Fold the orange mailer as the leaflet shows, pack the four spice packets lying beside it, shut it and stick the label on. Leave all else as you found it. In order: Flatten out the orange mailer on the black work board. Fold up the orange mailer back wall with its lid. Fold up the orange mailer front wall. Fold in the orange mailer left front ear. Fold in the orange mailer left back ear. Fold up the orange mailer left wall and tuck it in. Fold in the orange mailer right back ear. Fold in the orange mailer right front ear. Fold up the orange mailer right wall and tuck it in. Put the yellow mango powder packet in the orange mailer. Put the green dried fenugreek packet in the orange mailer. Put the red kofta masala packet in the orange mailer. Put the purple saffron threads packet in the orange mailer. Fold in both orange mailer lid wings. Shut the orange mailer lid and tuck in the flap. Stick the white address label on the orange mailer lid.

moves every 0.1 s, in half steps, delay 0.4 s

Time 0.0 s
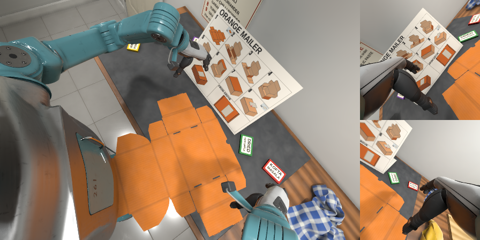C568 R564618241500600500594500535096t515488623i521606624m504606625e530602167 L525623344500600500406500465096t515512623i521394624m504394625e452616368

hold
B496500503
B485499510
B470498519
B457497528
B447497535
B442496538
B442496538
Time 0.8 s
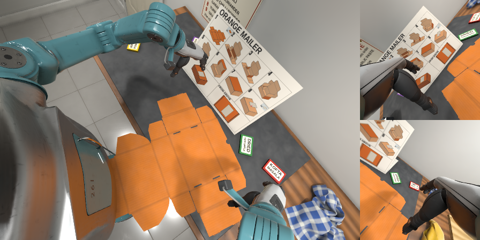C568 R561619242500600500593500537096t515488623i521606624m504606625e528602168 L520624344500600500407499463096t515512623i521394624m504394625e448616367

B446496536
B454497531
B465498523
B479499514
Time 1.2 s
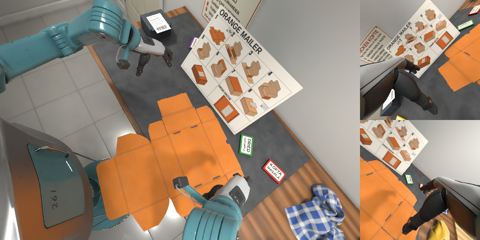C568 R539618247500600500589500546096t515488623i521606624m504606625e516602169 L487623344500600500411500454096t515512623i521394624m504394625e416616360

hold
hold
B500500500
R498500501
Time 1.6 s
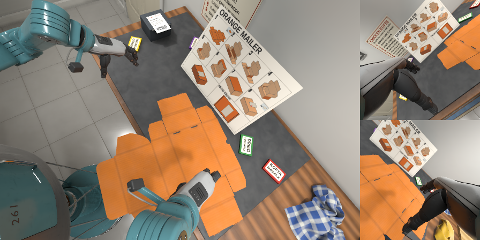C568 R521618248500600500584500554096t515488623i521606624m504606625e504602169 L461623341500600500416500446096t515512623i521394624m504394625e386616350

R491500501502500503500
R490506507506500508500
R489512512508500516500e499502496
R479512516512500521500e499502496
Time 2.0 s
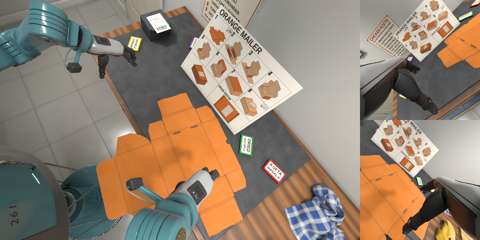C568 R521619249500600500584500554096t515488623i521606624m504606625e503602169 L461623341500600500416500446096t515512623i521394624m504394625e384616348

R472512519514500529500e498504497
R466514525519502536500e497508495
R461512528520504542500e497508495
R453506531523506549500e496510493
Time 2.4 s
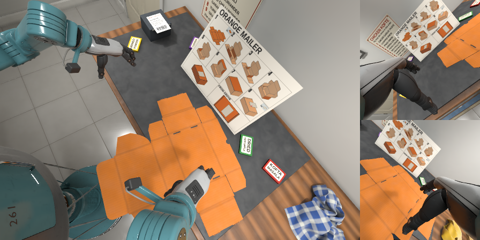C568 R518620250492600504584504554096t515488623i521606624m504606625e503603169 L461623341500600500416500446096t515512623i521394624m504394625e384616348

R450498533526508557500e496512493
R451490535528512563500e495512489
R454478535529516569500e495512489
R458464535530520578500e494514487
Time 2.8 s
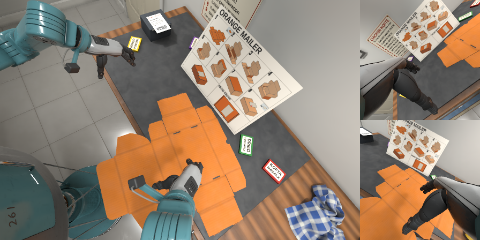C568 R509622256466593517582520554096t515488623i521606624m504606625e502604168 L461623341500600500416500446096t515512623i521394624m504394625e383616348

R467450534530524585500e494516487
R483436533529528591500e492516488
R503426527528530597500e491516487
R526418521528534604500e491516487
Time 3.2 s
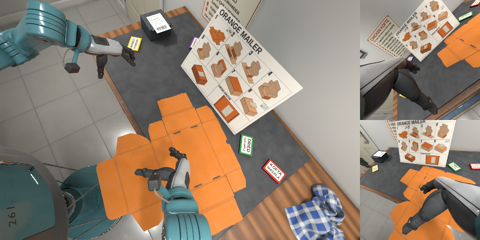C568 R498618264431562538571546554096t515488623i521606624m504606625e501607167 L460623341500600500416500446096t515512623i521394624m504394625e383616348

R553418515525536610500e492514484
R584422507524538616500e490516485
R609432495525538620500e490518485
R632450482524538623500e490518485
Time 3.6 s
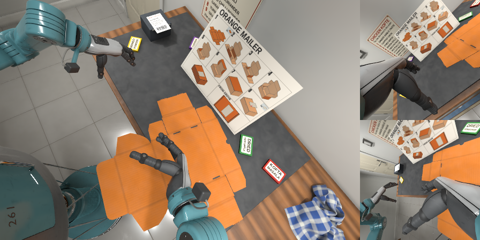C568 R495601272421499561541573554096t515488623i521606624m504606625e500610164 L460623341500600500416500446096t515512623i521394624m504394625e383616348

R645470473525536628500e489518488
R644482471529530627500e489522498
R632498475534524627500e489528509
R620520478536518627500e489532517
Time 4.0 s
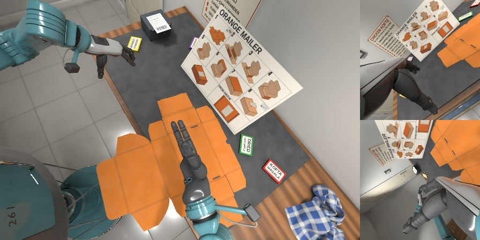C568 R516583273469437571490577564096t515488623i521606624m504606625e498613161 L460623341500600500416500446096t515512623i521394624m504394625e383616348

R608548478535514628500e489532517
R593576481535510628500e488532518
R575596486534508627500
R550612493530504624500
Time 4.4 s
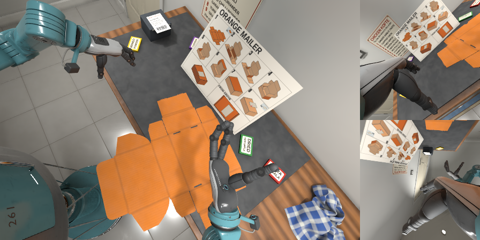C568 R548580266549432555451531582096t515488623i521606624m504606625e496617161 L460623341500600500416500446096t515512623i521394624m504394625e383616348

R526620499528500618500
R504620507528498614500e486530514
R483616514525496610500e485530517
R465606516524494604500e486526514
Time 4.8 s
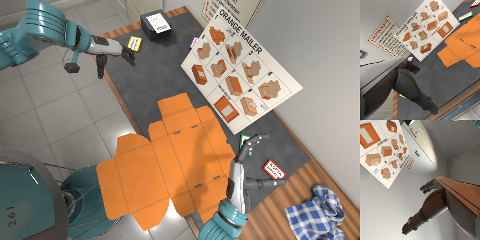C568 R568600262591490540459465584096t515488623i521606624m504606625e494623164 L460623341500600500416500446096t515512623i521394624m504394625e383616348

R462590511521494597500e487520513
R488564493513502580500e493512519
R537532466500512555500e505500526
R572508442489518531500e513488527
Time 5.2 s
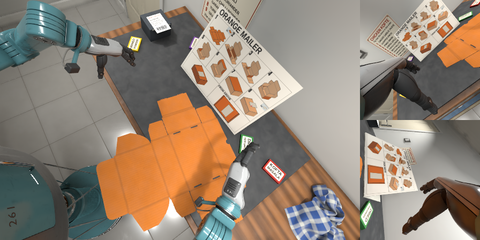C568 R567627264571553546503432574096t515488623i521606624m504606625e491629167 L460623341500600500416500446096t515512623i521394624m504394625e383616348

R576500433486518519500e517484525
R560500438488516515500e514484522
R545504448490512514500e511486519
R533506459492508513500e508488516
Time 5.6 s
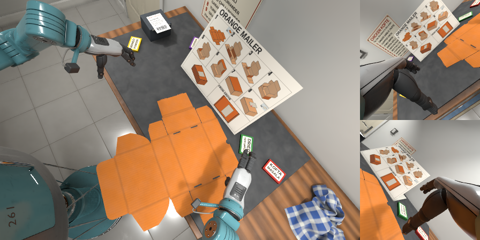C568 R568639260539578548540438568096t515488623i521606624m504606625e490632171 L460623341500600500416500446096t515512623i521394624m504394625e383616348

R521506470495506511500e508490512
R513504479497504509500e504494507
R507502488e503496505
R504502495499502503500
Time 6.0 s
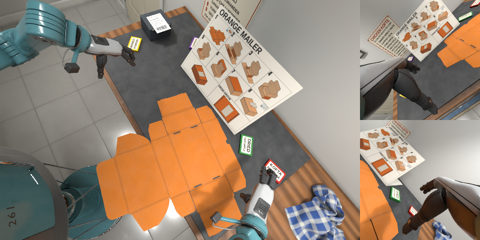C568 R579640248534586538553449568096t515488623i521606624m504606625e492628176 L460623341500600500416500446096t515512623i521394624m504394625e383616348

hold
hold
hold
R500512500t500504501i500496501m500496500 L527514489501504494500t500496501i500504501m500504500
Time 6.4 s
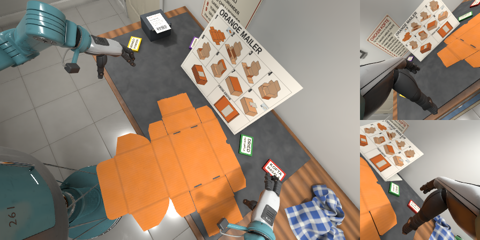C568 R581641244530589536557454568096t515488623i521606624m504606625e494627178 L460623341500600500416500446096t515512623i521394624m504394625e383616348

R500524500499500498500t500510501i500490501m500490500 L556530480503508491500t500490501i500510501m500510500
R500536500t500510501i500488501m500488500 L583546469506512487500t500490501i500512501m500512500
R500542500t500512500i500488500m500488500 L598552464508514483500t500488500i500512500m500512500
R500546500t500508500i500494500m500493500 L604556462508514480500t500492500i500506500m500507500
R500544500t500509500i500496500m500497500 L606556461508516480500t500491501i500504500m500503500
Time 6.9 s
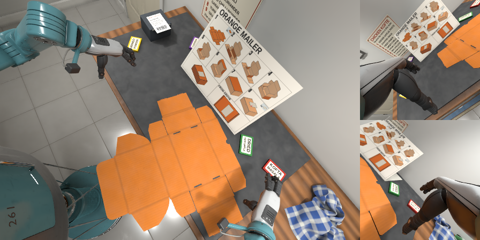C568 R582642244530589535558454567096t515489623i521604625m504605625e493627178 L462624340502600500415501447096t515511623i521396625m504395625e384617348

R500536500t500502500i500499500m500498500 L606558461508516480500t500498500i500501500m500502500
R500526500t500503500i500498500 L606558461508516480500t500497500i500501500m500501500
R500514500t500515500i500491500m500494500 L608558460508516480500t500486499i500508500m500505500
Rt500501500i500499500m500498500 L608556460508516480500t500500499i500501500m500502500
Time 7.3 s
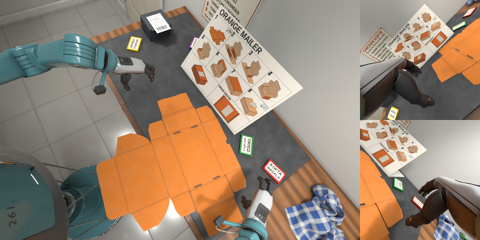C568 R582650244530589535557454568073t515503624i521590626m504591625e492630178 L482634333512599504412513455072t515497624i521410626m504409625e393623341

Rt500505500i500497500m500497500 L606556461508516480500t500495500i500504500m500504500
Rt500494500i500502500m500499500 L603554463508514480500t500506500i500498500m500501500e554500445
L584546468508512483500
L562536478506510487500
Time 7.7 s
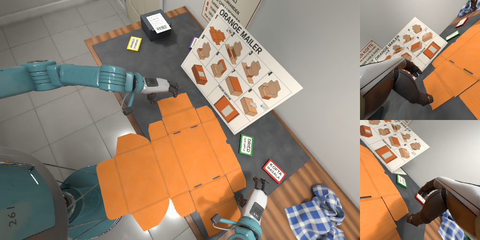C568 R582656244530589535557454568062t515510625i521586626m504588625e491631179 L505646325525596508410526466063t515490625i521413626m504411625e403628331

L534534489
L512536497
L500526500
hold
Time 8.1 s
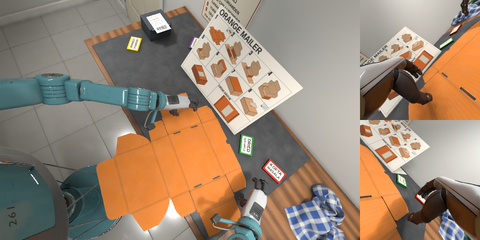C568 R582656244530589535557454568061t515510625i521585626m504586625e491631179 L526657318538592510411539477061t515490624i521414626m504414625e414628320

hold
Lt502504501
hold
Lt502505501
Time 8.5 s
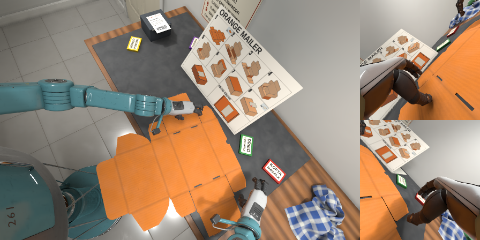C568 R581656244530589535557454568062t515508625i521585626m504586625e491631179 L530661316541591509411542480061t514490624i521414626m504414625e417629316

R503502501 Lt502505500
R504504502 Lt502506500
Lt503506500
R504502502 Lt503507500
hold
Lt503508500
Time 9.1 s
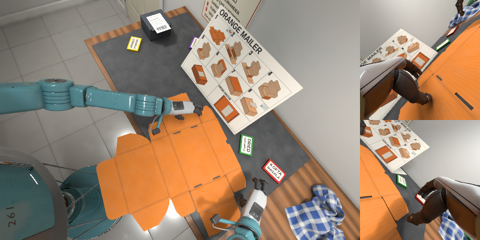C568 R581656244530589535557454568062t515508625i521585626m504586625e491631179 L530661316540591509411541480061t514490625i521414626m504414625e417628316

hold
R502510499 L499516503
R503526498 L499512503t503508500
R502532499 L499508503t503509500
R497524502500498500500
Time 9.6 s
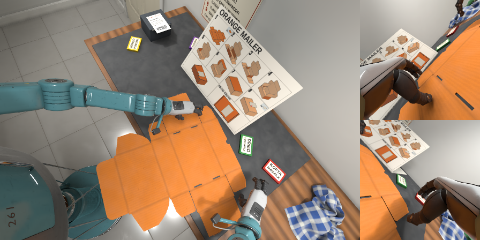C568 R582656244530589535557454568062t515508625i521585626m504586625e491631179 L530661316540591509411542480061t514490624i521414626m504414625e417628316

R489514505498496501500 Lt503509499
R482506509498494501500
R473506506498490501500t500498500
R466506496498486501500
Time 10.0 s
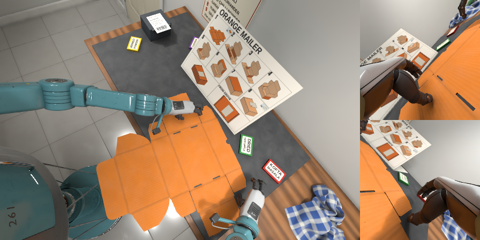C568 R582661244530589535557454568062t515508625i521585626m504586625e491631180 L530661316540591510411541480062t515491625i521414626m504414625e417628316

R455506482497480502500 Lt501507500
R441506472493472504500t502496500
R427506469494466506500t502495500 Lt500506500
R421506471494462506500 Lt499505500
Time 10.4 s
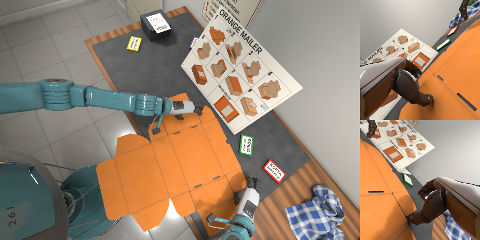C568 R577661245528589536553455571060t514510625i521585626m504586625e489633179 L530661316541591510411542480064t517493624i521414626m504414625e417628316

R418506475493462504500t502494499 Lt498504500
R418508478493462504500 Lt498503500
R415508480493464504500
R414508483492464503500t502495500 Lt499502500
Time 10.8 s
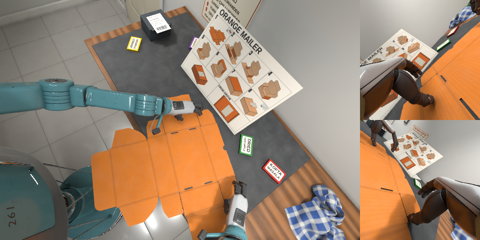C568 R564662240519591537539458582061t514510625i521585626m504586625e486636170 L530661316541591509411542480066t517495624i521414626m504414625e417628316

R412508487494466502500
R411508489495466503500 Lt499502500
R410508490498468504500t503496501
R412508494499468503500 Lt500502500
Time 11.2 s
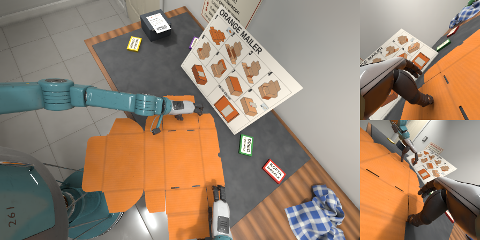C568 R547662235508593536517463591063t514508624i521585626m504586625e482637161 L530661316541591509411542480066t515495624i521414626m504414625e417628316

R411510497502470503500t504497501
R412512498508472504500t504498500
R412510501511472505500 L499510503
R414510504509472503500t502500500
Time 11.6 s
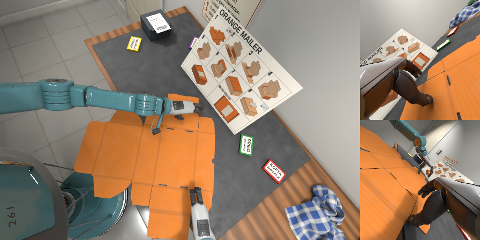C568 R529662233500594534496466594064t514506624i521585626m504586625e478638153 L530661316541591509411542480064t515493624i521414626m504414625e417628316

R415506509507474503500t501501500
R415504513504476502500
R418504518502478503500t500502500
R421504522501478502500t500502500
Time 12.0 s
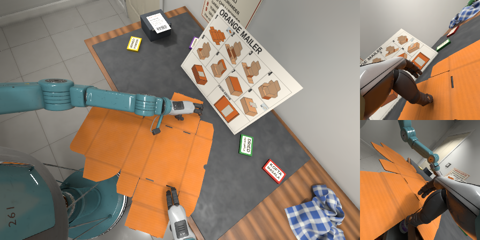C568 R510664232491592537477462590066t517505625i521585626m504586625e472641148 L530661316541591509411542480063t515492624i521414626m504414625e417629316

R423504525501480502500t500503500
R422502528501480502500
R425502531498484501500t499504500
R428502536
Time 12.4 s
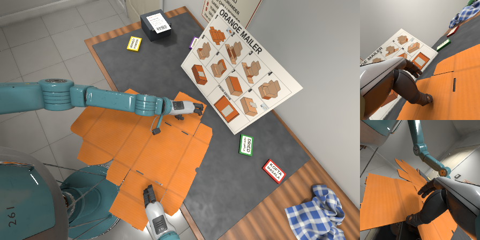C568 R493665235484591537463459584066t517505625i521585626m504586625e467643146 L530661316541591509411542480063t514492624i521414626m504414625e417628316

R433502540 Lt502505500
R435500543
R437500547t499503500
R437500549
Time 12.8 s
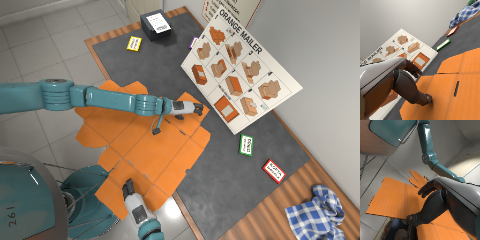C568 R476665241480592534453460579064t516506624i521585626m504586625e464646148 L530661316541591510411542480062t514491624i521414626m504414625e417629316

R441500552503500501500 Lt503506500
R444500554t498503500
R447502557t498503499e478524553
R449502560t498502499e477524559
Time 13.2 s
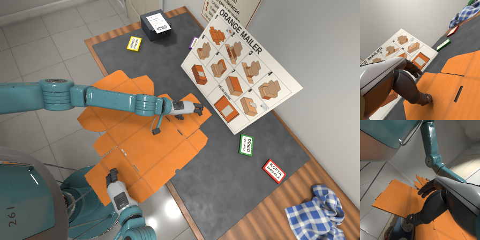C568 R462665250480592534453460579063t516507624i521585626m504586625e461650152 L530661316541591510411542480062t514491624i521414626m504414625e417629316

R454502554 Lt502507500
R467500544t498501500
R479484526t498501500 Lt501507499
R489454505
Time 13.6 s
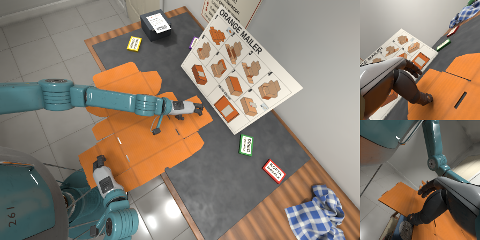C568 R450665261479591535453460579062t516509624i521585626m504586625e457655161 L530661316541591510411542480063t515491624i521414626m504414625e417628316

R497448495t498500501
R499470496t500499501
R499492498t501499501 Lt500506500
hold
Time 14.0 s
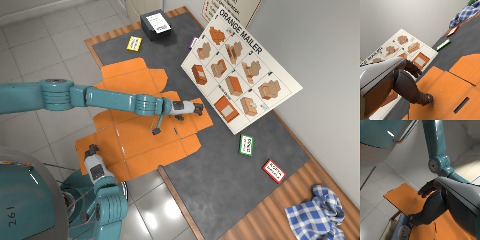C568 R444663269480591535453460579062t515509624i521585626m504586625e455657171 L530661316541591510411542480063t516492624i521414626m504414625e417628316

Rt501499500
Lt500506500
hold
hold
R500500500 Lt499505500
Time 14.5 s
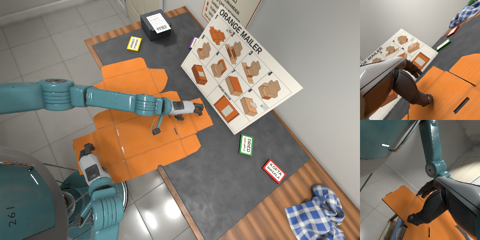C568 R443657268479591535453459578063t515508625i521585626m504586625e457657172 L530661316541591510411542480063t516492624i521414626m504414625e417628316

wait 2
L494474513t499508500i500497500m500497500
L485442524496496498500t499515499i500492500m500492500
L468424528479486494500t500515499i500488500m500487500
R498494501498502501500t500497500i500504500m500504500 L446438527461476492500t501511499i500489500m500485500
R501470502497512509500t500494500i500507500m500506500 L428456522449468488500i500493500e438536529
R509448506494524516500 L417474517446466488500i500495499
R538456528492536524500m500503500e496504537 L410482512443464487500i500497499
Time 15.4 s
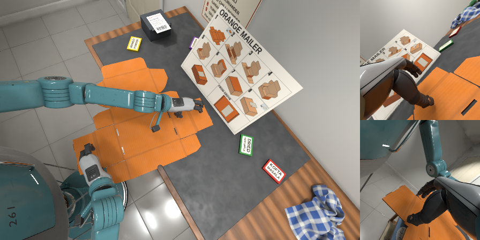C568 R443657268479591535453459578063t515507625i521585626m504586625e457657172 L529655318541591509412542479074t515500624i521410626m504411625e416628319

R571480549491546530500e494504549 L408488510443464487500
R591506564489550534500e509498542 L408490510443464487500
R595522567488550532500e524490532 L408492510443464490500
R598530567489550531500e532484527 L407492509443464490500
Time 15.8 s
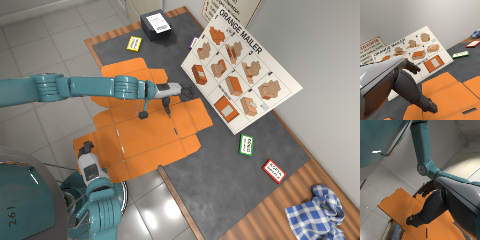C568 R444651268477591535463459583074t515503625i521591626m504591625e457657174 L516645322548587489422537449096t515511623i521398625m504396625e404634325

R596530568489550531500e534482530 L407492509445464489500
R595530567489550531500e543476532 L409492508443464487500
R595530567489550531500e548470533 L409492508443466487500
R596530566489550531500e549464537 L408492506442466488500
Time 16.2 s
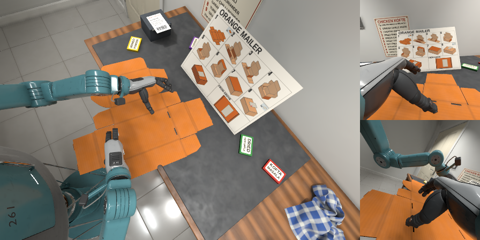C568 R460651281468587537502462592076t515501625i521592626m504592625e459656183 L497642323561573470442516420096t516511623i521399626m504396625e388645323

R594528565491550530500e546462544 L408492506440468489500
R577524554492542524500e535466539 L409494508432484492500
R557522539495530518500e527472530 L411496511425502492500
R532528522495516511500e519480514 L411494511421508490500
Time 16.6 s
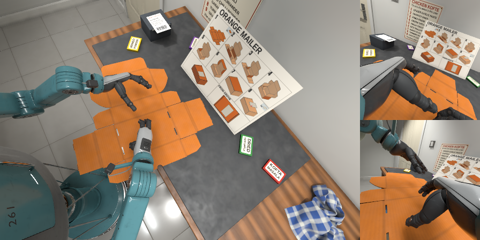C568 R480656295462582542542475587076t515501625i521592626m504592625e468651190 L478639324576553462464485408096t516511623i521399626m504396625e373654315

R512536507496504505500e511490505 L411492507424504490500
R503526501 L410492505430498492500
L411496499436492487500e452508436
R499514498497500499500t499502500i500499500m499499500 L419516479457486461500e449516347
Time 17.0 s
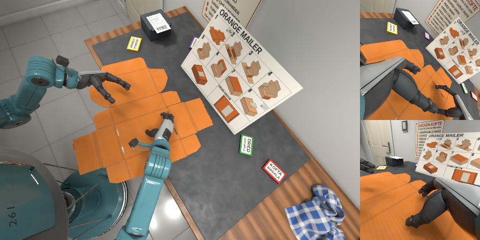C568 R495661306460578548568490572076t515501625i521592626m504592625e476644198 L460636326584527453473445421096t516511623i521399626m504396625e360657308

Rt499507500i500496500m499498500 L428538457485474433500e429494278
Rt499511500i500494500m499497500 L423552446497460435500e412454273
Rm499497500 L416558446494454458500e415420307
Rt499505500i500499500m499498500 L426570453488460479500e437418362
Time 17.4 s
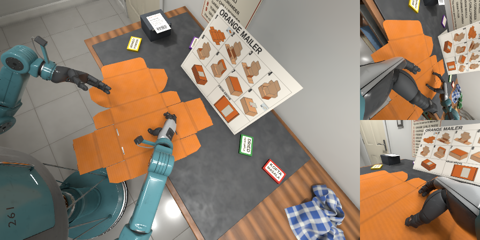C568 R497664308459577548570493571076t516501625i521592626m505591625e477642199 L441634326585495448468416456096t516511623i521399626m504396625e348658300

Rt498500500i500501500 L448590465485470488500e461440420
Rt498497500i500502500m499499501 L473598482486482493500e479474476
Rt498496500i500503500 L491594494e490500514
Rt498496500m499500501 L516574506e494518542
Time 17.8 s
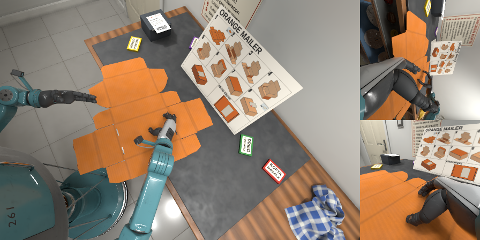C568 R497665308459577548570492571067t517508625i521587626m505591625e477642199 L425641317585457470448430452096t516511623i521399626m504396625e332651257

Rt498496500i500502500 L543554517e499530560
Rt498496500 L544530519e502526554
L524512511
Rt498496500i500501500 L507502503499500503500
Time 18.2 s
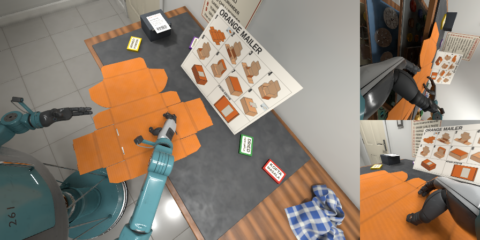C568 R497665308459577549570492571067t517508625i521589626m505591625e477642199 L418659313585450487451429450096t516511623i521398626m504396625e327644248

hold
L500500500
L507500503
L530496513e499510534
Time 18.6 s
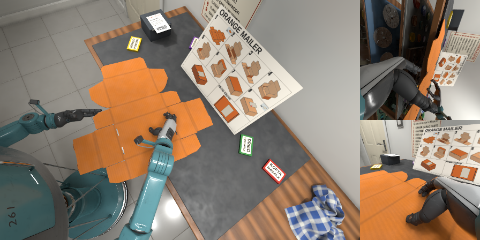C568 R497664308459577549570492571069t517506625i521590626m505590625e477642199 L424667315585450487450429450096t516511623i521398626m504396625e327648257

L554490524e496518570
L563480530e495518590
L557474524502500499500e496512584
L535468513509498499500
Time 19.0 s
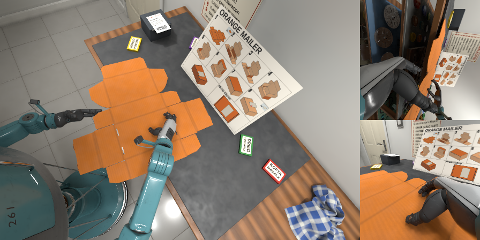C568 R497664308459577549570492571071t517506625i521591626m505591625e477642199 L425667315586451487451428451096t516511623i521398625m504396625e327648258

L513464501515498497500i500497499m500499500
L503456491523500494500
L504450485531500492500t500501500
L509446477536502488500i501500500m500499500e513506477
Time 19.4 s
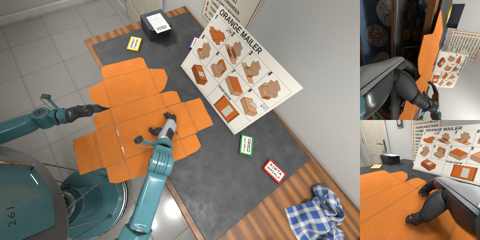C568 R497664308459577549570492571071t517505625i521591626m505591625e477642199 L436663321586450486450429450096t516511623i521398625m504396625e326652274

L513440470538504489500e507504493
L519434463538506492500i502502501m500499500e498500511
L522434457536508496500i502502501e489498531
L526446445530512502500m501502500e481492558
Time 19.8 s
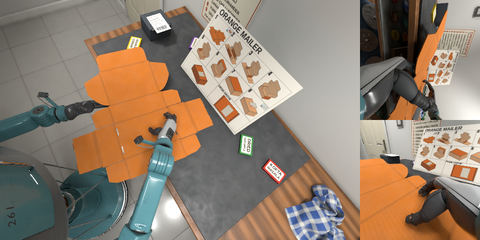C568 R497664308459577549570492571071t518505625i521591626m505591625e477642199 L438655319584450479449439440096t515511623i520393624m504395625e327652273

L529462435524514508500e475486593
L532478433518514509500m501504501e484476631
L531490434517514508500i499500500m500504501e506466664
Rt499501500i500499500 L526504442518512509500m500504501e528466650
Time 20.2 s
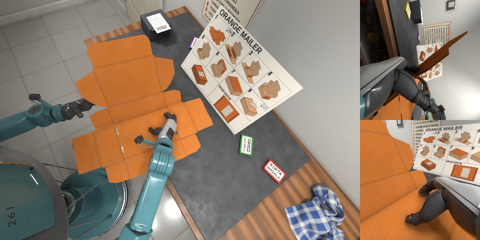C568 R497664308459577548570493571071t518505625i521591626m505591625e477642199 L441642311581454464444459428096t515512623i521394624m503392625e326652275

Rt499503500i500498500m499500500 L521512452516510509500
Rt499504500m499500500 L514512471508506509500m499504501
hold
Rt499502500 L502502499500502500500
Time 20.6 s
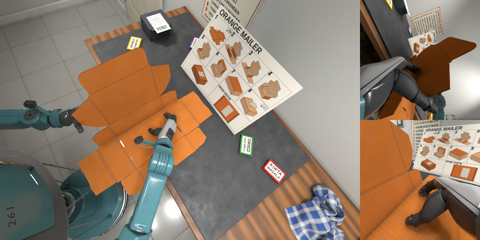C568 R497664307459577548570493571074t516503625i521591626m505591625e477642199 L447637297579466450440466428096t515512623i522395624m505393625e323647302

Rt498501500i500501500
Rt498500500
Lm498503500
Ri500501500m499501501
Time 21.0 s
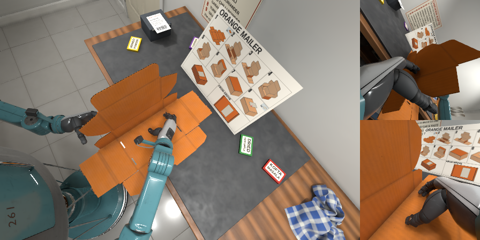C568 R497665307459577548570493571072t517503625i521589626m505591625e477642199 L450639290579474445439469427096t515512623i521395624m505395625e328643316

Rt498500500
hold
Rm499501500 Lm499502501
hold
Rt498499500
hold
Ri500501500 Lm499501500
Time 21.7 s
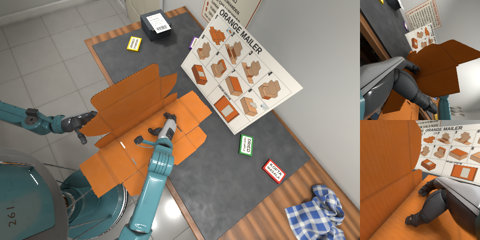C568 R497664307459577548570492571073t517503625i521591626m505591625e477642199 L450639290579473445439469427096t515512623i521395624m504395625e328644315

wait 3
Rt498500500
Ri500499500
Lm500501500
hold
L499500506497500499500m499500500
L491494523492498496500
L484490542487494492500
Ri500501500 L481490551483492489500m500500501
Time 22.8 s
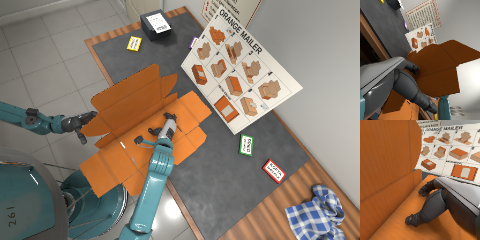C568 R497664307459577548570493571073t517503625i521591626m505591625e477642199 L450639290579473445438469427096t515512623i521395624m504395625e328644315

L479502555484490491500m501499501e495546311
Rt498499500 L477516556484488494500
Rt498499500 L477518556483488489500m501499500
Ri500499500 L478534558477488491500e523510434
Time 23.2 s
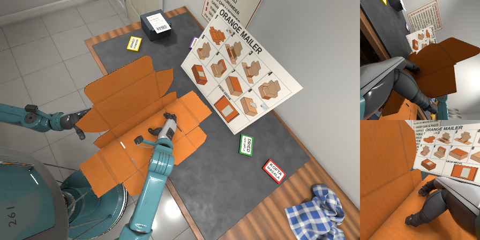C568 R497664308459577548570493571073t517503625i521591626m505591625e477642199 L448638295579468448439467428096t515512623i521395624m503395625e324645309

Rt497500500m499498501 L476552554471488496500t501497501m500501499
Rt497503500i500497500m499496501 L467556537476492499500m500501499e502496470
Rt497506500i500495500m499495500 L455546515486496500500t500495502e484486472
L441524491491498501500
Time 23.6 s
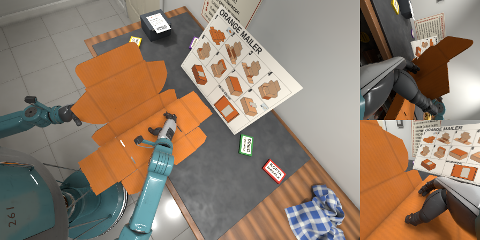C568 R497665308459577548570493571073t519505625i521591626m505593625e477642199 L443639307580458458442463428096t514514622i521395624m504394626e326652277

Rt497504500i500499500 L430506474494498502500t500499500
Rt497501500i500502500m499497501 L425498466494500502500t500501500
Rt497499500 L428498468494500502500
Rt497498500i500503500 L452500479496500501500
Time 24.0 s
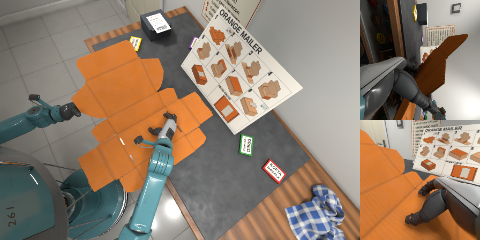C568 R497665308459577549570492571071t518505625i521588626m505594625e477642199 L435649315581450470445453431096t516511623i521395624m504395625e326651269

Rt497497499m499498500
Rm499499500 L500500500
Ri500501500
Rt498497500
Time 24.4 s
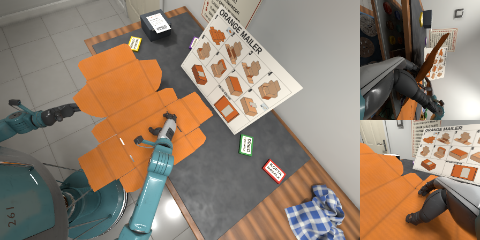C568 R497665308459577549570492571069t518507625i521588626m505593625e477642199 L420650309582450473447448433096t516511623i521395624m504395625e317641258

R498508497 L494500494t500494501i500505501m500506500
R498498497i500501500 L477500484t500489501i500510501m500511500
R496490498498496497500t498507500i500493500m499491500 L465496468502500499500t500487501i500513500m500513500
R497490499499492491500t499519499i500486500m499487500 L463488452506502498500t500490500i500511499m500513500e478458467
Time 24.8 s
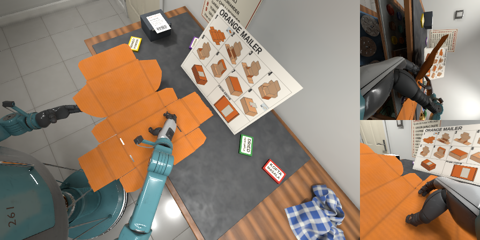C568 R497665308459577549570492571071t517506624i521590626m505593625e477642199 L418650308582450473447448433096t515511623i521395624m504395625e317639256

R496492501500488486500t501530496i499480498m500486498 L480478444518508495500i500504500m500505500e477466484
R493496500500482478500t500498499i500502499m500499500 L508466447540518488500t499497498i500505500m500505500e496500505
R491494501501480476500t499492501i500503500m500499501 L533462449557524484500t499500500i500506500e508528531
R492496498502480474500 L547468447563526482500t500490501i500511500m500507500e503540565
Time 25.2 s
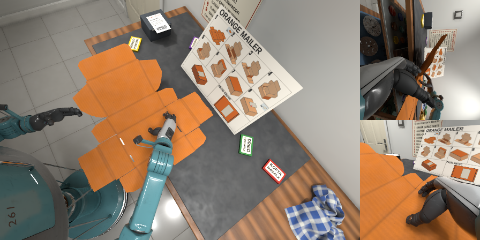C568 R497663307460578547569492572064t516508625i521587626m504588625e477642199 L413649303582450473446449433077t516499626i521408625m504407625e315636251

R492496498502480474500 L551478447564526481500t500497500i500501500m500501500e498542595
R490496499501480476500 L556488446564526481500t501488499i500505500m500503500e510546602
R491494501501480476500 L558496447563526482500t500502499i500495500m500498500e529550587
R490496499501478476500 L557500445564526484500
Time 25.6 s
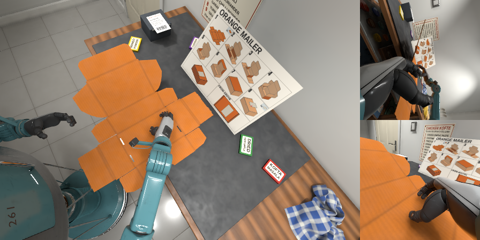C568 R496662307467584543557482580051t515515624i521581625m504581625e479641198 L415643290573456448434475429066t515495624i521415625m504413625e314634251

R492496498502480477500 L557502445564526484500
R494496499501486480500 L559502444565526483500
R497500499501490487500 L559502444565526483500
R497506499 L558500442564524484500
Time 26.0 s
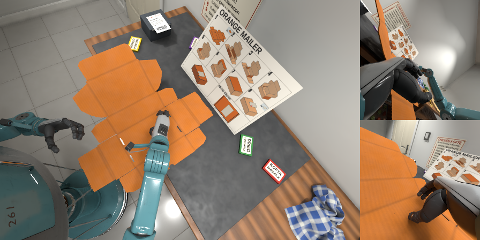C568 R494662307477589540540472587051t515514625i521580625m504580626e481639197 L426641278556478420421516441057t515488624i521417625m504415625e316644270

R500510500 L559500441563524482500
R500512500 L558500440563524482500
R500512500 L558500440564526484500
L558500440564524484500
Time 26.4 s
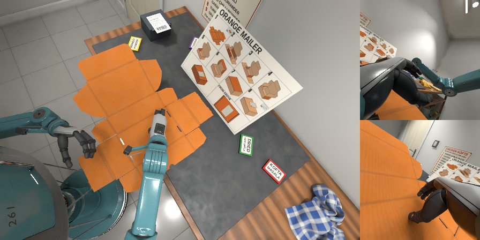C568 R493661307484591538528467590051t515514625i521580625m504580626e483638196 L437643265539513409417548471063t515492624i521414625m504414625e328653285

L558500440565524483500
Rt500500499 L557502438565524483500e631500513
L554512440563524482500
L546528446563524482500e614478513
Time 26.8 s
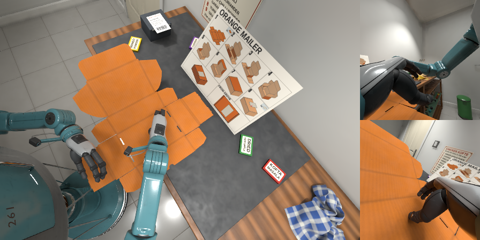C568 R493662307484591538528467590051t515514625i521580625m504580626e483638196 L449644253526549417422562512063t515492624i521414625m504414625e348658300

Rt499499500 L531540460558522486500e591470528
L516542480545518489500
L506532494531512492500
L502516499
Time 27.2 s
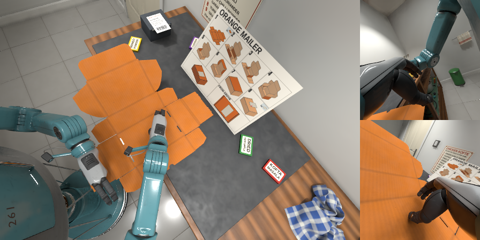C568 R493662306484591538528467590050t516514624i521580625m504580626e483638196 L460648241522579443436556553063t515492624i521414625m504414625e374658304

Rt499499501
hold
hold
L496522501
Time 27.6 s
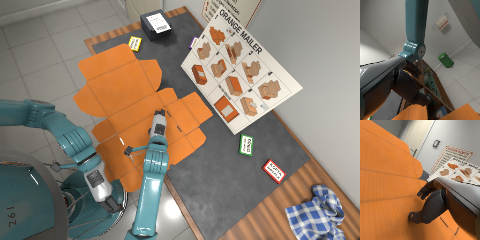C568 R493662306484591538528467590051t516514624i521580625m504580626e483638196 L463656238523591466448541575063t515492624i521414625m504414625e387653308

Rt498498501 L492540503
L492546506
L494536509
L492522513
Rt499498500 L487508521
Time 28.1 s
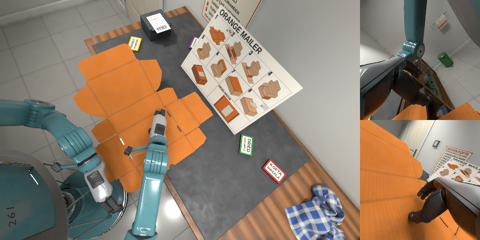C568 R493662306483591538528467590051t516514624i521580625m504580626e483638196 L463657238523591466448541575063t515492624i521414625m504414625e387654308

L479502523
Rt499498499 L472500526
R500512500t498497499 L459500537
L450500548
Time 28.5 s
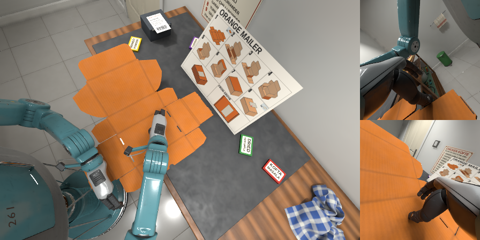C568 R493662307483591538528467590051t515514625i521580625m504580626e483638196 L461665239523591466447541575063t515492624i521414625m504414625e381655309

Rt497495500 L446500555t500502501
L448500559
Rt498494500 L454502562t500503500
L458502564t500501500
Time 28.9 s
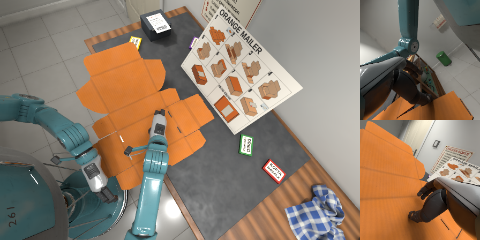C568 R493662307483591538528467590049t516516624i521580625m504580626e483638196 L455665245524591466447541575062t515491624i521414625m504414625e375654315

L462500566
Rt498494501 L467500570e446458538
Rt498493501 L471502572
L477502573
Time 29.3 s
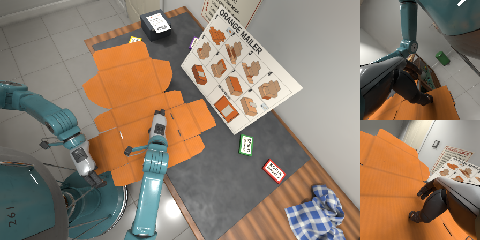C568 R493662307483591538528467590049t515516624i521580625m504580626e483638196 L444665257524591466447541574064t515493625i521414625m504414625e361648325

L480502575
Rt498492500 L486502577
L492502578
L496502577t500500499
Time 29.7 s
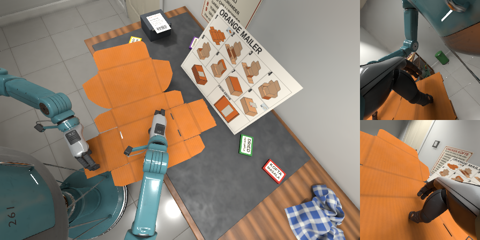C568 R493662307483591539528467590049t515516624i521580625m504580626e483638196 L436665271524591466447541574064t515493625i521414625m504414625e349639333

Rt498492500 L500500577t500499500
L505500576
Rt498491500 L510500577
L516500578500496500500
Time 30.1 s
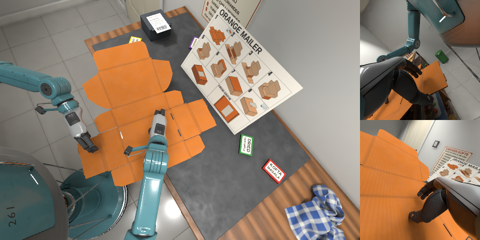C568 R493662307483591539528467590050t515515624i521580625m504580626e483638196 L433665287524591466447541574064t515493625i521414625m504414625e342631339

L522502577500486500500
L529500577500478500500
L534500576501474502500
Rt498491500 L538498571503474501500
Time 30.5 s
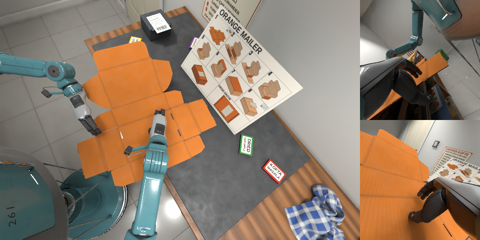C568 R493662307484591539528467590050t515515624i521580625m504580626e483638196 L434665304523591466448541574063t515492625i521414625m504414625e342627341

L534500559504478502500
L526496543504484502500
L511470519
Rt498493500 L499448503500500500500m499501500
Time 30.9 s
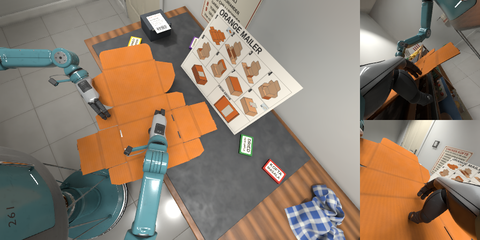C568 R493662307484591539528467590051t515514624i521580625m504580626e483638196 L439665320528591469438542567064t515492625i521414625m504413625e344627342

Rt498494500 L495458496
hold
hold
hold
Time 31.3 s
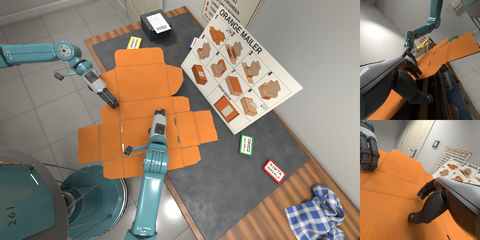C568 R493662307484591538528467590052t515512624i521580625m504580626e483638196 L444662329530592474430540560063t515492625i521414625m504414625e346626343

R499512498t499495501 L482484481501502502500t500506500i500494500m500493500
R499510498 L468470459503504501500t500512500i500489500m500488500
L478472421504506502500t500516499i500488500m500484500e476472507
Rt499495500 L501486389505508504500
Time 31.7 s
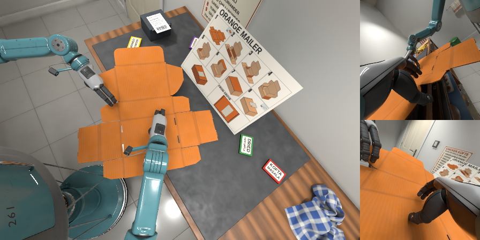C568 R493662307484591538528467590052t515513624i521580625m504580626e483638196 L444657328530592474431540560063t515492625i521414625m504414625e346624344

L514494373507508503500i500496500
L519498370506508501500i500496500
Rt500495500 L519500370504510502500
L521500369504510502500
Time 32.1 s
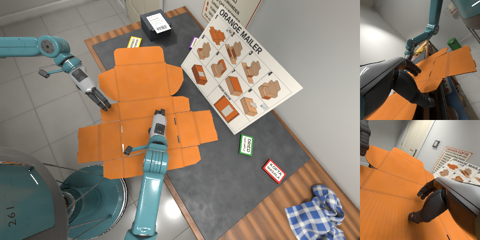C568 R493662307484591538528467590052t514513625i521580625m504580626e483638196 L439652320528592475432538563085t515504625i521403625m504403625e341620345

Rt500496499 L522498370502512506500
L521498373500516507500
L521500373503514508500
L519506377506510506500
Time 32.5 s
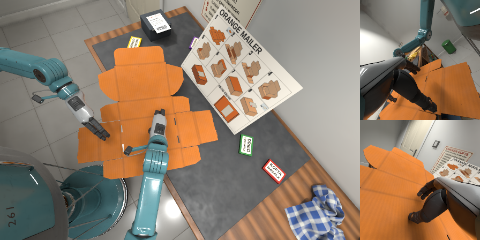C568 R493662307484591538528467590052t514513625i521580625m504580626e483638196 L443652293525594477435534569096t515509624i521397625m504397625e350627344

L513520407507504500500
L505532446506498494500
Rt500497501 L500524478
L501508494501498497500
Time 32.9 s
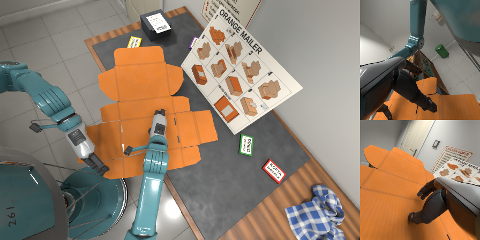C568 R493662307484591538528467590052t515513624i521580625m504580626e483638196 L447652266518596477441529575096t515509624i521397625m504397625e372639335

hold
hold
hold
R500504500 L501522502
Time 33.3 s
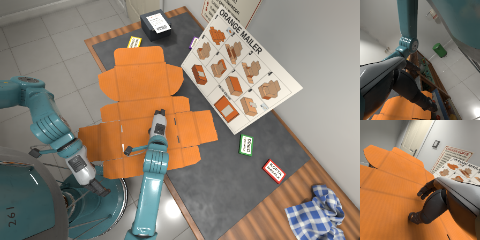C568 R493662307484591538528467590052t515513624i521580625m504580626e483638196 L449656252519596481442527577096t515509624i521397625m504397625e379646326

R498498501 L504544502
R490498507 L502548506
R485498510 L499540510
R488506508t500501500 L497524517
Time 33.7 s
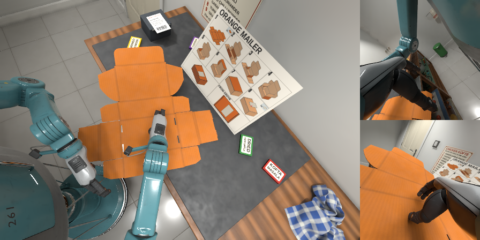C568 R493662307484591538528467590051t515513624i521580625m504580626e483638196 L449657252520596481442527577096t515509624i521397625m504397625e379646326

R495510503t500502500 L494510523
R500512500t500503500 L490502528
L483500533
Rt500502500 L475500545501500497500
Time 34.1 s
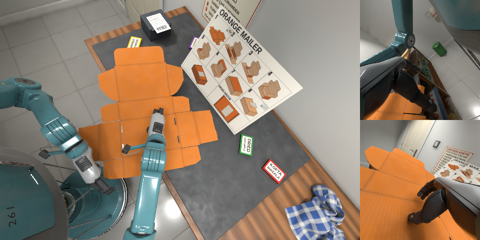C568 R491662308483591538528467590054t515511625i521580625m504580626e482638197 L449666253519596481442527577096t515509624i521397625m504397625e375647326

R500508500 L470500556t500501500
L470500563501500497500
Rt498497500 L473500568
Rt498496500 L476500569499500498500
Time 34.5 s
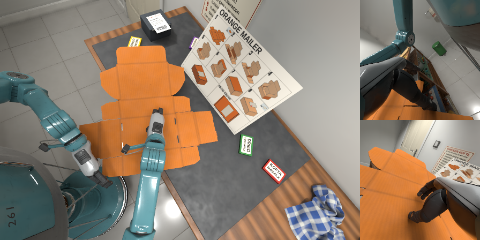C568 R491662308483591538528467590049t516515625i521580625m504580626e482638197 L446666260520596481442527577096t515509624i521397625m504397625e370644330

Rt497495500 L482498570501500497500
Rt497494500 L487498571501500497500t499502499
Rt497493500 L493500572498500497500
L498500573498498497500
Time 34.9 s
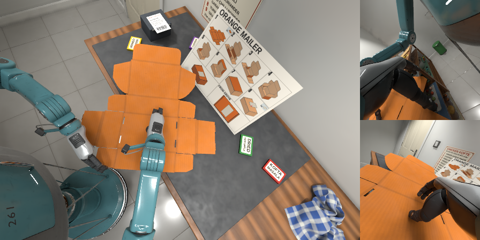C568 R491663308483591538528467590047t516518624i521580625m504580626e482638197 L440666273522596481442528576096t516509624i521397625m504397625e358636338

Rt498493500 L501500574499496498500
Rt499493500 L507500575499492498500
Rt499493500 L513500573498488497500
Rt499493500 L518500574498486497500
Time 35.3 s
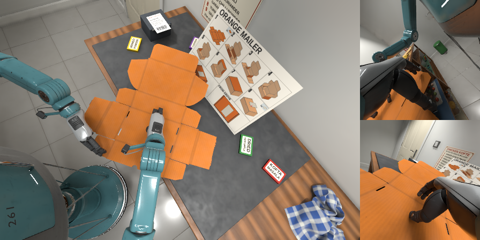C568 R491662308483591539528467590049t515516624i521580625m504580626e482638197 L438666288524595480443530576096t516509624i521397625m504397625e349626344

L521500575498486497500
Rt500493501 L525500574498484497500t498501499
L529498569498484497500t498500499
L528498556499486498500
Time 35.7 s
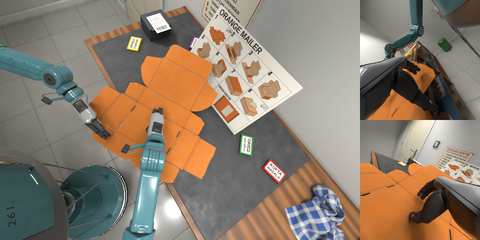C568 R491662308483591539528467590050t514515624i521580625m504580626e482638197 L439665303528594481438533572096t516510623i521397625m504397625e345620346

L519494540499490498500t499499499
Rt499495500 L506468516t499497500
L493442500502502499500t499496501
L491454494
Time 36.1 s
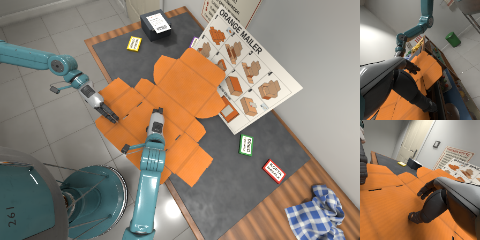C568 R491662308483591539528467590052t515513625i521580625m504580626e482638197 L445665318532593482432536564096t515509623i521397625m504397625e344619346

Lt500500501
Rt498495500 Lt500503501
Lt500504500
L500500500
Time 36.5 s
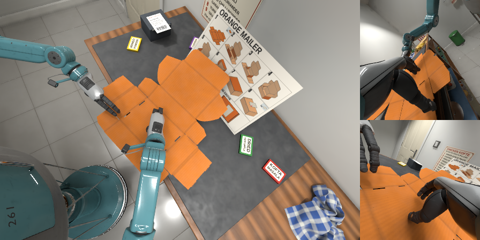C568 R491662308483591538528467590052t516513625i521580625m504580626e482638197 L445657321533593483431536562094t515506623i521397625m504397625e344616348

R500504500 L500494500t501501500e499506496
R499488498e488490501 L500480500e499506488
R501468497e482474502 L500464500e499500481
R500450500t500500499e482462505 L500450500e501492480
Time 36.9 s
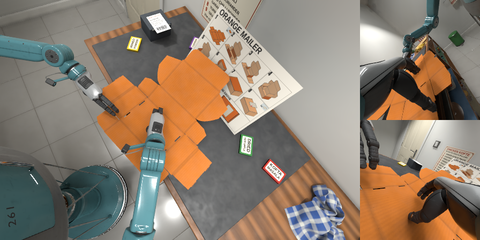C568 R491662308483591538528467590051t515513625i521580625m504580626e482638197 L445657321533593483431536563096t514509624i521397625m504397625e344615348

R500450500t501504500e483460507 L499450498e503488479
R500458500e483460504 L500458500e504488481
R500472500t501503500e481462503 L501472502e504490478
Re485482503 Le505502482
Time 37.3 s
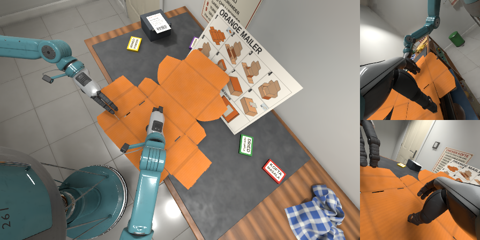C568 R491657308483591538528467590056t514509625i521580625m504580626e480636198 L445651321533593483431536563096t515510624i521397625m504397625e343616346

hold
hold
hold
R500498500
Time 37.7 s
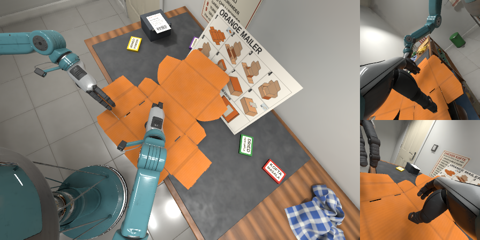C568 R491650308483591538528467590052t515513624i521580625m504580626e477627199 L445643321533593483431536563096t515510624i521397625m504397625e344613342

hold
R500500500 L499500498
R498500497 L498502497 B502501500
R496500493 L496500493 B503502500
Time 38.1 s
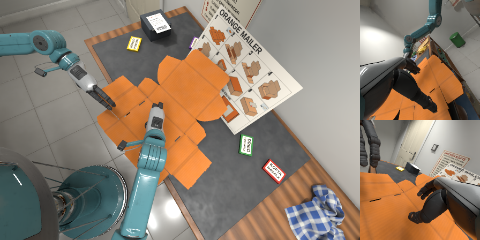C568 R491650308483591538528467590051t515514624i521580625m504580626e476627199 L445643321533593483431536563096t515510624i521397625m504397625e344614341

R494500492 L494500492 B505502500
R492500488 L492500488 B507502500
R491500482 L490500485 B508503500
R489502481 L489500483 B509504500
R485500481 L487500480 B511505500
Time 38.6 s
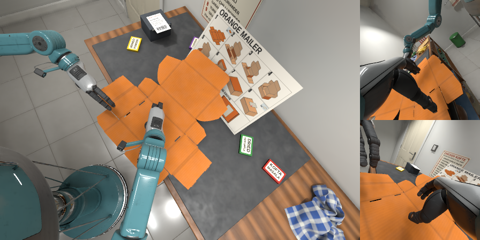C568 R491650308484591538528467590051t515514624i521580625m504580626e476627199 L445643321533593483431536563096t515510624i521397625m504397625e344614341

R484500479 L484500477 B512505500
R484500477 L484500477 B513506500
R482502473 L483500475 B514506500
R482500473 L482500473 B514506501
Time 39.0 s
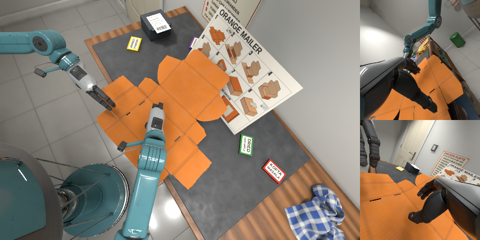C568 R491650308484591538528467590051t515514624i521580625m504580626e478629198 L445643320533593483431536563096t515510624i521397625m504397625e344613344

R482502473 L481502472 B514506501
R481500472 L481500472 B515506500
R481500472 L481500472 B515506500
R482500473 L482500473 B515506500
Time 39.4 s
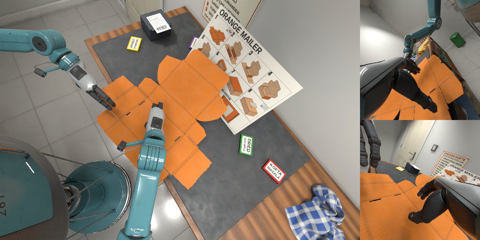C568 R491650308484591539528467590051t515514624i521580625m504580626e480631198 L445643321533593483431536563096t515510624i521397625m504397625e344612349

R482500473 L482500473 B515506500
R481500474 L481500474 B514506500
R483502475 L483500475 B513506500
R484500477 L484500477 B512505500
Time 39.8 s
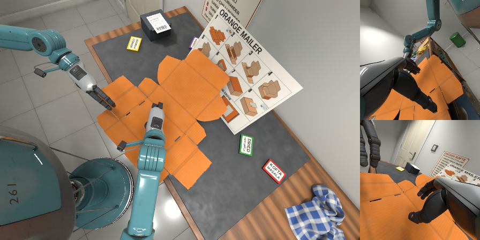C568 R491650308484591539528467590051t515514624i521580625m504580626e482633198 L445643321533593483431536562096t515510624i521397625m504397625e344610354

R486498478 L486500478 B511505500
R488500482 L487500480 B510504500
R489500483 L489500483 B509504500
R491500487 L491500487 B508503500
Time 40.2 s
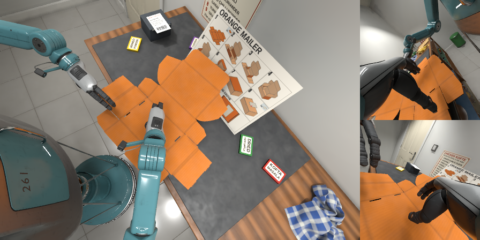C568 R491650308484591538528467590051t515514624i521580625m504580626e484635199 L445643321533593483431536562096t515510624i521397625m504397625e344608359

R493500490 L493500490 B506503500
R494500492 L494500492 B504502500
L497500495500502500500
R498500497
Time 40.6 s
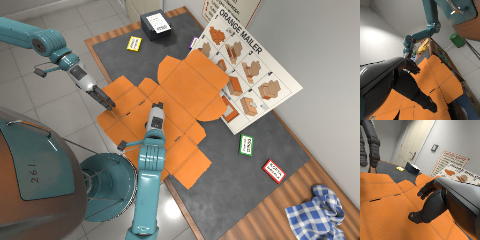C568 R491650308483591538528467590051t515514624i521580625m504580626e486635199 L445643321533593483431536562096t515510624i521397625m504397625e345607363

hold
hold
hold
R528502488499498496500t500503500i500497500m500496500 L501502502494506502500
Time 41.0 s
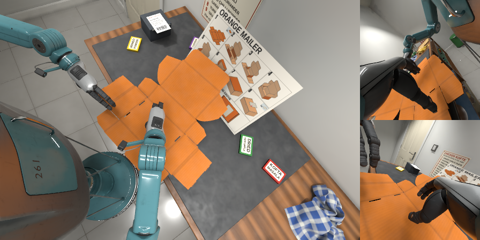C568 R491650308484591538528467590051t515514624i521580625m504580626e487636199 L445643321533593483431536563096t515510624i521397625m504397625e346606364

R558502476500498493500t500509500i500491500m500491500 L501500502489510502500
R585504462501496490500t500512500i500488500m500487500
R601504457499494488500t500511500i500488500m500489500 L500500500497502499500
R609504451498494487500t500508500i500494500
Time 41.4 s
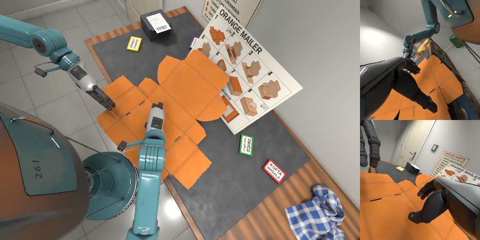C568 R491650308484591538528467590051t515514624i521580625m504580626e486636198 L445643321532593482431536563096t515510624i521397625m504397625e346607364

R610504453498494487500t500503500i500496500 L500502500
R609508454500494486500t500499500 L497512495503502501500
R609512454500496486500t500504499i500495499m500498499 L495526489507504500500
R606522454497496485500t500502500i501500500m500500499 L493538486507508500500
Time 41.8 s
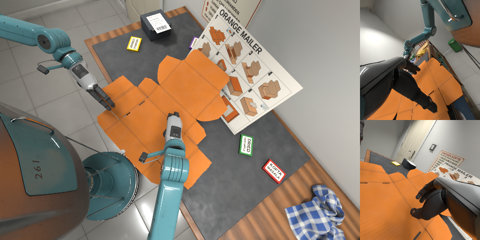C568 R510651300489592537522465591026t515526624i521567626m504566626e494629192 L445643320531592477434539564096t515510624i521397625m504397625e347607364

R600532455498494487500i500501500 L492546484507510500500
R582532465499494488500m500501500 L492550484506514501500
R557530474499496491500 L493548483504516502500
R530530487 L494538487504514502500
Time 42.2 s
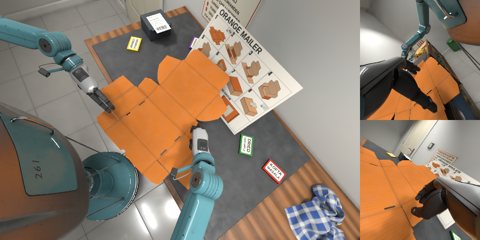C568 R533653290497593537515464592020t515529624i521563625m504564625e500621186 L445647319531593479435537567096t515510624i521397625m504397625e347608364

R509534496 L494532492503510501500
R498528497499500498500 L499536498
R492518496499498498500 L505542504
R486510490499494498500 L510528508
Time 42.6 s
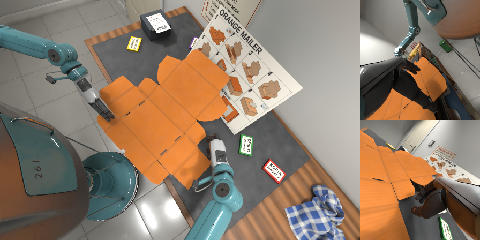C568 R549659283503593536509464593020t515529624i521564625m504565625e502620189 L443657316528594479442534574096t515510624i521397625m504397625e348614361

R482506483500490500500 L513510513
R481504482498488501500t500498500 L509500513
R483502482498490501500t500497501 L502500511
R481502479498488501500t500496501 L498500511500500500500
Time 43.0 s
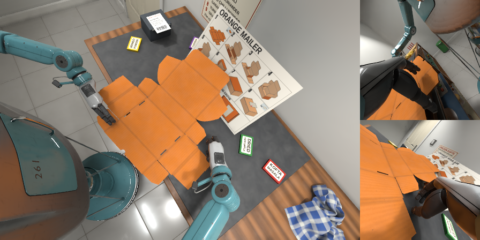C568 R548664282503593536508464593019t515530624i521565625m504565625e501621190 L443665315527594479444533576096t515510624i521397625m504397625e350618359

R476502475497486499500t501496501 L496498512
R472504473497486499500t501495501 L497498514
R471504471498488501500t501495501 L497500514499500498500
R471504471t501495501 L497500514
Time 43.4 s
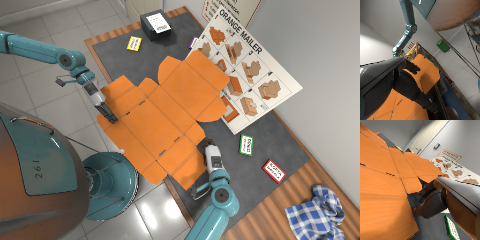C568 R545664279500593535501464593018t515532624i521565625m504565625e500621187 L444665318527594479444533576096t515510624i521397625m504397625e351618359

R472504473t501494501 L498500516
R476504478 L501500512
R482500483t501494501 L499496506498500501500
R493480493 L491472497
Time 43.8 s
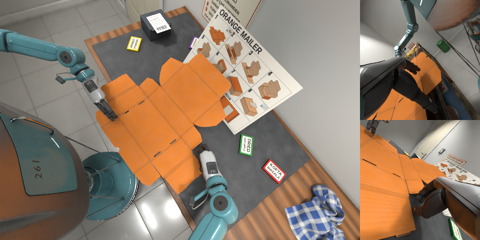C568 R539664273497594534492466594019t515531624i521565625m504565625e499621182 L444665321528594478445534576096t515510624i521397625m504397625e350617359

R503462501t501495501 L484452491
R505466504t500501500 L487460492
Rt499503500
R501498502
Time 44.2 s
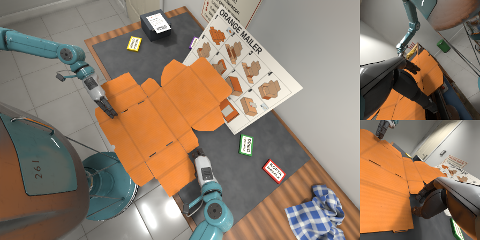C568 R535664269497594534492466594022t515528624i521565625m504565625e496620176 L443664323528593478445535576096t515510624i521397625m504397625e350616360

Rt500502500
hold
R495492496497496499500t500495500i500506500m500506501 L494498492497498495500t500495500i500505500m500506500
R484476491494492499500t500489500i500511500m500511501 L486494478487494487500t500489500i500510500m500512500
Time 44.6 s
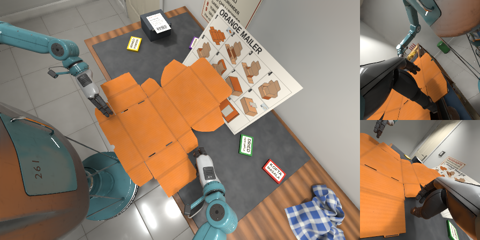C568 R535659269497594534492466594022t515527625i521565625m504565625e498618175 L441658321528594478444534576096t515510624i521397625m504397625e347612362

R468470499491486497500t500485499i500516500m500515500 L474492464478488478500t500487500i500511500m500512500
R449480522488482496500t500483500i500517500m500516500 L465490454472484473500t500488500i500511500m500512500
R441494542487480494500t500482500i500517500m500518500 L460490447467480469500t500487500i500512500m500512500
R440506554487478494500t500482500i500517500m500518500 L461492444466480467500t500496500i500501500m500501500
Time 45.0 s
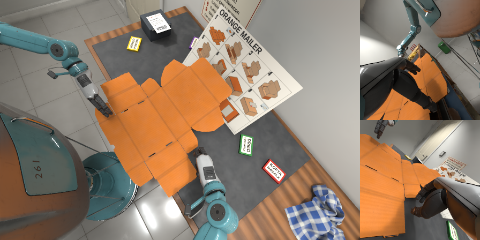C568 R535658269497594533490467594027t515526625i521568625m504568625e498618175 L441657320530592476445537574091t516506624i521401626m504401625e347611362

R442512558485478496500t500482499i500517500m500518500 L465496444468480466500t500486500i500507500m500503500
R443514559485478496500t500486498i500513499m500514500 L473506441469480468500t500497500i500504500m500503500
R443516559485478496500i500508498 L492522455467480469500t500493500i500506500
R443516559485478496500i500503499m500504499 L520538479466480467500t501482497i500513499m500510499
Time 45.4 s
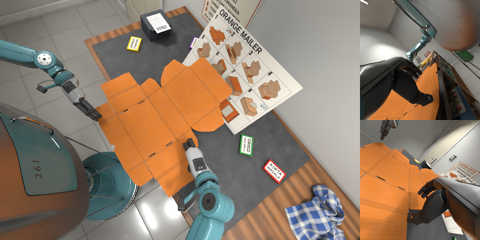C568 R525654274496597524477476594069t515505625i521589626m504589626e500616177 L434655310551578463447562557059t516490624i521416626m504416625e333612351

R446514560485478496500 L537544497470482469500t500502500i501500500m500501500e555568420
R446514560487478494500t500499500 L535538503477486477500i500497500
R449512553488480496500 L521524503487492487500
R457510540491486497500 L508510502
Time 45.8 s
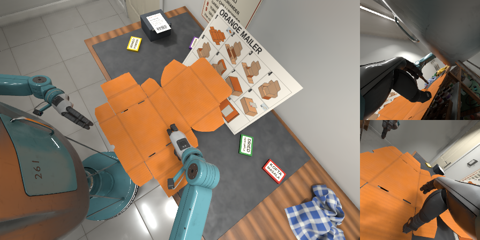C568 R512658286497599513462487591096t515489623i521605624m504606626e503619190 L431656300573553457457585532048t516483624i521420626m504419625e324623321

R474512527493492497500 Li500499500
R489518512496496498500 L500500500500500500500
R498522501496498498500
R500524500496500498500
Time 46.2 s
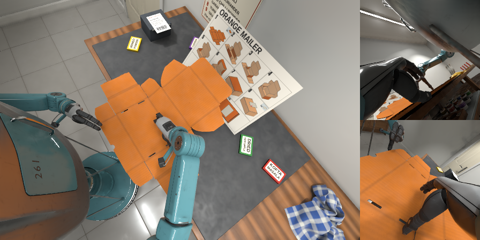C568 R502661297499600503448497585096t515488623i521606624m504607625e504619206 L438662300583535457469594516050t515485624i521420626m504420625e334634308

R500518500
R500510500
hold
hold
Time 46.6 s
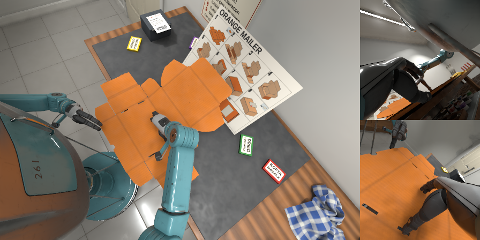C568 R499664299501600499446501584096t515488623i521606624m504607625e503620211 L438662300584535457469594516051t515486624i521420626m504420625e334634307

R501510497m499501501 L519500492
R502512499 L538500485
L546500479
L546496482501500502500t499502500i500497500m500498500
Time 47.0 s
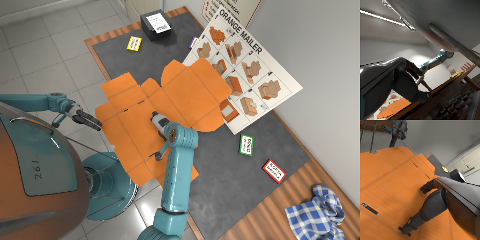C568 R499665299501600500446501584096t515488623i521606624m505606625e502621211 L438662300583535457469594516051t515486624i521420626m504420625e334634307

Rm499501501 L533480488504506507500t499504500i500496500m500496500
L524462496506510513500i500498500m500497500
L524450503511516519500t499506500i500495500m500494500e494488585
Rm499502502 L532444508514522522500t499505500e513484621
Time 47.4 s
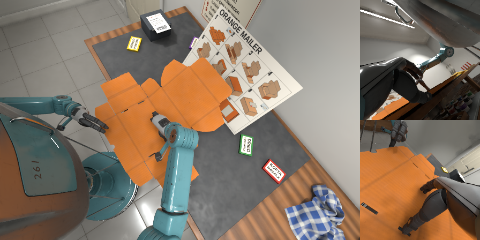C568 R499665299500600500446500584096t515488623i521606624m505606625e502621211 L445662297583535457469594516053t516487624i521420626m504420625e338637306

L540446514515526519500i500496500e538482636
L545452518514524517500t497500500e558480630
L550464524514516517500t496497500
L553474529514508517500t495495500
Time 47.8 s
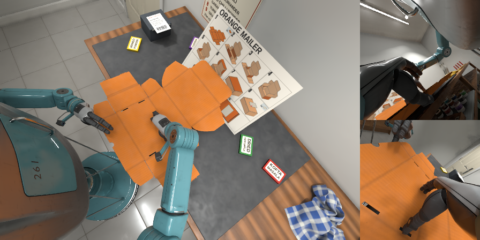C568 R499665300500600501446499584096t515488623i521606624m503606625e502621211 L450655295575546453461589524066t517496624i521415626m504414625e339637315

Rt501500500m503502500 L554486534513504516500t495494500
Rm503502500 L550496536514502514500t497495500i500502500m500503500
Rm504501500 L544510541516500516500t499493500i500504500m500504500
L538522547516500516500t497492500i500503500m500502500
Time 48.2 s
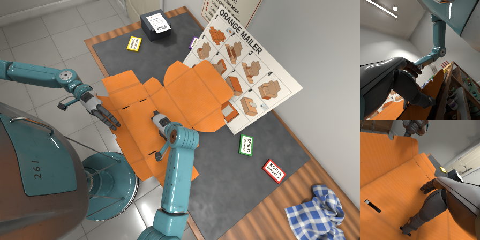C568 R500664300501600502446499584096t515488623i521606624m501606626e503621211 L457646299561560449453580538072t517499624i521412626m504412625e347632341

Rt500499500m505499501 L532528544513500513500t496482499i500510499m500505499
L524530537512500511500t496479498i500511499m500506499
Rm505495502 L519530528511500509500t497470496i500516498m501510499
L516526523510500508500t497470493i500518497m501513498
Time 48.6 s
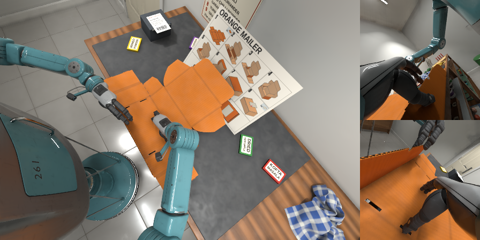C568 R500665300501600501447499585096t516488623i521606624m502609625e502621211 L466647306553572455445570546064t520494624i521415626m504415625e359627355

Rm504494502 L509518513t493506501i500498501m500501501
Rm503493501 Lt490516502
Rm503492501 L501514504t488524503i501499500
Rm502491501 Lt488519501
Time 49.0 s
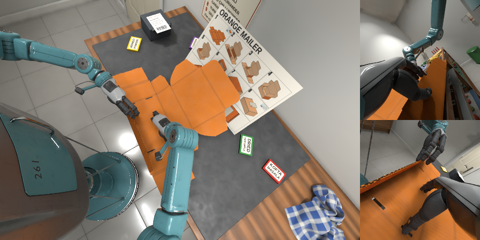C568 R500665300501600501447500585096t515487623i521606624m504611625e502621211 L470652312547579460439561550036t522475623i521424625m504423624e365625359

Rm502491502 Lt489514500
Lt489511500
Rm501491502 Li500501500
Lt490507500
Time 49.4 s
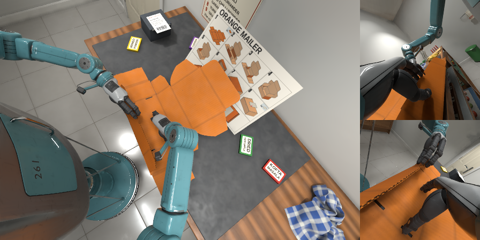C568 R499665300500600501446500584096t515487623i521606624m505609624e502621211 L470654313546580461438560551044t519482624i521422625m504423625e366625359

Rm501490502 Lt497497500i500502500m500501500
Lt500490499i500505500m500503500
Lt500488498i500505499m500503499
Rm501490502 Lt499493499i500502500m500502500
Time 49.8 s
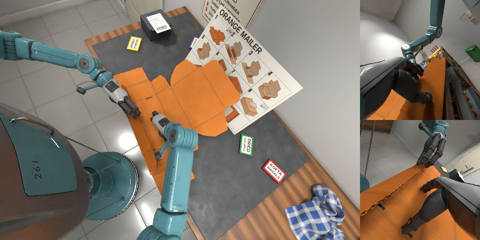C568 R499665300500600501446500584096t515487623i521606624m505609625e502621211 L470654313545580461438560551051t515489625i521422625m504422625e366625359

hold
Rm500490502 Lt499500500m500501500
hold
Rm500489502
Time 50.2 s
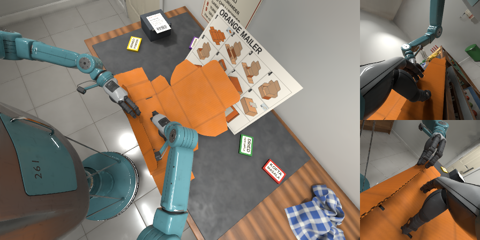C568 R499665300500600501446500584096t515487623i521606624m505608625e502621211 L470654313546580462438560551039t516480624i521427625m504423625e366625359

Lt499502500i500499500
Lt499503501i500498500
Lt499504501i500497500m501500500
Lt499505500m500499500
Rm500489502
Li500499500
Rm500489503 Lt498504500
Lt498502501m500501500
hold
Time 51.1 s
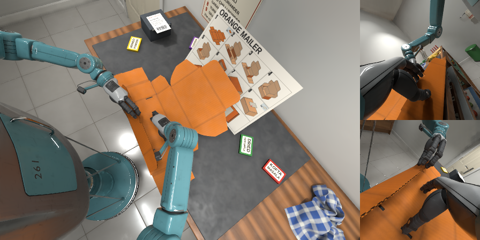C568 R499665300500600501446499584096t515487623i521606624m504607625e502621211 L470654314546580462439560552042t517480624i521424625m505423625e366625359

Rm501489502 Li500501500m500502500
hold
hold
hold
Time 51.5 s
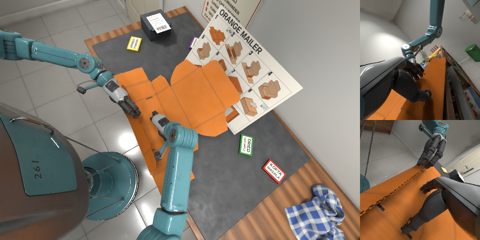C568 R499665300500600501446499584096t515487623i521606624m504606626e502621211 L470654313546580462438560552044t518481624i521423625m504422625e366625359

Rm500489501
hold
L502502499499500498500
L491480482493500493500t497504500i500498500m500499500
Rm501490501 L479460461486500483500m500499500
Rm501492501 L466458448483500478500t498507500i500492500m500492500
L455472446480502477500t498510500i500490500m500490500
L447492453481502479500t499509500m500491500
Rm501493501 L448508462482500481500t500505500e439528426
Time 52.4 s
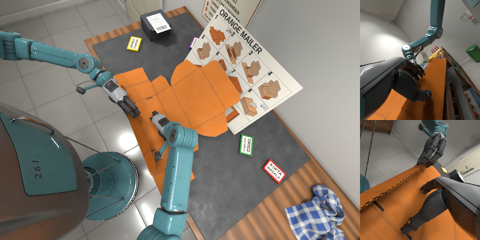C568 R499665300500600501446499584096t515487623i521606624m504605625e502621211 L470652312547579460440562550045t517484625i521423625m504423625e364625358

L466510477489500488500t500501500
Rm501493502 Li500499500
Rm501493502
L503502501500500500500
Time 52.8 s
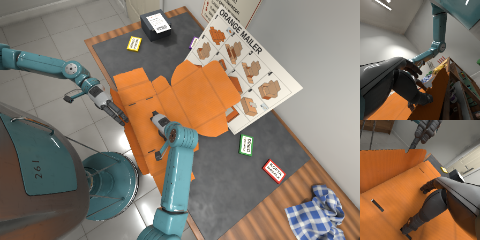C568 R499665300500600501446499584096t515487623i521606624m504605625e502621211 L461646301558565451451576542065t515493625i521414625m504414625e353630348

Rm500494502
L500500500
R501502504491504504500 L501500504500502500500
R499486524488512515500 L502502511500506500500
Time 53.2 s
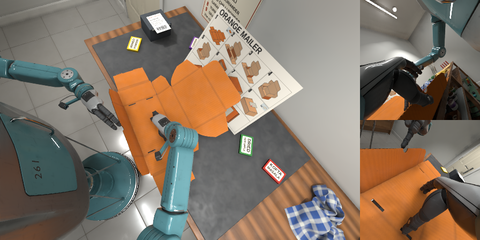C568 R499665300500600501446499584096t515487623i521606624m504605625e502621211 L457646298562559448455581538068t515495625i521412625m504412625e348632342

R498478547487520523500m500496501 L505504518500510500500
R495478565486522526500m500502499 L507504524497512499500
R494494557489518519500m500506498 L506504527497512499500
R498512530494510509500 L507504529499514498500
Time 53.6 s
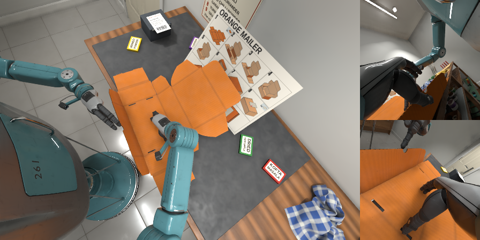C568 R499665300499600500447500585096t515487623i521606624m504604626e502621212 L457646299562559448455581538068t515495625i521412625m504412625e348632342

R500524507496502501500 L507502524499512498500
R502528499496498498500 L505502518499510498500
R500522500496498498500m500501500 L513496516502506503500
R499520498496500498500 L531488518507502507500
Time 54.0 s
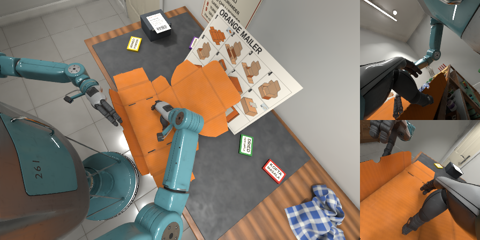C568 R498662311482598492459500591096t515487623i521606624m504603626e501618225 L458647303558558442459582541068t515495625i521412625m504412625e352632344

Rm498502501 L545484521512500511500
L552490523516500513500
L548500528516500513500
Rm497503502 L544510533516500513500t499492500i500506500m500503500
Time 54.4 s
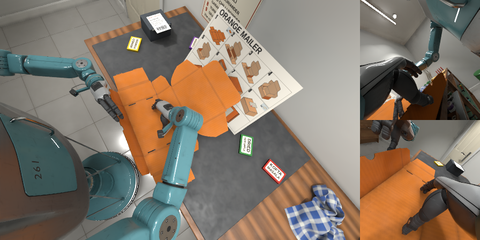C568 R498665312481598491459501591096t515487623i521606624m505605624e500618228 L459647307554558438462582543068t515495625i521412625m504412625e357632347

L538520535516500513500t498484499i499511500m500506499e542482527
Rm497502502 L534526533515500512500t498474497i499518499m500510499e536484522
L526530528513500508500t498476496i499516498m500511499
L520528523510500508500t498478495i500516497m500513499
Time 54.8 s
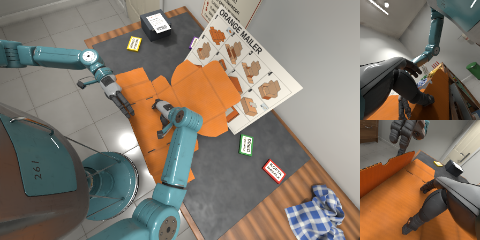C568 R498665312482598492460500591096t515487623i521606624m505605624e500619227 L468646311548568444456573551068t518495625i521412625m504412625e367629354

L513520516508500504500t495516502i501492501m500500501
L507510507t493525503
L502506503t493530503
Lt493528501
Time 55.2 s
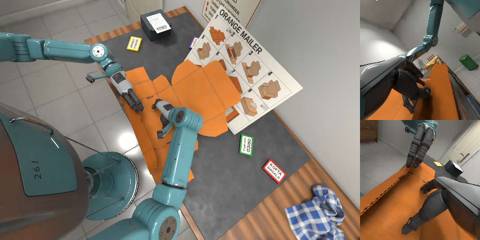C568 R498665312482598493460499591096t515487623i521606624m504607625e500619227 L474651318541577451450564558030t520471623i520430624m504422624e374627358

Lt493528501
Lt494529500
Lt494529500
Rm499500500 Lt493527499
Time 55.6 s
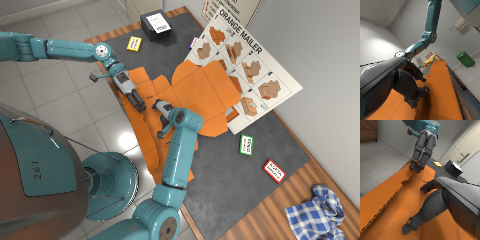C568 R498665312482598493460499591096t515487623i521606624m504607625e500619227 L476652319540579454449561560035t518473623i521423625m504422625e376626359

Lt492524499
Lt491522498
Rm499499501
Lt490519498
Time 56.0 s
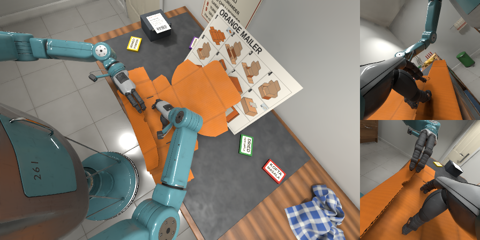C568 R498665312482598493460499592096t515487623i521606624m503608625e500619227 L476652319540579454449561560047t518484624i521422625m504422625e376626359

Rm500498502 Lt489516498
Lt489515498
L502516506500500500500t489514497
Rm500498502 Lt489513498
Lt489512498
Rm500497501 L504512507t489510498
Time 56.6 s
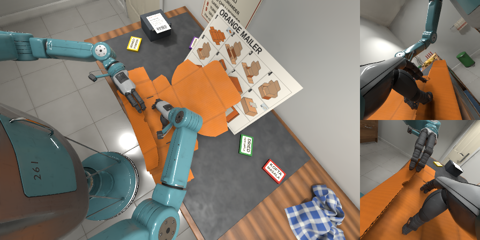C568 R498665312482598493460499592096t515487623i521606624m503608625e500619227 L476651319539579454448561560050t518487624i521422625m504422625e376626359

Lt489509498
Rm500497501 Lt489507498
hold
Rm500497502 Lt489507499
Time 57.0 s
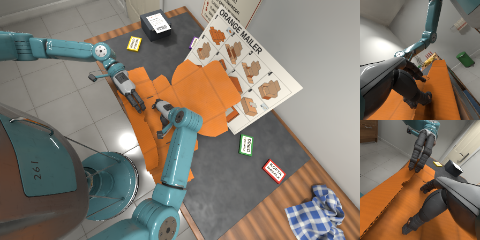C568 R498665312482598493460499592096t515487623i521606624m504607625e500619227 L475652319539580454448561560049t517486623i521422625m504422625e376626359

hold
Lt489506500
hold
Lt489505500
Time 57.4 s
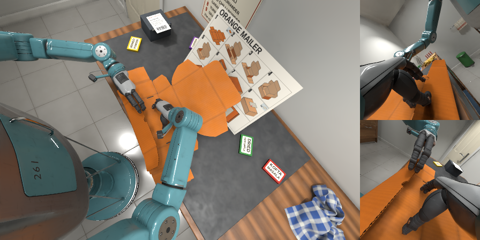C568 R498665313482598493460499592096t515487623i521606624m504607625e500619227 L475653319539580454448560560049t516486621i521422625m504422625e376626359

Rm500496502 Lt489505500
Lt489504500
L498496497497500495500t488510499i500494500m500494500
L485476481489500488500
L471466467483500482500t490511499i500493500m500493500
Rm500496501 L455468458479502480500t495508500i500495500m500494500
L443482458477502479500t500504500m500496500
L436502466478500481500t503502501
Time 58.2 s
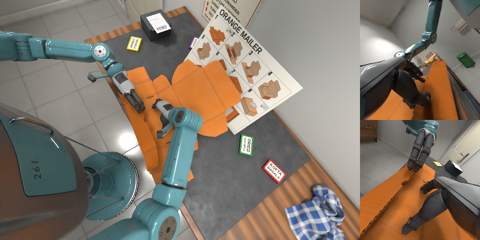C568 R498665313482598493460499592096t515487623i521606624m504607625e500619227 L474651318540578453448562559054t512488621i521419626m504419625e375626359

L448510477483500485500t506499501
L473506489t508497503e476506482
Lt506496502
Lt504498502
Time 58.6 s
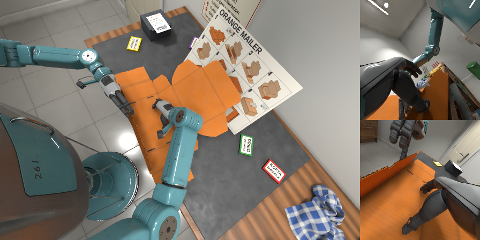C568 R498665313482598493460499592096t515487623i521606624m504606625e500619227 L465645310550565443458576549070t506497621i521413626m504412625e365629354

hold
Rm500497502 L504500502
L521496513503502505500
L540490524509504511500t500499500
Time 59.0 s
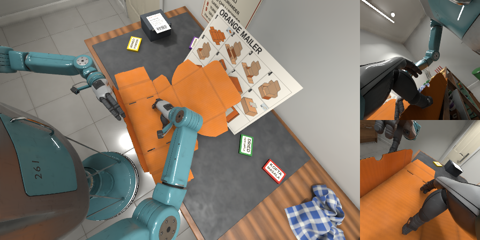C568 R498665313482598493460499592096t515487623i521606624m504606625e500619227 L460646308553559439462581545067t514495624i521413626m504412625e358631348

Rm500496502 L551494533516502513500
L552504535517500515500t500497500i500502500m500503500
Rm499496502 L546516537517500515500t499495500i500505500m500505500
L542526537519500514500t498495500m500505500
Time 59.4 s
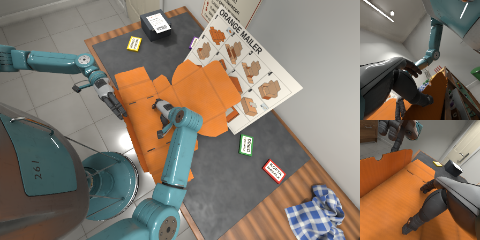C568 R498665313482598493460499592096t515487623i521606624m504607625e500619227 L463646309551561440460579547067t515495624i521413626m504412625e360631350

L533534536518500512500t497496500i500505500m500505500
L524538529515500512500t497496500i500505500m500505500e532488512
L518540524514500510500t496497500i500505500m500505500e526492509
L518540519512500507500t494500500i500505500m500505500e522496504
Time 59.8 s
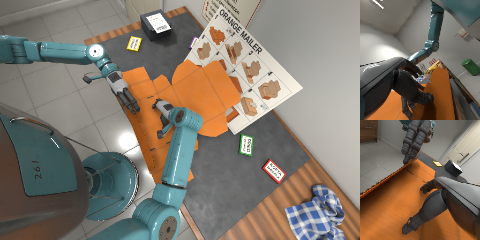C568 R498665313482598493460499592096t515487623i521606624m504607625e500619227 L472648316543573447453568556059t518490624i521416626m504416625e371628357

L515534512508500504500t492499500i500505499e515502497
Rm501496502 Lt491494500i499510499m500505499e508506494
Lt490514503i500501500m500501500
Lt488519504i500497500
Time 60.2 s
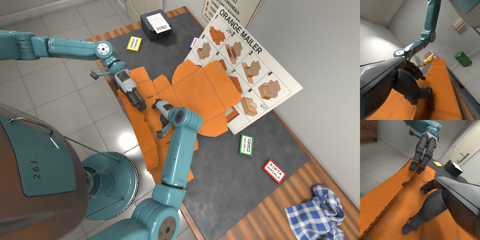C568 R498664313482598493460499592096t515487623i521606624m503607625e500619227 L476654322537581455448558563039t525475623i521422626m504422625e378625360

Rm502496501 Lt486524504
Rm502496501 Lt483525504i500498500m500499500
Lt481527503
Lt479528502
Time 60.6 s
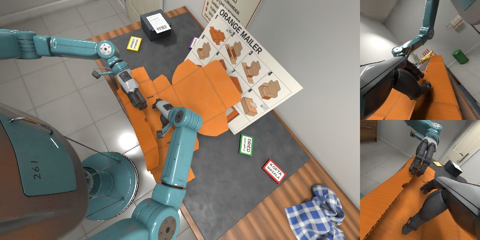C568 R498664313482598493460499592096t515487623i521606624m503606626e500619227 L476656323535583457447556564026t528468621i521428625m504425625e379625360

Rm502495502 Lt477529500
Lt475530499
Rm503495502 Lt473530498
Lt471531497
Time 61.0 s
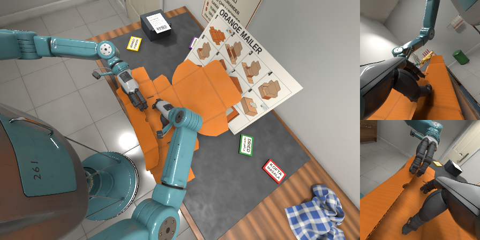C568 R498665313482598493460499592096t515487623i521606624m503607625e500619227 L477655322535583456447556563033t526473623i521424625m504424625e380625360

Rm503494502 Lt470531496
Lt470531496
L509524513t472530495
hold
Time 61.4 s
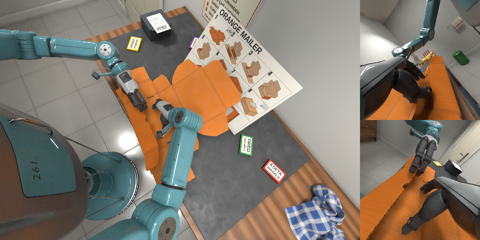C568 R498665312482598493461499592096t515487623i521606624m503608625e500619227 L477655321535583456447556563036t522476623i521424625m504424625e379625360

Rm503492501
hold
Lt482526495
Rm502492502 Lt484525495
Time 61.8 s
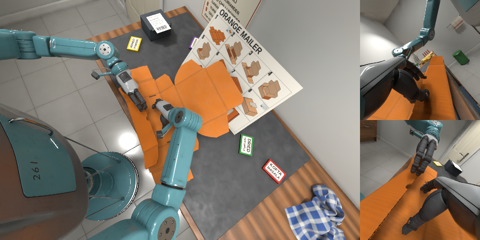C568 R498665312482598493461499592096t515487623i521606624m504608625e500619227 L476654322535583456447556563039t513478624i521424625m504424625e379625360

Lt486523496
Rm501493502 Lt487522497
Lt488520497
Lt490518497
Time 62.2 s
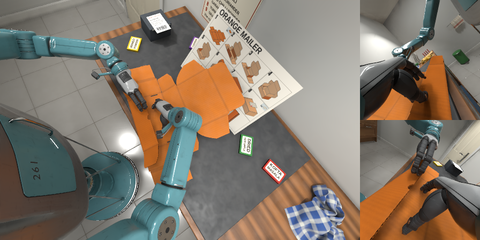C568 R498665313482598493460500592096t515487623i521606624m505607625e500619227 L477655322535583457447556564040t509479623i521424625m504424625e379625360

Rm500492503 Lt491518498
Lt496517499
L507518507499500498500t495517500
L504516507t499517500
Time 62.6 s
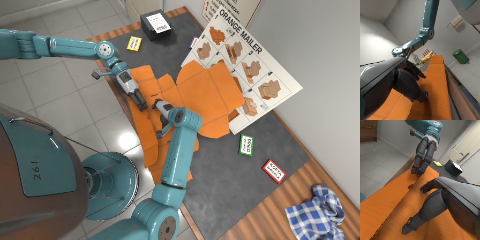C568 R498665313482598493460500592096t515487623i521606624m505607625e500619227 L477655322535583457447556564039t510479622i521424625m504424625e379625360

Rm500493502 Lt496516500
hold
Rm499493502 Lt495516501
Lt497515501
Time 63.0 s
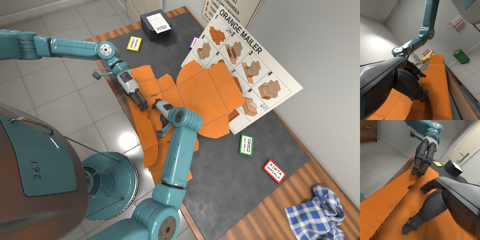C568 R498665313482598493460499592096t515487623i521606624m505606626e500619227 L477655323536583457447556564039t514478620i521424625m504424625e379625360

Lt495514501
Lt496514501
Rm499493501 Lt499515502
Rm499494501 Lt499515502
Lt494513502
Lt493513502
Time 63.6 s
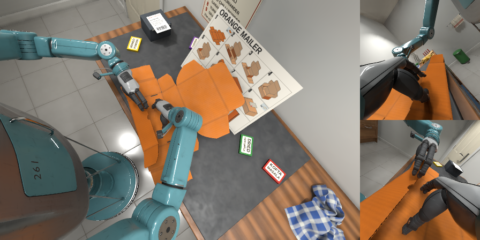C568 R498665313482598493460499592096t515487623i521606624m505606626e500619227 L477656323536583457447556564039t515478619i521424625m504424625e380625360

Rm499494502 Lt494512502
Rm499494502 L501510497497500499500t495519501i500494500m500494500
L490486485490500492500
L476462471483500485500t496520501i500494500m500494500
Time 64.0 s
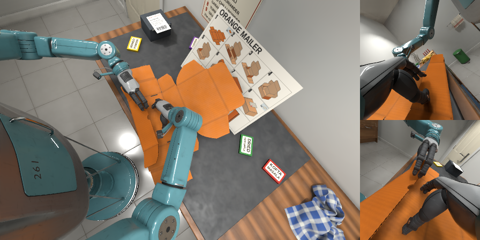C568 R498665313482598493460499592096t515487623i521606624m505606625e500619227 L477656323536583457447556564039t516479619i521424625m504424625e380625360

L461452459477500479500t498519500i500492500m500492500
L446456452474502479500t500512499
Rm498495502 L436478454472502480500t502507499
L434498462475500481500t504496503
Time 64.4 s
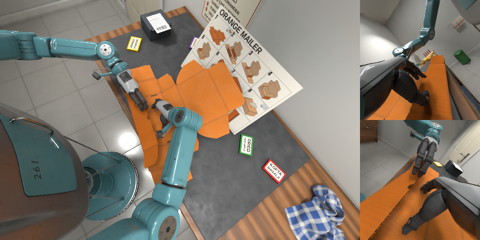C568 R498665313482598493460499591096t515487623i521606624m505606625e500619227 L477654322538581455448558562051t513486620i521420625m504420625e378626360

L457506478484500487500t504491504
Rm498495502 L483504492t502492504
Rm498495502 Lt501494502
hold
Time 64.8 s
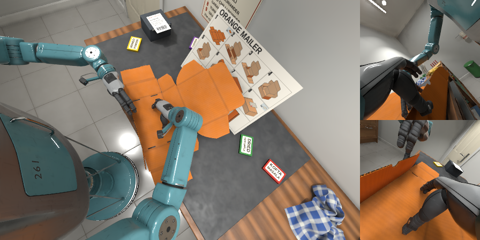C568 R498665313481598493460499591096t515487623i521606624m505606625e500619227 L467646313548567443457574552077t511504620i521412625m504412625e366629354

hold
L473500503504492499500t500496500i500506500m500505500e459482503
R498518494 L443502509509480496500e416466496
R492504496492502498500m498496501 L417508519516472494500t500496500i500506500m500505500
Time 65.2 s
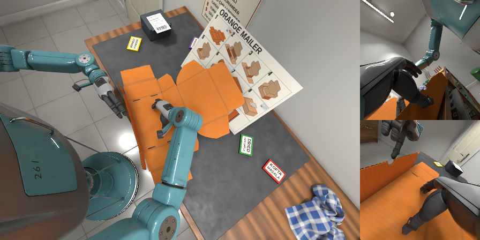C568 R498665313481598493459499591096t515487623i521606624m504606625e500619227 L461646310552560439462580546069t515496624i521412625m504412625e360631349

R483490497493504497500 L408516528517466493500t500496500i500505500m500505500
R460488505495506496500e503502493 L407526538519464492500t500496500i500505500m500505500
R435492514499508496500m501501500e494510494 L410532545519464492500t500496500i500505500m500505500
R421500519502510496500m501503499e484518498 L413538553521462491500t500496500i500505500m500505500
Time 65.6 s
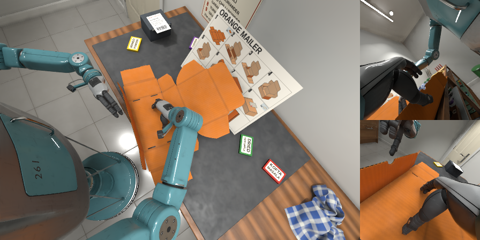C568 R498665313481598493459499591096t515487623i521606624m504606626e500619227 L456646311556561444460579546061t515492625i521417625m504416625e351628349

R421502519503510498500m501504499 L416542554521462491500t500496500i500504500m500505500
R433502515503508498500 L431538544517468493500t500496500i500505500m500505500
R449502510503504498500 L450528533512476497500t500496500i500504500m500505500
R462506504 L473516520506486498500t500495500i500504500m500505500
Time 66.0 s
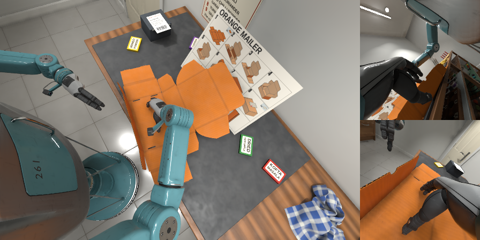C568 R490663314483598492463502593096t515487623i521606624m503602626e500620226 L437651319570564469452575545051t515488625i521423625m504421625e327618337

R469508494 Lt500495500i500504500m500505500
R476506485500496500500 Lt500495500i500504500m500505500
R483504482500492500500 Lt500495500i500504500m500505500
R485502481501490502500 Lt500495500i500504500m500505500
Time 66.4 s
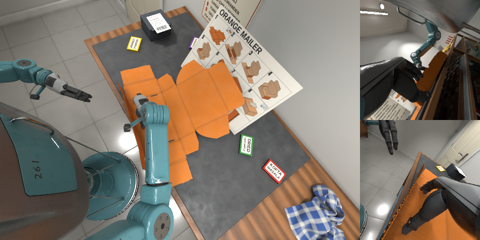C568 R476663317485599495469500595096t515487623i521606624m504606625e496624226 L423657329578563493446572543040t515483625i521428625m504428625e317615316

R486502483501490502500t500501500 Lt500495500i500504500m500505500
R486500483500488500500 Lt500495500i500504500m500505500
R488500482498488501500 Lt500494500i500504500m500505500
R488500482500488500500 Lt500494500i500504500m500505500
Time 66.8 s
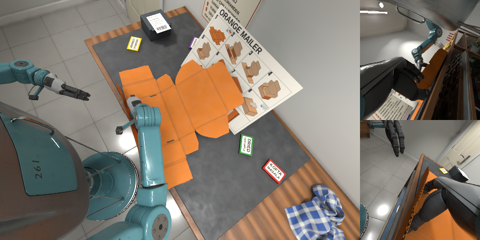C568 R471664315486599495466500594096t515487623i521606624m504606625e495625225 L422658330578562496445572542029t515477625i521433625m504434625e317615314

R486500483500488500500t500499500 Lt500495500i500504500m500505500
R485500481500490500500 Lt500495500i500505500m500505500
R488500482500490500500 Lt500495500i500505500m500505500
R488502482500488500500 Lt500494500i500505500m500505500
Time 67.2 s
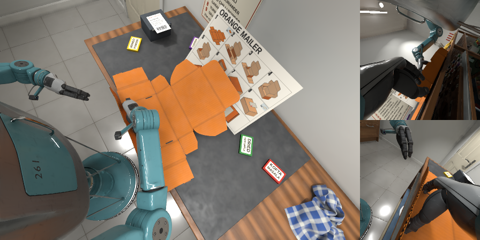C568 R468664311485599494459499591096t515488623i521606624m504606625e495626223 L422658330578562496445572542017t515471625i521438625m504440625e317616314

R490500485498488501500 Lt500494500i500505500
R511494495500492500500 Lt500494500i500505500
R542486506 Lt500496499i500503499m500501499
R572486503502500496500 Lt501487496i499509497m500504498
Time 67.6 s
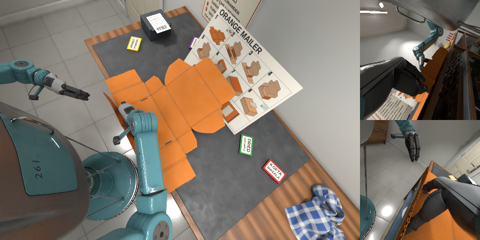C568 R465664307486599493452499588096t515487623i521606624m504606625e496626220 L422658330578562496445572542005t515465625i521444625m504446626e317616314

R592492494502498496500 Lt502479490i499514493m501507496
R602496487502498496500 Lt504470485i498520490m501509495
R601498486502498496500 Lt504472485
R586498488502500496500
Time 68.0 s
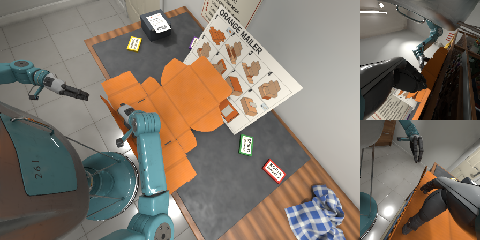C568 R468663306487599493447499585096t515487623i521606624m504606625e497625220 L422658330578562496445572542000t515459625i521448626m504450625e317616314

R564500491
R536510496499500498500
R512522499498500497500
R498528501495498496500
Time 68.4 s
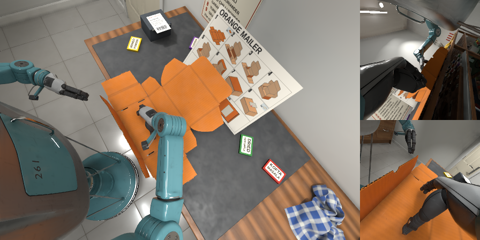C568 R488662304490599494446499584096t515487623i521606624m504606625e502620218 L422658330578562496445572542000t515454623i522450625m505452624e317616314

R497528499495500496500
R499520498
hold
hold
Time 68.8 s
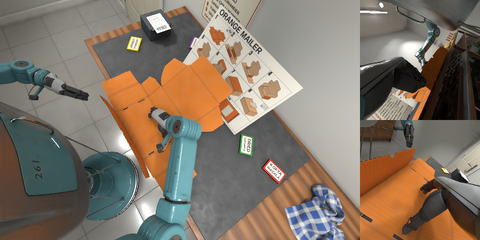C568 R497664303491599494446500584096t515487623i521606624m504606625e503618218 L422658330578562496445572542000t514454623i522449625m505452624e317616314

R499518498
Rm499501501
L512506499
L537520497500502500500
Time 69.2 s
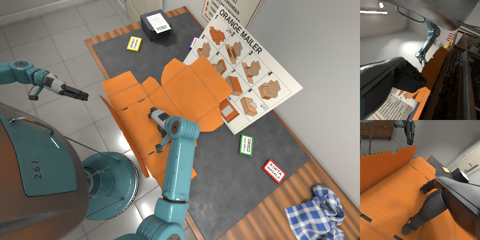C568 R496665303492600495446500584096t515487623i521606624m504606624e503619218 L422658330578562496445572542000t514454623i522449625m505452624e317616314

Rm499502502 L556528487500504500500e531536525
L556528468500504500500e530534516
Rm499503502 L551520471498504501500
Rm498503501 L554510505496504505500
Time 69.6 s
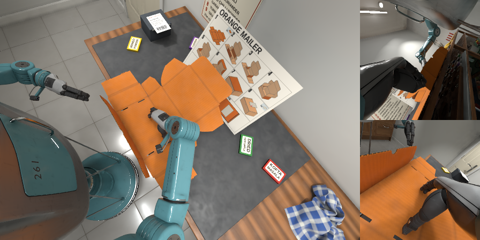C568 R496665303492600496446499584096t515487623i521606624m505605624e503619218 L423659330578562496445572542000t514454623i522449625m505452624e317616314

Rm498503501 L555500536492506510500
Rm498503501 L547492538487508513500
L543486529484510516500e537490591
L553482522482514519500
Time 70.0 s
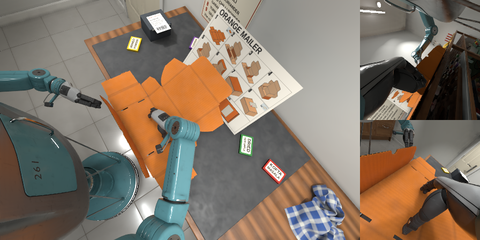C568 R496665303492600496446499584096t515487623i521606624m505606626e503619217 L435664325578563493446572543000t514454623i522449625m505452624e324624318

Rm498504500 L562480514481518522500
L569482502483522521500
Rm498505500 L567486485487526521500
L562490471490528521500
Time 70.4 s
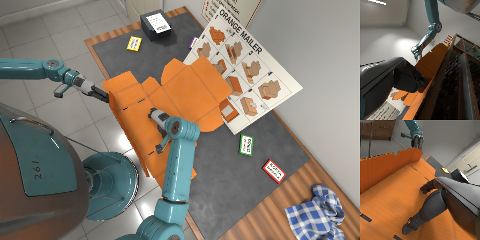C568 R496665303492600496446499584096t515487623i521606624m504605626e503619217 L444663331570569482442570540000t514454623i522449625m505452624e332625334

L551496457492532524500
Rm498505500 L538500446496532527500
L522502442500530529500
L508504447502526528500e560490522
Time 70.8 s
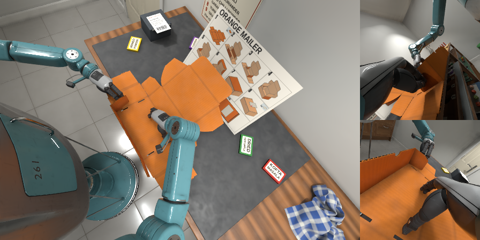C568 R496665303492600496446499584096t515487623i521606624m504606625e503619217 L457660329554575463438566543000t514454623i522449625m505452624e347623353

Rm498505500 L499506462502518521500e542490516
L498504482499510510500
hold
L501500502500500500500
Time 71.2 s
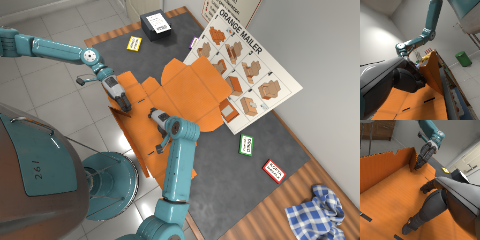C568 R497665303492600496446499584096t515487623i521606624m504606625e503619217 L463660317529583452437554556000t514454623i522449625m505452624e365623360

L501500502
hold
hold
Rm498505500
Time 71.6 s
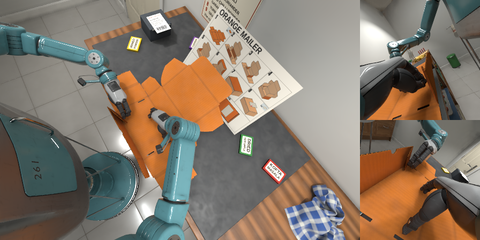C568 R497665303492600496446499584096t515488623i521606624m504606625e503619217 L462661313521585451437550560000t514454623i522449625m505452624e370622362

hold
Rm497506500
L497500517499492491500
L489496548496478476500
L473498571498466465500
Rm499500501 L454502572503456462500
Rm500498501 L453506555507460471500
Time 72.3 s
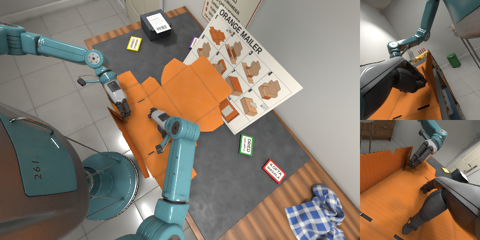C568 R497665303492600496446499584096t515488623i521606624m504606625e503619217 L462661313521585451437550560000t514454623i522449625m505452624e370622362

Rm500496502 L471504529504478485500
Rm501494502
Rm501493502
R499516496m501491502 L501502502
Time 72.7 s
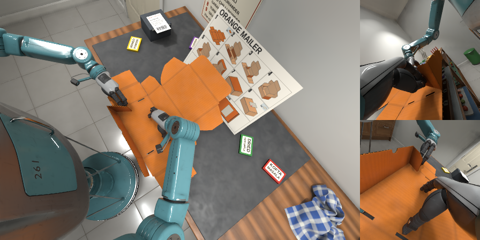C568 R496665304492600496446499584096t515488623i521606624m502613624e503619218 L458660325548577459438563546000t514454623i522449625m505452624e353621357

Rm501490502
Rm501489503
Rm501488503
Rm501487503
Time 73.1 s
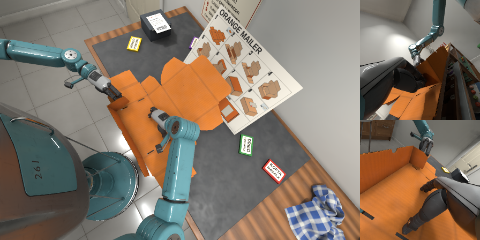C568 R496665304492600496446499584096t515488623i521606624m503613624e503619218 L455660329557575465438567541000t514454623i522449625m505452624e346622353

Rm501486503
Rm501485503
Rm501485503
Rm502484503 Lt504475487
R499506491498498489500m502483503 L495494511493494507500t503486493i498509495m500498499
R496494491506500479500m501483503 L488488525481488518500t501516502i501484502m499475504
R483488492515502468500m500486502 L478482539470484527500t501536503i502462501m499458502
R464484500524502460500m500496501 L473478549462480533500t500543503i501466501m500465501e483442535
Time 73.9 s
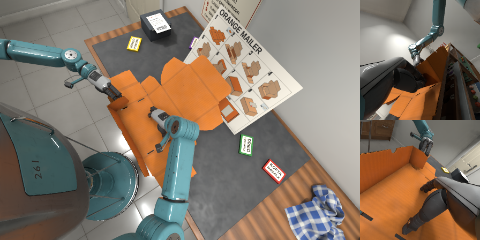C568 R496665304492600496446499584096t515487623i521606624m503611624e502619218 L455660329557575465438567541000t514454623i522449625m505452624e346622353

R451486506529502457500m500508499 L473476557458478535500t500533500i499476499e484440534
R447494507530500458500m499511498 L475478560458476538500i498488498m500490498e488450525
R456498505526500466500m499510498 L478482560458476538500m500494499e489462517
R466498503521500474500 L482486563457476536500e496468515
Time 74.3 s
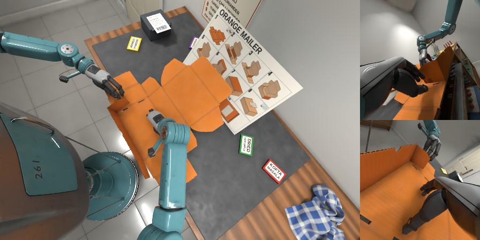C568 R495664303508600505446500584096t515488623i521606624m505594627e503620213 L451657335550576458426562525038t515476626i523424628m504421627e344617356

R481508503512502485500 L486490565457478536500i500499500e504472517
R491520501503502493500 L489490567458478538500e509470521
R498528501498502497500 L495492568458476538500e516470523
R500528500495502496500 L502494568458476538500
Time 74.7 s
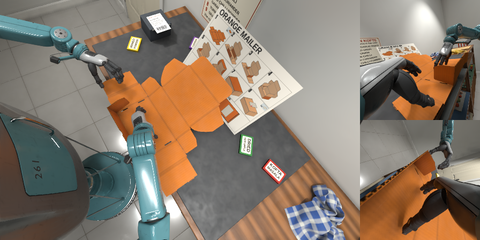C568 R486662305534591523447498585096t515488623i521606624m504605625e499626205 L445653347538572442410543494078t515499625i521406625m504407625e341606362

R500520500 L515496562458476538500
L529500558458476538500
Ri503499501 L545504547457476536500
L557506532457476536500
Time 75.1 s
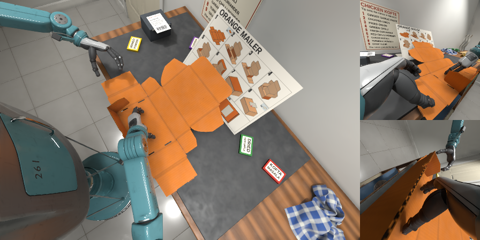C568 R484665306540588525448499585096t515488623i521606624m504606625e495629204 L443650360531561427406512469079t515500625i521406625m504406625e343600366

L564506520459476537500
Ri504499500 L563506516459476537500
L564508513458476538500
Rt501501500i505499500 L565508512458476538500
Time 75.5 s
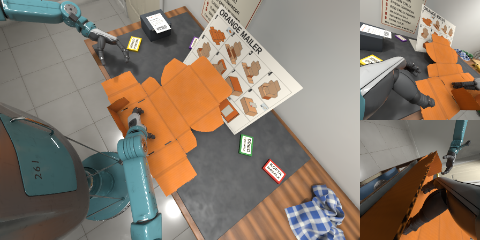C568 R484666306540588526448499586096t515487623i519607624m504606625e494630204 L450650371530544415413476456079t515500625i521406626m504406625e352601370

L565508512458476538500
Ri505500500 L563508511458476538500
L563508511459476537500
Ri505500500 L563508511459476537500
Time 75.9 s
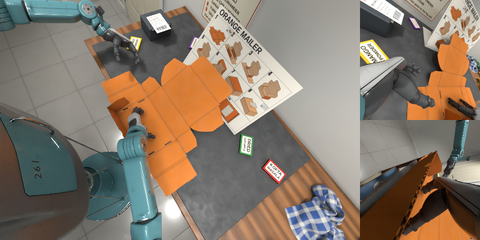C568 R484666306540588526448499586096t515487623i519605624m504606625e494630205 L463650374535525410432441457079t515500625i521406626m504406625e366606372

L553506508465480530500
Rt500502501 L541504504475486524500
L532502491486492514500
L528500474
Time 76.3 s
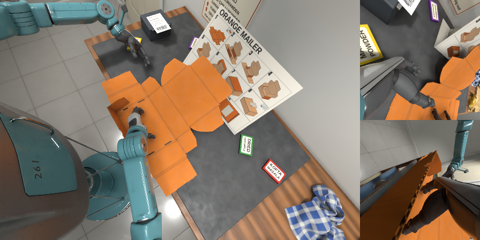C568 R484666306540588526448498586096t515487622i520605624m504606625e494630205 L477651376546509412458414470079t515500625i521406626m504406625e383608372

Ri505501500 L529502457e497502499
Rt501502500 L534502446
L539500443
L539502440
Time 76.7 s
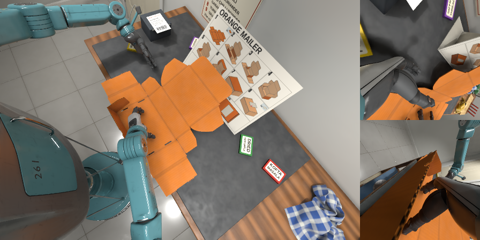C568 R484666306540588526449498586096t515488623i521605624m504606625e494630205 L486651375553501415474405482079t515500625i521406626m504406625e396608370

L539500440
Rt500502500 L539500440
L534500451
Rt501503500i505498501 L526500463t500499500i500501500m500502500
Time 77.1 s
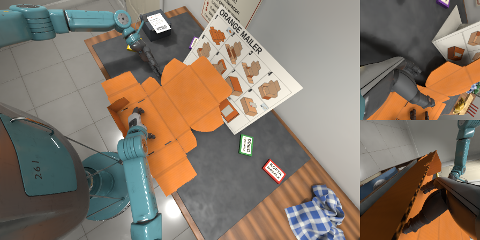C568 R485666306540588526449498586096t515488623i521607624m504606625e494630204 L493651364553502415474405482079t515500625i521406626m504406625e396609369

Rt501504501 L507496478503500486500t500496500i500504500m500505500
Rt502504501 L491490489506502472500i500504500m500505500
L479488494506504462500t500496500i500504500m500504500
Ri504497501 L479486494507504460500t500496500
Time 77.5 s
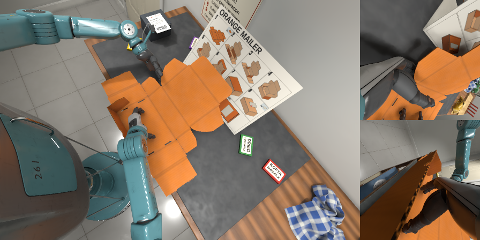C568 R485666306540588526449499586096t515489622i521607624m504606625e494630204 L501651353553502415474405482079t515500625i521406626m504406625e400611367

L481486493512506463500t499500500i500501500e465520494
L481486493517510467500t500496500i500505500e473512499
L482486491519512468500t500496500e478510496
Rt503503501 L481486489521512470500i500499500e478514493
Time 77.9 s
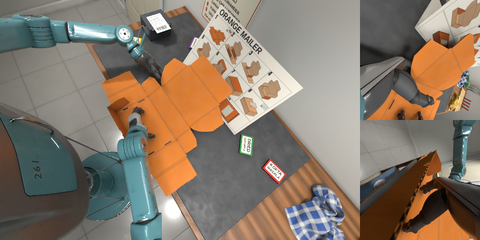C568 R485666306540588526449499586096t515491623i521607624m504606625e494630204 L499649350551494414455413479070t515496625i521411625m504411625e395615366

L478486488523510470500t500496500e474512493
Ri504496502 L476490485525510469500t500496500e468512495
L473488482528508470500t500496500
L472490480526508471500t500499500i500502500m500501500
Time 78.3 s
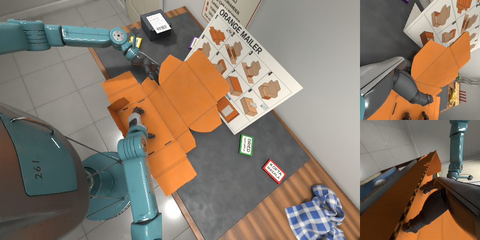C568 R485666306540588526449498586096t515491623i522607624m504606625e494630204 L495646348543494410434430473064t515492625i521414625m504412625e389618365

L472490480526506473500t500491499i500508500m500504500
L472490480525504476500t501480497i500515500m500508499
L471490478524504479500t502471494i500521499m500511499
Ri503497501 L470492479524504479500t502480495i500515499m500507499
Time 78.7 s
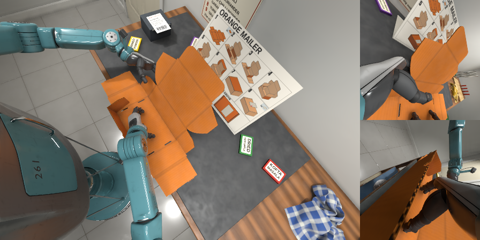C568 R484666306540588526449499586096t515491623i522606624m504606625e494630205 L489644344537503407419452466062t515488625i521410625m504412625e382620364

Rt503502501 L461496473528502474500t499516502i500499500m500501501
L450500464534502468500i500493500
Rt504503501i503498501 L445510460536502467500i500493500
Rt504502500 L448518462534500468500
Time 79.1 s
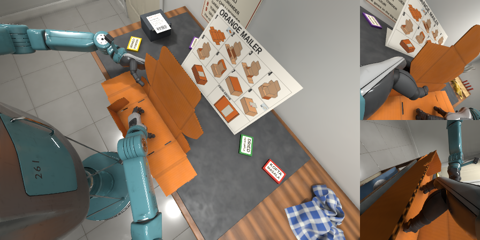C568 R484666306540588526448499586096t515491623i522606624m504606625e494630205 L483642340536514408412473461027t517465621i521425625m504421624e374622363

L466518474522500478500i500499500
Li500501500m500503500
Rt504502501 L498502497i500502500
Lm500504499
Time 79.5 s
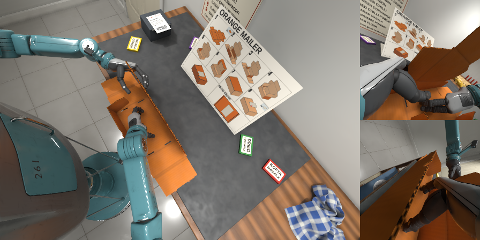C568 R484666306540588526448498586096t515491623i522605624m504606625e494630205 L473643333540529413409504459051t515484624i521419625m504418626e362624359

hold
hold
Lm500504500
hold
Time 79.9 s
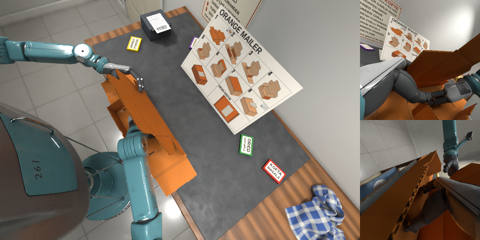C568 R484666306540588526448499586096t515491623i522606624m504606625e495630205 L470645331542532415409512459052t515486624i521420625m504418626e357627354

Rt504501500i502497501
hold
hold
hold
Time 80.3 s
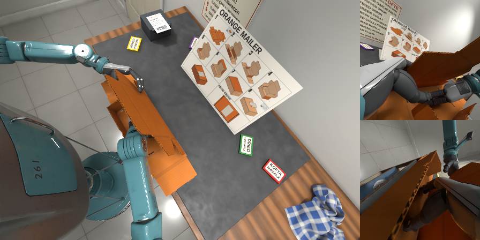C568 R484665306540588526448499586096t516491623i522606624m504606625e495630205 L470645331542531415409512460051t515486624i521420625m504420625e357627354

Ri502497501
hold
hold
hold
Rt504502500
hold
hold
hold
Ri503496502
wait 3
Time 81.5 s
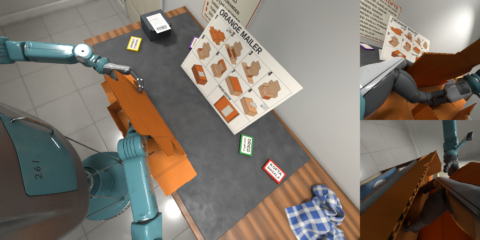C568 R484666306540588526448499585096t515491623i521607624m504606625e495630205 L470645331542531415409512460051t515486624i521420625m504420625e357627354

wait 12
Lm500502499
hold
hold
L512496507493500507500
L529490519483500518500
L540486528476500525500
L543484532473500528500t500501500i500499500
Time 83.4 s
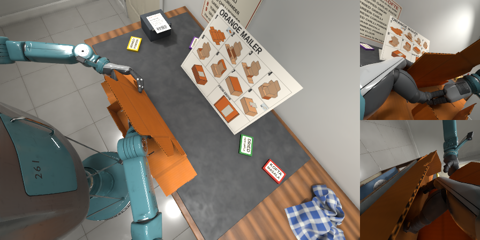C568 R484666306540588526448499585096t516491622i521605624m504606625e495630205 L470645331542531415409512460051t515486624i521420625m504420625e357627354

L542490530471500529500t500502500i500498500m499499500
L542498530471498532500m499498501e551480526
L540504531471498532500m500498501e552482521
L540506531471498532500e553486515
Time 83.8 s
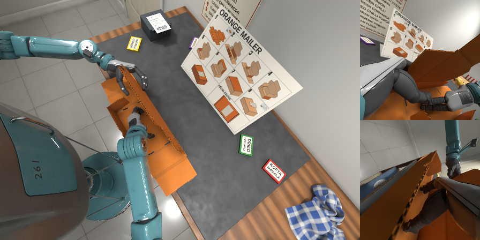C568 R484666306540588526448499586096t516491622i521605624m504606625e495630205 L475643334539526412409498459050t515486624i521420625m504421624e363624359

L538512528471496532500t500505500i500496500m500494500e553490508
Ri502498501 L537522526472494533500m500494500e551492504
L534528526474494534500m500496500
L533530524474496534500
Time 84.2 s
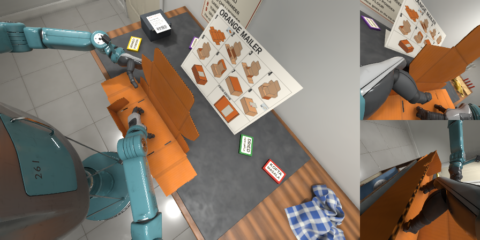C568 R484666306540588526448499586096t516491622i521605624m504606625e495630205 L483642340535515407412470462054t515487624i521419625m503419625e374620364

L512522540483496525500i500499500
L477512563492498513500
Ri503497501 L450502584
L442500586
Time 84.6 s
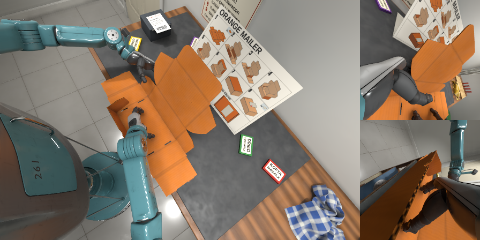C568 R484666306540588526448499585096t515491622i521606624m504606625e494630205 L491645346535503406424443469063t515492624i521415625m504413626e385619365

L458500564
L481500529
hold
hold
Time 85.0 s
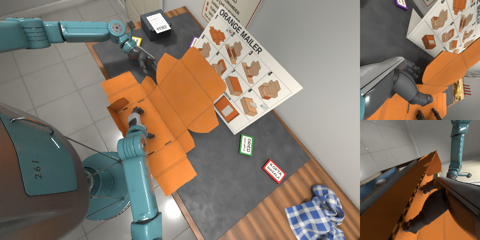C568 R484666306540588525448499585096t516491622i521606624m504606625e495630205 L487648357537499407432432474064t515492624i521414625m504414626e388617366

hold
hold
L501502502
hold
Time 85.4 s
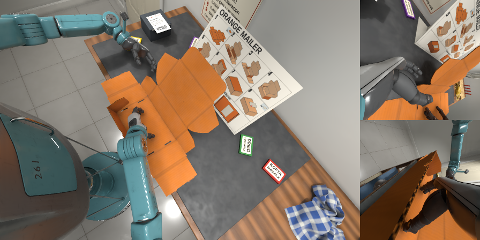C568 R484666306540588526448499585096t516491622i521606624m504606625e495630205 L482648366537499407431432474064t515492624i521414625m504414626e386615367

L503502501
hold
Ri503496501
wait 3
Ri503495502
hold
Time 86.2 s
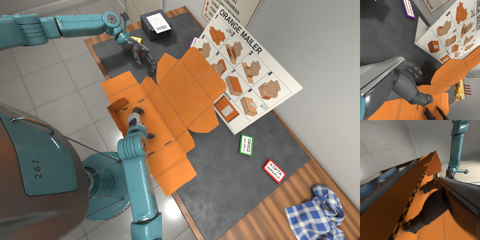C568 R484666306540588526448499585096t516491622i521606624m504606625e495630205 L482648366536499407431432474064t515492624i521414625m504414626e387615367

hold
Ri503494501
Ri503493502
Ri503492502
Ri503490503
Ri502489503
Ri502488503
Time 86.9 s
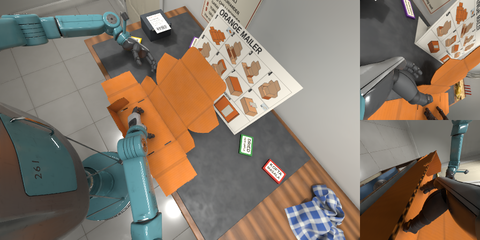C568 R484665306540588526448499585096t516491622i521606624m504606625e495630205 L482648366536499407431432474064t515492624i521414625m504414626e387615367

Ri502487503 L501502502503502498500t500495500i500504500m500504500
R502514496i502485504 L504506502513506491500t500494500i500505500m500505500
R504512495i502485504 L507508503525510483500t500494500i500505500m500505500
L509510503532514476500t500495500i500505500m500505500
L512512504539516472500t500496500i500505500m500505500
L512512504542518470500t500496500i500505500m500506500
Ri502489502 L511512505542518470500t500497500i500505500m500506500e516498499
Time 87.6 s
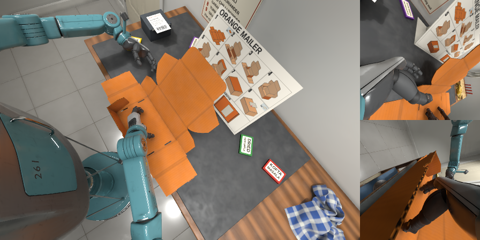C568 R484665306540588526448498585096t516491622i521604624m504606625e494630205 L482648366535502406429435472057t515489624i521417625m504417626e388616367

L511512502539518469500t500496500i500505500m500506500
Rt501501500 L510514501541518471500i500505500m500506500
L510512501542520470500t500496500i500505500m500506500
L510512501542520470500t500497500i500505500m500506500
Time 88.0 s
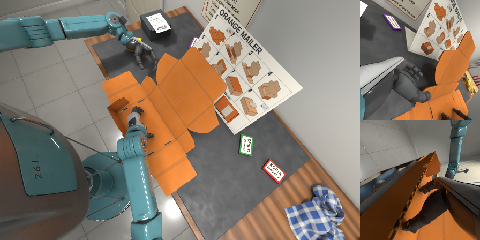C568 R484665306540588526448498585096t517492623i521601626m504606625e494630205 L484651367526522406415459467046t515484624i521423625m504423626e391616366

L510514501542518470500t500496500i500505500m500506500
L509514499542518470500t500496500i500505500m500506500
L510512493541518471500t500496500i500505500m500506500
L511512491541518471500t500496500i500505500m500506500
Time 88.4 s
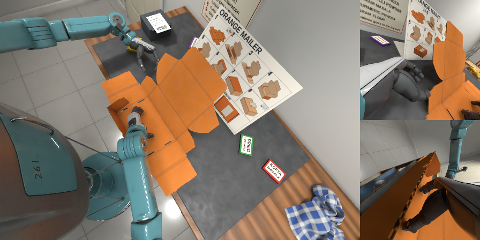C568 R484665306540588526448498585096t518492623i521600626m504606625e495630205 L486655367521544413405488471035t515480624i521429625m504431626e394617365

L511512491541518468500t500496500i500505500m500506500
L509510489541518468500t500496500i500506500m500506500
Rt500501500 L509510484541520471500t500496500i500506500m500506499e492508496
L509506482541518471500t500495500i500506500m500506499
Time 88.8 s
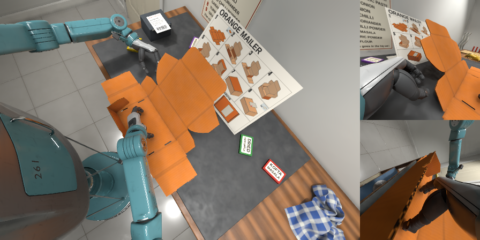C568 R484665306540588526448498585096t518492623i521600626m504606625e495630205 L487658367522564426403516485024t515475624i521436626m504438626e395618363

L509506482542518470500t500495500i500506500
L507506481539518472500t500495500i500506499
L507504486531514477500t500495500i500504499
L497504485522510483500t500495500
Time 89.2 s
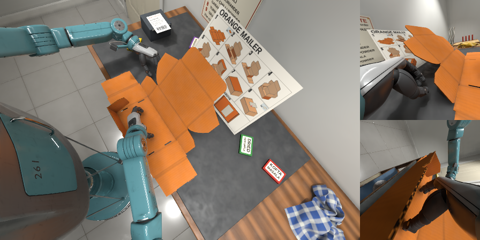C568 R484665306540588526448498585096t517492623i521600626m504606625e495630205 L490661365529578444408539507012t515471624i521442626m504446626e394621362

L471504481511508488500t500495500
L450502478502508489500t499495500
L446500481499508488500t500495500
L451494480498510487500t500495498i500503499m500501499
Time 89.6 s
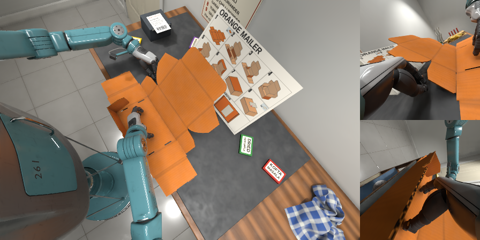C568 R484665306540588526448498585096t517492622i521600626m504606625e495630205 L492662362540584463420551530001t516465624i521449625m504449625e392624360

L451488466497516485500t501486494i499511496m501505498e453504495
L455480446499522484500t503476489i498518492m501508496
L471474428503526486500t504472486i498521490m501509496
L492474419504528488500
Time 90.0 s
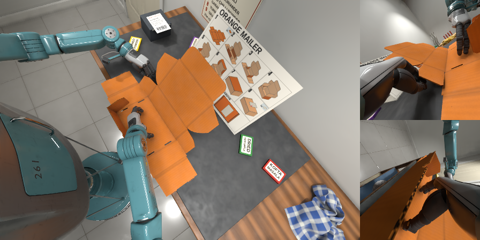C568 R484665306540588526448498585096t517492622i521600626m504606625e495630205 L484662358546582465426557537000t515460625i521448625m504449625e382627359

Rt500501500 L516480422508526490500
L531490431513522491500i498519490
L544496444520518494500m500507496
L552504458524514496500
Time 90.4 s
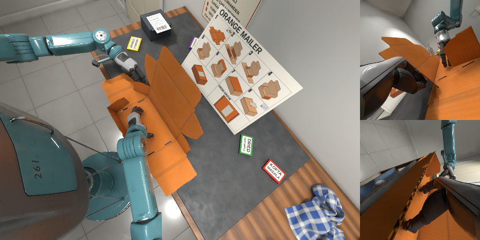C568 R484665306540588526448498585096t517493622i521600626m504606625e494630205 L475658348549577458439564546000t514456623i521451625m505452624e374628357

L553508475525510498500
L543510486522506500500
L526506495
L510502501504500499500
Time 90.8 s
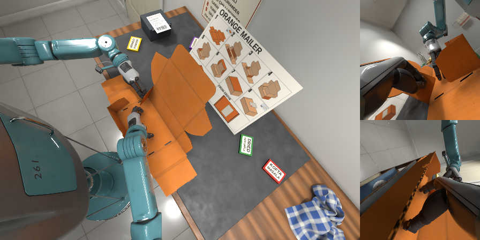C568 R484665306540588526448498585095t517493622i521600626m504606625e494630205 L480655333546578458452562562000t514456623i521451625m505453624e380629356

hold
hold
hold
hold
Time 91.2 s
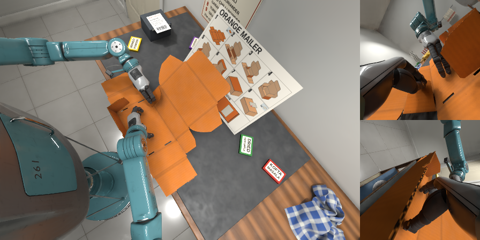C568 R484665306540588526448498585095t517493622i521600626m504606625e494630205 L488657330545583467455553572000t514456623i522451625m505453624e389628356

hold
Rt500500501
hold
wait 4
Ri501490502
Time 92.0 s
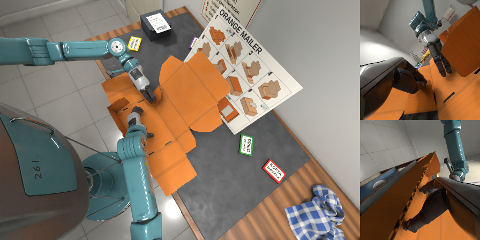C568 R484665306540588526448498585095t517493623i521600626m504606625e494630205 L488657330545583468456553572000t514456623i522451625m505453624e389628356

L497500502497500499500
L470500520484496501500
Ri502490502 L443500540469490504500
L439504560466482506500e434500505
L449506568471476507500
L447510554486482504500
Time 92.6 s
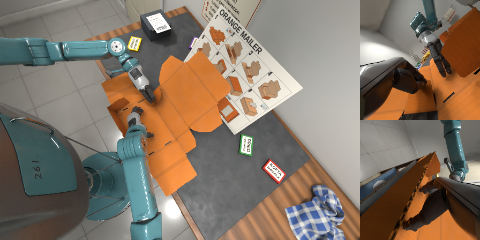C568 R484665306540588526448498585095t516493623i521600626m504606625e494630205 L488656330546582466456554571000t514456623i522451625m505453624e389628356

L436510533498492501500
L416512522503496498500
L401514520506496494500
L392514507506498494500
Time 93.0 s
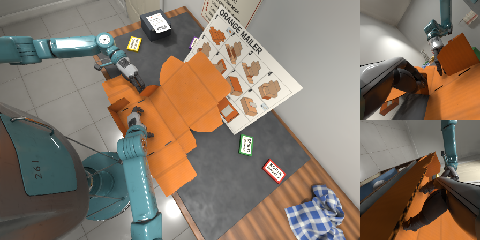C568 R484665306540588526448498585095t516493623i520599626m504606625e495630205 L476657342548576455445566551000t514456623i522451625m505453624e377629357

Ri503491502 L393512487507498496500e399470481
Rt501500500 L405512458507498496500e402468472
L423512431504498495500e413474459
L454510408504498495500
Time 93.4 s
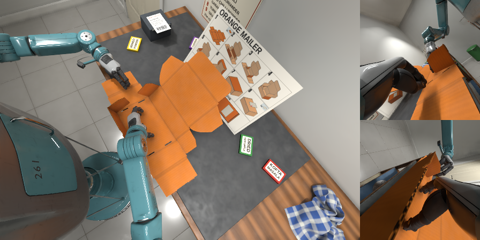C568 R484665306540588526448498585095t516493623i520599626m504606625e495630205 L457659347552575460444565551000t514456623i522451625m505453624e360626355

Rt501500500 L483508396506498494500
L513504393506498494500
Ri503492501 L533500399505496497500e503520479
R504514495 L539496419503498498500e516520494
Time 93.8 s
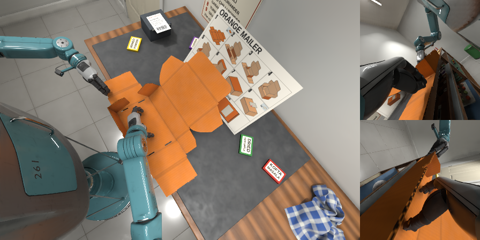C568 R484665306540588526448498585095t517493623i521599626m504606625e495630205 L439662337555575464446565553000t514456623i522451625m505453624e340620349

Rt502500500 L536496445502498496500e520518501
Ri503490502 L529492476e520510508
Ri503489503 L524486501e519504514
L522482512e518500517
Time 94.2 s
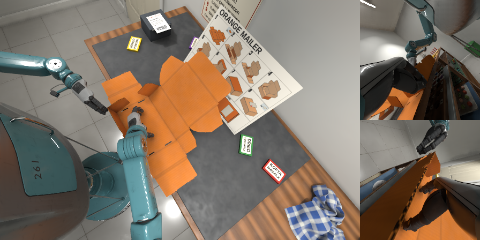C568 R484665306540588526448498585095t517493623i521599626m504606625e494630205 L442662315558575468447565555000t514456623i522451625m505453624e335623342

Ri502491502 L519484511e517500515
L509492506e506500506
Ri503493501 L496502501
Ri503494501 L488508496
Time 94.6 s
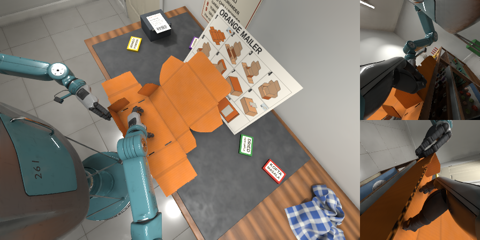C568 R484665306540588526448498585095t517493623i521599626m504606625e494630205 L448660311560574469447565555000t514456623i522451625m505453624e339625343

L488510493
L488512493
L487512492
L491508494
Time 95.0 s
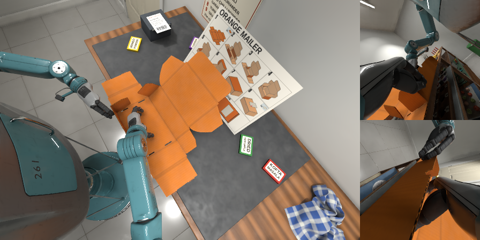C568 R484665306540588526448498585095t517493623i521599626m504606625e494630205 L449659312560574469447565555000t514456623i522451625m505453624e340625344

L498504497
Ri502494501
hold
hold
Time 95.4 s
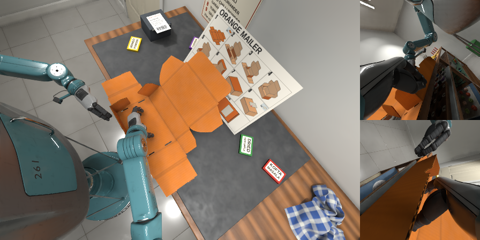C568 R484665306540588526448498586095t517493623i521599626m504606625e494630205 L446661310560574469447565555000t514456623i522451625m505453624e338625342

Ri502493502
Ri502492502
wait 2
Ri503493501
hold
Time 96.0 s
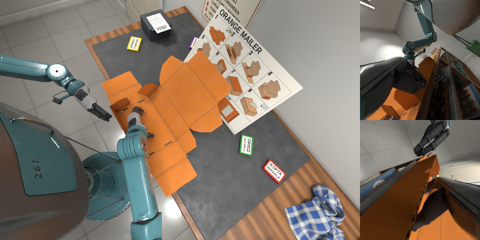C568 R484665306540588526448498585095t517493623i521599626m504606625e494630205 L446661310560574469447565555000t514456623i522451625m505453624e337625342

Rt502500500
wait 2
Ri502492502
hold
Ri502491502
hold
Rt500504502m500498500
R504502495t498513502i501492500m500493500
R504486495t498516501i500489500m500488500
R504464495t498511500m500488500
R503446498t499508499i500492499m500488500 L500498500
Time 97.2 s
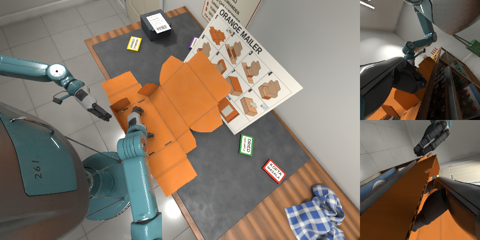C568 R484665306540588526448498585095t518493623i521599626m504606625e495630205 L446661310560574469447565555000t514456623i522451625m505453624e337625342

R506442491t499510499i500491499m500488500 L496478498505502504500t503486494i499507497m499497500
R513444484t500505500i500490500m500488500 L491452494510504508500t500521504i500477504m499468505
R522452471t500504500i500495500m500488500 L490422492507512507500t499547502i502451501m499450503
R529462464t500503500i500495500m500495500 L494404494500522507500t499549502i500449499m500450500
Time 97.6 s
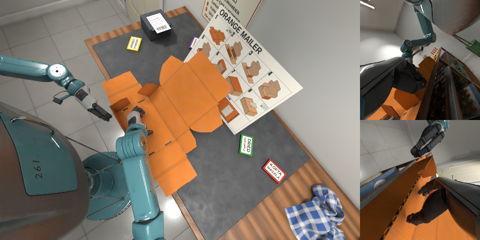C568 R484660305540588524448500586068t515508625i521588626m504593625e496628205 L446661310560574469447565555000t514456623i522451625m505453624e338625342

R534472458497512514500m500496500 L524412508503524512500t501537497i498465495e555476562
R539476457494528531500t500501500m500499500 L560434525518516519500t501519496m500487497e592518544
R542482455491538540500t501513498i500491499m500494499 L586454536530500521500e615538532
R544484454489542545500t501500500i500499500m500499500 L595466538537486519500e628534526
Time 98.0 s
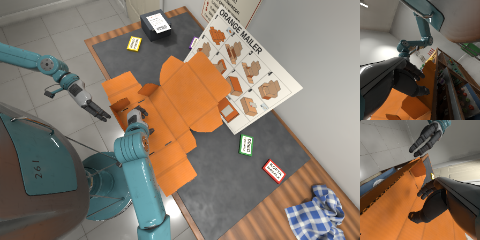C568 R488649301541588524448501586049t515515624i521578625m504578625e500624204 L444649309554578469448560561054t514485627i523417629m504414629e338617351

R542484455491544547500t500499500i500502500 L600482517534488516500
R542484455491544547500 L604502493527496516500
R544484454489544545500 L595530473522502514500
R546484453489544545500 L578556465522506514500
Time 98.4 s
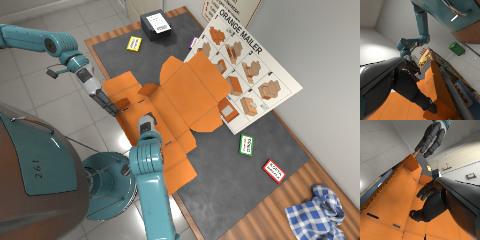C568 R495645291524596513467495594036t515522624i521572625m504574625e503620196 L456637315541588478446543572096t515512623i521394624m504394625e355617361

R543486452491544547500 L549580472522506514500
R543488452491544547500 L522596486520506516500
R549490458491544547500 L506590494516504513500
R555494463489544545500 L501570497514504510500
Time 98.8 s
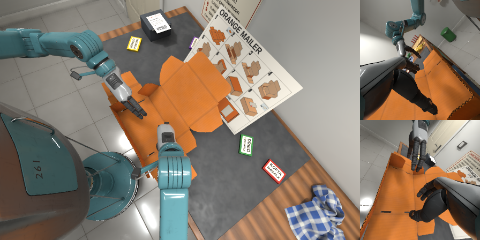C568 R503641281493600503500497600042t515518624i521576625m504576625e504617189 L476640314531595497440522577096t515512623i521394624m504394625e384624361

R559506480488544547500 L499550498509502506500
R560516496489544545500 L499536498505500504500
R558524514491544547500 L499528498504498502500
R553530525489544545500 L500524500504498502500
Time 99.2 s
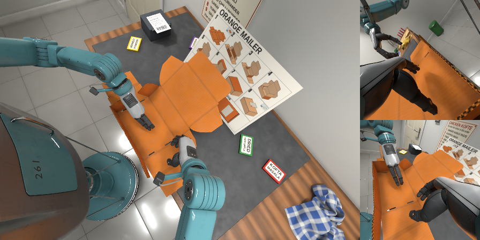C568 R512638272460592504531509595042t515518624i521576625m504576625e504614182 L481658311521597509442505581096t515512623i521394624m504394625e395627355

R547532531489544545500 L500516500
R544534533489544545500
R544536533489544545500 Li501500500
R544536533491544544500 Lt501500500
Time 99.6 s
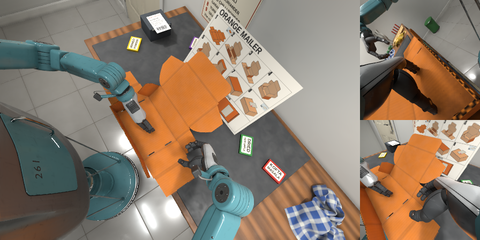C568 R523641273434574515552531579042t515518624i521576625m504576625e505614185 L480666311518597513442500581096t515512623i521394624m504394625e395629353

R544534533491544544500 Lm500499501
R541532533488544544500
R535528527491538537500 Li501501500
R526522521494528528500 Lt501499500
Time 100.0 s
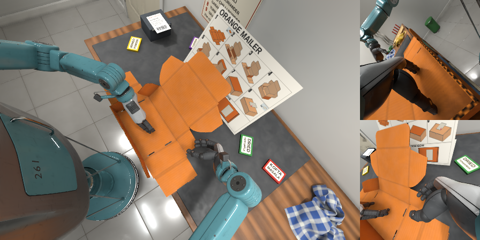C568 R531647280420550533559556558042t515518624i521576625m504576625e506616195 L480666311519597513442501581096t515513623i521394624m504394625e395629353

R516512513496516515500
Lm500498501
R503502501498502501500
hold
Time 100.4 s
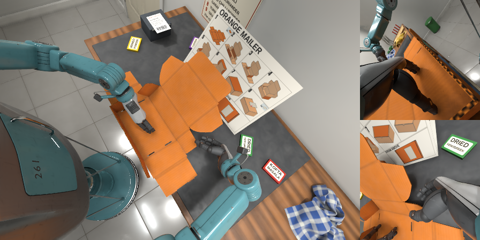C568 R539653287421529554553576537042t515518624i521576625m504576625e507616206 L480666311519597513442501581096t515513623i521394624m504394625e395629353

L500512500m500498500
hold
Lt500499500i500501500
Lt500498500i500503501m500497500
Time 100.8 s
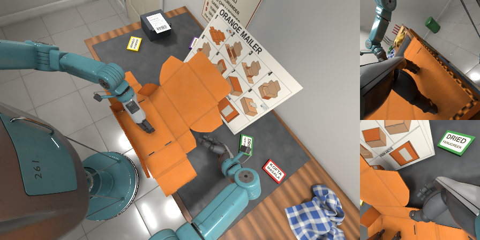C568 R540653288422526557551579533042t515518624i521576625m504576625e507615209 L480666311519597513442501581096t515512623i521394624m504394626e395629353

Li500505501
Lt501496501i500507502
Li500508502
Li500511503
R494502506 Li500512503
R483506514 Li500513504m500501500
R469512523 Li500513503m500502500
R459516532502500499500 L498512504505500504500t501498500
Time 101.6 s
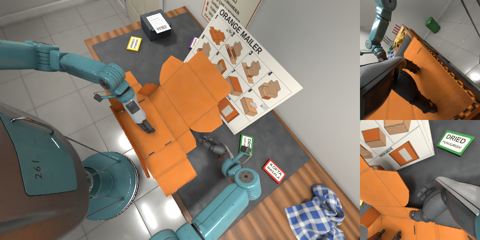C568 R540653288422526557551579534042t515518624i521576625m504576625e507615209 L481666311519597512442501581096t515511623i521395624m504392625e395630353

R452516537e484520494
R451516538 L497514507
R456516534
R466514528
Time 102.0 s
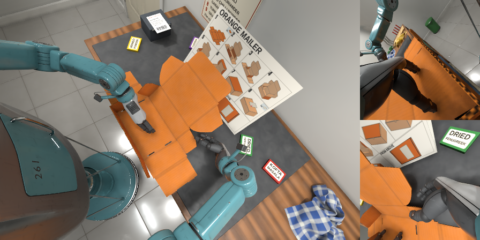C568 R537655291422526557551579533042t515518624i521576625m504576625e505617208 L481666310519597512442501581096t515510623i521397625m504393625e395630353

R478510517 Li501512502
R487510509
hold
Rt500502500i500498500m499499500 Li502513503
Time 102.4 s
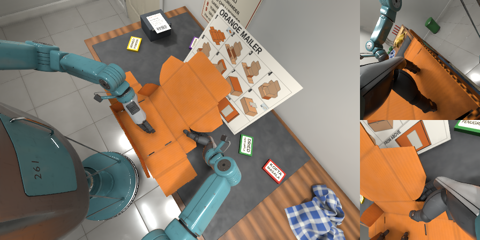C568 R527658298422526557551579534042t515518624i521576625m504575625e502621208 L481665310519597512442501582096t516508623i520398625m504393625e395629353

Rt500504500i500496500m499495500 Li502512503
Rt500504500i500496500
Rt500504500i500495500m500495500
Rt500503500i500496500m500496500
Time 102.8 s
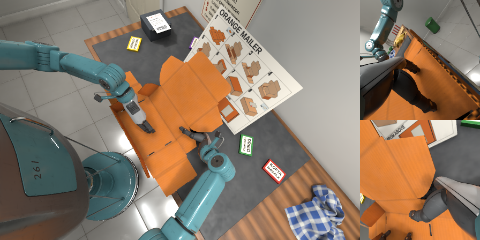C568 R524658300423527558553578534042t515518624i521576625m505574625e501623208 L481665310519597512442501582096t516508623i520398625m504393625e395629353

Rt500503500i500496500m500496500
Rt500503500i500496500m499496500
Rt500504500i500496500m499496500
Rt500504500i500496500m500496500
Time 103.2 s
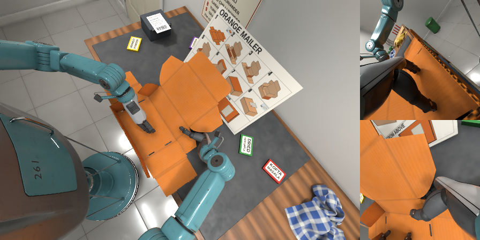C568 R524658301423527558552578534032t515522624i521571625m504568625e501623208 L481665310519597512442501581096t516508623i521398625m504393625e395629353

Rt500504500i500495500m500496500 Lt500499500
Rt500504500i500495500m500495500
Rt499504500i500495500m500495500
Rt499504500i500495500m500495500
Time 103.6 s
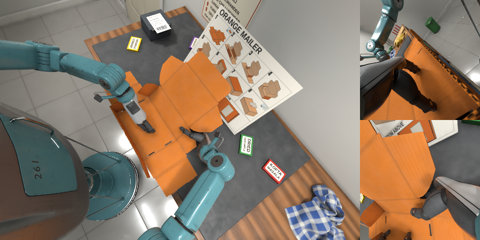C568 R524659300422526557552579534023t516526624i521566625m504563625e501623208 L481665310519597512442501581096t516508623i521398625m504393625e395629353

Rt500504500i500495500m500498500 Lt499499500
Rt500504500i500495500m500501500
Rt500504500i500495500
Rt500504500i500495500
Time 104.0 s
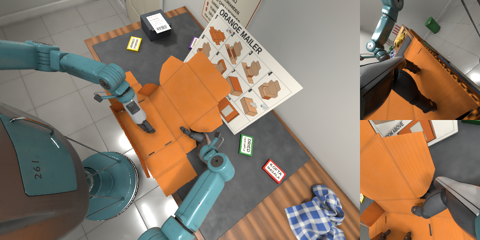C568 R524659300422526557551579534013t515531624i521560625m504557625e501623209 L481665310519597512442501581096t516508623i521398625m504393625e395629353

Rt500504500
Rt500505500i500498500
Rt500505498i500495498m500498499
Rt502516494i499488495m500494498
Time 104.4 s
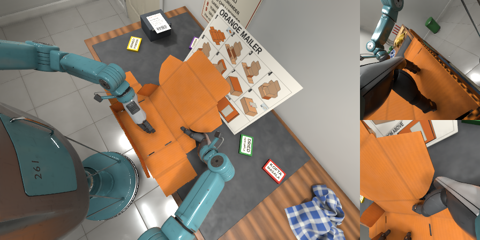C568 R524659300422526557551579534005t515535624i521554626m504556625e501623209 L481665310519597512442501581096t516508623i521398625m504393625e395629353

Rt503526488i498481491m501491496
Rt504528486i498479489m501492496
Rt504529486i497478489m501492496
hold
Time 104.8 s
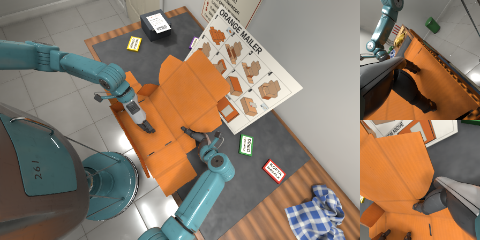C568 R524659300422526557551579534001t515538624i521552626m504556625e501623208 L481665310519597512442501581096t516508623i521398625m504393625e395629353

hold
R498494497507500488500
R494490494514500478500 Lt501500500
R491488494517500475500 Li501512502
R491488494517500475500
R490488492518500473500
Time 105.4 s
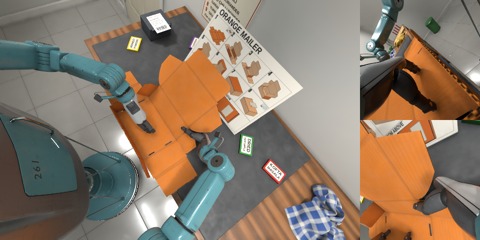C568 R524659300422526557551579534000t515540624i522551626m505553624e501623208 L481665310519597512442501581096t515508623i521398625m504393625e395629353

R487488492518500473500
R487488492518498473500
R487488492518498473500 Li501513503
R487490492519500475500
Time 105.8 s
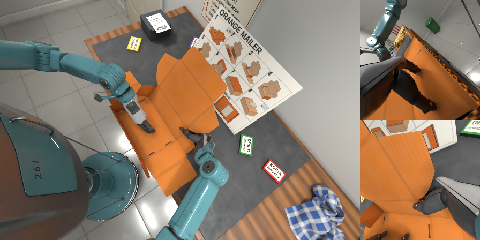C568 R522657299427533561564565541000t515540624i522551626m505553624e498626201 L481665310519597512442501582096t516508623i521398625m504393625e395629353

R487492492518500476500 Li500512503
R486492490517500475500
R486492490518500473500
R486494490518500473500
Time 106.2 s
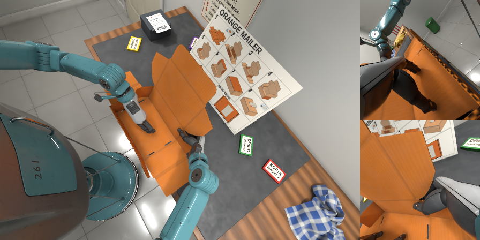C568 R520655298434538565575545549000t515540624i522551626m505553624e493629193 L481665310519597512442501582096t516508623i521398625m504393625e395629353

R486498490517498475500 Li501511502
R483498489517498475500
R485500488518500476500
R491506494512500485500
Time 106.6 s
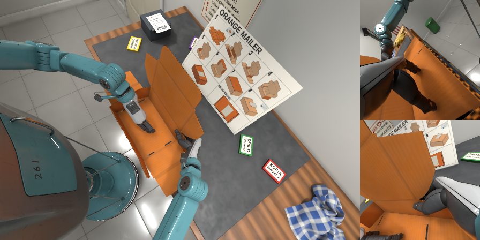C568 R517653296442541570581524553000t515540624i522551626m505553624e488632186 L481665310519597512442501582096t516508623i521399626m504393625e395629353

R496512498 L497508507
L497466507
L497418507t500502501
R497506499 L501384502t499504501i500497500
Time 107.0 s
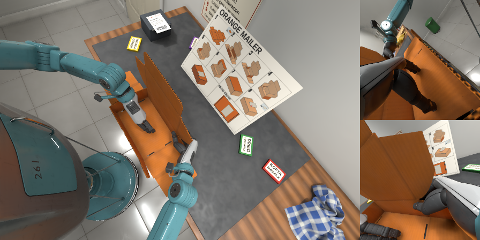C568 R514653294450542575584501555000t516540624i522551626m505553624e482634181 L481665310519597512442501582096t516508623i521398625m504393625e395629353

L494386506498500501500t499492502i499496499m500503500
L469420544484502494500t499491501i499497498m500509500e461478535
L441458588467504486500t500493500i500499498m500512500
L423480611457506483500t500497500i500500499m500511500
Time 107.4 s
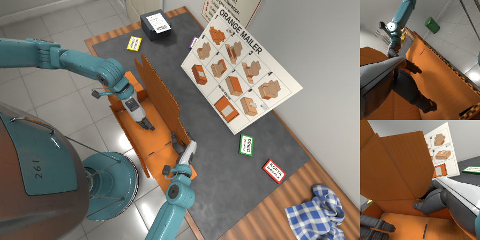C568 R514654294451542576584498555000t516540624i522551626m505553624e481635181 L480658311518597514442499581092t516508623i522409627m504393625e397627355

L423482616457504483500t500497500i500503500m500505500
L425486615457504483500t500496500i500502500m499500500e377478510
L423494611456504481500t500487501i500508501m500502500e401488492
L417514606456504481500t500499500i501500500m500501500e422500480
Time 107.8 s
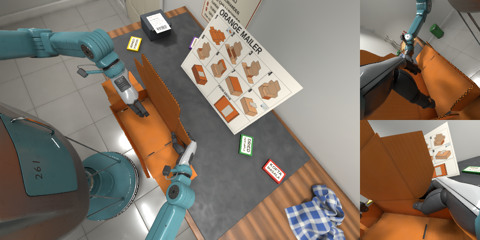C568 R514654294451542576584498555000t516540624i522551626m505552624e481635181 L475640319522597502443511582083t515502625i521405626m504402625e390622362

L411532600459504482500i500500499
L408550593459504482500i500498499
L409558584457504483500
L417560574461504485500
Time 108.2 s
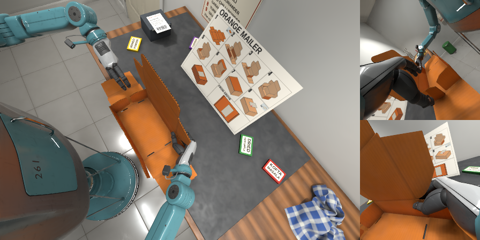C568 R514654294451542576584498555000t516540624i522551626m505552624e481635181 L459637341534590472450543575074t515496625i521408626m504407625e364617365

L424556567467504486500t500501500
L435550543473498489500
L450540507484486491500
L455536475494472494500
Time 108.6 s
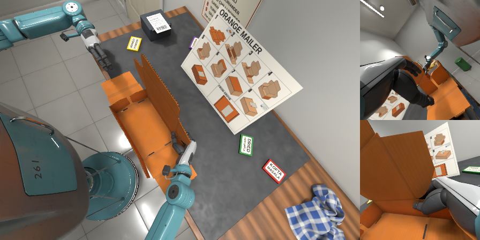C568 R514654294451542576584498555000t516540624i522551626m505553624e481635181 L440644359544571446460570559075t515498625i521408625m504408625e357620360

L450538457498462497500e393510437
L449548452495456496500e400516418
L458558456494454494500e429532401
L474568464497452495500e460540397
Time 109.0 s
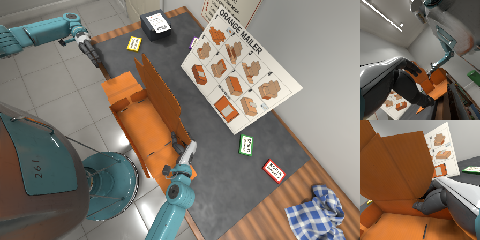C568 R514654294451542576584498555000t516540624i522551626m505552624e481635181 L427653368552555435466584543076t515498625i521408625m504408625e360624358

L493576476497452495500e488540410
L506572484497458495500
L511558491497468495500
L508538494499478498500
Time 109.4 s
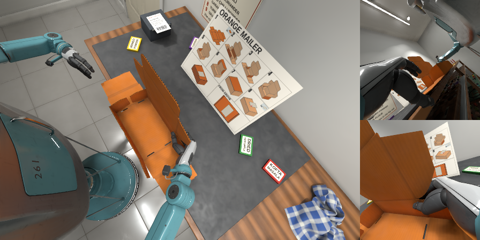C568 R514654294451542576584498555000t516540624i522551626m505552624e481635181 L418663359571551452458586529076t515499625i521408625m504408625e341628341

L505518497
Rt504528486m499494497
hold
hold
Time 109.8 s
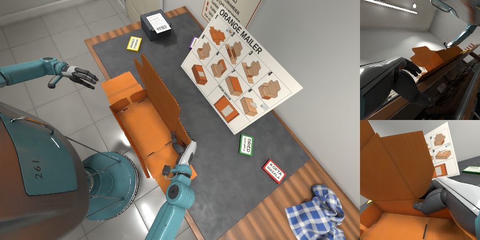C568 R514654294451542576584498555000t516540624i522551626m505552624e481635181 L419677356584547474455588514076t515499625i521408625m504408625e341636325

hold
hold
L500498500
hold
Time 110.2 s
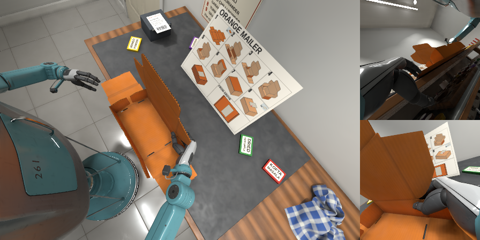C568 R514654294451542576584498555000t516540624i522551626m504552624e481635181 L419679356585547478454588512076t515499625i521408625m504408625e342637323

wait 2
L512504492
L524506486
L532504483500498500500
L534502487
L536502488
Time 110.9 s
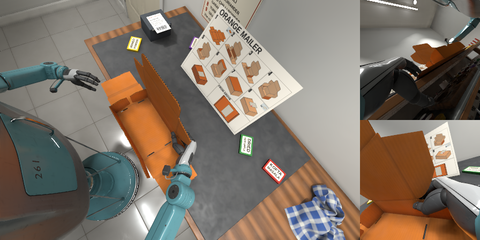C568 R514654294451542576584498555000t516540624i522551626m504552624e481635181 L419679356585547478454588512076t515499625i521408625m504408625e342637323

L535494491t500498500i500504500m501503500
Rt504527487i497477488 L530464487503500508500t500496500i500506500m501505500
L524430482504502517500t500493500i500506500m502505500e442468493
L522424478507506522500t500496500i500505500m502504501e437458506
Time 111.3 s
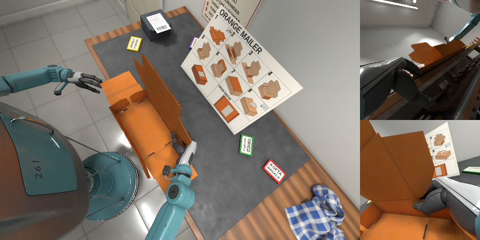C568 R514654293451542576584498555000t516540624i522551626m504553624e481635180 L425680353586547479454588511075t515499625i521408625m504409625e344639321

L522434478507510522500t500496500e451460523
L521440484506510520500t500496500e460460534
L519438485505512518500t500498500i500502500m500501500
L527444487504520514500t500491500i500506500m500504500
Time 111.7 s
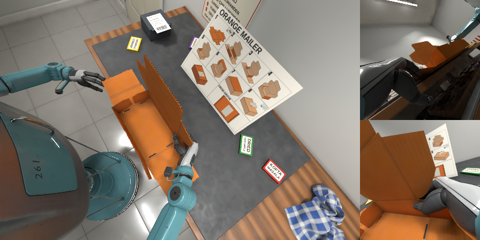C568 R515653292452542577584497554000t515540624i521552626m504553624e482634180 L430672352584550480451586511065t515495625i521415625m502414625e340637319

L538454489504528509500t501485499i500509499m500506499
R497508502 L545458492504532507500t500500499i500497500m500499500
L548458490503534505500t500505500i500492500
L549464487500532500500i500491500m500495500
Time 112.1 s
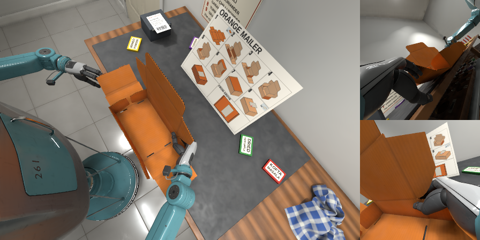C568 R514653293451542577584498555000t516540624i521552626m504552624e481635180 L434659348574563476440578519057t515490625i521419625m504417626e331628326

L549472487498530497500i500494500m500498500
Rt502527487i498476487 L549476484497528495500
L554478481496528493500e575512537
L568482465494524494500
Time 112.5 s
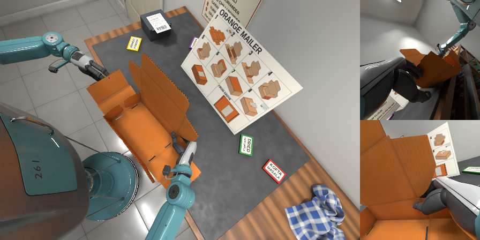C568 R514654294451542576584498555000t516540624i521552626m504553624e481635181 L442650345564568463441574534051t515485624i521420625m504419625e337625342

L579486450493520493500
L570498439492512491500
L551510440490504492500
L531518453493500493500i499500501
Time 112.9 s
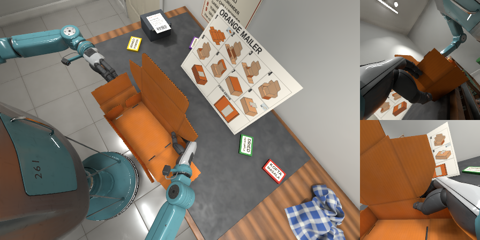C568 R514654294451542576584498555000t516541624i521552626m504553624e481635181 L452644341556565449452576544057t515488624i521416625m504417625e352627351

L521520470498498497500
L514516486508498509500i500502500
L511508495519500518500
L510504501524500522500i501502500e503466544
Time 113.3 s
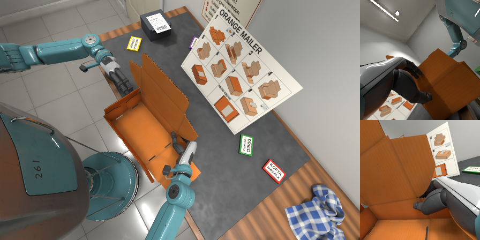C568 R514654294451542576584498555000t516540624i521552626m504553624e481635181 L466643329554558439461581543057t515488624i521415625m504417625e367633349

L511506502527500523500t500498500m500502501
L509510499529500526500t500497500i500502500m500501500
L508516494532500529500t500490499i499506499m500504499
L506518494534500533500t501481497i499512498m500508498
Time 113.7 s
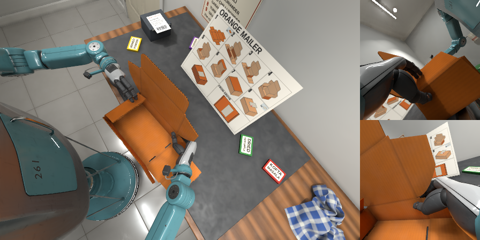C568 R514654294451542576584498555000t516541624i521552626m504553624e481635181 L469646325552563442458577547057t515489624i521417626m504417625e369634349

L504520495535500532500t501478496i500514498m500510499
L503522498535500532500t501483496i500514498m500509499
L505526497534500530500t500493499i500508499m500504500
Rt501526487 L506532494533498528500t500499501m500504500
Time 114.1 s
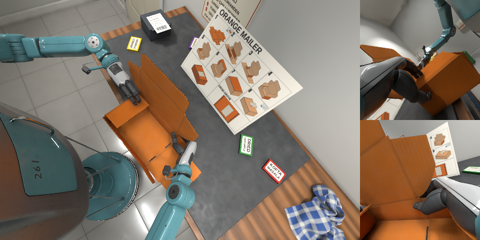C568 R514654294451542576584498555000t516541624i521552626m504553624e481635181 L471649325538582457445557561052t516485624i521419626m504417625e371626358

L504536495530500528500i500504500
L501534497523506521500t500496500i500504500m500504500
L499528498516512513500t500493499i500506500m500504500
L496526498512514511500t500491498i500507499m500505500
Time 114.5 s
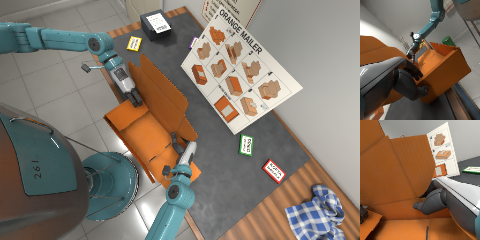C568 R514654293451542576584498555000t516540624i521552626m504553624e481635181 L471653326518596480436526572028t516470622i521428624m505426624e379620364

L496524498511514509500t501491498i500507499m500505500
L497516499507510507500t501490497i500507498m500505499
L498508501t501490497i500507499m500504499
Lt501489497i500508498m500503499
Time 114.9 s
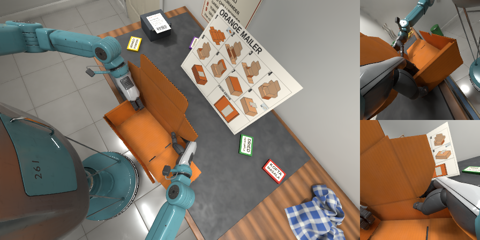C568 R514654293451542576584498555000t516540623i521552626m504553624e481635181 L470660326503600497436504577024t516469623i521432624m505430624e387620364

L497504502497500499500t501489497i500509499m500503500
L495502503490500492500t501487496i499509498m500504499
L494500506481500486500t501486495i499510497m500504499
L494498506477500484500t501485495i499512496m500505498
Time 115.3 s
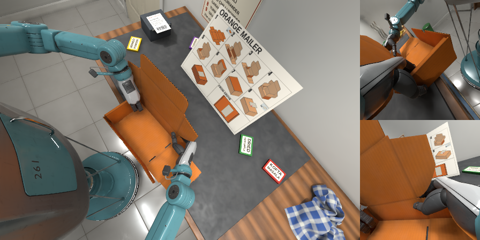C568 R514654293451542576584498555000t516540623i521552626m504553624e481635181 L470662326498600503441496581015t516466622i521435624m505435624e390619364

L496494505476500482500t502486495
L498488504478500486500t502487495i500511496m500504499
L499488503482500488500t502486495i500512497
L501492502490500492500t502486495i500513496m500505499
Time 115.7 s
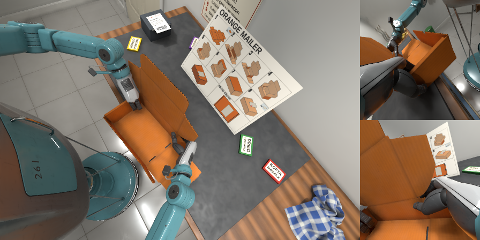C568 R514654294451542576584498555000t516541623i521552626m504553624e481635181 L469662327503600497441504581009t516462622i520438624m505438624e387620364

Lt502484494i500514495m500506498
Lt502482493i499516494m500507498
Lt502480491i499517493m500507497
Rt500525488i497475487 L500498500
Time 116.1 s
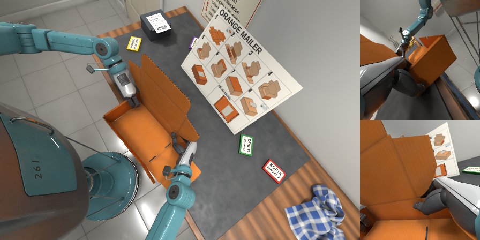C568 R514653293451542576584498555000t516541623i521552626m504553624e481635180 L468661327513598482442522579004t516459621i521440624m505440623e380621363

Lt502479491i499517493m500508497
hold
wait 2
R497504502 L504500502501500502500
R498502501 L511500505505500504500
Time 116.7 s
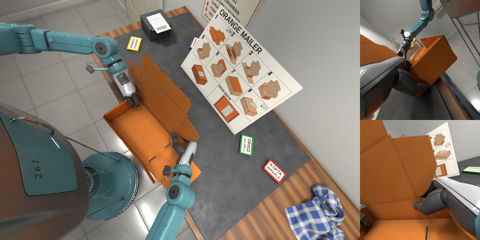C568 R514654293451542576584498555000t516541623i522552626m504553624e481635180 L469660327514597481443524578003t516460622i520441624m504442624e380621363

R499502503 L516500509506500506500
R501502504 L518500509510502508500
R502502506 L521502510514502510500m501508495
L525502512515500512500
R499502506 L528504513514500510500
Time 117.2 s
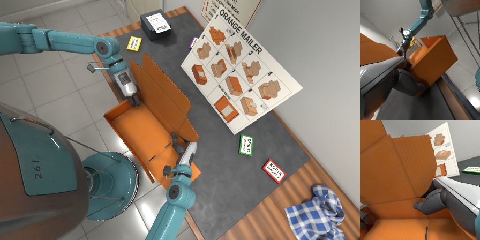C568 R514653293451542576584498555000t516541623i522552626m504553624e482634180 L470661328512598483442520579003t516460622i520441624m504442624e381621364

R500502507 L527506511516500509500
R500502507 L524506511516500509500t503476489i501514494
R497504507 L520504508513500508500
R496506505 L512504504508500504500
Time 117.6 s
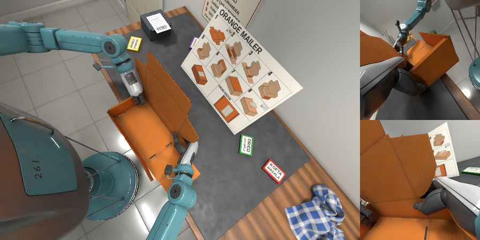C568 R515653294451542576584498555000t515541623i522552626m504553624e482634181 L474661331504600492442509581004t515461623i520443624m505442623e389619364

R494508506 L507504500
Li498512495m500507497
hold
hold
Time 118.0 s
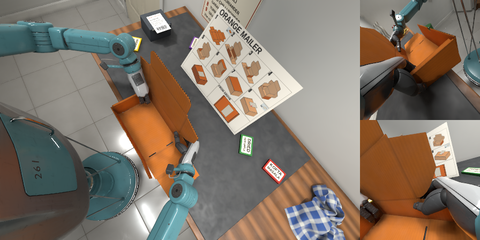C568 R516653294451542576584498554000t515540623i522552626m504552624e483634182 L477662334498600502442498581004t515462623i522444624m505443623e396618363

L503502501499500498500t501487495i499506498m500504499
L503498501495498496500t501500500i501500500m500501500
L503486501t500501500i501499500m500499500
L499472498t500499500i501500500m500500499
L485446488t500498499i500499500m500499499
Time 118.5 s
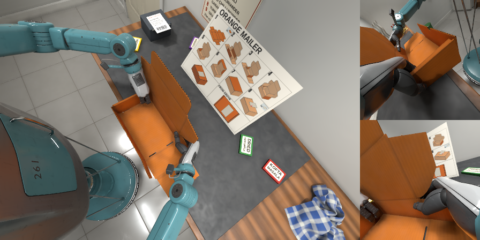C568 R517654294451542577584498554000t515540623i522552626m504552624e483634182 L478662334498600502442497581004t516462623i521444624m505443623e397618363

L472428480t500498499i500499500m500499500
Ri497474486 L463424477t500505499i500492500m500491501
L462436482t500512499i500486500m500487501
L462462501506500506500t500513499i499485500m499486501
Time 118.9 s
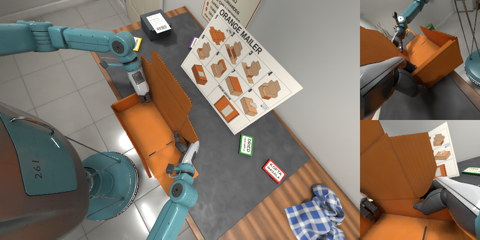C568 R516653295451542577584498554000t516540623i522552626m504552624e483635182 L478659334500600500441500581010t516467624i522442624m505441623e396617364

L466486520511500509500t500508500i499493500m499494501
L479506519t500502501i499499501m500500501
L491516508t500499501i499502501
L498520501i500502501
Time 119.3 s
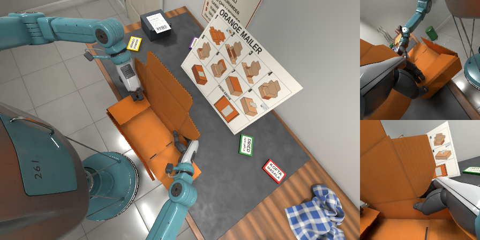C568 R516654295451542576584498555000t516540623i521552626m504552624e482635183 L471645329500600501441500581024t515472624i522434624m505433624e392613368

L500518500i500501500
L499518503
hold
hold
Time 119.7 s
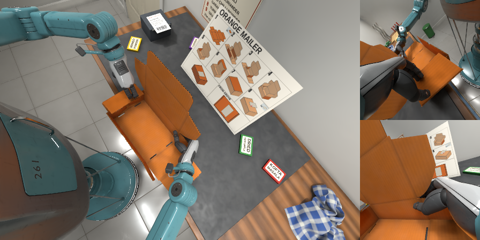C568 R516654295451542576584498555000t515540623i521552626m504552624e482635183 L466644332497600505441494580037t515479624i521427625m504428625e390611369

L498514504i500498501m499499500
L498502504
L502488499t500503500i500494501m499496500
L522486478502502499500t500509500i500488501m500491500
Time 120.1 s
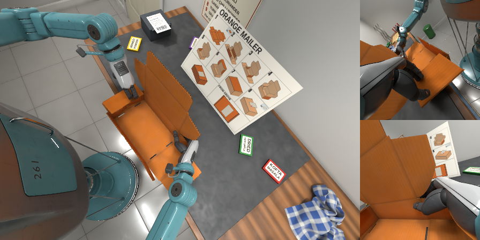C568 R516654295451542576584498555000t515540623i521552626m504552624e482635183 L466645332498600504441495581034t515479624i521429625m505429625e389611369

L547488455501502494500t500514500i500484500m500486500
L567496431502500492500t500517500i500482499m501484500
L576510423501500487500i500489499
L557550441500500486500i500496500
L529590471500500486500m500498500
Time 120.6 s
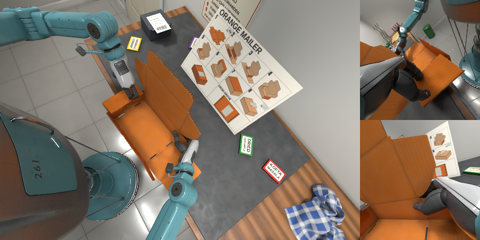C568 R516654295451542576584498555000t515540623i521552626m504552624e483635183 L468643331497600505441494581043t515482624i521423626m504424625e392611369

L506602494501500490500
R502502503 L503502505500500500500m500499500
hold
R501502502500500500500 L503502501t502498501
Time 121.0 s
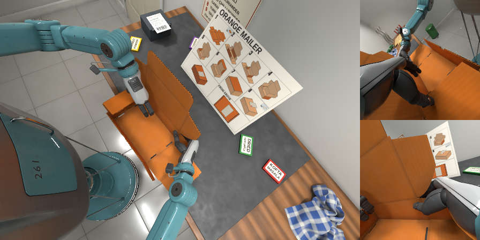C568 R516654295451542576584498555000t515540623i521552626m504552624e483635183 L482645317505600505441499581077t515500624i521407625m504409625e404616362

hold
hold
Lt502497500
Lt502498500m500501500
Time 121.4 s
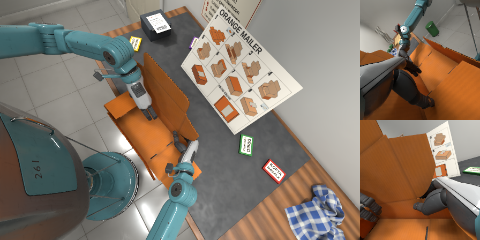C568 R516653295451542576584498555000t515540624i521551626m504552624e483635182 L484646316507599508441497581078t515500624i521407626m504408625e406616361

R500506500 L494484499t501493500i500505500m500505500
R500508500 L489454495t501488500i500510500
R500510500 L486416493t500494500m500505500
L481394493t500495500i500503500m500505500
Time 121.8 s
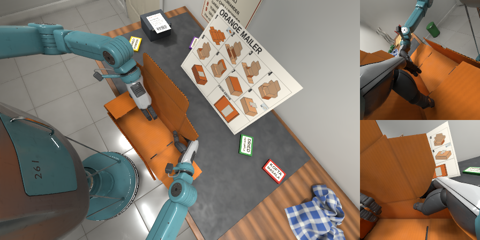C568 R516653295451542576584498555000t515540624i521551626m504552624e482635182 L484646315507599507441498581078t514500624i521407626m504408625e406617361

L462404515491496494500t500500501m500501500
L439434550478492486500t500491500i500505500m500502500
L419466578470490479500t500498500i500502500m500503500
L412488592467488476500t500492499i500505500m500504500
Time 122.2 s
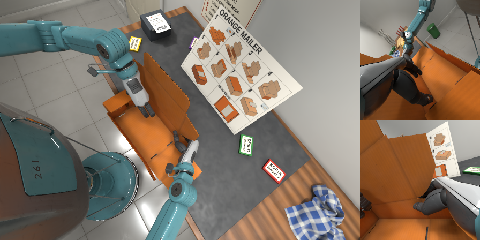C568 R516654295451542577584498555000t515540624i521551626m504552624e482635183 L482637314508599507441499581062t515491624i521416626m504413625e407613362

L417498591467488476500t500503500i500498500m500502500
Rt499525488m501495498 L422502585468488478500t500503500
L428508579471488478500e351456486
L437522571474490479500
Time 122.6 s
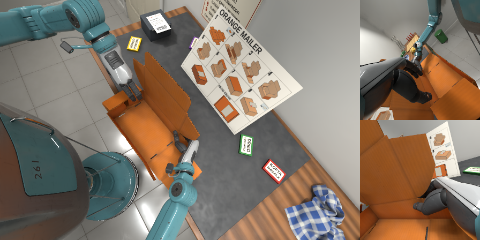C568 R516654295451542577584498555000t515540624i521551626m504552624e482635183 L471622322517598495438515577054t515486625i521419626m504416625e391610370

L443534566475490481500
L452560558474488479500
L460594548470486477500
L470604534471488478500
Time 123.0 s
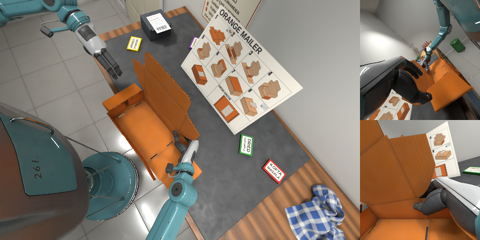C568 R516654295451542577584498555000t515540624i521551626m504552624e482635183 L455621339535591475437542565056t515488624i521418626m504418625e356604370

L478588522476490482500e502568441
L489556512486494490500
L496526505
hold
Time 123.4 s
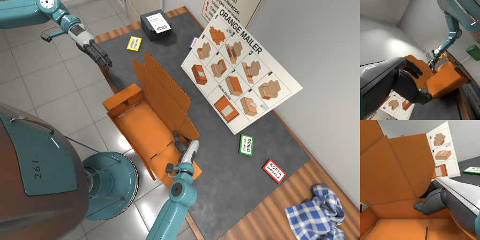C568 R516654295451542577584498555000t515540624i521551626m504552624e482635183 L445632350551577462441563550056t515489624i521417626m504418625e342613358

hold
L500500500500500500500
L503502498t500503500i500497500m500496500
L517504486495502496500t500507500i500494500m500493500
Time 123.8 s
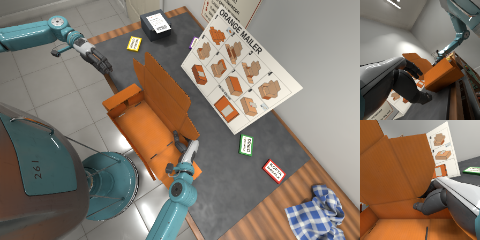C568 R516654295451542577584498555000t515540624i521551626m504552624e482635183 L442644353560567456445574539056t515489624i521417626m504418625e343622350

L533508473491506489500t500506500
L547512462487508484500
L556516453486508483500
L558520450486508483500
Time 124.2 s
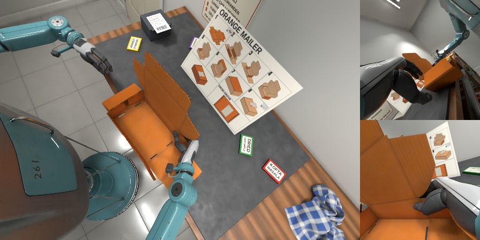C568 R516654295451542577584498555000t515540624i521551626m504552624e482635183 L442644353559567456445574539057t515489624i521417626m504417625e343622350

L554524452486508483500
L541524461488506486500e551530478
L531522470494504492500t500497500i500502500m500503500e534516487
L521508477504502502500t500495500i500503500m500505500
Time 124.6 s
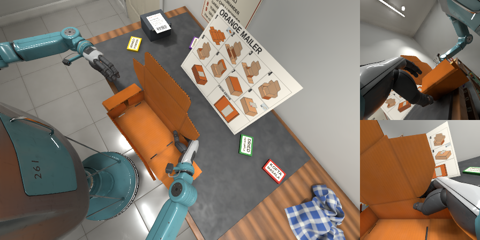C568 R516654295451542577584498555000t515540624i521551626m504552624e482635183 L451646345563557448455582535068t515495625i521412626m504411625e352630346

L521496477513502516500i500503500
L524490475524502529500t500496500i500503500m500505500
L528490470533500536500t500496500i500504500m500505500
L531492467534500537500t500501500
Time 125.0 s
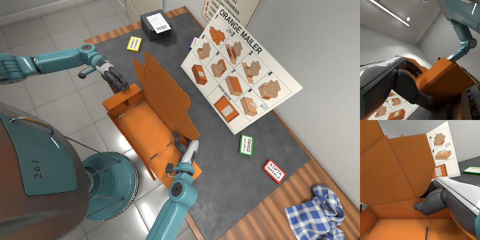C568 R516654295451542577584498555000t515540624i521551626m504552624e482635183 L460651336566547441465588531068t515495624i521412626m504412625e362637341

L531496467534500537500i500504500m500503500
L528502470532500534500t500494500
L522506476526500528500t501492500i500503500
L514504486514498517500t501491500m500502500
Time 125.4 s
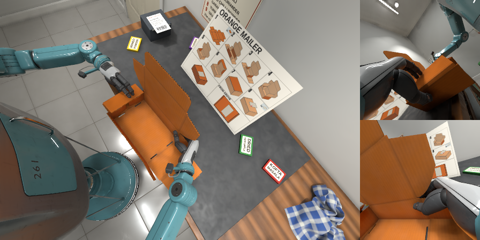C568 R516654295451542577584498555000t515540624i521551626m504552624e482635183 L465650331555566449451575544058t515490624i521416626m504418625e362633348

Lt501492499i500504499m500504499
L502500499500500500500t500493499i500505499m500504499
Lm500504499
Lt500495499i500503500m500504500
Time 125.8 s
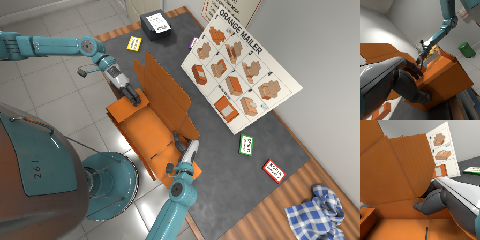C568 R516654295451542577584498555000t515540624i521551626m504552624e482635183 L470651325536587466435549558052t515487625i521420626m504420625e368625359

Lt500494499
Li500502500
Lt500496500i500501500m500502500
hold
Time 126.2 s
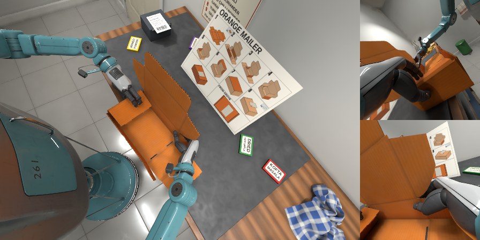C568 R516654295451542577584498555000t515540624i521551626m504552624e482635183 L470651325534589468434546559043t515482624i521425625m505424625e370625359

L501502497502500503500t500498500
R496508498 L497506492511500512500t500499500m500499500
R492510496 L498512489518500519500i500499500
R492510496 L499518491523500523500t500499500m499500500
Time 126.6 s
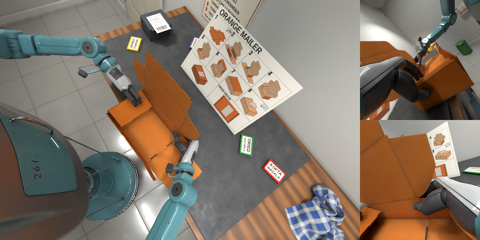C568 R516654295451542577584498555000t515540624i521551626m504552624e482635183 L470651325534589468434546559040t516481624i521427625m505426625e369625359

R492510496 L501522494525500527500t500500501i500502500m499500500
L503528498526500528500t500493500i500504500m500502500
L503530498526502528500t500493499
L502528499519510521500t500493499i500503500m500503500
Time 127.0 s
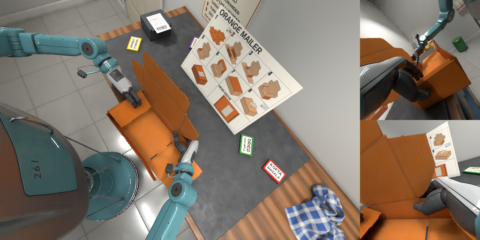C568 R516654295451542577584498555000t515540624i521551626m504552624e482635182 L470653324527593474431537562040t515481624i521427625m505425625e372623361

L499526498514516514500t500494499i500504500m500503500
L496526498512518511500i500505499m500503499
L497522499511516509500t501494499i500506499m500504500
L498512501506510506500t501493499i500505499m500504500
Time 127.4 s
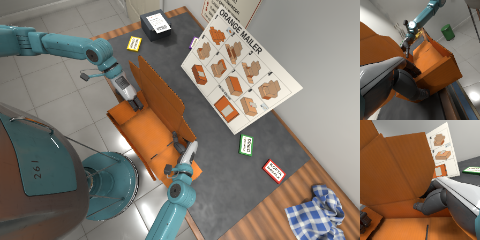C568 R515654294451542577584498555000t515540623i521551626m504553624e482635182 L469658324508599492426512567034t515477624i521429625m504426625e381622362

Lt501493499i500505500m500503500
L498502501t501492498i500505499m500503499
Lt501491498i500506499m500504499
Rt500524489m500494497 Lt501490497i500506498m500504499
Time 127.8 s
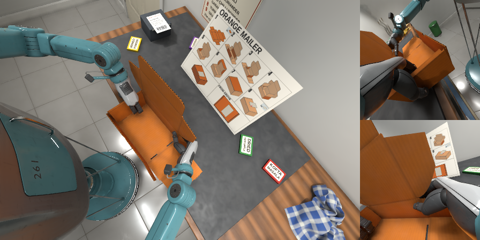C568 R515654294451542577584498555000t515540623i521551626m504553624e482635182 L468663324499600501434499575026t515472624i521434624m504430624e387622362

L500500500t501490498i500506499
L499498503494500494500t500489497i500506499m500503500
L498494504484500487500t500488497i499506499m500503500
L498492504478500481500t500487496i499507497m500504499
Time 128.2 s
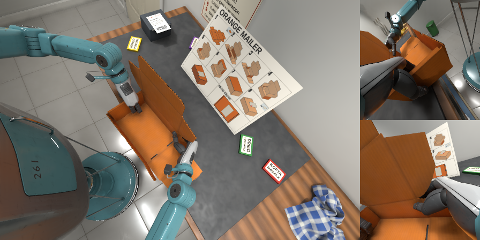C568 R515654294451542577584498555000t515540623i521551626m504553624e482635182 L468664324498600502435497576017t516468623i521438624m504434624e387622362

L499492506477500479500t500487496i499507497m500504499
L501490504479500483500t501486495i500507497
L501488504483500485500t501486495i500508497m500503500
L503490501488500489500t501485495i500510497
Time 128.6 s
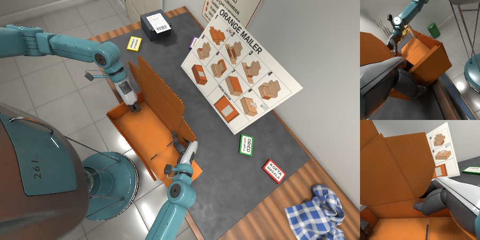C568 R515654294451542577584498555000t515540624i521551626m504553624e482635182 L467664325502600497436503576009t516465623i521442624m504438624e384622362

L503494501t501484494i500512496m500504498
Lt501483493i499513495m500505498
Lt501481493i499514495m500506498
Lt501480492i499514494
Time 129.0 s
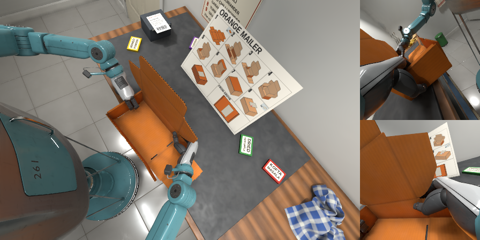C568 R515654294451542577584497555000t515540623i521551626m504553624e482634182 L467662325513598483437522575005t516462622i521442624m504441623e377623362

Lt501479492i499515494
Lt501478491i499515493m501506497
Lt501477490i499516493
Lt502476489m501507496
hold
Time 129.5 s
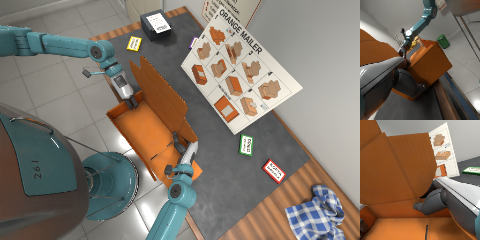C568 R515653294451542577584498555000t515540623i521551626m504553624e482634182 L467661325515597481437524574004t516462623i521443624m504443624e376623362

R494508502 L507498503501502502500
R494504502 L509500506505504504500
L514502510506508506500
R494504502 L517504511509510506500
R493504500 L518504512512510507500
L517504511513510508500
L514502510510510508500
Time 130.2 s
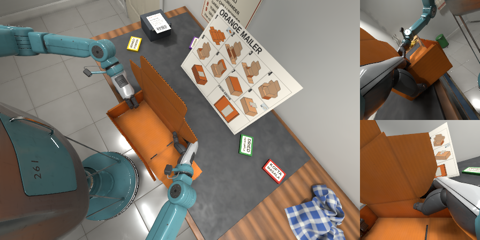C568 R515653294451542577584498555000t515540623i521551626m504553624e482634181 L468662326513598483438522575004t516462623i521444624m505443623e378622362

R494506502 L513504508510508508500
L509506503514504510500
R494508502 L505510497519500511500
L504514495519500511500t501476490m500507497
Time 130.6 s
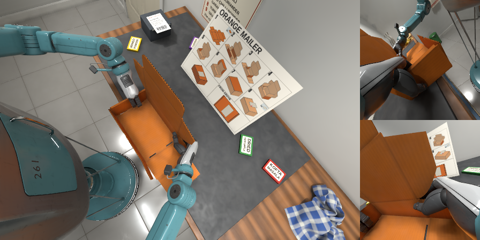C568 R515653294451542577584498554000t514540624i521551626m504552624e482634181 L470663329507599489443513581004t516462623i521444624m505443623e385621363

L504516495516500509500
L503516498509500506500
hold
Lt501473488i499512495m500504498
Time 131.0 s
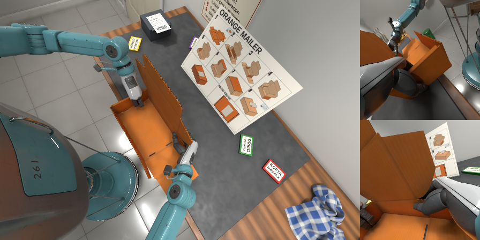C568 R515654294451542577584498554000t514540624i521551626m504552624e482634181 L471664330500600499445501584003t516463623i521444624m505444622e391620363

hold
hold
R497504502t501516494i499482492m500496498 Lt503473487i500513494m500503499
R497502502t500504499i500496499m500499500
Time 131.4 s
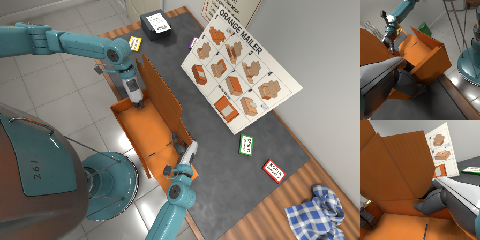C568 R515654294451542577584498554000t515540624i521551626m504552624e482634181 L472664329496600506445493583003t516464624i520446623m504445622e394619362

Rt500499500i501501500m500501500
Rt500499500i501501500m500501500
Rt500498500i500503500m500502500
Rt500498500m500502500
Rt500493500i500511500m500507500
Rt500488500i500516499m500513500
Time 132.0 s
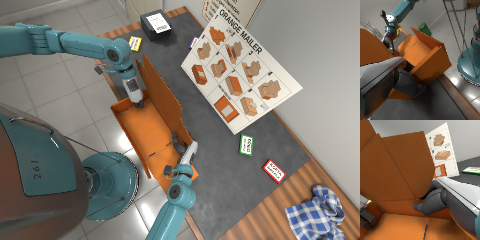C568 R515653294451542577584498555000t514538624i521553626m504553625e482634181 L472664329496600506445493583003t516464623i520446623m504445622e394619362

R501500502t501484500i500517499m500517500
Rt501489500
Ri500505500m500507501
Ri500501500
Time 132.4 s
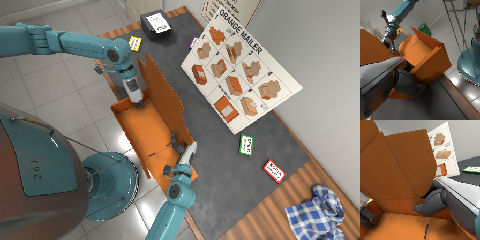C568 R514654294451542576584498555007t514535624i521557626m504557625e482634181 L472664329496600506445493583003t516464623i520446623m504445622e394619362

hold
R505498497
R518486473
R535472448
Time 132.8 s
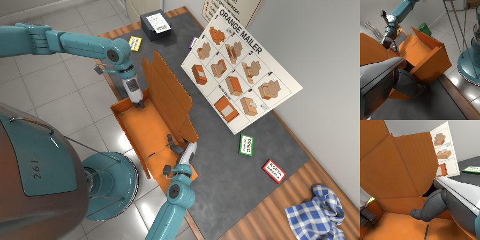C568 R514654294451542576584498555038t515521624i521574625m504573625e482634181 L472664329496600506445493583003t516464623i520446623m504445622e394619362

R545464434
R545464434t500502500i500498500m500497500
R537474440t500505500i500497500
R527484446t500501500i500498500
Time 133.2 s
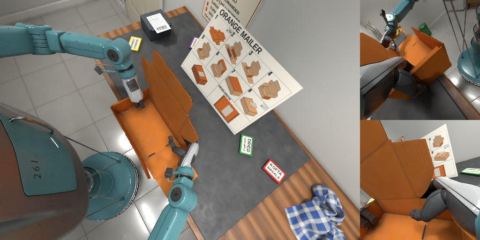C568 R516652290451542576584498555039t515520624i521574625m504574626e482633180 L472664329496600506445493584003t516464623i520446623m504445622e394619362

R511486445t500505499i500496499m500498499
R495482441501496497500t500499500i501500500m501500500
R463482459501484483500i500501500
R436482487501472468500
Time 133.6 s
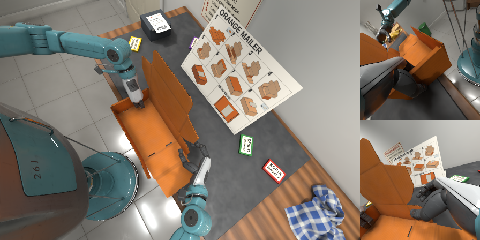C568 R524645277451542576584498555034t515523624i521572625m504572626e484627170 L472664329496600506445493583003t516464623i520446623m504445622e394619362

R421484507502464460500
R420486517504460459500
R426490533503460457500
R434492549501460458500
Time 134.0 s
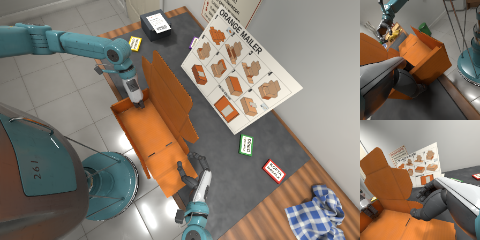C568 R520641267449546573579491561033t515523624i521571625m505571625e481623162 L472664329496600506445493583003t516464623i520446623m504445622e394619362

R440494562501460458500
R443496566503460457500
R443498566503460457500
R443498566503460457500
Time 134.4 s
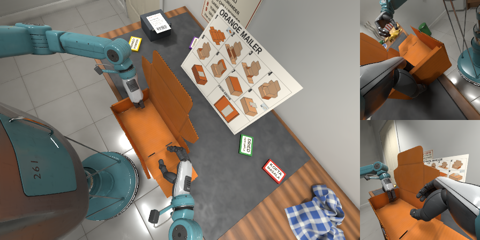C568 R504639271448561559553469579034t515523624i521572625m505571625e480625162 L472664329496600506445493583003t516464623i520446623m504445622e394619362

R443498566503462457500
R443498566503462457500
R442498568503462457500
R442498568501460458500
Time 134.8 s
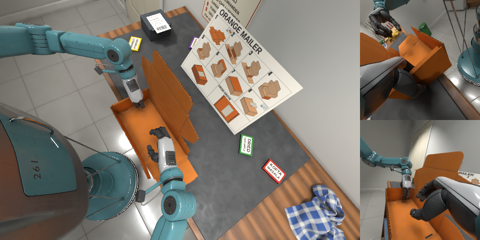C568 R491639284454576546516457589034t515523624i521572625m505571625e486628174 L472664329496600506445493583003t516464623i520446623m504445622e394619362

R443498566501460458500
R442500565502464460500
R444510564502472467500 Lt502474488m501505498
R451520559503480479500
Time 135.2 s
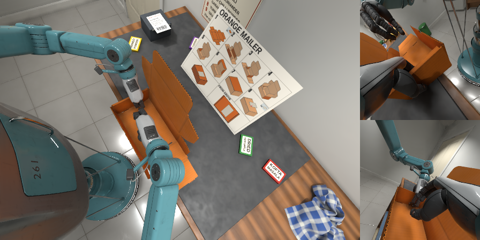C568 R479639298468588536477456587034t515523624i521572625m505571625e492630191 L472664329496600506445493583003t516464623i520446623m504445622e394619362

R465528545501490490500
R479530530
R493528514
R499526506
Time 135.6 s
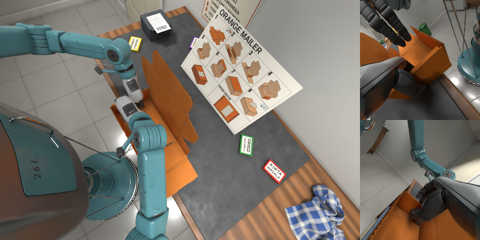C568 R468640311484594531447465577034t515523624i521572625m505571625e495628210 L472664329496600506445493583003t516464623i520446623m505445622e394619362

R502522499
R502518499
R502518499500500500500m499500500
R503520501
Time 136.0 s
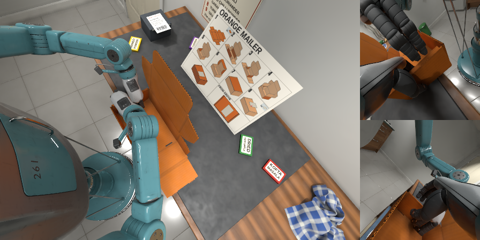C568 R464646316486594531444467576034t515523624i521572625m505571625e492630217 L472664329496600506445493583003t516464623i520446623m505445622e394619362

R503520501
Rm500498500
Ri501498501
R503518498m500497501
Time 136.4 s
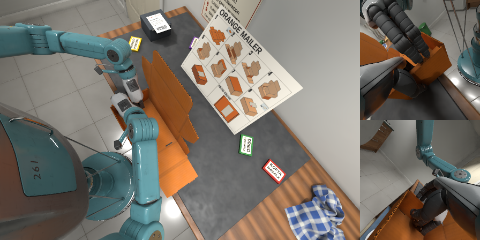C568 R463648317485593533444465575035t515523624i521572625m504573625e491631216 L472664329496600506445493583003t516464623i520446623m505445622e394619362

hold
hold
Ri500498500m500496501
hold
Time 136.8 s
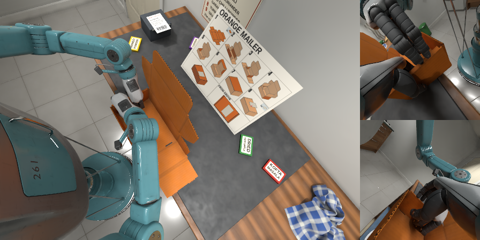C568 R463648317485593533444464575036t515522624i521573626m504573625e491631216 L472664329496600506445493583003t516464623i520446623m505445622e394619362

Ri500497499
Lt502479492i500510496m499503499
Rm501496500 Lt502483494i500508497m499502499
Lt502486496i501506498m500501500
Lt501488496i501504498
Lt501489497i500503499m500500501
Rm500496500 Lt501490497
Lt501491497
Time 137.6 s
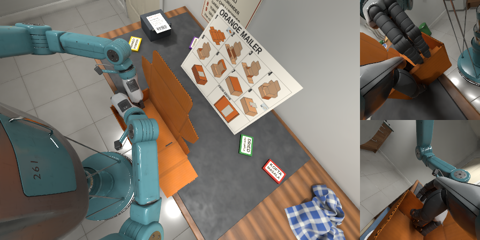C568 R463648317485593534444464574035t515522624i521572625m504572626e491631216 L472664329496600506445493583004t516464623i520446623m504445622e394619362

R503516498492500498500 Lt500492498i500503500
R504504499483502499500 Lt500493498
R504492499475502502500m500495500 Li500503499
R507492496481502503500
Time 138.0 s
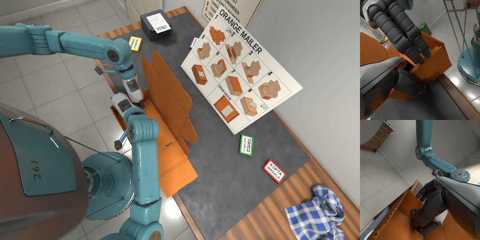C568 R463648317485593534444464574035t515522624i521572625m504572625e491631216 L472664330496600506445493583005t516464623i521445623m504444623e394620362

R507498493m500495499
R504508495i500501500
R502514499i500502500m500502499 Lm500501499
R500518500m500503500
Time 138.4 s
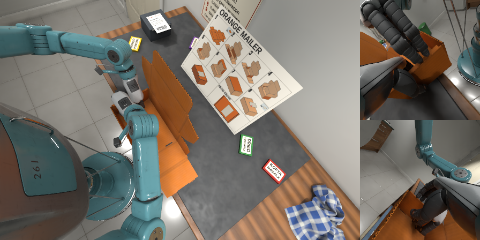C568 R464647317485595526445470578034t515522624i521571625m504573626e492629219 L472665330496600506445493583005t516464623i521444624m504444623e394620362

R500516500m500503500
R500514500m500503501
hold
Rm500504501
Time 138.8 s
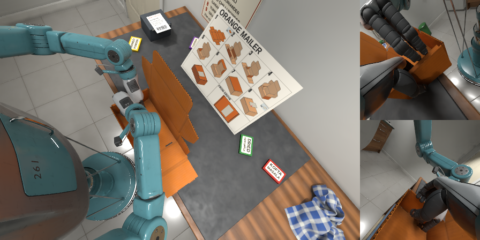C568 R464648315484596523445472579032t515522624i521570625m504568625e493629219 L472665330496600506445492583005t516465623i521444624m504444623e394620362

hold
Rm500504501
hold
hold
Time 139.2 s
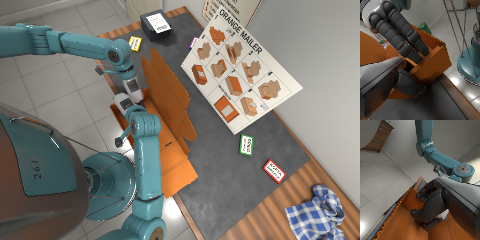C568 R464649315484596523445472579033t515522624i521571625m504570624e492629218 L472665330496600506445492583006t516465624i521445624m504444623e394620362

R503494501m500503501
R503484501
R499476503m500503501
R496478505m500503501 Lt501494498
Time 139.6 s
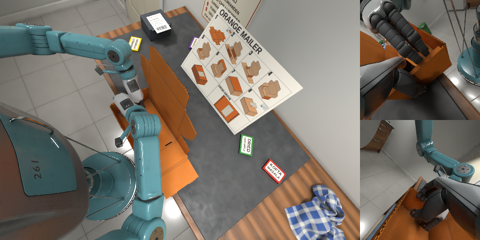C568 R464650315484596523445472579034t515522624i521572625m504571625e492629218 L472665330496600506445492583006t516465624i521445624m504444622e394620362

R496488508m500499500
R497500509m500498499
R497510507
R499514503
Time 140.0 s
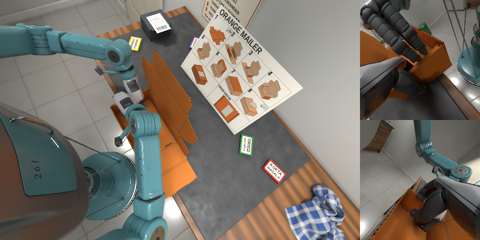C568 R465647315484596523445472579035t515522624i521572625m504574626e493628219 L472665330496600506445492583006t516465624i521445624m504444623e394620362

R500516500m500499500
R500514500
R500516500
R502518499
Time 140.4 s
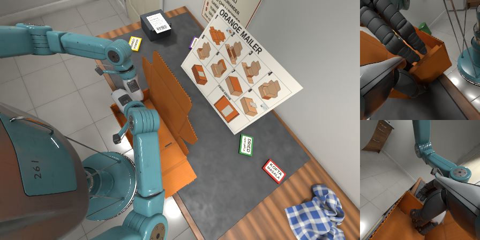C568 R464646317484596523445472579035t515522624i521572625m504573625e493628221 L472665330496600506445492583006t516465623i521445624m504444623e394620362

R502518499m500500502
hold
hold
Ri500500501
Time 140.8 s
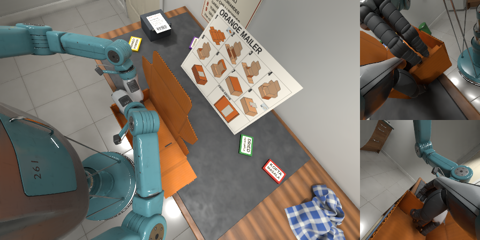C568 R464647317484596524445471579034t515522624i521572625m504572624e492629220 L472665330496600506445492583006t516465623i521445624m504444623e394620362

Rm499500503
hold
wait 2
R502510499i500500499
R503500498m500501502
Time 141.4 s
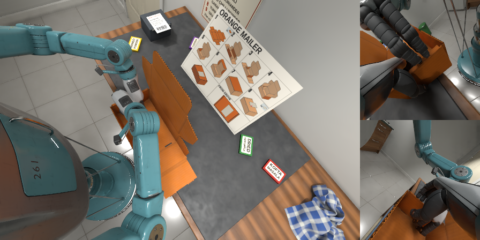C568 R464647317483595525445470578034t515522624i521572626m504571624e492629220 L472665330496600506445492583006t516465623i521445624m504444623e394620362

R503496498m500501502
R503494498
R502496496
R502500496m500500498
Rm500499498
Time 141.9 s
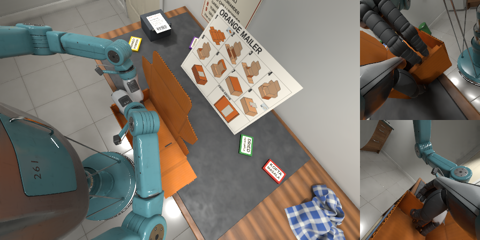C568 R464647317484596524445471579034t515522624i521571625m504572626e492629220 L472665330496600506445492583006t516465623i521445624m504444623e394620362

R502500499
hold
hold
hold
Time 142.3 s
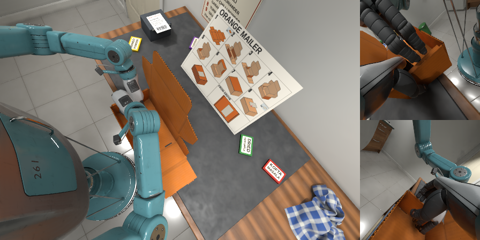C568 R464646316484596523445472579035t515522624i521572625m504572627e493628220 L472665330496600506445492583006t516465623i521445624m504444623e394620362

R499502503
R498504504
R499508503
R500514500
R502516499
R501518497
R502520499m500501500
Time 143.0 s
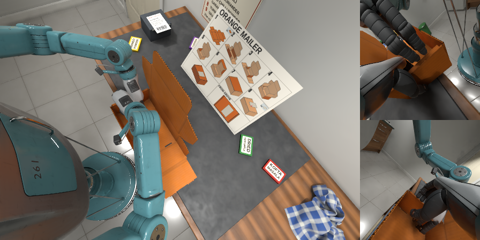C568 R464646316484596523445472579034t515522624i521572625m504571625e493628220 L472665330496600506445492583006t516465623i521445624m504444623e394620362

R502522499i500499501m500502501
hold
Ri499497500
Ri499496500m501501501
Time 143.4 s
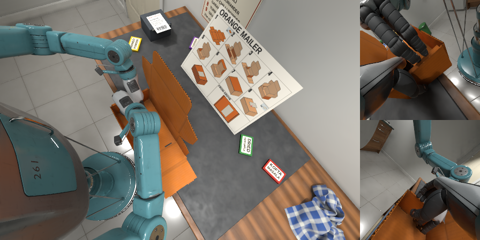C568 R464647316484596524445471579034t515522624i521573625m504571625e492629220 L472665330496600506445492583006t516465623i521445624m504444623e394620362

Ri499495500
Ri499494500
hold
Ri499493499
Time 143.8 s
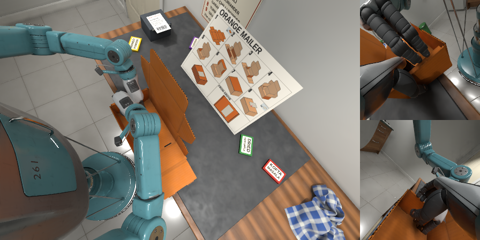C568 R464648316483595525446470578036t515522624i521575626m504572625e492629219 L472665329496600506445492583006t516465623i521445624m504444623e394620362

Ri499492499
Rm499501500
Lt502488497i499507498m501504499
Ri500492498m499502500 Lt502481494i499511496m501506498
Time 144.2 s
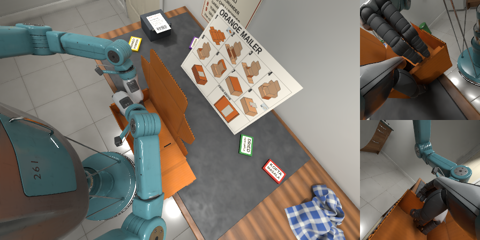C568 R464648316482595525446470578036t515522624i521575626m505571625e492629219 L472665329496600506445492583006t516465623i521445624m504444623e394620362

Ri500492498m500503501
Lt503481493i500512495m500506497
Ri500492499
Rm500505502
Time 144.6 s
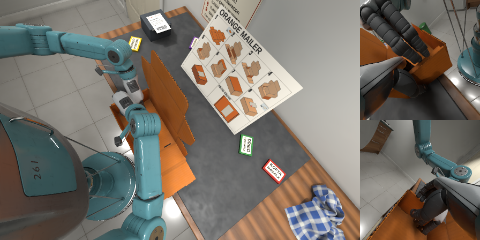C568 R464648316482595525446470578035t515522624i521573626m504570625e492629219 L472665329496600506445492583005t516464623i520445624m504444623e394620362

hold
hold
Rm500506502 L498510501t502486495i499509496m500504498
L498514501t502490497i499506498m500503499
Ri499491499 L498516501t501492498i500504498
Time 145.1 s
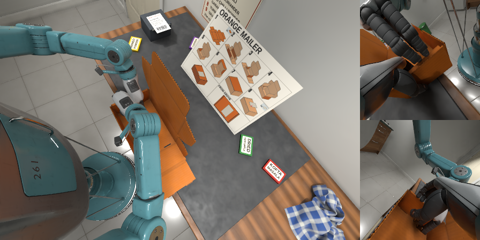C568 R464648316483595525446470578034t515522624i521572625m504570625e492629219 L472665329496600506445492583004t516464624i521445624m505444623e394620362

L498518501t501493498i500503499m500502499
Rm499506502 Lt501494499i500502500m500501500
Ri500491499 Lt501494498i500501500m500500501
Rm500507502 Lt501494499i500500501m500499501
Lt501495499i500499501
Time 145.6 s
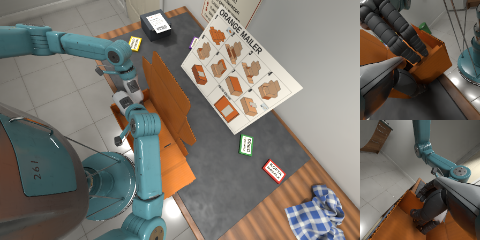C568 R464647316483595525446470578034t515522624i521573625m504571625e492629219 L472665329496600506445493583005t516465624i520445624m505444623e394620362

hold
Ri500490498 Lm500498501
hold
Lt500497499i500499500m500499500
Rm500508502 L496516505t499500500i500501500m500501499
L494516506t500501500i500499500m500500499
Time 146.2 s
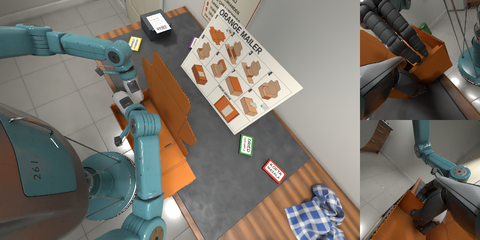C568 R464647316483595525446470578034t515522624i521572626m504571625e492629219 L472665329496600506445493583007t516466625i520446624m505443624e394620362

Lt500501500i500498501m500499500
R502522499 Lt500502500i500496501m500497501
R502526499 Lt500502500i500495501
R502528499m499507502 Li500494502m500496501
R503528498 Li500493502
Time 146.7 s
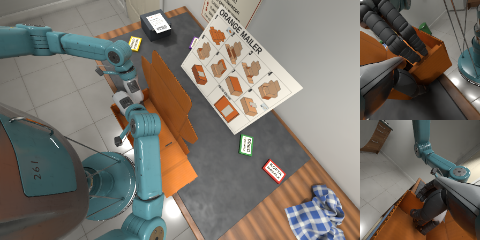C568 R464647316483595525446470578034t515522624i521572626m504571625e492629219 L472665329496600506445493583008t516468625i520447623m505443623e394620362

R503530498 Li500492502m500495501
Li500491503
Li500491503m500495502
Li500490503
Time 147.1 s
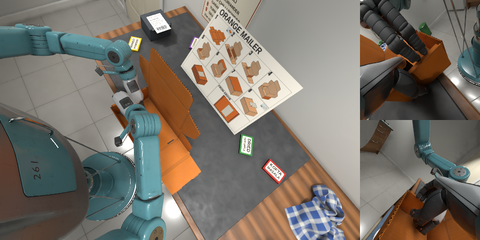C568 R464648316482595525446469578034t515522624i521571625m504572625e492629219 L472666330496600506445493583011t516470625i520447622m505442623e394620362

hold
Rm499507503 Li500489504m500496503
hold
R503528498 Li501489504m500496503
R503516498 Li501488504
R503504498 L498514501
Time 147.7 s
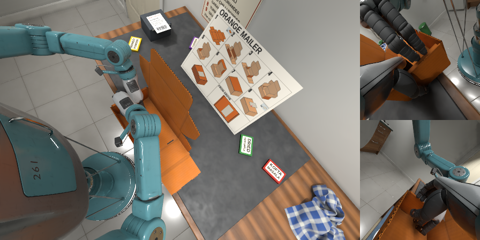C568 R464648316482595526446469578034t515522624i521572625m504572625e492629219 L472666330496600506445493583013t516470625i520445622m505440623e394620362

R504490495 L498508501i500487504
R506480494i500493499 L499504498t500502500i500484503m500494502
R503482498i500505501m500502500 L501504497t500503500i501480503m499490502
R502492499499500498500i500508501m501495498 L501506494i501481502m499490502
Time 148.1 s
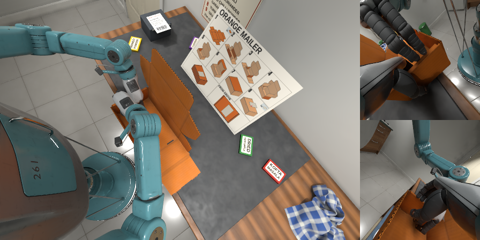C568 R464647316483595525446470578035t515522624i521572625m504572626e492629219 L472665330496600506445493583013t516470625i520444623m505440624e394620362

Ri500507501m501494498 L501508494i501484501
Lm499495501
Rm500498499 Li501491501m499497501
Li501495501m500498500
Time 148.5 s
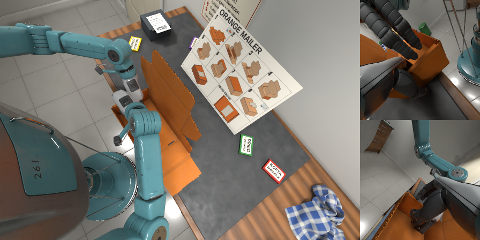C568 R465644315484596523445472579035t515522624i521566625m503578627e494628219 L472665330496600506445493583024t516472625i521434625m504432626e394620362

Li501498501m500499500
Li500500501m500501500
Li500502500m500504499
Li500503500m501505499
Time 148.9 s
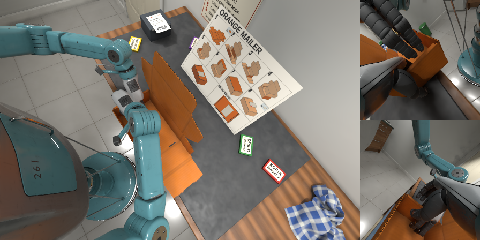C568 R465644315484596523445473579034t515522624i521571625m504572625e494627220 L472664329496600506445493583032t515473625i522424626m503428626e394620362

Li500504500
R513496487t500504500i500495500m500495500 L498506501t500501500m500501500
R534488465 L500500500i500504500
R557478438i500495500m500495500 L502490499497494499500t500504500i500502499m500497500
R576472416t500499500i500499500m500499500 L504478495488486493500
R587476404t500506499i500495499m500498499 L501462494487484492500i500498499m500497500
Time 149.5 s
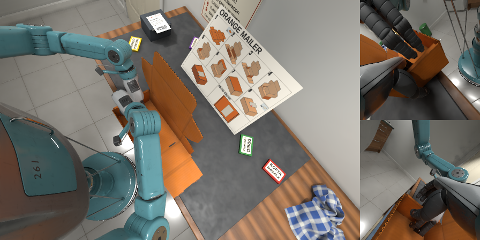C568 R465644315484596523445473579034t515522624i521571625m504572625e494627220 L472664329496600505445494583029t515473625i522427626m504432625e394620362

R591484399501502502500t500501500i500499500m500499500 L497442492494490494500m500498500
R590494397505508504500t500503500i500497500m500498500 L496426493
R591502394511516505500t501510498i500493498m500496499 L494422492
R591504394513520506500t500500501i500500499m500499500 L485440503502500503500
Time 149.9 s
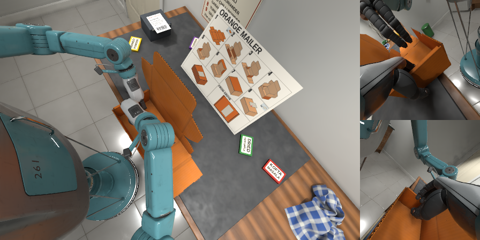C568 R476640303485596523445472579026t515526624i521566625m504567625e499625208 L473662328498600502441497581031t515476625i522430626m504430625e393620362

R591504394515522504500i500504501m500501501 L469468518508500509500
R593508397515524504500 L469494523508500509500
R595514401514524507500 L483514514506500506500
R601528421514524507500t500499500m500501500 L498522504
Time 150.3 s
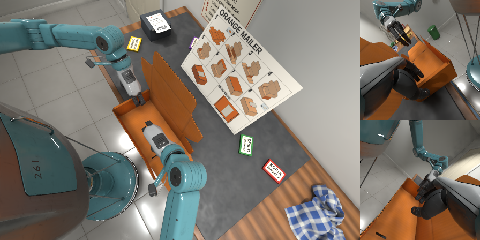C568 R495638282484595528451468581018t516531623i521562625m504564625e500620185 L472648327501600499438501578034t515477625i522428625m504429625e392616365

R608550452516524506500 L501524502
R605564495515524504500 L501524502i499500500
R595568542513524506500 L498522504m500497502
R573558569511520505500 Lm499494504
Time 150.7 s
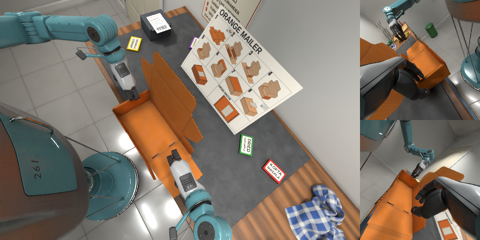C568 R514639261486590541466457584022t515529625i521565626m504565626e493614164 L467645330496600504438494578034t515477625i522428625m504428625e390613368

R544538577509516503500
R522520558506512501500 L498508504m499492505
R507508532 L498490504m499491505
L511482491501500502500t500506500i500495501m499485505
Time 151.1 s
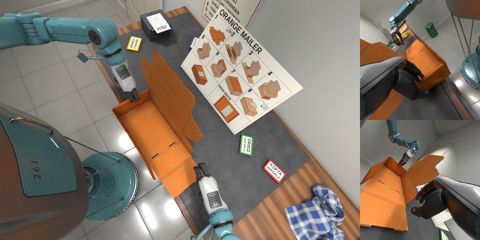C568 R536650258490584553483446582023t515528625i521566626m504566626e492621171 L468646330497600504438495578032t515477625i521428625m505433622e390614367

R499500503500500500500 L534484468501500497500t500511500i500489500m500480502
L556492443500500493500t500516500i500485500m500485499
L576498426501500490500t500516500i500485500m501490498
L568526433501500487500
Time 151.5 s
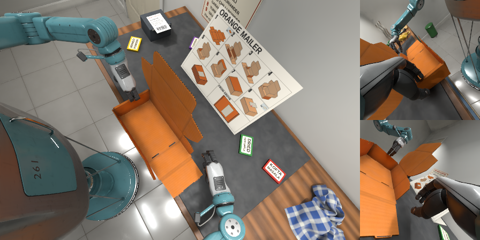C568 R542655269493581558491441581023t515528625i521566626m504566626e493626182 L467645330497600504438495578034t515477625i521428625m504429625e390614368

L542572455502502484500
L516596480500500486500
L501586494501500490500
L498564501501500494500
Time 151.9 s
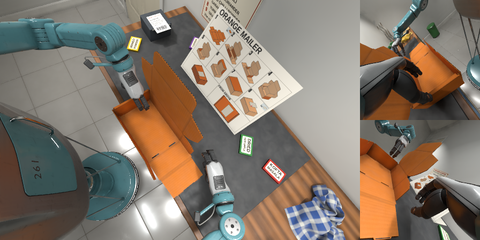C568 R542655270493581558491441581023t515528625i521566626m504566626e493626182 L478643320501600504438497578067t515493625i521413626m504410626e402616363

L498544501503500498500
L498534501503500501500
L499530498504500502500
L500524500
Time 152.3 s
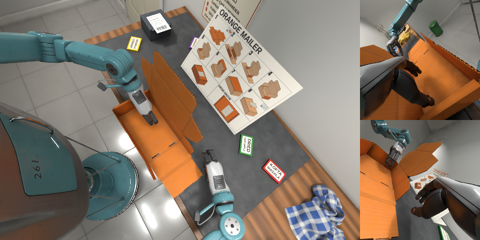C568 R542655270493581558491442581023t515528625i521566626m504566626e493626182 L484659314509599505438502578075t515498625i521408626m504408626e401623357

L498526501t500495500i500501500m500502499
Lt501487500i500505500m500504499
Lt501480500i500509500m500506499
Lt501482500i501508500m500504500
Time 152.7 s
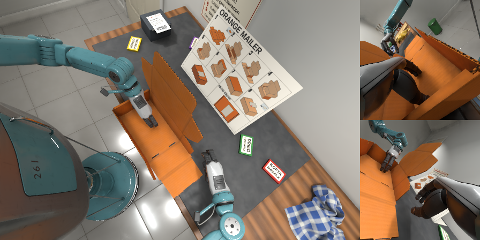C568 R542655270493581558491441581023t515528625i521566626m504566626e493626182 L484665314510599506438501578076t515499625i521409626m504408626e400625355

Lt501488500i501506500m500501500
Lt501494500i501503500m500498500
Lt501497501i500502501m500497501
R504502502 Lt501498501i500501501
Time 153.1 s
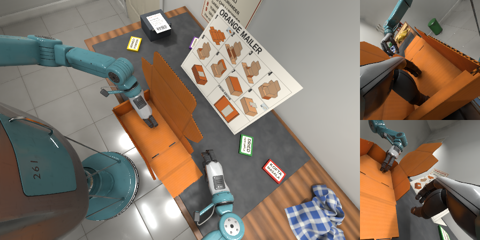C568 R542655270493581558491441581023t515528625i521566626m504566626e493626182 L484665314510599506438501578073t514499624i520410625m504412625e400625355

Lt501500500m500498500
Li501499500
Lt501501500m500499500
R503500501 Li501498500m500499500
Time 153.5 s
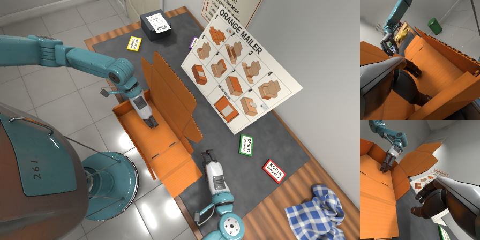C568 R542655269493581558491441581023t515528625i521566626m504566626e493626182 L484665313510599507438501578069t514495624i521411625m504411625e400625355

R502502503t500504500i500496500m500497500
R500510522498498504500t500506500i500494500m500494500 Lt501502500
R496520541496498508500i500493500
R489528560492498513500t500505500i500493500m500494500
R484532566490498514500t500505500i500493500m500494500
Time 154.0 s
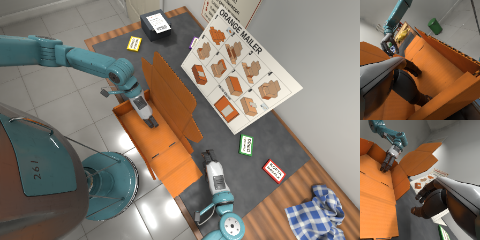C568 R542655270493581558491441581023t515528625i521566626m504566626e493626182 L484665313510599507438501578071t514496624i521411625m504409625e400625355

R478528558491498511500t500505500i500493500m500494500
R475518538493498507500t500505499i500494499m500494499 Lm500499500
R460508498499496503500t500505500m500495500
R446502466507494500500t500503499i500496498m500499499
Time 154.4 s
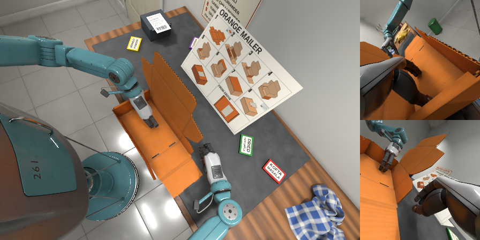C568 R540659279487583555493444583008t515535625i521557626m504559626e495626189 L484665313510599507438501578071t514496624i521411625m504409625e400625355

R451500458511492498500t501512496i499491497m500497498
R462500472512490497500t502522490i498484493m501493496e477508462
R463500481514486496500t504529485i498479489m501491495
R455500487516480494500t504527486i497481490
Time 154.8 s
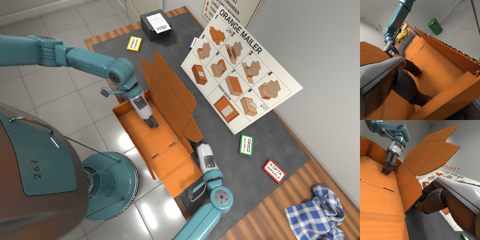C568 R532663283482584552494446584000t515540625i521551626m504552626e495628193 L484665313510599507438501578071t514496624i521411625m504408625e400625355

R446498498514474493500
R441498513512472492500t505524488m500492496
R442498532508474490500
R448500544503476486500
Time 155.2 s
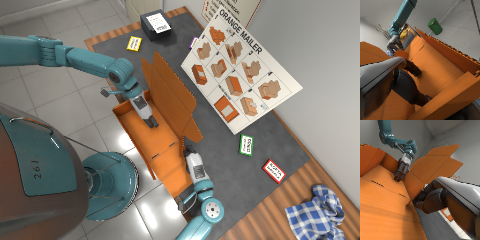C568 R523662277480579558485439578000t514546622i522548624m505549624e489630184 L484665313510599507438501579071t514496624i521411625m504408625e400625355

R461500553498480479500
R474500558496486476500
R487502557493490476500
R497500550493494478500
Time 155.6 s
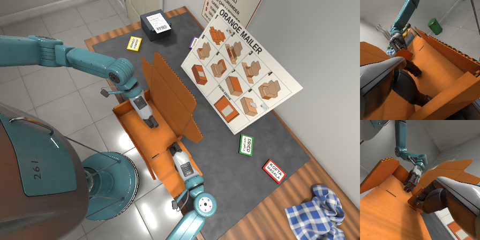C568 R511661280475576560467435569000t513546622i521549625m505550624e486633185 L484665313510599507438501579071t514496624i521411625m504408625e400625355

R503500529496496486500
R503500512
hold
hold
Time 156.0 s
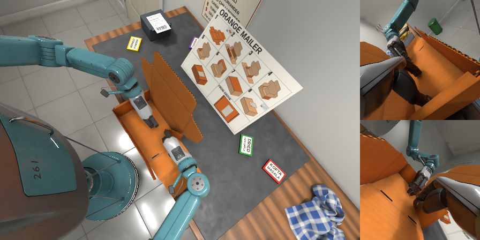C568 R506662291482582555450445566000t513546622i521549625m505550624e488633193 L484665313511599507438501578071t514496624i521411625m504408625e400625355

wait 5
R504502495499502503500
R514502467504506517500
R526502437508510531500
R542504429508518533500
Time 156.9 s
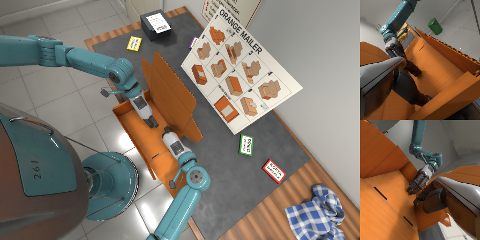C568 R506661294485583554447447566000t513546622i521549625m505550624e490632195 L484665313510599507438501578071t514496624i521411625m504408625e400625355

R552504434502524528500e493494457
R542502429499518517500e496488450
R527498417
R515494411
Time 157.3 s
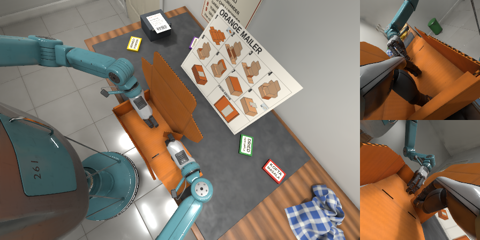C568 R509661285477578558459438567000t513546622i521549625m505550624e488633191 L484665313510599507438501578071t514496624i521411625m504408625e400625355

R513494415
R508496447
R505500482
R503502501498498501500
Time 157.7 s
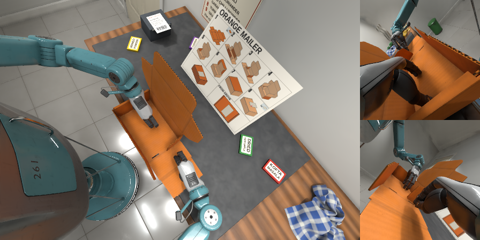C568 R517661269475576561472434570000t513546622i521549625m505550624e486631181 L484665313510599507438501578071t514496624i521411625m504408625e400625355

hold
hold
R481504479504508495500
R457506454508518487500e432496423
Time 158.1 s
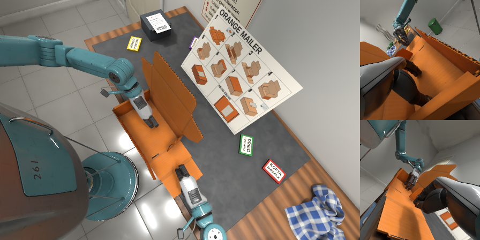C568 R518660260475576561472435570000t513546622i521549625m505550624e485629173 L484665313510599507438501578071t514496624i521411625m504408625e400625355

R432508437514524481500e401488398
R417508437516528477500e376484404
R402510454518530476500
R391512477518530476500
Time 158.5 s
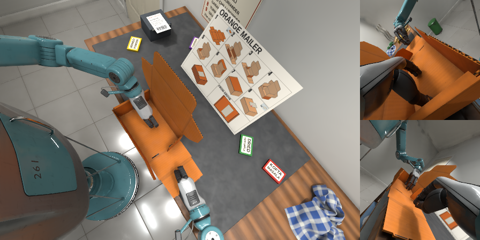C568 R516660257479575562473434570000t513546622i521549625m505550624e483629171 L484665313510599507438501579071t514496624i521411625m504408625e400625355

R408516503514528478500
R441518527512522485500
R493514540504510495500
R538504542499498506500e552518516
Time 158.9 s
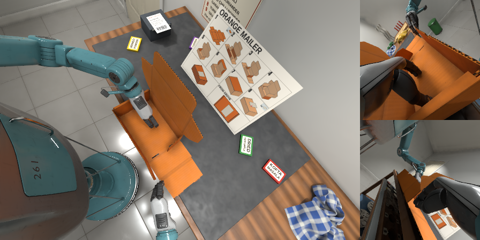C568 R498662246505569572476430568000t513546622i521549625m505550624e458626152 L484665313510599507438501579072t514496624i521411625m504408625e400625355

R555498536494492513500
R549496530492490517500
R540492536488488522500
R539488548486486526500
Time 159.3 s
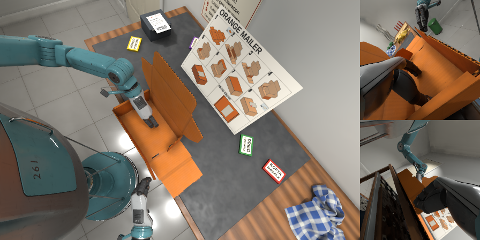C568 R490664251520563575478428566000t513546622i521549625m505550624e437630155 L484665313511599507438501578071t514496624i521410625m504408625e400625355

R533488560485482524500
R520492566486478522500
R502494568484472520500
R488496568482468517500
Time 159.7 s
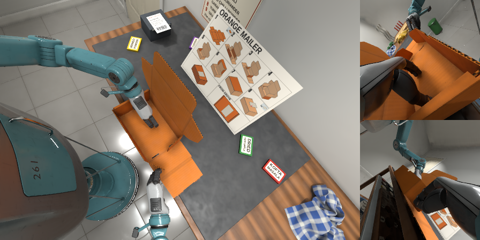C568 R499663259505570572482430569000t513546622i521549625m505550624e455631157 L484665313511599507438501578072t514496624i521411625m504408625e400625355

R471498560478468514500
R457500550474468512500
R449500536473472511500e549488544
R455502523476476507500
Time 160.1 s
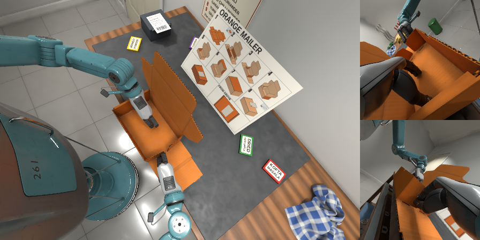C568 R501661272482576562480435574000t513546622i521549625m505550624e474631167 L484665313511599507438501578072t514496624i521411625m504408625e400625355

R471502510483486504500
R488500503494494502500
hold
hold
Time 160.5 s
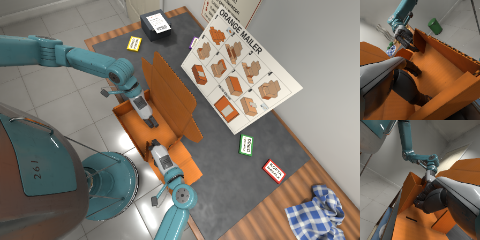C568 R491661280464583542469447579000t513546622i521549625m505550624e487630179 L484665313510599507438501578072t514496624i521411625m504408625e400625355

hold
hold
hold
hold
hold
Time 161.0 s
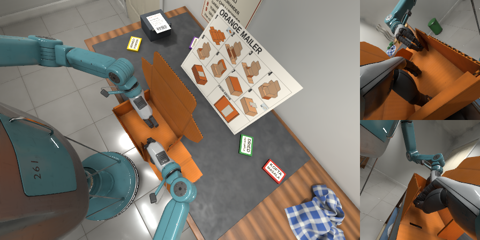C568 R488661281461585536465450580000t513546622i521549625m505550624e489629181 L484665313510599507438501578072t514496624i521411625m504408625e400625355

R503502501
R526502485512512497500
R553500465529528493500
R557502441536540486500
R545504427534546482500
R539500426524536486500t504513494i499492496m500500499
R541492432516522494500t502484503i501519503m499519503
R548486425514516500500t502465504i501541502m499539503
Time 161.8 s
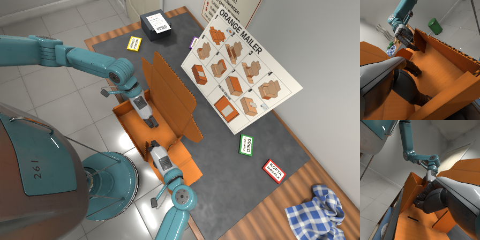C568 R493661278467582547471444577000t513546622i521549625m505550624e485630176 L484665313510599507438501579072t514496624i521411625m504408625e400625355

R553486407517516503500t501460503i501535501m500533501
R542494390518516502500t501468499i500520498e455488465
R525506382518516502500i500509498m500509498e447490468
R508518379518516502500m500506499e440496475
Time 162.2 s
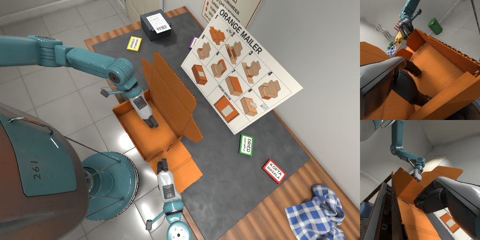C568 R503660263489573567484432571000t513545622i520553626m504555625e471629161 L484665313511599507438501578072t514496624i521411625m504408625e400625355

R498532381519516504500e440508492
R494558408521516503500t500498500e452530525
R495588441518516502500e476546550
R496590479516512502500e500546558
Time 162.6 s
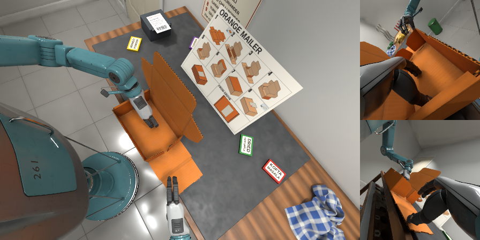C568 R512658242496564577493423563066t515507625i521588626m504588626e461627154 L484665313510599507438501578072t514496624i521411625m504408625e400625355

R499576506511510502500e513536552
R500546514507506503500
R501520509
hold
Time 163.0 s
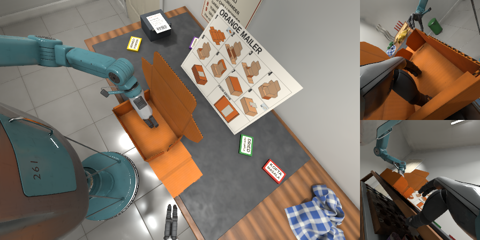C568 R511669222506552585501415552076t515501624i521591626m504592625e452632158 L484665313511599507438501578072t514496624i521411625m504408625e400625355

hold
hold
R503504522
R503508541
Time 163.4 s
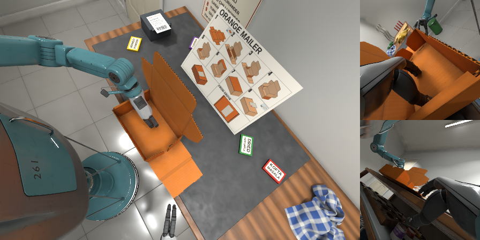C568 R511679223509546588505411546076t515501624i521591626m504592625e453637165 L484665313510599507438501578072t514496624i521411625m504408625e400625355

R505506552
R506498549498500501500t500504500i500499499m500497500
R503464537491500501500t500506500i500497499m500495500
R494430528484498501500t500506500i500496500m501495500
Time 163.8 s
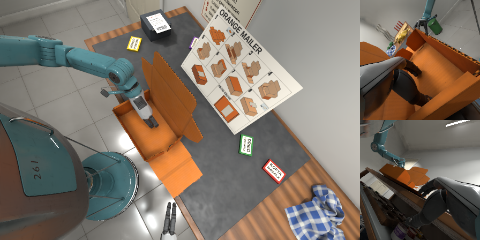C568 R511679225509547588505412547076t515501624i521591626m504592625e453637166 L484665313511599507438501578072t514496624i521411625m504408625e400625355

R489422527479494502500t500506500i500494500m502496500e479464440
R493430522479492502500t500503500i500497500m501499500e500460442
R493438522481490501500t500513500i499491500m501497500e513460451 Li501497500
R494440523483488499500t501524497i499485499m500493499
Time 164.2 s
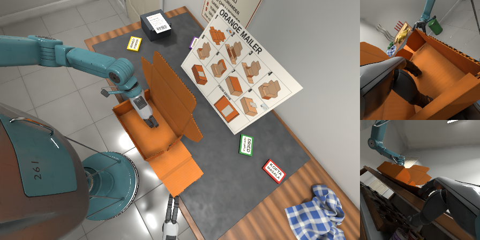C568 R512675233509550586506413549067t515505624i521589625m503587625e452639167 L484665313511599506438502578073t514498624i520412625m504408625e400625355

R501448533486480500500t501524497i499484499m500491499
R508456545490472499500t500491500i500504500m500503500
R512458550493468500500t499482502m500507502
R512458550496466501500i501510501m500509502
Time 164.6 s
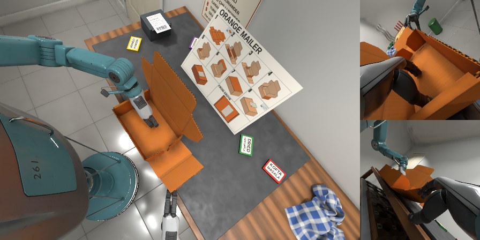C568 R510661238504562578503421562051t515515624i521581625m504582625e450631156 L484665314511599506438502578072t514497624i520411625m504408625e400625355

R510466551498468501500m500506501
R508474555503470501500t500498500
R507478558507472503500
R505478562507472503500
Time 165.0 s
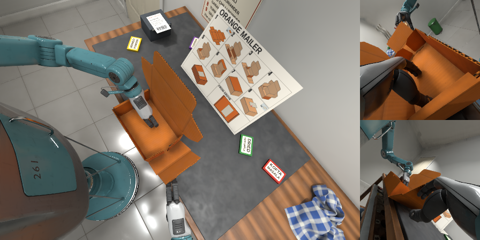C568 R510651246489567573490426567051t515515624i521580625m504581625e464626154 L484665314511599507438501578072t514497624i520411625m504408625e400625355

R495482580507476503500m500500499
R484488595509480503500e538520578
R470500589511488505500m500498500
R464512569512496507500m500498500
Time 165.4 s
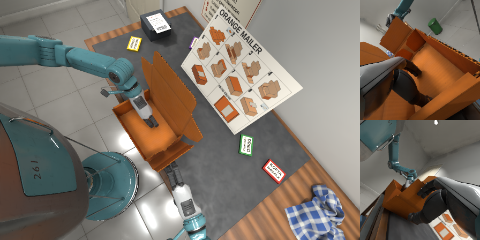C568 R511645257472565571477424561057t515511624i521582626m504585626e478627164 L484665314511599507438501578072t514497624i520411625m504408625e400625355

R469520547509500506500i500502499m500498500
R479520530504502502500
R493516519491502494500
R502510513477502487500i499502500
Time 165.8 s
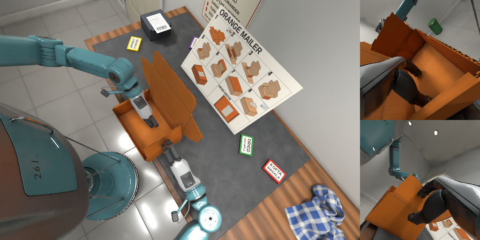C568 R506643275462560570472420552057t515511624i521581626m504584625e486631179 L484665314511599507438501578072t514497624i520411625m504408625e400625355

R507506510470500484500
R507506510467500483500t500503500i500498501m500497500
R504512509465500483500t500506500i500496501m500498500
R499516510461500481500t501514499i500490500m500495500
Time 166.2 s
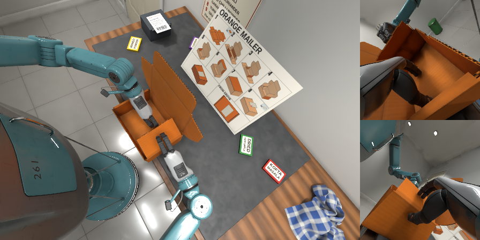C568 R502646280462561570471421553057t515511624i521583625m504583625e483635184 L484665314511599507438501578072t514497624i520411625m504408625e400625355

R498520508460500479500t501522496i500484498m500492499
R498520508458500477500t501523495i500482497m500489498
R498522508458500477500t501513497i500490498m500494499
R497528507460500479500t500508499i500493499m500495500
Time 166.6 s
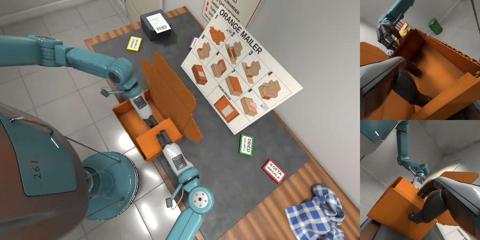C568 R503649282471580553462440570052t515515624i521582626m504583625e490629182 L484665314511599507438501578072t514497624i520411625m504408625e400625355

R497534507461500481500t500501501i500498500m500499501
R496538508465500483500t500499501
R496536505473494484500t501504500i500497500m500497500
R497532499481488489500t501507499i500495500
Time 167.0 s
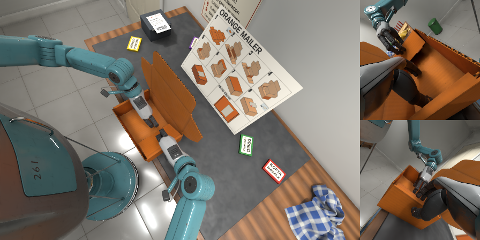C568 R503652282486595526455470584029t516528622i521571624m504574624e498623184 L484665313511599507438501578072t514497624i520411625m504408625e400625355

R498528497486486493500t501508498i500494499m500496499
R499524498487486494500t501509498i500494499m500496499
R501518497491490497500t501509498i500494499m500496500
Rt501509498i500494499
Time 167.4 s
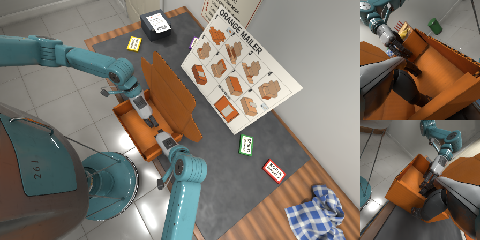C568 R503659282498600504451495587028t515528623i521569624m504572625e502620191 L484665314511599507438501578072t514497624i520411625m504408625e400625355

R502510496t501510498i500493499m500497500
R502510496501500502500t501512497i500491498m500496499
R504508492509500506500t501513497i499490498m500495499
R506504491518500512500t501514496i499489498
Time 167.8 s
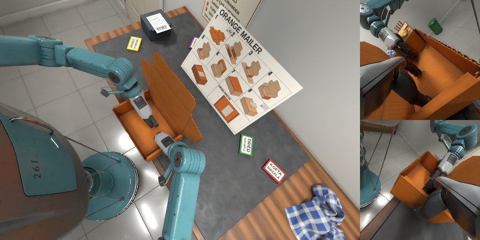C568 R503662281502600497444504583021t516531623i521566624m504568624e503620195 L484665314511599507438501578072t514497624i520411625m504408625e400625355

R508502490523500516500t502514495i499488497m500494498
R507500493524500518500t502514495i500486496m500492497
R506496494520500516500
R503490498518500512500t502514496i500486496m500493498e493500483
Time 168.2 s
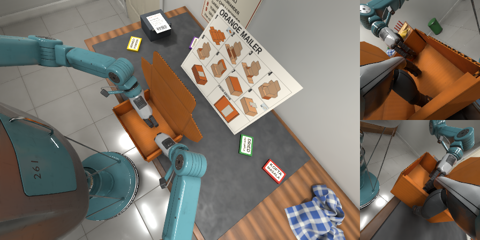C568 R503662280500600502444498583018t516533623i521566625m504567625e503620194 L484665314511599507438501578072t514497624i520411625m504408625e400625355

R502490499512500507500t502514495m500494498
Rt502517494i499488496m500495498
Rt503518493i499488496m500495499
R499494503497500499500t503520492m500495499
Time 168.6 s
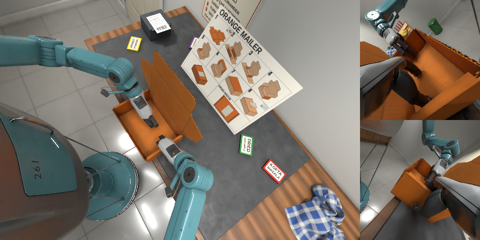C568 R504662279489598516445480581010t516537622i521561624m504563623e500622189 L484665314511599507438501578072t514497624i520411625m504408625e400625355

R501498504487500492500t503521491i500488495
R499504506476498485500t503523490i500486494m500493498
R497508507470498479500t503524489i500485494
R497510507470500479500t503525489
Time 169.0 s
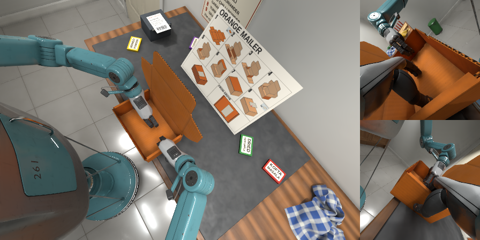C568 R504661279487597519446477581005t515538622i520557624m504559623e499622187 L484665314511599506438501578072t514497624i521411625m504408625e400625355

R499512503479502487500
hold
R502510499497500499500
hold
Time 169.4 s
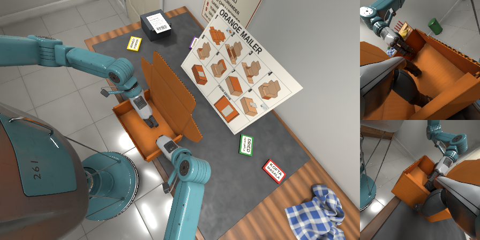C568 R504661280498600503443496582004t515538623i521556624m504557623e502619191 L484665314511599507438501578072t514497624i520411625m504408625e400625355

hold
L496506505
L496482505
L498438501
L498396501t501501500
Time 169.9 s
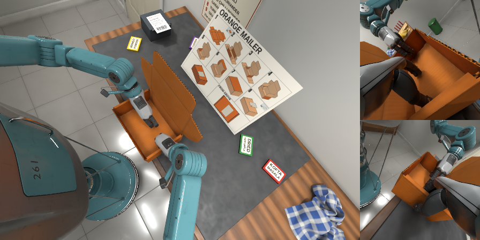C568 R504661280502600498444503583004t516538623i522556624m504557623e504618194 L484665314511599507438501578072t513497624i520411625m504408625e400625355

R502508499 L492386496501500502500
R504504499 L489398491t500497500i500503500m500503500
R512504504 L504436481493504497500t500491500i500508500m500508500
R522504512497502499500 L521474474486508493500t500487500i500512500m500512500
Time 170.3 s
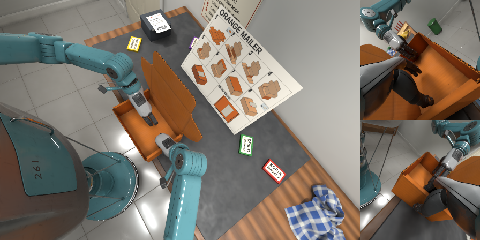C568 R504661280502600498444503583004t516538623i522556624m504557623e504618194 L484657314509599507438500578074t515497624i521408625m504408625e401623357

R532504519497504499500 L533496471482510491500t500488500i500512500m500512500
R540504524500506500500t504526488m501493497 L535500470482510491500t500489500i500512500m500512500
R544504526500506500500 L535500470482510491500t500499500i500502500m500501500
R542504527500506500500 L533500471482508491500t500489499i500507499m500503499
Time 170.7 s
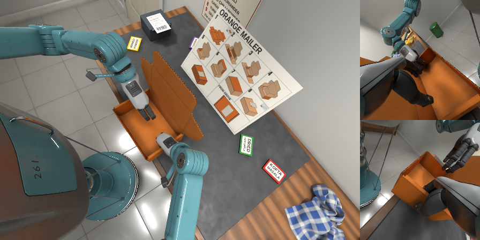C568 R505661281502600497444503583004t516538623i522556624m504557623e504618195 L483639311511599505439503579064t515492624i521414625m504413625e406617360

R534504523 L533500471481508489500t500499500i500503500m500504500
R524504515499504498500 L533500471482508491500t500497500m500505500
R514504507 L529502471489506495500t500495499i500504499m500502500
L522504471t501482496i499511497m500504498
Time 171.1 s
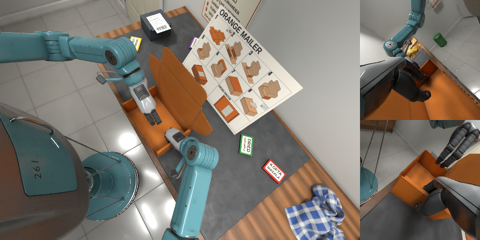C568 R513661286501600497447503585004t516538623i522556624m505558623e505617201 L491639304517598491446517582043t515482624i521425625m504423625e410619356

L522506464t500499500i500501500m500501500
L526508459t500506501i500496501
L525516462m500498501
L521526470i500497501
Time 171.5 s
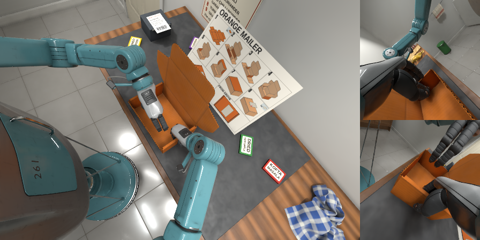C568 R517661289502600497448504586004t516538623i522556624m505558623e506616205 L497639298521596480451528583031t515475624i521431625m504428625e414621351

L512530482499500498500
L504528492
L500518500
hold
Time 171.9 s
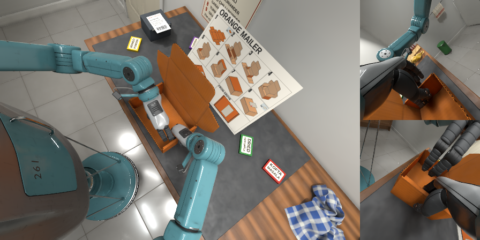C568 R517661289502600497448504586004t516538623i522556624m505558623e506616206 L502641290521596480451528583033t515477624i521429625m504429625e419622346

hold
hold
L502504496500494500500
L503508493500490500500
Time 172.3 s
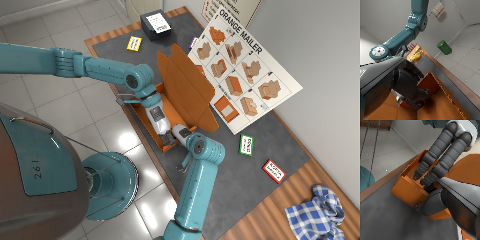C568 R517661289502600497448504586004t516538623i522556624m505558623e506616205 L503646288522595480451529582035t515478624i521429626m504428625e419624344

L501512494500492500500
L502514499
L500516500
L498520501
Rt505526488i498487495 L498524504
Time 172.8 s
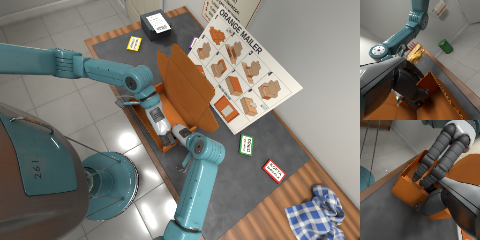C568 R517661289502600497448504586004t516538623i522556624m505558623e506616205 L503646288522596481448529581035t515478624i521429626m504428625e418625343

Rt503520492i499490497m500494498 L499526503
Rt501507498i500497499m500498499 L499526503m500501500
Rt500499500i501500500m500501500
R504504502500494500500i500501500 L499526503m499502500
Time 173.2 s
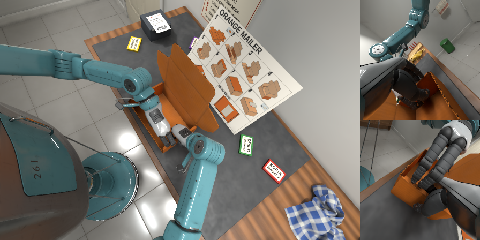C568 R517661289502600497448504586004t516538623i522556624m505558623e506616205 L504647287524595480447530579035t515478624i521428626m504428625e417626343

R505504504500488500500t500499500i500502500m500502500 Li501503499m499503500
R505502504t500499500i500503500m500503500
Rt500493500i500506500m500506501 Li501504499m500503500
Rt500491500i500508500 Li501503500
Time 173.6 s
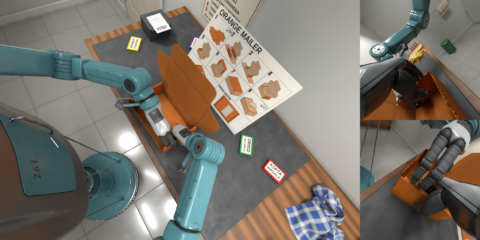C568 R517661289502600497449504586006t515536624i522557624m505558623e506616205 L504648287525595479448531579036t515478624i521426626m504427625e417626343

Rt500493500i500506500m500504501 Li501503501
Rt500497501i499503501m500502501 Lm500502501
L497524502i500503501
L498514501i500504500
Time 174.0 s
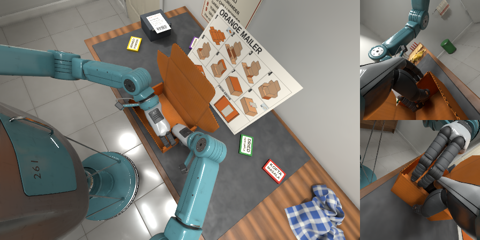C568 R518662289502600497444504583013t515533624i522560624m505562624e506616207 L504648287525594479448532579035t515478624i521428624m504428625e417626343

L498502501m500503500
L498490501
L497482502
Rm500501500 Li501500500m500499500
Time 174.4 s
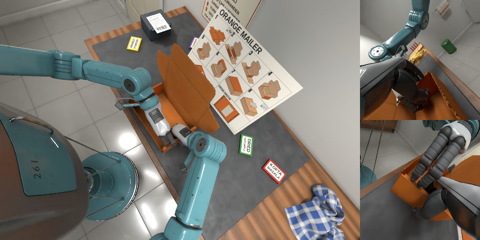C568 R518662289502600497444504583025t515527624i521566625m504566625e506616207 L504647287525594479448532579035t515478624i521428625m504428625e417626343

L501494502i500498500
Lm500498500
Li499498500
hold
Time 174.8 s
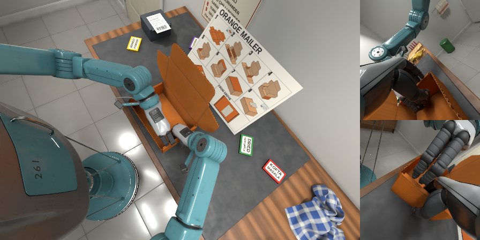C568 R518662289502600497444504583024t515527625i521566625m504566625e506616207 L503646288523595481447529580032t515478624i521431625m504431626e418625343

hold
hold
R497502499
hold
hold
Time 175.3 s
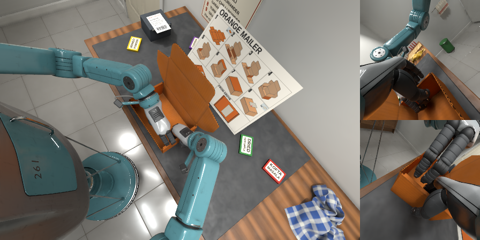C568 R518662289502600497444504583025t515527625i521566625m504567625e506616207 L503645288523595481447529580035t515478624i521429625m504428626e418624344

hold
R500484500504500502500t500496500i500504500m500504500 L492484510
R501464497505500504500t500498500i500503500m500502500 L484466523
R501442497505500504500t500496500i500505500m500504500 L468454545
R500428500i500503500 L455458566t500503500i500497500m500497500
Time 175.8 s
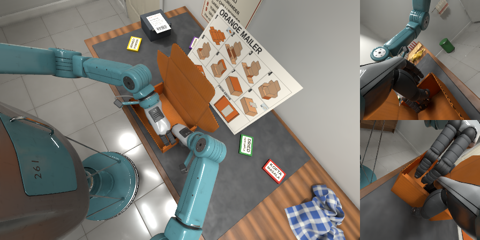C568 R518662289502600497444504583025t515527625i521566625m504567625e506616207 L503645288523595481447529580035t515478624i521428625m504428626e418624344

R502420499 L450474576t500509500i500491500m500491500
R504424495500502500500t500498500i500501500m500502500 L454492579t500514500i500486500m500486500
R513434479504508502500t500493500i500506500m500507500 L450500591t500517500i500484500m500484500
R518442462508516504500t500489500i500510500m500510500 L442502608t500513500i500487500m500487500
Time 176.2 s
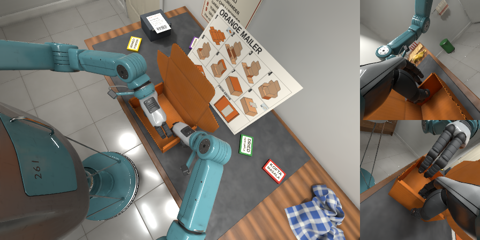C568 R518653289500600500444500583032t515524625i521571625m504570625e507614206 L499638294523595481447529580035t515478624i521428625m504428626e416623348

R509448434511526505500t500491500 L436502617t500508500
R492452412513532506500 L434502618501498502500
R477462397516532506500e467486354 L436502617502488506500
R465472393517532508500e452470342 L439504618502476511500
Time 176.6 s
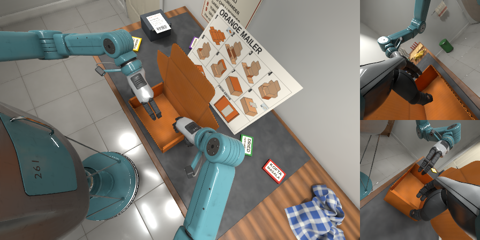C568 R520638286499600502447498585042t515519625i521575626m504576625e511609204 L488635313523595481447529580067t515494624i521412626m504412626e404621358

R459478395517532508500 L448504621503468512500
R457480399516532506500 L460508620503466512500e443462523
R465484415513526506500 L474512623504468514500
R473488438508518504500 L485516625504468514500
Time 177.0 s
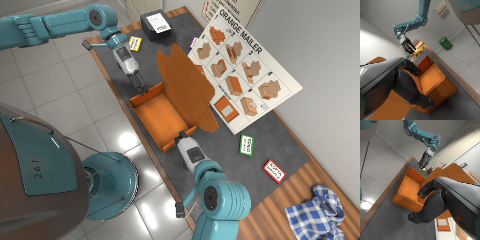C568 R517628268498599513468487594055t515512625i521582625m504582625e508607181 L474636337522596483442527577077t515499624i521407626m504407626e386616366

R488494467504510502500 L492518628504466514500
R497498488 L494518631504464514500
L495518633503464512500
L495520630504466514500
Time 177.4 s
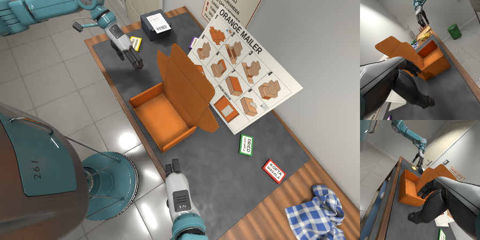C568 R509624249498597524489475596055t515512625i521582625m504582625e494589149 L466638363517598489424520561077t515499624i521407626m504407626e374609371

L495520630504466514500
L495518630504464514500
L497516610505470511500
L498512583506478508500
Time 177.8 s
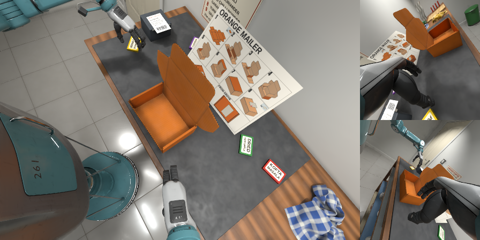C568 R508624247498597526491474596055t515512625i521582625m504582625e491573144 L464641391510599494409511540077t515499624i521407625m504407626e376606373

R500500500 L501506548505488504500
L502502518504494502500
L502502503
hold
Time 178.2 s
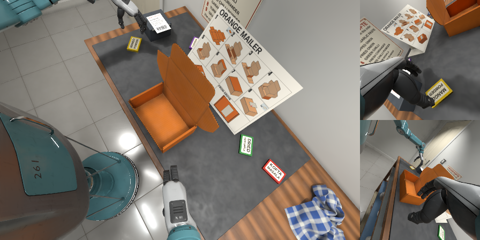C568 R508624247498597525491475596055t515512625i521582625m504582625e491573144 L463645415502600497402502519077t515499624i521407625m504407626e388601375

hold
L499516491
L498534482
L496550476
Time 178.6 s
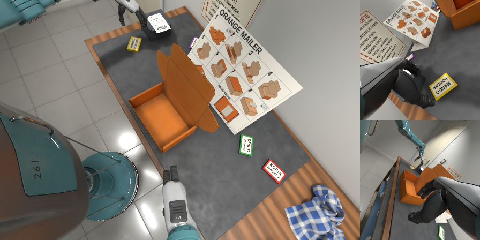C568 R508624247498597525491475596055t515512625i521582625m504582625e491574144 L463646420500600499401500515077t515499624i521407625m504407626e392599375

L497560473
L495566474
L497566481
L499556488
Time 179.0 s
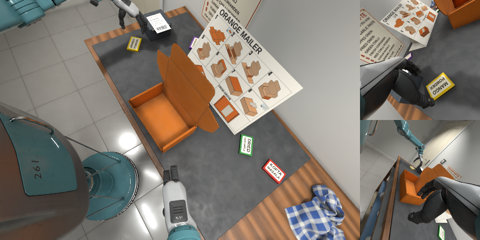C568 R508624247498597525491474596055t515512625i521582625m504582625e491574144 L462650417500600499401500515077t515499624i521407625m504407626e390601374

L499542496
L502522499
Lm500499500
Lt500493500i500505500m500506500
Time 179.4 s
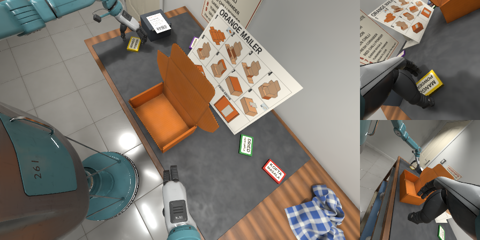C568 R508624247498597525491474596055t515512625i521582625m504582625e491574144 L462663413500600499401500515077t515499624i521407625m504407626e387608372

Lt500487500i500511500m500511500
Lt500486500i500511500m500512500
Lt500486500i500511500m500512500
L497496499t500487500i500511500m500511500
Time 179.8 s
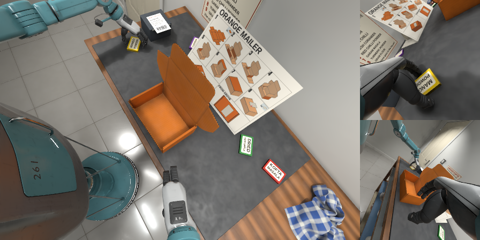C568 R508624246498597526491474596055t515512625i521582625m504582625e491574144 L462666413501600499401501515077t515500624i521407625m504408625e389609370

L497468499t500487501i500505500m500504501
L498440501t500500501i500501500m500499500e481476518
L500426500t501489499i500508499m500503499
L500442500t502477496i500516497m500509498
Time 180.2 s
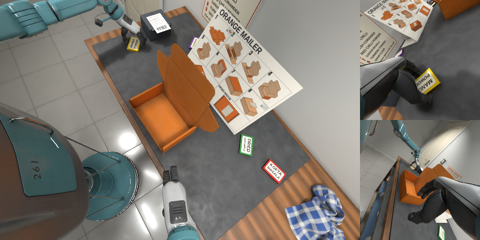C568 R508624246498597526491474596055t515512625i521582625m504582625e491574144 L462666413500600499401500515055t515491624i521421626m504421625e389609371

L501472502t502468492i500521495m500511497
Lt502469493i499521495
Lt502468492i499523494m500513497
hold
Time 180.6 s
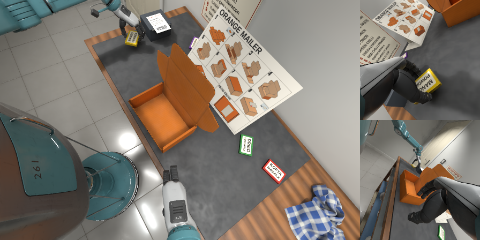C568 R508624246498597525491474596055t515512625i521582625m504582625e491574144 L462654413500600499401500515051t515488625i521422626m504422625e385605373

L498498494500502500500
L499490467500510500500
L499482433500518500500
L497472398500528500500
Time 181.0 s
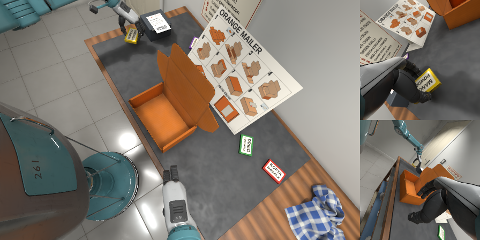C568 R508624247498597525491474596055t515512625i521582625m504582625e491574144 L462653413500600499401500515048t515486625i521424625m504423625e385604374

L498466374497534499500
L498464367497538499500
L500466366500538500500
L506466364500538500500
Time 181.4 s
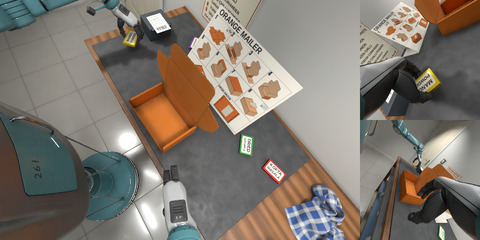C568 R508624247498597525491475596055t515512625i521582625m504582625e491574144 L462650403500600499403500523048t515487624i521424625m504423625e381605374

L516468365497538499500
L537476372497538499500
L558484377498538501500
L576488382498538501500e607514480
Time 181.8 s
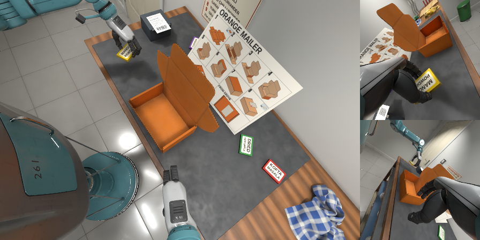C568 R508624247498597525491475596055t515512625i521582625m504582625e491574144 L462643376500600500412500548048t515487624i521424625m504423625e374605373

L583490387499534498500
L584492389499522498500
L583494390
L584500391
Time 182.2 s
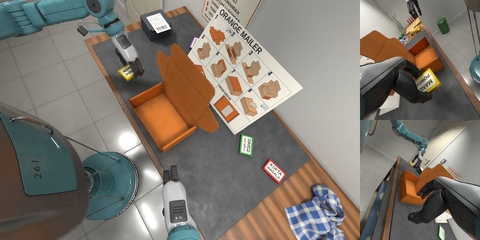C568 R508624247498597525491475596055t515512625i521582625m504582625e491574144 L470638349500600499429500570048t515487624i521424625m504423625e384609371

L580514396
L559556422
L536594452
L514600478
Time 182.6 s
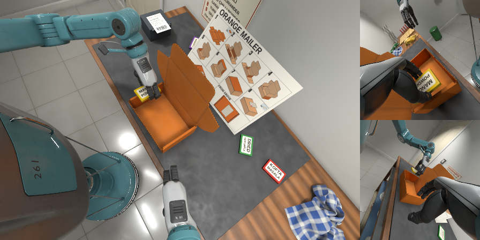C568 R508624247498597525491475596055t515512625i521582625m504582625e491574144 L488637326500600499439501579048t515487624i521424625m504423625e408611364

L504582495
L498560501
L500546500
L500538500
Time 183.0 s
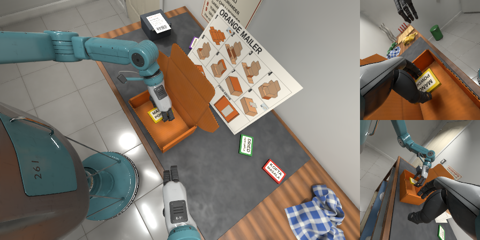C568 R508624246498597525491475596055t515512625i521582625m504582625e491574144 L499650311500600499439501579048t515487624i521424625m504423625e420615353

L500534500
L500520500
hold
L498504501
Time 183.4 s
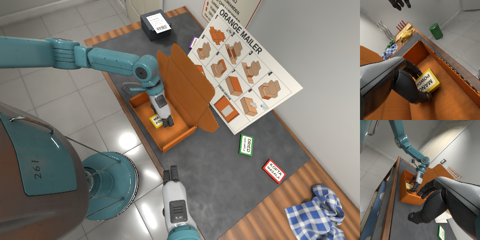C568 R508624247498597525491475596055t515512625i521582625m504582625e491574144 L500662311500600499438501579048t515487624i521424625m504423625e418620349

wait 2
Lt500483498i500511499m500506499
Lt500501500i500501500m500501500
Li500499500m500499500
Lt500501500i500499500m500499500
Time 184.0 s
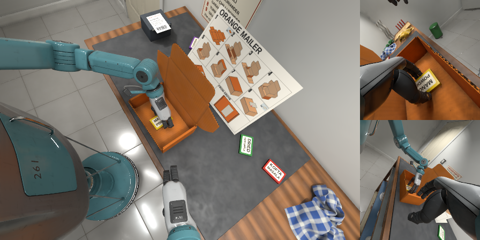C568 R508624247498597525491474596055t515512625i521582625m504582625e491574144 L500665311501600499438501579048t515487624i521424625m504424625e418621348

Lt500501500i500498500m500498500
Lt500502500i500498500m500498500
Lt500507500i500492500m500491500
Lt500512500i500488500m500488500
Li500491500m500491500
Lt500509500
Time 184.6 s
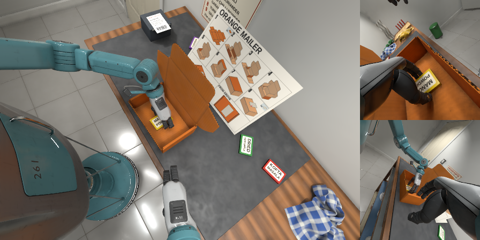C568 R508624246498597525491474596055t515512625i521582625m504582625e491574144 L500665311501600499438501579053t515489624i521421626m504421625e418621348

Lt500504499
Lt500496500i500501500m500501500
Lt500486501i500506500m500503500
Lt500478500i500511500m500506499
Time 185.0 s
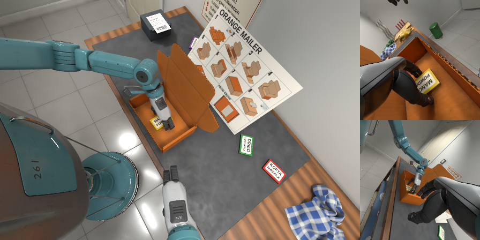C568 R508624247498597525491474596055t515512625i521582625m504582625e491574144 L500665311501600499438501579073t515498625i521410626m504411625e418621348

L500490500t501479500i500511500
L500470500t500503499i500494499m500497500
L501444502499498498500t500513500i500491500
L498426501498494497500t500514500i500491500
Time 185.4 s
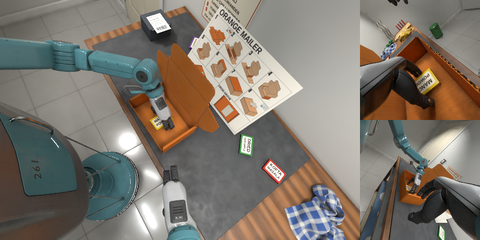C568 R508624247498597525491474596055t515512625i521582625m504582625e491574144 L499665311501600499438502579073t515499624i521412626m504411625e417621348

L490412507495490496500t500505500i500497500
L476396518493484493500
L450402533492482491500t500499500i500501500
L419430551492482491500
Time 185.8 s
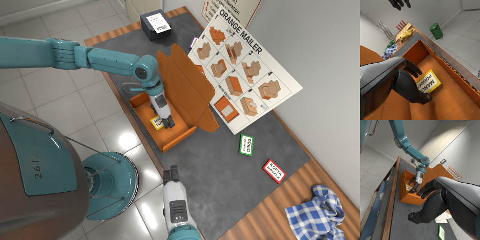C568 R508624247498597525491474596055t515512625i521582625m504582625e491574144 L500659311501600499438502578065t515492625i521412625m504412625e418619350

L396458564490482492500
L388470570491482494500
L387476568491484494500
L387476568493484493500
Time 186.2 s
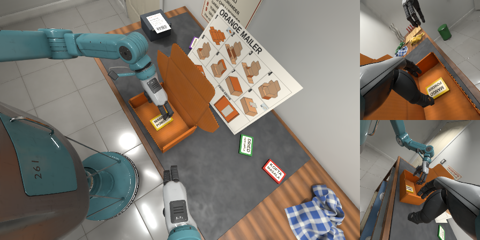C568 R508624246498597526491474596055t515512625i521582625m504582625e491574144 L494639315506600495431508571072t515497625i521409625m504410625e412616357

L390478569493482493500
L393478566491482494500e336412518
L406480558491486494500
L435486539495492496500
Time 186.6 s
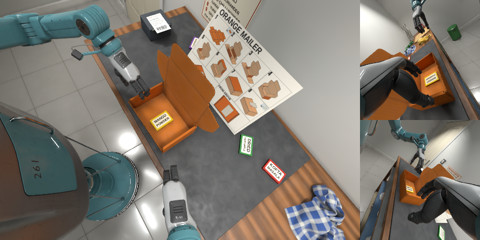C568 R508624247498597526491474596055t515512625i521582625m504582625e491574144 L472631328514599490423517561072t515497625i521410626m504410625e385614368

L461492524498494497500
L469494518497496499500e460376505
L478496514498496501500
L491498508500498500500
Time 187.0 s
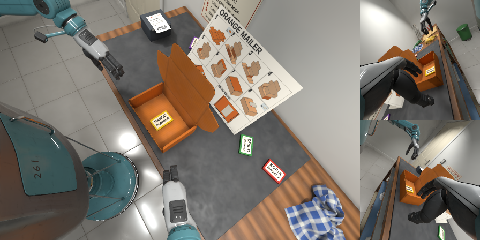C568 R508624247498597526491474596055t515512625i521582625m504582625e491574144 L451626341521597487417525550072t515497625i521410626m504410625e352597372

hold
hold
hold
B500499501
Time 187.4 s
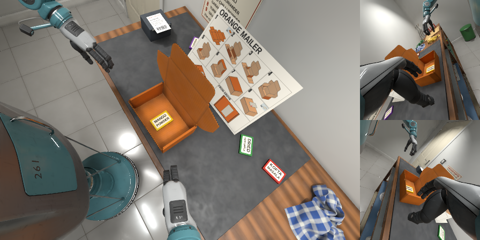C568 R508624247498597526491474596055t515512625i521582625m504582625e491574144 L444625346522596486416526547072t515497625i521410626m504410625e344574372

B501493509
B503480524
B506466541
B509455555
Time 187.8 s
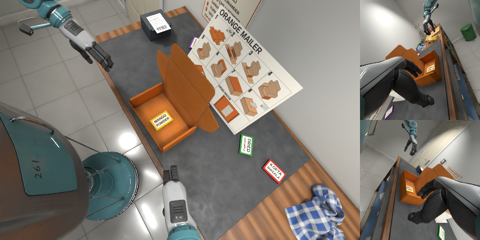C568 R508624247498597525491474596055t515512625i521582625m504582625e491574144 L444625346523596486416527547072t515497625i521410626m504410625e344571372

B511449564
B511447566
B511449564
B509455557
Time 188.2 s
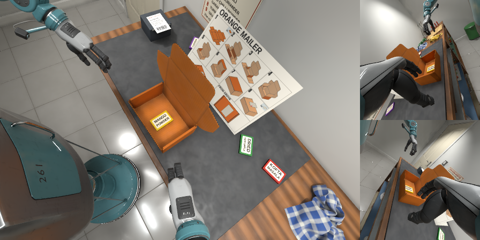C568 R513624248497597525485475596055t515512625i521582625m504582625e503573145 L442625343524596487413527541072t515497625i521410626m504410625e341572362

B507464545
B504477529
R497498502500500500500 B502491512
hold
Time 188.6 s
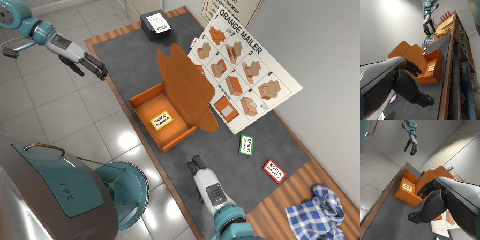C568 R528624254492597524467475591055t515512625i521582625m504582625e538574151 L440625333526596493406527523072t515497625i521410626m504410625e337572333

hold
hold
R502502499
hold
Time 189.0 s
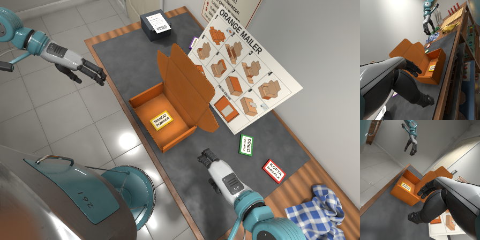C568 R535624258489597523458474587055t515512625i521582625m504582625e554574157 L440625328526596495405526514072t515497625i521410626m504410625e337571318

hold
hold
hold
hold
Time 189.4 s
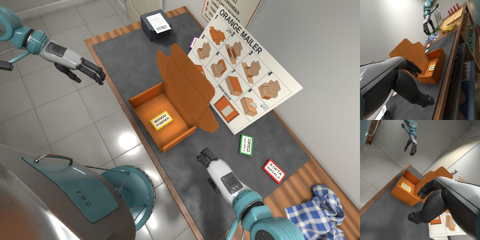C568 R534624258489597523458474587055t515512625i521582625m504582625e554574157 L439625329526596495405527514072t515497625i521410626m504410625e336572319

R500498500 L500498500
Re500494500 Le503484501
Re501490502 Le504478502
Re501488502 Le504480499
Re498488501 Le503488498
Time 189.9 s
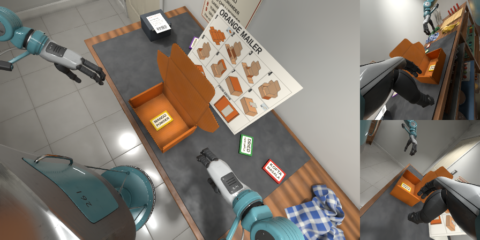C568 R534624258489597523458474587055t515512625i521582625m504582625e554574157 L439625329526596495405527514072t515497625i521410626m504410625e336572318

Re496492501 Le501496494
Re496494501 Le502500492
R500498500e493502500 Le501506490
Re492508498 L500498500e501510490
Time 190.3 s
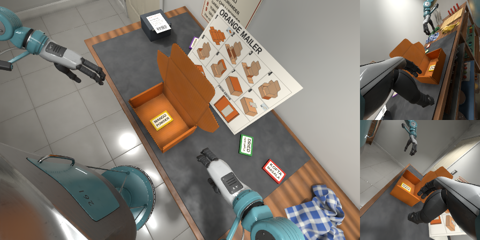C568 R534624258489597523458475587055t515512625i521582625m504582625e554572157 L439624329526596495405527514072t515497625i521410626m504410625e337568319

Re492512498 Le499516491
Re492514498 Le499518491
R500502500e492516498 Le499518491
Re494518499 L500502500e500518493
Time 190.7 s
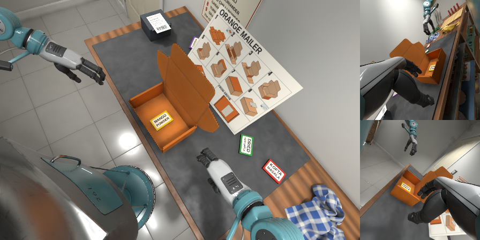C568 R534624258489597523458475587055t515512625i521582625m504582625e553571157 L439625329526596495405527514072t515497625i521410626m504410625e337568317

Re494516499 Le500514493
R500502500 L500502500
Re498508501 Le501508497
hold
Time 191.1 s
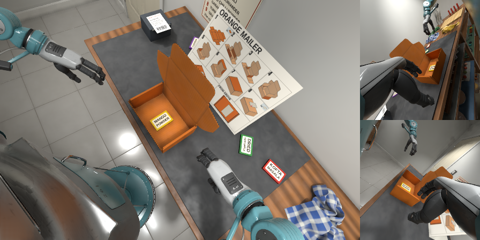C568 R534623258489597523458475587055t515512625i521582625m504582625e551574157 L439624329526596495405527514072t515497625i521410626m504410625e337571315

hold
hold
hold
R520516508t500497500i500503500m500503500
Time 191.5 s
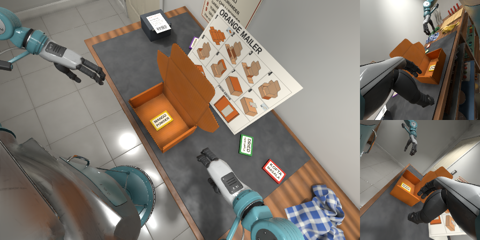C568 R534624258489597523458474587055t515512625i521582625m504582625e550576156 L439624329526596495405527514072t515497625i521410626m504410625e337573314

R543530517t500492500i500509500m500508500
R559542523t500489500i500510500m500510500
R565546526
R563542523501496497500e530644528
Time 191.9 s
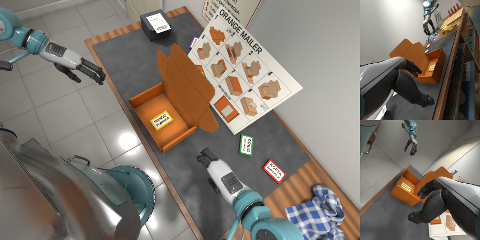C568 R535624258489597523458474587055t515512625i521582625m504582625e550576156 L439625329526596495405527514072t515497625i521410626m504410625e337574314

R555534518503492493500e520650537
R547528519503488491500i500501500e512612543
R544530519502484489500
R557532524505470482500
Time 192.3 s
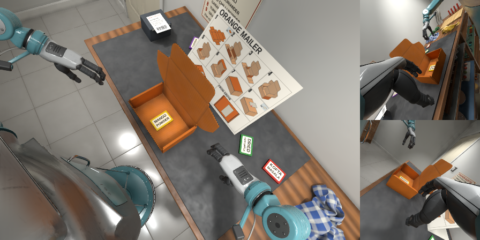C568 R547633263489597523458474587076t515501625i521592625m504592625e557589161 L439625329526596495405527514072t515497625i521410626m504410625e337574314

R573540531508456473500
R583540538511448466500
R586538539510444465500
R586534539510444465500e518504606
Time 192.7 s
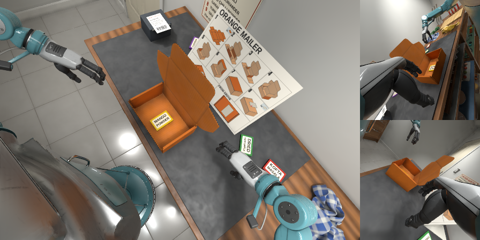C568 R557639267492597524447475581077t515500625i521593625m504592625e560614169 L439625329526596495405527514072t515497625i521410626m504410625e337574314

R586532539511446466500e514486601
R574526532510454472500
R556518523507466478500
R531510511503482486500
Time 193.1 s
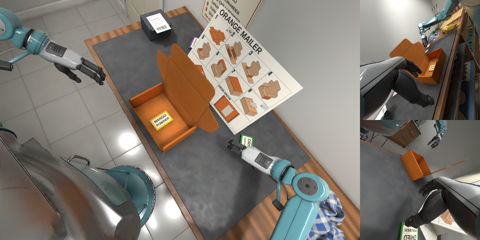C568 R575647275503595531417485553077t515500625i521593625m504592625e562625189 L439625329526596495405527514072t515497625i521410626m504410625e338574314

R512502504
R503500501501500497500
hold
hold
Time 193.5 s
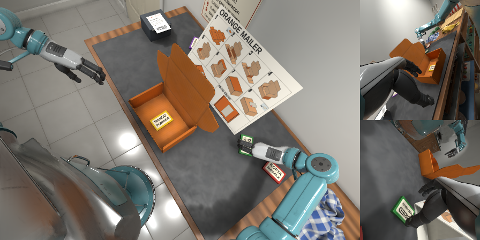C568 R589652282508592539403498525077t515500625i521593625m504592625e564622208 L439625329526596495405527514072t515497625i521410626m504410625e338573314

R504512509
R506526520
R506544527
R506552523
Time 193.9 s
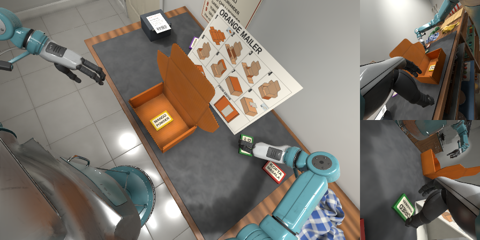C568 R589652282509591540403500524077t515500625i521593625m504592625e564621209 L439625329526596495405527514072t515497625i521410626m504410625e337574314

R504548514
R501538504
R500522500
hold
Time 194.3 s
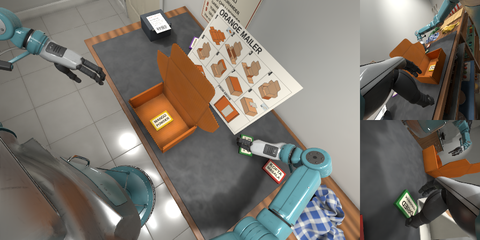C568 R590659286509591539403499524077t515500625i521593625m504592625e564622213 L439625329526596495405527514072t515497625i521410626m504410625e337574314

hold
Rt500502500i500498500m500497500
Rt500507500i500492500m500491500
Rt500511500i500488500m500488500
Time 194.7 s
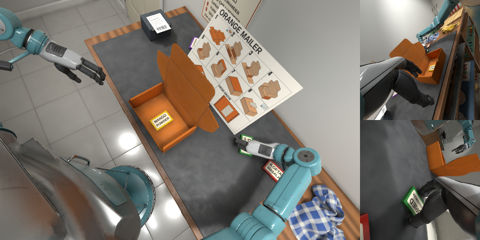C568 R591665287509591540403499524077t515500625i521593625m504592625e562625216 L439625329526596495405527514072t515497625i521410626m504410625e337574314

Rt500511500i500488500m500488500
Rt500510500i501488500m500489500
Rt500510500i501489500m500495500
Rt500497500i501495500m500501500
Rt500504499m500498499
Rt501517497i500490498m500493498
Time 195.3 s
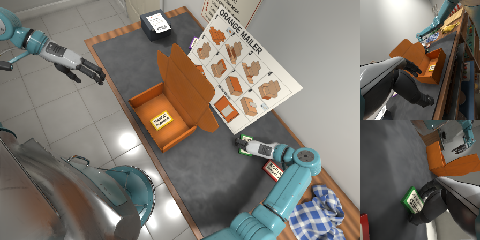C568 R590665287509591540403499524057t515510625i520583625m504581625e562625216 L439625329526596495405527514072t515497625i521410626m504410625e337574314

Rt502530494i499483497m500489498
Rt502531494i499480496m500490498
Rt502532492i499478495m500487497
R500498500
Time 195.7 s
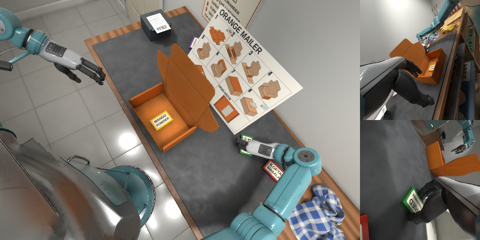C568 R590665287509591540403499524052t515511625i521578626m504578625e562625216 L439625329526596495405527514072t515497625i521410626m504410625e337574314

R500474500
R501446502i500478495
R501428502
R500432500
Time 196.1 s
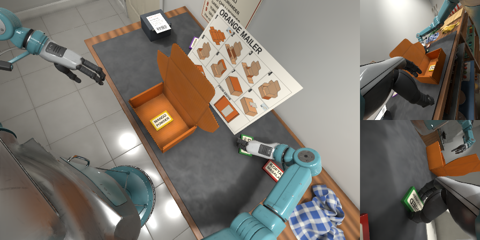C568 R591665287509591540403499524047t515514624i521577625m504575625e562625216 L439625329526596495405527514072t515497625i521410626m504410625e338574314

R500456500
hold
Rt502530493i499479495m501489497
hold
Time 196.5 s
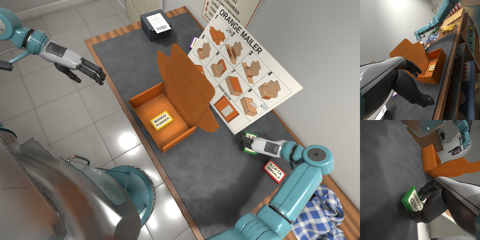C568 R591654287510591540403500524047t515515624i521578625m504575625e564621216 L439625329526596495405527514072t515497625i521410626m504410625e337574314

hold
R473492484500508500500t502528494i499480496m500490498
R445484467500516500500e503526407
R421476449500524500500e500522377
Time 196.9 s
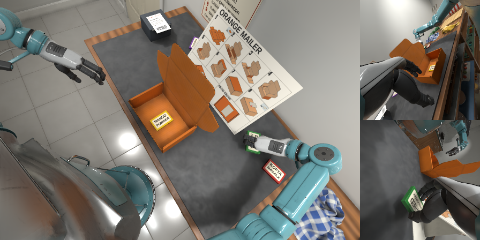C568 R591650287510591540403500524047t515515624i521578625m504575625e564619216 L439625329526596495405527514072t515497625i521410626m504410625e337574314

R405474443500528500500t502527494
R392470439501530502500
R387470438501530502500
R383472443499532503500t502526495i499481496
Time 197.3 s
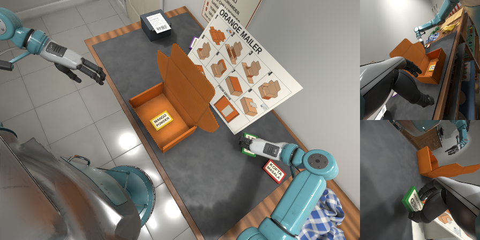C568 R584648283513591539405500532047t515515624i521578625m504575626e565622207 L439625329526596495405527514072t515497625i521410626m504410625e338574314

R379476448499530503500
R376478465490522514500
R376480484480512528500
R392486522474512527500t501528494i500481496
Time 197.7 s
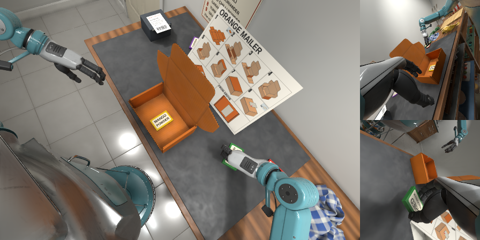C568 R562642270523591535415501552047t515515624i521578625m504575626e562620180 L439625329526596495405527514072t515497625i521410626m504410625e337574314

R409490558473516513500
R416490587477522498500
R419492602490530485500t502530494i500480496m501490497
R421492605506530479500
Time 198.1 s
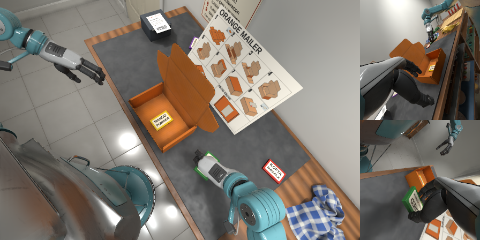C568 R537638264517596523423498564047t516514624i520577625m504574626e561612171 L439625329526596495405527514072t515497625i521410626m504410625e337574314

R423494604523522480500
R426496605528512484500
R426502605525506491500t502529494
R435526594518504495500
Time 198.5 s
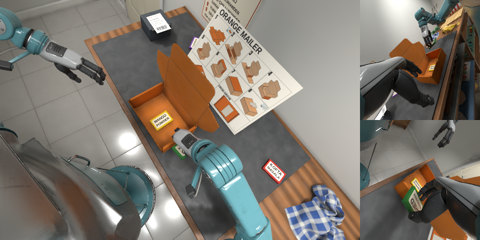C568 R520637281523597507436509577047t515514624i521577625m504575626e564624208 L439625329526596495405526514072t515497625i521410626m504410625e338574314

R451566571
R473588542
R489584517
R499566503
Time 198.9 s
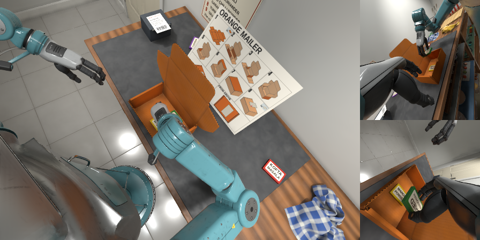C568 R504636303534592520444503583047t515514625i522577625m505575626e555625236 L439625329526596495405526514072t515497625i521410626m504410625e338574314

R502550499
R502540499
R502538499
R502530499501498502500
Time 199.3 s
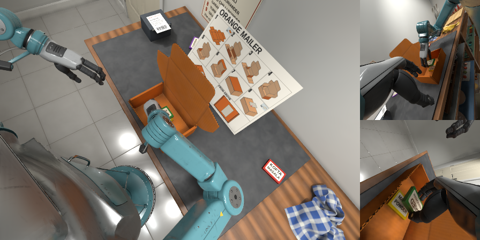C568 R499652311534591522445501583047t515514625i522577625m505575626e548633240 L439625329526596495405527514072t515497625i521410626m504410625e338574314

R500514500
R500506500500500500500
Rt502531493m500490497
hold
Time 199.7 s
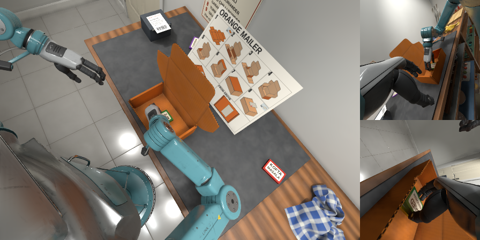C568 R499660311534591522444500583047t515514625i522577625m505575625e548638236 L439625329526596495405527514072t515497625i521410626m504410625e337574314

Rt502524496i499485497m500492498
Rt501508499i499495499m500497499
Rt500499500i500501500m500501500
Rt500499500m500502500
Rt500499500i501502500m500503501
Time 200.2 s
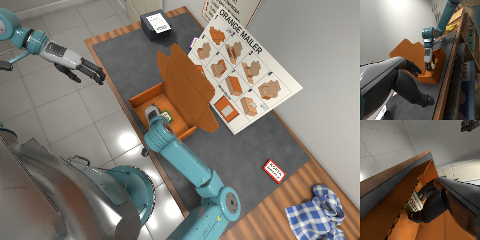C568 R499661311534591523444500583047t516514625i522577625m504574625e548639235 L439625329526596495405527514072t515497625i521410626m504410625e337574314

Rt500499500i500502500m500504501
Rt500496500i500505500m501508501
Rt499491499i500510500m501514500
Rt499492500i500509500m500513500
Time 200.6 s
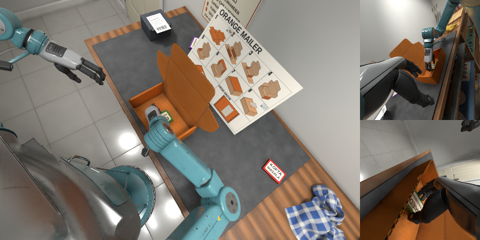C568 R499661311534591523444500583050t516511625i522579625m504575624e548639234 L439625329526596495405527514072t515497625i521410626m504410625e337574314

Rt500496500i499506500m499507500
hold
Rt500501500m500499500
R500496500
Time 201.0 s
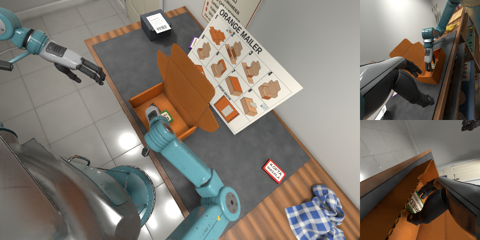C568 R499662311534591523444500583062t516507624i522584626m505584625e548639234 L439625329526596495405527514072t515497625i521410626m504410625e337574314

R500476500
R500454500t500498500i500503500m500502500
R500432500
R504418495t500498500i500502500
R522414468m500501500
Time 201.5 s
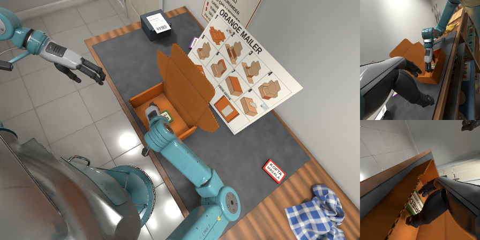C568 R499661311534591523444500583072t515503624i521590626m504590625e548639235 L439625329526596495405527514072t515497625i521410626m504410625e337574314

R543422438498500501500
R564452409486498504500
R575482392475494509500
R582496388469490515500
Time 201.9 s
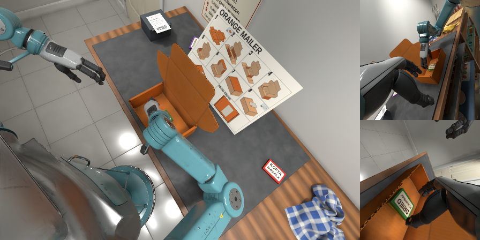C568 R499648311534591523444500583076t515501624i521593626m504592625e549632239 L439625329526596495405527514072t515497625i521410626m504410625e337574314

R583500387471490522500
R585500386477502527500
R590502390486520529500
R605506416498540518500
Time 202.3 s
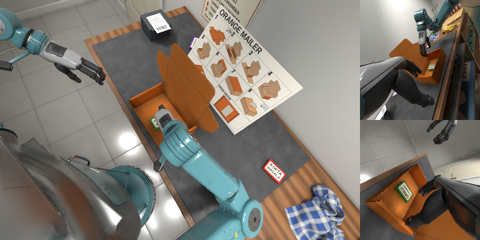C568 R511637294530594516442505582077t515501624i521593626m504592625e559626227 L439625329526596495405527514072t515497625i521410626m504410625e337574314

R622512448509558503500
R628518487518570488500
R631520513522574478500
R633522515517570486500
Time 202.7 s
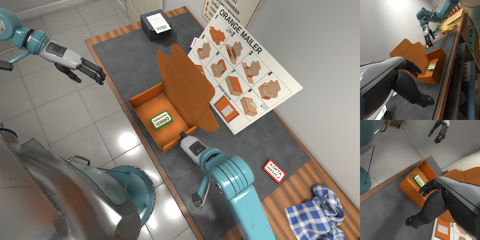C568 R528637270513599502442506582077t515501624i521593626m504592625e565621194 L439625329526596495405527514072t515497625i521410626m504410625e337574314

R638524502511562498500
R640524486506556508500
R640524476504554514500
R641524474501554516500
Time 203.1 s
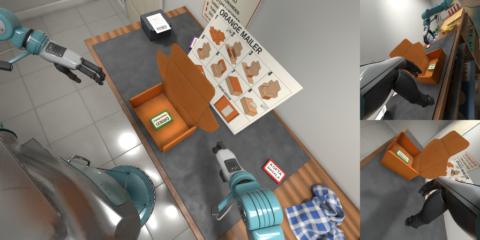C568 R554640265519598506485497599077t515501624i521593626m504592625e561609170 L439625329526596495405527514072t515497625i521410626m504410625e337574314

R640524472501554516500e508526526
R640526472501554516500e510532537
R635526472503552515500
R610524477502542513500
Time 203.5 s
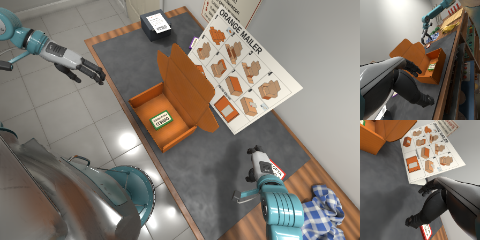C568 R583645263516599503527493596077t515501624i521593626m504592625e560607167 L439625329526596495405527514072t515497625i521410626m504410625e337574314

R579518486501530509500
R542510494499518503500
hold
R501502502
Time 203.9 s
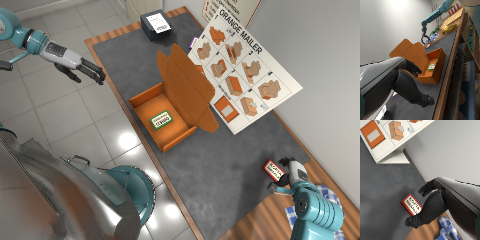C568 R611650257504600500562497579077t515501624i521593626m504592625e562614174 L439625329526596495405527514072t515497625i521410626m504410625e337574314

hold
hold
hold
hold
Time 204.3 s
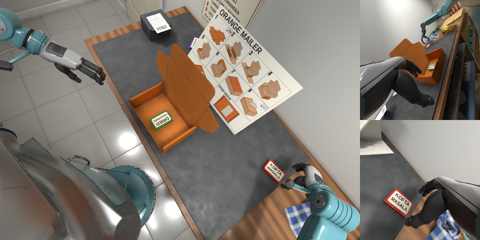C568 R622652255500600500573500569077t515501624i521593626m504592625e563617180 L439625329526596495405527514072t515497625i521410626m504410625e337574314

R498498501
hold
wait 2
R494508509
R487516516
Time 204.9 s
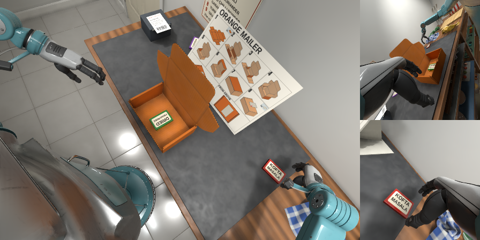C568 R622652255500600500573500569077t515501624i521593626m504592625e563617180 L439625329526596495405527514072t515497625i521410626m504410625e337574314

R479528523
R477534523
R482542519
R487544513
R494538506
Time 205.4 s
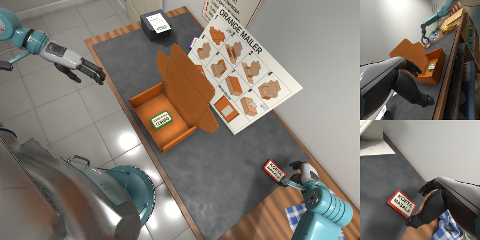C568 R620654257500600500573500569077t515501624i521593626m504592625e563618181 L439625329526596495405527514072t515497625i521410626m504410625e337574314

R498528501
R500516500
hold
hold
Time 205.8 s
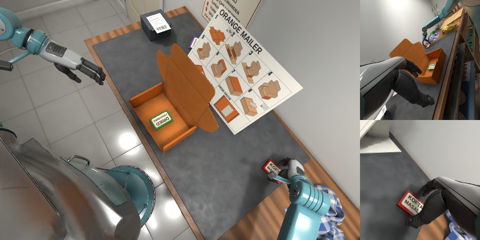C568 R617663261500600500573500569077t515501624i521593626m504592625e562621182 L439625329526596495405527514072t515497625i521410626m504410625e337574314

Rt500503500i500498500m500497500
Rt500508500i500493500m500492500
Rt500512500i500489500m500488500
Rt500512500i500489500m500488500
Rt500511500i500489500m500488500
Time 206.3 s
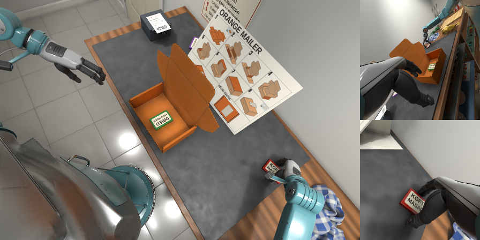C568 R617666261500600500573500569077t515501624i521593626m504592625e562623182 L439625329526596495405527514072t515497625i521410626m504410625e337574314

Rt500509500i500494500m500495500
Rt500503499i500498499m500498499
Rt501516497i500491498m500495498
R500496500t502527494i500483497m500491497
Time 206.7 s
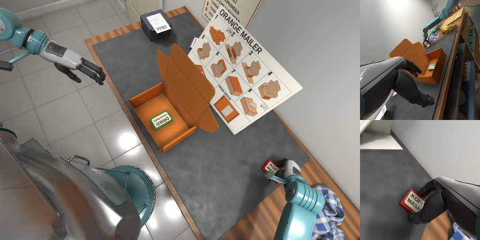C568 R617665261500600500573500569053t515513625i521581626m504580626e562623182 L439625329526596495405527514072t515497625i521410626m504410625e337574314

R500472500t502531493i500481496m500489497
R500444500t502532493i499479496m500487497
R500428500i499479496
R500432500t502532492
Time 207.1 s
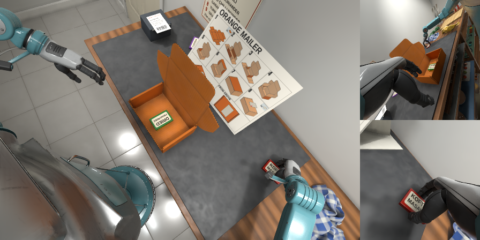C568 R617665261500600500573500569050t516514624i521579625m504579625e562623182 L439625329526596495405527514072t515497625i521410626m504410625e337574314

R500456500
hold
hold
hold
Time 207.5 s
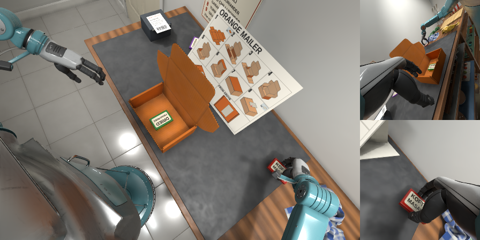C568 R617654261500600500573499569048t516514624i521577625m504578625e563620182 L439625329526596495405527514072t515497625i521410626m504410625e337574314

R467496505500486500500
R430488510500470500500
R398482513500456500500
R380480515498448501500
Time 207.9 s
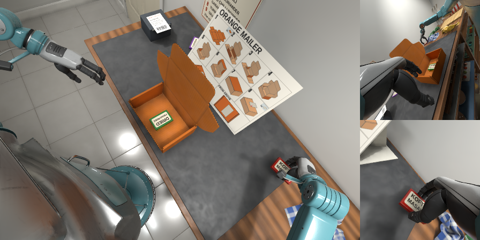C568 R617650261500600500573500569048t516514624i521578625m504578625e564618183 L439625329526596495405527514072t515497625i521410626m504410625e337574314

R370478517499444503500
R367478516501444502500
R367478516501444502500
R366478515499444503500
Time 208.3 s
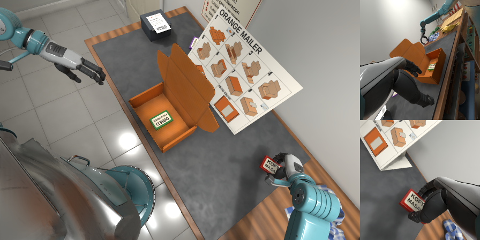C568 R601648263501600500555499584048t516515624i521578625m504578625e563616178 L439625329526596495405527514072t515497625i521410626m504410625e337574314

R366478505499442503500
R367478492499442503500
R369480479499444503500
R371480480501444502500e504500509
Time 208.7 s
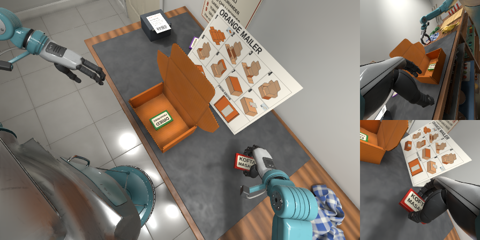C568 R573643266501600500518500598048t516515624i521578625m504578625e562613173 L439625329526596495405527514072t515497625i521410626m504410625e338574314

R379484509500442500500e513536563
R387486546498446501500
R401490583499460503500
R414494603499476503500
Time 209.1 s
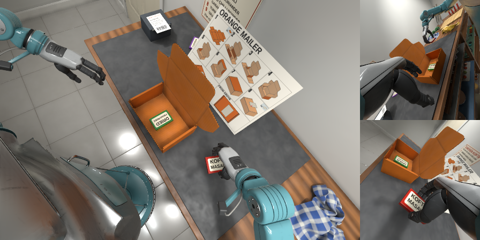C568 R546639264500600500478500597048t516515624i521578625m504578625e562613173 L439625329526596495405527514072t515497625i521410626m504410625e338574314

R422494610500488500500
R426492612
R426494612t501532492
R426502609
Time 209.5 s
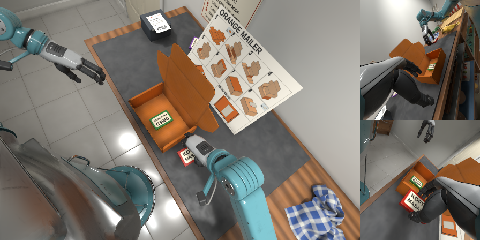C568 R524637275500600500447500585048t516515624i521578625m504578625e564622195 L439625329526596495405526514072t515497625i521410626m504410625e338573314

R436532595
R452562575
R474574541
R491570516
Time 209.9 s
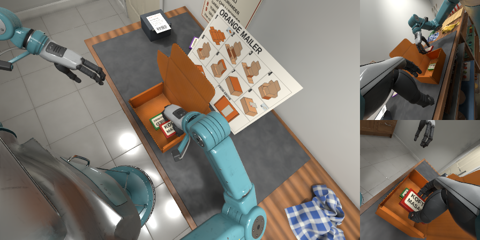C568 R508636298501600499444501583048t515515624i521577625m504578625e559625227 L439625329526596495405526514072t515497625i521410626m504410625e338573314

R501558502
R503544501
R502536499
R502534499
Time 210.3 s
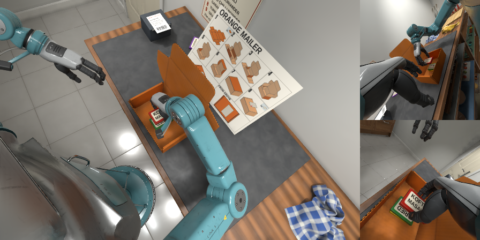C568 R499647311501600499444501583048t515515624i521577625m504578625e550629240 L439625329526596495405527514072t515497625i521410626m504410625e338573314

R502522499
hold
hold
hold
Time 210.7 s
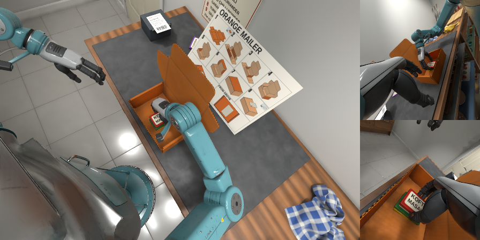C568 R499657311500600500444500583048t515515624i521577625m504578625e549635236 L439625329526596495405527514072t515497625i521410626m504410625e337574314

R500500500t501517498i500490499m501494499
Rt499500500i500499500m500499500
Rt500499500i500501500m500501500
Rt500499500i500502500m500502500
Rt500499500i500502500m500502500
Rt500499500i500502500m500502500
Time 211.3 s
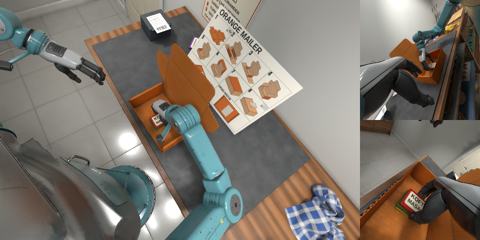C568 R499659311500600500444500583049t515514624i521578625m504578625e549636235 L439625329526596495405527514072t515497625i521410626m504410625e337574314

Rt501493500i500508500m500508500
Rt501491500i500510500m500510500
Rt500493500i500507500m500507500
Rt500497500i500503500
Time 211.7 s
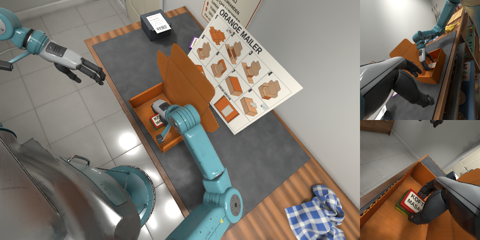C568 R499659311500600500444500583055t514511624i521580625m504581625e549636235 L439625329526596495405527514072t515497625i521410626m504410625e337574314

Rm500501500
hold
R500488500t500501500
R500466500
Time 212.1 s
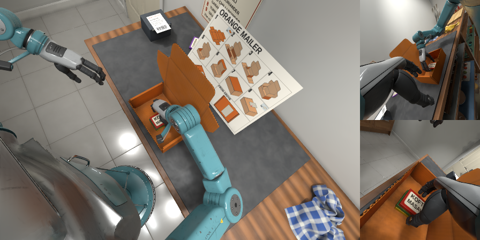C568 R499659311500600500444500583072t515503625i521590626m504590625e549636235 L439625329526596495405527514072t515497625i521410626m504410625e337574314

R500440500501500502500
R499424498504502502500
R514416478508506504500
R537416444512508507500
R560430410512508507500
R571452390512508507500
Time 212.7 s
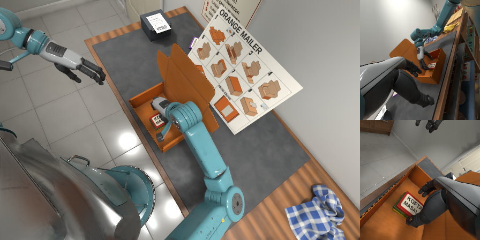C568 R499652311500600500444499583072t515503624i521590626m504590625e549633237 L439625329526596495405527514072t515497625i521410626m504410625e337574314

R576466382510506508500
R576472380508504509500
R575474385507504510500
R569476394505504511500
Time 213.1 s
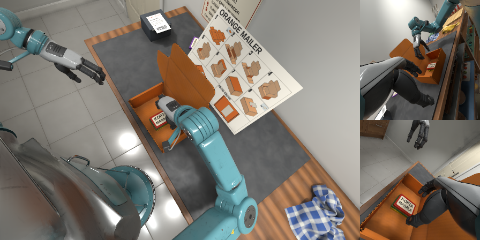C568 R506635301496600508449491585072t515503624i521590626m504590625e557628229 L439625329526596495405527514072t515497625i521410626m504410625e337574314

R562478406504502509500
R546484431504502507500e477422369
R529488457506504501500e477436412
R519492471505506497500e479476447
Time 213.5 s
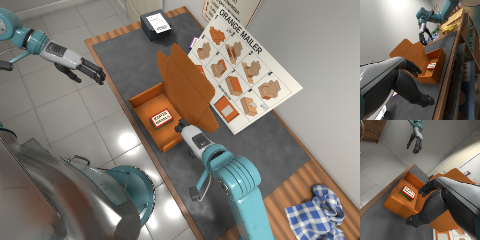C568 R522628277491598516453481586072t515503624i521590626m504590625e564624195 L439625329526596495405527514072t515497625i521410626m504410625e337574314

R516494473505506497500e478526471
R513498479
R506498491
R502500499
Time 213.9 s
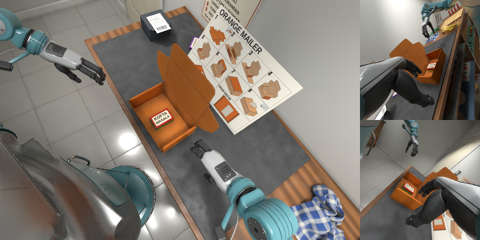C568 R531624263487597521456476587072t515503624i521590626m504590625e560611168 L439625329526596495405527514072t515497625i521410626m504410625e337574314

hold
hold
R500500500500502500500 B500501499
B499505494
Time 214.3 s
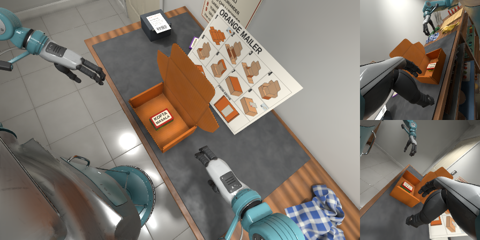C568 R534624259489597524458474587072t515503624i521590626m504590625e557615164 L439625329526596495405527514072t515497625i521410626m504410625e337574314

B497511486
B495518477
B494525469
B493531461
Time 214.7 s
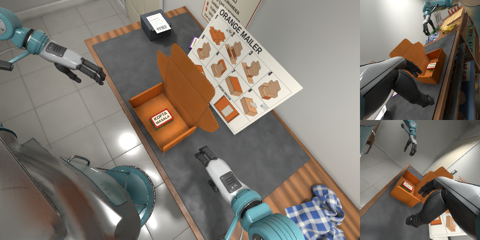C568 R533624259489597523459474588072t515503624i521590626m504590625e557615164 L439625329526596495405527514072t515497625i521410626m504410625e337574314

B492536454
B491542448
B490547441
B489551435
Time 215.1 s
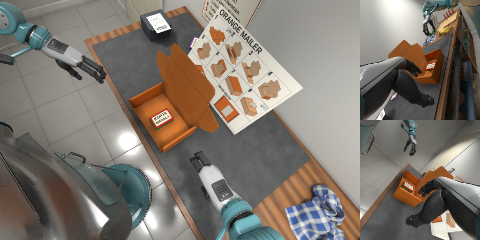C568 R528624254491597524466474590072t515503624i521590626m504590625e546615159 L439625332526596493406526522072t515497625i521410626m504410625e337574323

B489555431
B488559427
B488561423
B488563420
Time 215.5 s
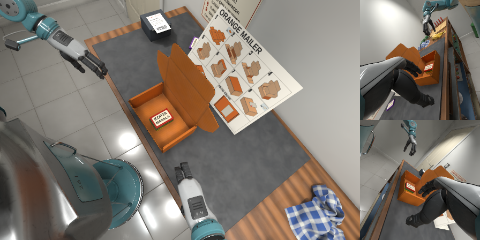C568 R515624247495597526482474595072t515503624i521590626m504590625e518615150 L440625338524596489411526537072t515497625i521410626m504410625e337574345

B488565418
B488566418
B488566418
B488565418
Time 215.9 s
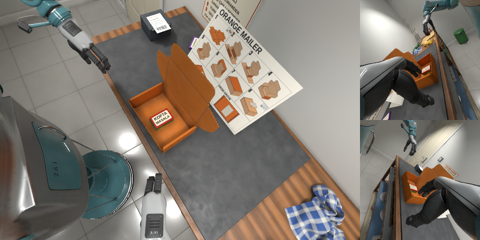C568 R495623240501597526503474596072t515503624i521590626m504590625e478615145 L442625345521596484422527556072t515497625i521410626m504410625e344574375

B488563420
B488561423
B488559426
B489555430
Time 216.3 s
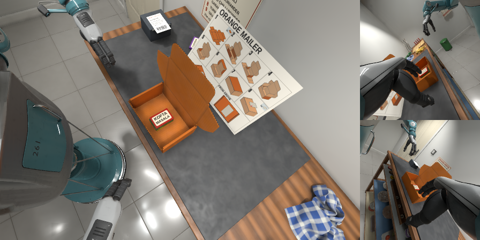C568 R472623239507597525527474593072t515503624i521590626m504590625e432615151 L448625354516596479438526574072t515497625i521410626m504410625e360574406

B489551435
B490547441
B491542447
B492537453
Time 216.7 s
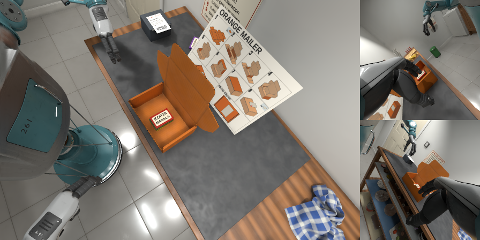C568 R451623242513597523548474584072t515503624i521590626m504590625e391615166 L454625359511596476457527586072t515497625i521410626m504410625e381574431

B493531460
B494525469
B495518477
B497512485
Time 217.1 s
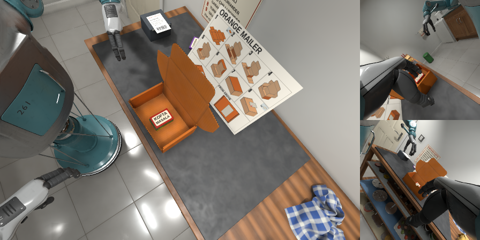C568 R436623248517597520562474574072t515503624i521590626m504590625e363615184 L459625363506596474472527592072t515497625i521410626m504410625e401574447

B499505493
hold
hold
hold
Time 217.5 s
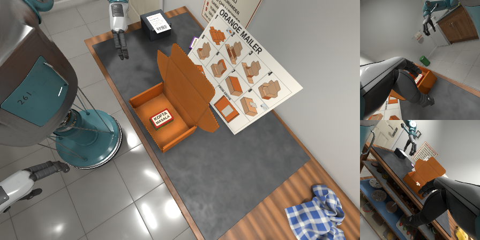C568 R429623252518597518568474568072t515503624i521590626m504590625e349615196 L462625364504596474481527594072t515497625i521410626m504410625e413574454

hold
hold
hold
L525502519t500502500i500498500m500497500
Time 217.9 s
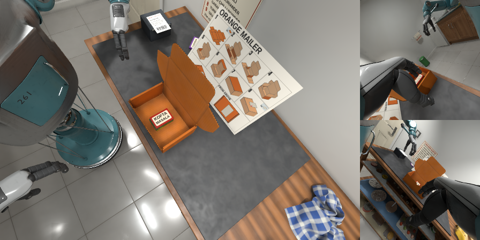C568 R429624251518597518569474568072t515503624i521590626m504590625e347615198 L463625364504596474481527595072t515497625i521410626m504410625e415574455

L555504543
L580506562i500498500
L591506572
L591506572e536558500
L585506566
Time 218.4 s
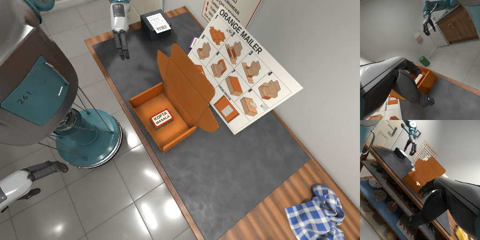C568 R429624251518597518569474568072t515503624i521590626m504590625e347615198 L464625365504596474481527595073t515497625i521409626m504410625e415575455

L583506567503492501500
L592508573507476503500
L600508578510460508500
L601506577513452508500
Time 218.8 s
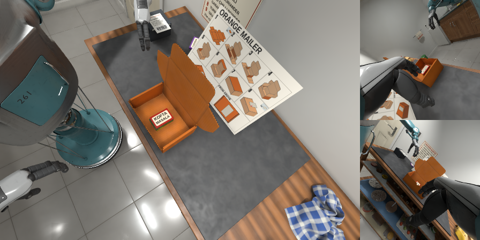C568 R429624251518597518569474568072t515503624i521590626m504590625e347615198 L482626379504596473482527594076t515499625i521408626m504408625e421586456

L601512577514448507500
L600522575514446507500
L596538573513444508500
L591556569513444508500
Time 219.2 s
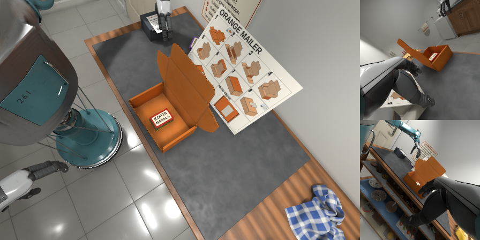C568 R429624252518597518569474568072t515503624i521590626m504590625e347615198 L501627394505597477467524591076t515499625i521407626m504407625e430607452

L588568567514444507500
L586574565514446507500
L576570557513450506500
L562556546512460504500
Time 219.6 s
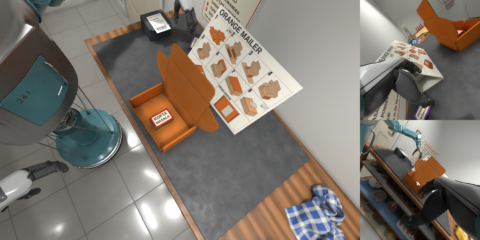C568 R429624251518597518569474568072t515503624i521590626m504590625e347615198 L521632410504599487435513575076t515499625i521407626m504407625e439611446

L542534530508472502500
L520514516
L506502506503496498500
L501500502
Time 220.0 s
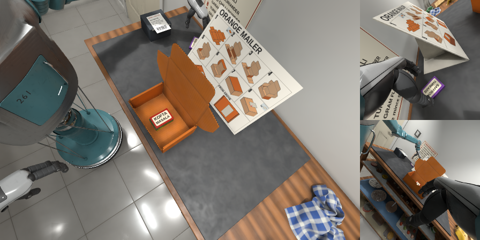C568 R429624251518597518569474568072t515503624i521590626m504590625e347615198 L538647423500600496411502546076t515499625i521407626m504407625e448615437

hold
L502502499
L498510489
L492524477
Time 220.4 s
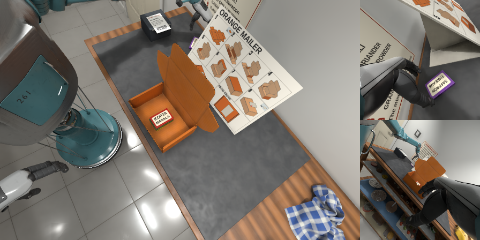C568 R429624251518597518569474568072t515503624i521590626m504590625e347615198 L543652427499600500406500535076t515499625i521407626m504407625e452615433

L489540473
L489554473
L495552482
L497542492
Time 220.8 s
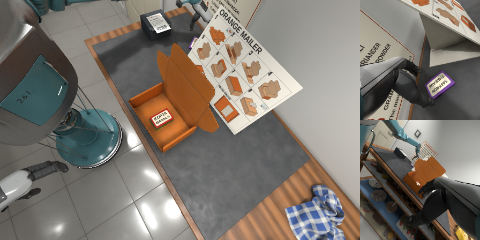C568 R429624251518597518569474568072t515503624i521590626m504590625e347615198 L543653427500600500406500535076t515499625i521407626m504407625e451615433

L500522500
L500508500
hold
Lt500499500i500501500m500502501
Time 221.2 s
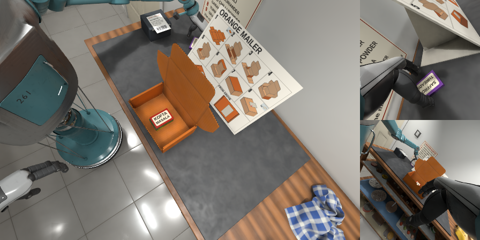C568 R429624251518597518569474568072t515503624i521590626m504590625e347615198 L541663422500600501406500535076t515499625i521407626m504407625e449620434

Lt500494500i500507500m500508501
Lt500490500i500511500m500512500
Lt500490500i500511500m500512500
Lt500490500i500511500m500512500
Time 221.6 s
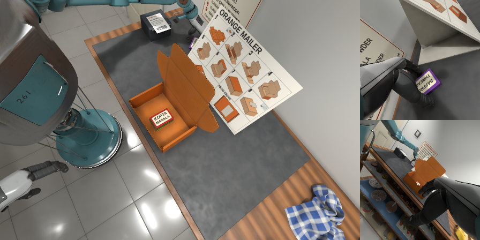C568 R429624251518597518569474568072t515503624i521590626m504590625e347615198 L541665421500600500406500535076t515499625i521407626m504407625e449621434

Lt500491500i500510500m500505500
Lt500503500i500502500m500500499
Lt500491499i500505499m500504498
Lt501478497i499512498m500508498
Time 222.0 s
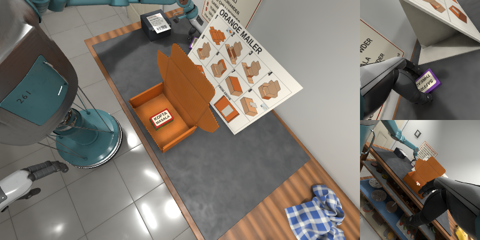C568 R429624251518597518569474568072t515503624i521590626m504590625e347615198 L541665421500600500406500535055t515489625i521419626m504420626e449621434

Lt502467493i499519496m500511498
hold
Lt502467492i499522495m500514497
L500498500
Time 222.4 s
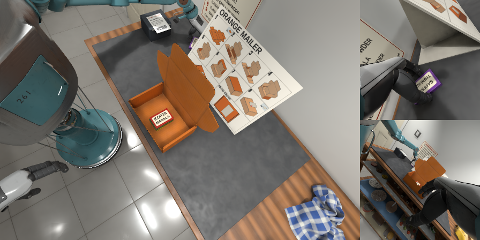C568 R429624251518597518569474568072t515503624i521590626m504590625e347615198 L541665421500600500406500535051t515489625i521423626m504423625e449621434

L500474500
L500446500
L500428500
L500430500
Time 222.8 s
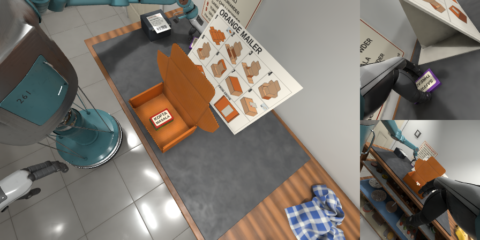C568 R429624251518597518569474568072t515503624i521590626m504590625e347615198 L541665421500600500406500535048t515486625i521423625m504423625e449621434

L500454500
Lt501469493i500521495m501513497
hold
hold
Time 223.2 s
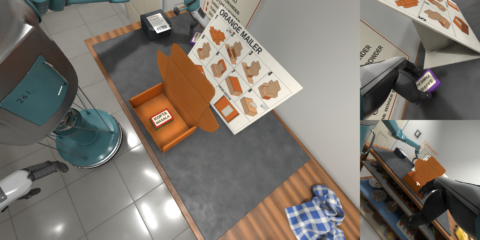C568 R429624251518597518569474568072t515503624i521590626m504590625e347615198 L541654421500600500406500535048t515487625i520424625m503424626e449618435

Lt501470494i500520496m501512497
L496500498t501471494i500519496
L474496486500504500500e477496527
L446490469500510500500
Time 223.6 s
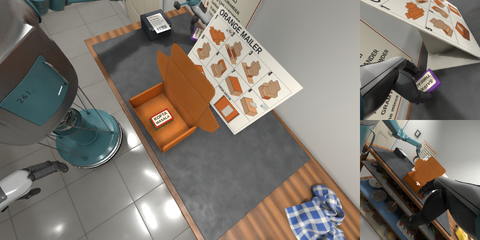C568 R429624251518597518569474568072t515503624i521590626m504590625e347615198 L541650421500600500406500535048t515487625i521424625m504424626e450616435

L416486450500514500500
L396484437498518501500
L384484431498520501500
L383482429498522501500
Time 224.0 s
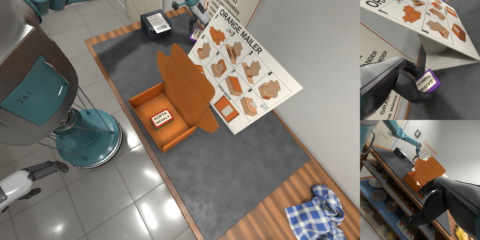C568 R429624251518597518569474568072t515503624i521590626m504590625e347615198 L538650419500600501407500537048t515487625i521424626m504423626e448616437

L383482429498522501500
L383484429498522501500
L385484428498522504500t502472494i499518496m500512497
L385482428498522504500
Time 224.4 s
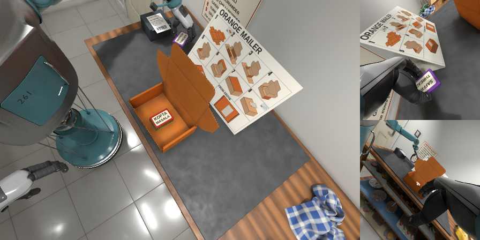C568 R429624252518597518569474568072t515503624i521590626m504590625e347615198 L517647407501600501412500548048t515487625i521424626m504423626e434610449

L390482424496524508500e478464503
L395482418496526515500t503470493i499519496
L409484409496530527500t503469493i499520496m500513497
L421484403498534533500e592638461
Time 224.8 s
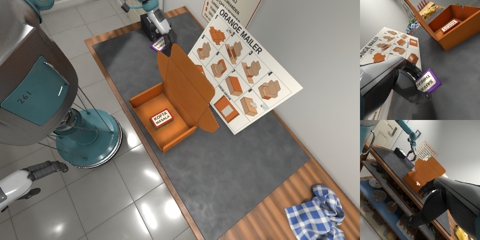C568 R429624251518597518569474568072t515503624i521590626m504590625e347615198 L493643392500600501421500561048t515487625i521424626m504424626e423592456

L451484391500530522500e625654417
L481482378504520502500
L518484375502504482500
L550490383497492466500t502471494i500519496m500512497
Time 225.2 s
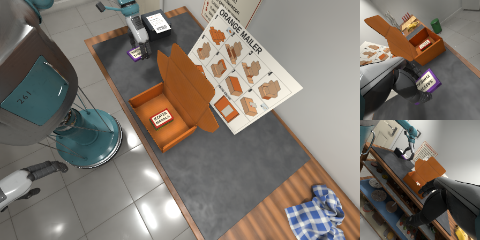C568 R429624251518597518569474568072t515503624i521590626m504590625e347615198 L472640374488599500435492575048t516487625i521424626m504424626e423594456

L571492390494490473500
L581494394496494486500
L584494391
L582496392
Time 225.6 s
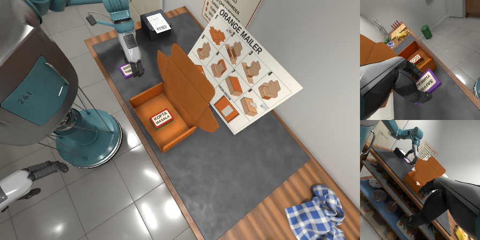C568 R429624251518597518569474568072t515503624i521590626m504590625e347615198 L471637350490600502442492581048t516487625i521424626m504424626e449619435

L578514400
L571538412t501472494i499518496m501511497
L548558442
L522566476
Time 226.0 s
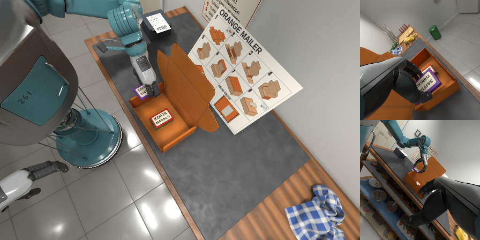C568 R429624251518597518569474568072t515503624i521590626m504590625e347615198 L487636327499600501439499579048t516487625i521424626m503424626e462623412

L506560498t501470494
L502546503
L501538502
L501536502
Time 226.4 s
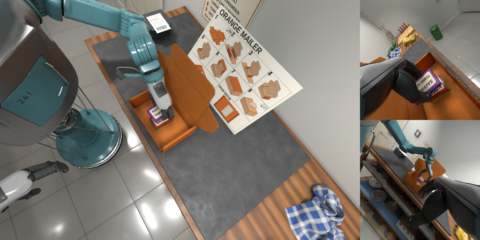C568 R429624251518597518569474568072t515503624i521590626m504590625e347615198 L499644312499600501439499579048t516487625i521424626m504424626e466624394

L499526503
hold
hold
hold
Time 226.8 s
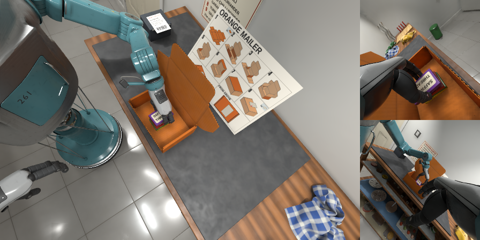C568 R429624251518597518569474568072t515503624i521590626m504590625e347615198 L499653312500600500439500579048t516487625i521424626m504424626e464630396

Lt500482497i500511498m500507498
Lt500497500i500502500m500501500
Lt500501500i500499500m500499500
Lt500501500i500498500m500499500
Lt500501500i500498500m500498500
Lt500501500i500498500m500498500
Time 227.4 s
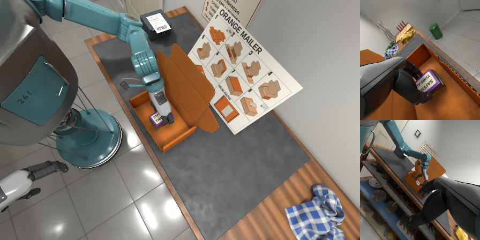C568 R429624251518597518569474568072t515503624i521590626m504590625e347615198 L499656312500600500439500579049t516488624i521424626m504424626e463631396

Lt500505500i500493500m500492500
Lt500509500i500489500m500488500
Lt500506500
Lm500495499
L500492500t500499499
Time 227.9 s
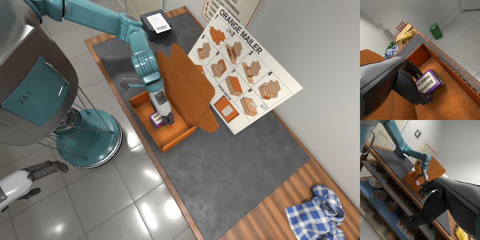C568 R429624251518597518569474568072t515503624i521590626m504590625e347615198 L499656312500600500439500579055t515491625i521420626m504421626e463631396

L500470500t500499500
L500446500500502500500
L497428502496508498500
L486422519492516496500
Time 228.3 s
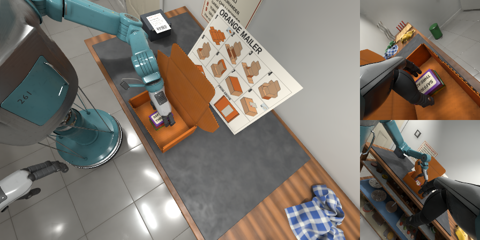C568 R429624251518597518569474568072t515503624i521590626m504590625e347615198 L499656312500600500439500579072t515497625i521410626m504410626e463631396

L463428556489520495500
L440442590488524496500
L426458609488526496500e457492627
L424466613488526496500
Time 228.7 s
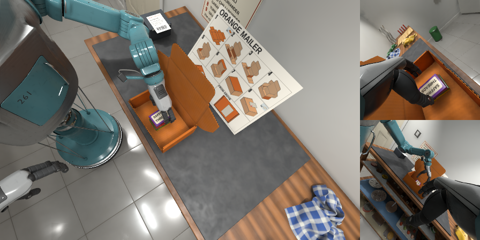C568 R429624251518597518569474568072t515503624i521590626m504590625e347615198 L499644312501600498442502581072t515496625i521410626m504410625e465627396

L422472614488524496500
L424474610488524496500
L433478598490524499500
L441480588491522501500
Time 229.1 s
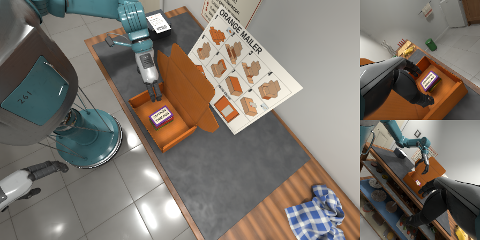C568 R429624252518597518569474568072t515503624i521590626m504590625e347615198 L486632331504599489457512589072t515496625i521410626m504409625e461624414

L454482572493518500500
L463488546494514499500e413384565
L474492529497510499500e425348538
L482494527497504499500e430352518
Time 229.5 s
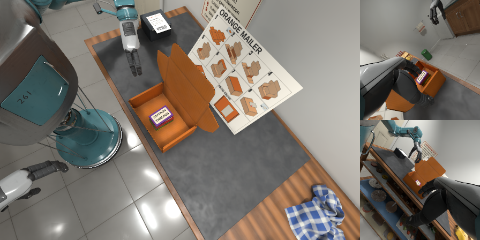C568 R429624252518597518569474568072t515503624i521590626m504590625e347615198 L472627352505598480473521594072t515496625i521410626m504409625e443618441

L491492526496500498500e444406506
L496496515e474464501
Le494496502
hold
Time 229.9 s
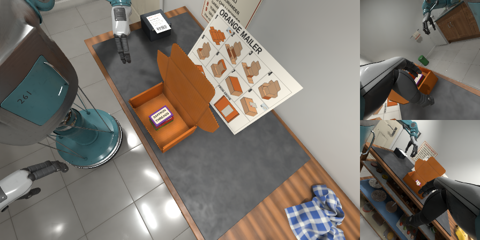C568 R429624251518597518569474568072t515503624i521590626m504590625e347615198 L464624361504597476482524595072t515496625i521410626m504409625e424594455

hold
hold
B501496505
B503490513
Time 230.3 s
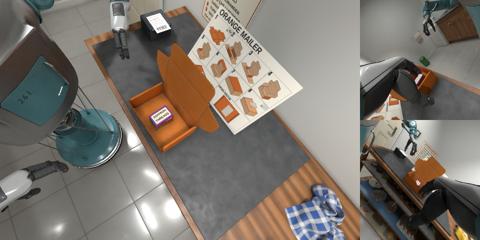C568 R429624251518597518569474568072t515503624i521590626m504590625e347615198 L464624364505597474482526595072t515496625i521410626m504409625e417582456

B506482524
B508474534
B511467543
B513461551
B515456559
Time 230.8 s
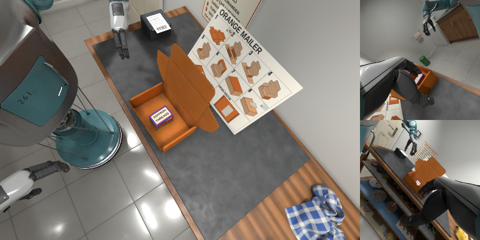C568 R430623251518597518567474569072t515503624i521590626m504590625e350615196 L463624364505597474480526595072t515496625i521410626m504409625e415582455

B517451566
B519448571
B520445575
B521442578
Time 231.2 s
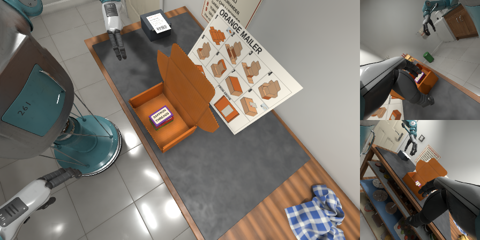C568 R440623246515597521558474577072t515503624i521590626m504590625e367615181 L459623362508597475469526591072t515496625i521410626m504409625e400582447

B522441580
B522441580
B521443578
B520445575
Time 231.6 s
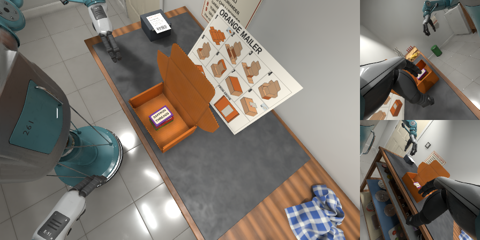C568 R459624241511597523541474588072t515503624i521590626m504590625e401615162 L453623358513597478450526583072t515496625i521410626m504409625e377582429

B519447571
B517451566
B515456560
B513461552
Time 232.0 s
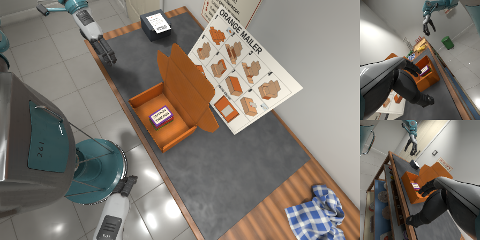C568 R481624240505597525518474595072t515503624i521590626m504590625e444615150 L447623353518597482432526568072t515496625i521410626m504409625e356582403

B511467544
B509474535
B506482525
B503490514
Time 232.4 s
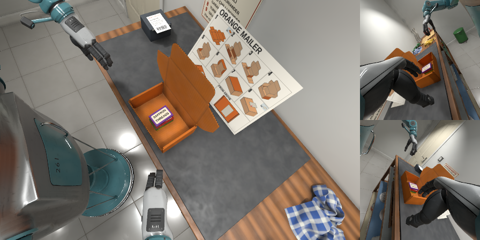C568 R500624244499597526499474597072t515503624i521590626m504590625e481615148 L443623347522597486419526553072t515496625i521410626m504409625e344582378

hold
hold
hold
hold
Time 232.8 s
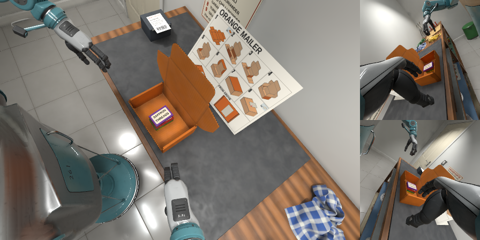C568 R509624248497597526488474596072t515503624i521590626m504590625e502615151 L442623344523597488414526544072t515496625i521410626m504409625e340582364

hold
hold
R500502500 L500502500
Re494496499 Le501494502
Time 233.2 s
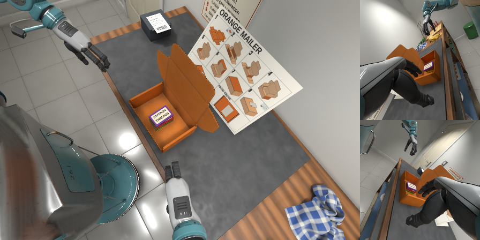C568 R509624248497597526487474596072t515503624i521590626m504590625e503615151 L441624344523597488414526543072t515496625i521410626m504409625e339582363

Re492490498 Le501490504
Re489486498 Le501488504
Re486486497 Le501488504
Re485484496 L501502502e502486506
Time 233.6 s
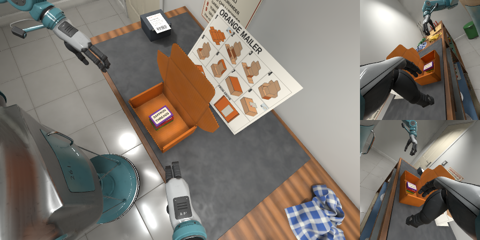C568 R510624248497597526487474596072t515503624i521590626m504590625e503615151 L441624344523597488414526543072t515496625i521410626m504409625e339582363

Re483482497 Le501486504
R500502500e483480497 Le501488504
Re483478497 Le501488504
Re483480497 Le501488502
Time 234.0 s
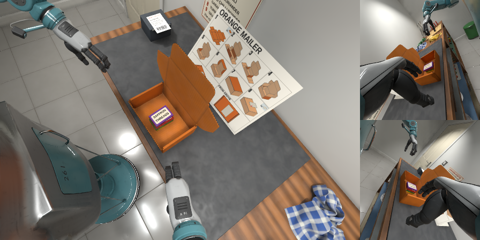C568 R510624248496597526487474596072t515503624i521590626m504590625e501613150 L441624344523597488414526543072t515496625i521410626m504409625e339580364

Re484480498 Le501490502
R500500500e487482499 Le500490500
R500498500e489484498 L500498500e500492500
Re492486498 L500498500e500494500
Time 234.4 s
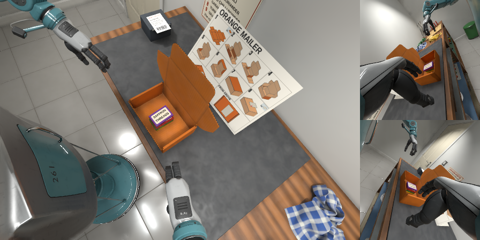C568 R510624248496597526487474596072t515503624i521590626m504590625e497609149 L441624344523597488414526543072t515496625i521410626m504409625e340577364

R500498500
Re497496499 Le500496500
hold
hold
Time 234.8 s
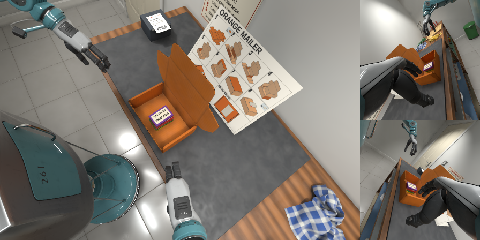C568 R510624248496597526487474596072t515503624i521590626m504590625e494605149 L441624344523597488414526543072t515496625i521410626m504409625e340575365

hold
R510496515t500499500i500502500m500502500 L518496502t500502500i500498500m500498500
R519492533500498500500t500493500i500507500m500507500 L538492506500502500500t500508500i500492500m500492500
R530490549498492497500t500491500i500509500m500509500 L555490511503508501500t500509500i500491500m500492500
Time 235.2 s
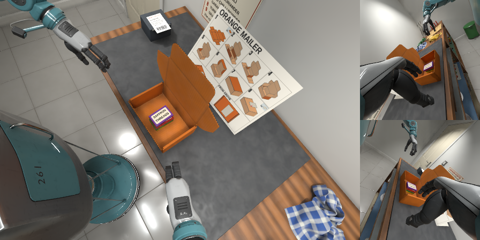C568 R510624248496597526487474596072t515503624i521590626m504590625e494604149 L441624344523597488414526543072t515496625i521410626m504409625e340575365

R536488558497482492500 L567488511508518502500
R537486562493466486500 L575486508516532502500
R535486563492454481500 L575486508523546502500
R536484565490446478500 L573486509526554502500
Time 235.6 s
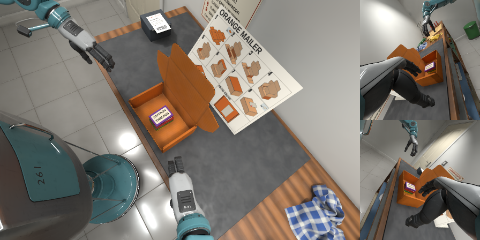C568 R512623252496597525486475596080t515499625i521595626m504595626e497604152 L446623345523597488414526544082t515502625i521404626m504405625e343585365

R535484563490446478500 L572486507526554502500
R535484563490446478500 L572486507524554503500
R534486562490446478500 L572486507524552503500
R535486563489446476500 L572486507526552502500
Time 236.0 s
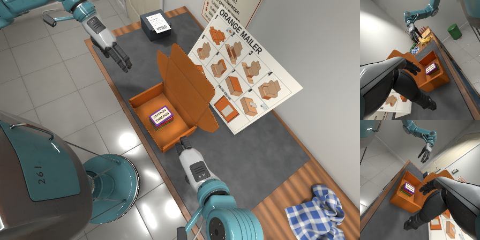C568 R520620265501598520459482590090t515494624i521599626m504599625e509608172 L461620347519598494429518568090t515506625i521401626m504401625e367603368

R533486560490448478500 L569488507526550502500
R526488550492458481500 L557490506520542501500
R519492536496470486500 L539492505516530502500
R511496519497484492500 L521494503510516501500
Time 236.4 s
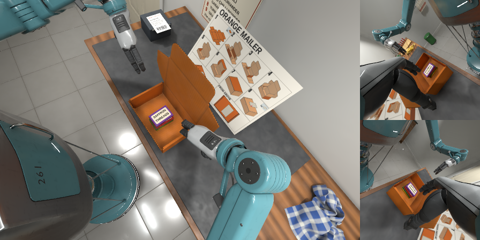C568 R528618278509599514425498567090t515494624i521599626m504599625e518603198 L477617349517599504460503592090t515506625i521401626m504401625e396601368

R504498507499494496500 L508498502504506499500
hold
hold
hold
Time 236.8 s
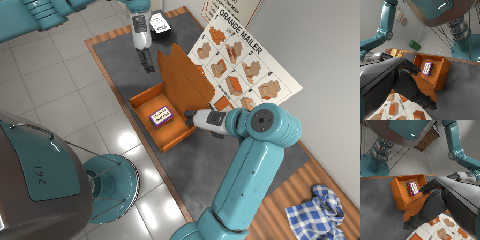C568 R533616288517598513410510543090t515494624i521599626m504599625e520594216 L487616350517598512487490599090t515506625i521401626m504401625e414593363

R522506514 L521506517
R543512532 L543512532
R554514541 L555514540
R549514542500502500500 L555512533t500499500i500501500m500501500
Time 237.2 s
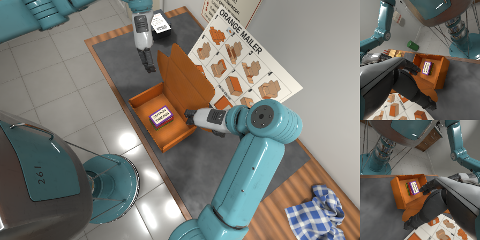C568 R533615288518598513410511542090t515494624i521599626m504599625e520593218 L488615351518598513488489599090t515506625i521401626m504401625e416592362

R514508546502506499500t500505501i500497501m500499500 L548506499499496498500t500496500m500502500
R480502549503510501500t500502500i500498500m500498500 L539502465499488498500t500499499m500501500
R467498534504522502500t500505501i500497501 L521500460498478497500t500497500i500501500m500502500
R473498513507532503500t500512501i500493501m500496500 L504498471497470495500t500501500m501500500
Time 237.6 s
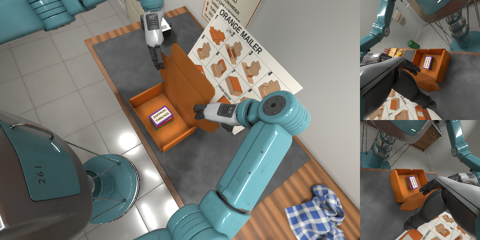C568 R542618294517598512410510542090t515494624i521599626m504599625e519589225 L496618357517598512488490599090t515506625i521401626m504401625e423588359

R479500502507536503500t500518501i500489501m500494500 L494498480494464494500
R480498499508536504500t500513501i500492501 L494498480494464494500m500499500e458530523
R480498499508534504500t500488498i500507498m500503500 L491498482492464496500
R482498498506534506500t501483498i500510498 L490500485492466496500t500499500
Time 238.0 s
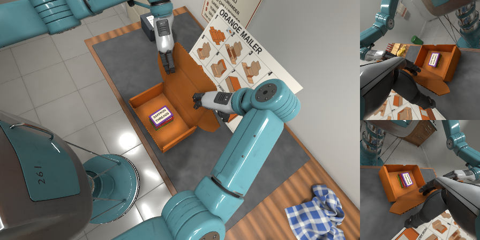C568 R539618302517598512415509553084t515499625i521596626m504598625e517588231 L503618352517598513477491597085t515503624i521402626m504403625e428587355

R483498497506534506500t503483497m499505499 L491500487491466494500
R483500497509536506500t504489498m498504500 L493500486491464494500
R475500502509544506500t505494499 L495500474491456494500t504497500m498500500
R468498509510552508500t506498500m498503500 L498500465490448492500t505497501
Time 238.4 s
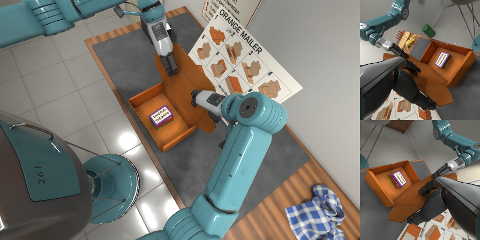C568 R534618302518598512431504572075t512503625i521592626m505595625e518596223 L501618348517598513453496588088t514506624i521403626m505403625e420593359

R463498517509548506500t507501500 L504500459490454492500t506496501
R467500519508534504500t505503501i500497500m499499500e494514494 L509500460492466496500t505496501i500501499m499502500
R472502516502506503500t502510503i500496501m499499500 L507502467497494499500t503497501i500503500m499503500
R479500504497482499500t501523504i500488501m500494500 L499502477503518501500i500503500m500505500
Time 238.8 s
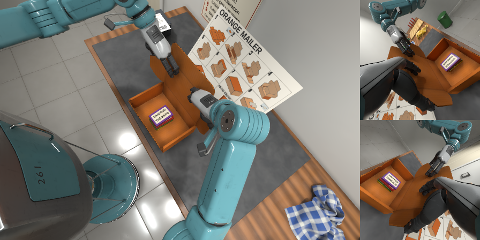C568 R530617302518598512454497589093t512489623i521597625m505597625e517602216 L500617343517598513430503571088t511506623i521403626m505404625e413598362

R487500502496482498500t501536503i499482501m500490500 L496500491504520502500t501498500i500505500m500505500
R496500501499492498500t501535500i499482500m500490500 L498500497501508502500t501498500m500505500
Rt501527496i500485498m500491499 Li500504499m500505500
Rt501521493i500486497m500488498 Li500504500m500505500
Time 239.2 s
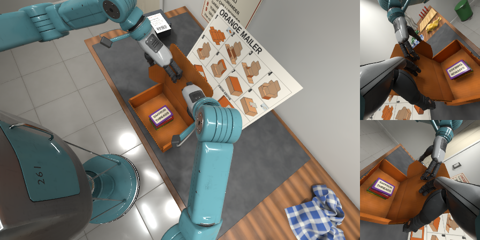C568 R523617304517598513468494595088t515492624i521594626m504596625e516605214 L500617336518598513420506560084t514505624i521405626m504407625e412602361

Rt502527489i500477493m500477496 Lt501498501i500505500m500505500
Rt502521492i500482495 Li500506500m500505500
Ri500488496m500486498 Li500505500m500505500
Rt501507498i500493499m500493500 Li500505500m500505500
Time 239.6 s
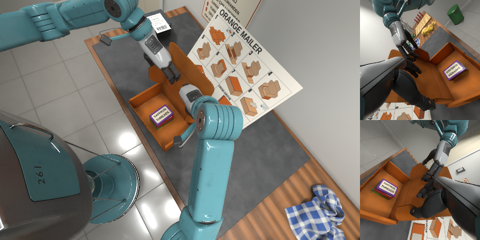C568 R522617304518598513462495593035t516528625i520572625m504583625e516604215 L500617335517598513424505565078t514505624i521410625m504413625e412601361

Rt500503499i500495500m500497501 Li500505500m500505500
Rt499498501i500498501m500499502 Li500505500m500505500
Rt499495502i500501501 Lt501498500i500505500m500505500
Rt499494503i500503502m500501502 Li500505500m500505500
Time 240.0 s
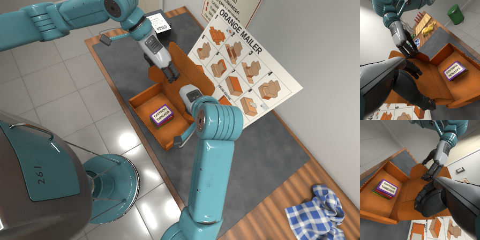C568 R522617304518598513462495593001t517543619i521557621m504561621e516604215 L500617335518598513424505565073t514506624i521417625m504419625e412601361

Rt499497502i500502501m500500501 Li500505500m500505500
Ri500500501 Lt501498501i500505500m500505500
Rt500503500i500497500m500498500 Li501505500m500505500
Rt500504499i500497499 Li501505500m500505500
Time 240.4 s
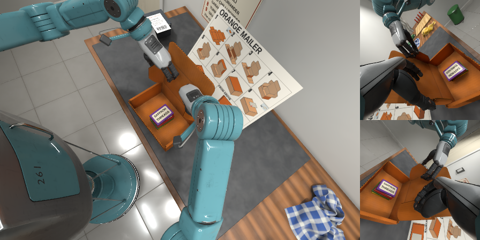C568 R522617304518598513462495593004t517539621i521556623m504560624e516604215 L500617335518598513424505565066t514505624i521423625m504426625e412601361

Rt500506499i500496499m500497500 Li500505500m500505500
Rt500506498i500496499m500497499 Lt501499500i500505500m500505500
Rt500507498 Li500505500m500505500
Rt500508497i500495498m500497499 Li500505500m500505500
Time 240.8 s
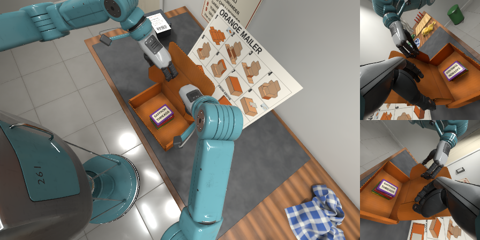C568 R522617304518598513462495593006t516537623i521556624m504559624e516604215 L500617335518598513424505565060t514506624i521429625m504432625e412601361

Li500505500m500505500
Li500505500m500505500
Rt501508498i499495498 Li500505500m500505500
Li500505500m500505500
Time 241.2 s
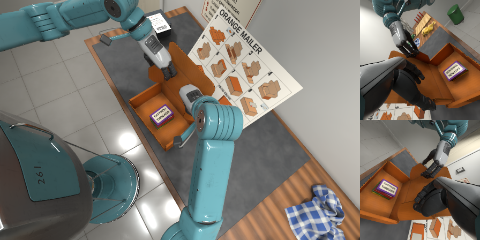C568 R522617304518598513462495593001t516539623i521554624m504556624e516604215 L500617335518598513424505565055t514506624i521436625m504438625e412601361

Li500505500m500505500
Rt501508497i500494498m500499500 Li500506500m500505500
Li500506500
Ri500493498 Lt501486502i499506497m500503498
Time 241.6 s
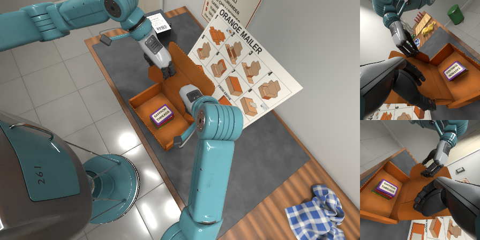C568 R522617304518598513462495593000t516540623i521554624m504554623e516604215 L500617335518598513424505565049t514507624i521442626m504444626e412601361

Rt501508497m500499500 Lt501473502i499512493m500505496
Rt501512496i499491497m500498499 Lt502463500i499515491m501508495
Rt501509497i500494498m500499500 Li499510494m501506496
Rt501512496i500492497m500499500 Lt502470492i499512496m501509498
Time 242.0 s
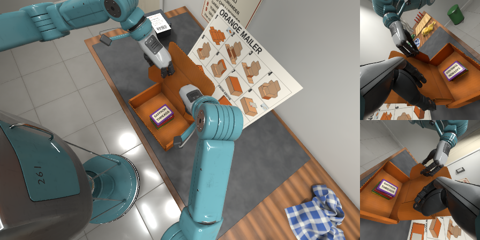C568 R522617304518598513462495593000t516540623i521554624m504554623e516604215 L500617335518598513424505565043t514506624i521448626m504450626e412601361

Rt501515494i499490495m500498499 Lt502476491
Rt502518492i499488494m500497498 Li499511495
Rt502521491i499486494m500496498 Lt501478492i498513492
Rt502523489i499484492 Lt501477492
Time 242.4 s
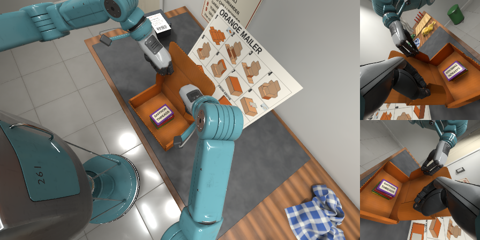C568 R522617304518598513463495593000t516540623i521554624m504553624e516604215 L500617335517598513424505565003t516477625i520462618m505457620e412601361

Rt502524489i499483492m501496498
Rt503525488i500481491m501495497 L502498499
Rm501495498
R499500496503504501500 L499498498499492496500
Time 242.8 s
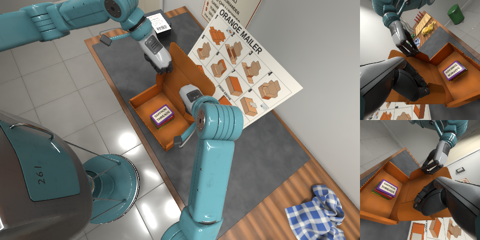C568 R522617304518598513463495593000t516540623i521554624m504552623e516604215 L500617335517598513424505565000t516476624i520462620m505463620e412601361

R497504488509514499500 L492500498499478491500
R496506479512520497500 L487502499499468488500
R494506477512524497500 L486502497501464487500
R491512475514520493500 L483508492503470483500t503480494i498510493
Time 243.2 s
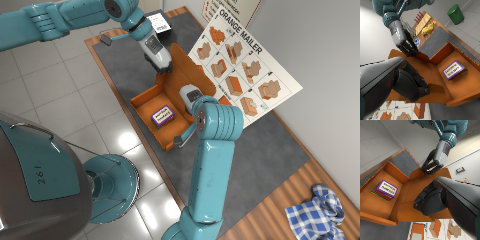C568 R522617304518598513463495593000t516541623i519553624m505552623e516604215 L500617335518598513424505564000t516476624i520463620m505462621e412601361

R476522471520514487500i500483492m500492496 L471516481508480476500t504486497i499507496m501501499
R468528471519510492500 L465520476504490481500i499506497m501502499
R475528476508506509500 L472520480488494493500t505482496i499508496m500504498
R479532480504504517500 L477526484483498499500t505484496
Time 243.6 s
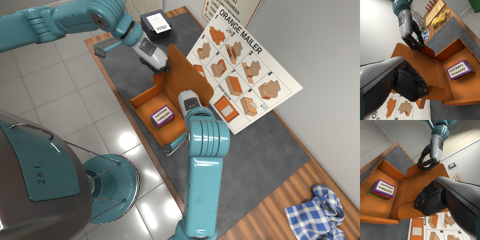C568 R522618301522596518476487596000t514541623i519552624m505554624e515608208 L498618335523596518412512546000t514475623i520464620m504460622e407605362

R473546474510500508500 L468538478492500491500t506485497i499506497m499503498
R473546474512498499500 L468538478499502488500t507482495i499507495m500504497
R486530486 L482524488500502493500t507479494i499509494m500505496
Rt507525488i498486493 Lt507481495
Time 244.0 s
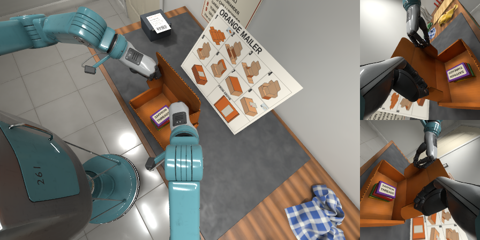C568 R516622296525593527482477596000t514541623i522551624m505555624e512615198 L492621331531593518410522538000t513476624i519465619m506460622e398611362

Lt508480495i498510494
Lt508477493i498512492m501506496
R501510497499498498500 L499506498502502499500
R493530483506486484500 L483524489514512488500m501507496
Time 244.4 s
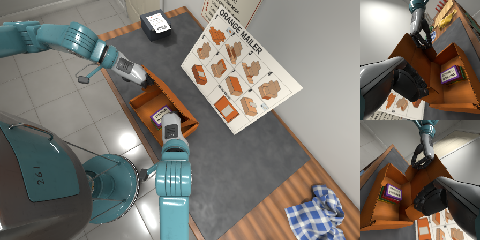C568 R511627292524591533481471594000t513541623i522551624m505555624e507620189 L487626327537592516413528539000t513476623i519464619m505459621e390616361

R486550468513476470500 L468544478526522478500t509477493
R483550468514476467500t509525488i501485492m500490495 L467546476529522478500
R487540477512482471500 L473538482525518483500
R493536486509484474500 L481534489523516484500i498513491
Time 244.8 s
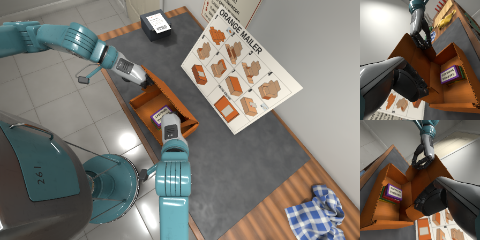C568 R511628292525591534479471593000t513541623i519551624m505555624e507620189 L487627327538591517413529541000t513475623i519464619m505459621e390616361

R496536486508486473500 L482534491523516484500
R496540486508486468500 L483538492528516484500
R496544486509484467500 L484542494529516483500
R497530492506490477500 L489530495521510488500t509477493i498514490
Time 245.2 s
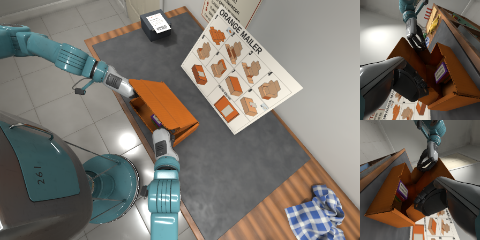C568 R508637287538579547458469585000t513541623i521551624m504555624e501621175 L481635323554580528425530559000t513475623i520464620m505460621e378620359

R501512497
hold
hold
Rt509525488i499488494m501489495
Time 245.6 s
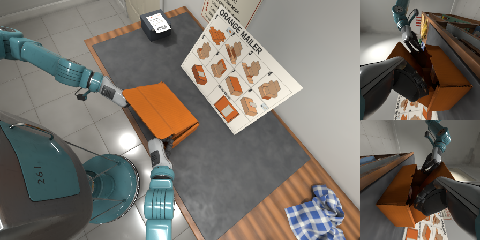C568 R508644284548566557443475578000t514541623i521548622m504555624e498620168 L478642322566566536435525572000t514475624i520464620m505460621e370621357

Lt510477494i498515490
Rt510525488
Rt505525488 L500502500
Ri500487494 Li498516488m501506495
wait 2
R500500500t507526488
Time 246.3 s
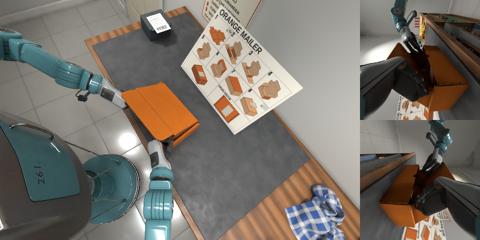C568 R508645284549565557442476578000t513541623i520548623m504555625e497620167 L478642322566565537436524573000t514476624i520464620m505460621e368622357

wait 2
Rt504514495i501493497m500494498 Lt505488498i499508495m500503498
Rt500499500i500499500m500499500 Lt500499500i500501500m500501500
Ri500501500m500501500 Lt500501500i500499500m500499500
Rt500499499i499502500m500501499 Lt501501500i500497501m500498500
Rt500499499i500503500m500502499 Lt501501499i500496501m500497499
Rt501498499i499504500m500503499 Lt501502500i500497500m500497500
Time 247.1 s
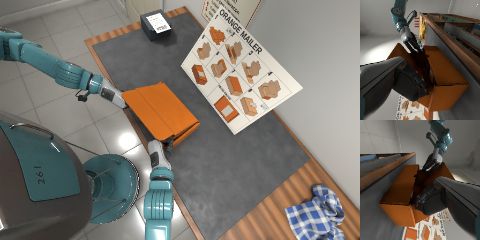C568 R508645284550565557442476578000t512541623i519548623m504555625e497620167 L478643322566565537436524573000t514476624i520464619m505460621e368622357

Rt502492501i500513502m500507501 Lt502504500i501485503m499488502
Rt504491502i501516502m500507501 Lt502502500i501484503m499482503
Ri502511502 Lt501499500i501481504m499484503
Rt502497501i502504501 Lt500496500i501487502m500489502
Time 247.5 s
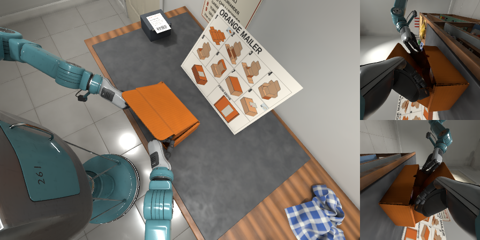C568 R508645284550565557442476578000t511538623i519549623m504557625e497620167 L478643322566565537436524573004t513479624i519461621m505458621e368622357

Rt501496500i501504501m501504500 Lt500500501i501487502m500490502
R500498500t500493500i500507500m501507500 Lt500503500i500489501m500490501
R500496500497502499500t500496500i500504500m500504500 L496502505501498502500
R502498499493506497500t500495500i500505500m500505500 L487504516504492507500t500502500i500495500m500495500
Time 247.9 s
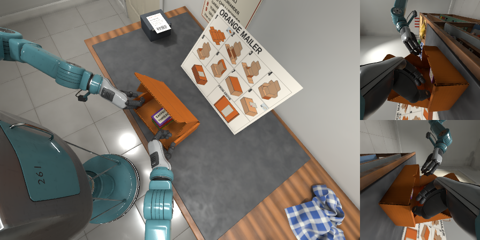C568 R508645284550565557442476578019t514530624i520564625m504564625e497620167 L478643322566565536436524573023t515481624i520444624m504442623e368622357

R494496492489510498500 L477500513499498510500t500499500
R484486479487508499500 L469488497489514512500t500497500
R474478472490498507500 L467478483483522525500
R472476468491484518500 L471474478483518550500
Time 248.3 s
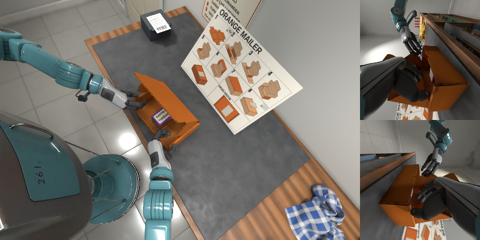C568 R508644284550566556443476578031t515524624i521570625m504570625e497620167 L478643322566566537435524573037t515482624i521430626m504430625e368622357

R485484467493480519500t500496500i500503500m500503500 L474478486486516548500t500502500i500497500m500497500
R508494468498490508500 L473488506487516516500
R522500468498502504500 L466498528486508493500
R531498463490512507500 L462498540484496491500
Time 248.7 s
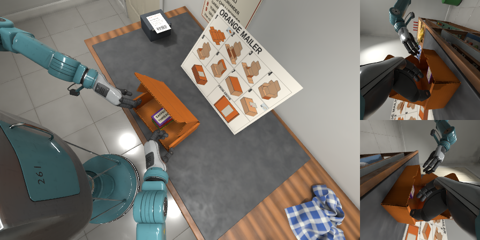C568 R505642280551570550445482582036t515522624i521573625m504573625e497620166 L472641322560574530437521575038t515480624i521428625m504428625e367614362

R543496460486514514500 L468496545486486500500
R552492463483510525500 L472494548485480510500
R557486470484504534500e514474500 L477490549483480514500
R559478480488494544500e514500517 L484486552478484514500
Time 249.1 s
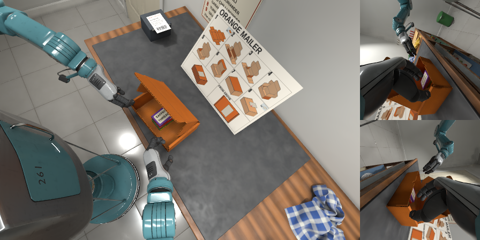C568 R505640273542575551441480578042t515518624i521575626m504575626e501609160 L465639323550585517442518579042t515482624i521425625m504425625e365603368

R555474490492488549500e520518537 L491482552473490513500
R553470496493486548500 L500478550467500515500
R549472501494486545500 L503476548462508515500e514508503
R541476504495488539500 L505476540463510513500
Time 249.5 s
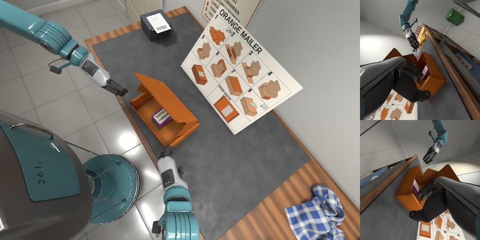C568 R515639265532587539450481585043t515518624i521575626m504576626e503601157 L459638332544589512432524569042t515482624i521425625m504425625e355595368

R533482502495490532500 L504482531468508509500
R520488501496494519500 L504488517480504506500
L502494506
R502500499498500501500 L500500500498500501500
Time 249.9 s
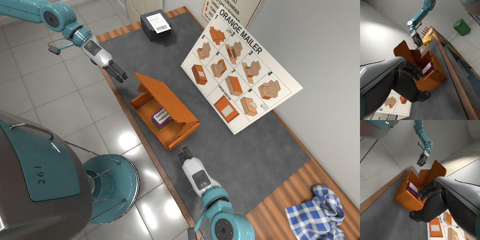C568 R524634264497594535451468581043t515518624i521575626m504576626e508605167 L458634342534594492428531562042t515482624i521425625m504425625e355591369

hold
hold
L500500500
Rt500499500i500501500m500501500 L499498498t500501500i500499500m500498500
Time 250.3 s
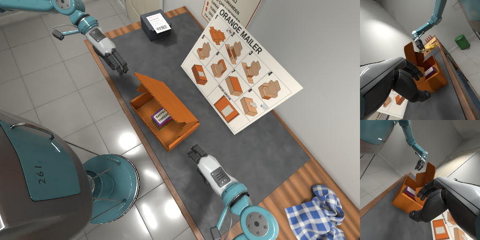C568 R528631264481593533452462579043t515518624i521575626m504576626e511606174 L458631346529593477428537559042t515482624i521425625m504425625e358594369

R509498511494508509500t500494500i500507500m500507500 L501478487496504508500t500506500i500494500m500493500
R522492522487518521500t500488500i500512500m500512500 L507452471491508518500i500494500
R538488535481526532500t500484500i500516500m500516500 L513426455486514529500
R545486542474534541500t500482500i500516500m500517500 L514408442483516535500
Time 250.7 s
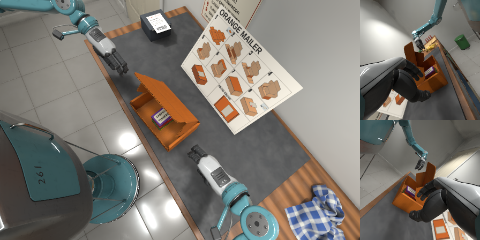C568 R529631264481593532452462580043t515518624i521575626m504576626e511606175 L458631346529593476428537559042t515482624i521425625m504425625e358594369

R547484548472538545500t501483500i500514500m500517500 L516400437482518538500
R544484552472538545500t501488499 L519400435481518539500e609474509
R539486556472538545500i500506499 L538414431481518539500e626472498
R534490559472538545500 L563432429481518539500e644476481
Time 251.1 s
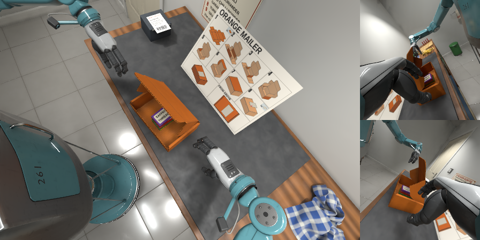C568 R533629269469591526471465589071t515504625i521590626m504590626e514606180 L459619338513594468427531561054t515487624i521419625m504418625e365594371

R530492559474538544500 L588462430481518539500e654484460
R524494561474538544500 L603488434481518539500e658488438
R515496559474536541500 L604506440481516537500e647488421
R508500555477532537500 L595512444483514533500
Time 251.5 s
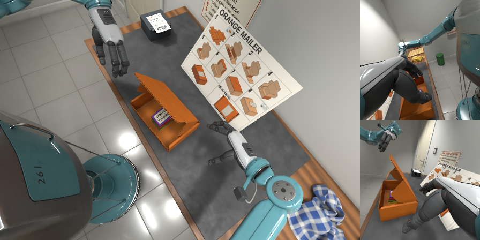C568 R541625280445581519506481598096t515490624i521603625m504604626e518602195 L464600324482588456429519567054t515488624i521419625m504418625e388589373

R497504553477532537500 L574516448486512529500
R484510552474534541500 L537526454488510522500
R474516551474536544500 L508528466491508516500
R463522549474538544500 L498518482
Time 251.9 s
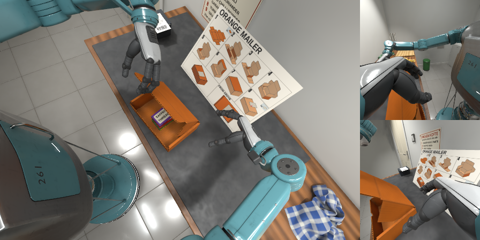C568 R545624292427565522533506594096t515489623i521604625m504604626e520597210 L484597311453572449434510574054t515488624i521419625m504418625e420586361

R457524543472538545500e495522489
R455524537472538545500e497518485
R452526537473538547500
R451526538473538547500 L499500503500500500500
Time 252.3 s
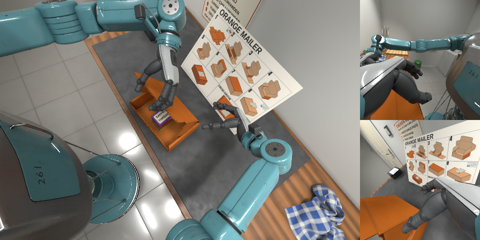C568 R540625303417546531549535580096t515489623i521604625m504604626e519597217 L490601302439559448438506578054t515488624i521419625m504418625e436586347

R456522534474536544500
R464516526479528533500 L500500500
R473516518486520522500
R479520509493510512500
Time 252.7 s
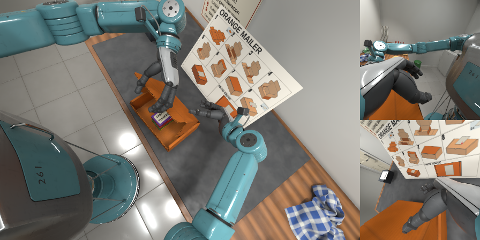C568 R531630312415526547551565556096t515489623i521604625m504604626e518602215 L490601302439559447438506578054t515488624i521419625m504418625e436587347

R481522501
R480524499
R484520498
R491510501
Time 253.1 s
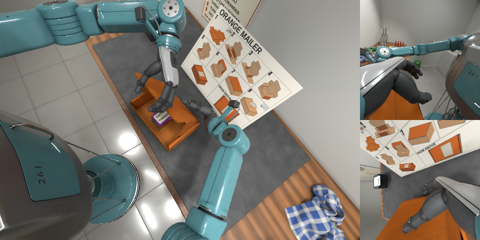C568 R524633318421515559543582537096t515489623i521604625m504604626e516604215 L490601302439559447438506578054t515488624i521419625m504418625e436587347

R497504499
Rm499500499
hold
hold
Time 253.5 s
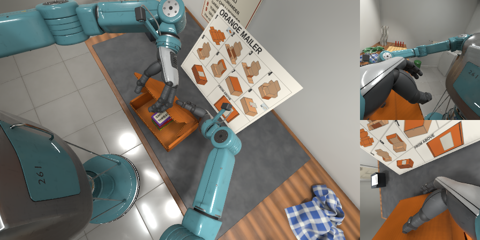C568 R520638318421515559543582537096t515489623i521604625m505604626e515607214 L490601302439559447438506578054t515488624i521419625m504418625e436587346

hold
L505510504
L509524506502500499500
R500500500502500499500 L494538494507500493500
R499502498502500496500m500500501 L477548479513500487500
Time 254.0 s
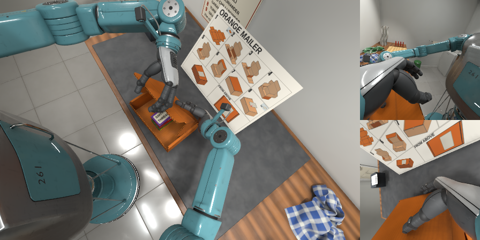C568 R520638318421515559543582537096t515489623i521604625m504604625e515608214 L490601302439559447438506578054t515488624i521419625m504418625e436587347

R498504497504500492500 L470556477515498483500m499501500
R495504496508500490500m499498501 L474556479518498483500t499501500m498501500e457524533
R494506494509500489500 L476556482518498483500e464518529
R492506496511500488500m497496501 L476556482516498484500e465520523
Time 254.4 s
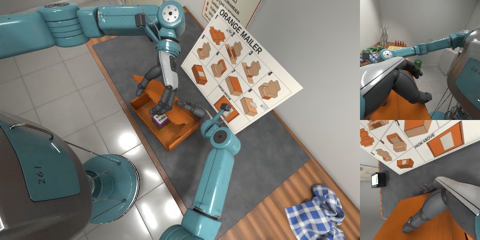C568 R520638318421515559544582538096t515489623i521604625m504605625e515608214 L489606301441563450439506579055t515488624i521419625m506417625e436588346

R491508494509500489500m497495501 L476558482516496484500t497501500e466522520
R491506494509500489500m496494501 L478556486514496486500m497502500
R494506494507498493500m496493501 L484560491511496491500
R495504496504498495500m496492501 L493560497507496493500t497501500m496502500
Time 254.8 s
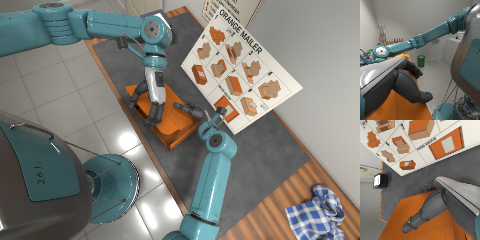C568 R519638317422518561550575543096t515489623i521604625m506608625e515609210 L483617296450576458440505580055t517488624i521419625m506417625e428594353

R496504498502500499500m495491501 L508556509507496496500t496501500
R493506497m495489501 L521548520509496492500
R491508497500498500500m494485502 L533540531517496482500m495502500
R488510493500498500500m494481503 L540536538526494471500
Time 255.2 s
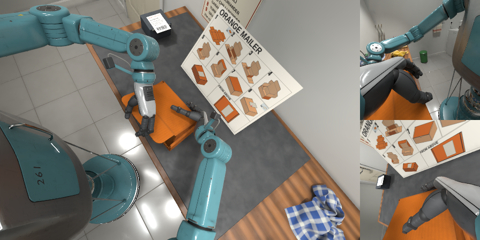C568 R519639316424519562556567548096t515489623i521604625m506609625e514611206 L479628292458583464440504580055t516488624i521419625m506418625e422598356

R489508495498498501500m494480503 L537518533529494468500m495502500
R493502497498500501500m496485501 L524500522528496470500t501500500e492476517
R493502497t496502501 L522490519525498469500e491472518
R496504498501498497500t493504501m499491500 L522488519525498469500t502500500
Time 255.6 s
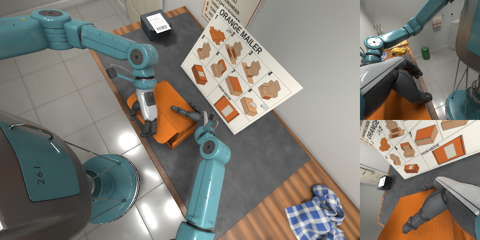C568 R519639316425520563558564550096t515489623i521604625m506610624e513612205 L483637295467590472441504581055t514489624i521419625m504418626e420602355

R496504498t492505501m499494500 L517488515523496470500m499499499
R496504498502500496500t491505501m499496500 L512492511523496473500
R496506498502500496500t490505501m500498501 L511490509523498473500
R496506498502500496500t490504501m500499501 L509492506521500474500m500499500
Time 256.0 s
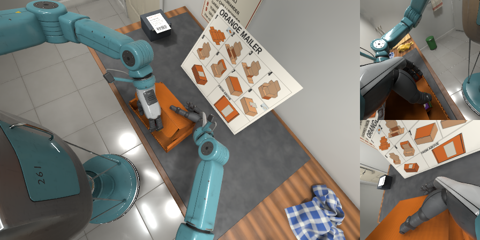C568 R518640315425520563558564550096t520487623i521604625m501599625e513612204 L488638300488599490441501581054t514489624i521419625m502420626e419598358

Rm501500500 L506494506513500484500
Rt492504500m501501500 Lm500499500
Rt492504500m502502500 L504498502501498497500m501499500
Rm502503500
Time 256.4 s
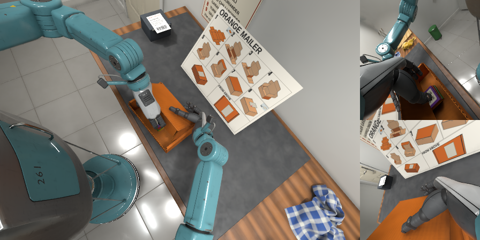C568 R518640315425520563559562551096t517489624i521604625m500598626e513613204 L491637303507600506440499580055t515489624i521419625m502419625e417595361

Rm503504500 L501498502
R499504498m502504499
hold
hold
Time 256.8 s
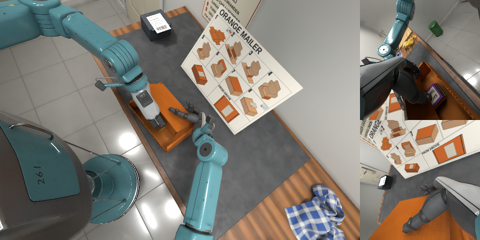C568 R517640315425520563560562551096t515490623i521604625m502600626e513613204 L492637304512599510440499580055t515489624i521419625m503418625e416594361

R493506493502502496500t494503500 L499500498501502497500m500501500
R488506486506502494500 L494504494504502495500
R486508486509502489500 L488514489513502487500
R488510489514500481500t494500499e494510473 L484524487521500477500
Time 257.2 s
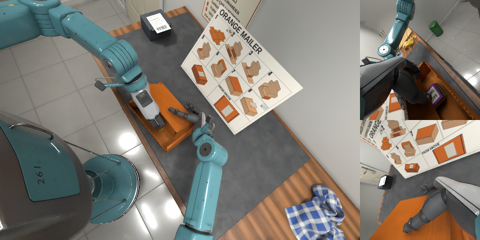C568 R517640315425520563559562551096t515490623i521604625m504604625e513613204 L492637304512599510440499580055t515488624i521419625m504418625e416594361

R486514490519500475500t495498498e488516472 L481536486525500469500
R487516492522500471500e484522472 L485542488524500467500m499500500
R491512494516500480500t495500499e488518482 L492528491514500478500
R495508496t495503500m499499501e493508493 L498510497506500491500
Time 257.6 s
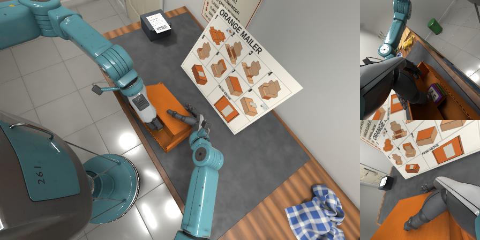C568 R516641313427521565563557553096t514494624i521604625m504605625e512614200 L490639302518597516442497581055t515488624i521419625m505418625e415595362

Rt495502500e496502498
Rt494502500
hold
Lm499500500
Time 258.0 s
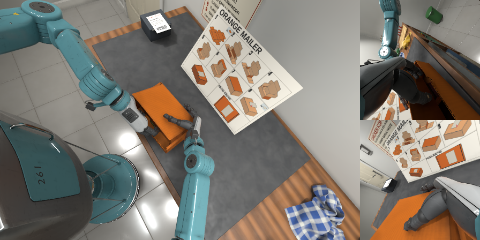C568 R514642312431524568571540558096t515493623i521604625m504605625e510617195 L488645300535589529441497581055t515488624i521419625m505418625e412601361

hold
Rt495501500m500498500
Lm498500500
hold
Rt495502500 L502498503
Rt495501499
hold
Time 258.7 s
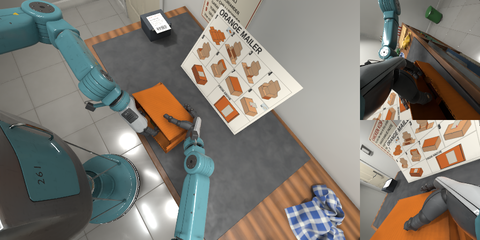C568 R514642312431524568571540558096t515494624i521604625m504605625e510617195 L488645300535589529441497581055t515488624i521419625m504418625e411601361

Rm499498500 Lm499500500
Rt495502500
Rt496502500
hold
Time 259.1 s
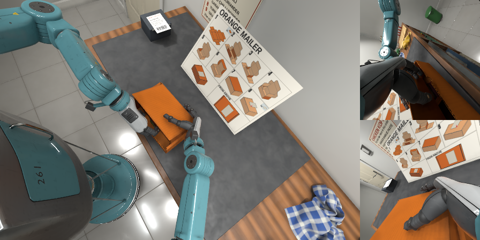C568 R514643312431524568571540558096t515494624i521604625m504605625e510617195 L488645300535589529441497581055t515488624i521419625m504418625e411601361

hold
Lm500501500
Rm500497500
hold
L500494500498498501500
L495484496493496507500
L493470493487494513500
Rm499497501 L493458493482494519500
L494448494479494523500
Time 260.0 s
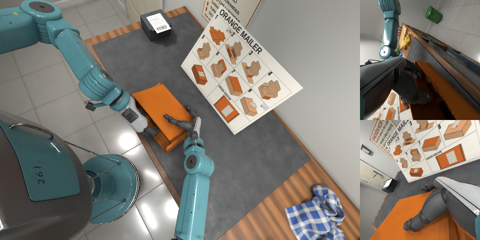C568 R514643312431524568571540558096t516494623i521604625m504604625e510617195 L488645301535589529441497581055t515488624i521419625m504418625e411601361

L495444496479492523500m499500500
L504450502479492523500
L519464514478492524500
L530478523479494523500m501500500
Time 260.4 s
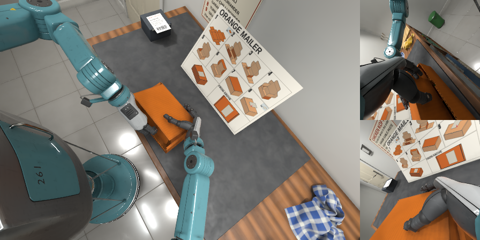C568 R514643312431524568571540558096t516494623i521604625m504605625e510617195 L486638299524595521439498579055t515488624i521419625m504419625e413598362

Rt497502500m499499500 L528492524483496518500
L521500517489496512500
L510500508
Rm500499500
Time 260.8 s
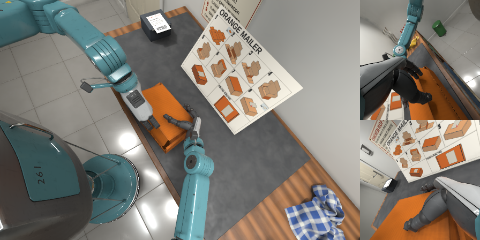C568 R514643312431524568571540558095t515494623i521604625m504603626e510617195 L487629300507600507435499576055t515488624i521419625m503419625e416593362

L500500500
Rm500499500
hold
hold
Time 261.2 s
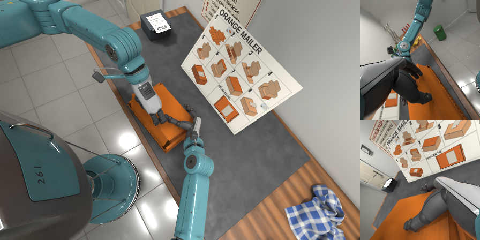C568 R514643312431524568571540558095t515494623i521604625m504604625e510617195 L491629303499600500433500574055t515488624i521419625m504419625e418592361

hold
hold
hold
Rm500499500
Rm499500500
Rm499500500
Rt497502500
hold
Rm500499500
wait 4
L501502502
Rm501500500 L502514503
Rt498502500 L505528504
L503538501
Rt499500501 L499544498e493516500
Rt501496501m499499500 L496548498
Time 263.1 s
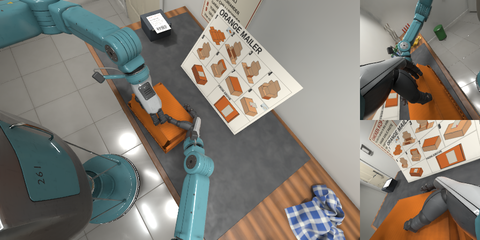C568 R514643312431524568571540558095t516494623i521604625m504604625e510617195 L491629303500600500433500574055t515488624i521419625m504419625e418592361

L494546499i500499500
Rt502497500 L497538499
Rt501498500 L498532501
L500524500
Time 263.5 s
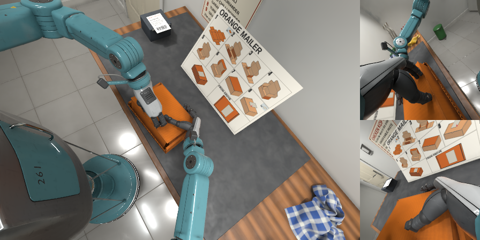C568 R514643312431524568571540558095t514494623i521604625m505605625e510617195 L491637303500600500433500574055t515488624i521419625m504419625e417595360

Rm499499501 L500518500
hold
Lm499499500
hold
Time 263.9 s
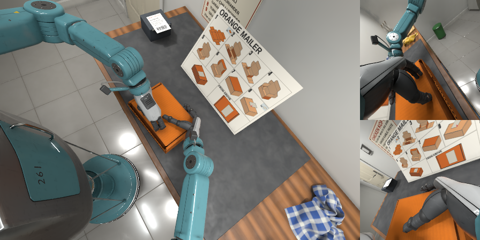C568 R514643312431524568571539558096t515490624i521604625m504604625e510617195 L490645303500600500433500574055t515488624i521418625m504419625e416599360

L500502500500500500500
Rm500499500
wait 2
R502482503501490490500t500505501i500495501m500501500 L500472500502486496500t500495500i500505500m500504501
R506464506503478479500t500510501i500489501 L501440504502470492500
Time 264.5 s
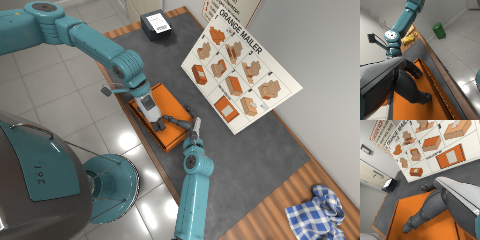C568 R514643312431524568571539558096t515490624i521604625m504604626e510617195 L490646302500600500433500574055t515488624i521418625m504419625e415600360

R513448506503470469500t500513500i500488500 L498418523503456486500t500495500i500505500m500505500
R519442499504464463500t500511500i500490500 L495420547503448483500t500497500m500502500
R527448482502462460500t500510500i500490500 L493448577503446483500t501488499i500508499m500504499
R533460466502462460500t500512500i500489500 L493480601503444483500t500498500i500502500m500501500
R536472457502462460500t500512500i500490500m500501500 L492500614503444483500t500501500i500499500
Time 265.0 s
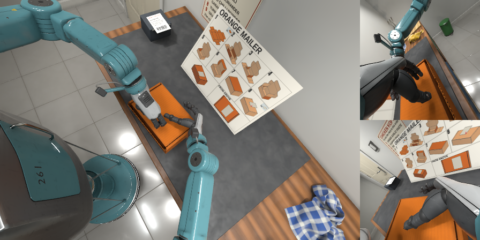C568 R515639312427530561568532566088t515497625i521595626m504605626e511616196 L490638303504600501423502564048t515485624i521422625m504422626e414598361

R534480453504460459500t500501500i500502500m500500499 L492506614503444483500
R533486452504460459500t500507499i500498499m500494500 L492508614503444483500t500503500e444506513
R532488450502460460500t500499500i500497500m500498500 L493506613506444484500
R528490448502462460500t500502500m500495500 L493506613506444484500
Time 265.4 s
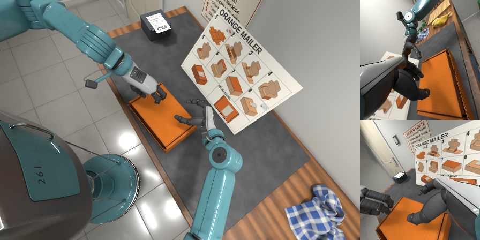C568 R520630307424551542554513583067t515511625i521582626m504605626e515610200 L489629321514599508405512529037t515478624i521427625m504425625e404595367

R521494445502462460500t500502500i500496500m500491500 L494506614505444482500
R514500442502460460500t500502500m500488500 L494508614503444483500
R511504440502460460500t500502500m500488500 L493508613503444483500
R505506439502460460500m500488500e504480466 L493510613506444484500
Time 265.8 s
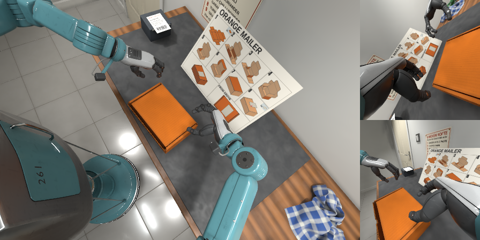C568 R527627296433571523530498595060t515516624i521579626m504602626e518605200 L488630345521596518403523490043t515482624i521424625m504425625e392597370

R501508440502462460500m500488500 L496508613506442484500
R496512440502462460500i500499500m500496500 L496506613506442484500e519512492
R493516440503460462500t501513498i500491499m500498500 L496508613503444483500e525510491
R493514440503460462500t499500500i500501500m500498500 L498508612505444482500e534512489
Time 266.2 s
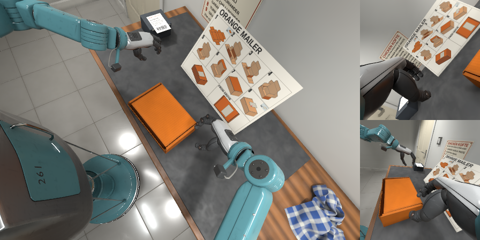C568 R531628283453588508500491600050t515517624i521576625m504589625e519601197 L487632370523593529418535454043t515482624i521424625m504424625e386600370

R493514440502462463500t500501500i501500500 L497510608504446485500
R496512450501470468500t499494501i500505501m500495500 L498506588504454488500
R497508463502478477500i500502500 L499504563503466491500
R497504481501488487500t500497500 L499502534
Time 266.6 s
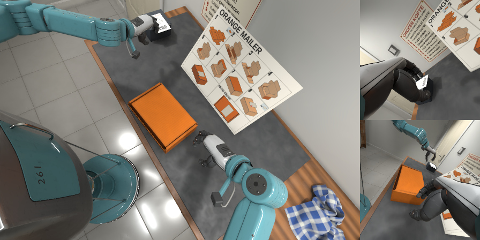C568 R531631270479598501470493595038t516524624i521571625m504581625e519598188 L485633394520589541448545427043t515482624i521424625m504424625e389603368

R498502494 L501500512502494499500
hold
L502502499
hold
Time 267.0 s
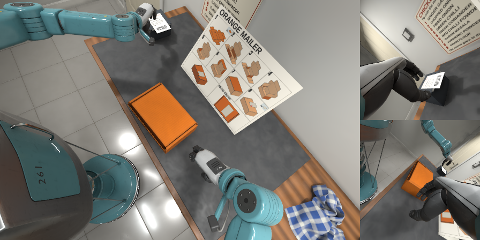C568 R531633261500600500451500587042t515519625i521575625m504576625e517597179 L484634411514587548475550417043t515482624i521424625m504424625e397605366

B503500500
B512500500
B520500500
B520500500
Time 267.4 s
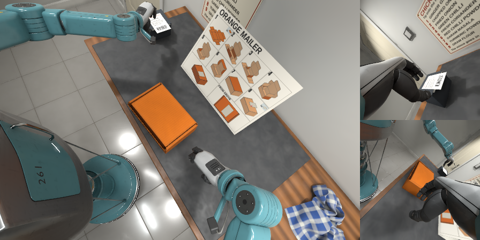C568 R531633260501600500450500587043t515518624i521576625m504576625e517597178 L484634412513587548476550417043t515482624i521424625m504424625e398605365

hold
hold
hold
hold
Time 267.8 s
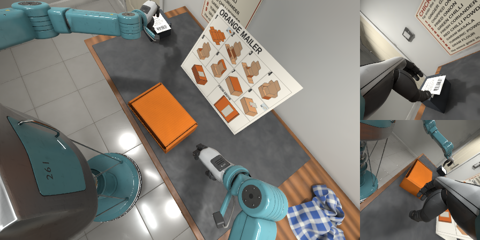C568 R536633264500600500450500587043t515518624i521576625m504576625e520597180 L489634415513587548476550417043t515482624i521424625m504424625e402605368

hold
hold
hold
hold
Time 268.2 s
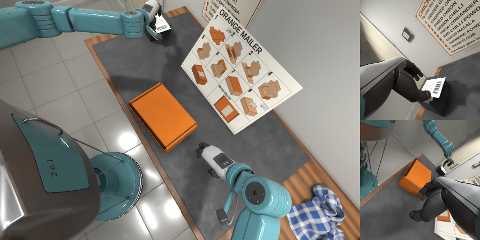C568 R536633264501600500450500587043t515518624i521576625m504576625e522597182 L490634416514586548476550417043t515482624i521424625m504424625e404605369

hold
hold
L507508496505496489500
L515516490511492476500
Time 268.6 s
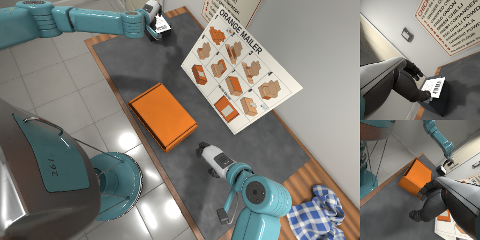C568 R537633264500600500450500587043t515518624i521576625m504576625e522597182 L490634416513587548476550417043t515482624i521424625m504424625e404605369

L525528483514488464500
L529532483519486456500
L529536483519484453500
L526538485519484453500
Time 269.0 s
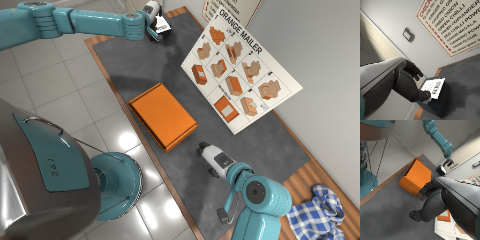C568 R537633264500600500450500587043t515518624i521576625m504576625e522597182 L491635415517585550480553418043t515482624i521424625m504424625e404606369

L518544498522484454500
L507546507521486455500e544526454
L501538512516488463500e539514462
L497526514513492472500
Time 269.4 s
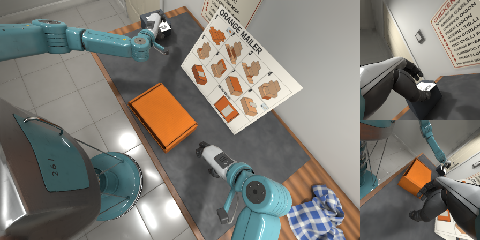C568 R537633264500600500450500587043t515518624i521576625m504576625e522597182 L498641413535569563507565424043t515482624i521424625m504424625e409615362

L494514521507494486500
L491504530501498494500
L492498534
L492500534t500497500i500503500m500503500
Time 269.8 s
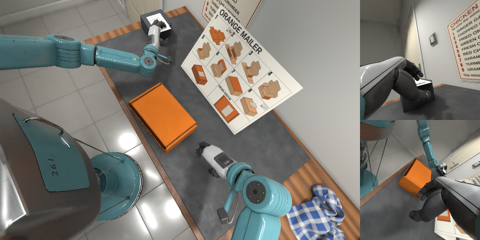C568 R537633265500600500450500587043t515518624i521576625m504576625e522597182 L499649414545548575534569435043t515482624i521424625m504424625e417621352

L496500522t500495500i500505500m500505500
Lt500495500m500505500
Lt500496500i500505500m500505500
Lt500498500i500501500m500501500
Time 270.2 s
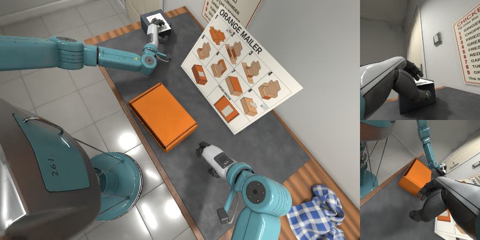C568 R537633265500600500450500587043t515518624i521576625m504576625e522597182 L498650421546545576538568437043t515482624i521424625m504425625e420621351

Lt501489498i500507499m500504499
Lt500499500i500501500m500501500
Lt500491498i500506499m500504499
Lt499501501i500501501m500502501
Lt499498500i500503500m500505500
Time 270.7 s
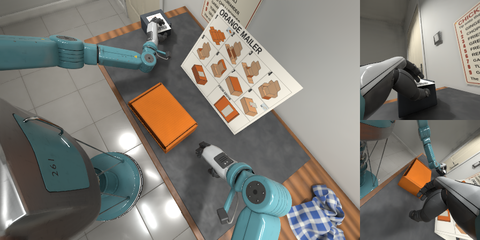C568 R537633264500600500450500587043t515518624i521576625m504576625e522597182 L498650423546545576537568437031t515477624i521430625m504431626e420620351

Lt500499501i500503500m500499500
Lt500497500i500504500
Lt500501500i500499500m500502499
Lt500495499i500503499m500505499
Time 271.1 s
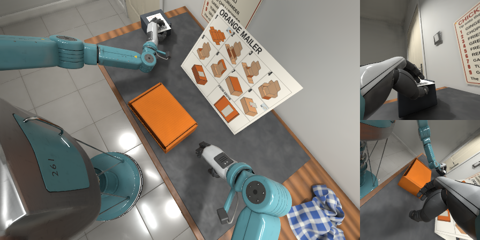C568 R537633264500600500450500587043t515518624i521576625m504576625e522597182 L497650422546545576537568437020t515470623i521435625m504433625e420620351

Lt500496499
hold
Lt500497499m500505499
Lt500497499i500501500
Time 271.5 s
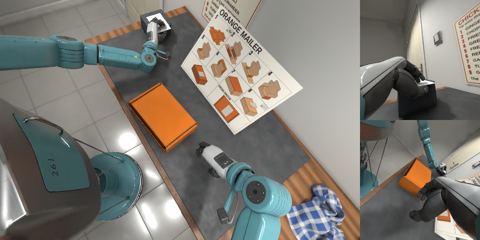C568 R537633265500600500450500587043t515518624i521576625m504576625e522597182 L498650422546545576537568437019t515469624i521438625m504433625e420620351

Lt501496499i500502500
Lt501496499i500502499m500505498
Lt501496499i499502499m500506498
Lt500496499i499502499
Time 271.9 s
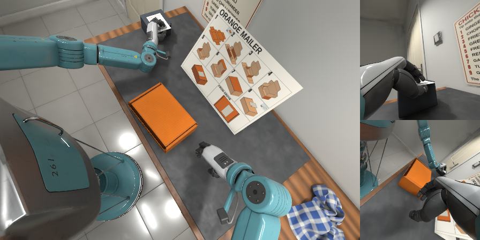C568 R537633264500600500450500587043t515518624i521576625m504576625e522597182 L497649423546545576537568437013t515465623i521440624m504434626e420620351

Lt500496499i500502500
Lt500495498i500502499
Lt500495498i500502499m501507497
Lt500495498i500502499
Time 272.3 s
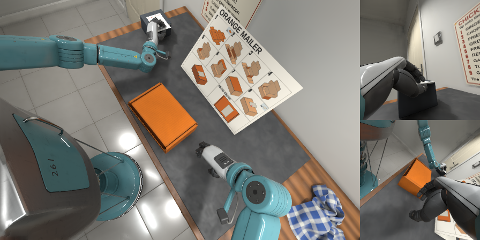C568 R537633264500600500450500587043t515518624i521576625m504576625e522597182 L497649422546545577537568437008t516462622i521443623m504435626e420620351

Lt500495498i500503499m500508497
Lt500494498
Lt500493497i500504498
Lt500491497i500506498m500510497
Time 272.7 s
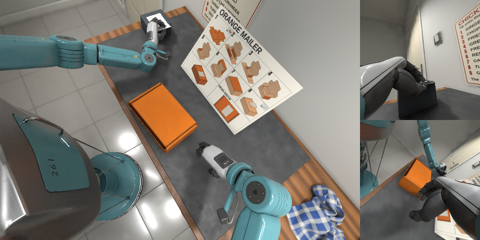C568 R537633264500600500450500587043t515518624i521576625m504576625e522597182 L497649423546545577537568437005t517459621i521444623m504435626e420620351

Lt501491497i500507498
Lt501490496m501511497
Lt501488495i499509497m501512496
Lt501487495i499510497
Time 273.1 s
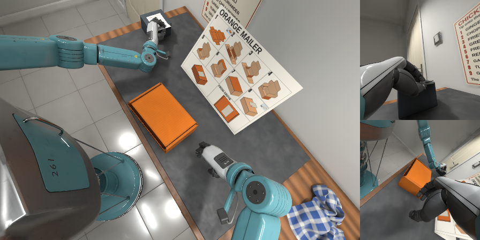C568 R537633264500600500450500587043t515518624i521576625m504576625e522597182 L498649423546545577537568437003t517458621i521445623m504435625e420620351

Lt501486494i499510496m500512495
Lt501485493i499511495m500513495
Lt502484493i499511495
Lt502483492i499512495
Lt502482491m500514494
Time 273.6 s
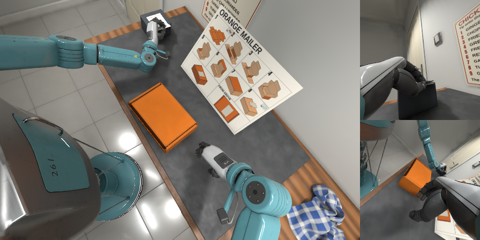C568 R537633264500600500450500587043t515518624i521576625m504576625e522597182 L497649423546544577538569438000t517457621i521446623m505437626e420620352

Lt503481491i499513494
hold
hold
Lt503482491
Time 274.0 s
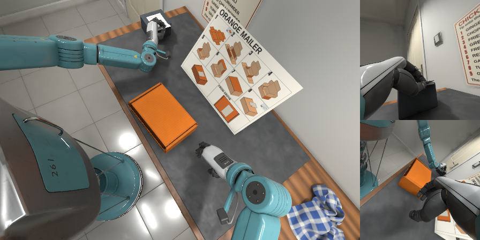C568 R537633264500600500450500587043t515518624i521576625m504576625e522597182 L497649423546544577538569438000t516457621i521447623m504437626e420620352

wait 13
L501494497
L502480496
L504464492t504480491i498516493m501513495
L508450487
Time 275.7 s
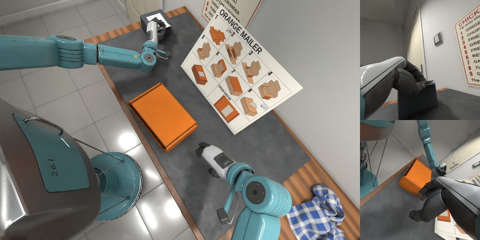C568 R537633264500600500450500587043t515518624i521576625m504576625e522597182 L497649423546544577538569438000t516456621i522447623m504437626e420620352

L509440484t503483492i498515493m500505498
L515434476t502489495i498512494m500502499
L522424464e504482514
L530418451e516478509
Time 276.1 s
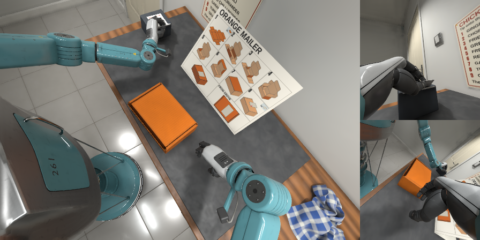C568 R537633265500600500450500587043t515518624i521576625m504576625e522597182 L498645422546545576537568437000t517455621i522447624m504444624e418619354

L536416442t502488495e524478501
L534422443
L522450464
L507482486
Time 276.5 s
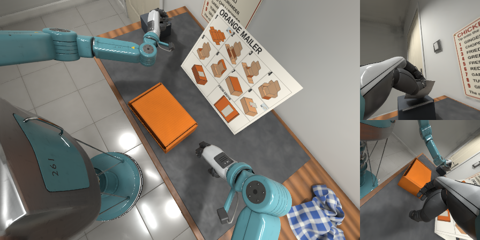C568 R537633265500600500450500587043t515518624i521576625m504576625e522597182 L501631417546545576537568437000t517456621i521446624m504444624e416617357

hold
hold
hold
Lm500502500
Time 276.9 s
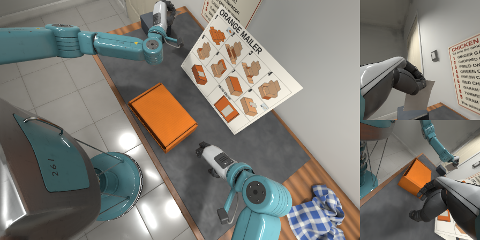C568 R537633264500600500450500587043t515518624i521576625m504576625e522597182 L507616406546545576537568437000t517456621i521446624m504444624e421613356

L501502497
L497504478504508499500t502487494i499513494
L494506451511520498500
L490508427515528497500
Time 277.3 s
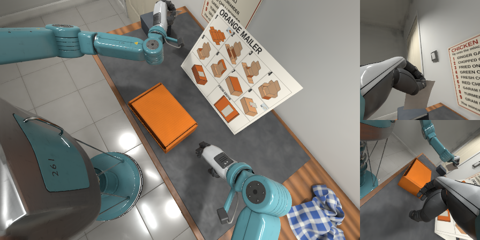C568 R537633264500600500450500587043t515518624i521576625m504576625e522597182 L507616406546545576537568437000t517456621i521446624m504444624e421613356

L490510413517534496500t502484493i499515493m500504498
L491512407518536498500t503481491i499517492m500505498e451516513
L491514407518538498500t503479489i498519490m500506497e456510513
L491512407517538496500e461510509
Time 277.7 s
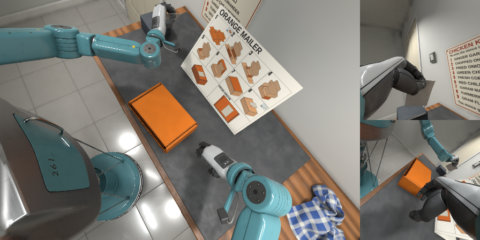C568 R537633264500600500450500587043t515518624i521576625m504576625e522597182 L507616401551542575534570437000t517456621i521447624m504444625e418615357

L490512406517538496500t505479489i502519491e466510506
L493512406519538497500i501520491m500505498e472508504
L491512407519538497500e475506502
L491512407517538496500e479504502
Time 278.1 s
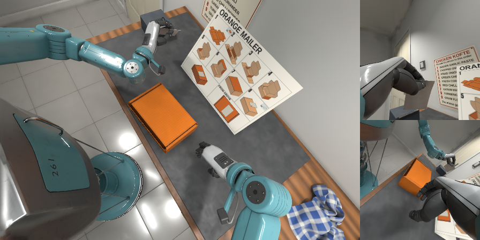C568 R537633264500600500450500587043t515518624i521576625m504576625e522597182 L505618382570533564519577439000t515455621i517446624m504445625e408619360

L492510409517538496500e485502503
L494512408518538498500e489502502
L494512408519538497500e494500502
L492510409518538495500e498498501
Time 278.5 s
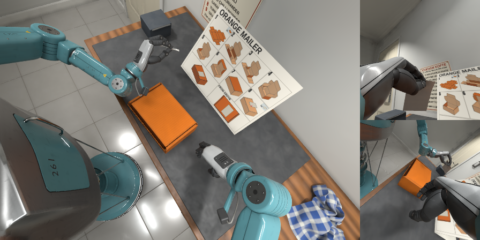C568 R537633264500600500450500587043t515518624i521576625m504576625e522597182 L504620362585524547506584447000t517455621i521447624m504445625e401621360

L492510409517536496500i498520489e503498501
L495512410518536498500
L495510410518538498500t503481491i498518490m501504498
L495510410518538498500t504480490i498519490
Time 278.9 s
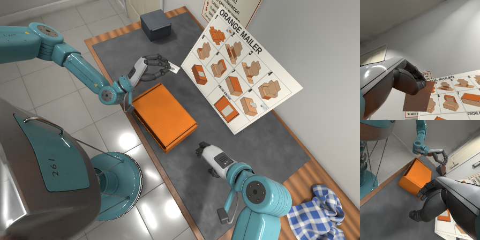C568 R537633265500600500450500587043t515518624i521576625m504576625e522597182 L503622341595517525494590458000t517455621i521447624m504445625e399621361

L495510412517538496500t504479489i498520489m500505498
L497508427515530497500m500505498
L497504449511522498500
L498502472504512499500t504481491i498518490m500504498
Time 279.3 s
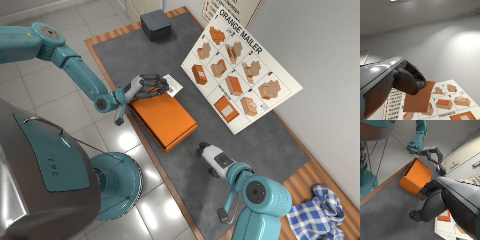C568 R537633264500600500450500587043t515518624i521576625m504576625e522597182 L502625321599513501487595472000t517455621i521447624m504445625e400621361

L498502489503506501500t503487495i499515493m500502500
hold
Lt502486494m500502499
Li494514493m500504498
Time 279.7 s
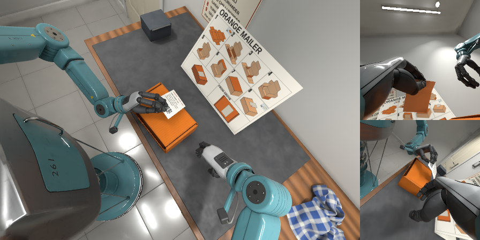C568 R537633264500600500450500587043t515518624i521576625m504576625e522597182 L501626305597512481485598485000t517455621i521447624m504444625e403621360

R494498513 L497508502499502503500e502494503
R488496539499498503500 L489522505500506507500
R479492567498496504500 L484532506499506513500
R474490587496496505500 L487536502499504520500t503484493i492513492m500505497
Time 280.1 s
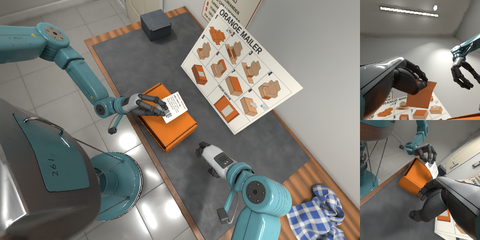C568 R537633265500600500450500587043t515518624i521576625m504576625e522597182 L500626304597513478484598487000t518457622i527450624m504443627e403620360

R469486598494494506500 L492536496500500522500
R468486600496494508500 L492536491499498520500
R464488601497496507500 L493530493497498514500
R458494600496496505500
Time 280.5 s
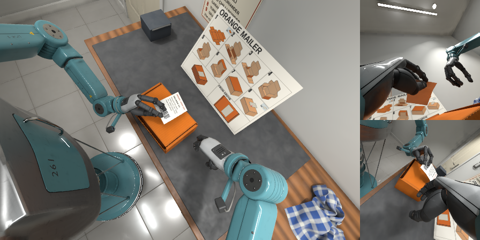C568 R534633272499600499449500586043t515518624i521576625m504576625e524598189 L499630304595518476479597487000t517457622i527450623m504442627e402619361

R449502594496494505500
R438514584497494507500e484500578
R439518567499496506500
R447518547499498503500
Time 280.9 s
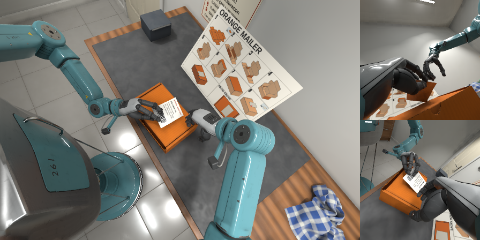C568 R527630292493600496446500584043t515518624i521576625m504576625e526598210 L497638303592530476466593486000t517457622i526450623m504442626e400620361

R467512529501498502500 Lt504484493i493513493m501506498
R484506513
hold
hold
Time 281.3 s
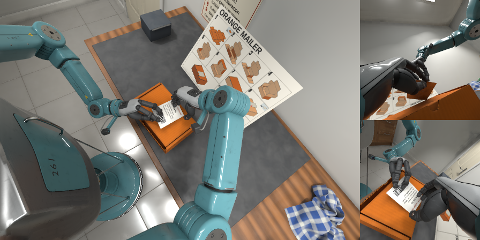C568 R515632310489599492443500582043t515518624i521576625m504576625e523598228 L497638303592530476466593486000t517457622i526450623m504442626e399620361

hold
Lt505483492m500505497
hold
hold
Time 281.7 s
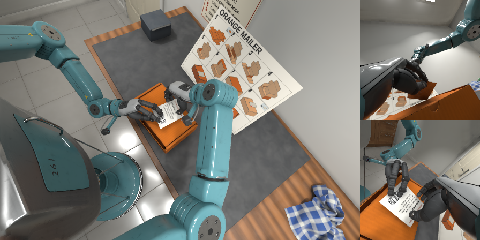C568 R511633314489599493442499581043t515518624i521576625m504576625e521599231 L497638303592530476466593486000t518457622i527450623m505442627e399620361

R502500499
hold
hold
hold
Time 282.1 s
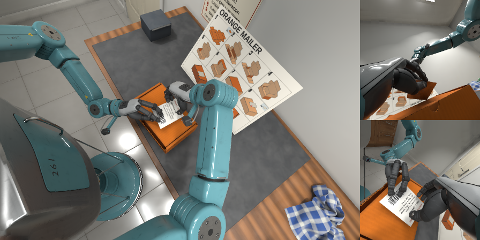C568 R511633314489599493442499581043t515518624i521576625m504576625e521599231 L497638303592530476466593486000t518457622i527450623m505442626e399620361

R500520500
R500538500
R499546498 L500504500500498507500
R500542500 L502506499497494514500t506483492m500506497
R500536500 L501508497498492518500
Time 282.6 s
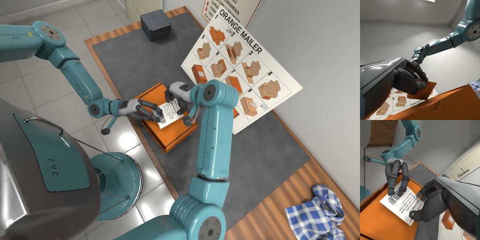C568 R511633314489599493442499581043t515518624i521576625m504576625e521599231 L497638303592530476466593486000t518457622i527450623m505442626e399620361

R500528500 L501508497498492518500
R500522500 L499506498499494513500
R501522497
R502520496
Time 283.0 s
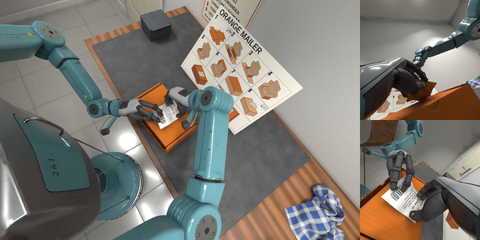C568 R511642313488599493442499581043t515518624i521576625m504576625e520603230 L497639303591535477461591484000t518457622i527450623m505442626e399620361

R502518496m500503502 Lt506480490i492515492
Lt506476488i492518490m500506498
Lt507474486i493520488m500507497
R502516496m499504503 Lt508477488i496517491m500504498
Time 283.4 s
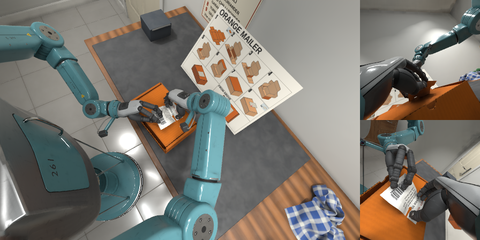C568 R511645314488599494442498581042t515518624i521576625m504574624e519605230 L496641303588542481454587482000t519458622i527450623m505443625e398621361

Rm499505503 Lt508481491i498513494m500502499
Rm499505504 Lt507483492i498512495
Rm499506504 L506498501t504491497i499506498m500501500
L507492503t499500500i501501500e508490504
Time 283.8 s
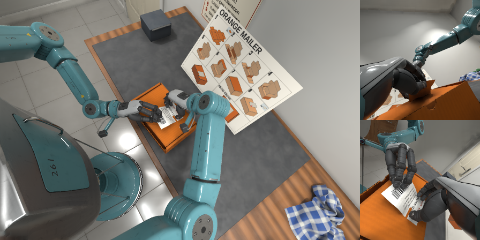C568 R511645314488599495442498581042t515518624i521576625m505574623e519605230 L496640303589542480454587481000t517457622i522448623m505445625e398621361

Rm499507504 L508488502t500501500i501500499m500499500
L506486498t500501500i501499499m500498500
Rm499508503 L496488491t501499499i500501499m500499500
Rm499509503 L482490481t502499499i500501500m500499500
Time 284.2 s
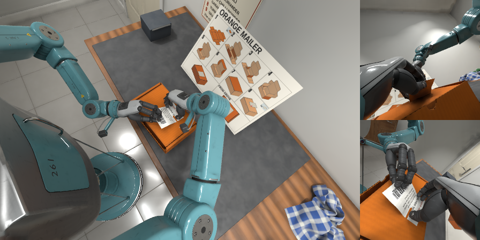C568 R511645314489599495442498581042t515518624i521576625m504573624e519605230 L496640303589542480454587482000t517457622i520447624m505445625e398621361

L466490467t503504500i500494501m500493500
Rm499510503 L455488458t506512500i500485501m500487500
L445484472t507515500i500485501m500487500e475504502
L438476505t502513500i499490501e457484522
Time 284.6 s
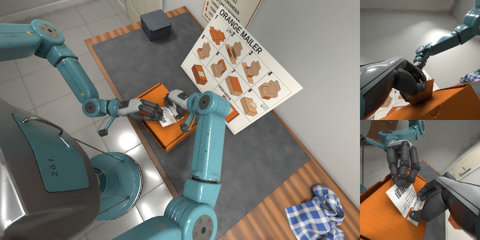C568 R511645314488599495442497581042t515518624i521576625m504573625e519605230 L497638303588543481454587482001t514462623i522446624m505444625e399619362

Rm499504502 L439478535500498500500t500509500i499495500e442472532
L443488552499492498500t499505500i500498500e437472528
Rm499504502 L443498566497488499500i500499500e429468523
Rm500504502 L434500582498484501500t498500501e415458523
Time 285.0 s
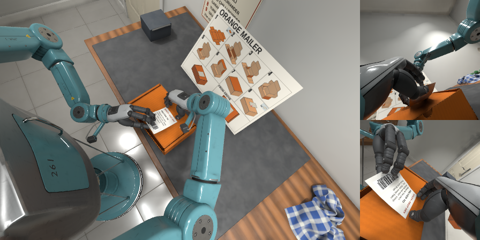C568 R511645314489599495442497581044t515518624i521576625m504578626e519605230 L488636296588542481454587482024t517473624i522435625m505433625e396622361

Rm500503502 L434498599500480500500t498499501m499500500e409446522
L442494608500478500500t498498501e416438518
Rm499502502 L457490615500478500500t499497500e427434513
L470486618500480500500t499497500e437434510
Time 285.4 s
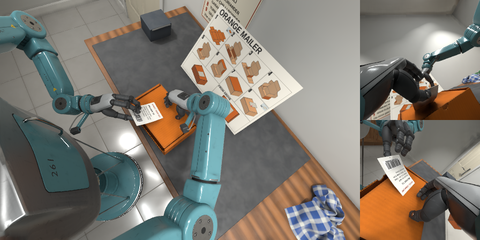C568 R511645314488599495442497581044t515518624i521576625m504578626e519605230 L476633306589542485455587479037t517482624i521430625m505430625e382615367

L479482620500480500500t500497500
Rm500502502 L483482622500478500500t500497500
Rm500502502 L484484609500480500500
L487486585502484499500
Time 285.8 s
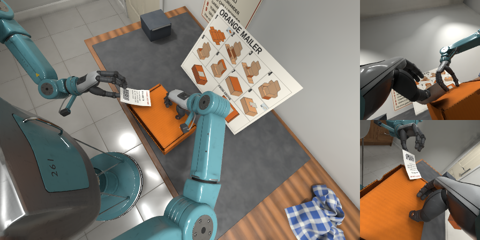C568 R511645314488599495442497581044t515518624i521576625m504578626e519605230 L463631328590543498459587472036t515480625i521430625m504430625e364603371

Rm500501502 L493492555500490500500
hold
L502500506500498500500
R502516496493500500500
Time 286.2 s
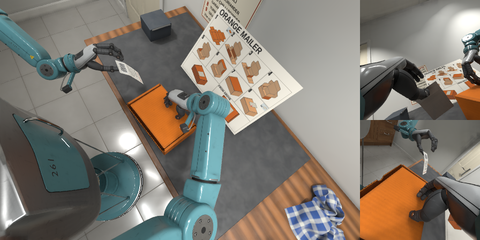C568 R511645314488599495442497581044t515518624i521576625m504577626e519606230 L458628353590542510463587467032t515477624i521430625m504430625e354591371

Rm499500501
hold
hold
hold
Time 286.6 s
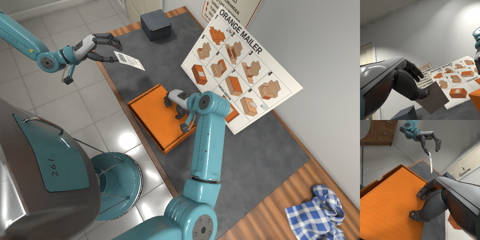C568 R511645314488599495442497581044t515518624i521576625m504577626e519606230 L457626360589542514464587465032t515476624i521430625m504430625e352588371

Lt501501500
Rm500500501 L503502501
hold
Rm500499501
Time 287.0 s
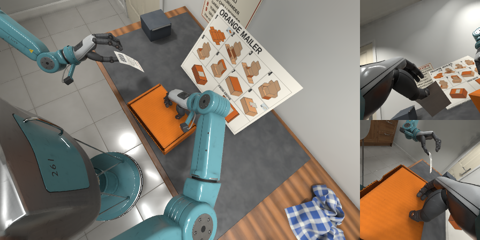C568 R510645314488599495442497581044t515518624i521576625m504577625e519605230 L457626360589542515465587465032t515476624i521430625m504430625e352588371

hold
hold
R503490493496502498500 L507496503500498500500t499500500
R506462491497504495500 L512492504500496500500
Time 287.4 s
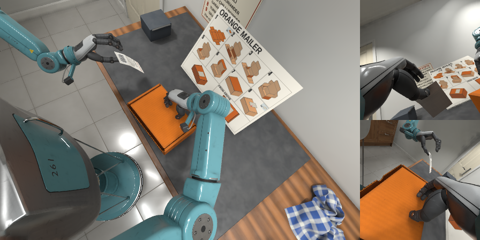C568 R511645314488599494442497581044t515518624i521576625m504577625e519605230 L458627360589542515465587465033t516477624i521430625m504430625e352589371

R518436481499504496500 L517488503500496500500
R532432462501504494500m500500499 L517486503500494500500
R551456442502504496500m500500499e524474443 L519486504500494500500
R564482431502504496500 L522486504500494500500
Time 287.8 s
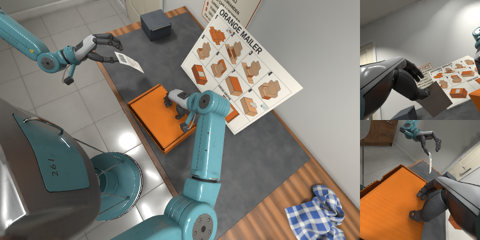C568 R511645314488599494442498582044t515518624i521576625m504577626e519605230 L458626360589542515465587465033t516477624i521430625m504430625e352589371

R570498425502504496500 L521484506500494500500
R572502424503506493500 L521484506500494500500
R572502424503506493500 L521484506500494500500
R572502424502504496500 L521486506500492500500
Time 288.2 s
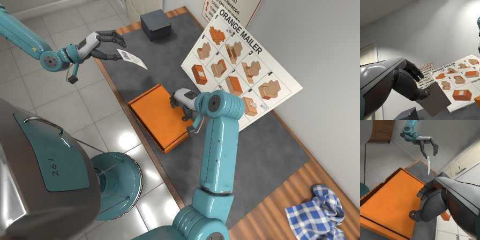C568 R517633306492600495445500583043t515518624i521576625m504576625e523600222 L462624361589542518466587464033t515477624i521430625m504430625e354590371

R572504424502504496500 L521486506500492500500
R569502427501504494500 L518486505500494500500
R557502441501504494500 L515486504500496500500
R539502457 L511490502500496500500t501499499
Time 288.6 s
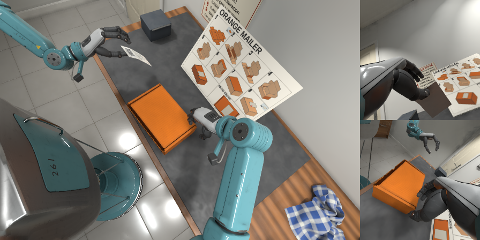C568 R533633291496600498448500585043t515518624i521576625m504576625e526599208 L466620363588542522468587462033t515477624i521430625m504430625e357591372

R521502477501502497500 L507496503
Lt501500500
R500500500500500500500
hold
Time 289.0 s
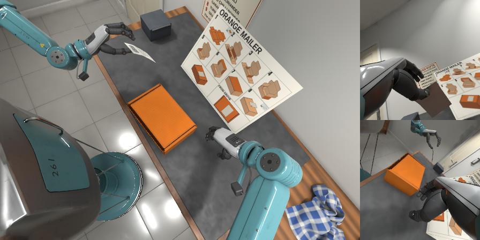C568 R547633276499600500450500587043t515518624i521576625m504576625e526598198 L470617364587542526469587461033t515477624i521430625m504430625e361592373

hold
Lt499500500
hold
L497500499
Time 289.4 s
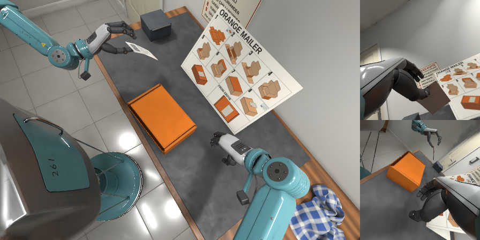C568 R549633273500600500451500587043t515518624i521576625m504576625e525597196 L471617364586542527470587461032t516477624i521430625m504430625e362592373

hold
hold
hold
hold
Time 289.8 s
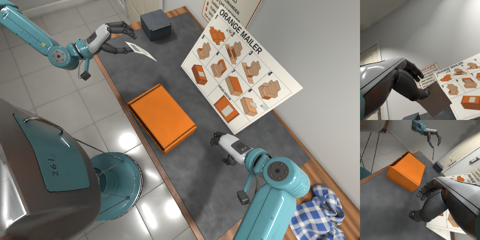C568 R549633273500600500451500587043t515518624i521576625m504576625e525597196 L471617364586542527470587461032t515477624i521430625m504430625e362592373

B493500500
B480500500
B466500500
B460500500
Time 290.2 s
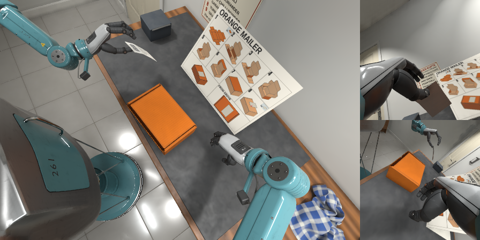C568 R549633273500600500451500587043t515518624i521576625m504576625e525597196 L470617364586542527470587461032t515477624i521430625m504430625e361592373

B464500500
Lt500500501 B479500500
hold
hold
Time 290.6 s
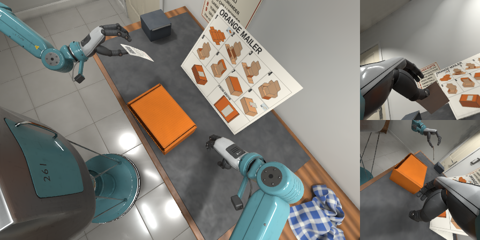C568 R543634269500600500451500587043t515518624i521576625m504576625e519597192 L464617360586543527470587461032t515477624i521430625m504430625e355592369

hold
hold
hold
Lt501500499
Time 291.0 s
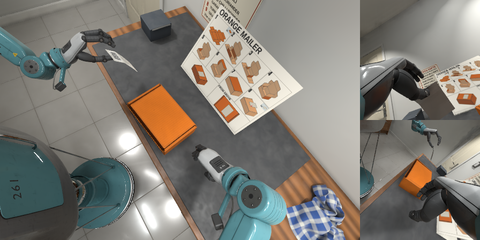C568 R534633262500600500451500587043t515518624i521576625m504576625e511597185 L455616353587542527470587461033t515477625i521430625m504430625e347592363

hold
hold
hold
hold
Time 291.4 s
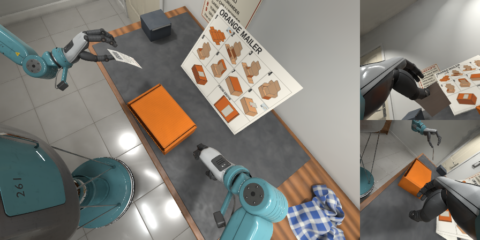C568 R535633263500600500451500587043t515518624i521576625m504576625e511597186 L456617354587542527470587461032t515477625i521430625m504430625e347592363

hold
Lt499500500
hold
hold
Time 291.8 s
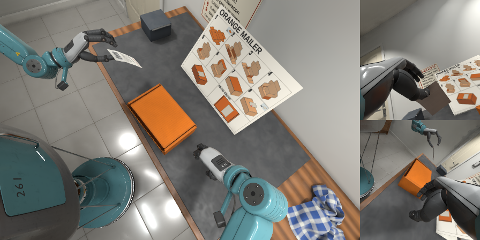C568 R535633263500600500451500587043t515518624i521576625m504576625e511597186 L456617354586542527470587461032t516477624i521430625m504430625e347592363

hold
hold
Lt500501500
L502500496
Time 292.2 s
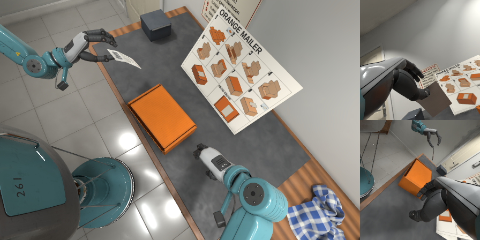C568 R535633263500600500451500587043t515518624i521576625m504576625e511597186 L456617354586542527470587461032t515477624i521430625m504430625e347592363

L511500483503500501500
L522502468506498498500
L534502453509498499500
L539502447510496501500
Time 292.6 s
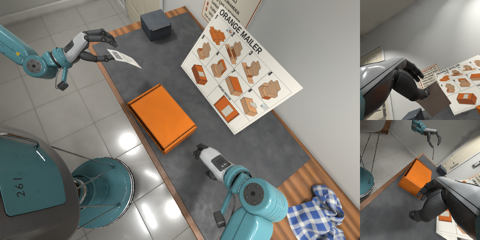C568 R535633263500600500451500587043t515518624i521576625m504576625e511597186 L456617354586542527470587461032t515477624i521430625m504430625e347592363

L542502443510496501500t500499500
L542502441511498498500e573544490
L542502441511498498500e575540486
L543502442512498499500t501500501e573540480
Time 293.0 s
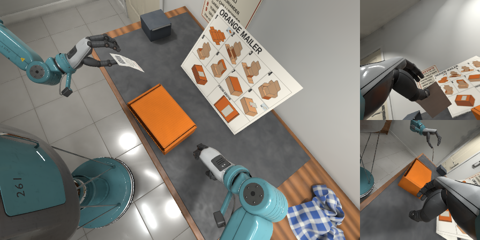C568 R535633263500600500451500587043t515518624i521576625m504576625e511597186 L460617348586541529471588464033t515478624i521430625m504430625e353597363

L542502443510498501500e570540475
L541504442510496501500e569538471
L541504442512496499500e569534466
L543504442512498499500t500499500e567532463
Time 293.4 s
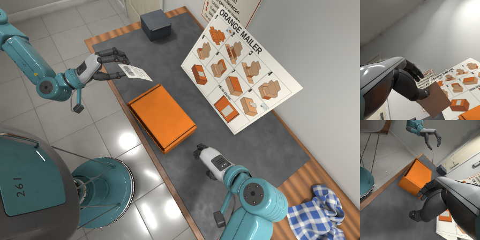C568 R535633263500600500451500587043t515518624i521576625m504576625e511597186 L469617336586538534472591470032t515477624i521430625m504430625e368607361

L544506444511498498500e564528462
L544510447509498499500e562526459
L544512447509498499500t499500499e558522457
L547514447507498500500e554522455
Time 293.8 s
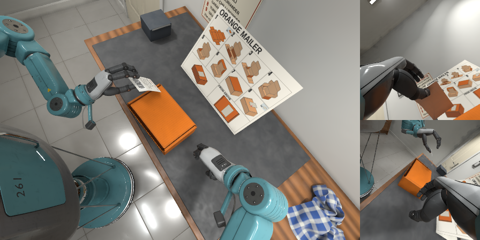C568 R535633263500600500451500587043t515518624i521576625m504576625e511597186 L478618325585535540473593476033t516477625i521430625m504430625e383615355

L548516449e550518452
L546516453e545514456
L536514464
L526510473
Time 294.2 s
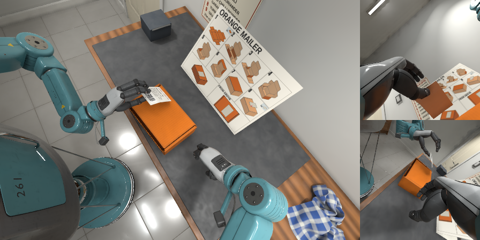C568 R535634263500600500451500587043t515518624i521576625m504576625e511597186 L487619313585531544474595483032t516477625i521430625m504430625e396620347

L513504487
hold
hold
hold
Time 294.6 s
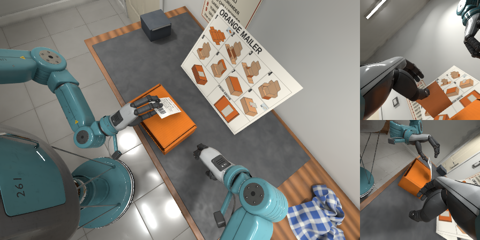C568 R535634263500600500451500587043t515518624i521576625m504576625e511597186 L496622304584530545474595484032t515477624i521430625m504430625e406624337

hold
L502520499499500503500
R499500506 L502540496496500505500
R491498533499498503500 L494544492494502509500t500501500
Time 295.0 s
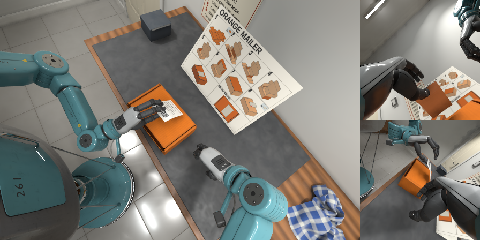C568 R535633263500600500451500587043t515518624i521576625m504576625e511597186 L498623302584530544474595484032t515477624i521430625m504430625e407624335

R481496565498496504500 L487536487492502510500
R472492598496496505500 L486532490491500511500e494508494
R465490617496496508500 L490528492491500511500
R462494624496494508500 L495524496492500510500
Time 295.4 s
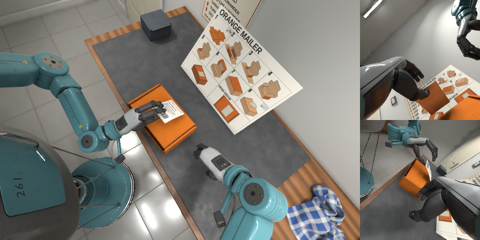C568 R535633263500600500451500587043t515518624i521576625m504576625e511597186 L498627302584532544472595483032t515477624i521430625m504430625e407626334

R456498625496494508500 L497524499494500509500
R443510617497494507500 L500522500493500507500
R433522605497494507500 L500516500493500507500t501499501
R439526579496496505500 L500508500
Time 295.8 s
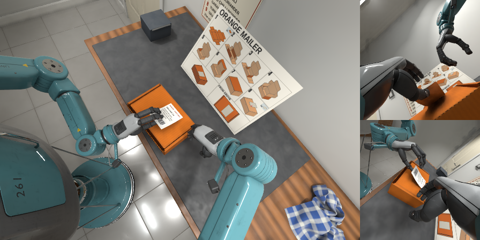C568 R529632281496600497448500586043t515518624i521576625m504576625e512596204 L496634300581541541465591478033t515478624i521430625m504430625e405628333

R452522554
R474514527
R491506508
R500500500501498502500
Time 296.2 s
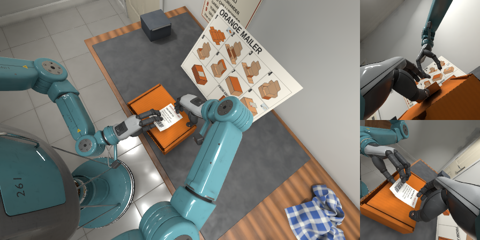C568 R518634305490599494444499583043t515518624i521576625m504576625e505594229 L495639299579548539460588473033t515478624i521430625m504430625e404629332

hold
R500498500500500500500 Lt500500499
hold
hold
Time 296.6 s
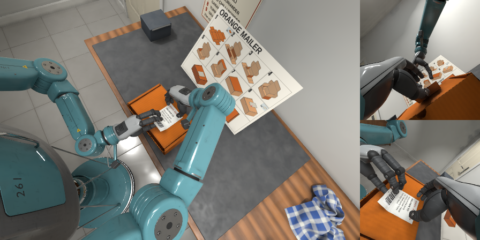C568 R511637313489599492444500583043t515518624i521576625m504576625e501594235 L495639299578549539460587473032t515477625i521430625m504430625e404629332

hold
R499520498
R499536498
R499540498
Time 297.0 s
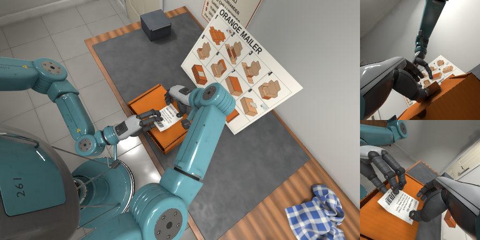C568 R511637313488599492443500583043t515518624i521576625m504576625e501594236 L495639299578548539460587473032t515477624i521430625m504430625e404629332

R497534499
R498528501
R500520500 Lt500501500
R502514499
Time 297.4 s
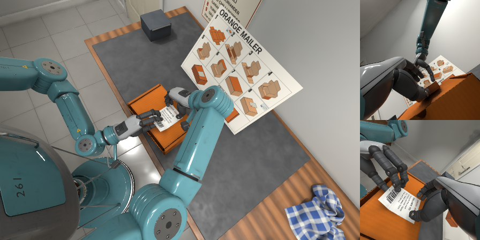C568 R511641312488599492444500583043t515518624i521576625m504576625e500596235 L495639299578548539460587473032t515477624i521430625m504430625e404629332

hold
Rm500502502
hold
R499500496493500507500m500503502
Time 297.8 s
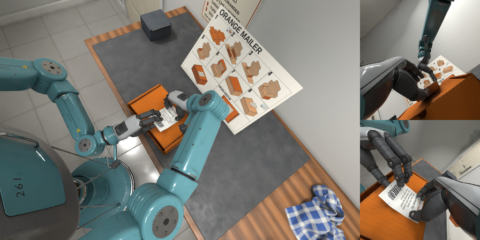C568 R510646313488599493443499582042t515518624i521576625m504574624e499598236 L495639299578548539460587473032t515477624i521430625m504430625e404629332

R494488492487500513500
R481484482482500519500 Lt500499500
R471484474480500521500 L500500500
R473500477483500518500m500499499
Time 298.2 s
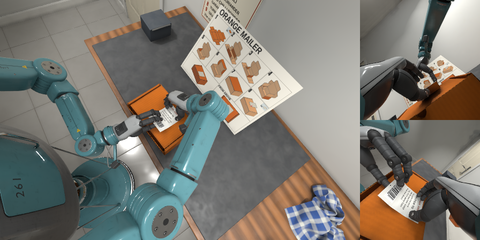C568 R510646313488599494443499582042t516518624i521576625m504574624e499598236 L495639299578548539460587473033t515478624i521430625m504430625e404629332

R481516486488500515500
R491524494494500509500
R496522498
R501518497 Lt500500501
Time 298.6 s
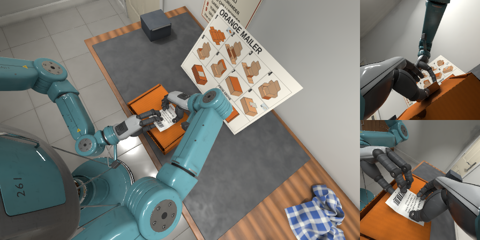C568 R507643309477596483443501582044t515518624i521576625m504577626e498595239 L495639299578548539460587473033t515477624i521430625m504430625e404629332

Rm499502502
Rm499503503
hold
Rm499504504
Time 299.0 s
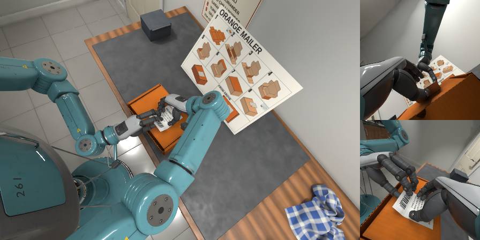C568 R504645307470593479443500582042t515518624i521576625m505574623e496596241 L495639300578548539460587473033t515477624i521430625m504430625e404629332

hold
Rm498505504 Lt500500499
L500500500
Rm498506504 L498500497
L494500494
Rm498507504 L489500491t500498499
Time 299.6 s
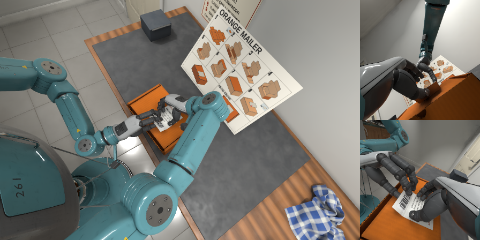C568 R504645307470593480443500582042t515518624i521576625m505574624e496596241 L495639299578548539460587473033t515477625i521430625m504430625e404629332

L487500487
Rm498508503 L483500485t500496499
L486500490t501498500
Rm498508503 Lt500500501
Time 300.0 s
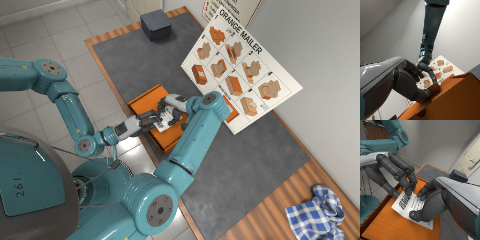C568 R504645307469593480443499582042t515518624i521576625m504574625e496596241 L495640299578548539460587473034t515479625i521430625m504430625e403629332

hold
Rm498509503
hold
hold
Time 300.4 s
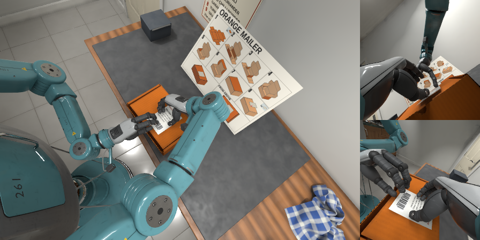C568 R504645307470593480443499582042t515518624i521576625m504574625e496596241 L492639296578548539460587473031t515476624i521430625m504430625e402631331

Rm498510503
L504502502
hold
L504502502
hold
Rm498510502
hold
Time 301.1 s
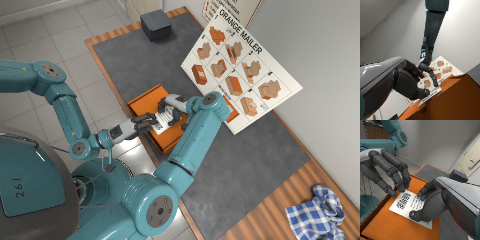C568 R504645307469593480443499582043t515518624i521576625m504575625e496596241 L492639296578548539460587473032t515477625i521430625m504430625e402631331

R501516497m498511503 L499498503
R499498498502500492500e519510468 L489490505e498494511
R497482495508500483500 L474478512e489490524
R486480486513500477500 L461468524500504500500e473484539
R474484479519502475500m501496499 L452464539500506500500e457476558
R464494471521500477500m502492498 L441466563500510500500e434462578
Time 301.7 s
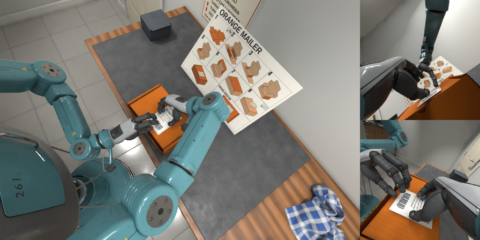C568 R504645307470593479443500582043t515518624i521576625m504576625e497596241 L492639297578548539460587473032t515477625i521430625m504430625e402631331

R462502468517500479500m501492498 L434470585500512500500e408446590
R468512473515500483500m501495498 L434482599500514500500e390432590
R476520482513500487500 L437492604500514500500e382422576
R487526492509500492500 L441498606502514499500e378416559
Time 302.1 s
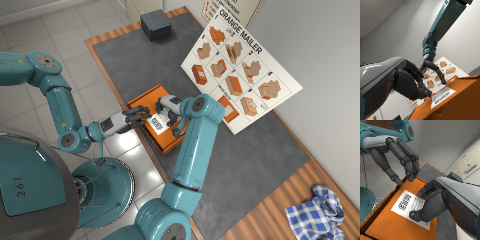C568 R502642305484598489444500583048t515518624i521576625m503584628e504601226 L485633301579549537459587474032t515477625i521430625m504430625e397627339

R496524498 L442500608500514500500e379412542
R500516500500498500500 L441500609500514500500e384414524
R500508500 L442500608500512500500e396422509
L453502589500510500500
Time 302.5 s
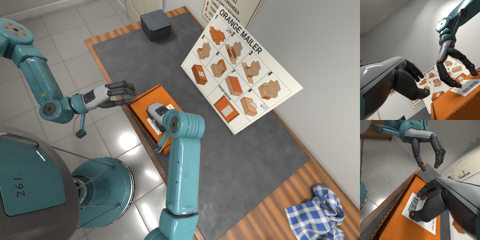C568 R496644300498600500444499583043t515518624i521576625m504576625e506607212 L471629320582549529456587478032t515477625i521430625m504430625e375614357

R500506500 L468502564500508500500
R503494501 L484500534
R509482506 L494500513
R531478525
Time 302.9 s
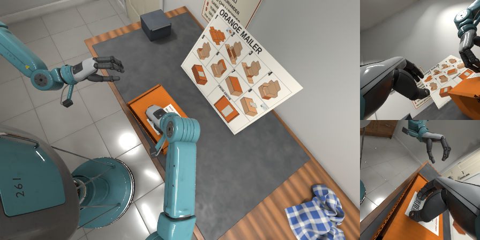C568 R495646300499600502443498582043t515517624i521576625m504576625e506608211 L459629342585548521454587483032t515477625i521430625m504430625e351596363

R548490540
R539512534
R518528517
R504522502
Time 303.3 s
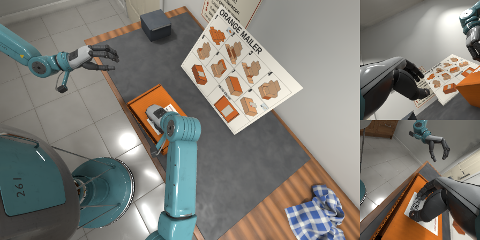C568 R496645300499600501443498582043t515518624i521576625m504576625e506607212 L454629351586549517454587484032t515477625i521430625m504430625e344591363

hold
R502510499
R502508499
R502496499
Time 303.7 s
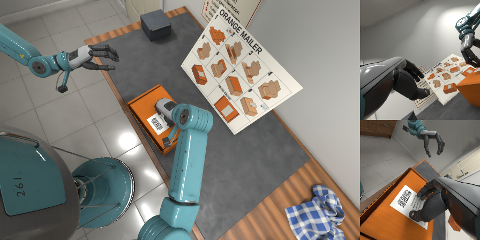C568 R503646306499600501443498582043t515517624i521576625m504576625e505605219 L454629351586549518454587484032t515477625i521430625m504430625e344591363

R504484502
R527480523
R547490538
R538512532
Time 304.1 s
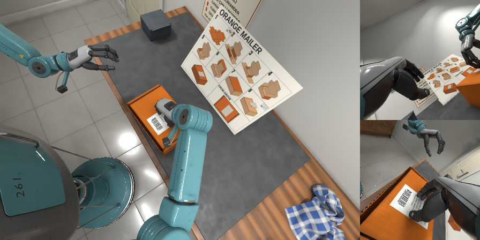C568 R503646306499600501443499582043t516518624i521576625m504576625e505605219 L454629351586548518454587484032t515477625i521430625m504430625e344591363

R517528515
R504522502
hold
hold
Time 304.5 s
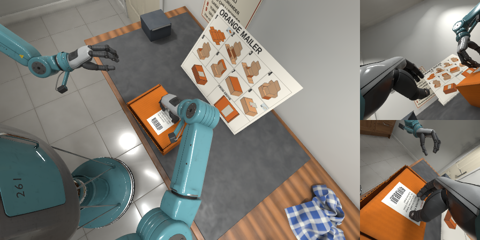C568 R508643310499600501443498582043t515518624i521576625m504576625e504602225 L454629351586548518454587484032t515477625i521430625m504430625e344591363

hold
hold
Rt499500500
hold
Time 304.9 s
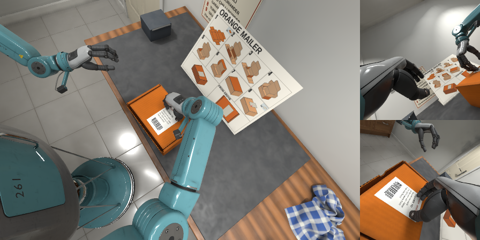C568 R511646312499600501443498582043t516518624i521576625m504576625e502601228 L454629351586548518454587484032t515477625i521430625m504430625e344591363

R501496497t498500500
R501468497501502502500
R510444479501504502500
R527440443500504500500t501500500
R542458412499504498500e535490419
R551480396500504500500e530496408
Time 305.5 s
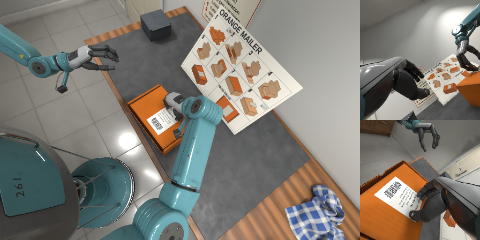C568 R511646312499600501443499582043t515518624i521576625m504576625e503601228 L454629351586548518454587484032t515477625i521430625m504430625e344591363

R553494392498506501500e522500406
R552498394
R552500394498504501500
R553498392498504501500
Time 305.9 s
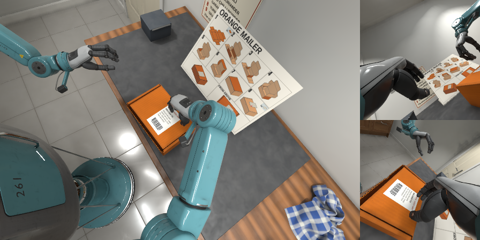C568 R516635302500600501446499584043t515518624i521576625m504576625e508599218 L454629351586548518454587484032t515477625i521430625m504430625e344591363

R547498404497504499500
R537498425
R522500454500502500500
R511500481
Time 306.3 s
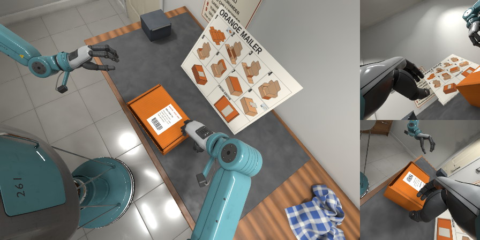C568 R527634280500600501449499586043t515518624i521576625m504576625e511599198 L454629351586548518454587484032t515477625i521430625m504430625e344591363

hold
hold
hold
R500490500t500497500i500503500m500503500 L500488500t500503499i500497500m500497500
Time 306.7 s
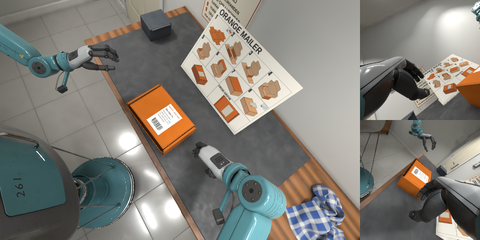C568 R535634264500600500450500587043t515518624i521576625m504576625e511598187 L454629351586548518454587484032t515477625i521430625m504430625e344591363

R500478500t500491500i500509500m500509500 L501476497t500508499i500492500m500492500
R500470500t500486500i500514500m500514500 L499472498t500513500i500487500m500487500
R500472500t500483500i500517500m500517500 L500472500t500517500i500484500m500484500
R500478500t500482500i500517500m500517500 L501476502t500518500i500483500m500483500
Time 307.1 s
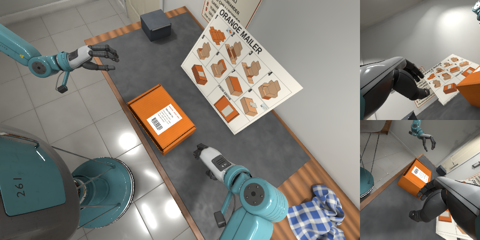C568 R535633263500600501451500587043t515518624i521576625m504576625e511598186 L454629351586548518454587484032t515477625i521430625m504430625e344591363

R500484500t500485499i500513499m500516500 L500484500t500518500i500482500m500482500
R500492500t500490498m500511500 L500492500t501515499i500487500m501483500
Ri500505499 Lt501511499i500493500
Lt500506499i500495499m500494500
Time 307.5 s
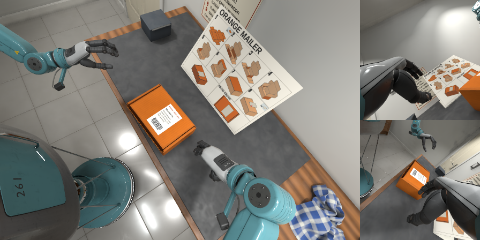C568 R535628263500600501451500587071t515504624i521590626m504590625e512596187 L454624351586549518454587484058t515489624i521417625m504417625e342589362

hold
hold
hold
hold
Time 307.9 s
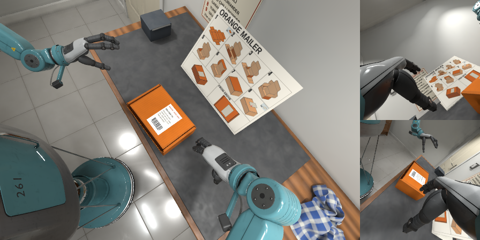C568 R535626263500600500451500587096t515489623i521604625m504606625e512595187 L454621351586549518454587484096t515509624i521397625m504395625e342588362

L499500498
hold
hold
hold
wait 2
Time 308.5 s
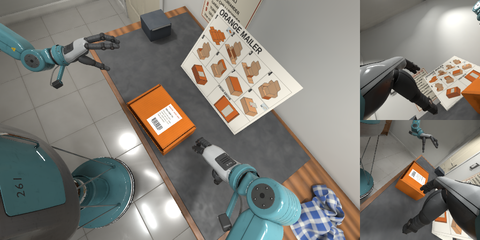C568 R535626263500600500451500587096t515488623i521606624m504606625e512595187 L454621351586548518454587484096t515512623i521394624m504394625e342588362

hold
hold
hold
hold
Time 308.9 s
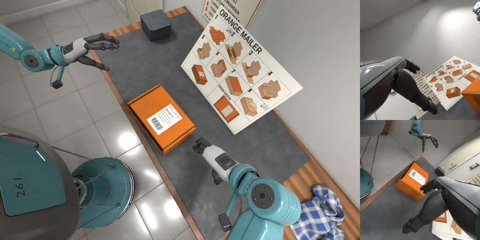C568 R535626263500600500451500587096t515488623i521606624m504606625e512595187 L454621351586548518454587484096t515512623i521394624m504394625e342588362

hold
hold
hold
hold
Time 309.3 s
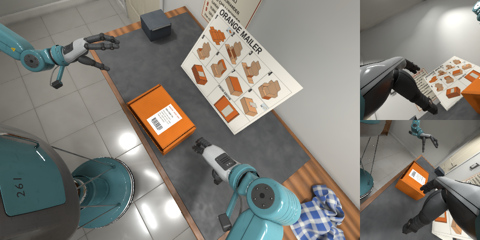C568 R535626263500600500451500587096t515488623i521606624m504606625e512595187 L454621351586548518454587484096t515512623i521394624m504394625e342588362

done
